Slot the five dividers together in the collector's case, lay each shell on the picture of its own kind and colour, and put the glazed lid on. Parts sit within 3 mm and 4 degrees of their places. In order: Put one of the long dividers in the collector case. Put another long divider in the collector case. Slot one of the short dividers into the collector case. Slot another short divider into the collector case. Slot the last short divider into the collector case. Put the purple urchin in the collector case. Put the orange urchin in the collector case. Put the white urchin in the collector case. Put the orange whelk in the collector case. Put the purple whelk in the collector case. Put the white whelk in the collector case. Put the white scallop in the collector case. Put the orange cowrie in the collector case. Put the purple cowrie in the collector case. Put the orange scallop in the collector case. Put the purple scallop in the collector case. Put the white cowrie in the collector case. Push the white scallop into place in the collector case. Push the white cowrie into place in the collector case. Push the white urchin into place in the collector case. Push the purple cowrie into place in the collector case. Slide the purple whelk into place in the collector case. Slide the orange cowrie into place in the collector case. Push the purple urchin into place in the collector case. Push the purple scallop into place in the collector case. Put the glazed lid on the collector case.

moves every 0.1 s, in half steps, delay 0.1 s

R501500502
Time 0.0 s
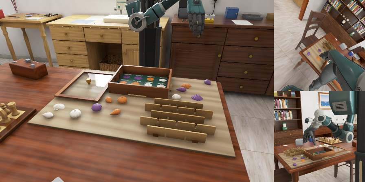C531 R572550482501600501503501400096t515488623i521606624m504606625r487607622l472604602e501547517

hold
Ri501500500r500489501l500498501
Ri502500500m501500500r500458494l502476507
Rm502500500r502437467l506446496
Rm502500500r503451448l507440468
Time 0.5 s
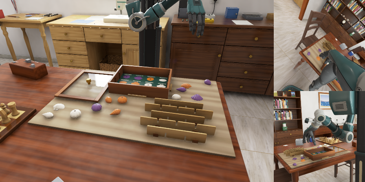C531 R572550482500600501503501400096t515488623i523605624m505606625r488560612l474574609e501547517

Ri501500500l505464455
Rl501491466
Rl500501485
Rr500501495
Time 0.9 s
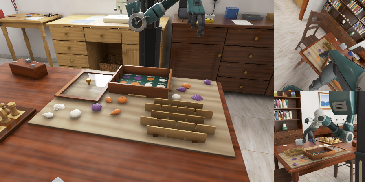C531 R572550482500600501503501400096t515488623i524605624m506606625r490539570l478539562e501547517

R500500500l500500497
R504504491498496501500
R508512477495492503500e492498472
R513518461491488505500e487496450
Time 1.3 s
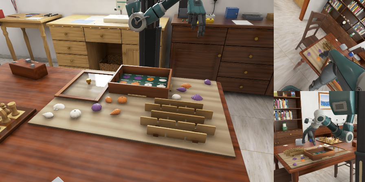C531 R572551480500600499506499400096t515488623i524605624m506606625r490540566l478539559e500547514

R517524446489484506500e484492436
R519528429488482507500e479486423
R515532413487482509500e476478411
R505534393490484510500e471470402
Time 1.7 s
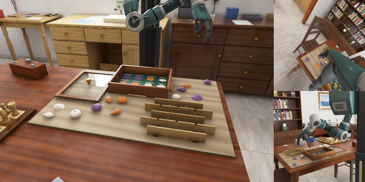C531 R576557464494599490518491402096t515488623i524605624m506606625r490540566l478539559e497543498

R485534370494492510500e463460395
R458528344498506508500e455450393
R429516323503520505500e447442397
R403498312507530501500e441434405
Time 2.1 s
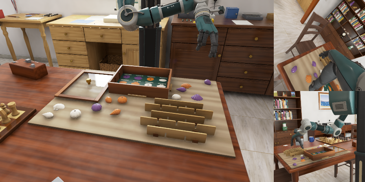C531 R567563432487599489516491402096t515488623i524605624m506606625r490540566l478539559e488533476

R388476319510538493500e440430416
R387456338508540489500e444430428
R398444364506536486500e451436442
R418444392503530485500e461446457
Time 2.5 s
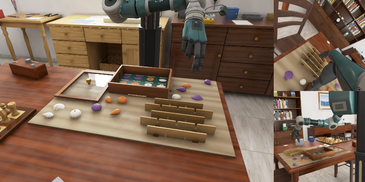C531 R544555397493600499488498401096t515488623i524605624m506606625r490540566l478539559e476518460

R439454424502524487500e472456469
R463468456501516493500e483472482
R484484483
hold
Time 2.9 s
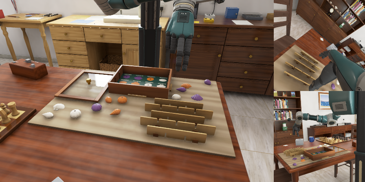C531 R535548385500600501476501403096t515488623i524605624m506606625r490540566l478539559e471512456

hold
hold
hold
R505500504499500498500
hold
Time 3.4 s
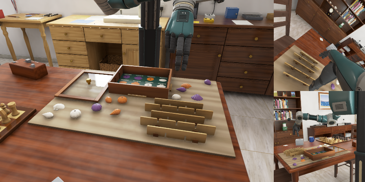C531 R535548385500600500476500403096t515488623i524605624m506606625r490540566l478539559e471512456

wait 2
R502500504
R502510504e502510499
R501526502e504526498
R501542502e503540501
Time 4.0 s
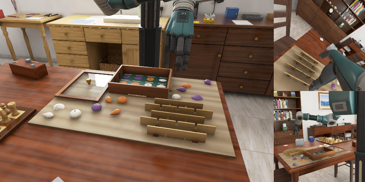C531 R535550386500600500476500403096t515488623i524605624m506606625r490540566l478539559e471515456

R503552501e504544503
R504546503e503542501
R502540504e502540499
R501536502e502538499
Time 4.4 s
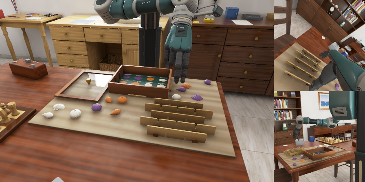C531 R535560386500600500476500403096t515488623i524605624m506606625r490540566l478539559e471524456

R501536502e502538499
R503532501e503536496
R501520502e502528495
hold
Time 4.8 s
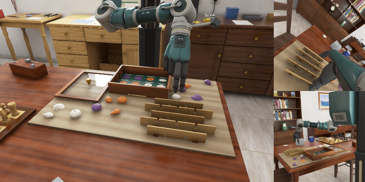C531 R535568386500600500476500403096t515488623i524605624m506606625r490540566l478539559e471532456

R502498504
hold
hold
hold
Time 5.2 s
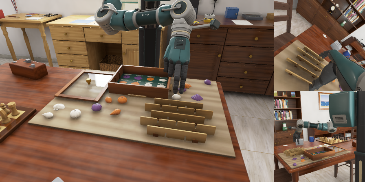C531 R535568386500600500476500403096t515488623i524605624m506606625r490540566l478539559e471532456

R501520502t500505501i500491501m500494500
R501544502t500511501i500486501m500489500
R501574502t500511501i500487500m500488500
R501588502499500503500t500512500i500489500m500488500
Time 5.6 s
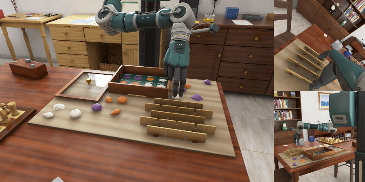C531 R535574385500600500476500403085t515496624i524593626m506598625r490540566l478539559e472535458

R502576504t500512500i500488500m500488500
R502548504t500512500i500488500m500488500
R501520502t500512500i500488500m500488500
Rt500511500i500488500m500488500
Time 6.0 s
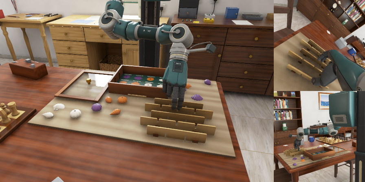C531 R535588386499600500476500403055t515511624i524579625m506582625r490540566l478539559e474539461

Rt500510500i500488500m500488500
Rt500510500i500495500m500488500
Rt500510500i500495500m500495500
R502500504t500505500m500495500
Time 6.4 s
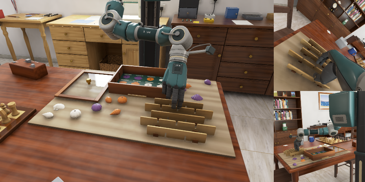C531 R535588385499600500476500403028t515524624i524567625m506567626r490540566l478539559e474539461

Rt500504500i500497500
Rt500503499i500498499m500498499
Rt501510497i499494498m500495498r500500498l501501498
Rt500501500i500499500m500499500r499500500l501500500
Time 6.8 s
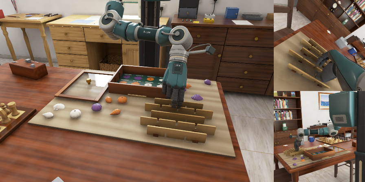C531 R535589386499600500476500403018t515530624i524563625m506564625r490540566l478539559e474539461

Rt500505499i500498500m500497499r500500499l500500499
Rt501510497i499496499m500495498r500500497l500500498
R500498500t499498501i500502501m500502501r500500501l500500501
hold
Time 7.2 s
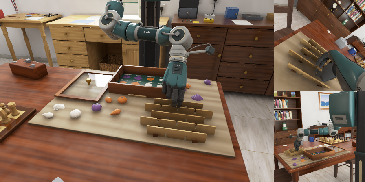C531 R535589386499600500476500403005t516539622i523558624m506559623r490540564l479539557e474539461

Rr500500502
Rt500497501
hold
hold
R507508496500498500500
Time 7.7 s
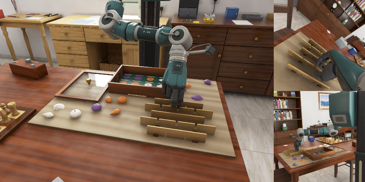C531 R535589385499600500476500403018t515530625i523563626m506563625r490540566l479539560e474539461

R510518490497496499500
R508524494
R502526499500498500500e506500499
R501516502
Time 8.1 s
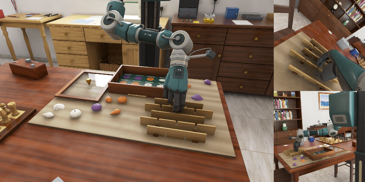C531 R536594384500600500478499402018t515530625i523563626m506564625r490540566l479539560e476539461

hold
hold
Rt500503500i500497500m500498500
Rt500506500i500494500m500495500
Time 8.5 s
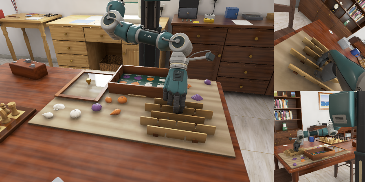C531 R536594384500600500478499402017t515531625i523562626m506563625r490540566l479539560e476539461

Rt500506500i500494500m500495500
Rt500506500i500493500m500495500
Rt500505500i500493500m500495500
Rt500506500m500495500
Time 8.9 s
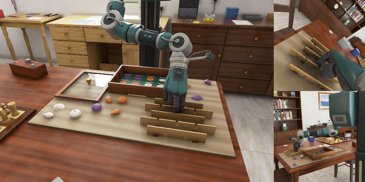C531 R536594384500600500478499402003t515538625i524555627m506556626r490540566l479539560e476539461

Rt500501500i500497499m500494500
Rt500506498i499494498m500498499
Rt501513495i498492497m500497497r500501498l500500498
Rt502520493i498492497m500497497r500500497l501500497
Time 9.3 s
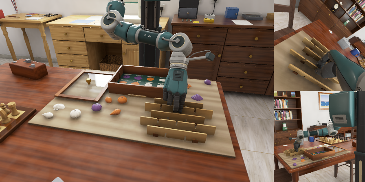C531 R536594384500600499478499402000t515537625i524551626m506553625r490540565l478539559e476539461

Rr500500497
R502490504t502518493r500500497l501501497
R502476504r500500497
R501462502r500500497l500500498
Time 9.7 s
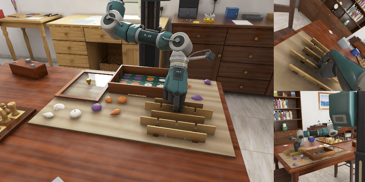C531 R536592384500600499478499403000t515538625i524551626m506552624r490540561l479540555e475539461

R501454502r500500497l500500498
R501458502
R503468501i498495498m499494498r500501497l500501498
R503482501
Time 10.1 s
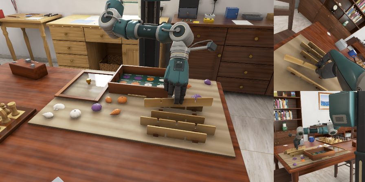C531 R536584384500600499478499402000t514538625i524550626m506554625r490540558l479540553e474537459

hold
R501498502r500501499l500501499
hold
hold
Rt504518494m500495497r499501499
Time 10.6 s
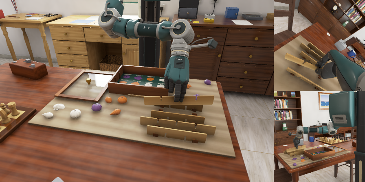C531 R536583384500600500478499402000t514538625i523550626m506554625r490542557l478541551e474537459

hold
hold
R498482510500502500500
R493468522498504501500
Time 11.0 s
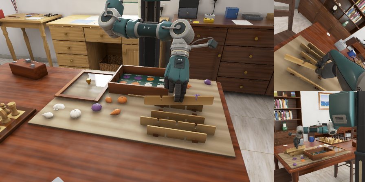C531 R536582384500600500478500403000t514538625i523550626m507554625r490542556l478541551e473537459

R480464547498506501500e463502506
R467472574500506500500e446510517
R459482590500508500500e440520527
R457492595501508502500e444524534
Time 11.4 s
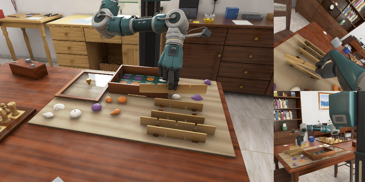C531 R529575398500600498473498404000t514538625i523550626m507554625r490542556l478541551e463539463

R457498595501508502500t505518493i499495498r500501500e447522537
R457500595501508502500
R457500595501508502500
R457500595501506502500
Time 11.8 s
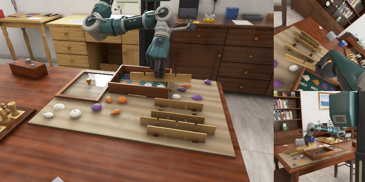C531 R520575418499600498467498405000t514538625i523550626m507554625r490543556l478541551e451544472

R457500595501506502500e453512543
R457502595501508502500e454508542
R459506590501508502500e457508543
R464510582501506502500e463508545
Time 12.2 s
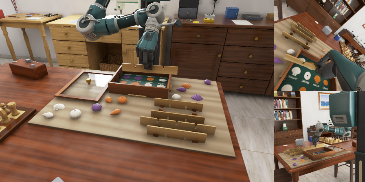C531 R510576438498600498463497407000t514538625i523550626m507554625r490543556l478541551e442546481

R475514561501506502500e473506535
R487518536
R495512516
Rt506518493
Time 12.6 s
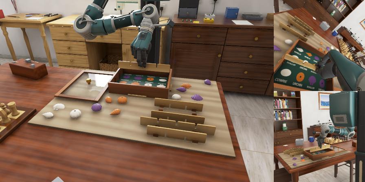C531 R506579446497600498460497408000t514538625i523550626m507554625r490543556l478541551e438547487

hold
R503500501
hold
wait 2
R501506502501500502500
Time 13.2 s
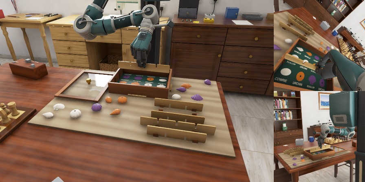C531 R506579446497600498460497408000t514538625i523550626m507554625r490543556l478541551e438547487

R502512504502500504500
R502514504
R503512501
hold
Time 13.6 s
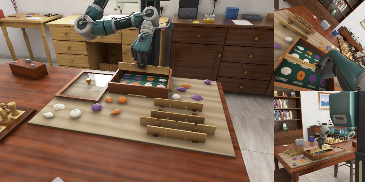C531 R506582446496600499460497408000t514538625i523550626m507554625r490543556l478541551e438548487

R501502502
R504500503
R505500502t506519493i499496498
R505500502
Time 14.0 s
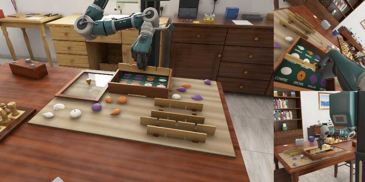C531 R507582446496600499460497408000t515538625i524550626m507554625r490543556l478541551e439548488

R501502502499498498500
R501504502500498496500
R501504502499500494500
R501502502
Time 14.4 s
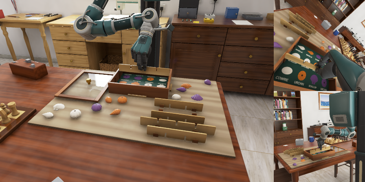C531 R507583446498600499461498408000t515538625i524550626m507554625r490543556l478541551e437548489

R499500503
hold
hold
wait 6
R503500501498498501500
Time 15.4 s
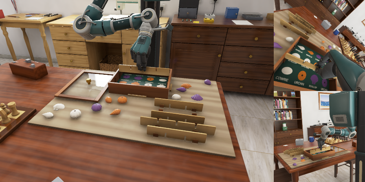C531 R506583446499600499461498408000t515538625i524551626m507554625r490543556l478541551e437548489

hold
R501502502
hold
R502504504
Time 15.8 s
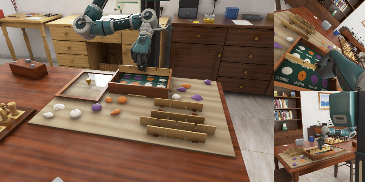C531 R506583446499600498461497408000t515538625i524551626m507554625r490543556l478541551e436548489

R502506504
R502508504
hold
R503502501
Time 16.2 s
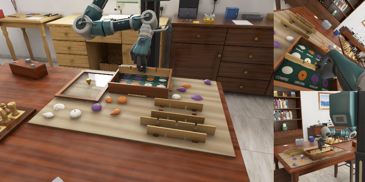C531 R506585446499600498461497408000t515538625i524551626m507554625r490543556l478541551e436548490

hold
hold
R501498502
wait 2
Ri499497499
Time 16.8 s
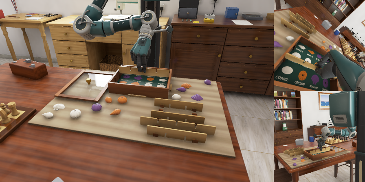C531 R506585446499600498461497408000t515538625i524551626m507554625r490543556l478541551e436548490

hold
hold
hold
R501502502
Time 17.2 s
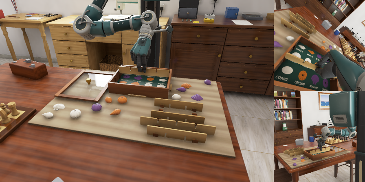C531 R506585446499600498461498408000t515539624i524551626m507555625r490543556l478541551e436548490

R501506502
R504510503501500502500
R504514503
R501518502
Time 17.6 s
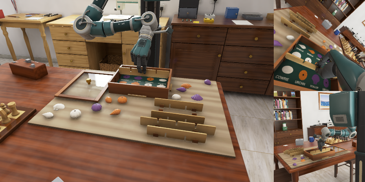C531 R507587446498600498462498408000t515539624i524552626m507555625r490543556l478541551e437549490

R501520502
R501520502
R501518502
R501516502
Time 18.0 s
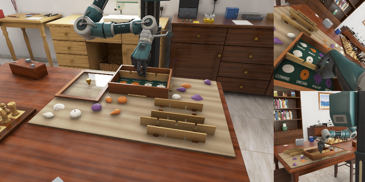C531 R506591446498600498461498408000t515539624i524552626m507555625r490543556l478541551e436549492

Rt504513496i500497499m499495498
hold
R501500502
Rt504514495
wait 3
Rt502507498i499499500m500498499
Rt500500501i500501500m500499500
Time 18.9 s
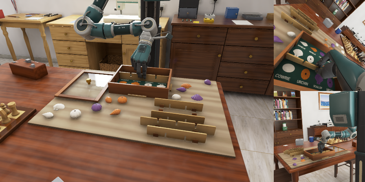C531 R506593446498600498461498408000t515539625i525551626m506555625r490543556l478541551e436549492

Rt500499500m500501500
Rt500499500i500502501m500502500
Rt501499499i500504501m500503500
Rt501498499i501506501m500503500
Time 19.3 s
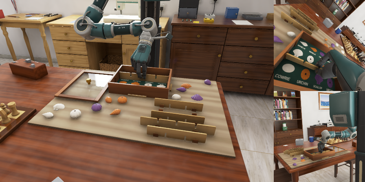C531 R506593446498600498461498408004t515536625i524553627m506557625r490543556l478541551e436549492

Rt500494499i500510500m500506500r500498503l500499501
Rt500496500i500509500m500503500r500497504l501498505
Rt500498500i499504499r500498506l500499504
Ri499500499
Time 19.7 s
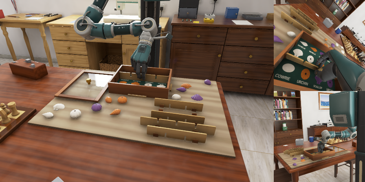C531 R506593446498600498461498408015t515532624i524563626m506561625r490540561l478540555e436549492

Rl500500502
Ri500499499r500500502
Rr500500502
Rr500500502l501500502
Rr500500502
R503490501t500498500i500503500m500502500
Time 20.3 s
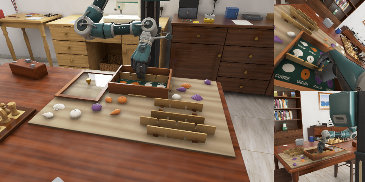C531 R506593446498600498461498408014t515532624i524561625m506561625r490540565l478540558e436549492

R503472501l500500501e495490487
R508462480500498500500m500502500
R520464444500496500500l500499501
R530476412500494500500
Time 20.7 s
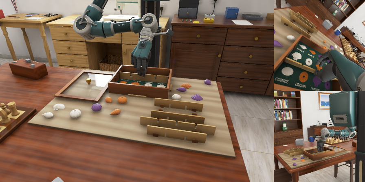C531 R507587443498600498462498407018t515530624i524564625m506563625r490540566l478540559e437548489

R537486394500494500500e538486444
R537494390500494500500e542484442
R537498390500494500500e544484447
R537500390499492498500e548482450
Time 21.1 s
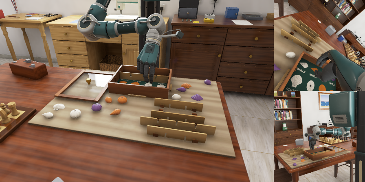C531 R515585417498600499467499406018t515530624i524564625m506563625r490540566l478539560e448545475

R537500390499492498500e551478450
R535500391499494498500e556476452
R537498390497494499500e563474453
R537500390498494501500e568470453
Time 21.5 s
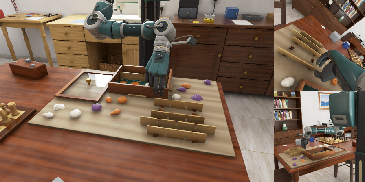C531 R523584393499600500472500404018t515530624i524564625m506563625r490540566l478539560e460539464

R536500388498494501500
R534502394499494498500
R531508404499494498500
R523514429498494501500
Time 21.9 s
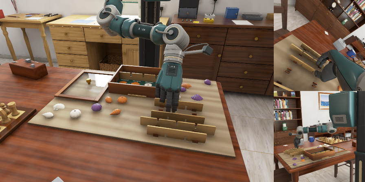C531 R529585373500600501476501403018t515530624i524564625m506563625r490540566l478539560e473534457

R514518459
R505516484
R501508497
R501502502
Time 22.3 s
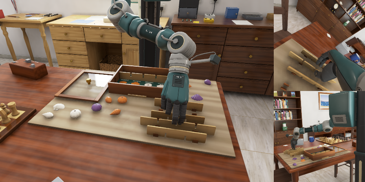C531 R532588364499600500477500403018t515530624i524564625m506563625r490540566l478539560e485529453

hold
hold
hold
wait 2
R502506504499500498500
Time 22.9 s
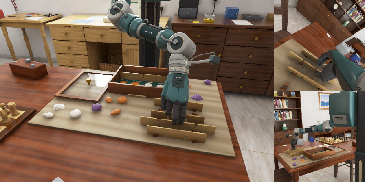C531 R532589364500600500478500403018t515530624i524564625m506563625r490540566l478539560e485529454

R500516504
R500524504
R502524504
R502516504
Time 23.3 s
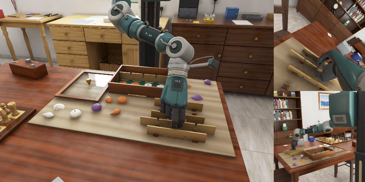C531 R532593364500600499478500403018t515530624i524564625m506563625r490540566l478539560e486531454

hold
hold
hold
Rt500505500i500496500m500495500
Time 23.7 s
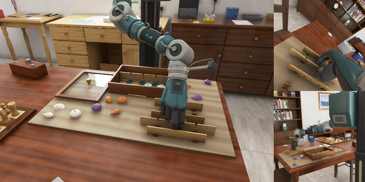C531 R532594364500600499477500403018t515530624i524564625m506563625r490540566l478539560e486531455

hold
Rt500505500i500496500m500495500
Rt500505500i500496500m500495500
Rt500504500i500496500m500495500
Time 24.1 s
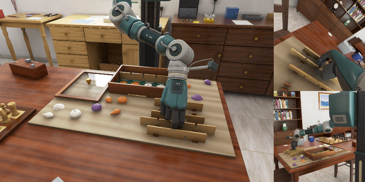C531 R532594364500600499477500403007t515536624i524559625m506557625r490540566l478539560e486531455

Rt500504500i500496500m500495500
Rt500505500i500496500m500497500
Rt500500499i500496500m500500499
R501500502t500500499m500500499
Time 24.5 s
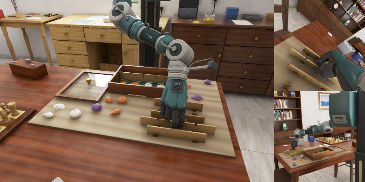C531 R532594364500600499477499403001t515538625i524555626m506554626r490540566l478539560e486531455

Rt501508498i499498499m500495498l501500499
Rt501515496i499497498m499493498r500500497l501501498
Rt502518494i498495497m499492496l501500497
R502492504i498494497r500500497l501500497
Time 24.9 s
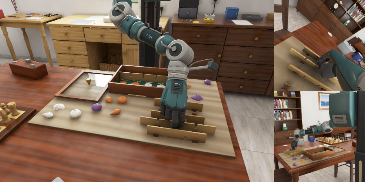C531 R532594364500600499477500403000t515540625i524555625m506554626r490540564l479539558e486531455

R502480504t501515495i498493498m500491496r500500497
R501466502i499493498r500500497l500500498
R501456502r500500497l500500498
R501456502e485484490
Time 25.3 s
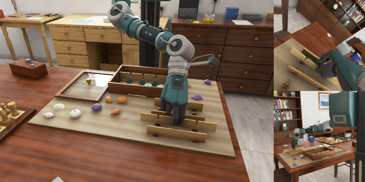C531 R532588364500600499477499403000t515540625i524554625m507554626r490540560l479539555e484530454

R501464502r500501497l500501498
R501478502
R504490503
Rm498491495r500501499l500501498
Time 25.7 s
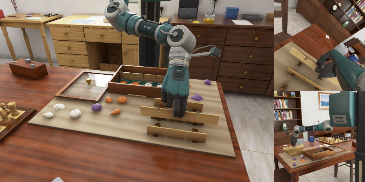C531 R532583364500600499478499403000t515540625i524554625m507554626r490541558l479540553e482528453

hold
hold
Rr499501499l500501499
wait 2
R498484508
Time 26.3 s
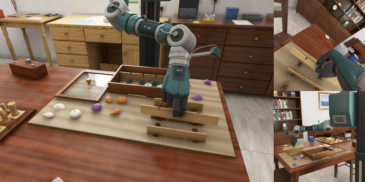C531 R532583364500600499478500403000t515540625i524554625m506553626r490542556l478542551e482528453

R494470519
R483466545499498498500
R471472570
R464482585
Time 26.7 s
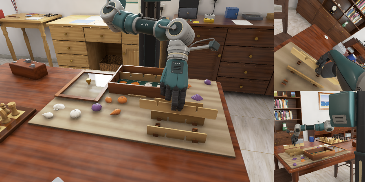C531 R529577371501600499478499402000t515540625i524554625m506553626r490542556l478542550e471531455

R465490588500498500500e425524533
R466498590e426520535
R465500591e432518538
R465502591502498499500e434518542
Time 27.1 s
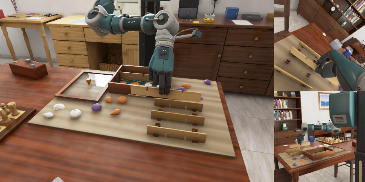C531 R521575389501600498479498402000t515540625i524554625m506553626r490542556l478542550e455536463

R464500589e437514543
R464500589500498500500e439510543
R464498589e442506544
R465500591e443504546
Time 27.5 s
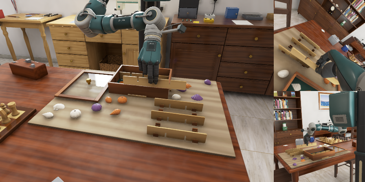C531 R513575408501600497481497402000t515540625i524554625m506553626r490542556l478542550e441539473

R465502588500498500500
R466506586
R470510577
R481514553
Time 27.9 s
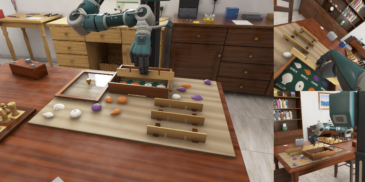C531 R505576427502600496482497402000t515540625i524554625m506553626r490542556l478542550e431539484

R491516530
R496512514
hold
R501500502500498500500
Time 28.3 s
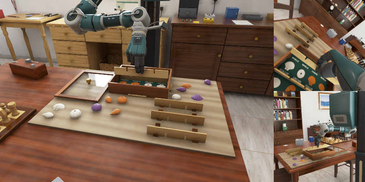C531 R503579432501600497482497402000t515540625i524554625m506553626r490542556l478542550e428540487

R503498501
hold
hold
hold
R505502502499502498500
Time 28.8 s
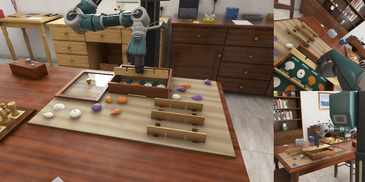C531 R503579432501600497482497402000t515540625i524554625m506553626r490542556l478542550e428540487

R506506503
R505510502499500498500
R503510501
R501508502t500514494m500491495r500501499
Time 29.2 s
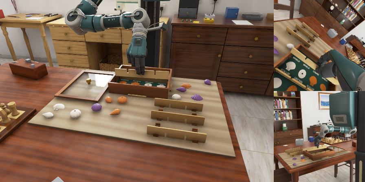C531 R504581432503600496482497402000t515540625i524554625m506553626r490542556l478542550e429540487

hold
R499500503
R497500504
hold
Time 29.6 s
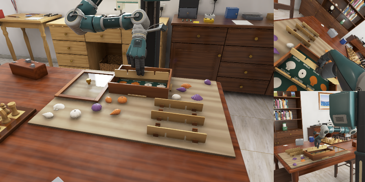C531 R503582432503600496482497402000t515540624i524554625m507553625r490543555l478542550e428540488

R501502502499500503500
R503504501500500504500
R504502500501500506500
R505500502
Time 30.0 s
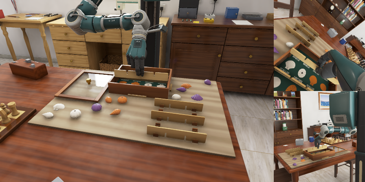C531 R503582432500600497482497402000t515540624i524554625m507553625r490543555l478542550e429541487

R504500503
hold
hold
hold
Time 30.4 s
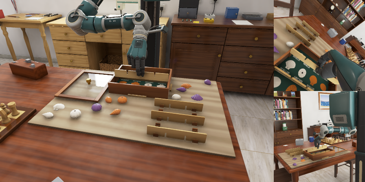C531 R504582432499600497482497402000t515540624i524554625m507553625r490543555l478542550e430541487

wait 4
R503500501500502500500
R500502500499502498500e496496497
R500502500499502498500e495494498
R501502502
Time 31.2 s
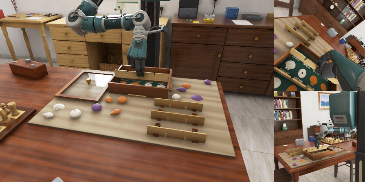C531 R503583432500600497481497402000t515540624i524554625m507553625r490543555l478542550e429541487

R504504503
R502506504
R501506502
R501506502
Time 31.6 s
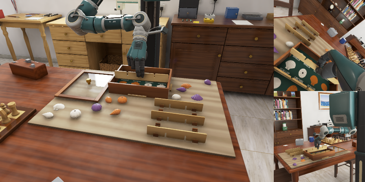C531 R503584432500600497480497402000t515540624i524554625m507553625r490543555l478542550e429541487

R503504501
hold
hold
hold
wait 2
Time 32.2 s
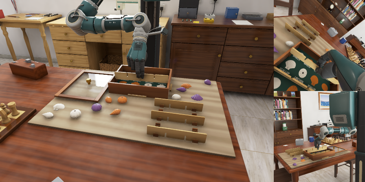C531 R503585432500600497480497402000t515540624i524554625m507553625r490543555l478542550e430541487

hold
R501500502501500502500t501514496i499495498m498491495
R503502501502500504500
R504506503
R502508504
R501514502
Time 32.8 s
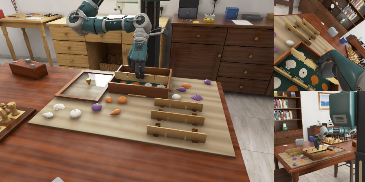C531 R504586432499600498481498402000t515540625i524554625m505553625r490543555l478542550e430542487

R501518502
R502520504
R502520504
R502520504
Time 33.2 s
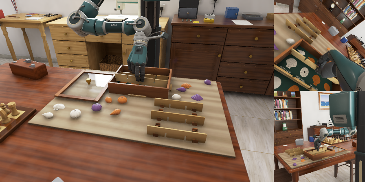C531 R504590432499600498480497402000t515540625i524554625m505553625r490543555l478542550e431543488

R501518502
R501510502
hold
hold
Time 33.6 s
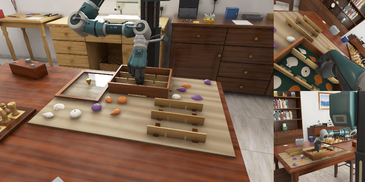C531 R503592432499600498480498402002t514538625i524555626m505555626r490543555l478542550e431543489

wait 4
Rt500507498i499497499m500495498
Rt499500500i500499500m500499500
Rt500499500i500501500m500501500
Rt500499500i500502500m500502500
Rt500498500i500502500
Rt500497500i500503500m500503500
Rt500494500i500505500m500506500r500499504l501498502
Ri500503500m501504500r500499503l501498505
Rt501498499i500502500r500498506l500499504
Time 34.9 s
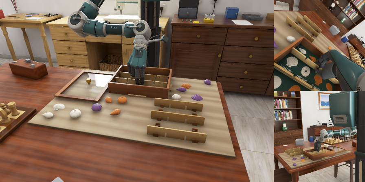C531 R503593432499600498480498402011t514534625i524560625m505560626r490542558l478541552e431543489

Rr500499504l500499506
hold
Rr500500502l501499504
Rr500500502l501500502
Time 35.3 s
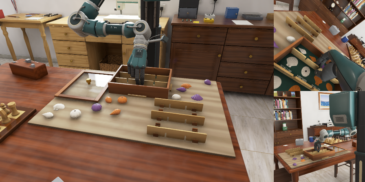C531 R503593432499600498480498402013t515533624i524561625m506560626r490541563l478539559e431543489

Rm500501500r500500502
Rr500500502
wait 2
R501482502t500497500i500503500m500502500
R504464495
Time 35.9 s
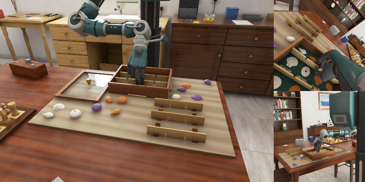C531 R503591432499600498480497402014t515532624i524561625m506562626r490541565l479539560e431543489

R522458464t500498500i500502500e522492464
R543464427500502500500e546494442
R554478401e566498433
R559492394e575498436
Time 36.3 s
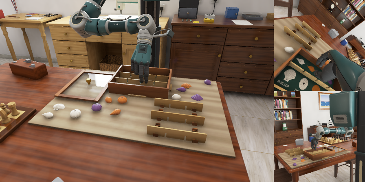C531 R511584418499600498480498402018t515530624i524563625m506563626r490541565l479539560e440542478

R560498391502502499500e581492439
R560498391e585486442
R560498391e588482444
R560500391e592476447
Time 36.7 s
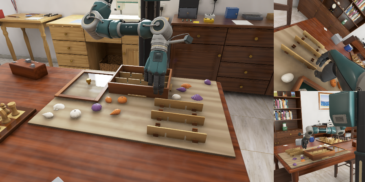C531 R523584394500600500479500402018t515530624i524563625m506563626r490541565l479539560e458540465

R557506398500502500500e596472454
R548514411e591472463
R532520440
R517520468
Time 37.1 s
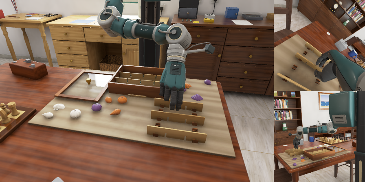C531 R534586375500600501478501402018t515530624i524563625m506563626r490541565l479539560e477534456

R506514490
hold
hold
hold
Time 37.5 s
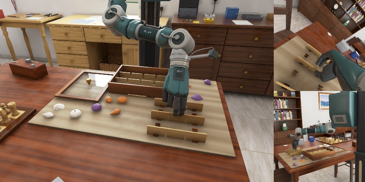C531 R534588374500600500478500402018t515530624i524563625m506563626r490541565l479539560e479534456

R501500502
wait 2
R499510503
R499520503499502498500
R501526502
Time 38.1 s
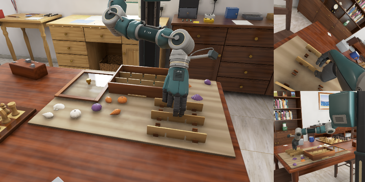C531 R534590374500600500478500403018t515530624i524563625m506563626r490541565l479539560e479535457

R501524502
R502516504
hold
R501500502
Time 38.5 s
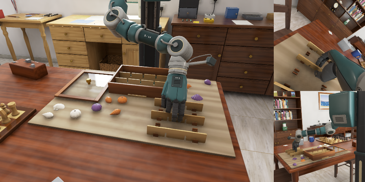C531 R534594374501600500477500403018t515530624i524563625m506563626r490541565l479539560e480536458

hold
Rt500503500i500497500m500496500
Rt500505500i500495500m500494500
Ri500495500m500494500
Rt500504500i500494500m500494499
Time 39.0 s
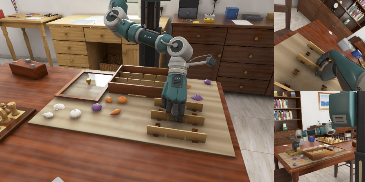C531 R534594374501600500477500403009t515534624i524559626m506558626r490541565l479539560e480536458

Rt500504500i500494500m500494499
Rt500504500i500494500m500495500
Rt500502500i500495500m500499500
Rt500505498i499498498m500498498l500500499
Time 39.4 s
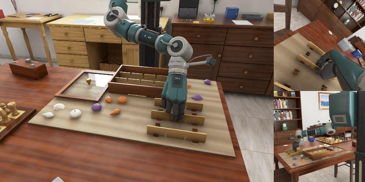C531 R534594374501600500477500403002t515536625i524553626m506553626r490541565l479539560e480536458

Rt501511496i498496497m500496497r500500497l500500497
Rt502515495i498495497m500494497l501500497
R502496504t502513495r500500497
R502486504i499493498r500500497l501501497
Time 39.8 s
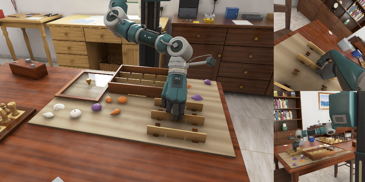C531 R534594374501600500477500403000t515539624i523554625m507553625r490541563l479539557e480536458

R503472501t501512496m499493497
R503460501r500500497l500500498
R501454502r500501497l500500498
R501460502
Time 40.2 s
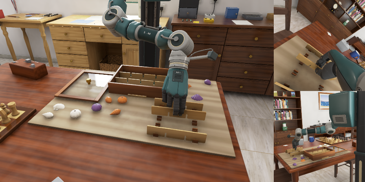C531 R534587374501600500477500403000t515538624i524553625m506553625r490541559l479540554e478534457

R501470502
Rr500501498l500501498
R503494501
hold
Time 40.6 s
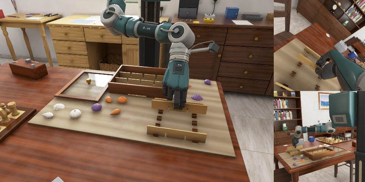C531 R534583374501600500477500403000t515538624i524553625m506553625r490542557l478541551e477533456

hold
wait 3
R498486510500490500500e480492497
R492472520500478500500
R481468542498464501500
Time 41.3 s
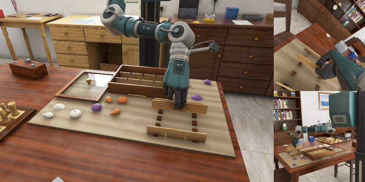C531 R534581375501600499482500402000t515538624i524553625m506553625r490542556l478541551e473532456

R473474569498452501500
R465484584500446500500
R463492588501446502500
R464498587501446502500
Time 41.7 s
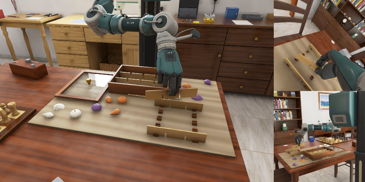C531 R527576389501600498517498401000t515538624i524553625m506553625r490542556l478541551e451534463

R466500586500444500500e403482540
R464500587502444499500e406472541
R463500588502444499500
R463500588500444500500
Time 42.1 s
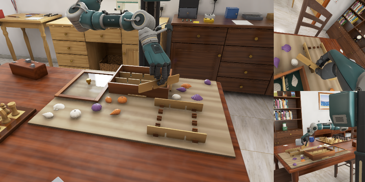C531 R519576407501600497555497416000t515538624i524553625m506553625r490542556l478541551e431529472

R464500587499444498500
R464500587501444497500
R464502585502446499500
R463506580500448500500
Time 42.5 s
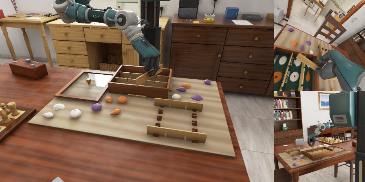C531 R511576426502600496584496446000t515538624i524553625m506553625r490542556l478541551e417521482

R469510573499452498500
R478514552501464497500
R489516531502476499500
R497512511
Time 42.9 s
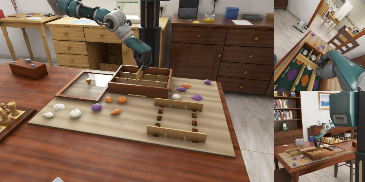C531 R505579439504600496596495474000t515538624i524553625m506553625r490542556l478541551e411516487

R500504504500496500500
hold
hold
hold
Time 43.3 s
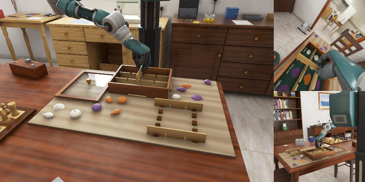C531 R505580440505600497597495477000t515538624i524553625m506553625r490542556l478541551e411516487

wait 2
R504500500i499495498m499493496r499501499l500501500
R506500499497498499500
R506500499496498497500
R503502501497500499500
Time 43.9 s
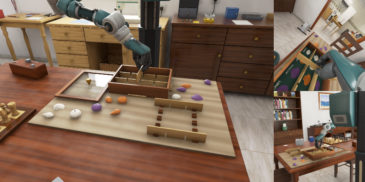C531 R506580439506600495597493478000t515538624i524553625m506552625r489543556l478542551e411517487

hold
R501500502498500501500
hold
hold
hold
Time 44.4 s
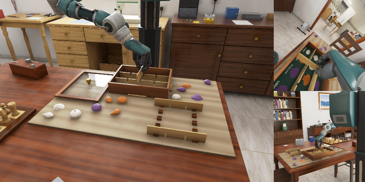C531 R505580439505600494597493478000t515538624i524553625m506552625r489543556l478542551e411517487

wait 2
R504498503500498500500
R504500503500496500500
R502504504
R502508504
R501508502
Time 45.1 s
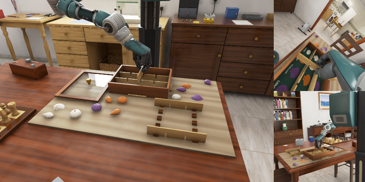C531 R506581439506600494598493479000t515538624i524553625m506552625r489543556l478542551e412517487

hold
R503500505
R504500507
R503500505503500501500
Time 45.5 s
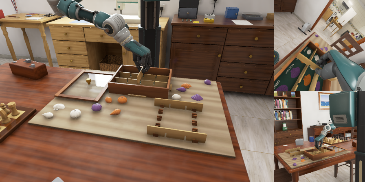C531 R506582439506600494598493479000t515538624i524553625m506552625r489543556l478542551e412517487

R503502501504500500500
R503504501506500499500
R503504501
R503502501502500499500
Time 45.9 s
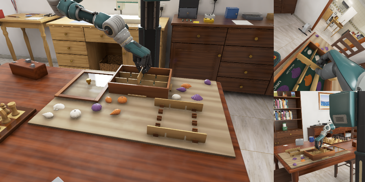C531 R506582439506600498598494479000t515538624i524553625m506552625r489543556l478542551e412518487

R500500500
R501500502
hold
R503502501
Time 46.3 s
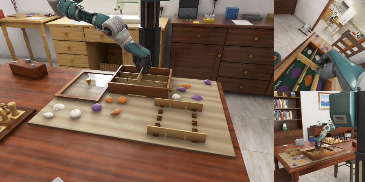C531 R506583439506600498598493479000t515538624i524553625m506552625r489543556l478542551e412518487

R503506501
R501508502
R502508504
hold
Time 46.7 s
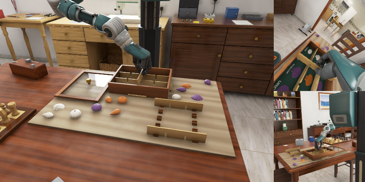C531 R506584439506600498598493479000t515538624i524553625m506552625r489543556l478542551e413519487

hold
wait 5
R501500502
R501502502
R501506502
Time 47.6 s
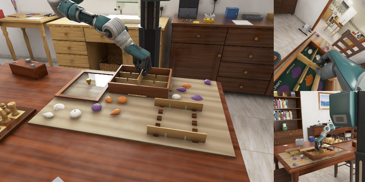C531 R506585439506600498598493479000t515538624i524553625m506552625r489543556l478542551e413519487

R504510503
R504514503
R501518502
R501520502
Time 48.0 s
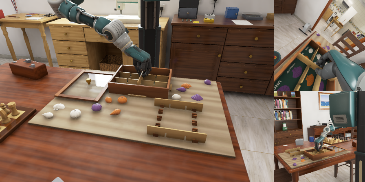C531 R506588439506600498598493479000t515538624i524553625m506552625r489543556l478542551e413520487

R502520504
R502518504
R501516502
R502510504
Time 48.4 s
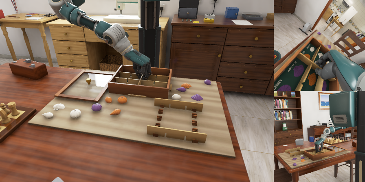C531 R506592439506600498598493479000t515538624i524553625m506552625r489543556l478542551e414522487

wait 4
Rt502513495i498494498m500494497
hold
hold
Rt501506498i499497499m499497499
Rt499500500i501500500m499500500
Rt500499500i500501500m500501500
Rt500499500i500502500m500502500
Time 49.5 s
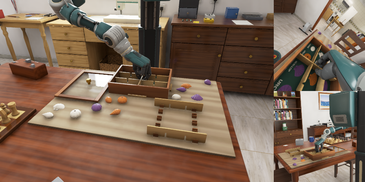C531 R506592439506600498598493479002t515537624i524554626m506554625r489543556l478542551e414522487

Rt500498500i500502500m500502500
Rt500498500i500503500m500503500
Rt500496500i500506500m500505500r500499504l501498502
Rt500498500m500505500l500499503
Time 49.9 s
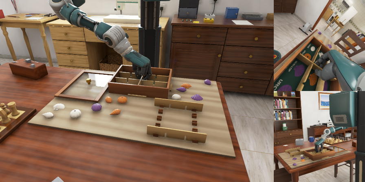C531 R506592439506600498598493479008t515534624i524558626m506557625r490542557l478541552e414522487

Rr500498507l501498505
Rl500500504
Rr500501503l500500502
Rr500500502l500500502
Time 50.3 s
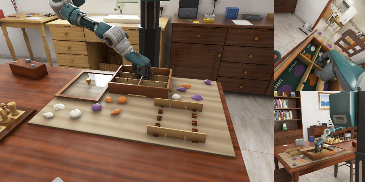C531 R506592439506600498598493479013t515533624i524561626m506561625r490541563l478540557e414522487

Rr500500502
Rr500499502
Rl501500501
R503490501l501500501
R503474501
R503448501
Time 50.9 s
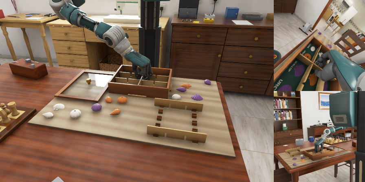C531 R506591439506600498598493479013t515533624i524561626m506561625r490540566l479540559e414521487

R503422501e484462495
R502408499
R503408501l500499501
R501424502
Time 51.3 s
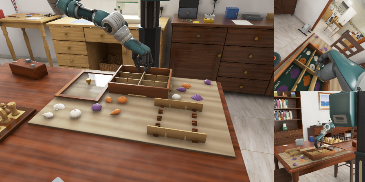C531 R506574439506600498598493479013t515533624i524561626m506561625r490540566l479540559e411513486

R501446502
R503470501
R503488501
hold
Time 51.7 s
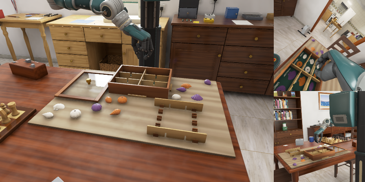C531 R506564439506600498598493479013t515533624i524561626m506561625r490540566l478539560e410511486

hold
R502504504
R504518503e498516501
R503534501e500534500
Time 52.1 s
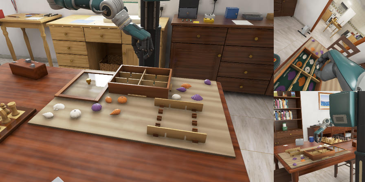C531 R506565439506600498598493479013t515533624i524561626m506561625r490540566l478539560e410512486

R503546501e498544501
R501550502e499544503
R501546502e499542503
R502536504e498538501
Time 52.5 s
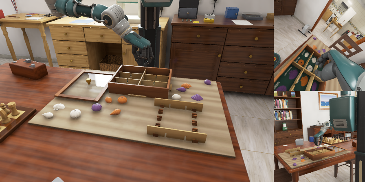C531 R506575439506600498598493479013t515533624i524561626m506561625r490540566l478539560e410522486

R504524503e498532501
hold
hold
R501498502
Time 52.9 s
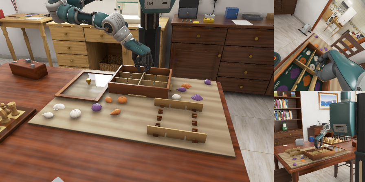C531 R506579439506600498598493479013t515533624i524561626m506561625r490540566l478539560e410526486

hold
hold
R507490487500510500500t500497500i500502500m500503500
R513482468501520502500
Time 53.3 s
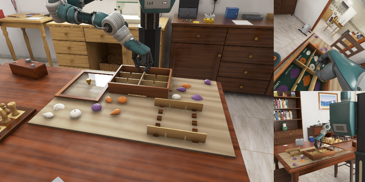C531 R506579438506600498597493477014t515533624i524562626m506561625r490540566l478539560e410526485

R522482439501534502500
R531488409501548502500
R535494391499556503500
R538498387499558503500
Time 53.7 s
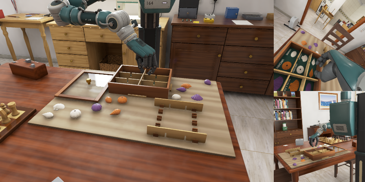C531 R511576420504600498585495447018t515530624i524563626m506564625r490540566l478539560e418529476

R538500387499558503500e568520437
R537498386499558503500
R535498386499558503500
R537498386499558503500
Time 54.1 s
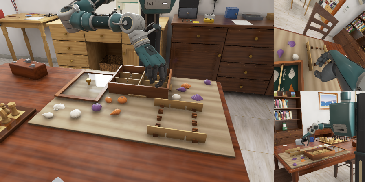C531 R518576398503600498559497420018t515530624i524563626m506564625r490540566l478539560e430532465

R537500386499558503500
R537500386499558503500e613492445
R535502386498558501500
R534508389498556501500
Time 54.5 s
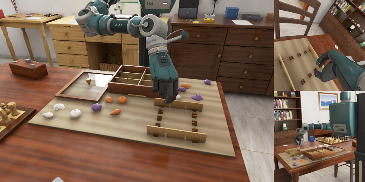C531 R526576370501600500515500401018t515530624i524563626m506564625r490540566l478539560e458532450

R529528410499552503500
R521546432499546503500
R512548462498534501500
R503536485498522501500
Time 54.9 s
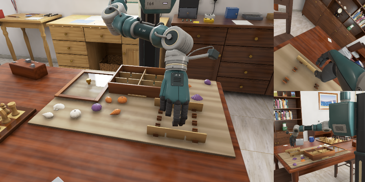C531 R531585355501600501482501402018t515530624i524563626m506564625r490540566l478539560e484530446

R501520497498512501500
R501508502
hold
hold
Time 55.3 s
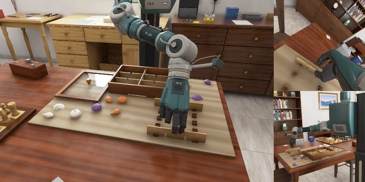C531 R530588354501600501477501403018t515530624i524563626m506564625r490540566l478539560e487530447

hold
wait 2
R499510507
R497522511497500499500
R498528508
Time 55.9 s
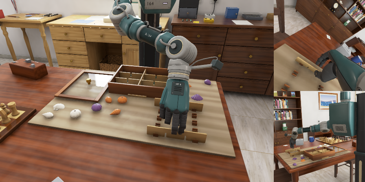C531 R530590355501600500477500403018t515530624i524563626m506564625r490540566l478539560e486532447

R497528504
R502516504
R502504504
hold
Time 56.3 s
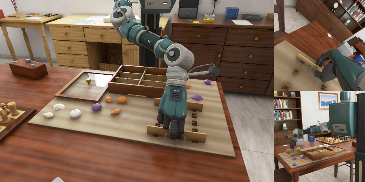C531 R530594355501600499477500403018t515530624i524563626m506564625r490540566l478539560e487533448

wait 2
Rt500503500i500496500m500497500
Rt500505500i500494500m500495500
Ri500493499m500495500
Rt500504500i500493499m500495500
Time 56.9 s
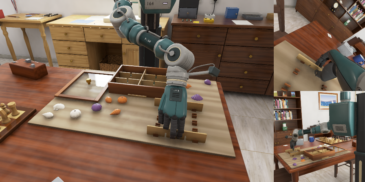C531 R530594355501600500477500403009t515534624i524557626m506559625r490540566l478539560e487533448

Rt500504500i500494500m500495500
Rt500504500m500495500
Rt500502500i500499500m500495500
Rt500503499i499497499m500499499
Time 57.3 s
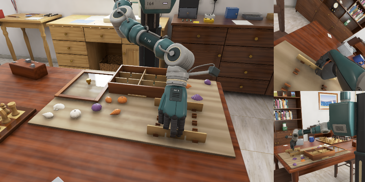C531 R530594355501600499477500403002t515537625i524553626m506554626r490540566l478539560e487533448

Rt501508497i498495498m500498498r500500498l501501498
Rt502513495i498492497m500496497r500500497
R502496504t502514495m500495497l501500497
R502486504i498491497r500500497l501500497
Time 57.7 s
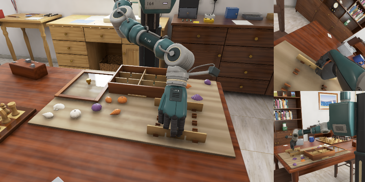C531 R530594355501600500477500403000t515539624i524553626m506553625r490540563l479539557e487533448

R501472502m499495498r500500497
R501460502r500500497l500500498
R499454503t501513496r500501497l500500498e488478490
R502460504
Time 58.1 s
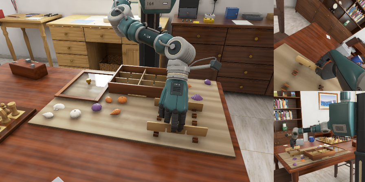C531 R530586355501600499477500403000t515538624i524552626m506554625r490540560l479539554e484531447

R502470504i498493497m500494497r500501497l500501498
R502484504
hold
Rr500501499l500501499
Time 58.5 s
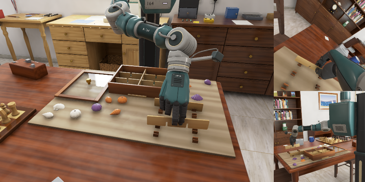C531 R530583355501600499477500403000t514539624i524552626m506554625r490541557l478540552e483529446

hold
hold
Rr500501499l500501499
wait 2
R501484511500490500500
R499468523500480500500
R493466551498468501500
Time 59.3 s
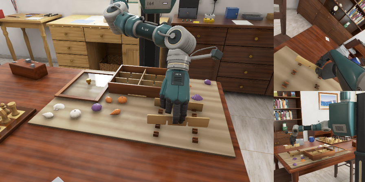C531 R530579357501600499484500401000t514539624i524552626m506554625r490543556l478542551e478529446

R490474580498458501500
R488484597500452500500
R490492605500450500500e397514532
R491498607500448500500e403508535
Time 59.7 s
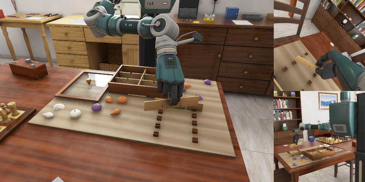C531 R527575376501600497518497402000t514539624i524552626m506554625r490543556l478542551e455534452

R489500608500448500500e411508541
R489502608499448498500e416502542
R489500608499448498500
R488500606500448500500
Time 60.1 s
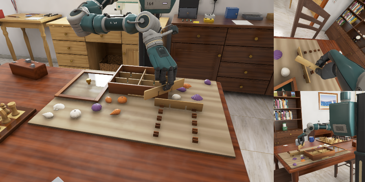C531 R524575398502600495553495415000t514539624i524552626m506554625r490543556l478542551e437534461

R488500606499448498500
R488500606499448498500
R488500606501448497500
R489504603501450497500
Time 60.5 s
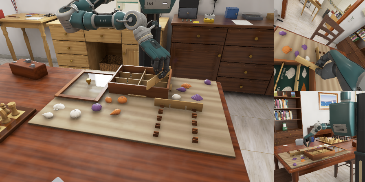C531 R522575420505600495581493442000t514539624i524552626m506554625r490543556l478542551e424532470

R491510598501452497500
R494514574501462497500t503513495
R496518543500474500500
R499514519500486500500
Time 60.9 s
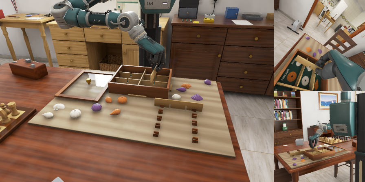C531 R520578436507600495594492466000t515539624i524552626m506554625r490543556l478542551e418530477

R502506508
hold
hold
R503500501
hold
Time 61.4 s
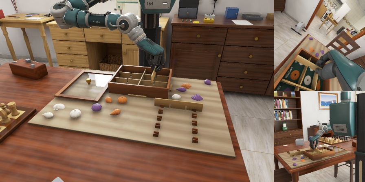C531 R520579437508600496594491468000t515539624i524552626m506554625r490543556l478542551e418530477

hold
R502502499498498501500
R504504498496496500500
R504508498
R503510501
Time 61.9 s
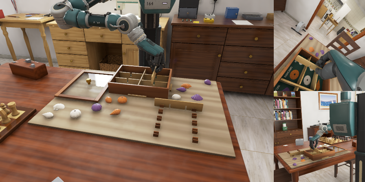C531 R520580436508600494595491470000t515539624i524552626m506554625r490543556l478542551e418531477

R501508502498500501500
R502502504
R503500505
R503500505
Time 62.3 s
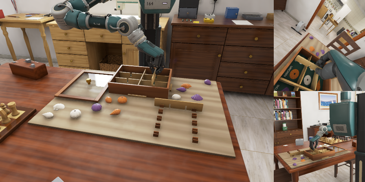C531 R520581436507600494595491470000t515539624i524552626m506554625r490543556l478542551e418531477

R502500504502500499500
R501502502504500498500
R500504500506500499500
R502504499506500499500
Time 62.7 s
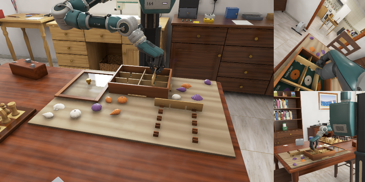C531 R520582436508600496595491470000t515539624i524552626m506554625r490543556l478542551e418532477

hold
hold
R501500502
hold
R501504502
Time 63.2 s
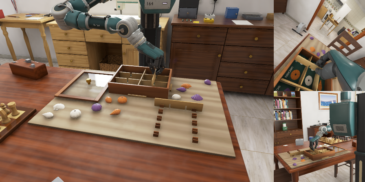C531 R520582436509600498595491470000t515539624i524552626m506554625r490543556l478542551e418532477

R501506502
R502508504
R502508504
hold
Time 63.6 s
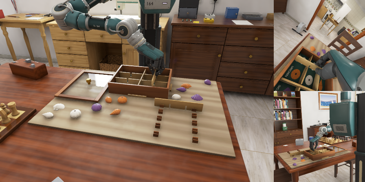C531 R520584436509600498595491470000t515539624i524552626m506554625r490543556l478542551e418532477

R503502501
hold
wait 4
R501500502
R501502502
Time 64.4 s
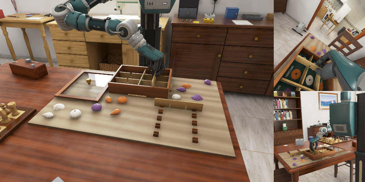C531 R520584436509600498595491470000t515539624i524552626m506554625r490543556l478542551e418532477

R502506504
R502508504e499494498
R501514502e500498500
R501518502
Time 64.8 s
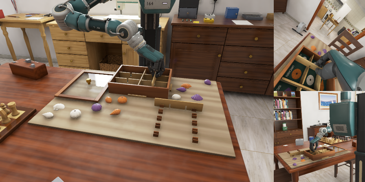C531 R520586436509600498595491470000t515539624i524552626m506554625r490543556l478542551e419532477

R502520504
R502520504
R501518502
R502516504
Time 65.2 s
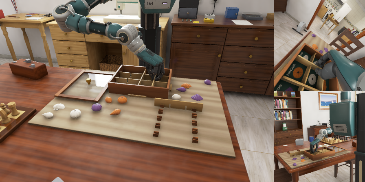C531 R520591436509600498595491470000t515539624i524552626m506554625r490543556l478542551e419534478

R502510504
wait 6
Rt501506498i499496498m500497498
Rt499500500i500499500m500499500
Rt500499500i500501500m500501500
Rt500499500i500502500m500502500
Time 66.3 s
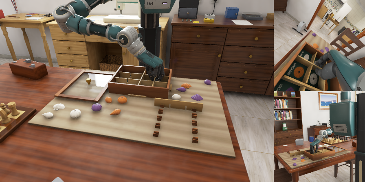C531 R520592436509600498595491470002t514537624i524553626m507555625r490543556l478542551e419535478

Rt500498500i500502500m500502500
Rt500497500i500503500m500503500
R503500501t501495500i500507500m500505500r500500503l501498503
Rt501498500r500499504l500499503
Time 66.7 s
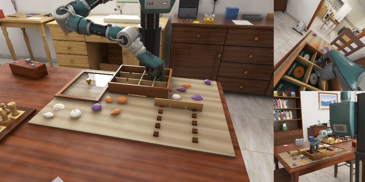C531 R520592436509600498595491470009t515534624i524557626m507558625r490543557l478541551e419535478

Rr500498507l501498505
hold
Rr500501503l500500502
Rr500500502l500500502
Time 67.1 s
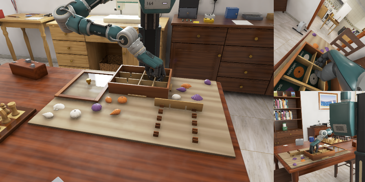C531 R520592436509600498595491470013t515533624i524561626m507561625r490541563l478540556e419535478

Rr500500502
Rl500500502
Rr500499501
R501492502r500499501l500500501
R501480502
R503462501l501499501
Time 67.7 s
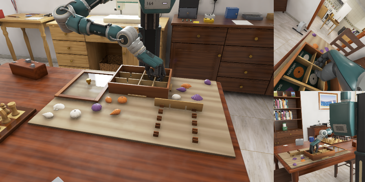C531 R520591436509600498595491470013t515533624i524561626m507561625r490540566l478540559e419535478

R503448501
R503446501
R501460502
R501478502
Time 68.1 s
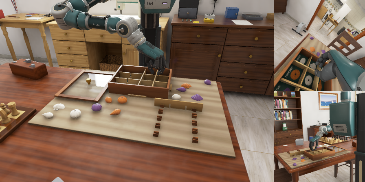C531 R520580436509600498595491470013t515533624i524561626m507561625r490540566l479539560e418530477

R501492502
hold
hold
B500501500
B500509500
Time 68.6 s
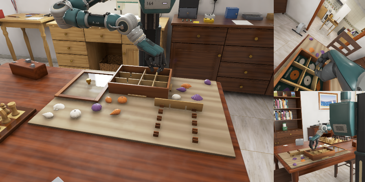C531 R520579436509600498595491470013t515533624i524561626m507561625r490540566l479539560e418530476

B500524500
B500540500
B500551501
B500553501
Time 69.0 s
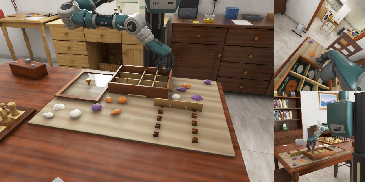C531 R535579437509600498595491470013t515533624i524561626m507561625r490540566l479539560e433530476

B500547500
B501534500
B500516500
hold
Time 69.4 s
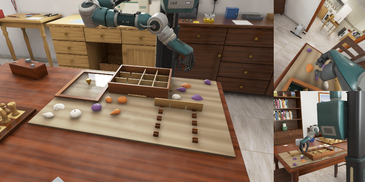C531 R551579437508600498595491470013t515533624i524561626m507561625r490540566l479539560e448530477

hold
hold
hold
hold
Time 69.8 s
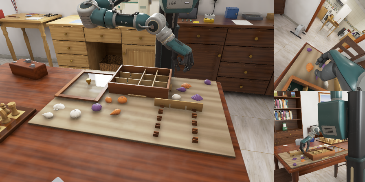C531 R549579437509600498595491470013t515533624i524561626m507561625r490540566l479539560e447530477

hold
hold
hold
R500492496500510500500t500497500i499502499m500502500
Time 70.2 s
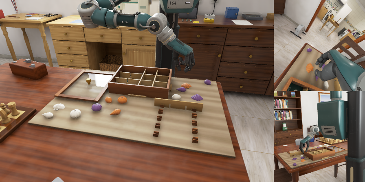C531 R550579437509600498595491470013t515533624i524561626m507561625r490540566l479539560e448530477

R498484483501522502500
R494484463499536503500
R491486444500550504500
R487492432502560504500
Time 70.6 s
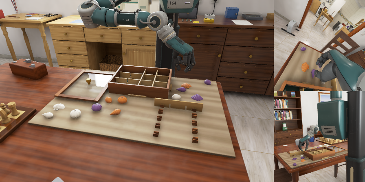C531 R548576429506600497584493447018t515530624i523563625m507563625r490540566l479539560e449531476

R484496427502564504500
R484498427502564504500
R486498426500562504500
R486500426500562504500e540514470
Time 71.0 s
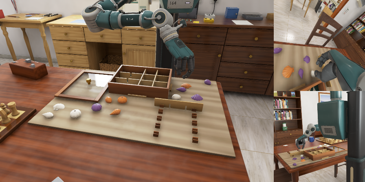C531 R544576413503600497551496414018t515530624i523563625m507563625r490540566l479539560e455535472

R484504427502564504500e546512467
R485514429502564504500e551516468
R486528435501562502500e555522471
R490540451501558502500
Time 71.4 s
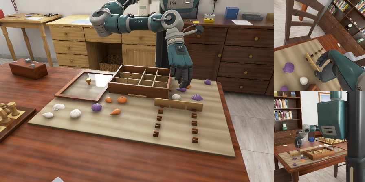C531 R540579398501600499507499400018t515530624i523563625m507563625r490540566l479539560e466538465

R493546470501550502500
R497538486501536502500
R500526496501522502500
R501512502501512502500
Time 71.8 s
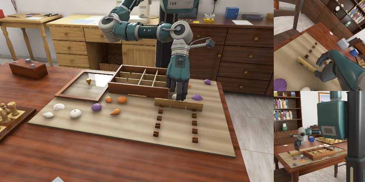C531 R539587393501600500479501402018t515530624i523563625m507563625r490540566l479539560e473543463

hold
hold
hold
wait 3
R498510501499498498500
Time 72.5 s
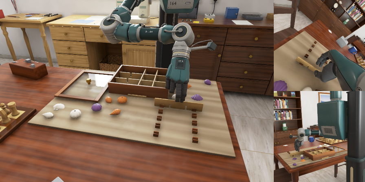C531 R539588393500600501477501403018t515530624i523563625m507563625r490540566l479539560e474544463

R494522501498498496500
R495530503
R501528502
R504516503
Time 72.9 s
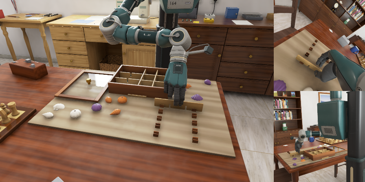C531 R538593393502600500477500403018t515530624i523563625m507563625r490540566l479539560e473546465

hold
hold
R501500502
Rt500502500i500499500m500497500
Rt500505500i500497500m500495500
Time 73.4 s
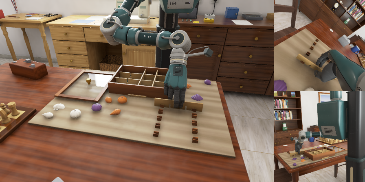C531 R538594393502600500477500403017t515531624i523563625m507562625r490540566l479539560e474546465

Rm500495500
Rt500504500i500497500m500495500
Rt500504500i500497500m500495500
Ri500497500m500495500
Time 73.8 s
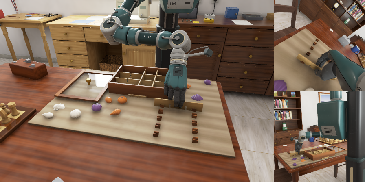C531 R538594393502600500477500403006t515536624i523559625m507555625r490540566l479539560e474546465

Rt500504500i500496500m500495500
Rt500499500m500499499
Ri500496500m499500499
Ri500496500
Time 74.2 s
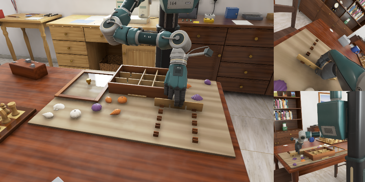C531 R538594393502600500478500403004t515536625i523555625m507554625r490540566l479539560e474546465

Ri500496500
Rt500503500i500500499m500499500
Rt500509498i499499499m500497499r500500498l500500499
Rt501514495i499496498m500494497r500500497l500500497
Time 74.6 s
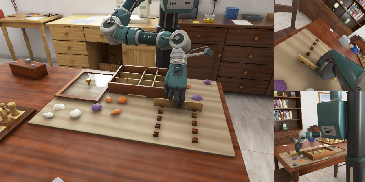C531 R538594393502600500477500403001t515537625i523554625m506554625r490540566l479539559e474546465

R501496502t501513495i499494498m500493497l501500497
R501486502i499493497m499492496r500500497
R501472502t501512496r500500497l501501497
R503460501i498494498e494480489
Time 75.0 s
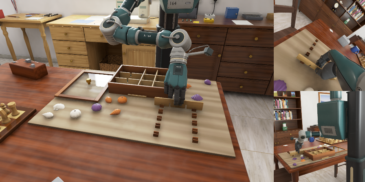C531 R538592393502600500477500403000t515538624i524553624m506553625r491540562l479539556e473546465

R503454501m500493497r500500497l500500498
R501460502m500494497l500500498
R501472502r499501497l500500498
R501484502
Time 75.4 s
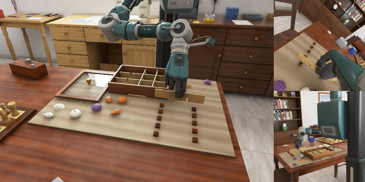C531 R538583393502600500478500403000t515538624i523553625m506552625r490540558l479540553e472542463

hold
Rr500501499l500501499
hold
hold
Rr500501499l500501499
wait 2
R498486505500490500500
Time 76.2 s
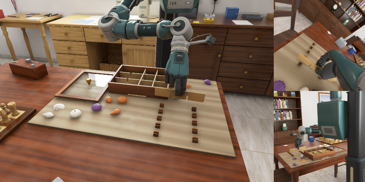C531 R538583393502600500478500403000t515538624i523553625m506552625r490542556l478542551e472542463

R491472514500478500500
R469466532498462501500
R452470550500450500500
R442480562499446498500
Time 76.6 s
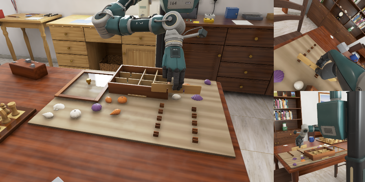C531 R532577399501600500503500400000t515538624i523553625m506552625r490542556l478542551e460537469

R440490566499444498500
R440498566500442500500
R440500566500442500500
R440500566501444497500
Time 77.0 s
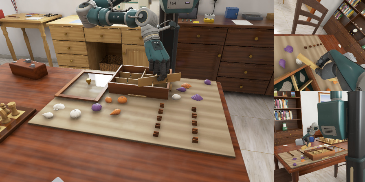C531 R519576413501600499544498410000t515538624i523553625m506552625r490542556l478542551e441528486

R438500567501444497500
R437500565502442499500
R437502565502442499500
R439500564501444497500
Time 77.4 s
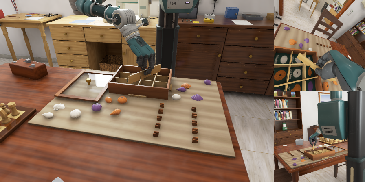C531 R506576427502600500577498436000t515538624i523553625m506552625r490542556l478542551e430516501

R439502564501444497500
R441506560501446497500
R449510557504450498500
R463514542502462499500
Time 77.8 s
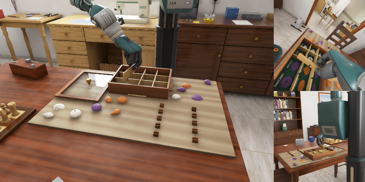C531 R493577440504600500595496470000t515538624i523553625m506552625r490542556l478542551e427509511

R479514525501474497500
R492510511
hold
hold
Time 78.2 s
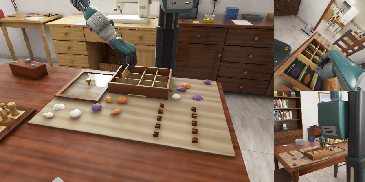C531 R490579442505600501598495481000t515538624i523553625m506552625r490542556l478542551e427509512

R504498503501500502500
hold
hold
hold
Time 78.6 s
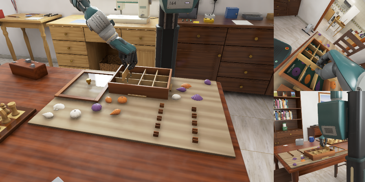C531 R491579443505600501598496481000t515538624i523553625m506552625r490542556l478542551e427509512

R504502503504498498500
R505506502505498497500
R505510502505500497500
R504510503
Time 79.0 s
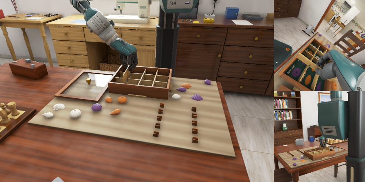C531 R491580443506600504598495482000t515538624i523553625m506552625r490542556l478542551e427511510

R502506504
R501502502
R502500499
R503500496
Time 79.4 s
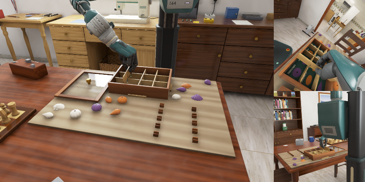C531 R491581443507600505598494482000t515538624i523553625m506552625r490542556l478542551e427511510

R502500499498500501500
R501502502495500503500
R503502505494500501500
R503502505494498501500
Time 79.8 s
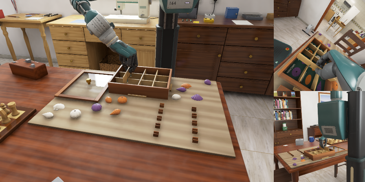C531 R491582442506600502598495482000t515538624i523553625m506552625r490542556l478542551e427511511

R502502504
hold
R502500504
R502500504
R501502502
R501506502
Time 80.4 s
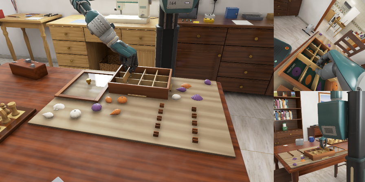C531 R491582443505600501598495483000t515538624i523553625m506552625r490542556l478542551e427511511

R504508503
R504508503
Rt500512496i500495498m499493496r499501500
hold
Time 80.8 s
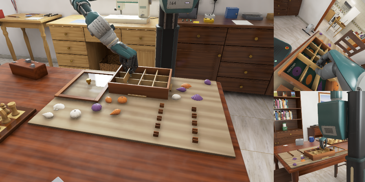C531 R491584442505600501598495483000t515538624i523553625m506552625r490542556l478542551e427511511

hold
hold
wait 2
R501500502
hold
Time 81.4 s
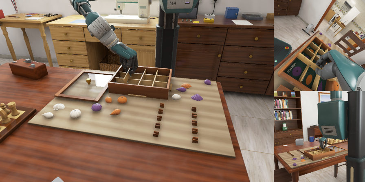C531 R491584443505600501598495483000t515538624i524553625m505552625r489543556l478542551e427511511

hold
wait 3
R502498499
hold
hold
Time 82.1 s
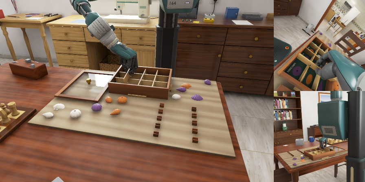C531 R491584442505600501598495483000t515538624i524553625m505552625r489543556l478542551e427512510

hold
Rt501513496m500494497
hold
hold
R504500503498502501500
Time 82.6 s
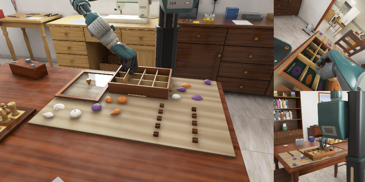C531 R491584442505600501598495483000t515538624i524553625m506552625r489543556l478542551e427512510

R504502503498504501500
R502504504
R502508504
R501514502
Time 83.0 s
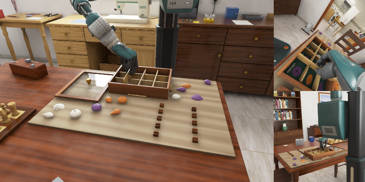C531 R491585442505600500598495481000t515538624i524553625m506552625r489543556l478542551e427511511

R503518501
R504520503
R502520504
R501518502
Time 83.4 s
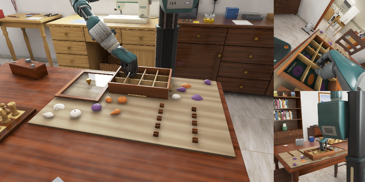C531 R491590442505600500598495481000t515538624i524553625m506552625r489543556l478542551e428513510

R502516504
hold
R501502502
hold
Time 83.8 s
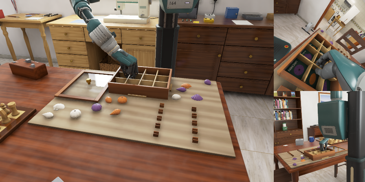C531 R491592442505600500598495481000t515539624i524553625m506552625r489543556l478542551e428514509

hold
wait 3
Rt501506498i499497499m500496498
Rt501500500i500499500m500499500
Rt500499500i500501500m500501500
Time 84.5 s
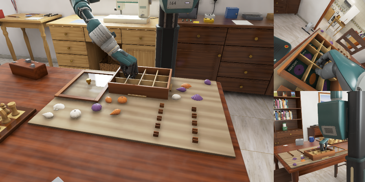C531 R491592442505600500598495481001t515538624i524554625m506553625r489543556l478542551e428514509

Rt500499500i500502500m500502500
Rt500498500i500503500m500503500
Rt500498500i500503500m500503500
Rt500496500i500504500m500505500r500499502l500499503
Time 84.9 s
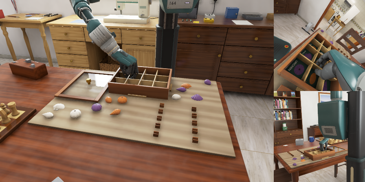C531 R491592442505600500598495481006t515535625i524557625m506556625r489543556l478542551e428514509

Rt500498500i500504500m500505500r500498506
Rr500500505l501498506
Rr500500503
Rr500500502l500500503
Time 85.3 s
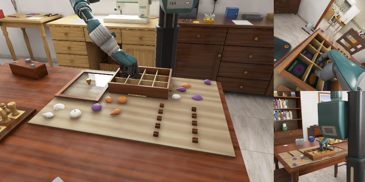C531 R491592442505600500598495481012t515533625i524560625m506561625r490542562l479539557e428514509

Rr500500502l500500502
Rr500500502
Rr500500502
Rl501500501
R503488501r500499501
R503466501
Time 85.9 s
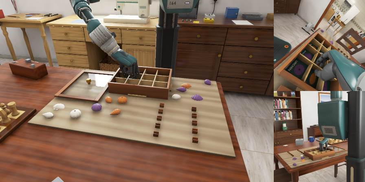C531 R491592442505600500598495481012t515533625i524561625m506561625r490541565l479539559e428514510

R503454501r500499501
R501454502
R503466501
hold
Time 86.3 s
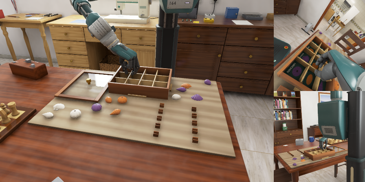C531 R491583442505600500598495481012t515533625i524561625m506561625r490540566l479539559e427511511

R501496502
hold
hold
Rt500498500i500503501m500499500
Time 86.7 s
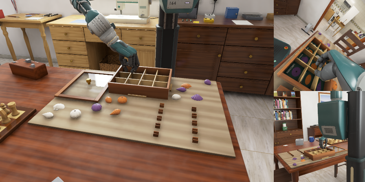C531 R491582442505600500598495481012t515533625i524561625m506561625r490540566l479539559e427510511

Rt499489502i499514503m499493494
Rt499473502i497528502m499482476
Rt500463499i495536498m500483460
Rt500467497i495530496m501493461
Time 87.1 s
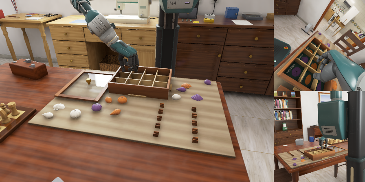C531 R491582442505600500598495481043t514508627i521589628m505543599r490540566l479539559e427510511

Rt501480496i494517496m501500478
Rm501500493
Rm500501496
Ri499500500m500501497
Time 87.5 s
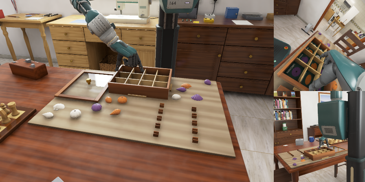C531 R491582442505600500598495481071t515488623i515606624m506543576r490540566l479539559e427510511

R500494496t500510502i500495502
R494484485t500515502i500489502
R479482461499502503500t500516501i500489501
R462486432499504503500t500511500i500488500e509510466
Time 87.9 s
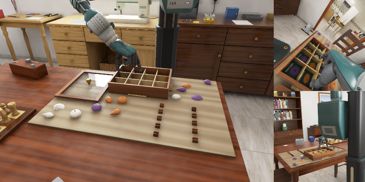C531 R490580440505600500598495481056t516500625i515597626m506544574r490540566l479539559e427511511

R450492411501506502500t500510500i500489500e517524450
R444496403499506503500i500488500e522530443
R445500405500506504500t500506500i500495500
R444498403i500496500
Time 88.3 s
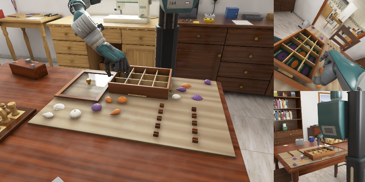C531 R477579418503600500597497476036t516512625i515582625m506544574r490540566l479539559e432517498

R444504403499506503500t500501500i500497500
R444512403499506503500t500511499i501486499m500500498r500500498l500500499
R452528417500504504500t500501500i500498500m500500499r501500500l500500501
R465548437500504504500i499503500m500500501r500500501l500500501
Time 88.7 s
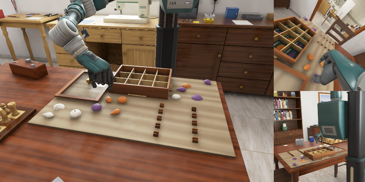C531 R465582397503600500596497473024t516519624i516573625m506544573r490540565l479539559e442523481

R479554464497504504500
R490544485m500500501
R497528499499502503500
hold
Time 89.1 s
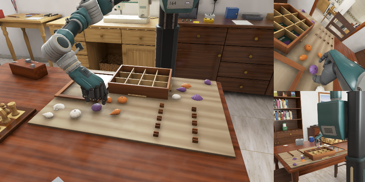C531 R462591392502600500596498471031t515515625i515579625m506544575r490540566l479539560e449527475

hold
hold
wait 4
R502506504498498501500
R503516505
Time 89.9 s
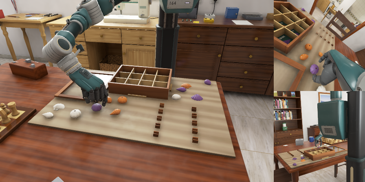C531 R462592392501600500596499471031t515515625i515579625m506544575r490540566l479539560e449528475

R503524505
R504524503499500498500
R504516503
hold
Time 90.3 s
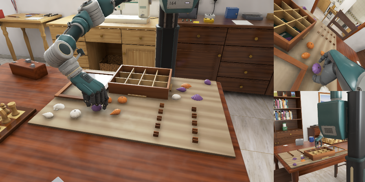C531 R462597392502600499596498472031t515515625i515579625m506544575r490540566l479539560e450530474

hold
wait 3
Rt499506500i500495500
hold
Rt500505500i500495500
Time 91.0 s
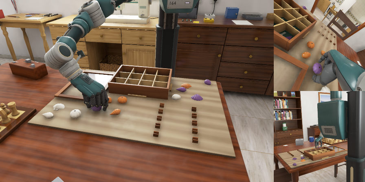C531 R462597392502600499596498472027t515518625i515577625m506543574r490540566l479539560e450530474

Rt500505500i500495500
Rt500505500i500495500
Rt500505500i500495500
Rt500502499i500497499l500500499
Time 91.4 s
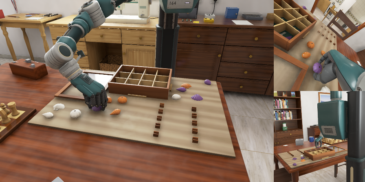C531 R462597392502600499596498472020t515523625i515572626m506543574r490540566l479539560e450530474

Rm500500498r500500498
R501492502l501500498
R501482502m500500498
R504474503r500501499
R504472503e493484499
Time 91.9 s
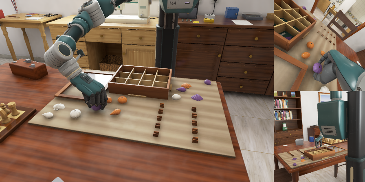C531 R462595392502600499596498472020t515522624i515571625m506543572r490540564l479539558e449529475

R502478504
hold
hold
hold
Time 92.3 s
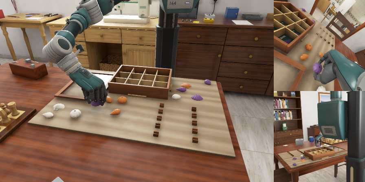C531 R462592392502600499596498472020t515522624i515571625m506543572r490541564l479539558e448527475

hold
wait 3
R503480505500494500500
R507464512500486500500
R514452535500476500500
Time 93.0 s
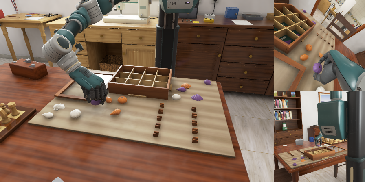C531 R462589393502600499597498475020t515522624i515571625m506543572r490541564l479539558e448526475

R522452559500470500500
R527464576500466500500
R532482587500466500500
R534492590500464500500
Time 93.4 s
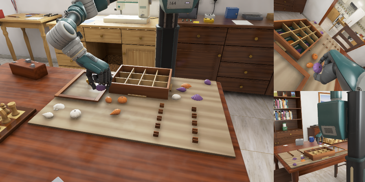C531 R467581408501600498600499500020t515522624i515571625m506543572r490541564l479539558e439522485

R534496590502464499500e472482545
R534498590502464499500
R534498590502466499500
R534500590501466497500
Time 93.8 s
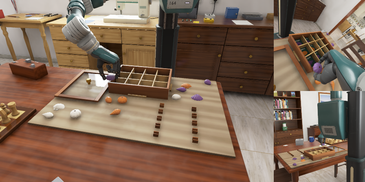C531 R474581427501600499597500526020t515522624i515571625m506543572r490541564l479539558e433518495

R534500590501464497500
R534498590502464499500
R535498588500466500500
R533504584499466498500
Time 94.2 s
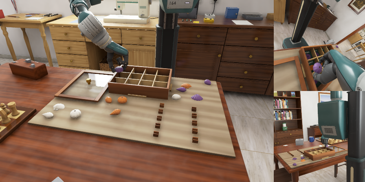C531 R482581446501600498586500550020t515522624i515571625m506543572r490541564l479539558e430515503

R528510578502468499500
R521514557502478499500
R512514532502486499500
R507510514
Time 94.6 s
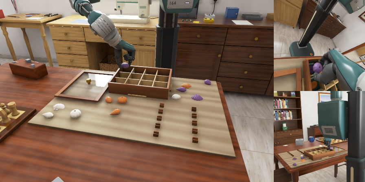C531 R486584458502600499576499565020t515522624i515571625m506543572r490541564l479539558e429514506

hold
hold
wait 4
R501508502
R499516503499498503500
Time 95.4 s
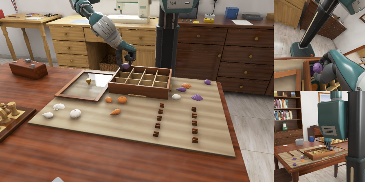C531 R486584458502600499576499565020t515522624i515571625m506543572r490541564l479539558e429515506

R499516503
R501508502
R502504504
hold
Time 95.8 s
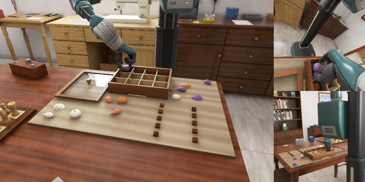C531 R486587458501600499575500566020t515522624i515571625m506543572r490541564l479539558e429516505

hold
hold
Rt500501500i500499500
Rt500499500i500500501
Ri500501500
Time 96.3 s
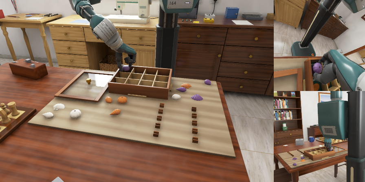C531 R486587458501600499575500566021t514522624i515572625m506543572r490541564l479539558e429516505

Rt500498500i500502500
R501500502
hold
Rt500498500
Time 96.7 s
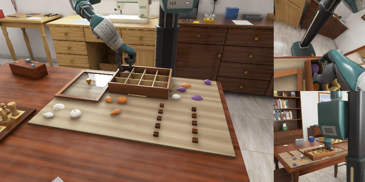C531 R486587458501600499575500566023t514521624i515574625m506543572r490541564l479539558e429516505

hold
hold
hold
Rt501498501
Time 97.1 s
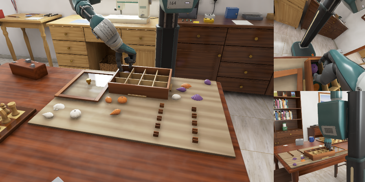C531 R486587458501600499575500566023t514520624i515574625m506543572r490541564l479539558e429516505

hold
Rt501497501
R501496502t501492500i500504500m500500501r500500501
R502488499t501490500i500505500l500500501
R502480474500508500500t500494500m500500502r500500502
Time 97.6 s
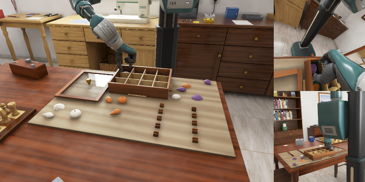C531 R486587458501600499575500566029t515516625i515576625m506543572r490541564l479539558e429515505

R502474440500514500500t500499500i500502500l500500501
R502480410500520500500t500502500e521520450
R502490393500522500500e530524437
R503498385501524502500e538528430
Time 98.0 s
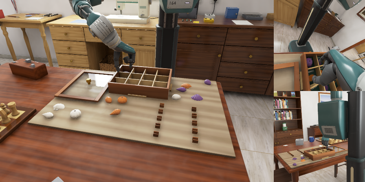C531 R486582444501600499582499557033t515513625i515579625m506543574r490541566l479539559e433519496

R503500385499524503500t500501500e542528430
R503502385498524501500e548524429
R502506388498524501500e555520428
R501522404498522501500e553520438
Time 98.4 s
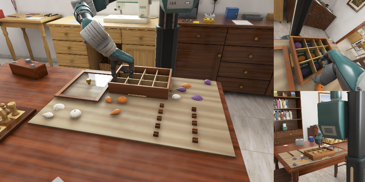C531 R486583418502600500591498541032t515514625i515579625m506543574r490541566l479539559e444525480

R502540427496520502500e546518451
R501542459497512504500e534518471
R501532488
R501518502
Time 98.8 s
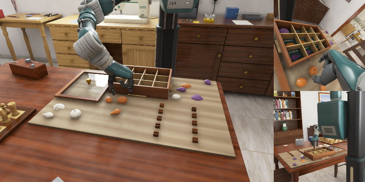C531 R486590405501600500595499530032t515514625i515579625m506543574r490541566l479539559e451528473

R502506504
hold
hold
hold
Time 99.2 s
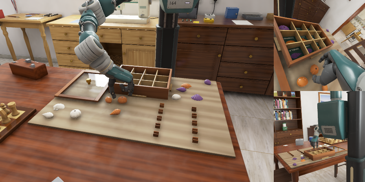C531 R486592405500600499595500530032t515514625i515579625m506543574r490541566l479539559e451529473

R501498502
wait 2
R501508502499502498500
R501518502500504496500
R501526502
R501526502
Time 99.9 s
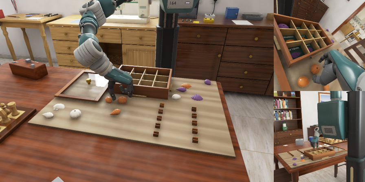C531 R486595405503600500596498529032t515514625i515579625m506543574r490541566l479539559e452530473

R502516504
R502504504
hold
hold
Rt500505500i500495500
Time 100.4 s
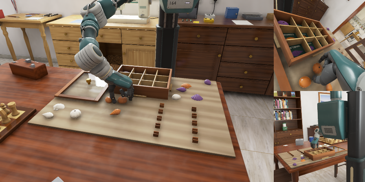C531 R486597405502600499596498529032t515514625i515579625m506543574r490541566l479539559e452531473

hold
Rt500505500i500495500
Rt500504500i500495500
Rt500505500i500495500
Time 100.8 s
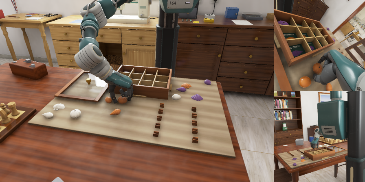C531 R486597405502600499596498529024t515519625i515573625m506543574r490541566l479539559e452531473

Rt500505500i500495500
Rt500505500i500495500
Rt500503499i500497499
R503494501m500500499r500500499l500500499
R503482501m500500498r500500498
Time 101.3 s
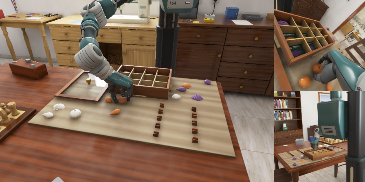C531 R486597405502600500596498529021t515521624i515570625m506543574r490541566l479539559e452531473

R501474502
R501472502l500500499
R502480504
R504490503
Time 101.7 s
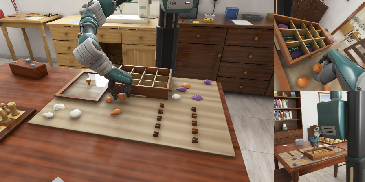C531 R486592405502600499596498529021t515521624i515570625m506543572r490541564l478539558e451530473

hold
R501498502
hold
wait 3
R506480506498496501500
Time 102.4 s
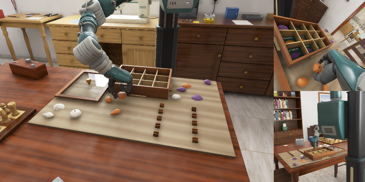C531 R486592405502600499596498529021t515521624i515570625m506543572r490541564l478539558e451529473

R509460513498492501500
R524450537500486500500
R539452561500484500500e468480526
R550466578500482500500e468484533
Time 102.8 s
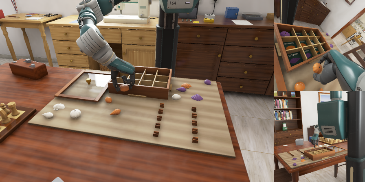C531 R490583412502600499593499537021t515521624i515570625m506543572r490541564l478539558e446526477

R554482585500480500500e474492532
R556496588502480499500e479498529
R556500588502480499500
R557498585502480499500
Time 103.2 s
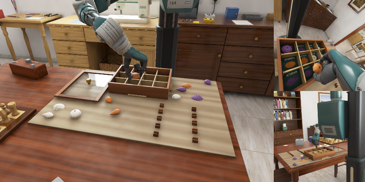C531 R502581430501600499586499551021t515521624i515570625m506543572r490541564l478539558e441525484

R555500586500482500500
R554504585499482498500
R549508580501482497500
R537512557502486499500
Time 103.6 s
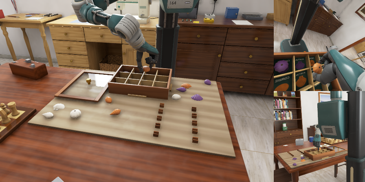C531 R513582448502600499578500562021t515521624i515570625m506543572r490541564l478539558e439526487

R522516533500492500500
R510510515500496500500
hold
hold
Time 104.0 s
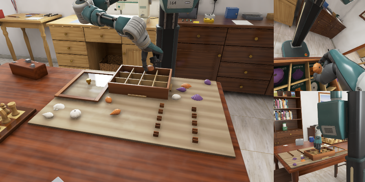C531 R515584452501600499576500565021t515521624i515570625m506543572r490541564l478539558e440527488

hold
R503500501
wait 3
R501508502
R501516502
R502514504501500502500
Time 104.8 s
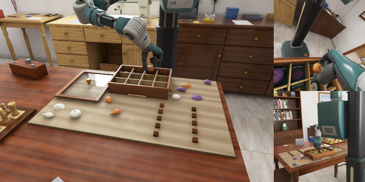C531 R515586452502600499576499565021t515521624i515570625m506543572r490541564l478539558e440528488

R501508502
R501504502
hold
hold
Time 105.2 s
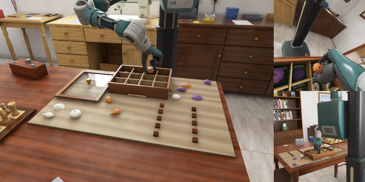C531 R515587452501600500576500565020t515521624i515570625m506543572r490541564l478539558e440529487

hold
Rt500501500i500499500
Rt500499500i500499500
Ri500501500
Rt500498500i500502500
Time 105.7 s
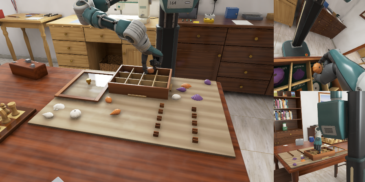C531 R515587452501600500576500565021t515521624i515571625m506543572r490541564l478539558e440529487

Rt500498500i500502500
hold
Rt500497500
hold
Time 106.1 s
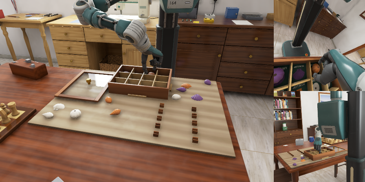C531 R515587452501600500576500565023t516520624i515573625m506543572r490541564l478539558e440529487

Rt500497500
Rt499496500
hold
hold
R503496501t499491501i500506500
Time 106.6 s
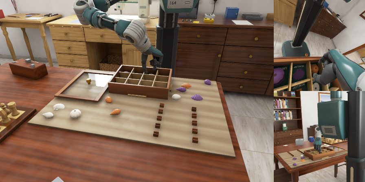C531 R515587452501600500576500565023t516520624i515573625m506543572r490541564l478539558e440529487

R499492498500502500500t499490501m500500501r500500501l500500501
R483484482500516500500t498489501m500500502r500500502
R463478465500534500500t499499500i500502500
R442482447500548500500t500503500l501500501e472464528
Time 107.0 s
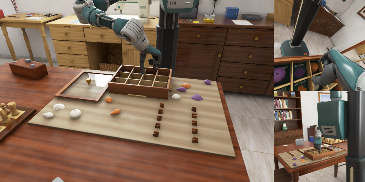C531 R512584448501600500583499555036t514510625i515579625m506543574r490541566l478539559e438526490

R428492432500558500500e475468529
R422496426498562501500t500503500
R422498426499562503500
R424500425499562503500
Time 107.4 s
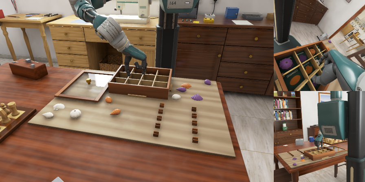C531 R495583432501600500599499514032t515514625i515579625m506543574r490541566l479539559e433520496

R423500423498562501500
R421500424498562501500
R421500424498564501500
R422500426499564503500
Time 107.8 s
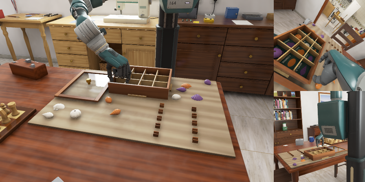C531 R478583415501600500595499467032t515514625i515579625m506543574r490541566l479539559e432519497

R424498425499562503500
R426498424498562501500
R423500423498562501500e510500476
R423502423499562503500
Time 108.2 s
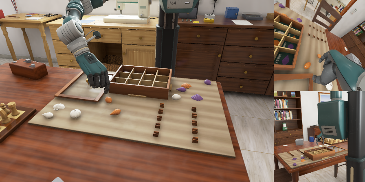C531 R460583399502600501570499428032t515514625i515579625m506543574r490541566l479539559e434520494

R427506426497562504500
R437522436497556504500
R450534449497550504500
R473536471499536503500
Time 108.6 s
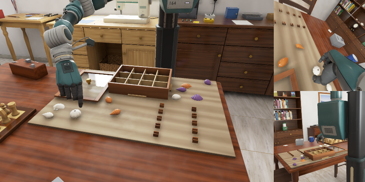C531 R447587386501600500538500408032t515514625i515579625m506543574r490541566l479539559e437521489

R492528489498522501500
R502516499
hold
hold
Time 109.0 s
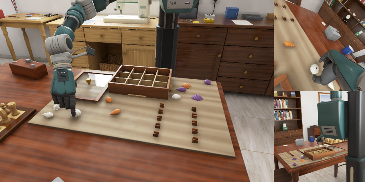C531 R444592383501600500524500403032t515514625i515579625m506543574r490541566l479539559e439524486

hold
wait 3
R503506501500502500500
R503516501497502499500
R503524501
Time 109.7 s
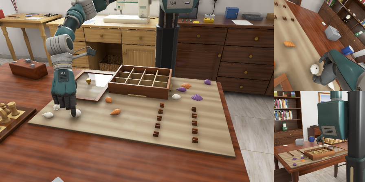C531 R444593383501600500524499403032t515514625i515579625m506543574r490541566l479539559e440525486

R501522502
R502514504
hold
R504498503
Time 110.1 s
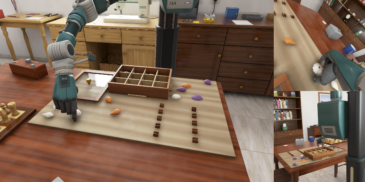C531 R444597383502600499524498403032t515514625i515579625m506543574r490541566l479539559e441526485

hold
Rt500503500i500497500
Rt500505500i500495500
hold
Rt500505500i500495500
Rt500505500i500495500
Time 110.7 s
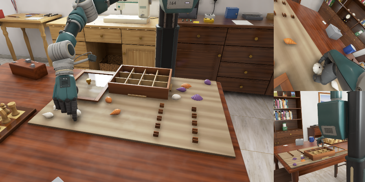C531 R444597383502600499524498403027t515518625i515575625m506543574r490541566l479539559e441526485

Rt500505500i500495500
Rt500506499i500495500
Rt500507499i500495500
Rt500502500i500498500
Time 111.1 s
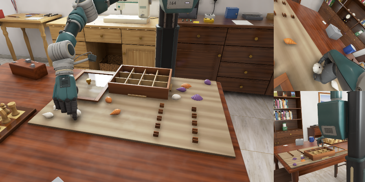C531 R444597383502600499524498403020t515522625i515571626m506543574r490541566l479539559e441526485

Rt501502499i501497499m500500499r500500499l500500499
R501498502m500500498r500500498
R501488502
R504476503t500502500l500500499
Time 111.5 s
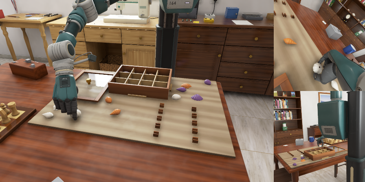C531 R444597382502600499524499403020t515522624i515571625m506543573r490541565l479539558e440526485

R504470503
R502474504
R501484502
hold
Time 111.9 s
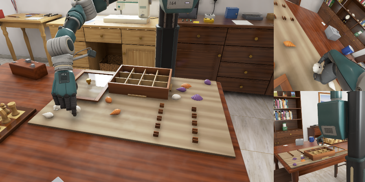C531 R444592383502600499524498403021t515521624i515570625m506543572r490540564l478539558e439524486

hold
hold
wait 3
R505480504
R509464509500498500500
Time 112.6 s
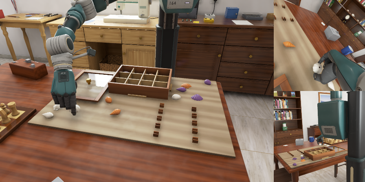C531 R444592383502600499524499403020t515521624i515570625m506543572r490540564l478539558e439524486

R528452523500496500500e481470519
R547450538500496500500
R561462551500496500500
R569480558502496499500
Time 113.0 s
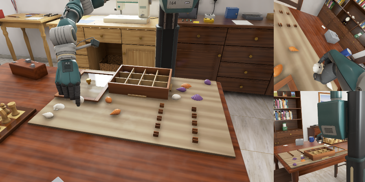C531 R451582388501600499526498403020t515521624i515570625m506543572r490540564l478539558e434517493

R572492559502496499500
R572496559499496498500
R573498561499496498500
R573500561502494499500
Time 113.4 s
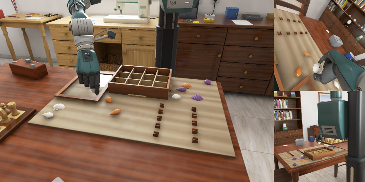C531 R466581400502600499529498404020t515521624i515570625m506543572r490540564l478539558e430514501

R575498560502494499500
R575498560500496500500
R573498561500496500500
R572498559502496499500
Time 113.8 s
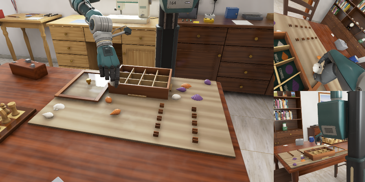C531 R482581413501600499532498405020t515521624i515570625m506543572r490540564l478539558e429513504

R572498559501496497500
R573500561499494498500
R573500561500494500500
R574500558
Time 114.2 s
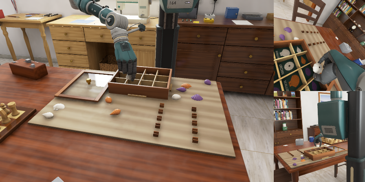C531 R497581426502600499535498406020t515521624i515570625m506543572r490540564l478539558e429514505

R570504556500496500500e507516487
R564508552500496500500e506514486
R545512537500496500500
R525514521
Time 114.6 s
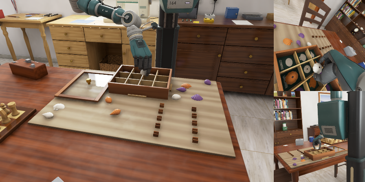C531 R511582437502600499538498407020t515521624i516570625m506543572r490540564l478539558e431518502

R512510510502498499500
R505504504
hold
hold
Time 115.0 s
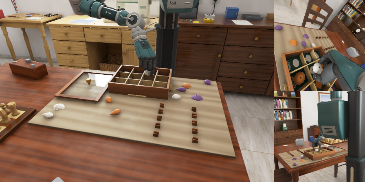C531 R513584439502600500539499408020t515521624i516570625m506543572r490540564l478539558e431519501

hold
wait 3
R501510502498502501500
R499518503499502503500
R501518502
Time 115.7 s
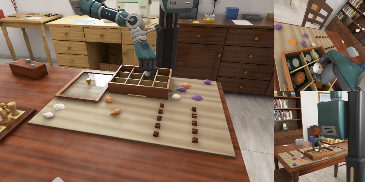C531 R512586439501600499538499408020t515521624i516570625m506543572r490540564l478539558e431520501

R501510502
hold
R502504504
hold
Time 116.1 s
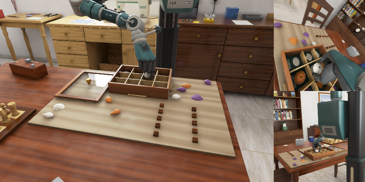C531 R512587438501600500538499408020t515522624i515570625m506543572r490540564l478539558e432521501

hold
Rt501501500i500499500
Rt501500500i500499500
Rt500499500i500501500
Rt500498500i500502500
Rt500497500i500502500
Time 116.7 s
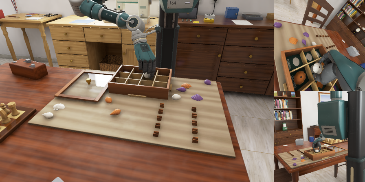C531 R512587438501600500538499408021t515521624i515572625m506543572r490540564l478539558e432521501

hold
hold
hold
Rt500497501
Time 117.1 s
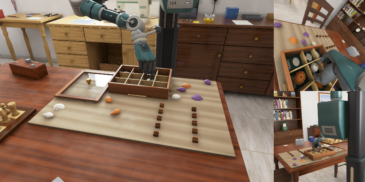C531 R512587438501600500538499408023t515520624i515573625m506543572r490540564l478539558e432521501

Rt500496501
hold
hold
R502492504t499495500
R502482504
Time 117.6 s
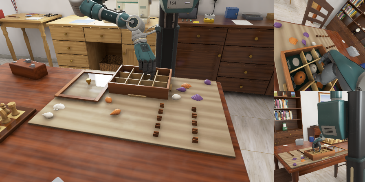C531 R512587438501600500538499408024t515520625i515573625m506543572r490540564l478539558e431521501

R501476502t500499500i500501500m500500501r500500501
R501478502t501502500l500500501
R501486502t501503500i500501500m500500502r500500501
Rr500500501l500500501
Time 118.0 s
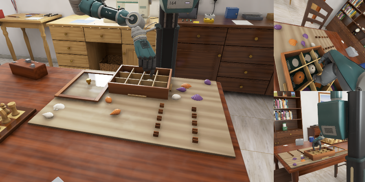C531 R512583438501600499538499408026t515517625i515574625m506543573r490540565l478539558e431519501

hold
Rl501500501
Ri500501500
Rt515506500i500511500m499500506r500500502
Rt541527492i502536495m498510531r500498515l500499506
Rt551548477i505550486m497553550r496523546l496506528
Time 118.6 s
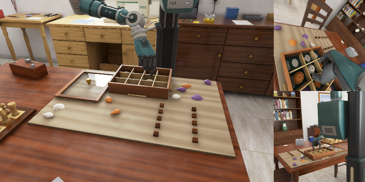C531 R512583438501600500538499408025t535527624i516590625m506543586r490539571l479539561e431519502

Rt534562461i509551474m498597527r493574547l487540543
Rt502559456i509528482m500595492r493603510l476573523
R503498501t487538472i506513489l483571497
Rt493514488i503506494m501511492r500524487l496537487
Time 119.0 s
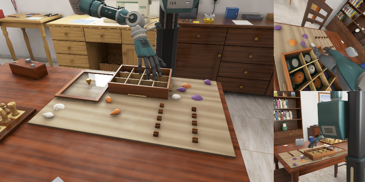C531 R512583438501600500538499408031t564598577i526638602m504649607r483637605l458607598e431519501

Rt498500501i497494506m500493506r500501499l501511492
Rt497485511i491464524m499453520r501479513l502497502
Rt487472514i491431528m500412500r504430510l506466513
Rt475461507i495426515m502413466r507408475l515430497
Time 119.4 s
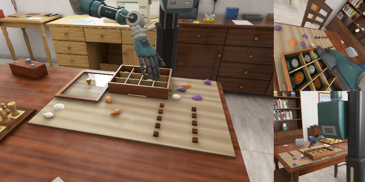C531 R512583438501600500538499408000t555587587i518604625m503595625r484607618l461605598e431519501

Rt467461495i500446500m503448454r506433450l517433467
Rt477474491i501475496m502485471r503476456l506462460
Rt488486495i501490497
Rt496496497i500496499m500499494r500500494l503499494
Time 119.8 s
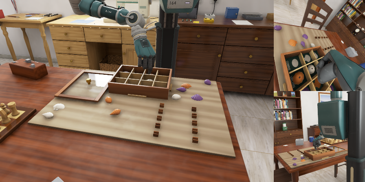C531 R512583438501600499538499408000t524548582i517550625m506544579r490540568l477538564e431519501

Rt499507504i500499500r500500498l501500495
Rt500515508
Rt500513509
Rt498493517m500500499
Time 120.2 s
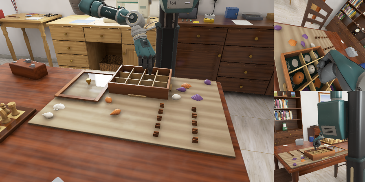C531 R512583438501600500538499408000t522554589i516561628m506543575r490540566l478538560e431519501

Rt498478520i501488497
Rt498476519
Rt498479515
Rt498482511
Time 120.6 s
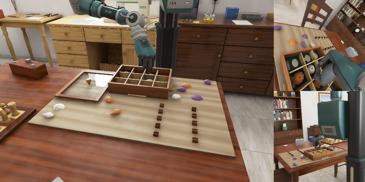C531 R512583438501600500538499408002t520530612i517550625m506543574r490540566l478538560e431519501

Rt498484509
Rt498487507
Rt499491505
Rt499492503
hold
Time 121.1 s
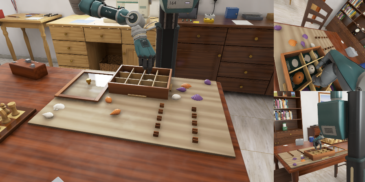C531 R512583438501600500538499408024t517507624i517550625m506543574r490540566l478538560e431519501

R500498500
R494490489500498500500
R487482471
R470482439498496501500
R457488410498494501500
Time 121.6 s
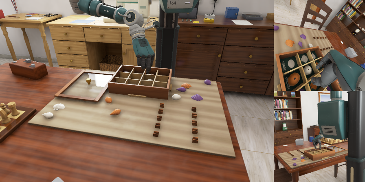C531 R509580431501600499540499408025t517507624i517550625m506543574r490540566l478538560e431517501

R448494394500492500500
R446498390501492502500
R445500391498494501500
R446502393498494501500
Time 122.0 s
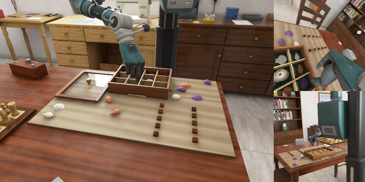C531 R497579408501600500545499411025t517507624i517550625m506543574r490540566l478538560e434518493

R446506393498492501500
R449514396498492501500
R458538416498494501500e539520445
R469560442499494503500
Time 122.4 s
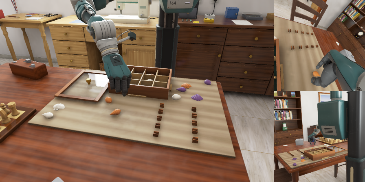C531 R486583386502600500550499413025t517507624i517550625m506543574r490540566l478538560e441522482

R482556471499494503500
R495540491
R501520502
hold
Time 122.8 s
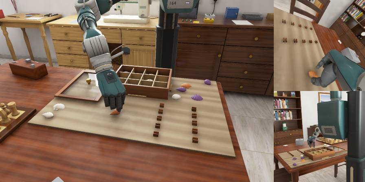C531 R483592381501600500552499415025t517507624i517550625m506543574r490540566l478538560e445526478

R501500502
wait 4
Rt500496500
hold
hold
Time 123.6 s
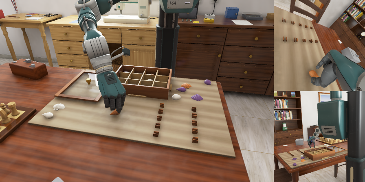C531 R483593381501600499552499414027t517505624i517550625m506543574r490540566l478538560e445526478

hold
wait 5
R503504505499494498500
R506512506499490498500
R505520504
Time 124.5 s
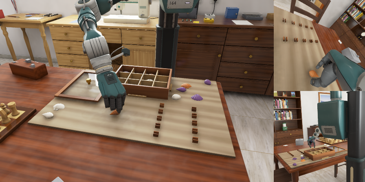C531 R483593382502600499554498416028t517503624i517550625m506543574r490540566l478538560e446527478

R504524503
R502516504
hold
hold
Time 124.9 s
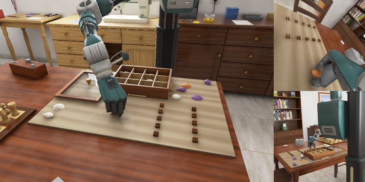C531 R484597382502600499555498417028t517503624i517549625m506543574r490540566l478538560e447529478

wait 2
Rt499512500
hold
Rt499511500
Rt500508500
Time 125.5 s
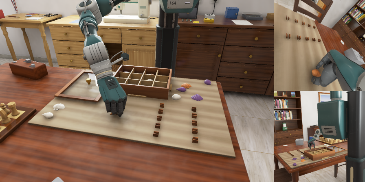C531 R484597382502600499555498417019t516513624i517550625m506543574r490540566l478538560e447529478

Rt500507500
Rt500507500
Rt500507500
Rt500507500
hold
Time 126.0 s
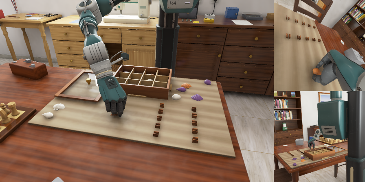C531 R484597382502600499555498417015t516517625i517551625m506543574r490540566l478538560e447529478

Rt500507500
hold
Rt500508500
R503498501t501503500
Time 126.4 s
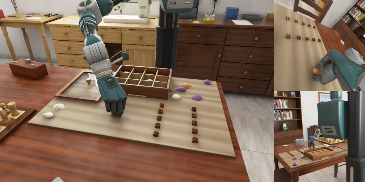C531 R484597382502600499555499417015t516517625i517552626m506543574r490540566l478538560e447529478

R503490501t501502500
R503478501
R501472502
R501474502
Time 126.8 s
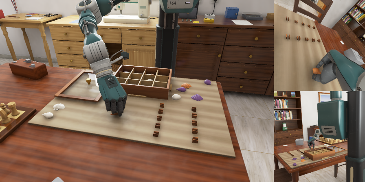C531 R484595382502600499555498417015t516517626i517552626m506543574r490540566l478538560e446527478

R502482504t500502500
R504492503
Rt499502500
hold
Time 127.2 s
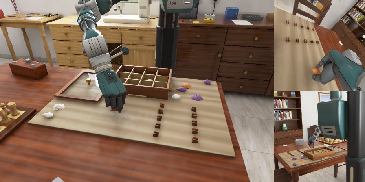C531 R484592382502600499555498417016t516517626i517552626m506543574r490540566l478538560e445527478

hold
hold
hold
R502486504500490500500
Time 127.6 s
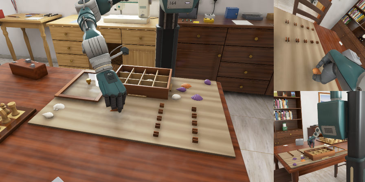C531 R484592382502600499555498417016t515517626i517552626m506543574r490540566l478538560e445527478

R506472508500478500500
R516460521501466502500
R526458536503456501500
R532464548503450501500
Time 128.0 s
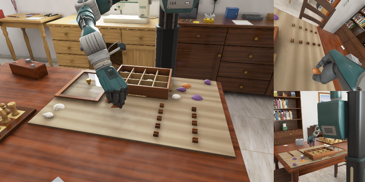C531 R486586385501600500570499429016t515517626i517552626m506543574r490540566l478538560e444525479

R538476555501448502500
R542490557501448502500
R543496559503448501500e500498500
R543498561503448501500
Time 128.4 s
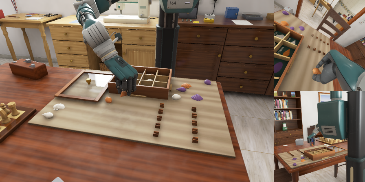C531 R494582396500600500592500461016t515517626i517552626m506543574r490540566l478538560e444524480

R541496560501448502500
R542498562501448502500
R543498559501448502500
R543500559501448502500
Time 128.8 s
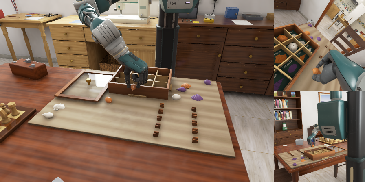C531 R502582409498600499600502499016t515517626i517552626m506543574r490540566l478538560e444525479

R541502560500450500500
R540506558500452500500
R536510551501454502500e513504486
R526514536501466502500
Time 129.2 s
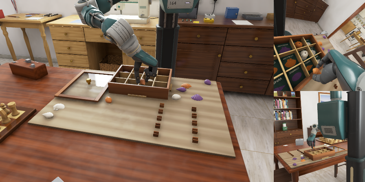C531 R511583421498600497594503535016t515517626i517552626m506543574r490540566l478538560e446527477

R515512519500478500500
R506508511
hold
hold
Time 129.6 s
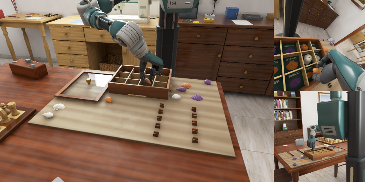C531 R513585425498600497588503548016t515517626i517552626m506543574r490540566l478538560e447527476

hold
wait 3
R504506503501498502500
R505514504
R505524504499500503500
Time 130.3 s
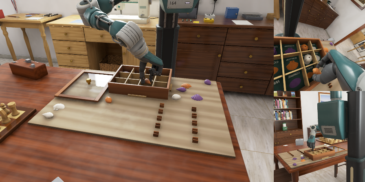C531 R514586425497600498587504549016t515517626i517552626m506543574r490540566l478538560e448528476

R502528504
R501528502
R501524502
R501514502
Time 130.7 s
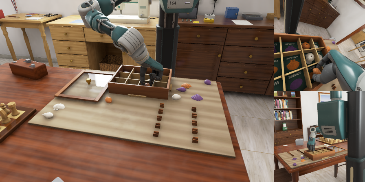C531 R514592425496600497588504548016t515517626i517552626m506543574r490540566l478538560e449530476

Rt501502500i500499500
hold
Rt502502500
R502500504t502497500i500499500
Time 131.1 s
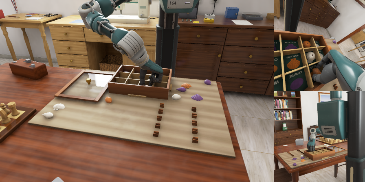C531 R514593425496600497588504548016t516516626i517552626m506543574r490540566l478538560e449531476

Rt501496500i500501500
Rt501496500
Rt501496500i500501500
Rt500496500
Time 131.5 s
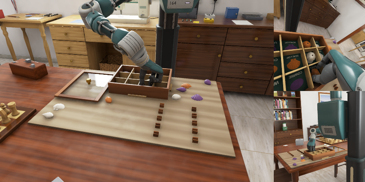C531 R514594425496600497588504548019t518512626i517549625m506543574r490540566l478538560e449531476

hold
Rt499497500
Rt499497500
hold
hold
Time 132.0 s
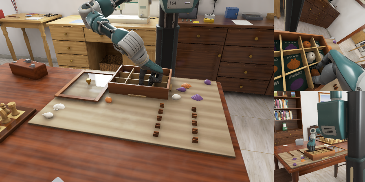C531 R514594425496600497588505548023t517507626i517547624m506543574r490540566l478538560e449531476

R503478501t500499499
R508456502500496500500
R532446506502478499500
R562450510502458499500
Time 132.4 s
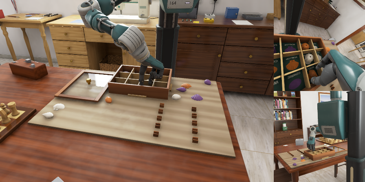C531 R516586425497600497584504554024t517506625i517547624m506543574r490540566l478538560e450529474

R590466511502446499500e566498436
R605486515504442498500e583504431
R609500517504442498500
R604512517504442498500
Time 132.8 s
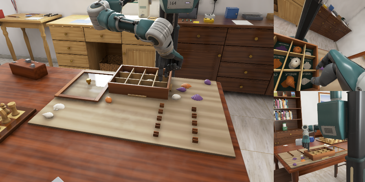C531 R537582428499600498555502584024t517506625i517547624m506543574r490540566l478538560e467530460

R586528513502448499500
R565542511502456499500
R536540508502468499500
R514530504502480499500
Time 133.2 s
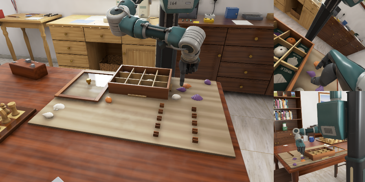C531 R551590430501600500524500597024t517506625i517547624m506543574r490540566l478538560e485534453

hold
R501504502
hold
hold
hold
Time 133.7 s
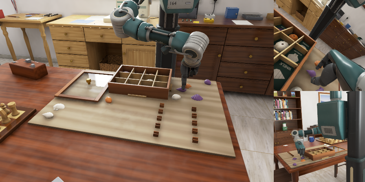C531 R551592430501600500521500598024t517506625i517547624m506543574r490540566l478538560e486535453

hold
hold
Rt499495499
hold
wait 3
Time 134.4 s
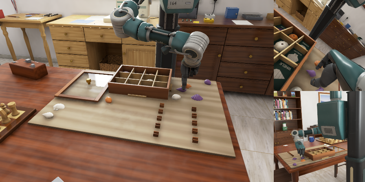C531 R551592430501600500521500598029t516501624i517547624m506543574r490540566l478538560e486535453

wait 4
R500510504498496501500
R498520505497494499500
R500526504
R501526502500498500500
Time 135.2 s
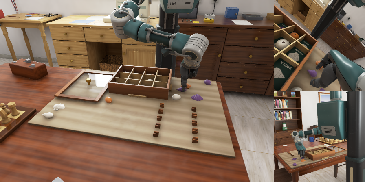C531 R551595430501600499519501598029t516501624i517547624m506543574r490540566l478538560e486536454

R501518502
hold
hold
hold
Rt500512500
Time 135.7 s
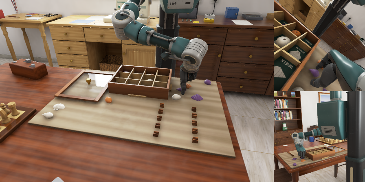C531 R551598430501600500518500598029t516501624i517547624m506543574r490540566l478538560e487537454

Rt499512501
Rt500512500
Rt500510500
Rt500512499
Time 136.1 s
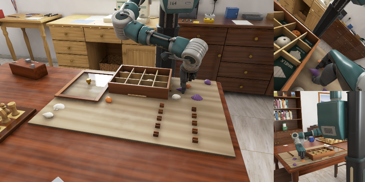C531 R551598430501600499518500598018t516512625i517548625m506543574r490540566l478538560e487537454

Rt500512499
Rt500511499
hold
Rt501508500
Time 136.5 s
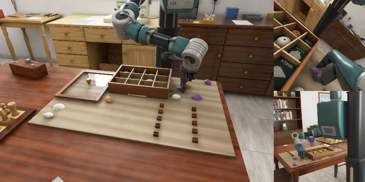C531 R551598430501600499518500598015t515518624i517551625m506543574r490540566l478538560e487537454

Rt502507500
Rt502505500
hold
R502498504t501502500i500497499
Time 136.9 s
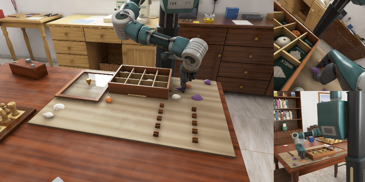C531 R551598430501600499518500598015t516517625i517551625m506543574r490540566l478538560e487537454

R501490502t501501500i500498500
R503480501i500499500
R503474501e497484495
R501474502t500503500e497484495
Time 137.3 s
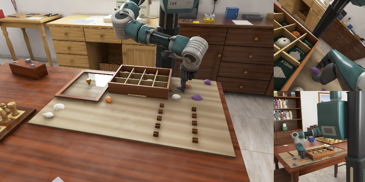C531 R551595430501600499518500598016t516516625i517552626m506543574r490540566l478538560e486535453

R501484502e498490496
hold
hold
hold
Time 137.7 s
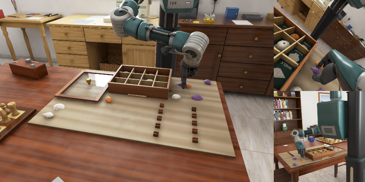C531 R551592430501600499518500598016t516517625i517552626m506543574r490540566l478538560e486534453

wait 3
R501488502500510500500
R496476502500524500500
R483464502498538501500
R469460501498548501500
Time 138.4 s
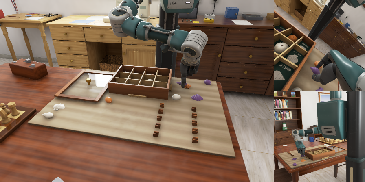C531 R550589430501600499529500596016t516517625i517552626m506543574r490540566l478538560e480533454

R456466498498554501500
R449478498500556500500
R446488497500554500500
R444494498498554501500e425486546
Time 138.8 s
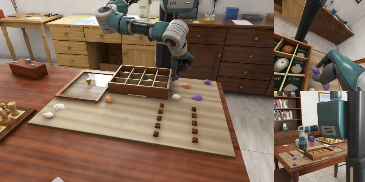C531 R540583430500600499564501577016t516517625i517552626m506543574r490540566l478538560e464532463

R443496499498554501500
R443498499501554502500
R442500497501554502500
R442500497498554501500
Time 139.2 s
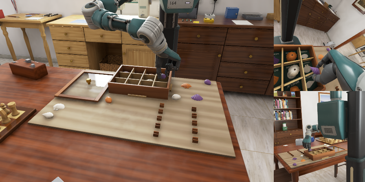C531 R527582429498600499589502545016t516517625i517552626m506543574r490540566l478538560e450529474

R443500499498554501500
R443498499498554501500
R442498497499554503500
R442498497501554502500
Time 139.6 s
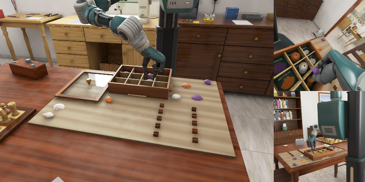C531 R514582428497600500600503505016t516517625i517552626m506543574r490540566l478538560e439524487

R444500498500554500500
R444500498498554501500
R443500499499554503500
R442498497501554502500
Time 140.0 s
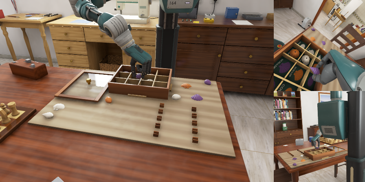C531 R501582427497600501594503465016t516517625i517552626m506543574r490540566l478538560e432519498

R442500497501554502500
R444502496500554500500
R447506499500554500500
R450510499501550502500
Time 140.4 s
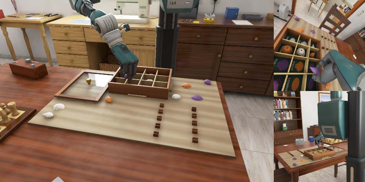C531 R489583426498600504572504431016t516517625i517552626m506543574r490540566l478538560e428513507

R466512500501538502500
R484512499498524501500
R496508502498512501500
R499502503
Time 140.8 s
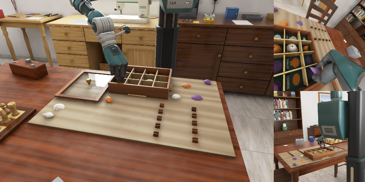C531 R482586425499600504553504415016t516517625i517552626m506543574r490540566l478538560e427511510

hold
hold
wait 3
R503506501
R502514499
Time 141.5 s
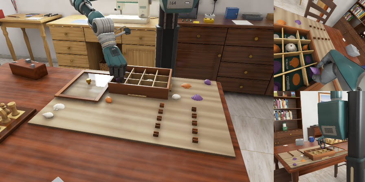C531 R482586425499600504552505415016t516517625i517552626m506543574r490540566l478538560e427512510

R502520499
R503520501
R501518502
R501514502e500496496
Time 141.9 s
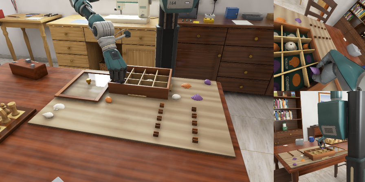C531 R482590425499600505552505415016t516517625i517552626m506543574r490540566l478538560e428513509

R502508504e500494496
hold
hold
R503498501
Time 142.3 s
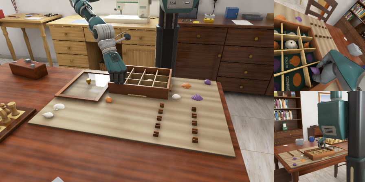C531 R482592425498600504552505415016t516517625i517552626m506543574r490540566l478538560e428513508

Rt501496500i500501500
Ri500501500
Rt502496500i500500501
Rt501496500i500501500
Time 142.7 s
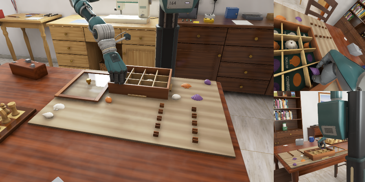C531 R482592425499600504552505415019t517513625i517552626m506543574r490540566l478538560e428513508

hold
Rt499497500
Rt499497500
Rt499497500
Rt499497500
Rt499497500
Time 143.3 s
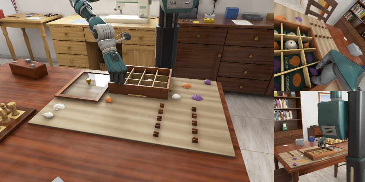C531 R482592425499600504552505415024t517506625i517547624m506543574r490540566l478538560e428513508

Rt499497500
Rt500497500
hold
R502496504t500501499
R501474502t500501499
R498450496
R472450477498510501500
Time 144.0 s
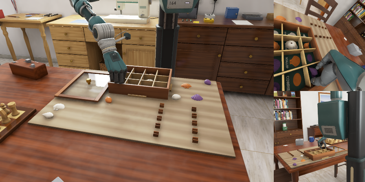C531 R482588425499600504552504415025t517505625i517547624m506543574r490540566l478538560e427511509

R440464455498522501500
R421482440500530500500
R414492432499530498500
R413498430497530499500
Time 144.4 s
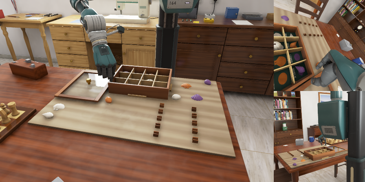C531 R468582415500600504538504407025t517505624i517547624m506543574r490540566l478538560e428511507

R412498431496532502500
R413498433496532502500
R413498433498530501500
R412498431496530502500
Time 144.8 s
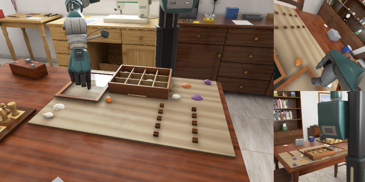C531 R449582399502600503516503401025t517505624i517547624m506543574r490540566l478538560e431515500

R412500431497532504500
R412502431497532504500
R415510434496530502500
R430528444497528504500
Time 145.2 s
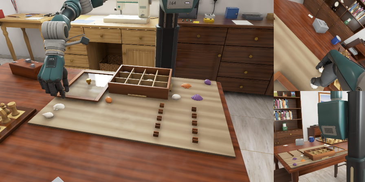C531 R429582384502600502493502400025t517505624i517547624m506543574r490540566l478538560e437521487

R449544459497524504500
R471542479497518504500
R490530494497512504500
R501514502
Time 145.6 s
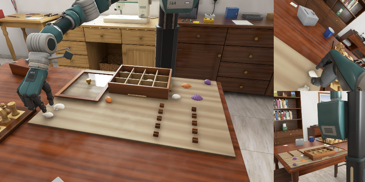C531 R419591376502600501477501403025t517505624i517547624m506543574r490540566l478538560e445525478

R502504504
hold
hold
hold
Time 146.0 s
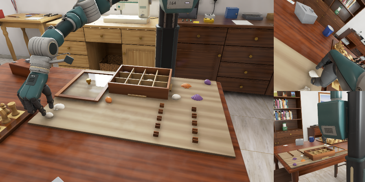C531 R419593376501600500476500403025t517505624i517548624m506543574r490540566l478538560e445526478

R504496503
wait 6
R505496504
hold
hold
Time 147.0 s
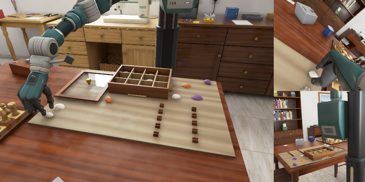C531 R419592376501600500476500403025t517505624i517548624m506543574r490540566l478538560e445526479

hold
Rt500496500
hold
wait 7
R502508504499498498500
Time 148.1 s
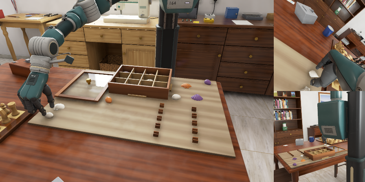C531 R419592376501600500476500403029t516501624i517548624m506543574r490540566l478538560e445526479

R502518504497498499500
R502526504497498499500
R504524503
R505514504
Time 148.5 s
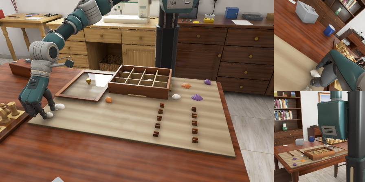C531 R419598376502600499477499403029t516501624i517548625m506543574r490540566l478538560e447528477

hold
hold
Rt499513500
hold
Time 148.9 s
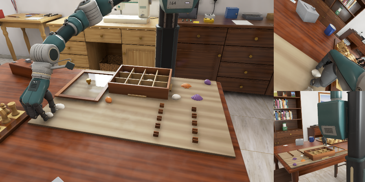C531 R419598377502600499477499403027t516504625i517548625m506543574r490540566l478538560e447529477

Rt499513500
Rt499513499
Rt499513499
Rt499513498
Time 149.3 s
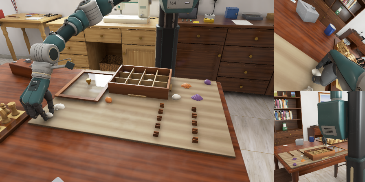C531 R419598377502600499477500403017t515514624i517549625m506543574r490540566l478538560e447529477

hold
Rt501509499
Rt503505500
Rt503504501
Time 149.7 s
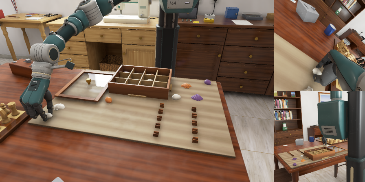C531 R419598377502600499477499403015t515517624i517550625m506543574r490540566l478538560e447529477

hold
hold
R504490503t501501500e498490496
R504478503
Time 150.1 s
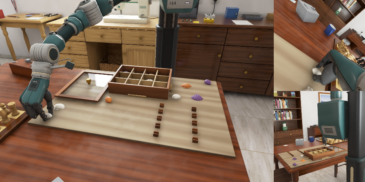C531 R419598377502600499477500403016t516516625i517551625m506543574r490540566l478538560e447528477

R503470501
R503472505
R505482504
Rt500502500
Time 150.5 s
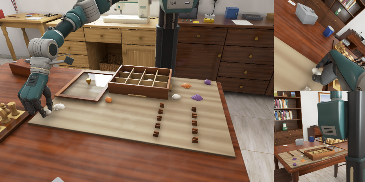C531 R419593377502600499477499403017t516515625i517551625m506543574r490540566l478538560e444525479

hold
hold
R502496504
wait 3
R507480505500490500500
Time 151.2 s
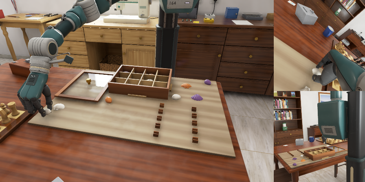C531 R419593377502600499477499403017t516515625i517551625m506543574r490540566l478538560e444525479

R515462508500478500500
R541452517500464500500
R568454530503452501500
R583468537503446501500
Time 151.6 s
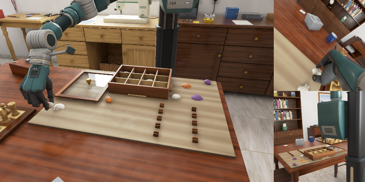C531 R427584380502600499502499400017t516515625i517550625m506543574r490540566l478538560e440522484

R590486541502444499500
R593496539502444499500
R593498539502446499500
R594500541503446501500
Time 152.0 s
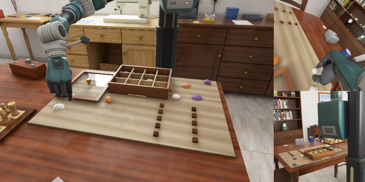C531 R446582388500600500542500409017t516515625i517550625m506543574r490540566l478538560e437522490

R595500543503444501500e500502500
R594500541502444499500e503502496
R593500539502444499500
R594500541502444499500
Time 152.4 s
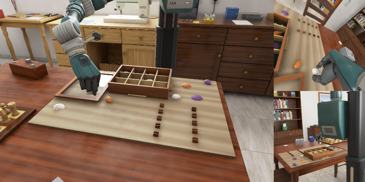C531 R465582396498600500575501434017t516515625i517551625m506543574r490540566l478538560e437522490

R594500541502446499500
R591498540503446501500
R593498539503446501500
R593498539500446500500
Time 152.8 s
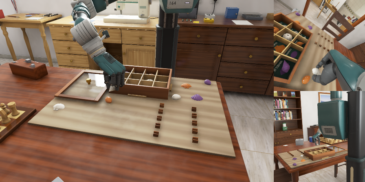C531 R485582404497600500595503469017t516515625i517551625m506543574r490540566l478538560e440525486

R592500542500446500500e523514472
R591498540500444500500e527510465
R591498540500444500500
R591500540500446500500
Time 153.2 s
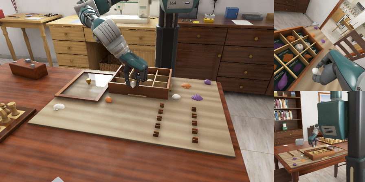C531 R505582412497600498599503510017t516515625i517551625m506543574r490540566l478538560e445528479

R591500540500446500500
R589504539500448500500
R582508536500452500500
R559512525500464500500
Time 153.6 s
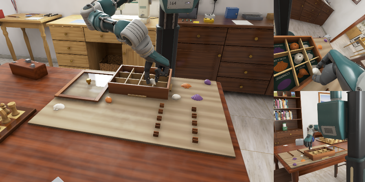C531 R523583420498600496588504547017t516515625i517551625m506543574r490540566l478538560e455532471

R533516516500476500500
R513510507500488500500
hold
R501498502
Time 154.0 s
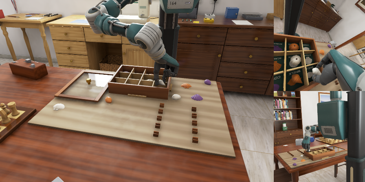C531 R527586422498600496582504557017t516515625i517551625m506543574r490540566l478538560e458534468

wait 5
R501500502
R501502502
hold
R501500502
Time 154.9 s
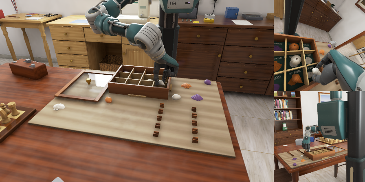C531 R527586422498600496582504556017t516515625i517551626m506543574r490540566l478538560e458534469

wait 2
R502506504501500502500
R503512505502498504500
R505518504e505500497
R504520503
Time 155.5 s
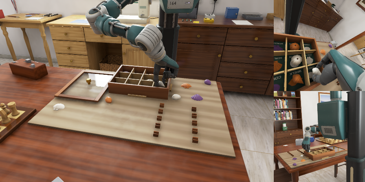C531 R527589422497600497582504557017t516515625i517551626m506543574r490540566l478538560e459534468

R501518502
R502516504
hold
hold
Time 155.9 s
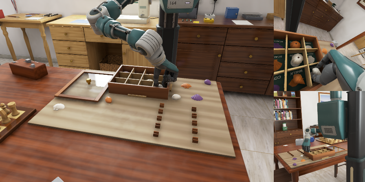C531 R527592422497600497582504557017t516515625i517551626m506543574r490540566l478538560e460535468

R501500502
hold
Rt502496500
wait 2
Rt500496500i500501500
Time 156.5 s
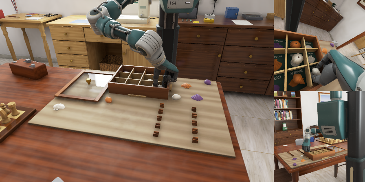C531 R527592422497600497582504557020t518512625i517550625m506543574r490540566l478538560e460535468

hold
Rt499497500
Rt499497500
Rt499497500
hold
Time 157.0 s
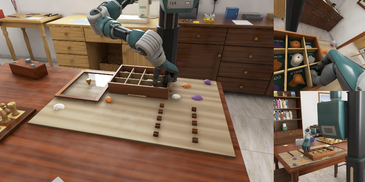C531 R527592422497600497582504557024t517507625i518547624m506543574r490540566l478538560e460535468

Rt500498500
Rt500498500
Rt500498500
Rt500498500
R503496501
R503486501
R501472502
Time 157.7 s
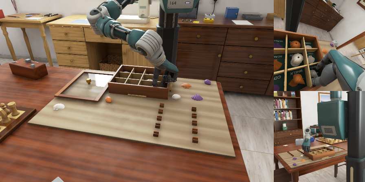C531 R528591422497600497582504557026t517504625i518547624m506543574r490540566l478538560e460535468

R501454502
R503444501
R503454501
R501470502
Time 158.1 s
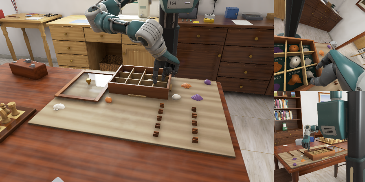C531 R528581422497600497582504557026t517504625i518547624m506543574r490540566l478538560e458532467

R501484502
hold
hold
hold
Rt516507501i498517504m500500505r500500501
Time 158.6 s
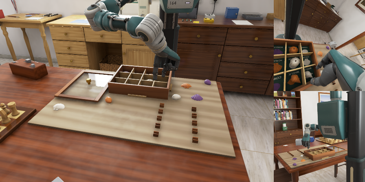C531 R527579422497600497582504557026t517504625i518547624m506543574r490540566l478538560e458531467

Rt544533493i499552502m499511532r500500517l500500504
Rt553559476i503578485m498554551r497527548l498508530
Rt533574459i509570473m498597527r493578545l489545544
Rt495569456i506545470m500594491r493597513l478575523
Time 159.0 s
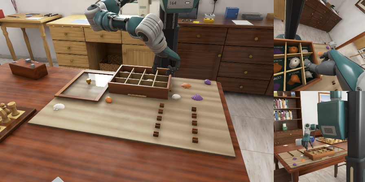C531 R527579422497600497582504557036t575561603i520624614m504598627r486571617l475549594e458531467

Rt483543471i507518484r496572482l484571494
Rt488516490i504502498m501512492r500521488l495530489
Rt495502501i503494506m500491508r501503498l501508494
Rt495492511i502489510m500446522r502473515l502493505
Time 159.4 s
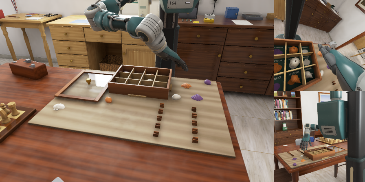C531 R528579422497600497582504557026t561601576i527639602m505646610r483637605l460614593e458531467

Rt488486516i502479516m500404496r505423507l507458512
Rt479481515i502476516m501410453r506405466l516426489
Rt480485508i501482510m502451443r505436441l515435459
Rt486492502i500490504r502480454l515471455
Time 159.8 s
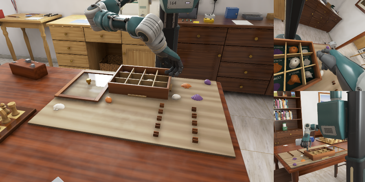C531 R527579422497600497582504557000t539583594i529613620m506540578r490537579l475540582e458531467

Rt495496501l504497474
Rt499498500m500500494r500501494
Rm500501495r500501496l500500497
Rt501498503r500501497
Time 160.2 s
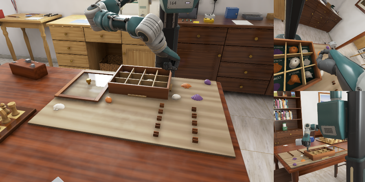C531 R527579422497600497582504557000t534579594i529609621m505540565r490537560l478537556e458531467

Rt501497503
Rt500497503
Rt499497503
Rt499497503
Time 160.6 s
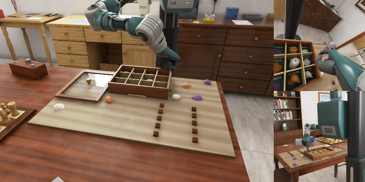C531 R527579422497600497582504557000t534576598i529609621m505540564r490538559l478537555e458531467

Rt499497503
Rt499497503
Rt499497503
Rt499497503
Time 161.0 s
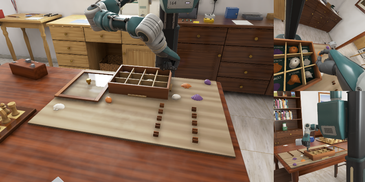C531 R527579422497600497582504557000t533572601i529609621m505540564r490538559l478537555e458531467

Rt499497503
Rt499497503
Rt500497503
R502498499498502501500t495472518
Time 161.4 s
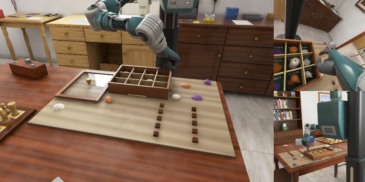C531 R527579422497600497582504557000t532568605i529609621m505540564r490538559l478537555e458531467

R500490487496504505500t491460520
R495482469492506511500t491458516
R489486436486512521500t492454506
R485498408483516527500t494453497e540470456
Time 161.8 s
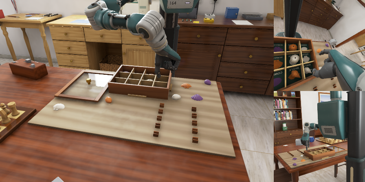C531 R525577414488599492584514552041t522519627i529609621m505540564r490538559l478537555e460529464

R486520414484516529500t495455490e545480460
R490538438485514526500t496468489
R495538469491508516500
R500524491t499493496
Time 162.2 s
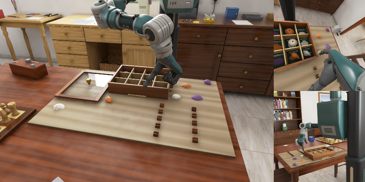C531 R522583400470594485585533542084t517476618i529609621m505540564r490538559l478537555e468527458

R501512502
hold
hold
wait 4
R502484504
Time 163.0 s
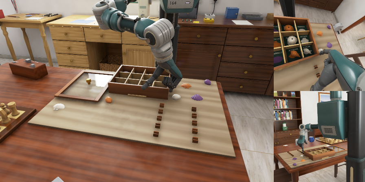C531 R522585400470594485585534541090t516470615i529609621m505540564r490538559l478537555e469527458

R499470498500504500500
R482466475500522500500
R465474451500540500500
R452486435500552500500
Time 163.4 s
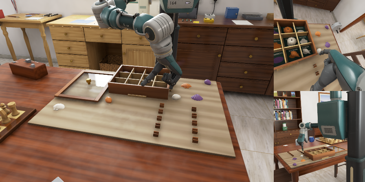C531 R520579396469594488589533532090t516470615i529609621m505540564r490538559l478537555e468525457

R451500433500554500500
R457516441498550501500
R468526456498542501500
R481528476498528501500
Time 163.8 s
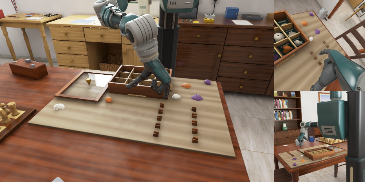C531 R510581383467595502594533497090t516470615i529609621m505540564r490538559l478537555e472524455

R494522492498516501500
R500512500498508501500
hold
hold
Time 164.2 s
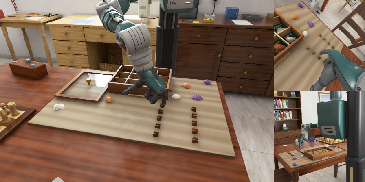C531 R508585381468594505593533486090t516470615i529609621m505540564r490538559l478537555e473526455

hold
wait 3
R504486507
R508472516e484486504
R518466543
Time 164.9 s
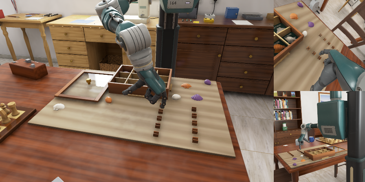C531 R508583381468594505593533487090t516470615i529609621m505540564r490538559l478537555e471524455

R530470570
R538482589499500498500
R541496594
R538512584
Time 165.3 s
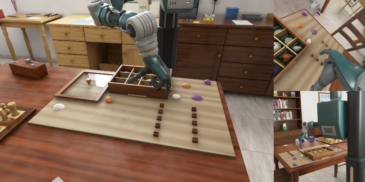C531 R514578396468595504594533486090t516470615i529609621m505540564r490538559l478537555e460525463

R531524567
R518528538
R506526515
R502516504
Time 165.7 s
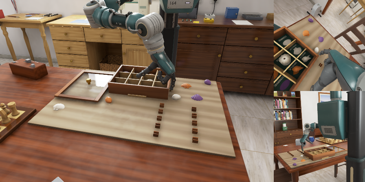C531 R519583408468594504593533486090t516470615i529609621m505540564r490538559l478537555e457529466

hold
hold
hold
R501500502
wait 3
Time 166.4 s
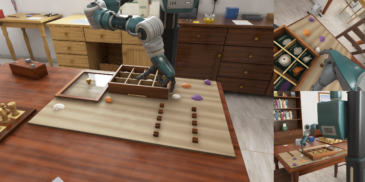C531 R519585408468595505594533486090t516470615i529609621m505540564r490538559l478537555e458529466

R501510502e500498500
R501522502
R501530502
R502532504
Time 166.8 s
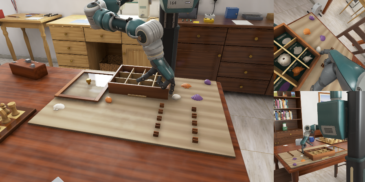C531 R519589408468595505594533486090t516470615i529609621m505540564r490538559l478537555e458530467

R502526504
R502518504
R510508506
R518502509
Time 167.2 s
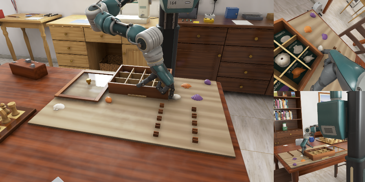C531 R520593408468595505594533486090t516470615i529609621m505540564r490538559l478537555e459532467

R525498509
R528498510
R528500510
R526500511
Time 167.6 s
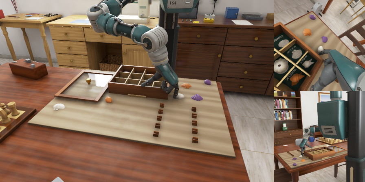C531 R525593410468594505593533486090t516470615i529609621m505540564r490538559l478537555e461533466

R524498510
R521498509
R514498506
hold
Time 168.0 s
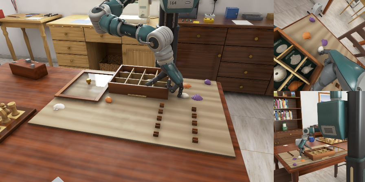C531 R529593411468594505593533486090t516470615i529609621m505540564r490538559l478537555e462533465

hold
hold
R498488501
R496476500
R492462498500502500500
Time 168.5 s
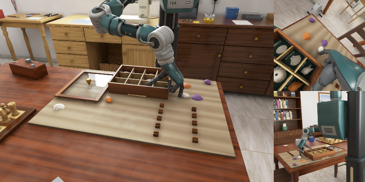C531 R529592411468595505594533486090t516470615i529609621m505540564r490538559l478537555e462532465

R490454498
R493460499
R496476500
R500488500
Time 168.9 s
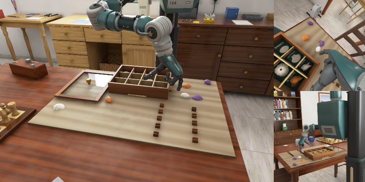C531 R527584411468595505593533486090t516470615i529609621m505540564r490538559l478537555e460529465

hold
hold
hold
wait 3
R488488504500508500500e487488505
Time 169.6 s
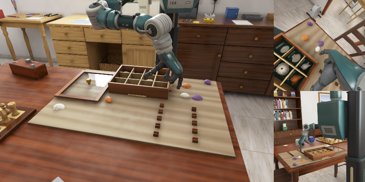C531 R527583410468595505593533486090t516470615i529609621m505540564r490538559l478537555e460529465

R468476508500520500500
R432476513500538500500
R401484518500550500500
R383492523501556502500
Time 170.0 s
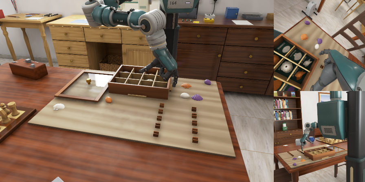C531 R516579412469595512589533467089t516470615i529609621m505540564r490538559l478537555e449525473

R380496525501560502500
R380500525501560502500
R379500523500560500500
R379500523500558500500
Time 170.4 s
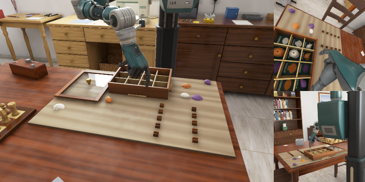C531 R490579418477594524566533433089t516470615i529609621m505540564r490538559l478537555e436519490

R380500525501558502500
R388510523501554502500
R404520519501548502500
R438528515501536502500
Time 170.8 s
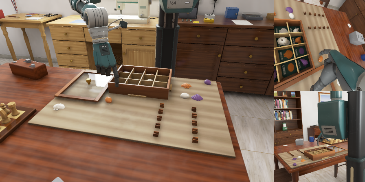C531 R465580423489594532533534412090t516470615i529609621m505540564r490538559l478537555e429513504

R471526509500522500500
R493516504498510501500
R501504502
hold
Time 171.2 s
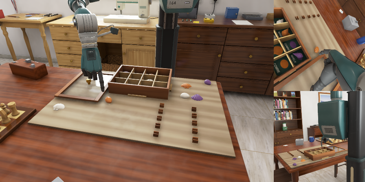C531 R459585424494594533519534408090t516470615i529609621m505540564r490538559l478537555e428513506

hold
hold
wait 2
R503510501
R503522501
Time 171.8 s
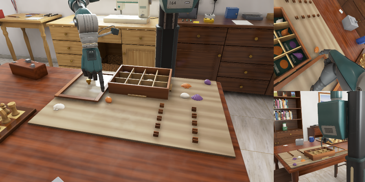C531 R459586424494594533519534408090t516470615i529609621m505540564r490538559l478537555e429513506

R503530501
R503530501e502504492
R502524504
R504516503
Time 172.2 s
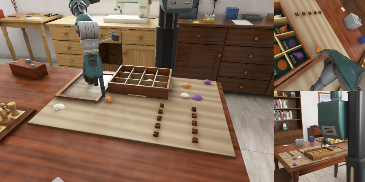C531 R459592424494594533519534408090t516470615i529609621m505540564r490538559l478537555e429514504

R510508502
R517502498
R521498498
R524498499
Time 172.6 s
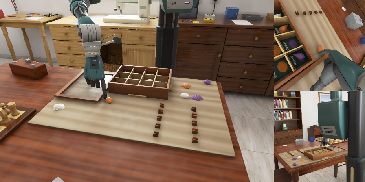C531 R462593423494594533519534408089t516470615i529609621m505540564r490538559l478537555e430515503

R524498499
R520498499
R512498501
hold
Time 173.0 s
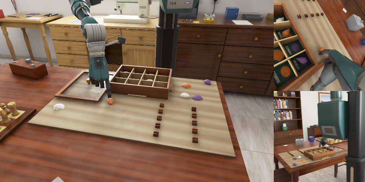C531 R466593423494594533519534408089t516470615i529609621m505540564r490538559l478537555e430516501

hold
hold
R498476501
R495454503
R495448503
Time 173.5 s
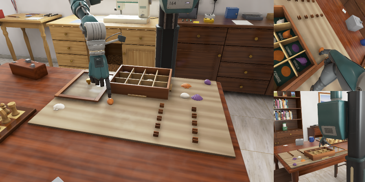C531 R465589423494594533519534408089t516470615i529609621m505540564r490538559l478537555e430515503

R495456503
R498474501
R501490502
hold
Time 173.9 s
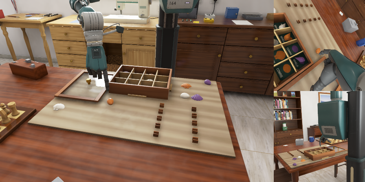C531 R464583423494594533520534408089t516470615i529609621m505540564r490538559l478537555e429513504

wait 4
R501488502
R501478502
R501476502
R503480501
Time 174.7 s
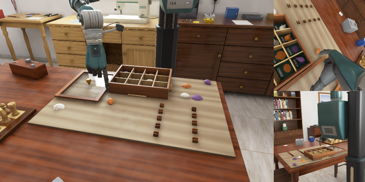C531 R464580423494594533520534408089t516470615i529609621m505540564r490538559l478537555e429512504

R503486501
hold
hold
hold
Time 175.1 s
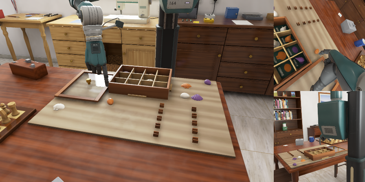C531 R464578423494594533520534408089t516470615i529609621m505540564r490538559l478537555e429512504

hold
Rt500504502i496500501m500500501
Rt499510505i491498502m501501505r500500502l500500501
Rt499515507i491496503m501501506r500501503
Rt499513506i492496502m501502507r500502506l500502504
Ri495497501m500502505l501502503
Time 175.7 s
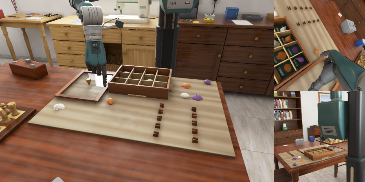C531 R464578423494594533520534408075t516484622i518607624m506541571r490539562l478537557e429512504

Ri497499500m500502504
Rl501501501
Rr500501501
R497494499499506498500t500506501i500496501
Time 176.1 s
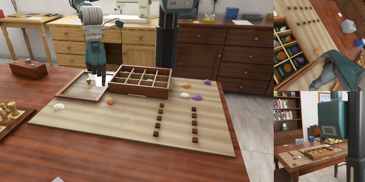C531 R464578423494594533520534408071t515487623i515604624m506543574r490540565l479539559e429512504

R491488496497516499500t500511501i500490501
R476482485494532501500t500512501i500488501
R458484472491548500500t500510499i500491498
R443488465489560501500t500511493i500491490
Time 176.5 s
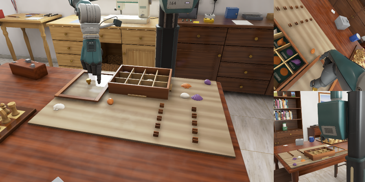C531 R459575419502595530499530405050t516501624i516590626m506543574r490540566l479539560e428511505

R438492460490564503500t500513485i500489483
R440494459489564506500t500511485i500490485
R440498459489564506500t501509489i501490492
R440498459490566507500t501510495i501490498
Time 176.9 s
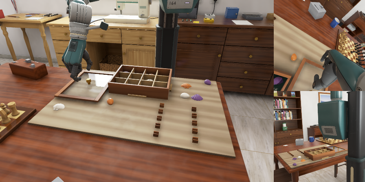C531 R446575410513597520454524415028t516517608i516576608m506543574r490540566l479539560e429512502

R440498459490566510500i501494499e515514465
R444498457490564510500t500503500i500496500e519514458
R444504459492564511500i500498500e525518448
R446514463495566512500
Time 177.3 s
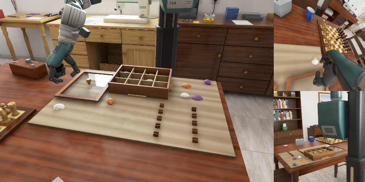C531 R432575400514599508417516446018t517523607i517568608m506543574r490540566l479539560e433516493

R450526465495566512500t500503500
R460542471495564512500t500503499i500496499m500500499
R474558480496564514500t500502500i500499500m500501500
R486564491499562514500t500502499i500498499
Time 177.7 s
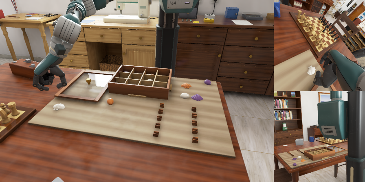C531 R423584393509600500401509491014t517526606i517566607m506543574r490540566l479539560e443523480

R496564497500558513500t501501500i500502500
R503552501500548509500
R505534502501532506500m500499500
R503516505500516504500
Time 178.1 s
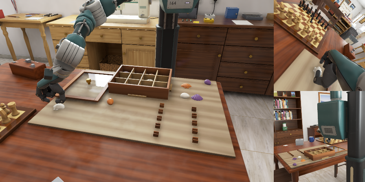C531 R422595393503600499403503525014t517527606i517568607m506544574r490540566l479539560e453528471

R503506505501506502500
R502500504
hold
hold
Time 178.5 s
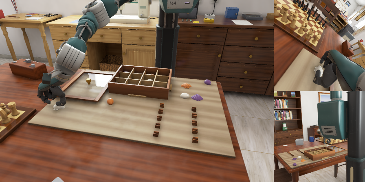C531 R422597393502600499404502529014t518527606i517568607m506543574r490540566l479539560e456529468

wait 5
R503496505
hold
hold
hold
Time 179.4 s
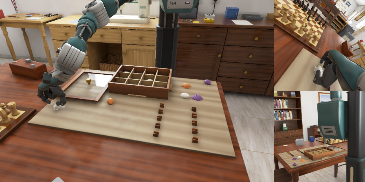C531 R422597393502600499404502529014t518527606i517568607m506543574r490540566l479539560e456529468

R504512503498500501500
R505524504
R503528505
R503526505
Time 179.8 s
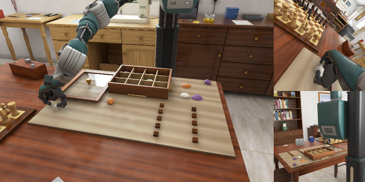C531 R422600393501600499404502529014t518527606i517568607m506543574r490540566l479539560e457531468

R502516504
hold
hold
hold
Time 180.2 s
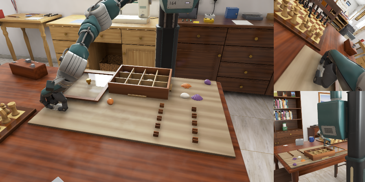C531 R422603393501600499404502529014t517527606i517568607m506543574r490540566l479539560e458532467

Rt500505500i500496500
hold
Ri500496500
Ri500496500
Rt500501500
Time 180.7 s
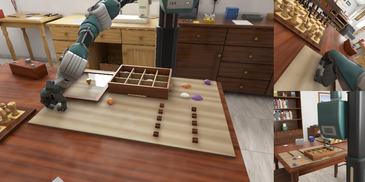C531 R422603393501600499404502529006t518531606i518563607m506543574r490540566l479539560e458532467

Rt500502500
Rt500499499
Rt500500499i500498499m500500497r500500497l500500498
hold
R504496503t500503499i500497499m500500497r500500497l501500497
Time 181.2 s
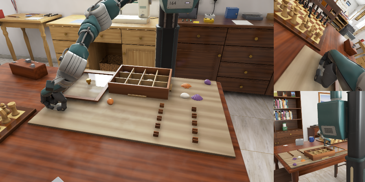C531 R422603393501600499404502529007t517531606i518562607m507543572r490540564l479539558e458532467

R502494504m500500497r500500497
R502492504m500500497l501500498
R502492504m500500497r500501498l500501498
R504490503r499501498
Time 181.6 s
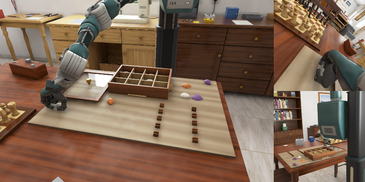C531 R422603393501600499404502529006t518531606i518562608m507543569r491540561l479539556e458532468

R504488503m500501498l500501499
R502484504
R502480504
R502480504
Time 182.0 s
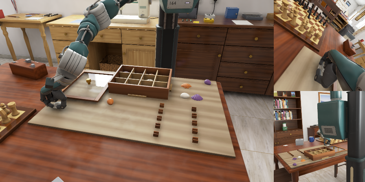C531 R422600393501600499404502529007t518532606i518562608m507544566r490541560l479540554e456531468

R502484504e496488497
hold
R503496501
hold
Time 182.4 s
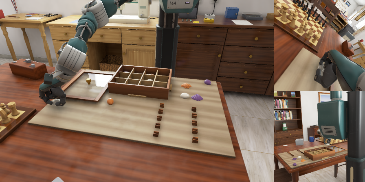C531 R422598394501600499404502529007t518532606i518562608m507544566r490541560l479540554e455529469

hold
hold
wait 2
R502484504499490498500
R507468505497478499500
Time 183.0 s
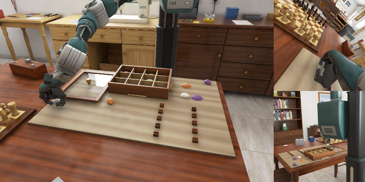C531 R422598393501600499404502528007t518532606i518562608m507544566r490541560l479540554e454529469

R517454511496464500500
R532446517496452500500
R546452523496446500500
R560466527496446500500
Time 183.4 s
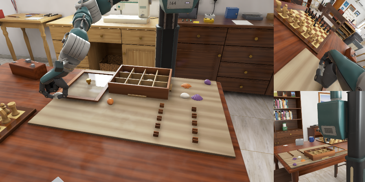C531 R427588395502600496400502499007t518532606i518562608m507544566r490541560l479540554e441524483

R567482528496446497500
R568492530496446497500
R569498531496446497500
R570500533495446496500
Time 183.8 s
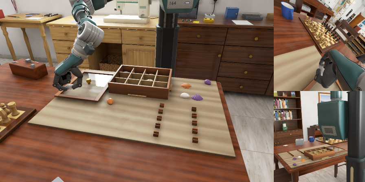C531 R441584401503600493408500460007t518532606i518562608m507544566r490541560l479540554e434520494

R570500533497444495500t500502499i501496498r500501499l500500499
R567500532497444495500
R566500531497446495500
R568498530497446495500
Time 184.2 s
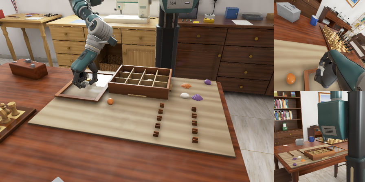C531 R455584408509599493432501427007t518531606i518562608m507544566r490542559l478541553e430516503

R569498531497446495500
R568498530497446495500
R566500531499446494500
R566500531499446494500
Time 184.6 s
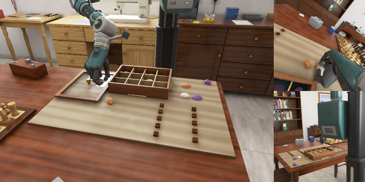C531 R470584414514599495467500406007t518531606i518562608m507544566r490542559l478540553e428513508

R568500530498446492500
R568500530499448494500
R565498529499448494500e500490496
R567498528501446493500
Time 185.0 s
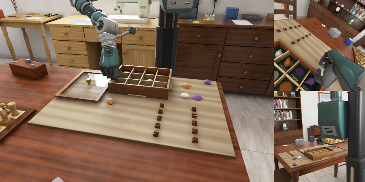C531 R484584420518598501506500400007t518531606i518562608m507544566r490542559l478540553e428511508

R567498528502446495500
R570500529502446495500
R570500529502446495500
R568500530503446494500
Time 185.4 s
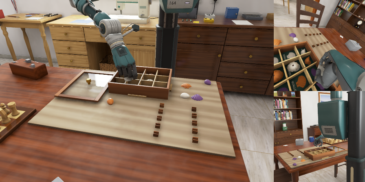C531 R499584426520597509545499411007t518531606i518562608m507544566r490542559l478540553e429513504

R570500529503444494500
R570498529503444496500
R570500529503446496500
R570502529504446495500
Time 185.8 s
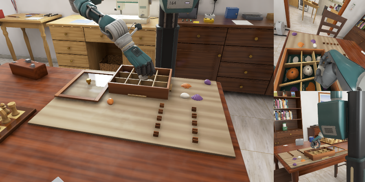C531 R513584432518597519577499436007t518531606i518562608m507544566r490542559l478540553e433519495

R567506528505448497500
R561510526505452497500
R544514520504462498500
R526514511502476499500
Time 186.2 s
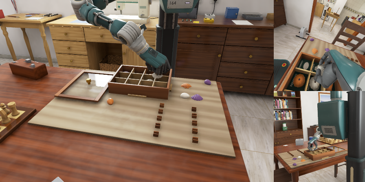C531 R527586438511595528595498468007t518531606i518562608m507544566r490542559l478540553e441526485

R510508506500490500500
hold
R501500502500500500500
hold
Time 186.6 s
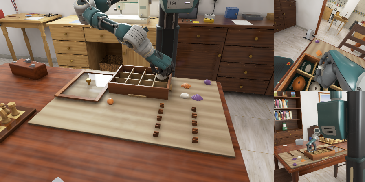C531 R528587439510595529597498475007t518531606i518562608m507544566r490542559l478540553e442527484

hold
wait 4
R501502502
hold
hold
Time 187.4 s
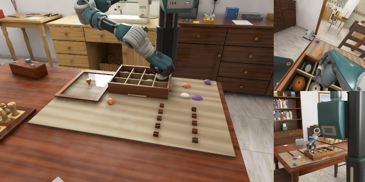C531 R528588439510595529597498475007t518531606i518562608m507544566r490542559l478540553e442527484

hold
R502506499501500502500
R504512498502498504500
R502512499
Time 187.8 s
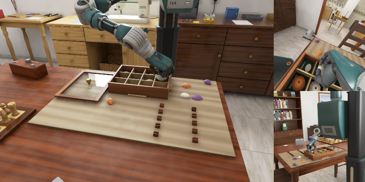C531 R528589438508595530597499476007t518531606i518562608m507544566r490542559l478540553e443528483

R502508499
R501504502
hold
hold
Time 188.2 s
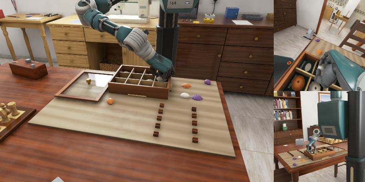C531 R528590438508595530597499476007t518531607i518561607m507544566r490542559l478540553e443528482

R497502490t500501499i500498499
R495502478t500501500i500501500
R493504470t500499500
R494504472t500498500i500502500
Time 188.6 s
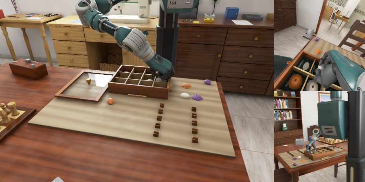C531 R528590435509595530597499476007t518531607i519562607m507544566r490542559l478540553e444529482

R495502478t500497500i500503500
R497502486t500497500i499504501
hold
Ri499503501
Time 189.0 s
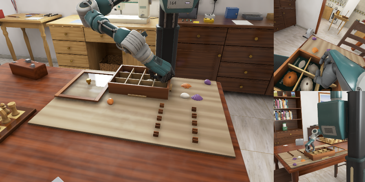C531 R527590431509595530597499476012t518527607i518565607m507544566r490542559l478540553e446530479

Ri499503501
hold
R503498501
R503482501e497486495
R503460501
R502432499m500500503r500500502l500500502
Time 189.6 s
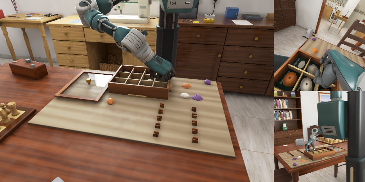C531 R527586430508595530597499476013t518527607i518567608m507544566r490542559l478540553e445527479

R501416502i500499500m500499505
R501428502m500500506
R503454501m500500504r500500502l500500502
R503478501m500500503
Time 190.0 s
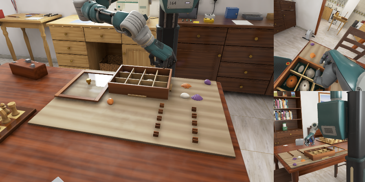C531 R527572431508595530597499476013t518527607i518566608m507544573r490542561l478540556e443522479

Rr500500502
R501498502r500500502l501500502
Rr500500502
R501498502500502500500
R502500499r500499501l500499501
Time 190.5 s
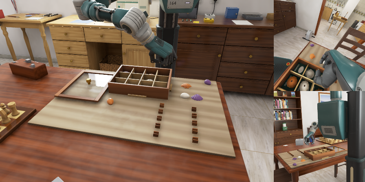C531 R527571431508595530597499476012t518527607i518566608m507543574r490542564l478540558e443522479

R499502494496502502500r500499501
R495506487493506504500
R493508479489510506500r500499501
R489508472486512507500
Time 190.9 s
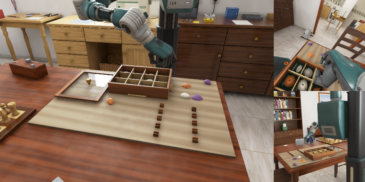C531 R525572427507596525596500472012t518527607i518566608m507543574r490541565l478539559e443522479

R487508462481514508500
R482508453477518508500
R477506444474520507500e495488503
R474502439471520509500
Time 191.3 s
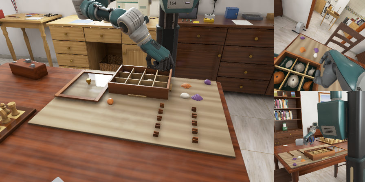C531 R521574416504599510591500459013t518527607i518566608m507543574r490540566l478539559e442520480

R469496433466520509500
R467488429461520507500
R465480426456520507500
R465472426454518506500e491490509
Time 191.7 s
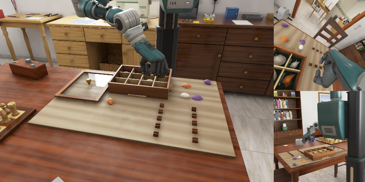C531 R513572399498598482584493447013t518527607i518566608m507543574r490540566l478539559e440519482

R466462427450514504500e490486510
R469450433449508502500e489488513
R474442439447504503500e490490512
R479434448446498501500e490488512
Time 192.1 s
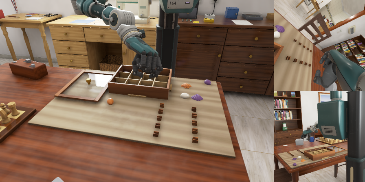C531 R505562383493585449580475446013t518527607i518566608m507543574r490540566l478539559e438516484

R488432461447492503500e490492515
R495432473450486504500e490492515
R505434488453478505500e490490515
R512440501456470507500e490488515
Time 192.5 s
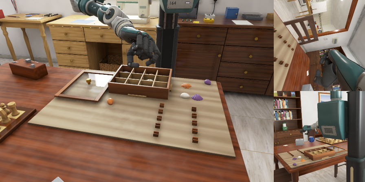C531 R504546375497561421585460467013t518527607i518566608m507543574r490540566l478539559e436514487

R522452516460464510500e491490514
R533468528465458514500e495492507
R560496536469446523500e504496491
R577524534469436532500e519502467
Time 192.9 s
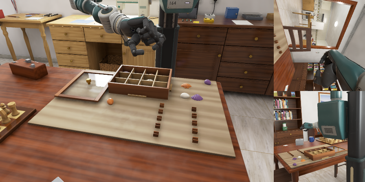C531 R512539380519538410594467506013t518527607i518566608m507543574r490540566l478539559e435512488

R576546528472430537500e530504450
R558560528477430542500
R537568535483432545500
R517574541489434547500
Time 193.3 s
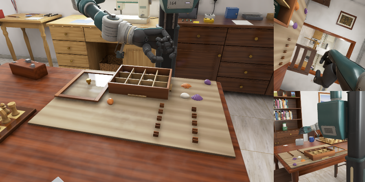C531 R526551386553534422583500556013t518527607i518566608m507543574r490540566l478539559e442512477

R496576540495436550500
R477576537499440553500
R457570534504444554500
R442558531508448554500
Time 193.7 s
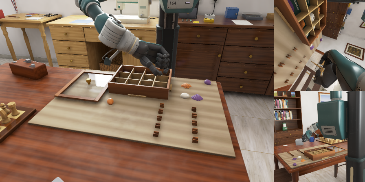C531 R522568395565555448545527585013t518527607i518566608m507543574r490540566l478539559e449508468

R427544525511454555500
R418530521513458554500e535484468
R414516516515464553500
R413502512516470551500
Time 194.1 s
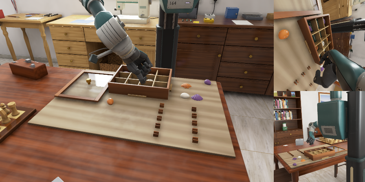C531 R504577401550582474505528596013t518527607i518566608m507543574r490540566l478539559e455504462

R418488507516476548500
R424478506517480545500
R432472504514484540500
R441468504514488535500
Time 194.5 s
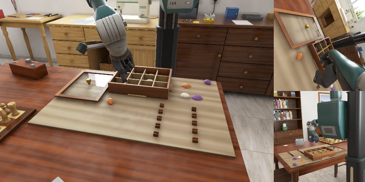C531 R486575403524597490482514597013t518527607i518566608m507543574r490540566l478539559e461499457

R450468504511492530500e519498485
R462470502509494525500
R470476503507496521500
R480480501506498515500
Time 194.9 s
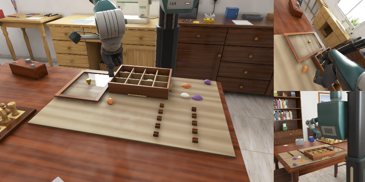C531 R475569404505600498476503597013t518527607i518566608m507543574r490540566l478539559e464497455

R490488503503498510500
hold
R502498504
hold
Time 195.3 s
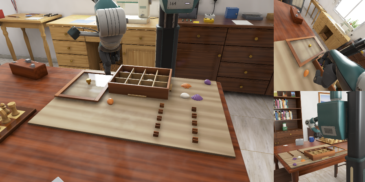C531 R473568404501600500475501597013t518527607i518566608m507543574r490540566l478539559e465496455

hold
R501514502t499496500i499504500
R502536504t499490500i499509500
R504568503t499491500
R504592503t499495500
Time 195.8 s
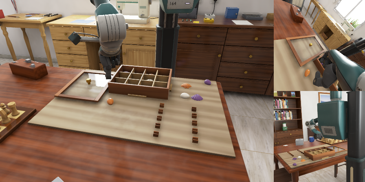C531 R473576404501600500475500597025t517519607i517574608m507543574r490540566l478539559e466500454

R502598504500500500500
R502588504
R502564504
R502538504
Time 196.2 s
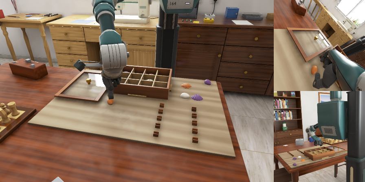C531 R473595404501600500475500597026t516518607i517575608m507543574r490540566l478539559e472512452

R502514504
R502502504500500500500
R501498502
hold
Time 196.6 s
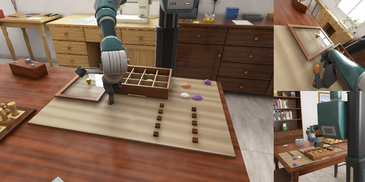C531 R473597404501600500475500597026t516518607i517575608m507543574r490540566l478539559e473513452

hold
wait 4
R502496504
hold
hold
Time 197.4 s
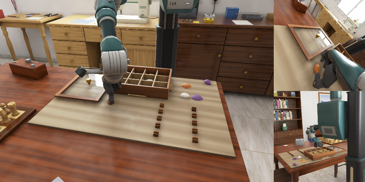C531 R474596404501600500475500597026t516518607i517575608m507543574r490540566l478539559e472513452

hold
R505512504497498499500
R508524507497496499500
R506530506
R505526504
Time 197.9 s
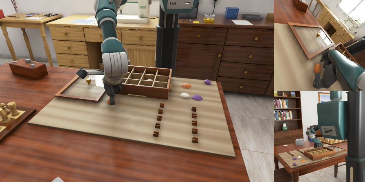C531 R474600404502600499474501597026t516518607i517575608m507543574r490540566l478539559e473516452

R502514504
R502504504
hold
Ri499501500
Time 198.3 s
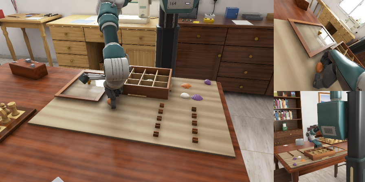C531 R474603404502600499474501597026t516518607i516575607m507543574r490540566l478539559e474517452

Rt501503500i500497500
Rt501505500i501495500
hold
Ri500495500
Rt500498500i500499500
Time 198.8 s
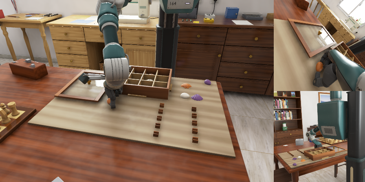C531 R474603404502600499474501597020t517522607i517571608m507543574r490540566l478539559e474517452

Rt499500499i500498499m500500498r500500498l501500499
Rm500500497r500500497l501500497
Rt500503499i500496499m500500497r500500497
R501496502m500500497r500500497l500500498
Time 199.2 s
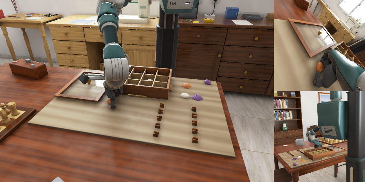C531 R474603404502600499474501597020t516522606i517570607m507543571r490540563l479539557e474517452

R501492502m500500497r500500497l500501498
Rm500500497r500501498
R502492504t500502500i500498500l500501498
R502490504r500501499
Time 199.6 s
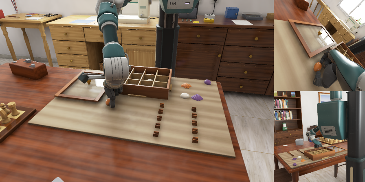C531 R474602404502600499474501596016t516524606i517566607m507544568r490541560l478540554e473516452

R502486504t500502500i500498500
R504482503t500502500i500498500m500501499r500501499
R504480503t501504501i500497501m500500507r500499506l501498506
R501482502t501504501i500496501
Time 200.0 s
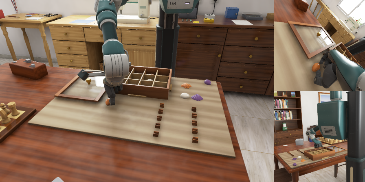C531 R475599404502600499474501596012t517527606i518564607m507544569r490541561l479540555e472514452

R499488503t501504500i500496501
Rt500504500i500495500
Rt500503500i500495500
Rt500503500i501495500
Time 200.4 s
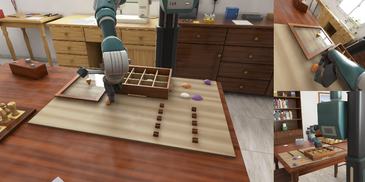C531 R474597404502600499474501596004t517532607i518558608m507543574r490540566l479539560e471513452

Rt500499500i500502500
Rt500492501i499512500
Rt499487500i498517499
Rt499488500i498515500
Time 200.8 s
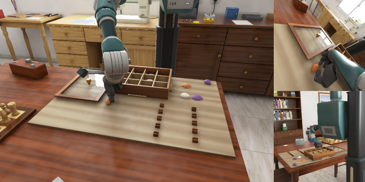C531 R474598404502600499474501596015t517525607i518568608m507543575r490540566l479539560e471513452

Rt499492500
hold
Rt500499500
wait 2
R502480504
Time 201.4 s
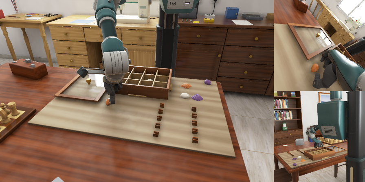C531 R474598404502600499474501596027t516518607i516576608m507543575r490540566l479539560e472513452

R502458504
R501430502
R501410502
R503402501
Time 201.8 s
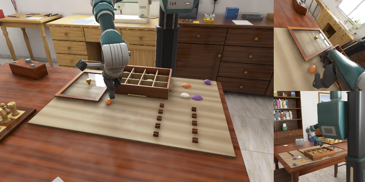C531 R474587404502600499473501596027t516518607i516576608m507543575r490540566l479539560e467505454

R503410501
R503434501
R501458502
R502480504
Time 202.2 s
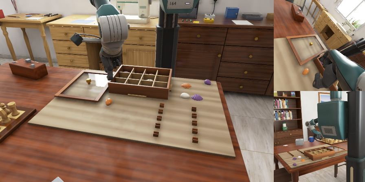C531 R474570404502600499473501596027t516518607i516576608m507543575r490540566l479539560e464498455

hold
hold
hold
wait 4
R504504503
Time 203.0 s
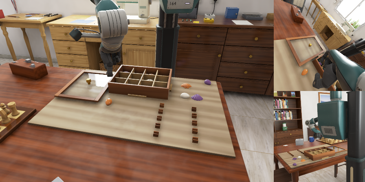C531 R474569404502600499473501596027t516518607i516576608m507543575r490540566l479539560e464497455

R504516503e505518497
R503532501e505536497
R501544502e504548498
R501548502e504550498
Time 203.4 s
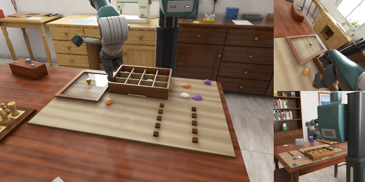C531 R474576404502600499473501596027t516518607i516576608m507543575r490540566l479539560e464504455

R502548504e504550498
R504538503e504544498
R504522503e504528498
Re502514499
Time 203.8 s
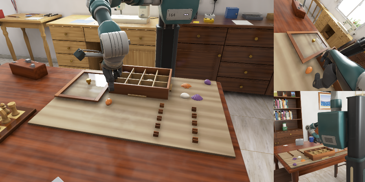C531 R475584404502600499473501596027t516518607i516576608m507543575r490540566l479539560e464512455

hold
hold
R501500502
hold
R498504501500506500500
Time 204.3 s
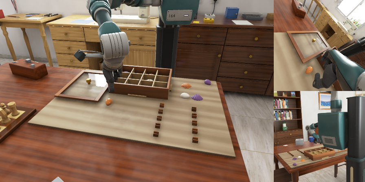C531 R474584404502600499473501596027t516518607i516576608m507543575r490540566l479539560e464512455

R495512498500516500500
R492528498500530500500
R495550498498546501500
R499560503498548501500
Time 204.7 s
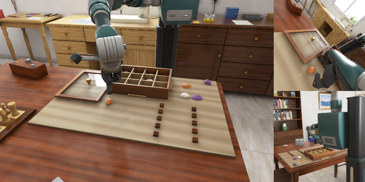C531 R473589403502600499490501599027t516518607i516576608m507543575r490540566l479539560e466518454

R500546504498536501500
R502524504498522501500
R502508504
R502500504499502498500
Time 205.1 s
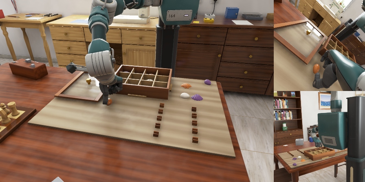C531 R473597403501600499514501599027t516518607i516576608m507543575r490540566l479539560e467523454

hold
R501498502
hold
hold
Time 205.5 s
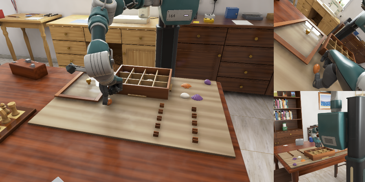C531 R473597403502600499514501599027t516518607i516576608m507543575r490540566l479539560e467523454

hold
R504510503500502500500
R504522503
R504530503501502502500
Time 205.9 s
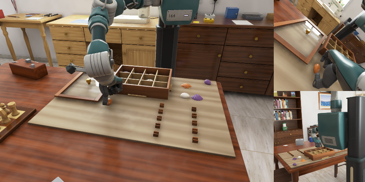C531 R473599403502600499515501599027t516518607i516576608m507543575r490540566l479539560e468524454

R501526502
R502516504
hold
hold
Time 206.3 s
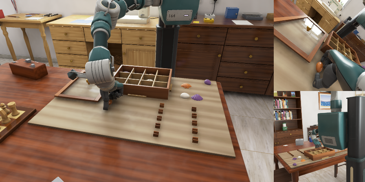C531 R473603403501600499516501599027t516518607i516576607m507543575r490540566l479539560e469527453

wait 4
R500502504t499499500
hold
R501500502
hold
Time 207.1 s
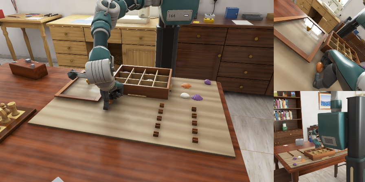C531 R473603403501600499516501599027t516518606i516576607m507543575r490540566l479539560e469527453

hold
hold
Rt501505500i500495500
hold
hold
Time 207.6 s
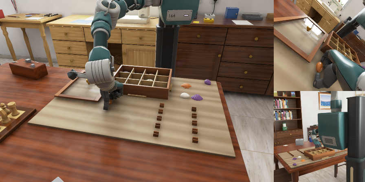C531 R473603403501600499515500599024t516520606i516574607m507543575r490540566l479539560e469527453

Ri501495500
Rt500501500
Rt500497500i500500501
Rt500500499i500499499m500500498r500500499l500501499
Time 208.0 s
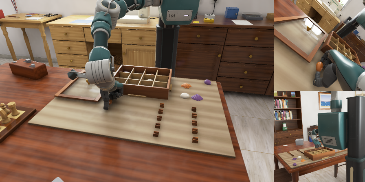C531 R473603403501600499515500599020t517522606i517571607m507543575r490540566l479539560e469527453

Ri500498499m500500497r500500497l500500497
Rt500503499i500496499m500500497
R502498504t500502500m500500497r500500497l500500497
R500496504m500500497r500500497
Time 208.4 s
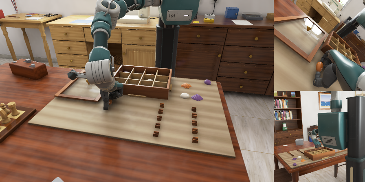C531 R473603403501600499515501599020t517522606i517570607m507544571r490540563l479539556e469527453

R502494504t500502500m500500497l501501498
R502492504i500498500m500500497r500501498l500501499
R502490504i500497500m500500499
R502488504t500502500
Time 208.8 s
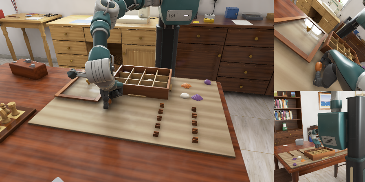C531 R473602403501600499515501599018t517523606i517569607m507544567r490541560l479540555e469526453

R502484504r500501500
R502482504i500497499
R501480502
R503484501
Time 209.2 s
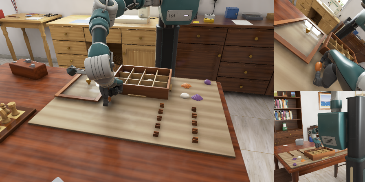C531 R473598403501600499515501599018t517523607i517569608m507544568r490542560l478540555e467524454

hold
R502498504
hold
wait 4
R502488504498510501500
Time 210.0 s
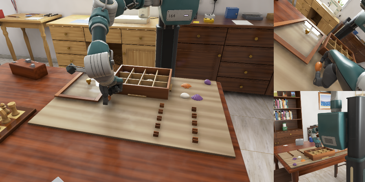C531 R473598403501600499515501599018t517523607i517569608m507544568r490542560l478540555e467523454

R503478505498522501500
R505464513497534499500
R509456522496546500500
R512458532496552502500
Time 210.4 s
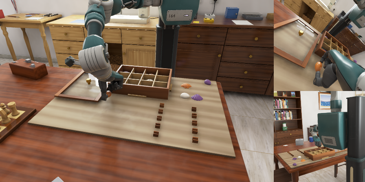C531 R474591405500600497539502592018t517523607i517569608m507544568r490542560l478540555e459520459

R514468540496552502500e438474549
R516478548498552501500
R518484551498552501500
R519490553498552501500t501503499
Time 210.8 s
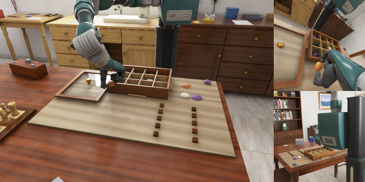C531 R476586414498600496571504571018t517523607i517569608m507544568r490542560l478540555e446515471

R519494553498552501500i501496499m500500499
R519496553496552502500l500500499
R519498553496552502500r499500499
R519500553498554501500
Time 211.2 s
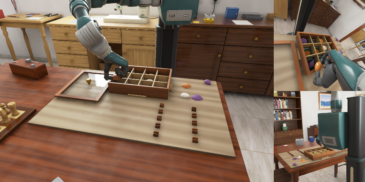C531 R480585425495600497592506538018t517524607i517569608m507544567r490542560l478540554e435514487

R519500553498554501500
R519502553499552503500
R519504553499550503500
R519506549500550500500
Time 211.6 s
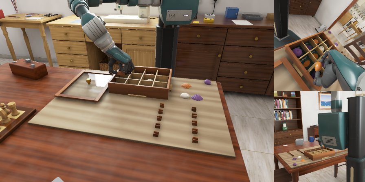C531 R484586436492600499600508500018t517524607i517569608m507544567r490542559l478540554e428515503

R516508543500548500500
R512512532501536502500
R508512519501522502500
R504508507500510500500
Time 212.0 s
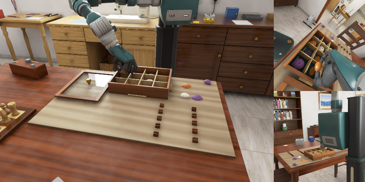C531 R486588443491600502596509474018t517524607i517569608m507544567r490542559l478540554e426516513

hold
hold
hold
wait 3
R502506499498494501500
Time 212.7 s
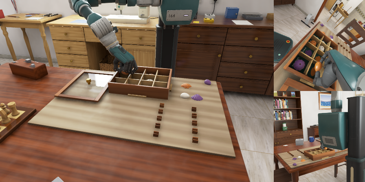C531 R486589443492600502596508472018t517524607i517569608m507544567r490542559l478540554e426516513

R501512497499488503500
R499510498501490502500
hold
hold
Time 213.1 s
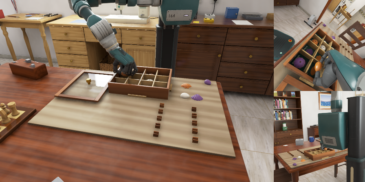C531 R485591442491600501597509478018t517524607i517569608m507544567r490542559l478540554e426516511

hold
Rt500502499i500498499
Rt499500500i500499500
Rt500499500i500501500
Rt500498500i500502500
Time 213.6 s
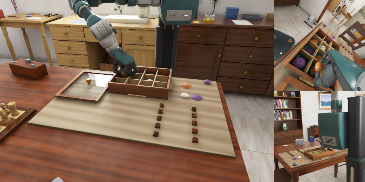C531 R485590442491600501597509478018t517523607i517569608m507544567r490542559l478540554e426516511

Rt500497500i500503500
Ri500504500m500500502r500500502l500500501
Ri499503500m500500504r500499504l501499503
Rm500500505r500499505l501499504
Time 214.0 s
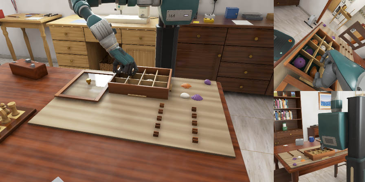C531 R485590442491600501597509478023t517520607i517573608m507543569r490541561l478540555e426516511

Rm500500505r500499503l501499504
Rr500500502l500500502
Rr500500502l500500501
Rl500500501
hold
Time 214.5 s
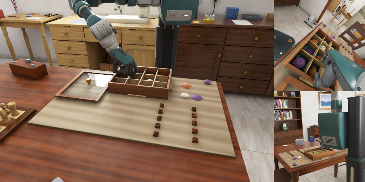C531 R485590442491600501597509478023t517520607i516574608m507543574r490540566l478539559e426516511

R504490503
R503474501
R501464502
R501464502
R503472501
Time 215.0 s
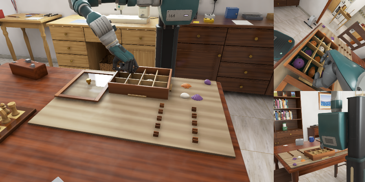C531 R486586442491600501597509478023t517520607i516574608m507543574r490540566l478539560e426516512

hold
R501496502
hold
hold
hold
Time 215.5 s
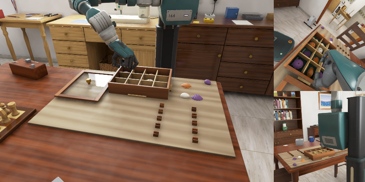C531 R486583442491600501597509478023t517520607i516574608m507543574r490540566l478539560e426516513

hold
R503494501e500494500
R503486501e500484500
R501476502e499474503
R502466504e499466503
R502458504e499458503
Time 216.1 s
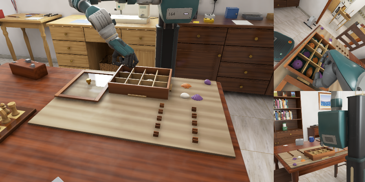C531 R485579442491600501597509478023t517520607i516574608m507543574r490540566l478539560e426511513

R503450501e499452503
R503442501e499452503
R502442504e500454504
R502450504e499454503
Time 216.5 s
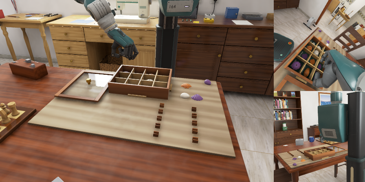C531 R486567442491600501597509478023t517520607i516574608m507543574r490540566l478539560e426501513

R503454501e501454502
R503454501e500456500
R501454502e499456503
R502454504e499456503
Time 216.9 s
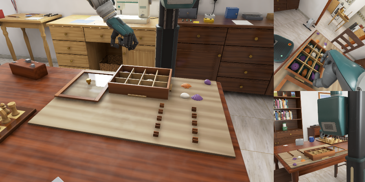C531 R486557442491600501597509478023t517520607i516574608m507543574r490540566l478539560e426491513

R504454503e499456503
R503458501e500456500
R503458501e500456500
R501458502e499456503
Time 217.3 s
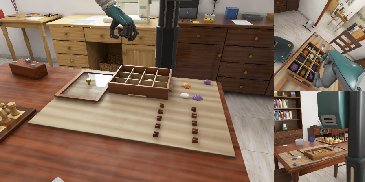C531 R486548442491600501597509478023t517520607i516574608m507543574r490540566l478539560e426481513

R502452504e499456503
R502454504e499456503
R504454503e499456503
R503456501e499456503
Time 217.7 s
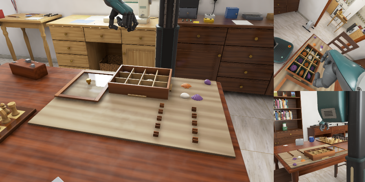C531 R486539443491600501597509478023t517520607i516574608m507543574r490540566l478539560e426474513

R503454501e499456503
R501456502e499456503
R502456504e499456503
R502462504e499456503
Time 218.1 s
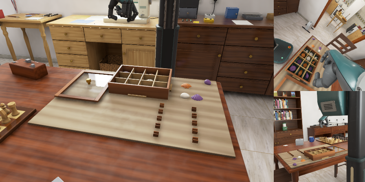C531 R485529442491600501597509478023t517520607i516574608m507543574r490540566l478539560e426462513

R504468503e500458500
R503478501e500470500
R501488502e499486503
hold
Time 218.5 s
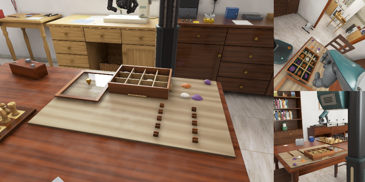C531 R486523442491600501597509478023t517520607i516574608m507543574r490540566l478539560e426455512

R502496504
hold
hold
hold
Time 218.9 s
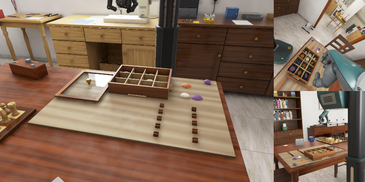C531 R485523442491600501597509478023t517520607i516574608m507543574r490540566l478539560e426455513

B500504500
B500516500
B501532500
B501546500
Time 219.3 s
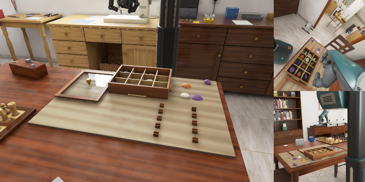C531 R490523443491600501597509478023t517520607i516574608m507543574r490540566l478539560e432455513

B501553500
B501552500
B501543500
B501529500
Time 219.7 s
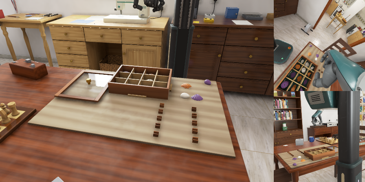C531 R515522443490600501597510478023t517520607i516574608m507543574r490540566l478539560e454455513

B501513500
hold
hold
hold
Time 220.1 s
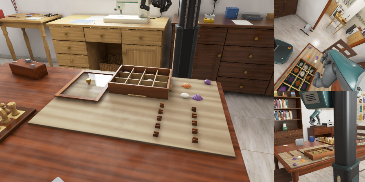C531 R516523443491600501597509478023t517520607i516574608m507543574r490540566l478539560e457456513

hold
hold
hold
hold
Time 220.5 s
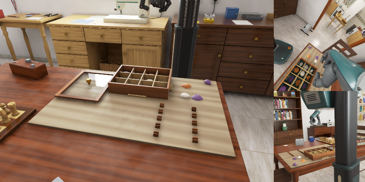C531 R517523443491600501597509478023t517520607i516574608m507543574r490540566l478539560e457455513

hold
R514490501500492500500t499498500i500502500
R533482503500484500500
R566480501499470498500
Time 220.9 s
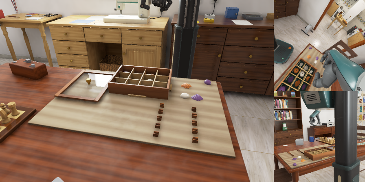C531 R520521443491600501598509484026t516519607i516575608m507543574r490540566l478539560e458455510

R594486502499458498500
R610492503501452497500
R614498501501450497500
R614498501501450497500e556484391
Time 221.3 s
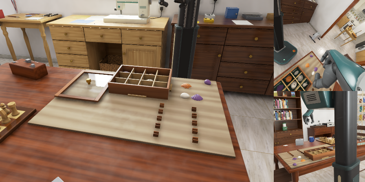C531 R541519443492600498598508518026t516518607i516576608m507543574r490540566l478539560e464453490

R615498503499450498500
R615498503499450498500
R616504504501450497500
R612514502501452497500
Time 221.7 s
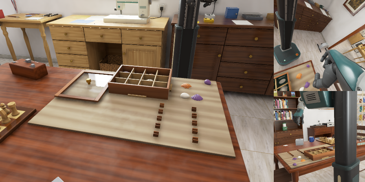C531 R566519443495600496585507553026t516518607i516576608m507543574r490540566l478539560e481451467

R603532502501452497500
R577562504501450497500
R549590503501450497500
R521606505502450499500
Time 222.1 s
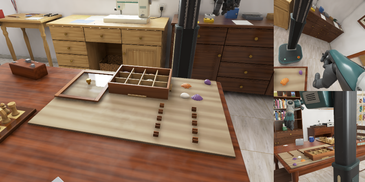C531 R583532442498600495560505580026t516518607i516576608m507543574r490540566l478539560e501460452

R505610504502450499500
R500612504502450499500
R502612504502448499500e566560488
R501612502502448499500e570556490
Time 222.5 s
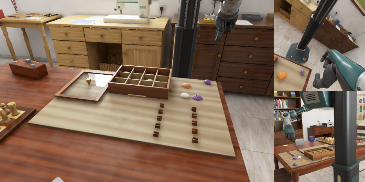C531 R584557443500600497526503596026t516518607i516576608m507543574r490540566l478539560e515474449

R501612502500450500500e572564498
R501610502500450500500e575566505
R499608503500450500500
R501600502500454500500
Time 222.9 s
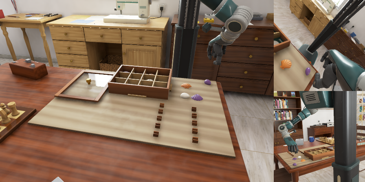C531 R584581442502600498489502599026t516518607i516576608m507543574r490540566l478539560e531488449

R501586502501460502500
R501562502501470502500
R501538502500482500500
R501516502
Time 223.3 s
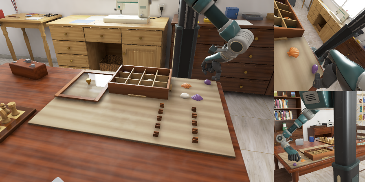C531 R584596443502600500467501594026t516518607i516576608m507543574r490540566l478539560e542497453

hold
hold
hold
hold
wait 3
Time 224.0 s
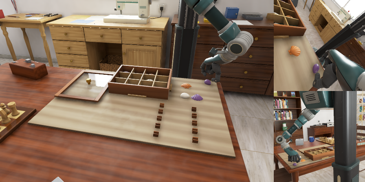C531 R584596443502600499467501594026t516518607i516576608m507543574r490540566l478539560e543497453

R501514502
R501526502500498500500
R502532504
R502528504
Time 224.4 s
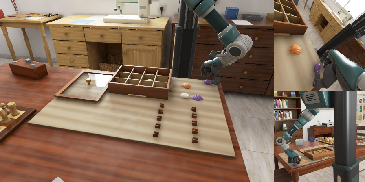C531 R584601442502600499466501594026t516518607i516576608m507543574r490540566l478539560e545500455

R502516504
R501504502
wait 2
Rt500505499i500495500
Rt501505499
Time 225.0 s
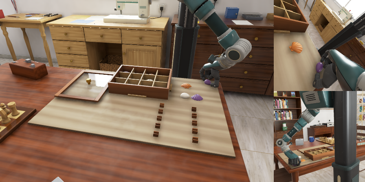C531 R584603443502600500466501594026t516518607i516576607m507543574r490540566l478539560e547502456

hold
Ri500495500
Rt499498500i500499500
Rt499500499i500498499m500500498r500500498l501501498
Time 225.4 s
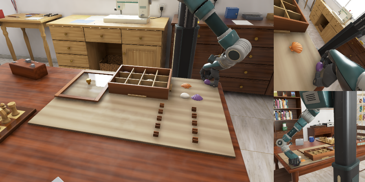C531 R584603443502600499466501594020t517522606i517571607m507543574r490540566l478539560e547502456

Rm500500497r500500497
R501498502t500502500i500496500m500500497l501500497
R502496504m500500497r500500497l500500498
R501494502i500497500m500500497r500500497l500500498
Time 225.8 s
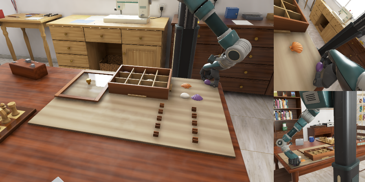C531 R584603443502600499466501594020t516522606i517570607m507544571r490540563l479539557e547501456

R501494502t501502499r500501498l500501498
R501492502t501503499i501497499
R502488504
R501484502
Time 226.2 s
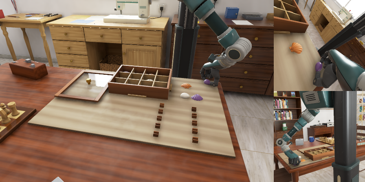C531 R584602443502600499466501594018t517523606i517569608m507544568r490541561l479540555e545500455

R502484504i500497499
R501482502
R501486502
R501492502
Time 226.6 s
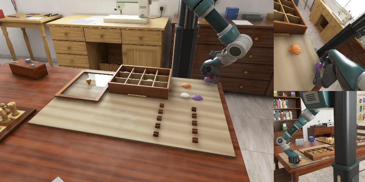C531 R584598443502600499466501594018t517524606i517569608m507544568r490541561l479540555e543498454

R502498504501500502500
hold
hold
hold
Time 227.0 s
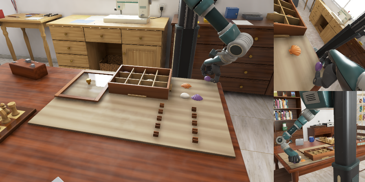C531 R584598443501600500466501594018t517524606i517569608m507544568r490541561l479540555e544498454

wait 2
R500484500500510500500
R496468500500522500500
R475454495500536500500t499501499
R453450493503548501500
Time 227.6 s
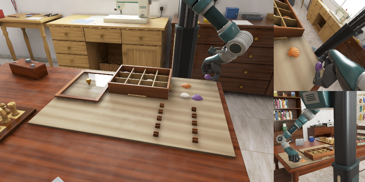C531 R583593443501600500476501597018t517524606i517569608m507544568r490541561l479540555e536494452

R435460489503554501500
R425476487503554501500
R423490487503552501500
R423496487502552499500
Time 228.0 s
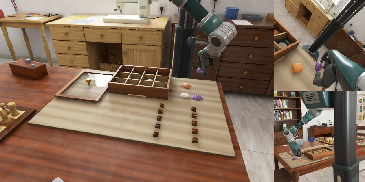C531 R568586439501600501515499599018t517524606i517569608m507544568r490541561l479540555e515490454

R421500488502554499500
R420500486502554499500
R421500488502552499500
R420500486502552499500
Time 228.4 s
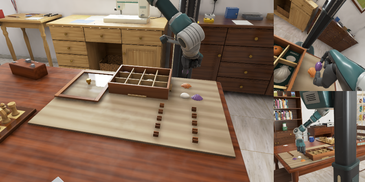C531 R551586436502600503553497585018t517524606i517569608m507544568r490541561l479540555e498489462

R421500488502552499500e441492538
R421500488502554499500e445490538
R421498488502554499500
R420498486502552499500
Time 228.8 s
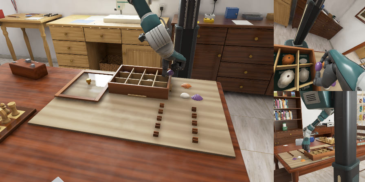C531 R533586432505600503582494557018t517524606i517569608m507544568r490541561l479540555e486487471

R423500487499552498500
R423500487499552498500
R421500488499552498500
R423500487499552498500
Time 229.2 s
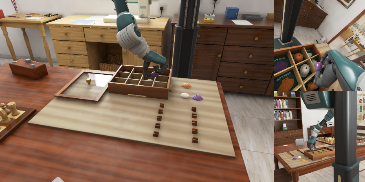C531 R516586429507600502597492522018t517524606i517569608m507544568r490541561l479540555e477486480

R425504487499552498500
R433510488499548498500
R453514493500536500500
R474514498500522500500
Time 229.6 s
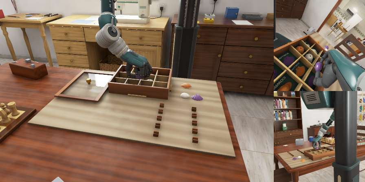C531 R500588426510600499598490485018t517524606i517569608m507544568r490541561l479540555e474487486

R493508499498510501500
R501502502
hold
R502498504500500500500
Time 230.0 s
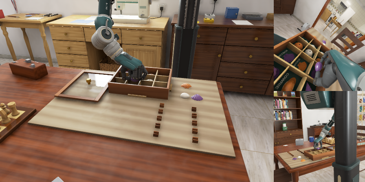C531 R498589425509600498597491478018t517524606i517569608m507544568r490541561l479540555e473488487

hold
hold
hold
R502506495497498499500
R500512491497496499500
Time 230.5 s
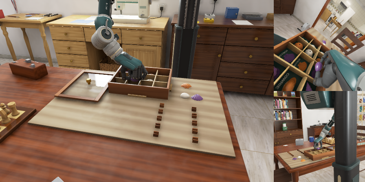C531 R497590425510599497597490479018t517524606i517569608m507544568r490541561l479540555e474489487

R502508495
hold
hold
R499498503
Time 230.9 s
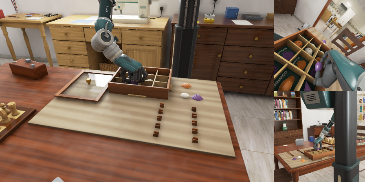C531 R497591424510599497597490480018t517524606i517569608m507544568r490541561l479540555e476490485

hold
hold
R504498503t499501500
Ri500499500
Rt500499500i500501500
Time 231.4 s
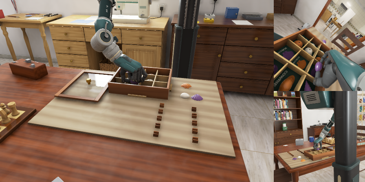C531 R497591424510599497597490480018t517524607i517569608m507544568r490541561l479540555e476490485

Rt500498500i500502500
Rt500497500i500502500
Ri499503500m500500502r500500501l500500501
Rm500500504r500500502l500499502
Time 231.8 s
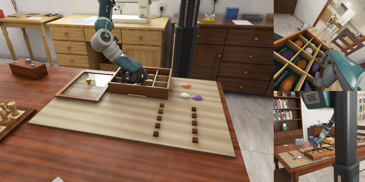C531 R497591424510599497597490480021t516521607i517571608m507544568r490541561l479540555e476490485

Ri500502500m500500504l501498503
Rm500500503r500500502l501499503
Rm500500502r500500502
Rr500500502
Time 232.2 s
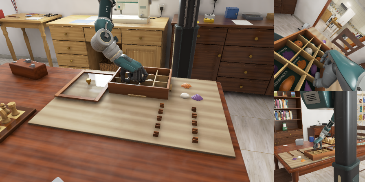C531 R497591424510599497597490480023t516520607i517574608m507543574r490541565l479539559e476490485

Rr500500502l500500501
Rl500500501
Rt500503500i500497500r500499501
R506492503500510500500t501506500i501495500
R512486505500522500500t501505500i501495500
R524482507499540503500i500497500
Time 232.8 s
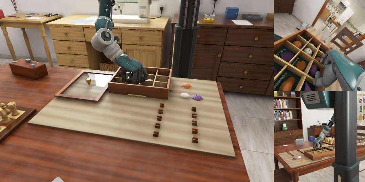C531 R498590424510599497596490473016t517525607i517569608m507543574r490540566l479539559e473489488

R540482506499556503500t500499499i500498499
R549486508499562503500t500504498i501494498m500500498r500500498l500500498
R552490509499564503500t500499500i500499500m500500501r500500501l501500500
R553492506499566503500t500503499i500497499m499500500r500500499l500500499
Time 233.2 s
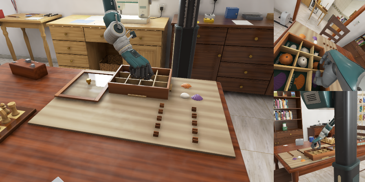C531 R507587425506600494575492434012t517527606i518565607m507543573r490540565l479539558e467482495

R553494506501566502500t500499501i499503501m500500502r500500501l500500501
R552494504501566502500m500500501
R552496504499566503500e515502472
R550498505501566502500e518522479
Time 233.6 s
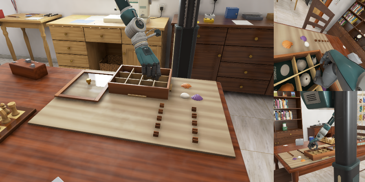C531 R518587426503600494535493406014t517527606i517567608m506543574r490540566l479539559e469478489

R548500509501566502500e525530475
R548498506501566502500
R551498507501566502500
R552498504503566501500
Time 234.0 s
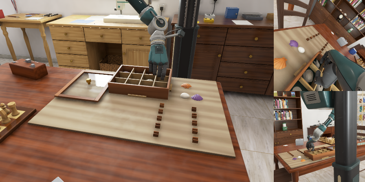C531 R528587428500600496486496401014t517527606i517567608m506543574r490540566l479539559e475486483

R552498504503566501500e555546459
R550500505501566502500e562546458
R549500503500566500500e565550465
R549500503500566500500e566550472
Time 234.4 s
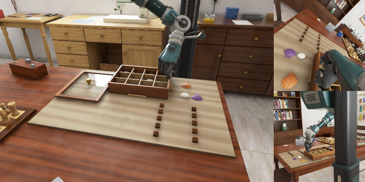C531 R539587429499600498441498419014t517527606i517567608m506543574r490540566l479539559e487496475

R550502505500566500500e571550476
R550504505500566500500e574548481
R548510506501566497500e574546486
R546516505501566497500e573544493
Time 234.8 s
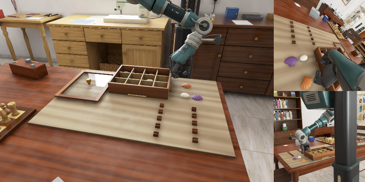C531 R549588430500600499410500457014t517527606i517567608m506543574r490540566l479539559e503506471

R541522505499564498500e573542497
R531528506500560500500e564536502
R521532505500554500500e555530505
R510526502499540498500
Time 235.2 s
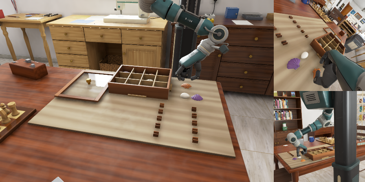C531 R556594431501600500400501501014t517527606i517567608m506543574r490540566l479539559e517514471

R504516503499524498500
R501506502
R503502501500502500500
R503500501
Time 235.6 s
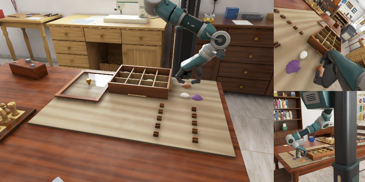C531 R556597431502600499401502512014t517527606i517567608m506543574r490540566l479539559e519516472

hold
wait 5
R500498500
hold
hold
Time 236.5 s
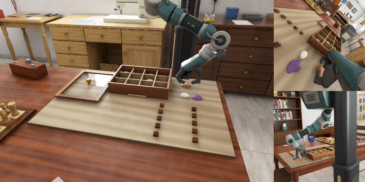C531 R556596431502600499401502512014t517527606i517567608m506543574r490540566l479539559e519516472

hold
R499512507
R496526514499500503500
R498530513
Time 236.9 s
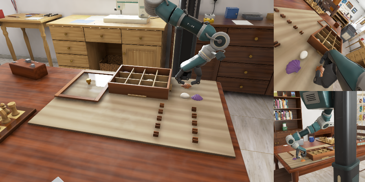C531 R555599432501600499401501512014t517527606i517567608m506543574r490540566l479539559e520517473

R500526504
R501516502
hold
hold
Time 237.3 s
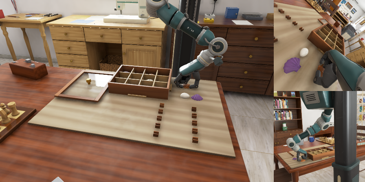C531 R555603433501600499401501512014t517527606i517568608m506543574r490540566l479539559e522518473

hold
R501500502
Rt500505500i500495500
hold
Ri500495500
Ri500496500
Rt500501500
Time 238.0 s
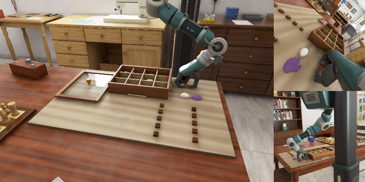C531 R555603433501600499401501512007t517531607i518563608m506543574r490540566l479539559e522518474

Ri500499500
Rt500500499i500498499m500500499r500500499
Ri501497498m500500497r500500497l501500498
Rt501502499i501496499
R501496502m500500497r500500497l501500497
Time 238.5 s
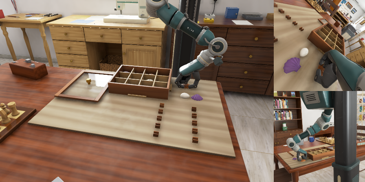C531 R555603432501600499401501512007t517531606i518561607m506543572r490540564l479539558e522518473

Ri500497499m500500497r500500497
R501494502m500500497r500501498l500501498
R501494502
R501492502r500501499
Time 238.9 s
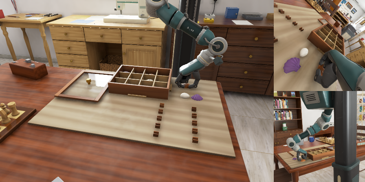C531 R555602433501600499401501512006t518531607i518561608m507543569r490540561l479540555e521518473

R501488502
R501484502
R501482502
R501482502
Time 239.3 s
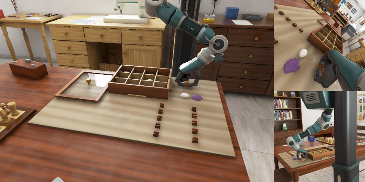C531 R555600433501600499401501512006t518531607i518561608m507543568r490541561l479540555e520517473

R503486501
hold
hold
hold
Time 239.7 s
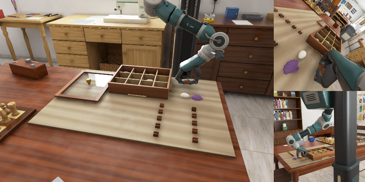C531 R555598432501600499401501512006t518531607i518561608m507543568r490541561l479540555e519517473

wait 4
R501490502500490500500
R499482503498478501500e477486492
R496472505496464500500e461476491
R491464505496452500500
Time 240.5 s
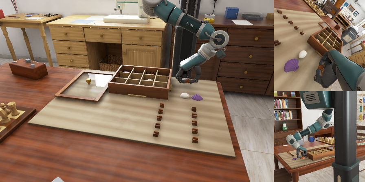C531 R555595432501600498400501501006t518531607i518561608m507543568r490541561l479540555e514514472

R483462507496446500500
R477466508495446498500t499502498
R472472511496446497500
R467478511496446497500e427454512
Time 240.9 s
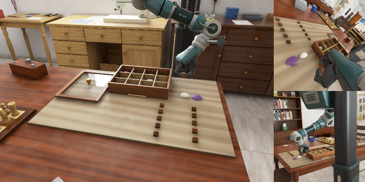C531 R551588433503600495407501462006t518531607i518561608m507543568r490541561l479540555e500507473

R464484510496446497500
R463488511495446496500
R461494512495446496500
R459496513497446495500
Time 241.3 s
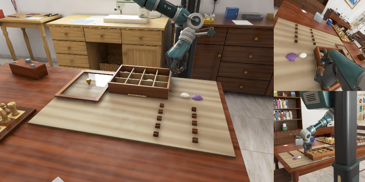C531 R543585435507600493430500428006t517531606i518562608m507543568r490541561l479540555e485497479

R459498513497446495500e436446538
R459498513497446495500e441444538
R461498512497446495500i501496498
R460500510499446494500m500501499r500501499l500500499
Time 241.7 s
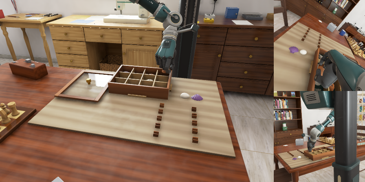C531 R534584437513599495464500407006t517531606i518562608m507543568r490541561l479540555e473486487

R458500511499446494500
R458500511499446494500m500500498l500501499
R458500511501446493500m500500499
R459498508502446492500
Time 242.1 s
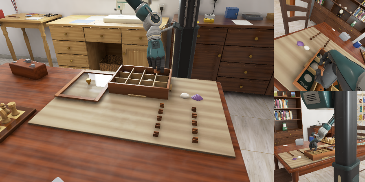C531 R525585439518598500504500400006t517531606i518562608m507544567r490542560l479541554e465478496

R459498508502446492500
R460500510502446495500
R460500510502446495500
R461498507503446494500e499506507
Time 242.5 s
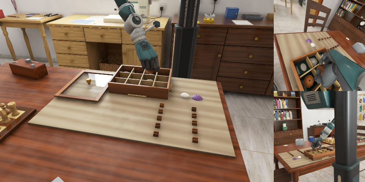C531 R516585441520598509544499410006t517531606i518562608m507544567r490542560l478541554e463474499

R460500510506446494500
R461500512506446494500
R464500508506446494500
R464504508506446494500
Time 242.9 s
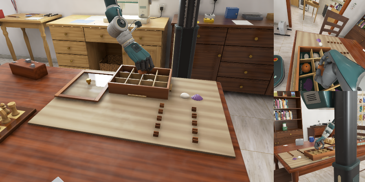C531 R507585443518596519576499435006t517531606i518562608m507544567r490542560l478541554e465477497

R465506507505448497500
R469508510505452497500
R480510506505462497500
R491510505504476500500r499500499
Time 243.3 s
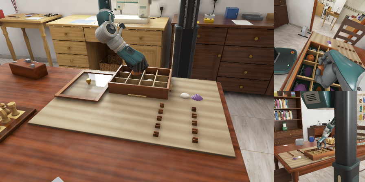C531 R499587445512595528594498467006t517531606i518562608m507544567r490542560l478541554e470482490

R499506503503488501500
Rt499501499r500499500
Rm500500501r500500501
Rr500500501l501499501
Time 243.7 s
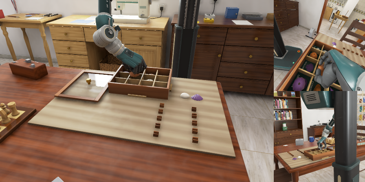C531 R499588445509595530597499474006t517531606i518561608m507544567r490541559l478541554e471483488

Rt500501499
hold
hold
R505504497496500502500
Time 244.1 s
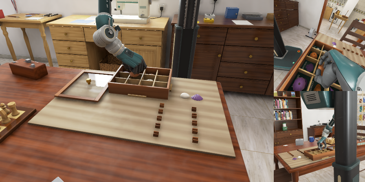C531 R499588445509595530597499474007t517531607i518561608m507544567r490541560l479540555e471483488

R510512493
R508518494
R504518498
R504510503497500499500
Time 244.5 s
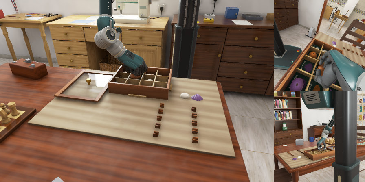C531 R500591443509595529597499474007t517531607i518561608m507544567r490541560l479540555e473486486

R502502504
hold
hold
R499498489i500498499
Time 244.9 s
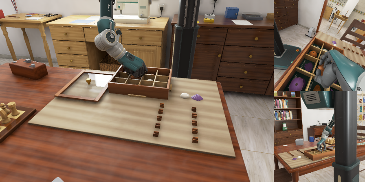C531 R500592444509596528597498474007t517531607i518561608m507544567r490541560l479540555e473486486

R497498477t500501500i500499500
R498498471t500499500i500501500
R496498475501500502500t500498500
R498498483t500497500i500503500
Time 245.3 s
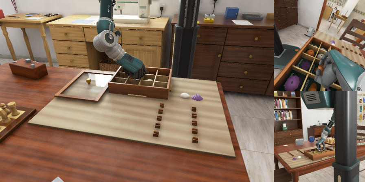C531 R499592439509596528597498474007t517531607i518562608m507544567r490541560l479540555e476488483

R499498489t500497500i499505500m500500503r500500502l500500502
Rm500499505r500498503
Rm500500505r500498503
Rr500499503l500500502
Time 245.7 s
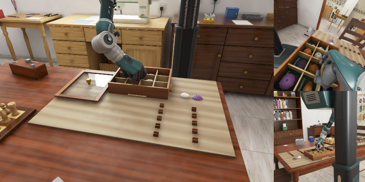C531 R498592436509595528597499474013t517527607i517567608m507543571r490540563l479540556e478489482

Rm500500502
Rl500500502
Rr500501501
Rt500499500i500501500
R501494502r500500501l501499501
R507488501498510501500
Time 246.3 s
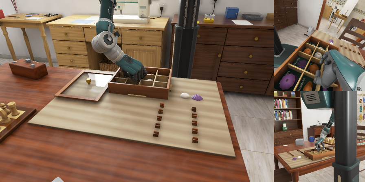C531 R498592436509596528597499474014t517527607i517567608m507543574r490540566l478540559e477489482

R515480499496528502500
R529478496496544502500
R541482492495556503500
R551488489493564504500
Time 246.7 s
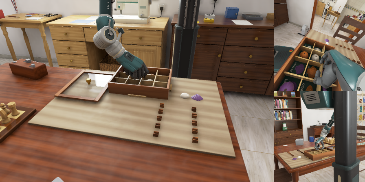C531 R502588435514596524588500452014t517526607i517568608m507543574r490540566l479539560e470483489

R554492487493566504500
R556496486494566506500
R556498486495566507500
R555498484495566507500
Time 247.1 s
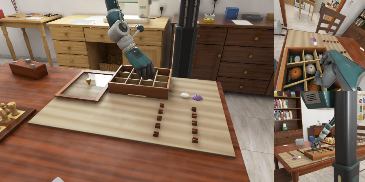C531 R513587431520597513555500416014t517526607i517568608m507543574r490540566l479539560e467478492

R557496483495566507500e516488462
R557496483497566506500e525502457
R553498485499566507500
R552498484498566508500
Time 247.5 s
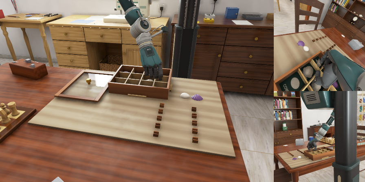C531 R525587427519598502508500400014t517526607i517568608m507543574r490540566l479539560e472478483

R553500485500566509500e547534452
R555500484500566509500e557540449
R555498480502566508500e568544448
R556498482501566506500e574544452
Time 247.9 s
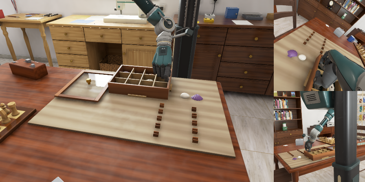C531 R535587424513599495460501408014t517526607i517568608m507543574r490540566l479539560e484486472

R556498482501566506500e579542453
R556500482504566507500e585544460
R555500480505566504500e588544465
R555502480505566504500e591542472
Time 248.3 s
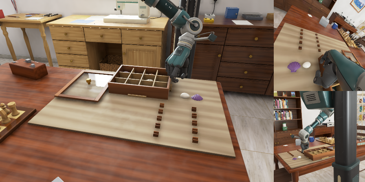C531 R547587420507600493422501438014t517526607i517568608m507543574r490540566l479539560e501495463

R555504480505566504500e596540476
R554510483505566502500e600538483
R550518483505566502500e601534490
R541524487505562502500e600532497
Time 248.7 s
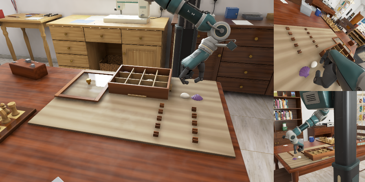C531 R558589416503600496401502483014t517526607i517568608m507543574r490540566l479539560e522503459

R531530490503558501500e592528503
R518530495503546501500e575520505
R508522498502530499500e550512505
R503512501500516500500
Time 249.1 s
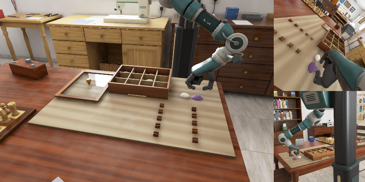C531 R564595414501600499402501522014t517526607i517568608m507543574r490540566l479539560e538508460

R499504503500506500500
R501500502
hold
hold
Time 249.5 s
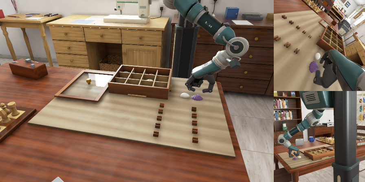C531 R564597414501600499404501526014t517526607i517568608m507543574r490540566l479539560e539508461

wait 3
R498510510
R498522517500502500500
R497528515
R501526506
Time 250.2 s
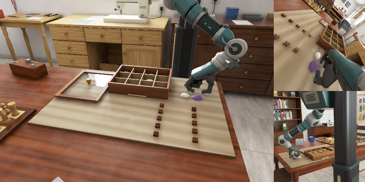C531 R563599416501600500404501527014t517526607i517568608m507543574r490540566l479539560e539509461

R501516502
hold
R501500502
hold
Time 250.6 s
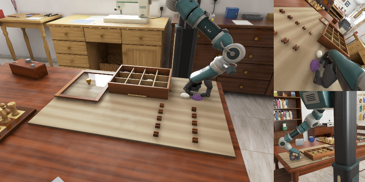C531 R563603416501600499404501527014t517526607i517568608m507543574r490540566l479539560e542511463

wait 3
Rt500505500i500495500
hold
Ri500495500
Ri500496500
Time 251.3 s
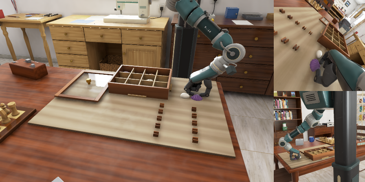C531 R563603416501600500404502527008t517531607i518563608m507543574r490540566l479539560e542511463

Rt500501500
Rt500502500
Rt500500499i500498499r500500499l500500499
Ri501497499m500500497r500500497l500500498
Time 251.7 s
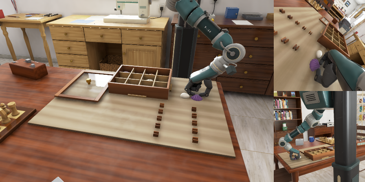C531 R563603416501600499404502527006t517532607i518561608m507543574r490540566l479539560e542511463

R501498502t501501499i501496499l500500497
R501496502m500500497r500500497
R501494502m500500497r500501498l500501498
R501494502t500502499r500501498
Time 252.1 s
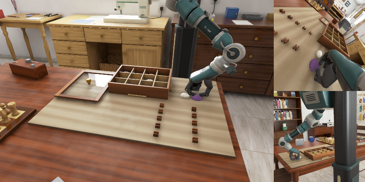C531 R563603416501600500404501527005t518531607i518560608m507543571r490540563l479539557e542511463

R501494502l500501499
R501492502t500501499i500498499
R501488502
R502484504t500500499m500500501r500500501
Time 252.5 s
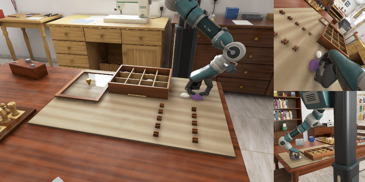C531 R563601416501600499404502527005t518532607i518560608m507543569r490541561l478540556e540510462

R502482504i500499499m500500502l501499501
R501482502r500500502
R501486502i500498499
Rt500502499r500501500
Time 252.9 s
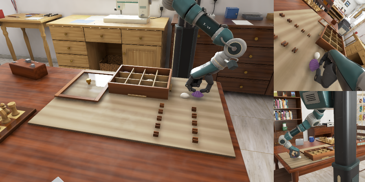C531 R563598416501600499404502527005t518531606i518560608m507543570r490540563l479539557e538509461

Rm500500499r500501498l500500499
Ri501497499l500501499
Rm500500498
hold
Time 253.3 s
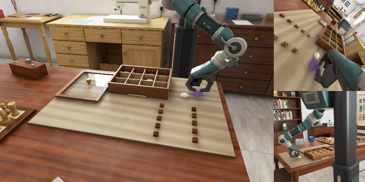C531 R563598416501600500404501527005t518532606i518561608m507543569r490541561l479540555e538509461

hold
Rt499500500
Rm500500501
Ri500498499r500499501l500499501
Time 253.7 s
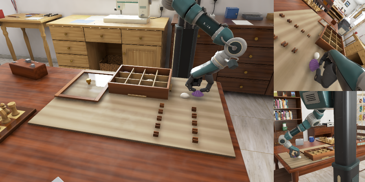C531 R563598416501600500404501527005t517531607i519560608m507543569r490541561l479540555e538509461

Rt500500499m500500502
R499490503r500499502l500500501
R499474503502500499500m500500502l500500501
R489458508504500500500t500501500i500498499e462480488
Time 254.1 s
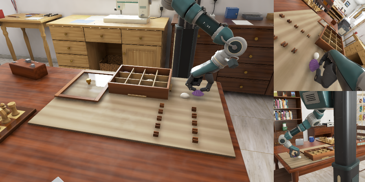C531 R563595416502600500404502527005t517531606i518560608m507543571r490540563l479540557e536508461

R471444522508500498500t500502500m500501500r500501499e435476489
R453446536510500497500t500502499m500500498l501500499
R440462545510500497500i500497499m500500498r499501498
R431480550511500499500
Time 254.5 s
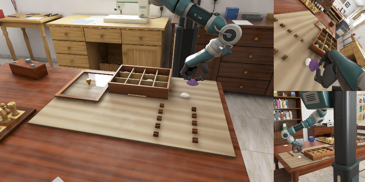C531 R554585423504600506404502526005t517532607i518560608m507543570r490541562l479539556e519504461

R429492554511500499500
R430498555510500497500i500498499m500500501r500500501
R430498555510500497500t500500499l500500501e427486529
R429498554511500499500m500500502r500499502e432480529
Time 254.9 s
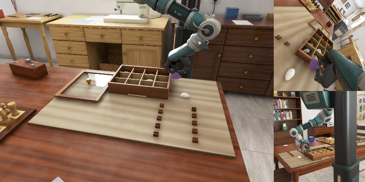C531 R538584435505599513404502526005t517532606i518560609m507543570r490541562l479539556e502502468

R429500554511500499500l500500501
R429500554511500499500
R427498555510500497500t500501500
R429498554510500497500i500497499
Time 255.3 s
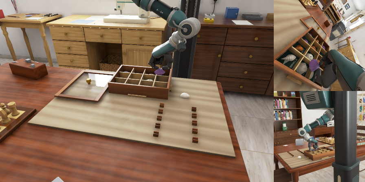C531 R522584446507598520403502526005t517531606i518560608m507543571r490540564l478539557e488499476

R429500554511498499500r500501499
R430502551511498499500m500500499
R433508549510500497500
R447512541508500498500i500498499m499500500e469480528
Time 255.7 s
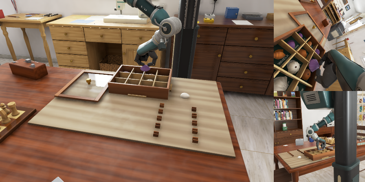C531 R507585457509596527403502525005t517531607i518560609m507543570r490541563l479539557e478494486

R468514526506500499500r500500501
R486512512m500500501
Rm500500501
Rt500500499l500500501
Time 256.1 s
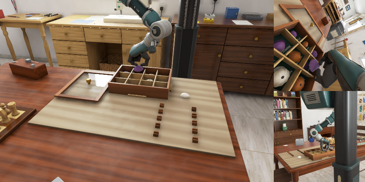C531 R502588461509595530403502526005t517531607i518560609m506543571r490541564l479539557e476493487

Rm500500501
Rr500499501
hold
Ri500499499
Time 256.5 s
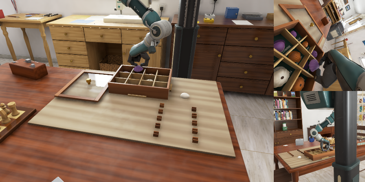C531 R502587461509595530403501526005t517531606i518560608m506543572r490540565l478539558e476493487

hold
hold
R503506501t500502500i500498499r500500499
R504514498499500503500i500497499m500501499r500501498l501500499
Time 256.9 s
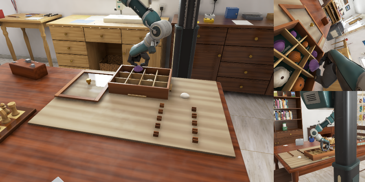C531 R502588460509595529403501526005t517531606i518560608m506543572r490540564l478539558e476493487

R504520498m500501498l501500498
R503522501r500501498
R501514502i500498499m500500499r500500499
R501504502t500501499
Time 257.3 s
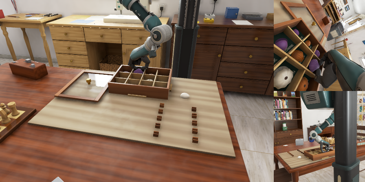C531 R502592460508595529403500526005t517531607i518560608m506544570r490541562l479539556e478496486

Rm500500501r500500501
Rl500500501
Ri500499499r500500501
R499500489t500500499i500499500r500500499
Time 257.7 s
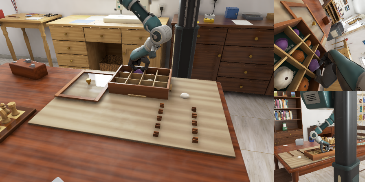C531 R503592460508595529403500526005t517532607i518560608m506544571r490541563l479539557e478496486

R496500480t500499500i500501500m500500499r500500499l500500499
R495498473t500498500
R495498473t500497501i500504500
R496498480t500496500i499506500m500500502r500500502l500500502
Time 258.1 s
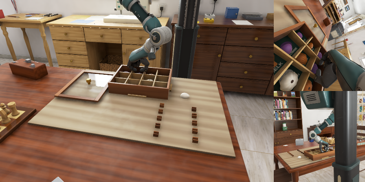C531 R501592455508595529403501526008t517530607i518561608m506544570r490541562l478539556e480496484

R499498489
Rt500499499m500500503r500500502
Ri500501499m500500502r500500502l501500501
Rm500500502
Rl500500501
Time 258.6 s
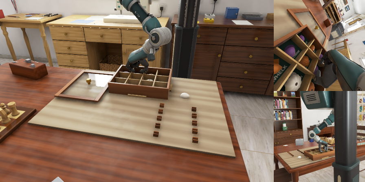C531 R501592453508595529403501526013t517527606i517567608m506544574r490541565l479539559e480496484

R503498501
R503486501
R503468501
R501444502
R501426502e472460506
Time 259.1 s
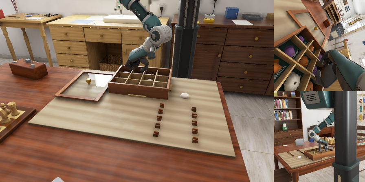C531 R501588453508595529403501525013t517527606i517567607m506544574r490541566l478539559e478493485

R501420502e472456506
R503426501
R503446501
R503466501
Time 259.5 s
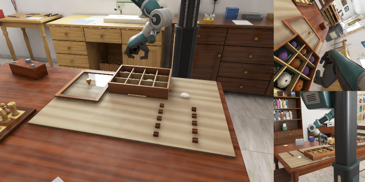C531 R501572453508595529403501525013t517527606i517567607m506544574r490541566l478539559e473486486

R501484502
hold
hold
hold
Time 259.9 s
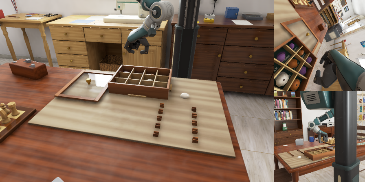C531 R501569453508595529403501525013t517527606i517567607m506544574r490541566l478539559e472485486

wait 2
R503508501e500508500
R503526501e500524500
R502542504e500538500
R502548504e501546502
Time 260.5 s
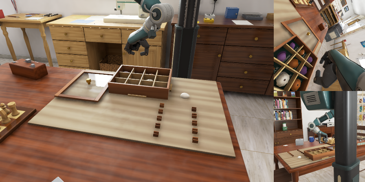C531 R501573453508595529403501525013t517527606i517567607m506544574r490541566l478539559e473490486

R501544502e501544502
R503538501e500538500
R503530501e498534501
R503518501e495524503
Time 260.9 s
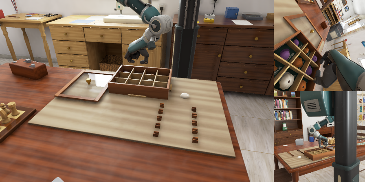C531 R501583453508595529403501525013t517527606i517567607m506544574r490541566l478539559e473499486

hold
R501498502
hold
hold
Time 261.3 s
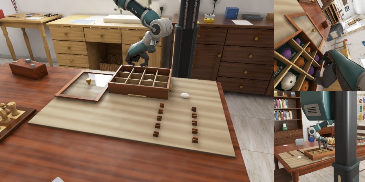C531 R501584453508595529403501525013t517527606i517567607m506544574r490541566l478539559e473500486

R512492496498500501500t500499500i500501500
R524482485496498500500t499493500i499507500
R549482465492496502500t499491501i499509500
R570486449488496504500t499493500
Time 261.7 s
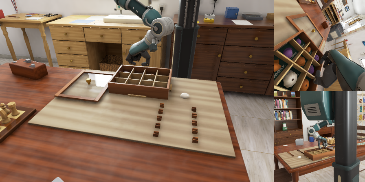C531 R504582450508596527403501524020t517523606i517571608m506544574r490541566l478539559e475501483

R584492437488496502500
R587498434488496502500
R588500435486494503500e568520441
R588498435484494504500e572514444
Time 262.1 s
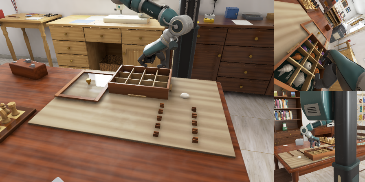C531 R522581436505598519402501521027t516518606i516576608m506544574r490541566l478539559e488506471

R588500435486494503500e577514448
R588504435485494501500e581514452
R583520438485494501500
R575538445485494501500
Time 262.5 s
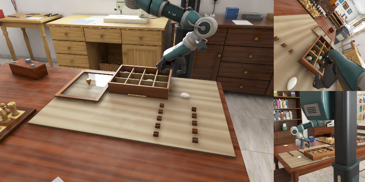C531 R540581421502600509401501517027t516518606i516576608m506544574r490541566l478539559e506509461

R553558463488496502500
R531568481489496501500
R512558496491496500500
R504536503
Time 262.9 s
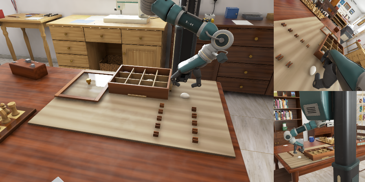C531 R550594413501600501401501514027t516518606i516576608m506544574r490541566l478539559e517516459

R500516504
R501504502498500501500
hold
hold
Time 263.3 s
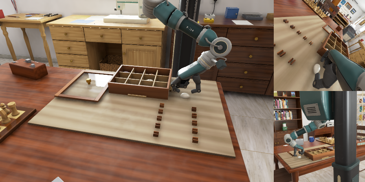C531 R550597413501600499401501514027t516518606i516576608m506544574r490541566l478539559e518517460

hold
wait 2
R500510504
R499520507501500497500
R499526507e507506501
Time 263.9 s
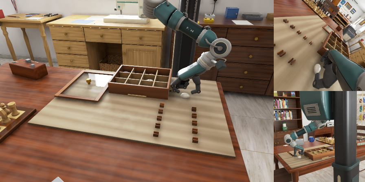C531 R550599414501600500401501513027t516518606i516576608m506544574r490541566l478539559e518518460

R499524503
R503516501
hold
hold
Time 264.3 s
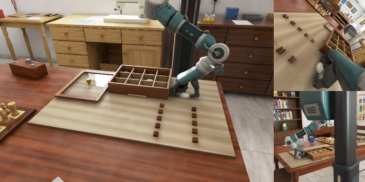C531 R549603414502600500401502514027t516518606i516576607m506544574r490541566l478539559e520518460

Rt500502500i500498500
Rt500504500i500495500
hold
Rt501503500i501495500
Rt501502500i501496501
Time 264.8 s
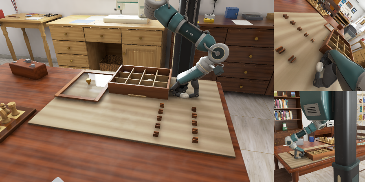C531 R550603414502600500401502514021t517522606i517572607m506544574r490541566l478539559e520518460

Rt500499500i500500501
R501500502t499499500i500498500m500500499r500500499l501500499
Rt499500499i500498499m500500497r500500497l501500497
Rt500503499i500496499
Rm500500497r500500497l500500497
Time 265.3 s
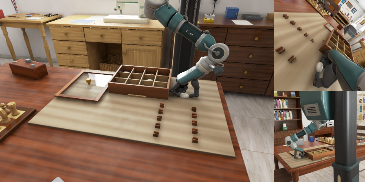C531 R549603414502600500401502514021t516521606i517571607m506544572r490541564l479539557e520518460

R501496502m500500497r500500497
R501494502m500500497l500501498
R501494502m500500497r500501498
R501494502
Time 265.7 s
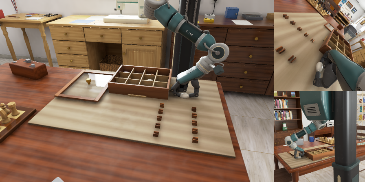C531 R550602414502600500401502513019t516523606i517570607m506544568r490541560l479540555e519518460

R501490502t500501500
R501486502m500500501r499500500
R501482502
R501482502
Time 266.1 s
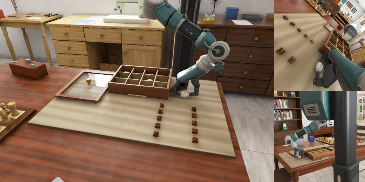C531 R550600414502600500401502513019t516523606i517570607m506544568r490541560l479540554e518517460

R503482501
R503488501
hold
hold
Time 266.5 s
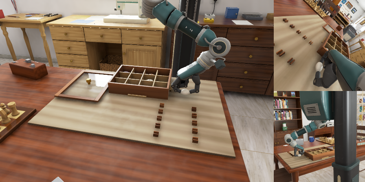C531 R550598414502600500401502513019t516523606i517569607m506544568r490541560l478540554e517516460

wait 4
R501494502500490500500
R502486504499478503500
R500478504499464503500
R499474507500452504500e466474495
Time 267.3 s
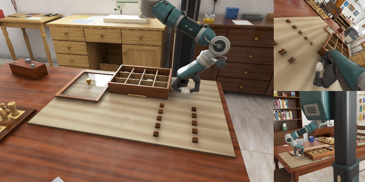C531 R550596414501600500400501502019t516523606i517569607m506544568r490541560l478540554e514514460

R498472510500446504500e461468496
R498474513499446503500t500502499i500497500
R495476516499446503500m500500499
R494478519499446503500t500503499i500496499
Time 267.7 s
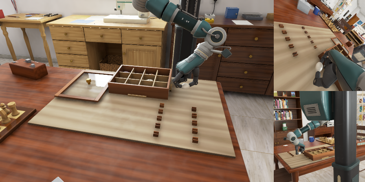C531 R548590416498600499407498463018t517523606i517569608m506544568r490541560l478540554e505508460

R493480522499446503500t500502499i501496499r500501499
R493484526499446503500m500500499l500500499e453468514
R492486527497446504500e454468515
R489488526496448502500e451466519
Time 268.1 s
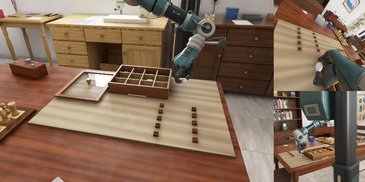C531 R547586420497600497429495429018t517523606i517569608m506544567r490542559l478541554e494502463

R489492526498448501500
R490494528498446501500
R489496531498446501500
R489496531497446499500
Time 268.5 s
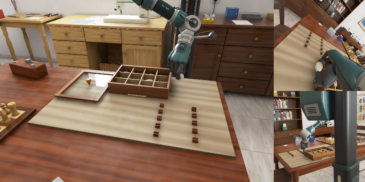C531 R544585426497600493463493408018t517523606i517569608m506544566r490542559l478540553e484496470

R488496529496446500500e454470538
R488498529496446500500
R489500531497446499500e450480556
R489500531497446499500e452484559
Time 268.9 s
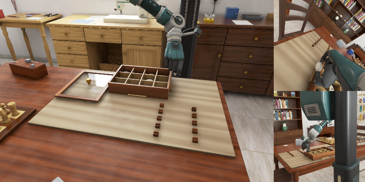C531 R541585431500599490502490401018t517523606i517569608m506544566r490542559l478540553e474490479

R486500530496446497500
R487500527498446496500
R487500527498446496500e469486553
R487500527496446497500
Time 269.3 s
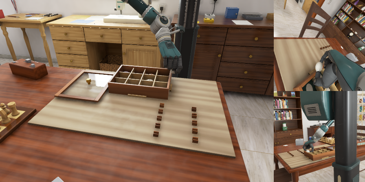C531 R539585437505599489542487410018t517523606i517569608m506544566r490542559l478540553e466486490

R485502528498446496500
R487502527498446496500
R487504527498446496500
R487506527500448496500
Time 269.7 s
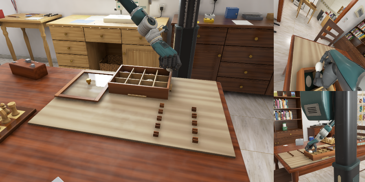C531 R536585443512599489574484434018t517523606i517569608m506544566r490542559l478540553e463485497

R488508524500448496500
R490508524500450496500
R495508516501464497500
R500508509501478497500
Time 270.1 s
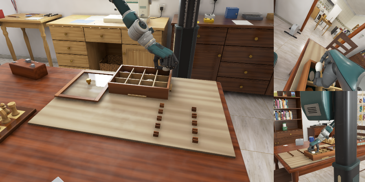C531 R533587448517598494592482465018t517523606i517569608m506544566r490542559l478540553e463487498

R502504504500488500500
hold
R503498501500500500500
hold
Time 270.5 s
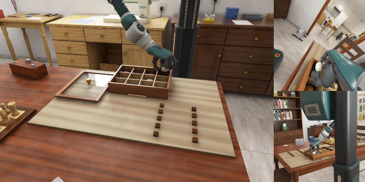C531 R533588448518598495594481473018t517523606i517569608m506544566r490542559l478540553e463488498

hold
hold
hold
R502504495498504501500
R502510490499506503500
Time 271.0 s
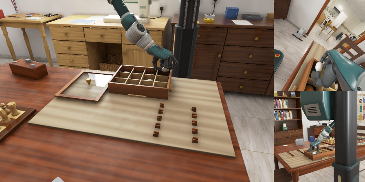C531 R533589447518598495594481471018t517523606i517569608m506544566r490542559l478540553e463488497

R503510494499506503500
hold
hold
hold
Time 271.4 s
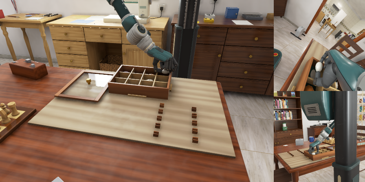C531 R533590446517598494593482469018t517523606i517569608m506544566r490542559l478540553e464489497

Rt500502500i500497499
Rt500501500i500499500
Rt500499500i500501500
hold
Rt500498500i500502500
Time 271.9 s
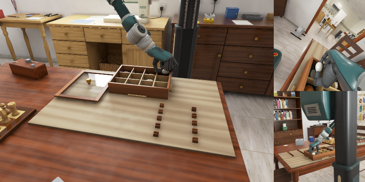C531 R533590446517598494593482469019t516523607i517570608m506544566r490542559l478540553e464489497

Rt500497500i500504500m500500502r500500502l500500501
Rt500498500m500500505r500498503l500500502
Ri499501500m500500506r500498504
Rr500499505l500500502
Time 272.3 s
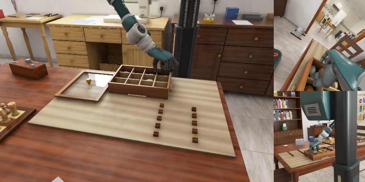C531 R533590446517598494593482469024t517520607i517574608m507544570r490541561l478540555e464489497

Rm500500503r500500502
Rr500500502l500500502
hold
hold
R503482501r500500501l501500501
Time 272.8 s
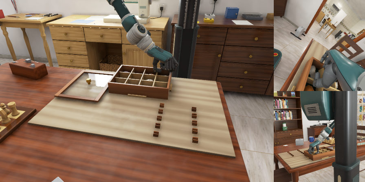C531 R533590446517598494593482469023t517520607i516573608m506544574r490540565l478540557e464489497

R503466501
R501462502
R501468502l500499501
R501482502
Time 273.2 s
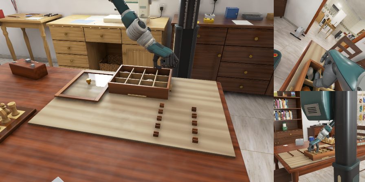C531 R533584446517598494593482469023t517520607i516573608m506544574r490540566l478540558e462484498

hold
hold
hold
Rt504502501i500503501m500500501
Rt525515503i500518507m499499515r500500505l501500501
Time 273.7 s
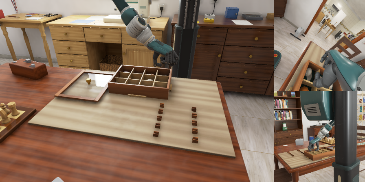C531 R533583446517598494593482469023t517521607i516574608m506544574r490540566l478539559e462484498

Rt544535496i503546504m497529546r499507532l500500516
R503498501t545552482i505555494m497581543r495547553l492522541
Rt522560470i508541487m499601511r494592532l482564536
Rt495551469i508521488m501572484r494589499l479576510
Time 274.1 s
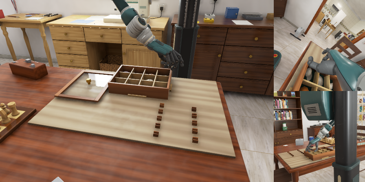C531 R533583446517598494593482469037t572573593i521632607m503619624r486589622l471564602e462484498

Ri505511490m501529483l488554487
Rt489512493i503504496m500506495l498520488
Rt497497505i502494506m500475515r501493505l500504497
Rt494488514i502482516m501420512r503451518l503478512
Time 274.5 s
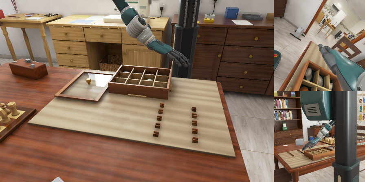C531 R533582446517598494593482469023t558602576i527640601m504641613r483636605l459618591e462484498

Rt485482517i502476518m501398471r506408494l513435507
Rt478482514i502483511m501428443r506416452l518423472
Rt482489507i501489506r504455443l512450451
Rt490496501i500492504l507486463
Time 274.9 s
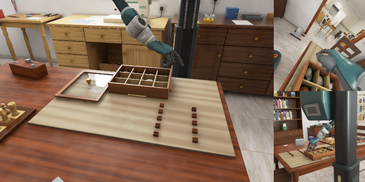C531 R533583446517598494593482469000t536582595i530616619m505539573r490537572l476536570e462484498

Rt497498499m500500493l503500488
Rt500497500m500501495r500501494l501501495
Rt509487511
Rt500473523
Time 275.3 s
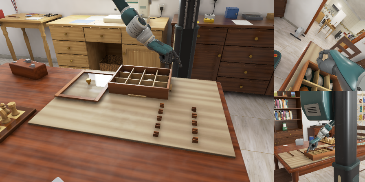C531 R533582446517598494593482469000t535577597i529610622m505540565r490537560l478537555e462484498

Rt489472522
Rt486471517
Rt485464512
Rt490455508
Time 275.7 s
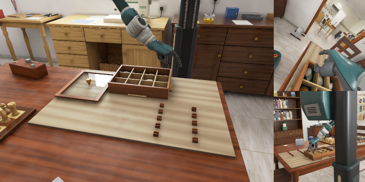C531 R533583446517598494593482469022t524538623i529610622m505540565r490537559l478537554e462484498

Rt494453501
Rt498455492
Rt499463488
hold
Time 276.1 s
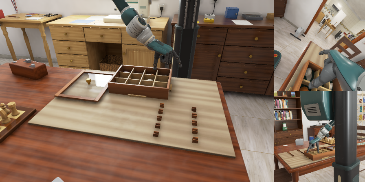C531 R533582446517598494593482469079t518481620i529610622m505540565r490537559l478537554e462484498

hold
R501480502
R501460502
R503438501t499495497
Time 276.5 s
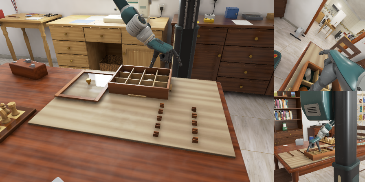C531 R533579446517598494593482469085t517475618i529610622m505540565r490537559l478537554e461481500

R504426503
R503438501
R503460501
R503480501
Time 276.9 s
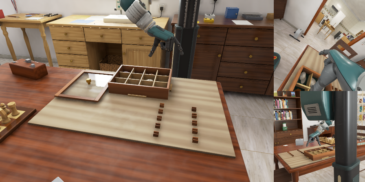C531 R533566446517598494593482469089t516471615i529610622m505540565r490537559l478537554e459476505

hold
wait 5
R504498503
hold
hold
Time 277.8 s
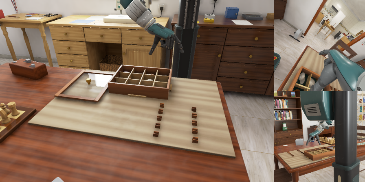C531 R533565446517598494593482469089t516471615i529610622m505540565r490537559l478537554e459476505

hold
R500500500
R490504490500496504500
R472514472501488515500
R451520454504482525500e513506461
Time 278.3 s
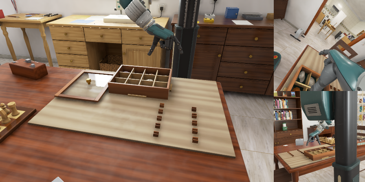C531 R530567443513599495595486473089t516471615i529610622m505540565r490537559l478537554e460476502

R431522437505480536500
R415516425506480542500
R410500419507484544500
R414488428509488543500
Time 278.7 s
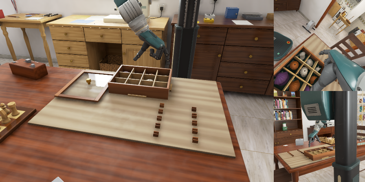C531 R512570428486599500598514487089t516471615i529610622m505540565r490537559l478537554e465475490

R429482443506494537500
R454484464502498526500
R478490484502500512500
R495496498
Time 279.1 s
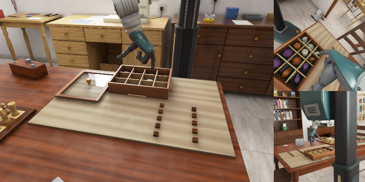C531 R500567419468595503594533490089t516471615i529610622m505540565r490537559l478537554e468473483

hold
hold
R501508502498500501500
R502518504
R502520504499498503500
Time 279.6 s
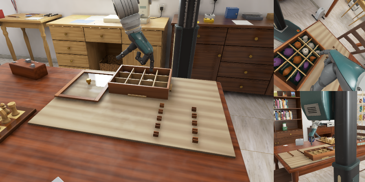C531 R500569419467594503594533490089t516471615i529610622m505540565r490537559l478537554e469474483

R502516504
R501510502
hold
R504498503
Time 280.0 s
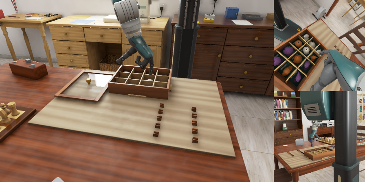C531 R500572419466594503594534491089t516471615i529610622m505540565r490537559l478537554e469475482

hold
hold
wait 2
R493502486
R487512471499500498500
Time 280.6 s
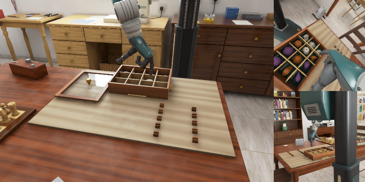C531 R500572419466594502594534491089t516471615i529610622m505540565r490537559l478537554e470475481

R489544474
R493574488499500498500
R497570499
R501548502
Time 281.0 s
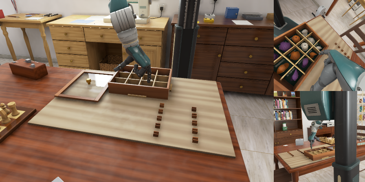C531 R497583414468595503594532490089t516471615i529610622m505540565r490537559l478537554e474483476

R502528504
R503518505
R506508506
R506502511
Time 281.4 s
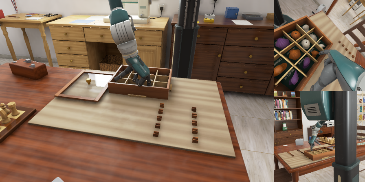C531 R497589414468595502594532490089t516471615i529610622m505540565r490537559l478537554e476486475

R507498512
R507498512
R507498512
R507498512
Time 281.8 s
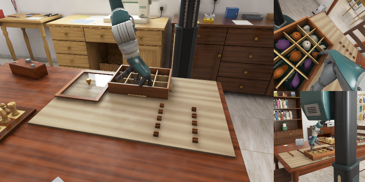C531 R498590416468595502594532490089t516471615i529610622m505540565r490537559l478537554e475485476

R507498512
R506498511
R505498509
hold
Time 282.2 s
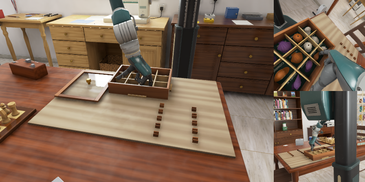C531 R499590418468595502594532490089t516471615i529610622m505540565r490537559l478537554e474484477

hold
hold
R503486501
R500474500
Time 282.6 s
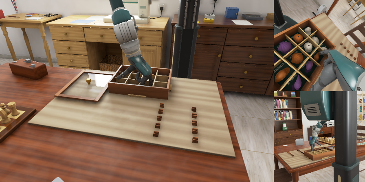C531 R499589419468595502594532490089t516471615i529610622m505540565r490537559l478537554e474484477

R496472505
R494478510
R496488509
R500494504
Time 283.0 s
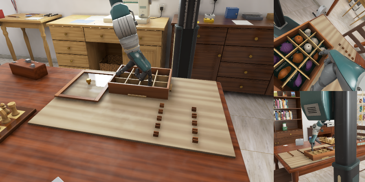C531 R498584419468595502594532490089t516471615i529610622m505540565r490537559l478537554e471481480

hold
hold
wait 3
R509508518
R514518531
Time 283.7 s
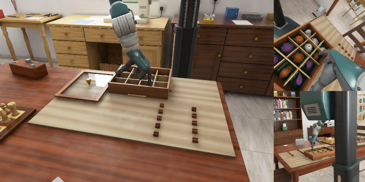C531 R498584420468595502594532490089t516471615i529610622m505540565r490537559l478537554e471481480

R511530526
R506536511
R504524498
R504508491
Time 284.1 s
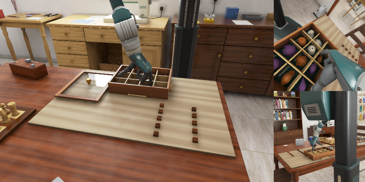C531 R500591423467595502594533490089t516471615i529610622m505540565r490537559l478537554e472484479

R505498488500500500500
R504498491
R504498495
hold
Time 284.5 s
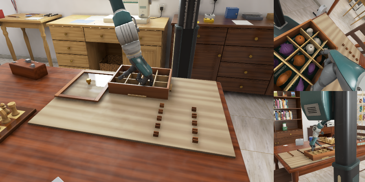C531 R500592421468595502594532490089t516471615i529610622m505540565r490537559l478537554e473485478

hold
R502472504
R502448504
R504448503
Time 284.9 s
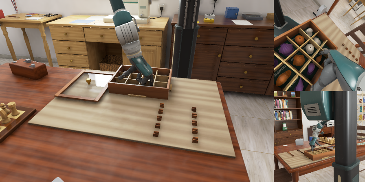C531 R501588421468595502594532490089t516471615i529610622m505540565r490537559l478537554e472482479

R504464503
R503484501
R503498501
hold
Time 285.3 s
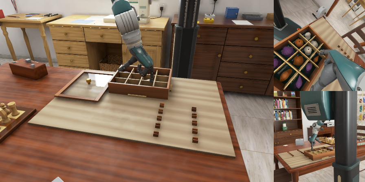C531 R501582421468595502594532490089t516471615i529610622m505540565r490537559l478537554e471480481

hold
hold
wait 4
R494496494
R484496483
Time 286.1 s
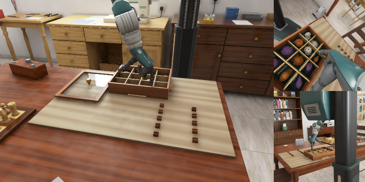C531 R500582420468595502594532490089t516471615i529610622m505540565r490537559l478537554e471480480

R479512477
R479532477501502502500
R487538489
R496530497
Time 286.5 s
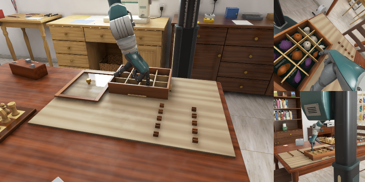C531 R496587416467594503594533490089t516471615i529610622m505540565r490537559l478537554e474485477

R498516505
R498504508
R498498508
hold
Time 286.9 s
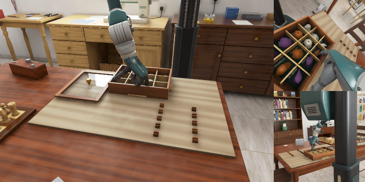C531 R495590416467594503594533490089t516471615i529610622m505540565r490537559l478537554e474486477

R501498502
hold
hold
hold
R504486503
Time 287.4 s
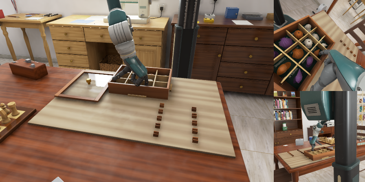C531 R495590416467594503594533490089t516471615i529610622m505540565r490537559l478537554e474486477

R504474503
R502472504
R500478509
R500488509
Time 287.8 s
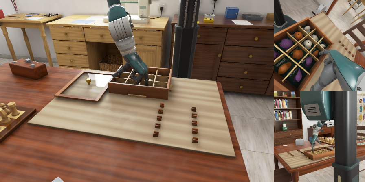C531 R495585417467594503594533490089t516471615i529610622m505540565r490537559l478537554e472483479

hold
R504498503
hold
hold
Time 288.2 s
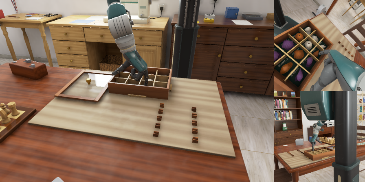C531 R495584417467594503594533490089t516471615i529610622m505540565r490537559l478537554e472483479

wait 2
R506490499
R514480497
R535480488
R554486478497498499500
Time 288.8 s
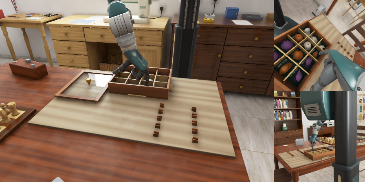C531 R497582417467594503594533490089t516471615i529610622m505540565r490537559l478537554e473481478

R561500474
R554512478
R533526489
R513536500
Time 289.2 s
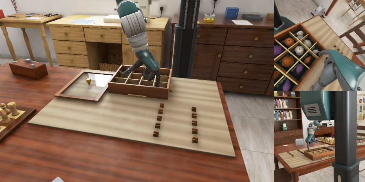C531 R509583411468595502594533490089t516471615i529610622m505540565r490537559l478537554e478484472

R500532504e511518492
R500520504e510510490
R506508503
R511502508
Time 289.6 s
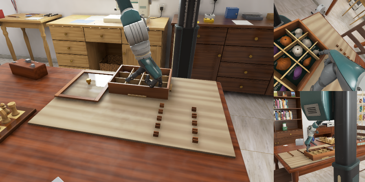C531 R509589411468595502594532490089t516471615i529610622m505540565r490537559l478537554e480486470

R513498511
R512496510
R511498508
R512500510
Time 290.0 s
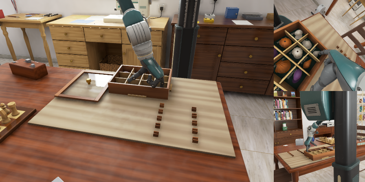C531 R511589413468595502594533490089t516471615i529610622m505540565r490537559l478537554e480485470

R512498510
R512498510
hold
hold
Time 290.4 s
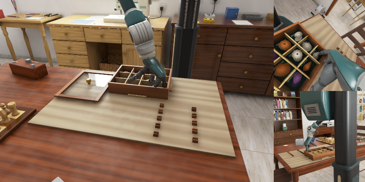C531 R513589414468595502594532490089t516471615i529610622m505540565r490537559l478537554e479485470

hold
R501486502
R500474500
R496472497
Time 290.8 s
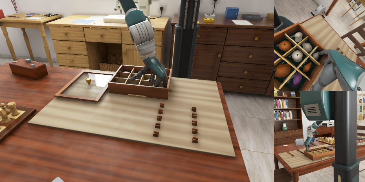C531 R513588414468595502594532490089t516471615i529610622m505540565r490537559l478537554e479483471

R494478497
R495488498
hold
hold
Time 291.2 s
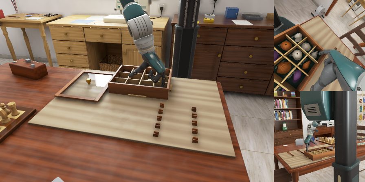C531 R512584413468595502594532490089t516471615i529610622m505540565r490537559l478537554e478482472

hold
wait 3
R500494513
R500492525
R495504537
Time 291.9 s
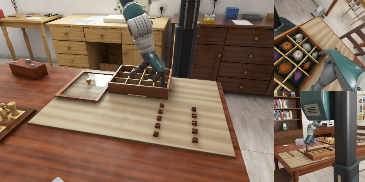C531 R512584416468595502594532490089t516471615i529610622m505540565r490537559l478537554e476481473

R495518541
R497522529
R501518511
R500512500
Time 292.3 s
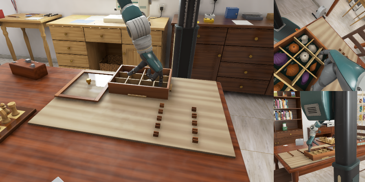C531 R510588421467595502594533490089t516471615i529610622m505540565r490537559l478537554e475482476

R498504496
R496498493
R496498493
R499498498
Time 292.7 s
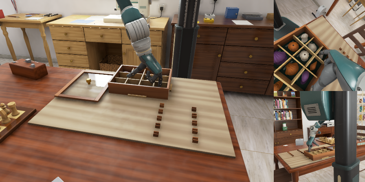C531 R509589420468595502594533490089t516471615i529610622m505540565r490537559l478537554e475483475

hold
hold
R502488504
R504480500
R510476485
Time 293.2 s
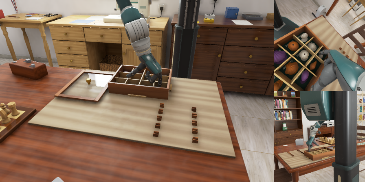C531 R509587420468595502594533490089t516471615i529610622m505540565r490537559l478537554e475482475

R515476472
R515486472
R512500480
hold
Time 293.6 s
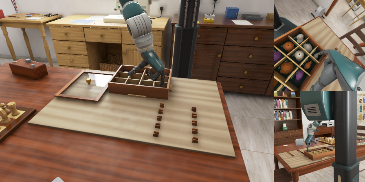C531 R512584414468595502594532490089t516471615i529610622m505540565r490537559l478537554e477482472

R502500499500500500500
R501498502
hold
hold
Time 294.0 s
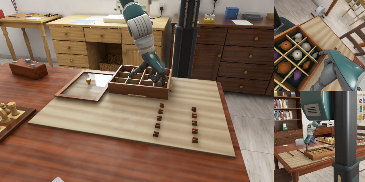C531 R512584413468595502594532490089t516471615i529610622m505540565r490537559l478537554e478483472

hold
R502498504
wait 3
R503506496
R503516494501500502500
R504530495
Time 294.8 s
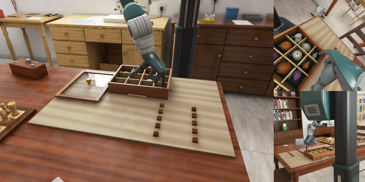C531 R512585413468595502594532490089t516471615i529610622m505540565r490537559l478537554e479484471

R503536501
R501524506
R504506507
hold
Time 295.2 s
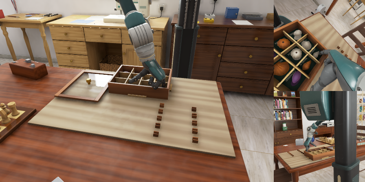C531 R512591413467594503594533490089t516471615i529610622m505540565r490537559l478537554e481487470

hold
hold
R501480502
R501462502
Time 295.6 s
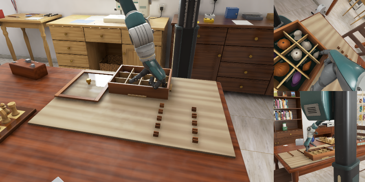C531 R513591413467594503594533490089t516471615i529610622m505540564r490537559l478537554e480486470

R500462504
R498476508
R499488507
hold
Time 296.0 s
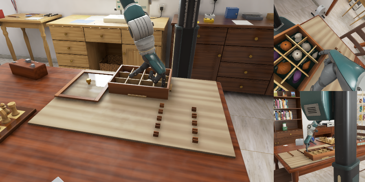C531 R512584414467594503594533490089t516471615i529610622m505540564r490537559l478537554e478483472

hold
hold
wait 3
R503494501
R503490505
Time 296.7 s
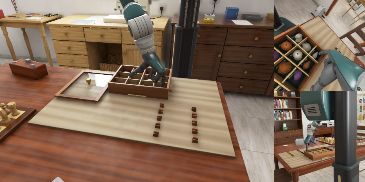C531 R512584414467594503594533491089t516471615i529610622m505540564r490537559l478537554e478483472

R501484527
R499480553
R501484574e463476545
R502498585499500498500e465484546
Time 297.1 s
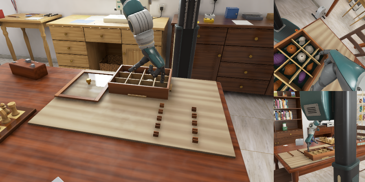C531 R512581423467594502594533490089t516471615i529610622m505540564r490537559l478537554e472479478

R502518576e476498535
R501536561e485512526
R501538536e494524514
R503530514e503524501
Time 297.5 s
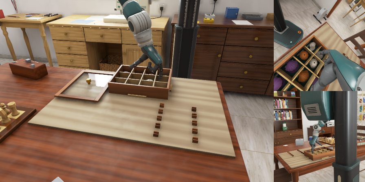C531 R512587436468595502594533490089t516471615i529610622m505540564r490537559l478537554e468480484

R505514497e507514492
R507504492e505506493
hold
R502498499
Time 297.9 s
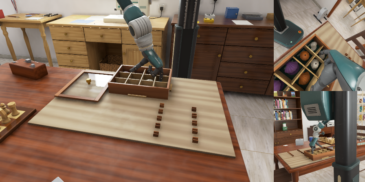C531 R512589435468595502594532490089t516471615i529610622m505540564r490537559l478537554e469482483

hold
hold
hold
R502486504
R503474501
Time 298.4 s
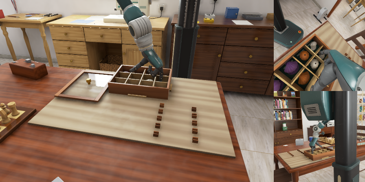C531 R512588435468595502594532490089t516471615i529610622m505540564r490537559l478537554e469481483

R510470485
R518476470
R519488467
R513500477
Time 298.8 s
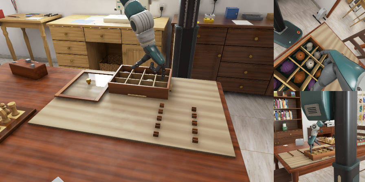C531 R515584429468595502594532490089t516471615i529610622m505540564r490537559l478537554e470480481

R507504492
hold
hold
hold
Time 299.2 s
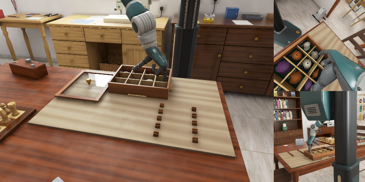C531 R515584428468595502594532490089t516471615i529610622m505540564r490537559l478537554e471481479

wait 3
R506494508
R512492514
R518496525500502500500
R524504533
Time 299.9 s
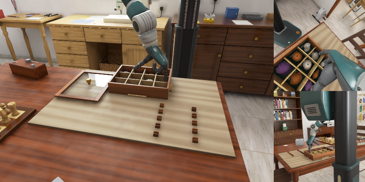C531 R517583430468595502594532490089t516471615i529610622m505540564r490537559l478537554e471480480

R518522525
R508536511
R502534504
R503522501
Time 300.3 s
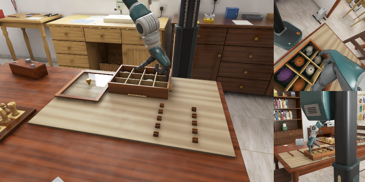C531 R519589434468595503594532490088t516471615i529608622m505540564r490537559l478537554e472483479

R504510498
R503502496
hold
hold
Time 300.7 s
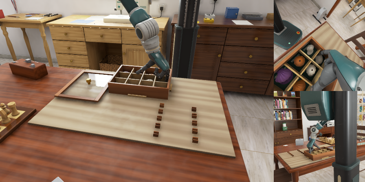C531 R519591433468595503594532490088t516471615i530608622m505540564r490537559l478537554e473484479

R502498499
hold
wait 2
R504478503
R504460503
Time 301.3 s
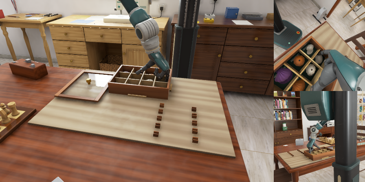C531 R519591433468595503594532490089t516471615i530608622m505540564r490537559l478537554e472483479

R503462501
R501476497
R499488498501500502500
hold
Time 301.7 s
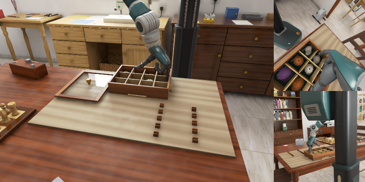C531 R519584433468595503594532490089t516471615i529610622m505540564r490537559l478537554e471481480

hold
hold
hold
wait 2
R501486502
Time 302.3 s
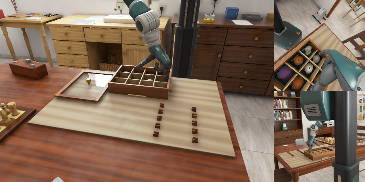C531 R519584432467594503594533490089t516471615i529610622m505540564r490537559l478537554e471481480

R502478504
R504484507
R506502511
R505526509e508504489
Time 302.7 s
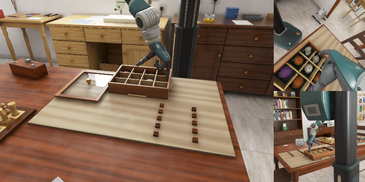C531 R519582433467594503594533490089t516471615i529610622m505540564r490537559l478537554e470480482

R503544505e514518484
R503544501e513522486
R502532504e510518490
R502516499
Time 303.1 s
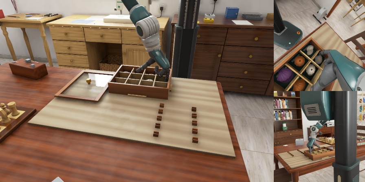C531 R519590434467594503594533490089t516471615i529609622m505540564r490537559l478537554e473483478

R500504496
hold
R502498499
hold
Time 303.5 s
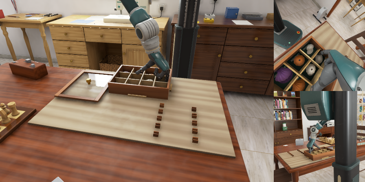C531 R519591433467594503594533490089t516471615i529609622m505540564r490537559l478537554e473483478

hold
hold
R504480503
R504462503
R502462504
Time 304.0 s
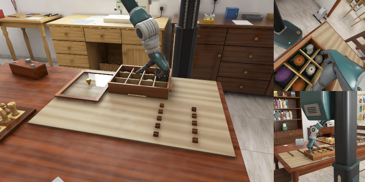C531 R519589433467594503594533490089t516471615i529609622m505540564r490537559l478537554e472482479

R501476502
R501488502
hold
hold
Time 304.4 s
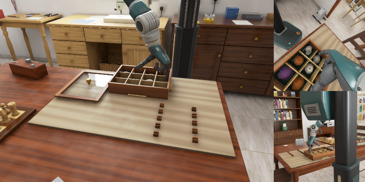C531 R519584433467594503594533490089t516471615i529610622m505540564r490537559l478537554e471480480

R501500502
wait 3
R501490502
R503480505
R507476526
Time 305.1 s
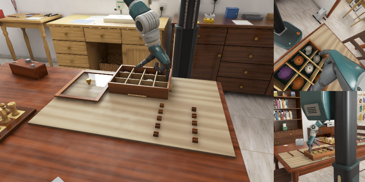C531 R519583433467594503594533490089t516471615i529610622m505540564r490537559l478537554e470479481

R512480553
R513490568
R516504569
R513526554e491518521
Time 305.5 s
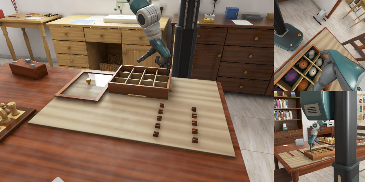C531 R521580443467594503594533490089t516471615i529610622m505540564r490537559l478537554e466478488

R509542538
R504540520
R504528507
R499514498
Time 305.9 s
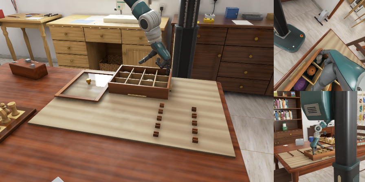C531 R522588450467594503594533490089t516471615i529610622m505540564r490537559l478537554e467482487

R497504495
R496498493
R496498493
R496498493
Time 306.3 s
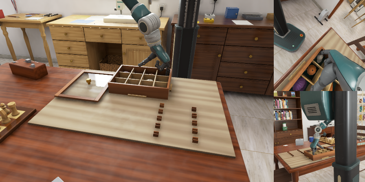C531 R521589449467594503594533490089t516471615i529610622m505540564r490537559l478537554e467483487

R496498493
hold
hold
R501500502
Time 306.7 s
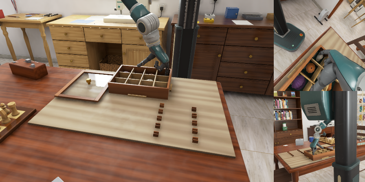C531 R520589447467594503594533490089t516471615i529610622m505540564r490537559l478537554e467482487

hold
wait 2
R502488504
R503478505
R501476506
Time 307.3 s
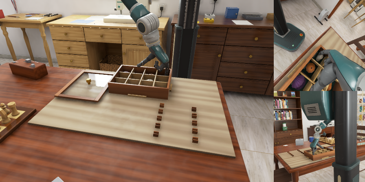C531 R520588447467594503594533490089t516471615i529610622m505540564r490537559l478537554e466482488

R498480505
R499488503
hold
hold
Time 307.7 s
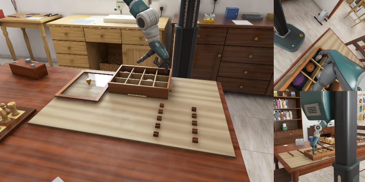C531 R519584448467594503594533490089t516471615i529610622m505540564r490537559l478537554e465481490

hold
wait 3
R502496492
R500494479500498500500
R499504469
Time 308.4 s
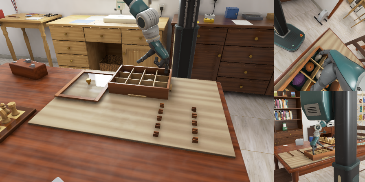C531 R519584446467594503594533490089t516471615i529610622m505540564r490537559l478537554e466481489

R500518466
R499524478
R502520495
R502510508
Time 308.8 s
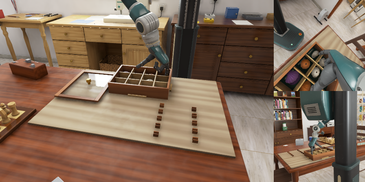C531 R519588440467594503594533491089t516471615i529610622m505540564r490537559l478537554e469483484

R504502512
R504498512
R504498512
R502498512
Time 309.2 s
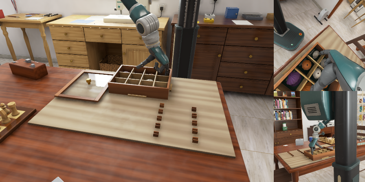C531 R519589442467594503594533491089t516471615i529610622m505540564r490537559l478537554e468483485

R502500512e498494501
hold
hold
hold
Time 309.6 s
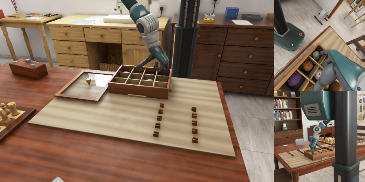C531 R519589444467594503594533491089t516471615i529610622m505540564r490537559l478537554e468482485

R503488501
R502480499
R496478497
R495482498
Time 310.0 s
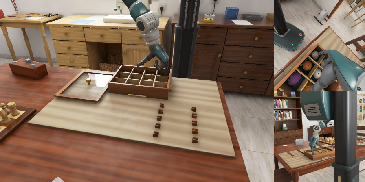C531 R519586443467594503594533491089t516471615i529610622m505540564r490537559l478537554e467481486

hold
R501496502
hold
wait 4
R516496514
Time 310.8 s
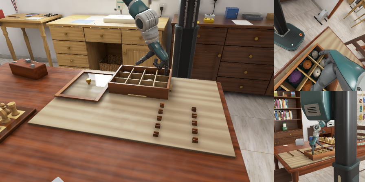C531 R518584443467594503594533491089t516471615i529610622m505540564r490537559l478537554e467481487

R529498525498502501500
R522514520
R507528510500500500500
R497524504
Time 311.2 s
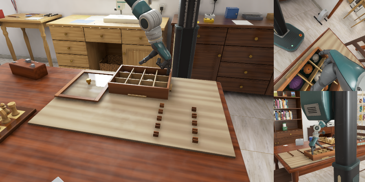C531 R522587446467594502594533490089t516471615i529609622m505540564r490537559l478537554e467482486

R497508504
R496500505
R493498504
hold
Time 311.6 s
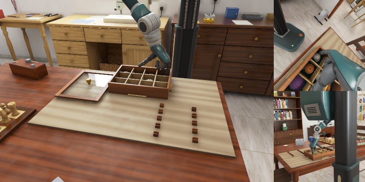C531 R521588447467594502594533490089t516471615i529610622m505540564r490537559l478537554e467482487

R499500503
hold
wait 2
R503490501
R504480503
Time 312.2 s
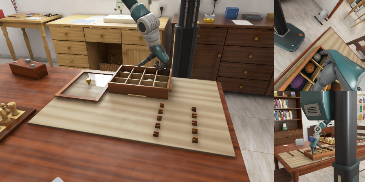C531 R520588447467594503594533490089t516471615i529610622m505540564r490537559l478537554e467482487

R500478504
R496482509
R497488506
hold
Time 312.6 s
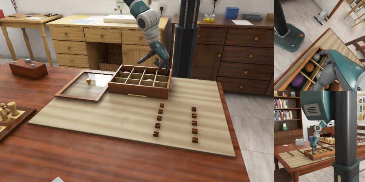C531 R520584448467594502594533490089t516471615i529610622m505540564r490537559l478537554e465481490

hold
hold
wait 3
R495496507
R488496511
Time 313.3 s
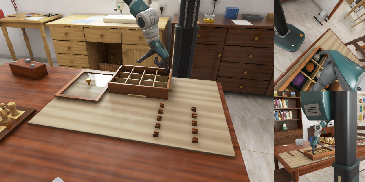C531 R519584448467594502594533490089t516471615i529610622m505540564r490537559l478537554e465480490

R482506517
R479518520
R485524515
R496522505
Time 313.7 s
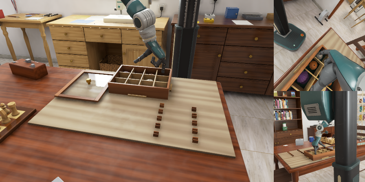C531 R515586451467594502594533490089t516471615i529610622m505540564r490537559l478537554e464481493

R501514497
R501504493
R499498494500500500500
R499498494
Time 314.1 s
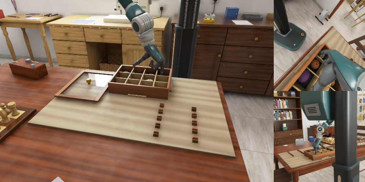C531 R514589450467594503594533490089t516471615i529610622m505540564r490537559l478537554e465482492

R500498491
R501500493e502494492
R501500497
hold
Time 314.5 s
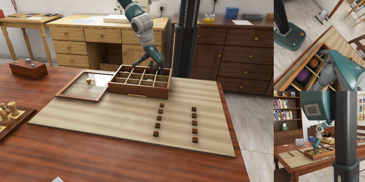C531 R514589448467594503594533490089t516471615i530610622m505540564r490537559l478537554e465481490

hold
hold
hold
R502488504
R503476501
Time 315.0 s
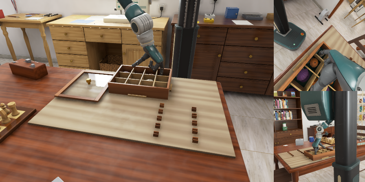C531 R514588448467594503594533490089t516471615i529610622m505540564r490537559l478537554e465481491

R508472489
R512478480
R511488478
R508498485
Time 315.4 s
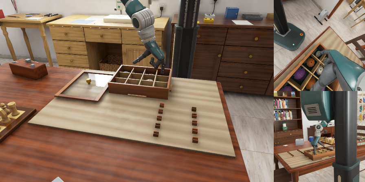C531 R515584444467594503594533490089t516471615i529610622m505540564r490537559l478537554e465480490

hold
R503500501
hold
hold
hold
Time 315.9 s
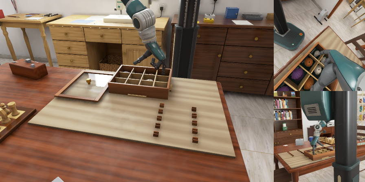C531 R516584443467594503594533490089t516470615i529610622m505540564r490537559l478537554e466480489

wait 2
R515508494
R527516488
R522518491
R508518498
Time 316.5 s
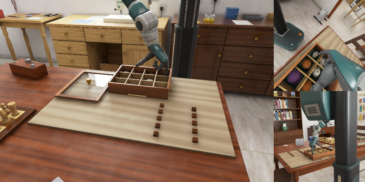C531 R519587441467594503594533490089t516470615i529610622m505540564r490537559l478537554e468482485

R501510506
R503502510
R505498509
R504500507
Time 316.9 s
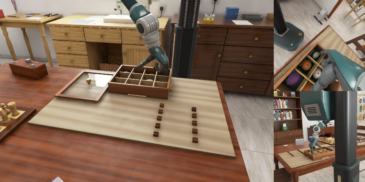C531 R519589442467594503594533490089t516470615i529610622m505540564r490537559l478537554e468483485

R503500505
hold
R502498504
hold
hold
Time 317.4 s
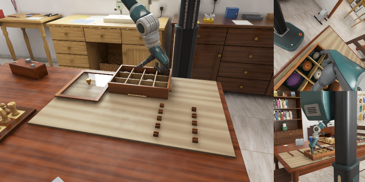C531 R520589443467594503594533490089t516470615i529610622m505540564r490537559l478537554e468483485

R501490502
R500480500
R497478499
R495482503
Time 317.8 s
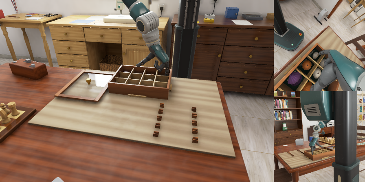C531 R519586443467594503594533490089t516470615i529610622m505540564r490537559l478537554e467481486

R497490504
R499496503
hold
R503498501
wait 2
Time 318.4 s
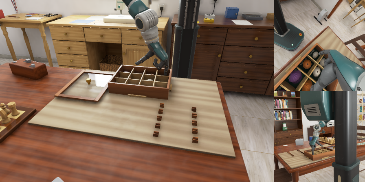C531 R518584443467594503594533490089t516470615i529610622m505540564r490537559l478537554e467481487

hold
R506506499
R509514495
R507518496
R503518501
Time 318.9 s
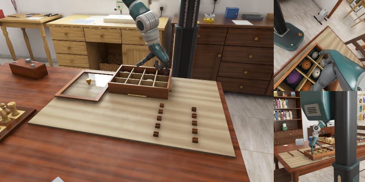C531 R519587442467594503594533490089t516470615i529610622m505540564r490537559l478537554e468482485

R501510506
R502502508
R503498510
R503498510
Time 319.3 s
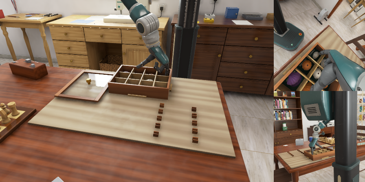C531 R519588443467594503594533490089t516470615i529610622m505540564r490537559l478537554e468483485

hold
hold
R504500503
hold
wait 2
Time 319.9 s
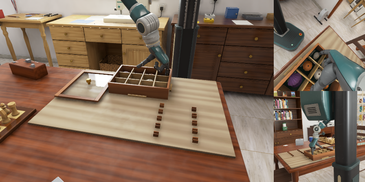C531 R520588443467594503594533490089t516470615i529610622m505540564r490537559l478537554e468483485

R501490502
R500480500e498490501
R496478497e496486505
R495482498
R496488500
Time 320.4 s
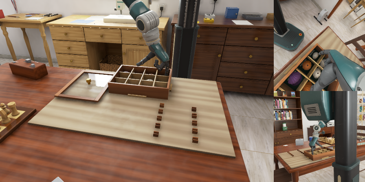C531 R519585443467594503594533490089t516470615i529610622m505540564r490537559l478537554e467480487

hold
hold
hold
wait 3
R511508499
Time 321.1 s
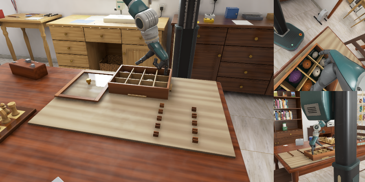C531 R518584443467594503594533490089t516470615i529610622m505540564r490537559l478537554e467480487

R518518495
R516524496
R507524501
R501516506
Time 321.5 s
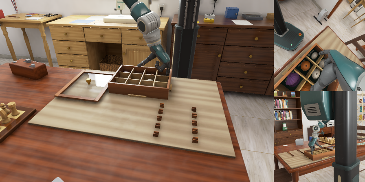C531 R521588442467594503594533490089t516470615i529609622m505540564r490537559l478537554e469483484

R500504509
R501498511
R503498510
hold
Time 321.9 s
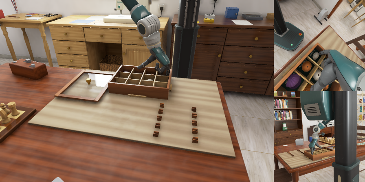C531 R520589443467594503594533490089t516470615i529610622m505540564r490537559l478537554e469483484

R502500504
hold
hold
R501486502
R500474500
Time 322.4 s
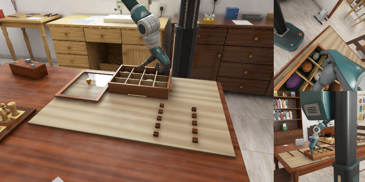C531 R520589443467594503594533490089t516470615i529610622m505540564r490537559l478537554e468483485

R495472498
R488478499
R491488500
hold
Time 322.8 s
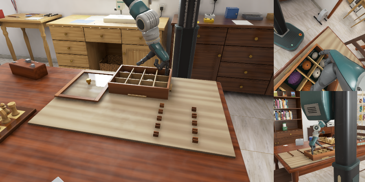C531 R519584443467594503594533490089t516470615i529610622m505540564r490537559l478537554e467481487

hold
hold
hold
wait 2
R496488500
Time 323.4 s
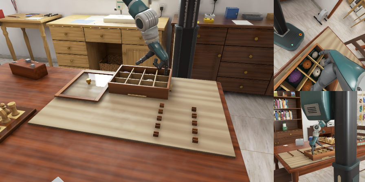C531 R518584443467594503594533490089t516470615i529610622m505540564r490537559l478537554e467481487

R487480498
R468480490
R448486482
R439498478
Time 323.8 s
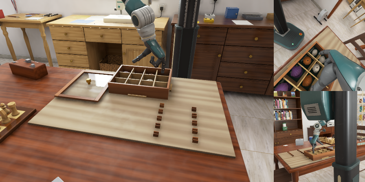C531 R511581440467594502594533490089t516470615i529610622m505540564r490537559l478537554e465479491

R445512482
R468524490
R492530498
R504526503e510508481
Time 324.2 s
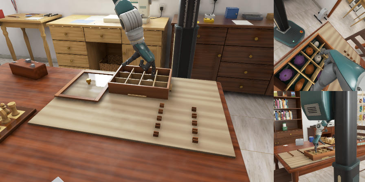C531 R503585437468595503594533490089t516470615i529610622m505540564r490537559l478537554e465481491

R502516504
R496506502
R495502503
R492500502
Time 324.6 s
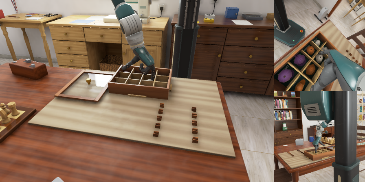C531 R503588437467594502594533490090t516470615i529610622m505540564r490537559l478537554e466481489

R492500502
R496498500
hold
hold
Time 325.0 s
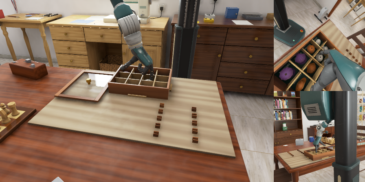C531 R501588437467595503594533490090t516470615i529610622m505540564r490537559l478537554e465481490

hold
R504492503
R504486503
R502482499
R500484496
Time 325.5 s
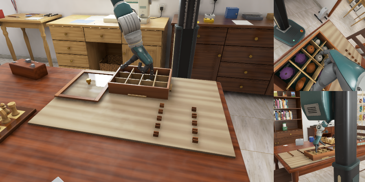C531 R501585437467594502594533490090t516470615i529610622m505540564r490537559l478537554e465480491

R501490497
hold
hold
R503498501
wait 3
R496490505
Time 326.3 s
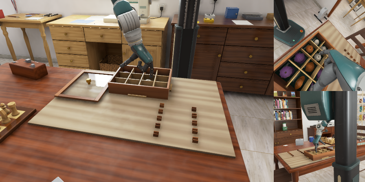C531 R501584436467594502594533490090t516470615i529610622m505540564r490537559l478537554e465480491

R489482508
R467482515
R448488521
R440500523
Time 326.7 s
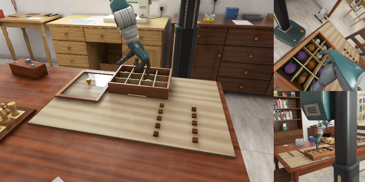C531 R494581439467594502594533490090t516470615i529610622m505540564r490537559l478537554e462478496

R448512521
R471526513
R492534506
R502528504
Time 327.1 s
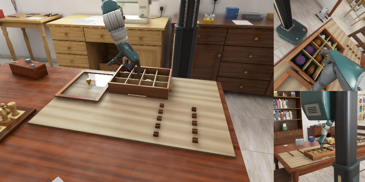C531 R487586441467595502594533490090t516470615i529610622m505540564r490537559l478537554e462480498

R501518502
R500508500
R499502498
R499498498
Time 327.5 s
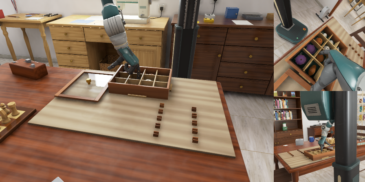C531 R486589441467594502594533490090t516470615i529610622m505540564r490537559l478537554e462481497

hold
hold
R504486503
R505474502
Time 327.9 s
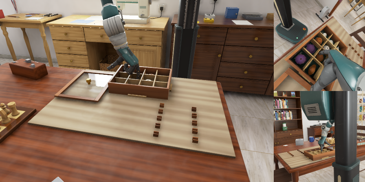C531 R486588441467594502594533490090t516470615i529610622m505540564r490537559l478537554e462480497

R509464500
R513462495
R514474493
R514492493
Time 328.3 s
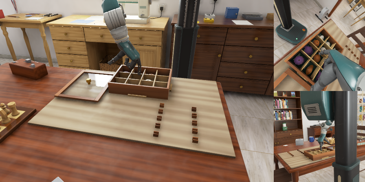C531 R488582440467594502594533490090t516470615i529610622m505540564r490537559l478537554e461478499

hold
R504500500
hold
hold
hold
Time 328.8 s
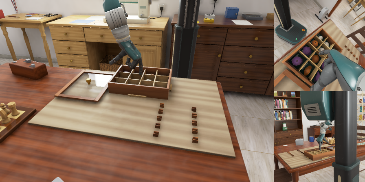C531 R489582439467594502594533490090t516470615i529610622m505540564r490537559l478537554e462478498

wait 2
R498498508
R491500514
R488514515
R491532514
R498536508
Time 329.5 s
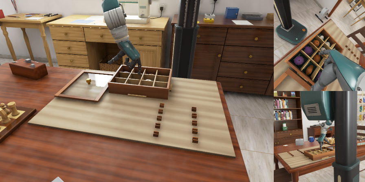C531 R487584441467594502594533490090t516470615i529610622m505540564r490537559l478537554e461479499

R500528504
R499514498
R496502493500500500500
R497498495
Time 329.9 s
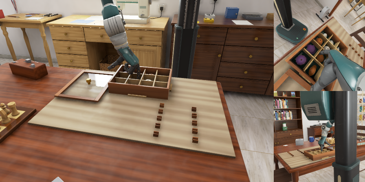C531 R486589441467594502594533490090t516470615i529610622m505540564r490537559l478537554e462481497

hold
hold
hold
R502486504
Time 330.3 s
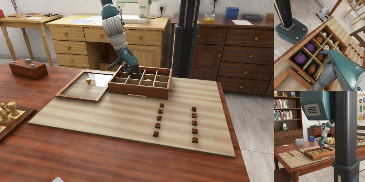C531 R486589440467595502594533490090t516470615i529610622m505540564r490537559l478537554e462481497

R503474501
R502472487
R501476472e506492481
R501488472
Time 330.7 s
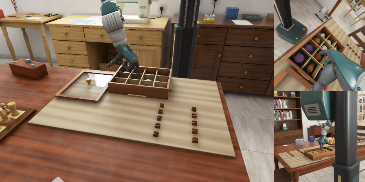C531 R486584438468595502594533490090t516470615i529610622m505540564r490537559l478537554e462479496

R500498479
hold
R502498499
hold
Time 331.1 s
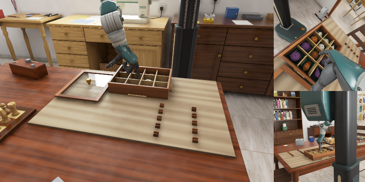C531 R486584435468595503594533490090t516470615i529610622m505540564r490537559l478537554e463480494

hold
hold
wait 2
R496496514
R488494524
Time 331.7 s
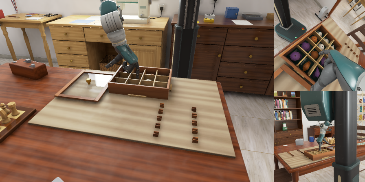C531 R485584435467595502594533490090t516470615i529610622m505540564r490537559l478537554e463479495

R481504537
R480518543
R486530530
R498532513
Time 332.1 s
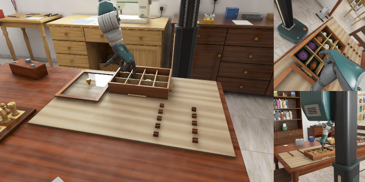C531 R481588442467595502594533490090t516470615i529610622m505540564r490537559l478537554e461480499

R504520498
R504504495
R503498494
R503498496
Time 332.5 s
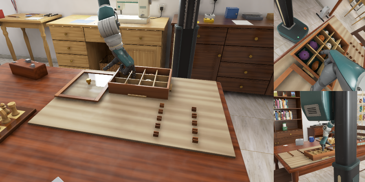C531 R481590441467594502594533490090t516470615i529610622m505540564r490537559l478537554e462481497

hold
R503498501
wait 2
R502482504
R503468501
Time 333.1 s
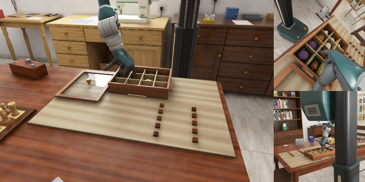C531 R481590441467594502594533490089t516470615i529610622m505540564r490537559l478537554e462481498

R513464486
R524472469
R524486469
R517500480
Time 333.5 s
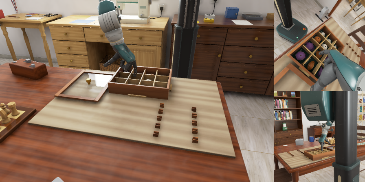C531 R484584436467595502594533490089t516470615i529610622m505540564r490537559l478537554e463479496

R508504494
hold
hold
hold
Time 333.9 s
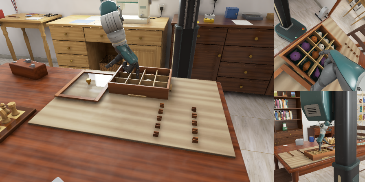C531 R486584434467595502594533490089t516470615i529610622m505540564r490537559l478537554e463480494

hold
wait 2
R512506505
R522514507
R517522507
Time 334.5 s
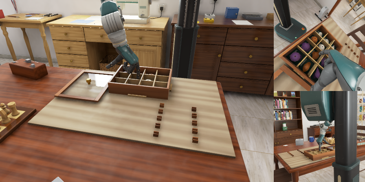C531 R488586435467595503594533490089t516470615i529610622m505540564r490537559l478537554e464481493

R506524503
R500516504
R499504507
R498498510
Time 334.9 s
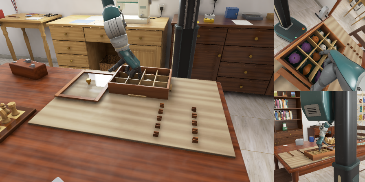C531 R488590436467595503594533490089t516470615i529610622m505540564r490537559l478537554e464482492

R498498510
hold
hold
hold
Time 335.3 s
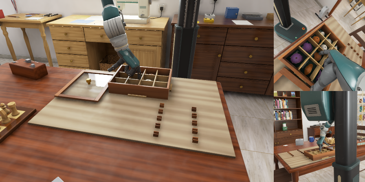C531 R487590437467595502594533490089t516470615i529610622m505540564r490537559l478537554e464482493

R503484501
R503470501
R506462499
R510464502
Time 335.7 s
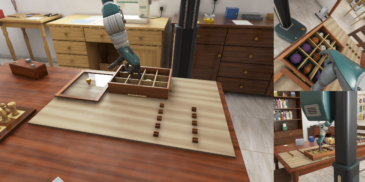C531 R488585436467595502594533490089t516470615i529610622m505540564r490537559l478537554e463480495

R509476500
hold
hold
hold
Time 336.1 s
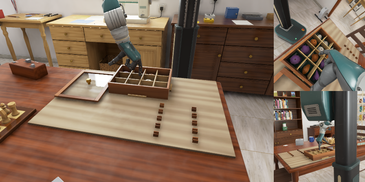C531 R489582436467595502594533490089t516470615i529610622m505540564r490537559l478537554e462479496

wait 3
R499506498499500503500
R496514493
R498526496
R502532499
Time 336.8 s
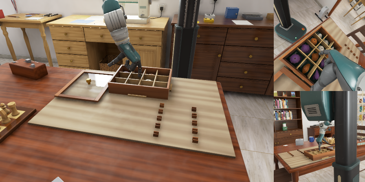C531 R488584435466594502594534490089t516470615i529610622m505540564r490537559l478537554e463480494

R501526502
R502516504
R501506506
R500500509
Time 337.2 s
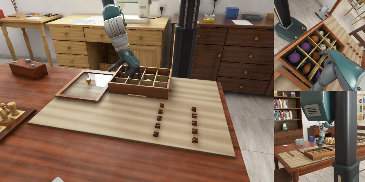C531 R488590435466594502594534490089t516470615i529610622m505540564r490537559l478537554e464482492

R497498511
R497498511e499496503
Re501496497
hold
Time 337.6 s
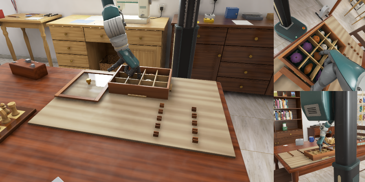C531 R487589437466594502594534490089t516470615i529610622m505540564r490537559l478537554e464481493

hold
hold
R503484501
R504470500
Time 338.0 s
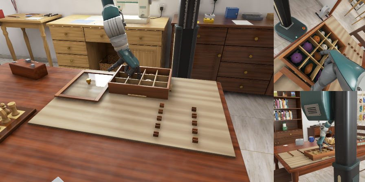C531 R487590437466594502594534490089t516470615i529610622m505540564r490537559l478537554e464481493

R509462500
R512464501
R510478502
R505492502
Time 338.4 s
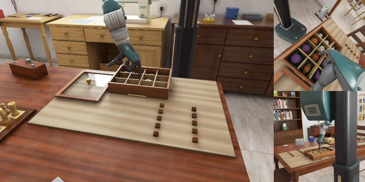C531 R488582436466594502594534490089t516470615i529610622m505540564r490537559l478537554e462478496

hold
hold
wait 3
R500492491
R494488476
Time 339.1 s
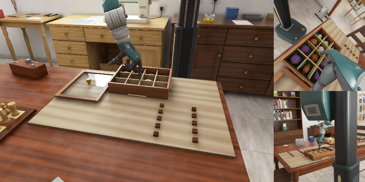C531 R488582436466594502594534490089t516470615i529610622m505540564r490537559l478537554e462478495

R487492455499500498500
R483504441
R485522451
R493534470500500500500
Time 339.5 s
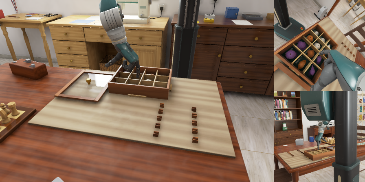C531 R485582426468595502594532490089t516470615i529610622m505540564r490537559l478537554e466481488

R498532488
R499522498
R495510503
R493502504
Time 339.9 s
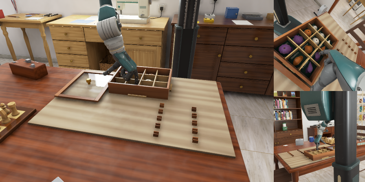C531 R484588423468595502594532490089t516470615i529610622m505540564r490537559l478537554e469484485

R488502504
R488500502
hold
R497500504
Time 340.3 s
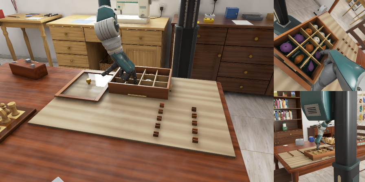C531 R482588423468595502594532490090t516470615i529612621m505540564r490537559l478537554e469485485

hold
hold
R502492504
R504484503
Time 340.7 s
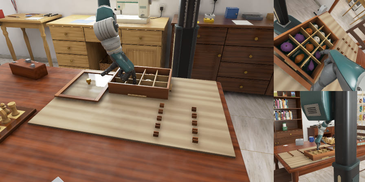C531 R482588423468595502594532490090t516470615i529611621m505540564r490537559l478537554e468485485

R506480499
R508480498
R506486499
hold
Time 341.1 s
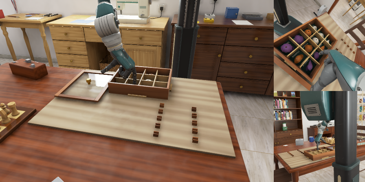C531 R483584422468595502594532490090t516470615i529610622m505540564r490537559l478537554e468483486

hold
hold
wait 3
R515506515
R524516528
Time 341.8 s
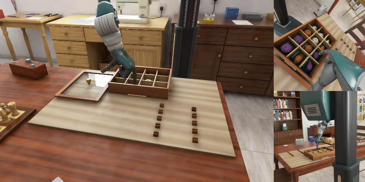C531 R484585423468595502594532490090t516470615i529610622m505540564r490537559l478537554e467483486

R519522524
R507524510
R501516497
R499504494
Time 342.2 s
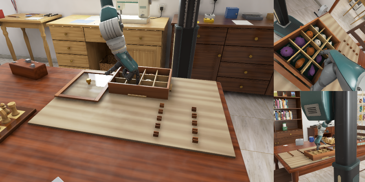C531 R486589425468595502594533490090t516470615i529610622m505540564r490537559l478537554e468485486

R499498494
R500498496
R499498494
R499498494
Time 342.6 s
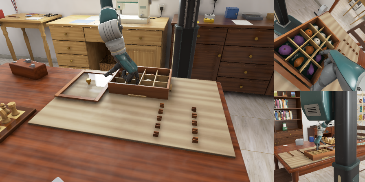C531 R485589424468595502594532490090t516470615i529610622m505540564r490537559l478537554e469485485

R500498496
hold
hold
hold
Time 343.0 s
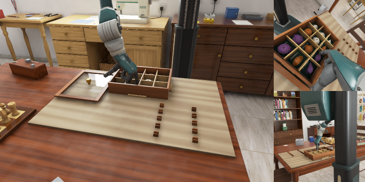C531 R485589423468595502594532490090t516470615i529610622m505540564r490537559l478537554e469485484

R502486504
R503474505
R498472510
R493478513e492482511
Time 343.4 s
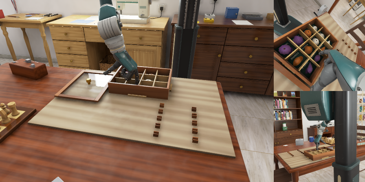C531 R485586424468595502594532490090t516470615i529610622m505540564r490537559l478537554e468483486

R494488510
hold
hold
hold
hold
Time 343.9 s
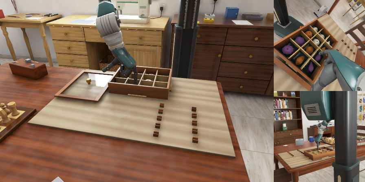C531 R484584425468595502594532490090t516470615i529610622m505540564r490537559l478537554e467482487

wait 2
R491492496
R477492487
R465504476501500502500
R461520473
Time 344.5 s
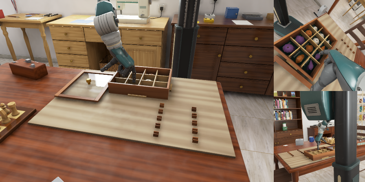C531 R480584422468595502594532490090t516470615i529610622m505540564r490537559l478537554e468483485

R475532482
R492536498
R501524506
R503506510
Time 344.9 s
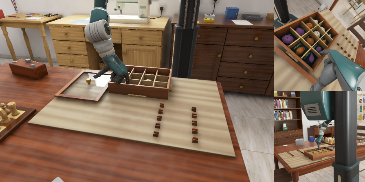C531 R475591419467594503594533490090t516470615i529610622m505540564r490537559l478537554e471488482

R504498512
R504498512
hold
hold
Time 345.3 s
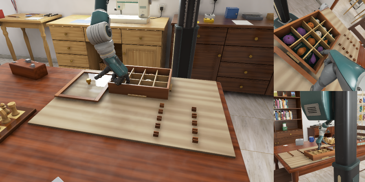C531 R476591421467594503594533490090t516470615i529610622m505540564r490537559l478537554e471487483

hold
R503478501
R503458501
R500446500
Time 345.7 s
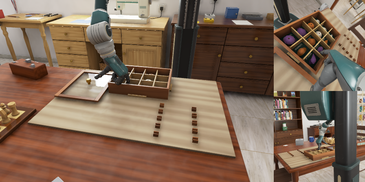C531 R476588421467594502594533490090t516470615i529610622m505540564r490537559l478537554e469485484

R500450500
R497466495
R496484493
R498494496
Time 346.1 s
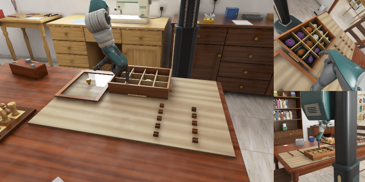C531 R475580420467594502594533490090t516470615i529610622m505540564r490537559l478537554e468482485

hold
hold
hold
R503498501
R503498501
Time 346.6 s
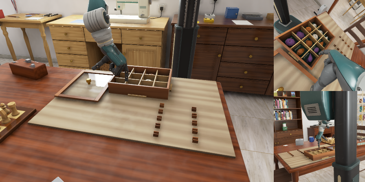C531 R474580419467594503594533490090t516470615i529610622m505540564r490537559l478537554e468482485

hold
hold
R489494506
R475492509
R463506511499500498500
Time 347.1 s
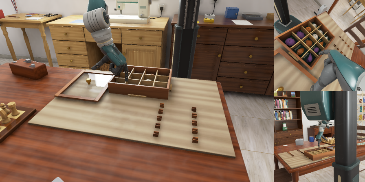C531 R473579420467594502594533490090t516470615i529610622m505540564r490537559l478537554e467481486

R461526512
R475536509
R493534504
R501526502
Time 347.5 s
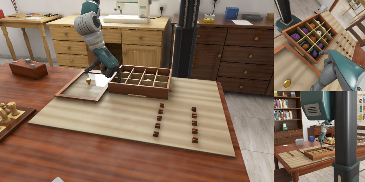C531 R466585421468595502594532490090t516470615i529610622m505540564r490537559l478537554e469486485

R502516504
R499508507
R497500511
R495498512
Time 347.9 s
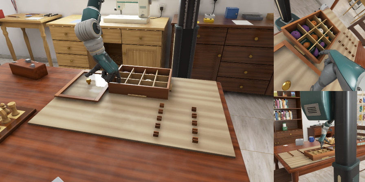C531 R466588421468595502594532490090t516470615i529610622m505540564r490537559l478537554e469487485

R495498512
R495498512
R498498513
R496498514
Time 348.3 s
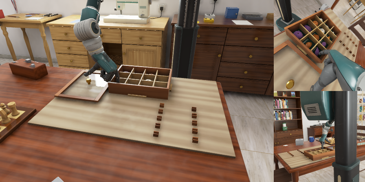C531 R464588423468595502594532490090t516470615i529610622m505540564r490537559l478537554e468487486

R495498512
hold
hold
R504498503
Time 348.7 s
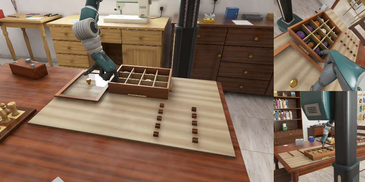C531 R463588425468595502594532490090t516470615i529610622m505540564r490537559l478537554e468487487

hold
hold
hold
R503488501
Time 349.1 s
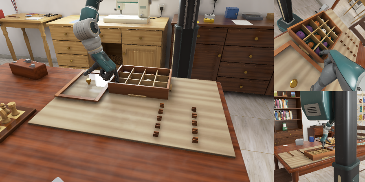C531 R463589425468595502594532490090t516470615i529610622m505540564r490537559l478537554e468487487

R503480501
R502476499
R501480497
R501488497
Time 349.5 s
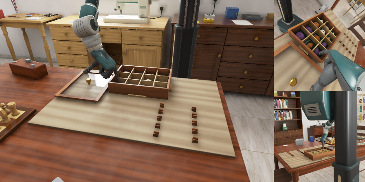C531 R463585424468595502594532490090t516470615i529610622m505540564r490537559l478537554e467485488

hold
hold
hold
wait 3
R507494512
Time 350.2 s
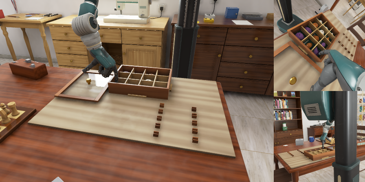C531 R463584424468595502594532490090t516470615i529610622m505540564r490537559l478537554e467485488

R513492525
R519504535
R521518539
R514522527
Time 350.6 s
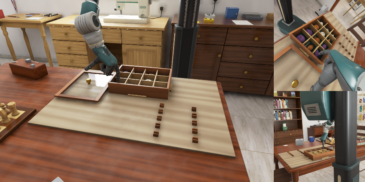C531 R466585429468595502594532490090t516470615i529610622m505540564r490537559l478537554e464483493

R506518508
R504512495
R504502491
R503498489
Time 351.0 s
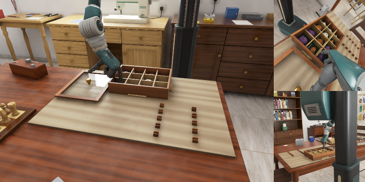C531 R467589430468595502594532490090t516470615i529610622m505540564r490537559l478537554e465485492

R505498488498500501500
R505498488
R503498489
hold
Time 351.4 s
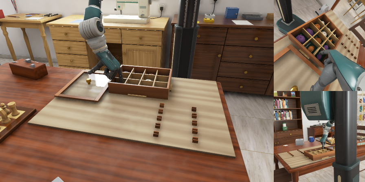C531 R467588427468595502594532490090t516470615i529610622m505540564r490537559l478537554e466485490

hold
hold
R502488504
R503480501
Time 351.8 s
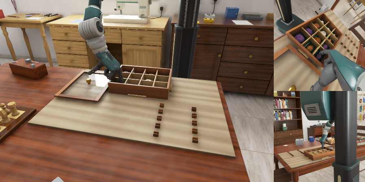C531 R467588427468595502594532490090t516470615i529610622m505540564r490537559l478537554e466485489

R505478488
R507480478e509496479
R505488484
R503494494
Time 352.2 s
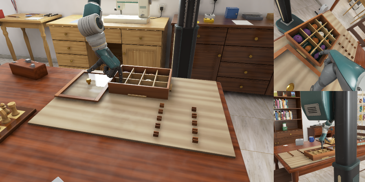C531 R468584424468595501594532490090t516470615i529610622m505540564r490537559l478537554e467483488

hold
hold
hold
hold
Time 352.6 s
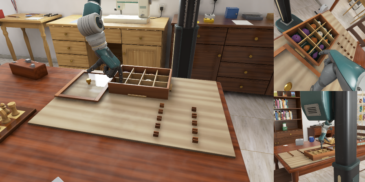C531 R468584423467595502594532490090t516470615i529610622m505540564r490537559l478537554e467483488

hold
R489506497
R477514492501500502500
R481522494
R495524498
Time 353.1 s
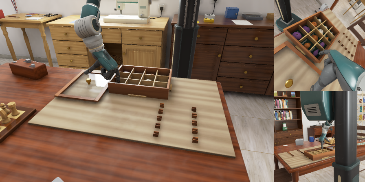C531 R464587422467594502594533490090t516470615i529610622m505540564r490537559l478537554e469486485

R500514504500500500500
R502504508
R498498510
R498498510
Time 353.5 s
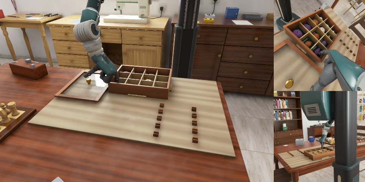C531 R464590422467594502594533490090t516470615i529610622m505540564r490537559l478537554e470488484

hold
hold
hold
R503484501
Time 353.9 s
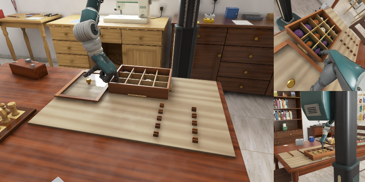C531 R463590423467594502594533490090t516470615i529610622m505540564r490537559l478537554e469488485

R504472500
R510472506
R515480510
R511486508
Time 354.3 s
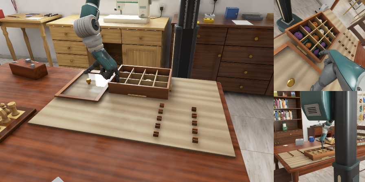C531 R465585424467594502594533490090t516470615i529610622m505540564r490537559l478537554e467484487

hold
R502498504
hold
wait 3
R501488506
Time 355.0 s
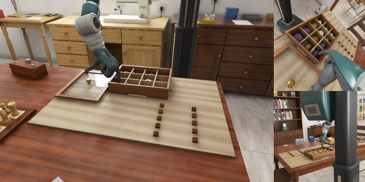C531 R465584424467594502594533490090t516470615i529610622m505540564r490537559l478537554e467484488

R499480514
R496480536
R494486557
R493496565
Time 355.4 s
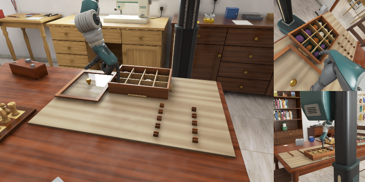C531 R465581429467594502594533490090t516470615i529610622m505540564r490537559l478537554e463480495

R494510557499500498500
R498526535
R500536513
R504532503
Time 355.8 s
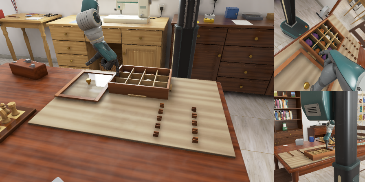C531 R463585438468595502594532490090t516470615i529610622m505540564r490537559l478537554e461481499

R504520503
R506508506
R506500508
R507500510
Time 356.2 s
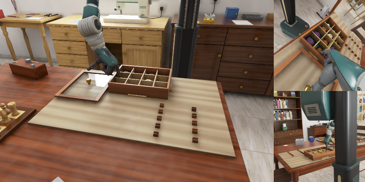C531 R464589439468595502594532490089t516470615i529610622m505540564r490537559l478537554e462482498

R509500509
R509498509
R506498508
R506498506
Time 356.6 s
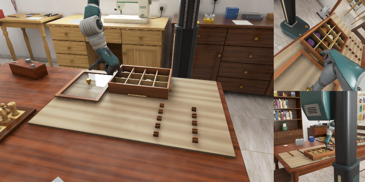C531 R465589440468595502594532490089t516470615i529610622m505540564r490537559l478537554e461482499

hold
hold
hold
R501486502
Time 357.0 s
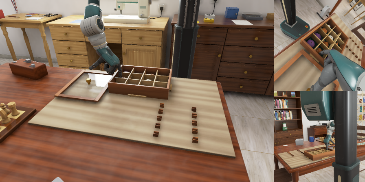C531 R465589441468595502594532490089t516470615i529610622m505540564r490537559l478537554e461482500

R502474499
R507464496
R517462493
R519476492
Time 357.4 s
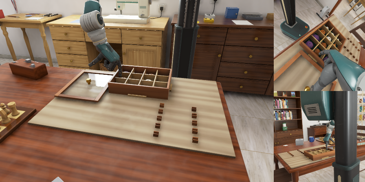C531 R467583440468595502594532490089t516470615i529610622m505540564r490537559l478537554e460479502

R518494495
hold
R505500502
hold
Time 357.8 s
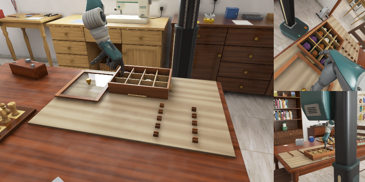C531 R469582439468595502594532490089t516470615i529610622m505540564r490537559l478537554e460479501

hold
hold
R503498501
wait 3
R501494515
R502494529
R501512536
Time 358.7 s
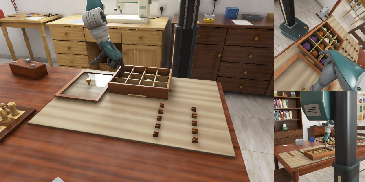C531 R469582440468595502594532490089t516470615i529610622m505540564r490537559l478537554e460478504

R501532536
R501534524
R502524508
R505512497e506502481
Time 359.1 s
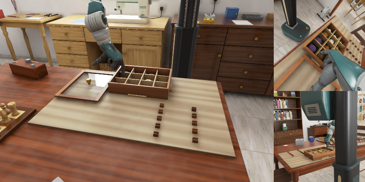C531 R468587446468595502594532490089t516470615i529610622m505540564r490537559l478537554e460480504

R508502494
R509496491
R508498494
hold
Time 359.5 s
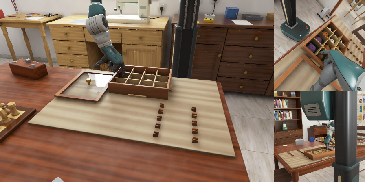C531 R470589444468595502594532490089t516470615i529610622m505540564r490537559l478537554e460480502

hold
hold
R502488504
R504480503499500503500
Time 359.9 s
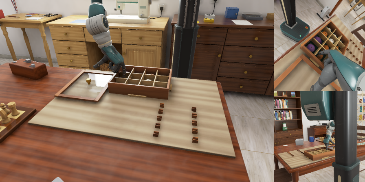C531 R470588444468595502594532490089t516470615i529610622m505540564r490537559l478537554e460479502

R511478499
R520482494
R515488494
hold
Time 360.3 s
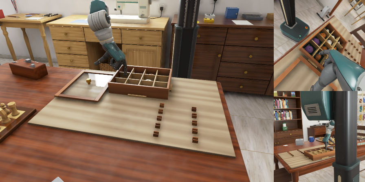C531 R472584443467594502594533490089t516470615i529610622m505540564r490537559l478537554e460478503

hold
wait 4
R504494503
R501492506
R498486522
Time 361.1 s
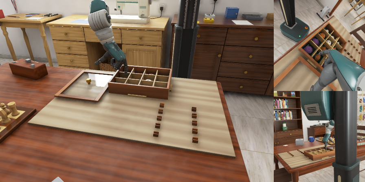C531 R472584443467594502594533490089t516470615i529610622m505540564r490537559l478537554e460478503

R493482542
R489488560501500497500
R486498568
R490516562
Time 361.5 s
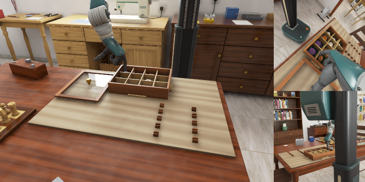C531 R470582452468595502594532490089t516470615i529610622m505540564r490537559l478537554e457475514

R493528547
R497528524
R500520509
R505510502
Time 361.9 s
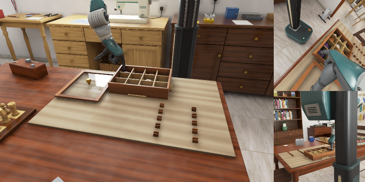C531 R468587460468595502594532490089t516470615i529610622m505540564r490537559l478537554e457476515

R509502500
R511500499
R511500499
R507498501
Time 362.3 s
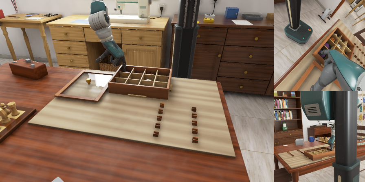C531 R470588460468595502594532490089t516470615i529609622m505540564r490537559l478537554e457476514

hold
hold
R501490502
R503484501
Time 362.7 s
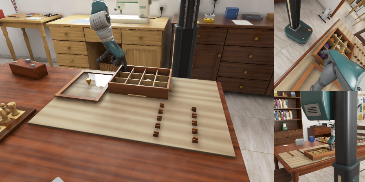C531 R470588459468595502594532490089t516470615i529610622m505540564r490537559l478537554e457476515

R516480496
R529480491
R531488490
R524498494
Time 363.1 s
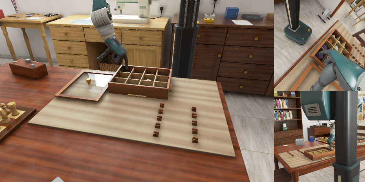C531 R473584458468595502594532490089t516470615i529610622m505540564r490537559l478537554e457475515

R513502500
hold
hold
hold
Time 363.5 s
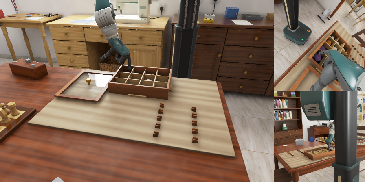C531 R476584457468595502594532490089t516470615i529610622m505540564r490537559l478537554e457476514

hold
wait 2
R510488502
R521480500
R542486503498500501500
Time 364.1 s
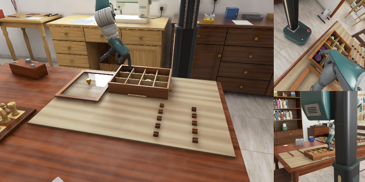C531 R476584458468595503594532490089t516470615i529610622m505540564r490537559l478537554e457475515

R556502504
R540524504
R515538503
R502538504
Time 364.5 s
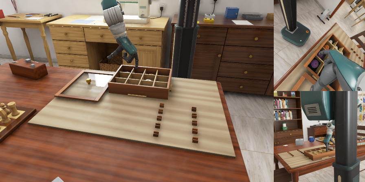C531 R485585458467594502594533490089t516470615i529610622m505540564r490537559l478537554e458477512

R501526502
R504512498
R503502494
R504498491
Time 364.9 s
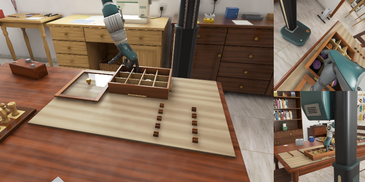C531 R485590457467595502594533490089t516470615i529610622m505540564r490537559l478537554e458479509

R504498491
hold
hold
hold
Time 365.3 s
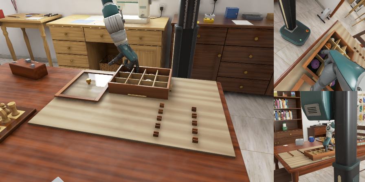C531 R485590456467595502594533490089t516470615i529610622m505540564r490537559l478537554e459479508

R502482504
R504468503
R513466491
R524474481501500502500
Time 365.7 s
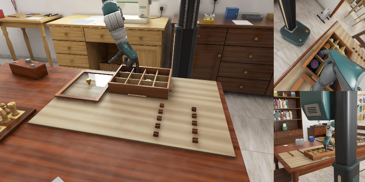C531 R485586456467595502594533490089t516470615i529610622m505540564r490537559l478537554e458477510

R525488478
R518500486e505502479
Re502496487
hold
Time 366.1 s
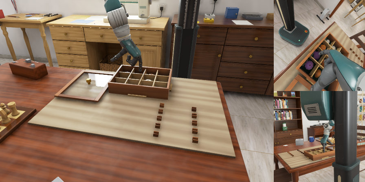C531 R489584452467594502594533490089t516470615i529610622m505540564r490537559l478537554e459477506

R501498502
hold
hold
hold
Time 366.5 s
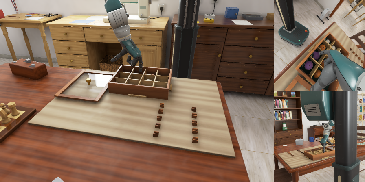C531 R489584451467594502594533490089t516470615i529610622m505540564r490537559l478537554e459477506

hold
R513506507
R520514512
R517522511
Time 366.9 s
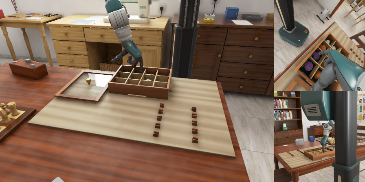C531 R491586452467594502594533490089t516470615i529610622m505540564r490537559l478537554e459478505

R507524505
R498514501
R495504503
R493498504
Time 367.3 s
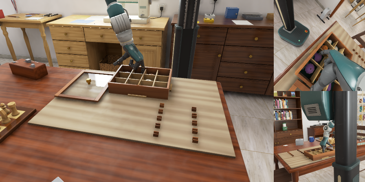C531 R491590453467594502594533490089t516470615i529610622m505540564r490537559l478537554e460479504

R492498502
hold
R499498503
hold
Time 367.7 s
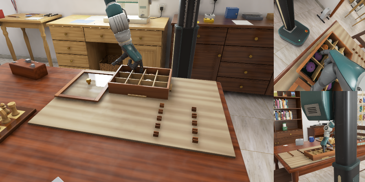C531 R490589453467594502594533490089t516470615i529610622m505540564r490537559l478537554e460479504

hold
hold
R503488501
R504476498
R501474488
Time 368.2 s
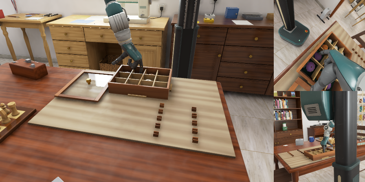C531 R490587453467594502594533490089t516470615i529610622m505540564r490537559l478537554e459478506

R498480479
R497488481
hold
hold
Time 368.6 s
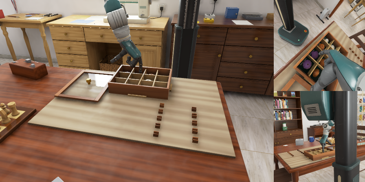C531 R489584449467594502594533490089t516470615i529610622m505540564r490537559l478537554e459478505

hold
hold
hold
hold
R488486499
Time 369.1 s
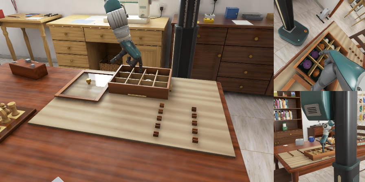C531 R489584449467594502594533490089t516470615i529610622m505540564r490537559l478537554e459478505

R469476496
R440478493
R417490489
R412506488
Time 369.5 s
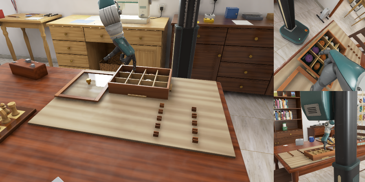C531 R477581447467594502594533490089t516470615i529610622m505540564r490537559l478537554e458477508

R422520489500500500500
R454534495
R487542500
R502536504
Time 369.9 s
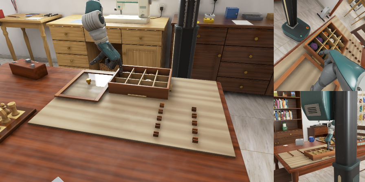C531 R466588446468595502594532490089t516470615i529610622m505540564r490537559l478537554e460480504

R504524503
R502512499
R501504497
hold
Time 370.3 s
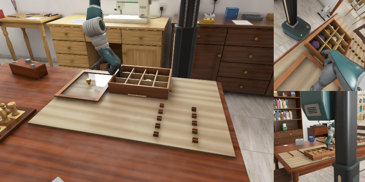C531 R466592445467594502594533490089t516470615i529610622m505540564r490537559l478537554e461481502

R503498501
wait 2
R501478502
R505460502
R521460498
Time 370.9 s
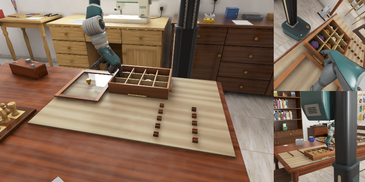C531 R466588445467594502594533490089t516470615i529610622m505540564r490537559l478537554e460480504

R535472493
R533486489
R524498494
R512502498
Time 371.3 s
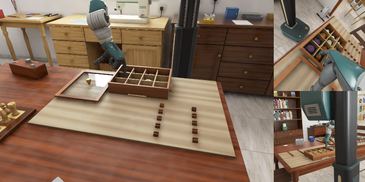C531 R471584443467594502594533490089t516470615i529610622m505540564r490537559l478537554e460479504

hold
hold
hold
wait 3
R502484504
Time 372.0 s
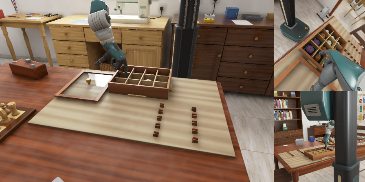C531 R472585443467594502594533490089t516470615i529610622m505540564r490537559l478537554e460479504

R503470501
R503466501
R504472503
R502484504
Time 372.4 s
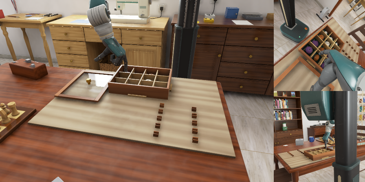C531 R472579443467594502594533490089t516470615i529610622m505540564r490537559l478537554e459477507

hold
R503498501
hold
hold
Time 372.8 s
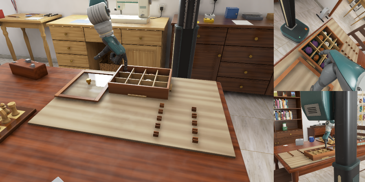C531 R472578443467594502594533490089t516470615i529610622m505540564r490537559l478537554e459477507

Rt500502501i497499500
Rt499507503i493498501m500501503r500500501l500500501
Rt499513506i490497502m501501505r500500502
Rt499514507i491497502m501503508r500501505l501501503
Rt499511505i493497501m500503507r500501504
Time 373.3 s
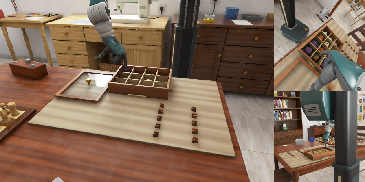C531 R472578443467594502594533490080t516480619i520608623m506541568r490537560l478537555e459477507

Rl501500502
Rm500501502r500501501l501500501
Rr500501501l501501501
R501498502500498500500t500503501i500497501r500502502l500501502
R499494503499490498500t500508501i500492502
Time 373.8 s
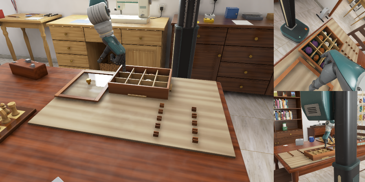C531 R472578443467594502594533490071t515488623i515606624m506543574r490539564l479538558e459477507

R496488502500480496500t500512501i500489501e501492493
R485486501502464495500t500512500i500488500e504496482
R474486498502448492500t500511500i500489500
R468490499504440491500t500512500i500487500
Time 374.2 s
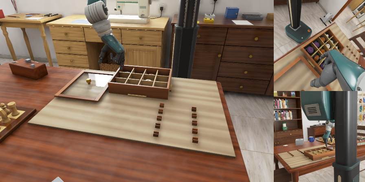C531 R470576443470595496595530510050t515502624i515591625m506543574r490540566l479539560e459476505

R467492497504438491500t500514500i500487500
R464494496504438491500t500512500i500488500
R464494496505438493500t500510500i500495500
R464496496507436492500t500502500i500495500
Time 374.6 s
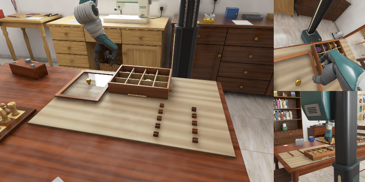C531 R462575441481597486582523552027t515517625i515576625m506543574r490540566l479539560e461478498

R464498496508436494500t500502500
R465500494509438495500i500497500
R465502494509438495500t501512498i501488498m500500498r500500498l500501498
R468506494509436495500t500503500i500498500m500501500r499500500l500501500
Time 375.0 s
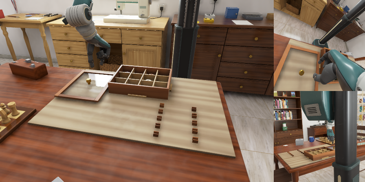C531 R455575440493599485550516585022t515521625i515572625m506543574r490540566l479539560e466481489

R469512496510436497500t500499500i500502500m500500501r500500501
R473518496509438500500i499506501m500500501l500500501
R478522496509438500500
R482524496510436502500
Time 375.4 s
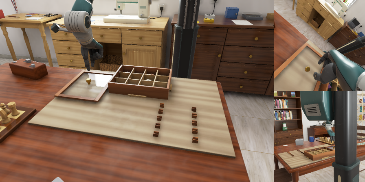C531 R448579439501599490506510599020t515522624i515571625m506544574r490540566l478540560e470485483

R487528498510438502500e522510473
R493528499508442502500e515508481
R497524499506448503500
R501518502504464503500
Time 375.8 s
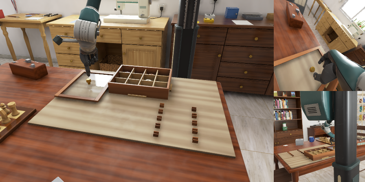C531 R445585438502600497461504592021t515522624i515572625m506544574r490540566l478539560e472486479

R501510502503478501500
R502504504501490502500
hold
hold
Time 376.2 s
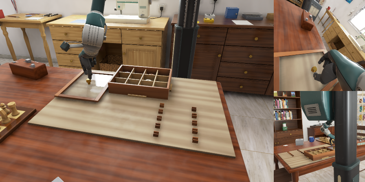C531 R445588438501600499448501586021t515522624i515572625m506544574r490540566l478539560e473486479

R501498502500500500500
hold
hold
hold
R503514505498500501500
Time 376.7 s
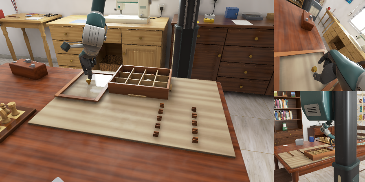C531 R445588438501600499448501586021t515522624i515572625m506544574r490540566l478539560e473486479

R503532505496500502500
R503536505
R501528502
R501514502
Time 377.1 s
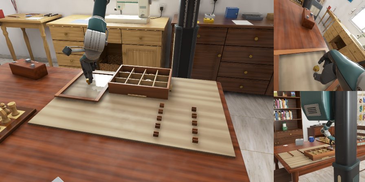C531 R445594438501600498448502586021t515522624i515572625m506544574r490540566l478539560e475491477

R504504503
hold
hold
hold
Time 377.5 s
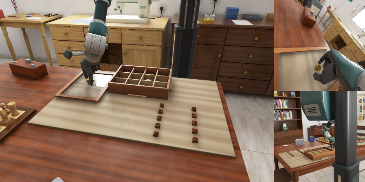C531 R445596438501600498448502586021t515522624i515572625m506544574r490540566l478539560e475492477

hold
Rt500505500i500495500
hold
Rt500505500i500494500
Rt500504500i500494500
Rt500504500i500494500
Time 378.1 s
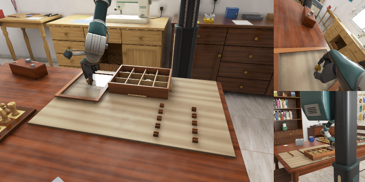C531 R445596438501600498448502586013t515527624i515566626m506543574r490540566l478539560e475492477

Rt500501500i501494500
Rt500498500i501494500
Rt500503499i500497499
Rt500508498i500494497m500500498r500500498l501500499
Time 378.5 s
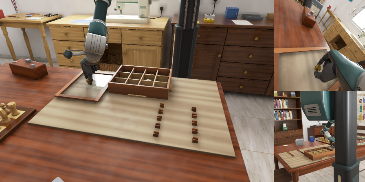C531 R445596439501600498448502586009t515528624i516561626m506544574r490540566l478539560e475492477

Rt500511497i501490496m500500497r500500497l501500497
R501490502m500500497
R501476502t501509498m500500497r500500497l501500497
R502462504m500500497r500500497
R504454503m500500497l500500498
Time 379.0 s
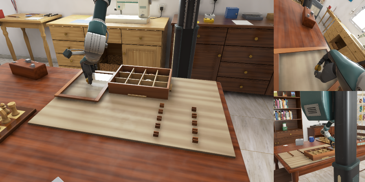C531 R445593438501600498448502586008t515529624i516560625m506544570r490540562l479540556e474489479

R502448504t501510498m500500497r500500497l500500498
R503446501
R504452503m500500497r499500497l500501498
R504462503
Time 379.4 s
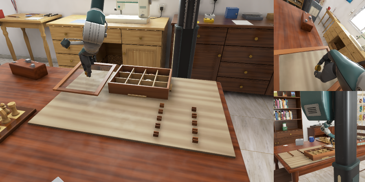C531 R445583438501600498448502586008t515529624i516560625m507544567r491540559l479540554e470482482

R502474504m500500497r500501498l500501498
hold
hold
R503496501m500501499r499501499l500501499
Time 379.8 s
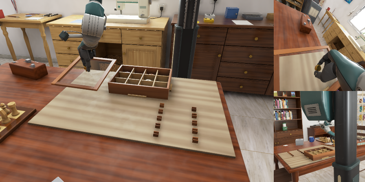C531 R445579439501600498448502585008t515529624i516560625m507544564r490541557l479541552e469481484

hold
hold
Rr500502499
hold
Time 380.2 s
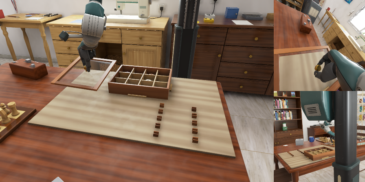C531 R445579438501600498448502585009t515529624i516560625m507545563r490542556l478542551e469481484

hold
R513488502500510500500
R524480503497522499500
R542480503497532499500
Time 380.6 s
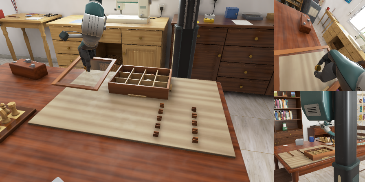C531 R446578438501600498453502588008t515529624i516560625m507545563r490543555l478542551e469480484

R554484503498538501500
R560490502498542501500e509502486
R563492503497542499500e507502487
R563494503497542499500e506502490
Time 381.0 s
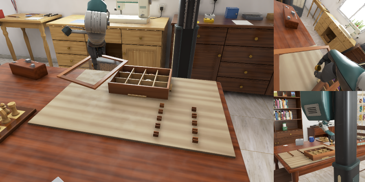C531 R457576438500600496479504598008t515529624i516560625m507545563r490543555l478542551e469480482

R561496504497542499500
R561498504497542499500i501492498
R561498504497542499500
R561496504497542499500
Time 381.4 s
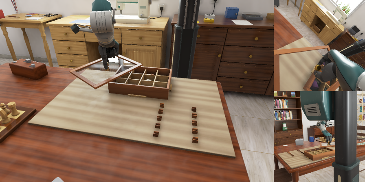C531 R471575438499600495511505599008t515529624i516560625m507545563r490543555l478542551e470481482

R562496506497542499500
R561496504496542502500
R563498503496542502500
R564498502497542499500
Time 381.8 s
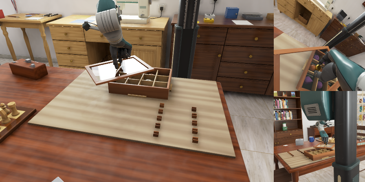C531 R483575439497600494541507591008t515530624i515561626m507545563r490543555l478542551e469481484

R563498503497542499500
R561498504496542502500
R561500504496542502500e495496507
R561506504497542499500e497498504
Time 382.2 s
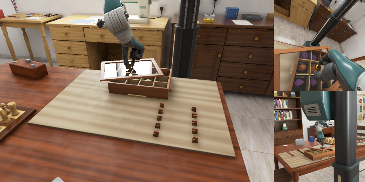C531 R496576439494600494567508573008t515530624i515561626m507545563r490543555l478542551e468481486

R556512502497540499500
R540516504498532501500
R522514502498522501500
R510508502
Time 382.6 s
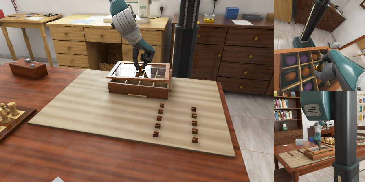C531 R506579439492600495584509553008t515530624i515561626m507545563r490543555l478542551e467482486

hold
hold
hold
R502496504
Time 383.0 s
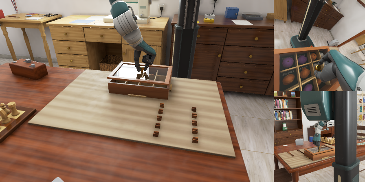C531 R507580438493600495586509551008t515530624i515561626m507545563r490543555l478542551e468482486

hold
Rt500510497
R501496502500502500500
hold
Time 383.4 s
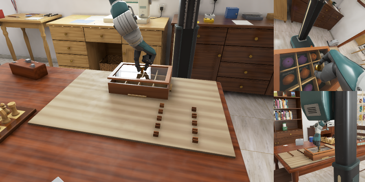C531 R507580439493600495586509551008t515530624i515561626m507545563r490543555l478542551e467482486

hold
R504496503503500501500
R503498501504500500500
R503500501
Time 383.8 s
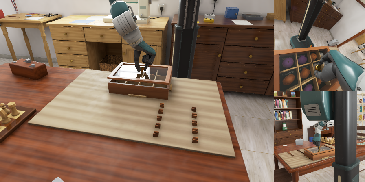C531 R507580439493600497586508550008t515530624i515561626m507545563r490543555l478542551e468482485

R503502501
hold
R502498504
R502500504
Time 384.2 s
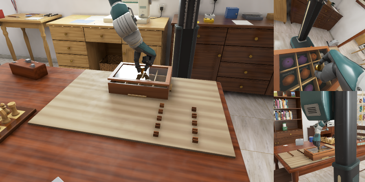C531 R507581438493600497586507550008t515530624i515561626m507545563r490543555l478542551e468483485

R501504502
R503504501
R503504501
hold
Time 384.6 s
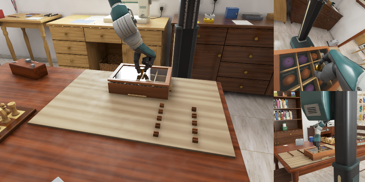C531 R507582438493600497586507550008t515530624i515561626m507545563r490543555l478542551e469483485

R502498504
hold
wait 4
R502498504t500505499i501495499
Rt500501500i500499500
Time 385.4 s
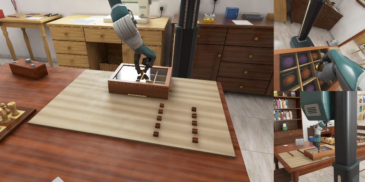C531 R507583438493600497586508550008t515530624i515561626m507545563r490543555l478542551e469484484

Rt500499500i500501500
Rt500499500i500502500
Rt500498500
Rt500498500i499503500
Rt501494500i500507500m500498503r500498504l500499503
Rt501495500m500499503
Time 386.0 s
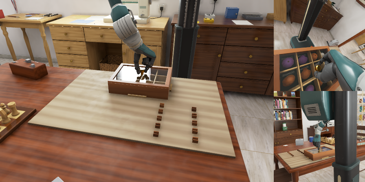C531 R507583439493600497586508550014t514526625i515565626m507545563r490543556l478542551e469484485

Rt500498500m500499507r500498507l501498506
Rm500500506l500499503
Rt500501500m499500506r500500504l500500503
Rm499500502r500500502l500500502
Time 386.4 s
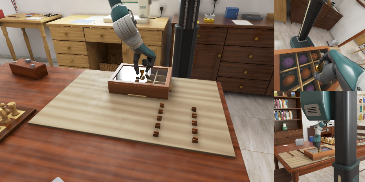C531 R507583439493600497586508550019t515523625i515570626m507543571r490540563l478540556e469484485

R503498501m500500502r500500502
Rm500500502r500500502
Rl501500501
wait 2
R501490502t500496500i499504500l500499501
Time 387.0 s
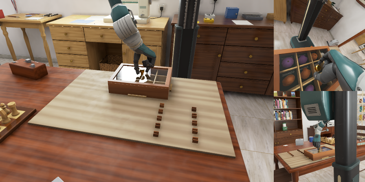C531 R507583438493600497586508550018t515523625i516570626m506543574r490541566l479540559e469484484

R501476502t500490500i499510500
R501460502t500487500i500513499
R500446504t500490500
R486424521
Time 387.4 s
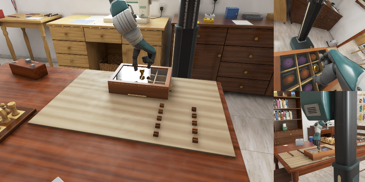C531 R506575439493600497586508550037t515511625i515583625m506543574r490541566l479539560e467480487

R470406538i500501500
R462404547
R462414547503500501500
R471436536
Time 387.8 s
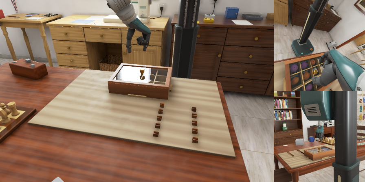C531 R499556448493600497586508551040t515509625i515584625m506543574r490541566l479539560e459474504

R483460523
R494480510
hold
hold
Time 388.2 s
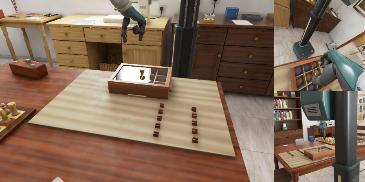C531 R496550451493600498586508551040t515509625i515584625m506543574r490541566l479539560e458473508

R502500504
hold
hold
hold
hold
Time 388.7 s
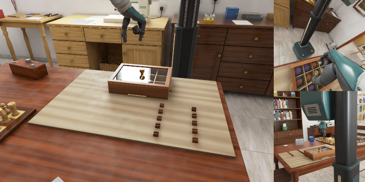C531 R496550451493600498586507551040t515509625i515584625m506543574r490541566l479539560e458473508

hold
hold
hold
hold
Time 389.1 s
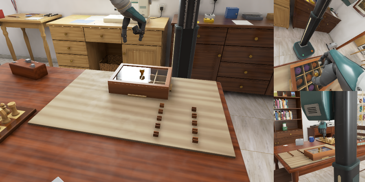C531 R496550451493600498586507551040t515509625i515584625m506543574r490541566l479539560e458473508

hold
hold
hold
hold
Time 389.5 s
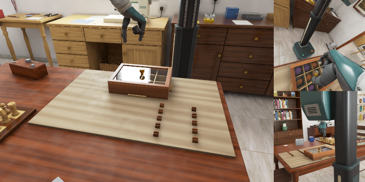C531 R496550451493600498586507551040t515509625i515584625m506543574r490541566l479539560e458473508

done
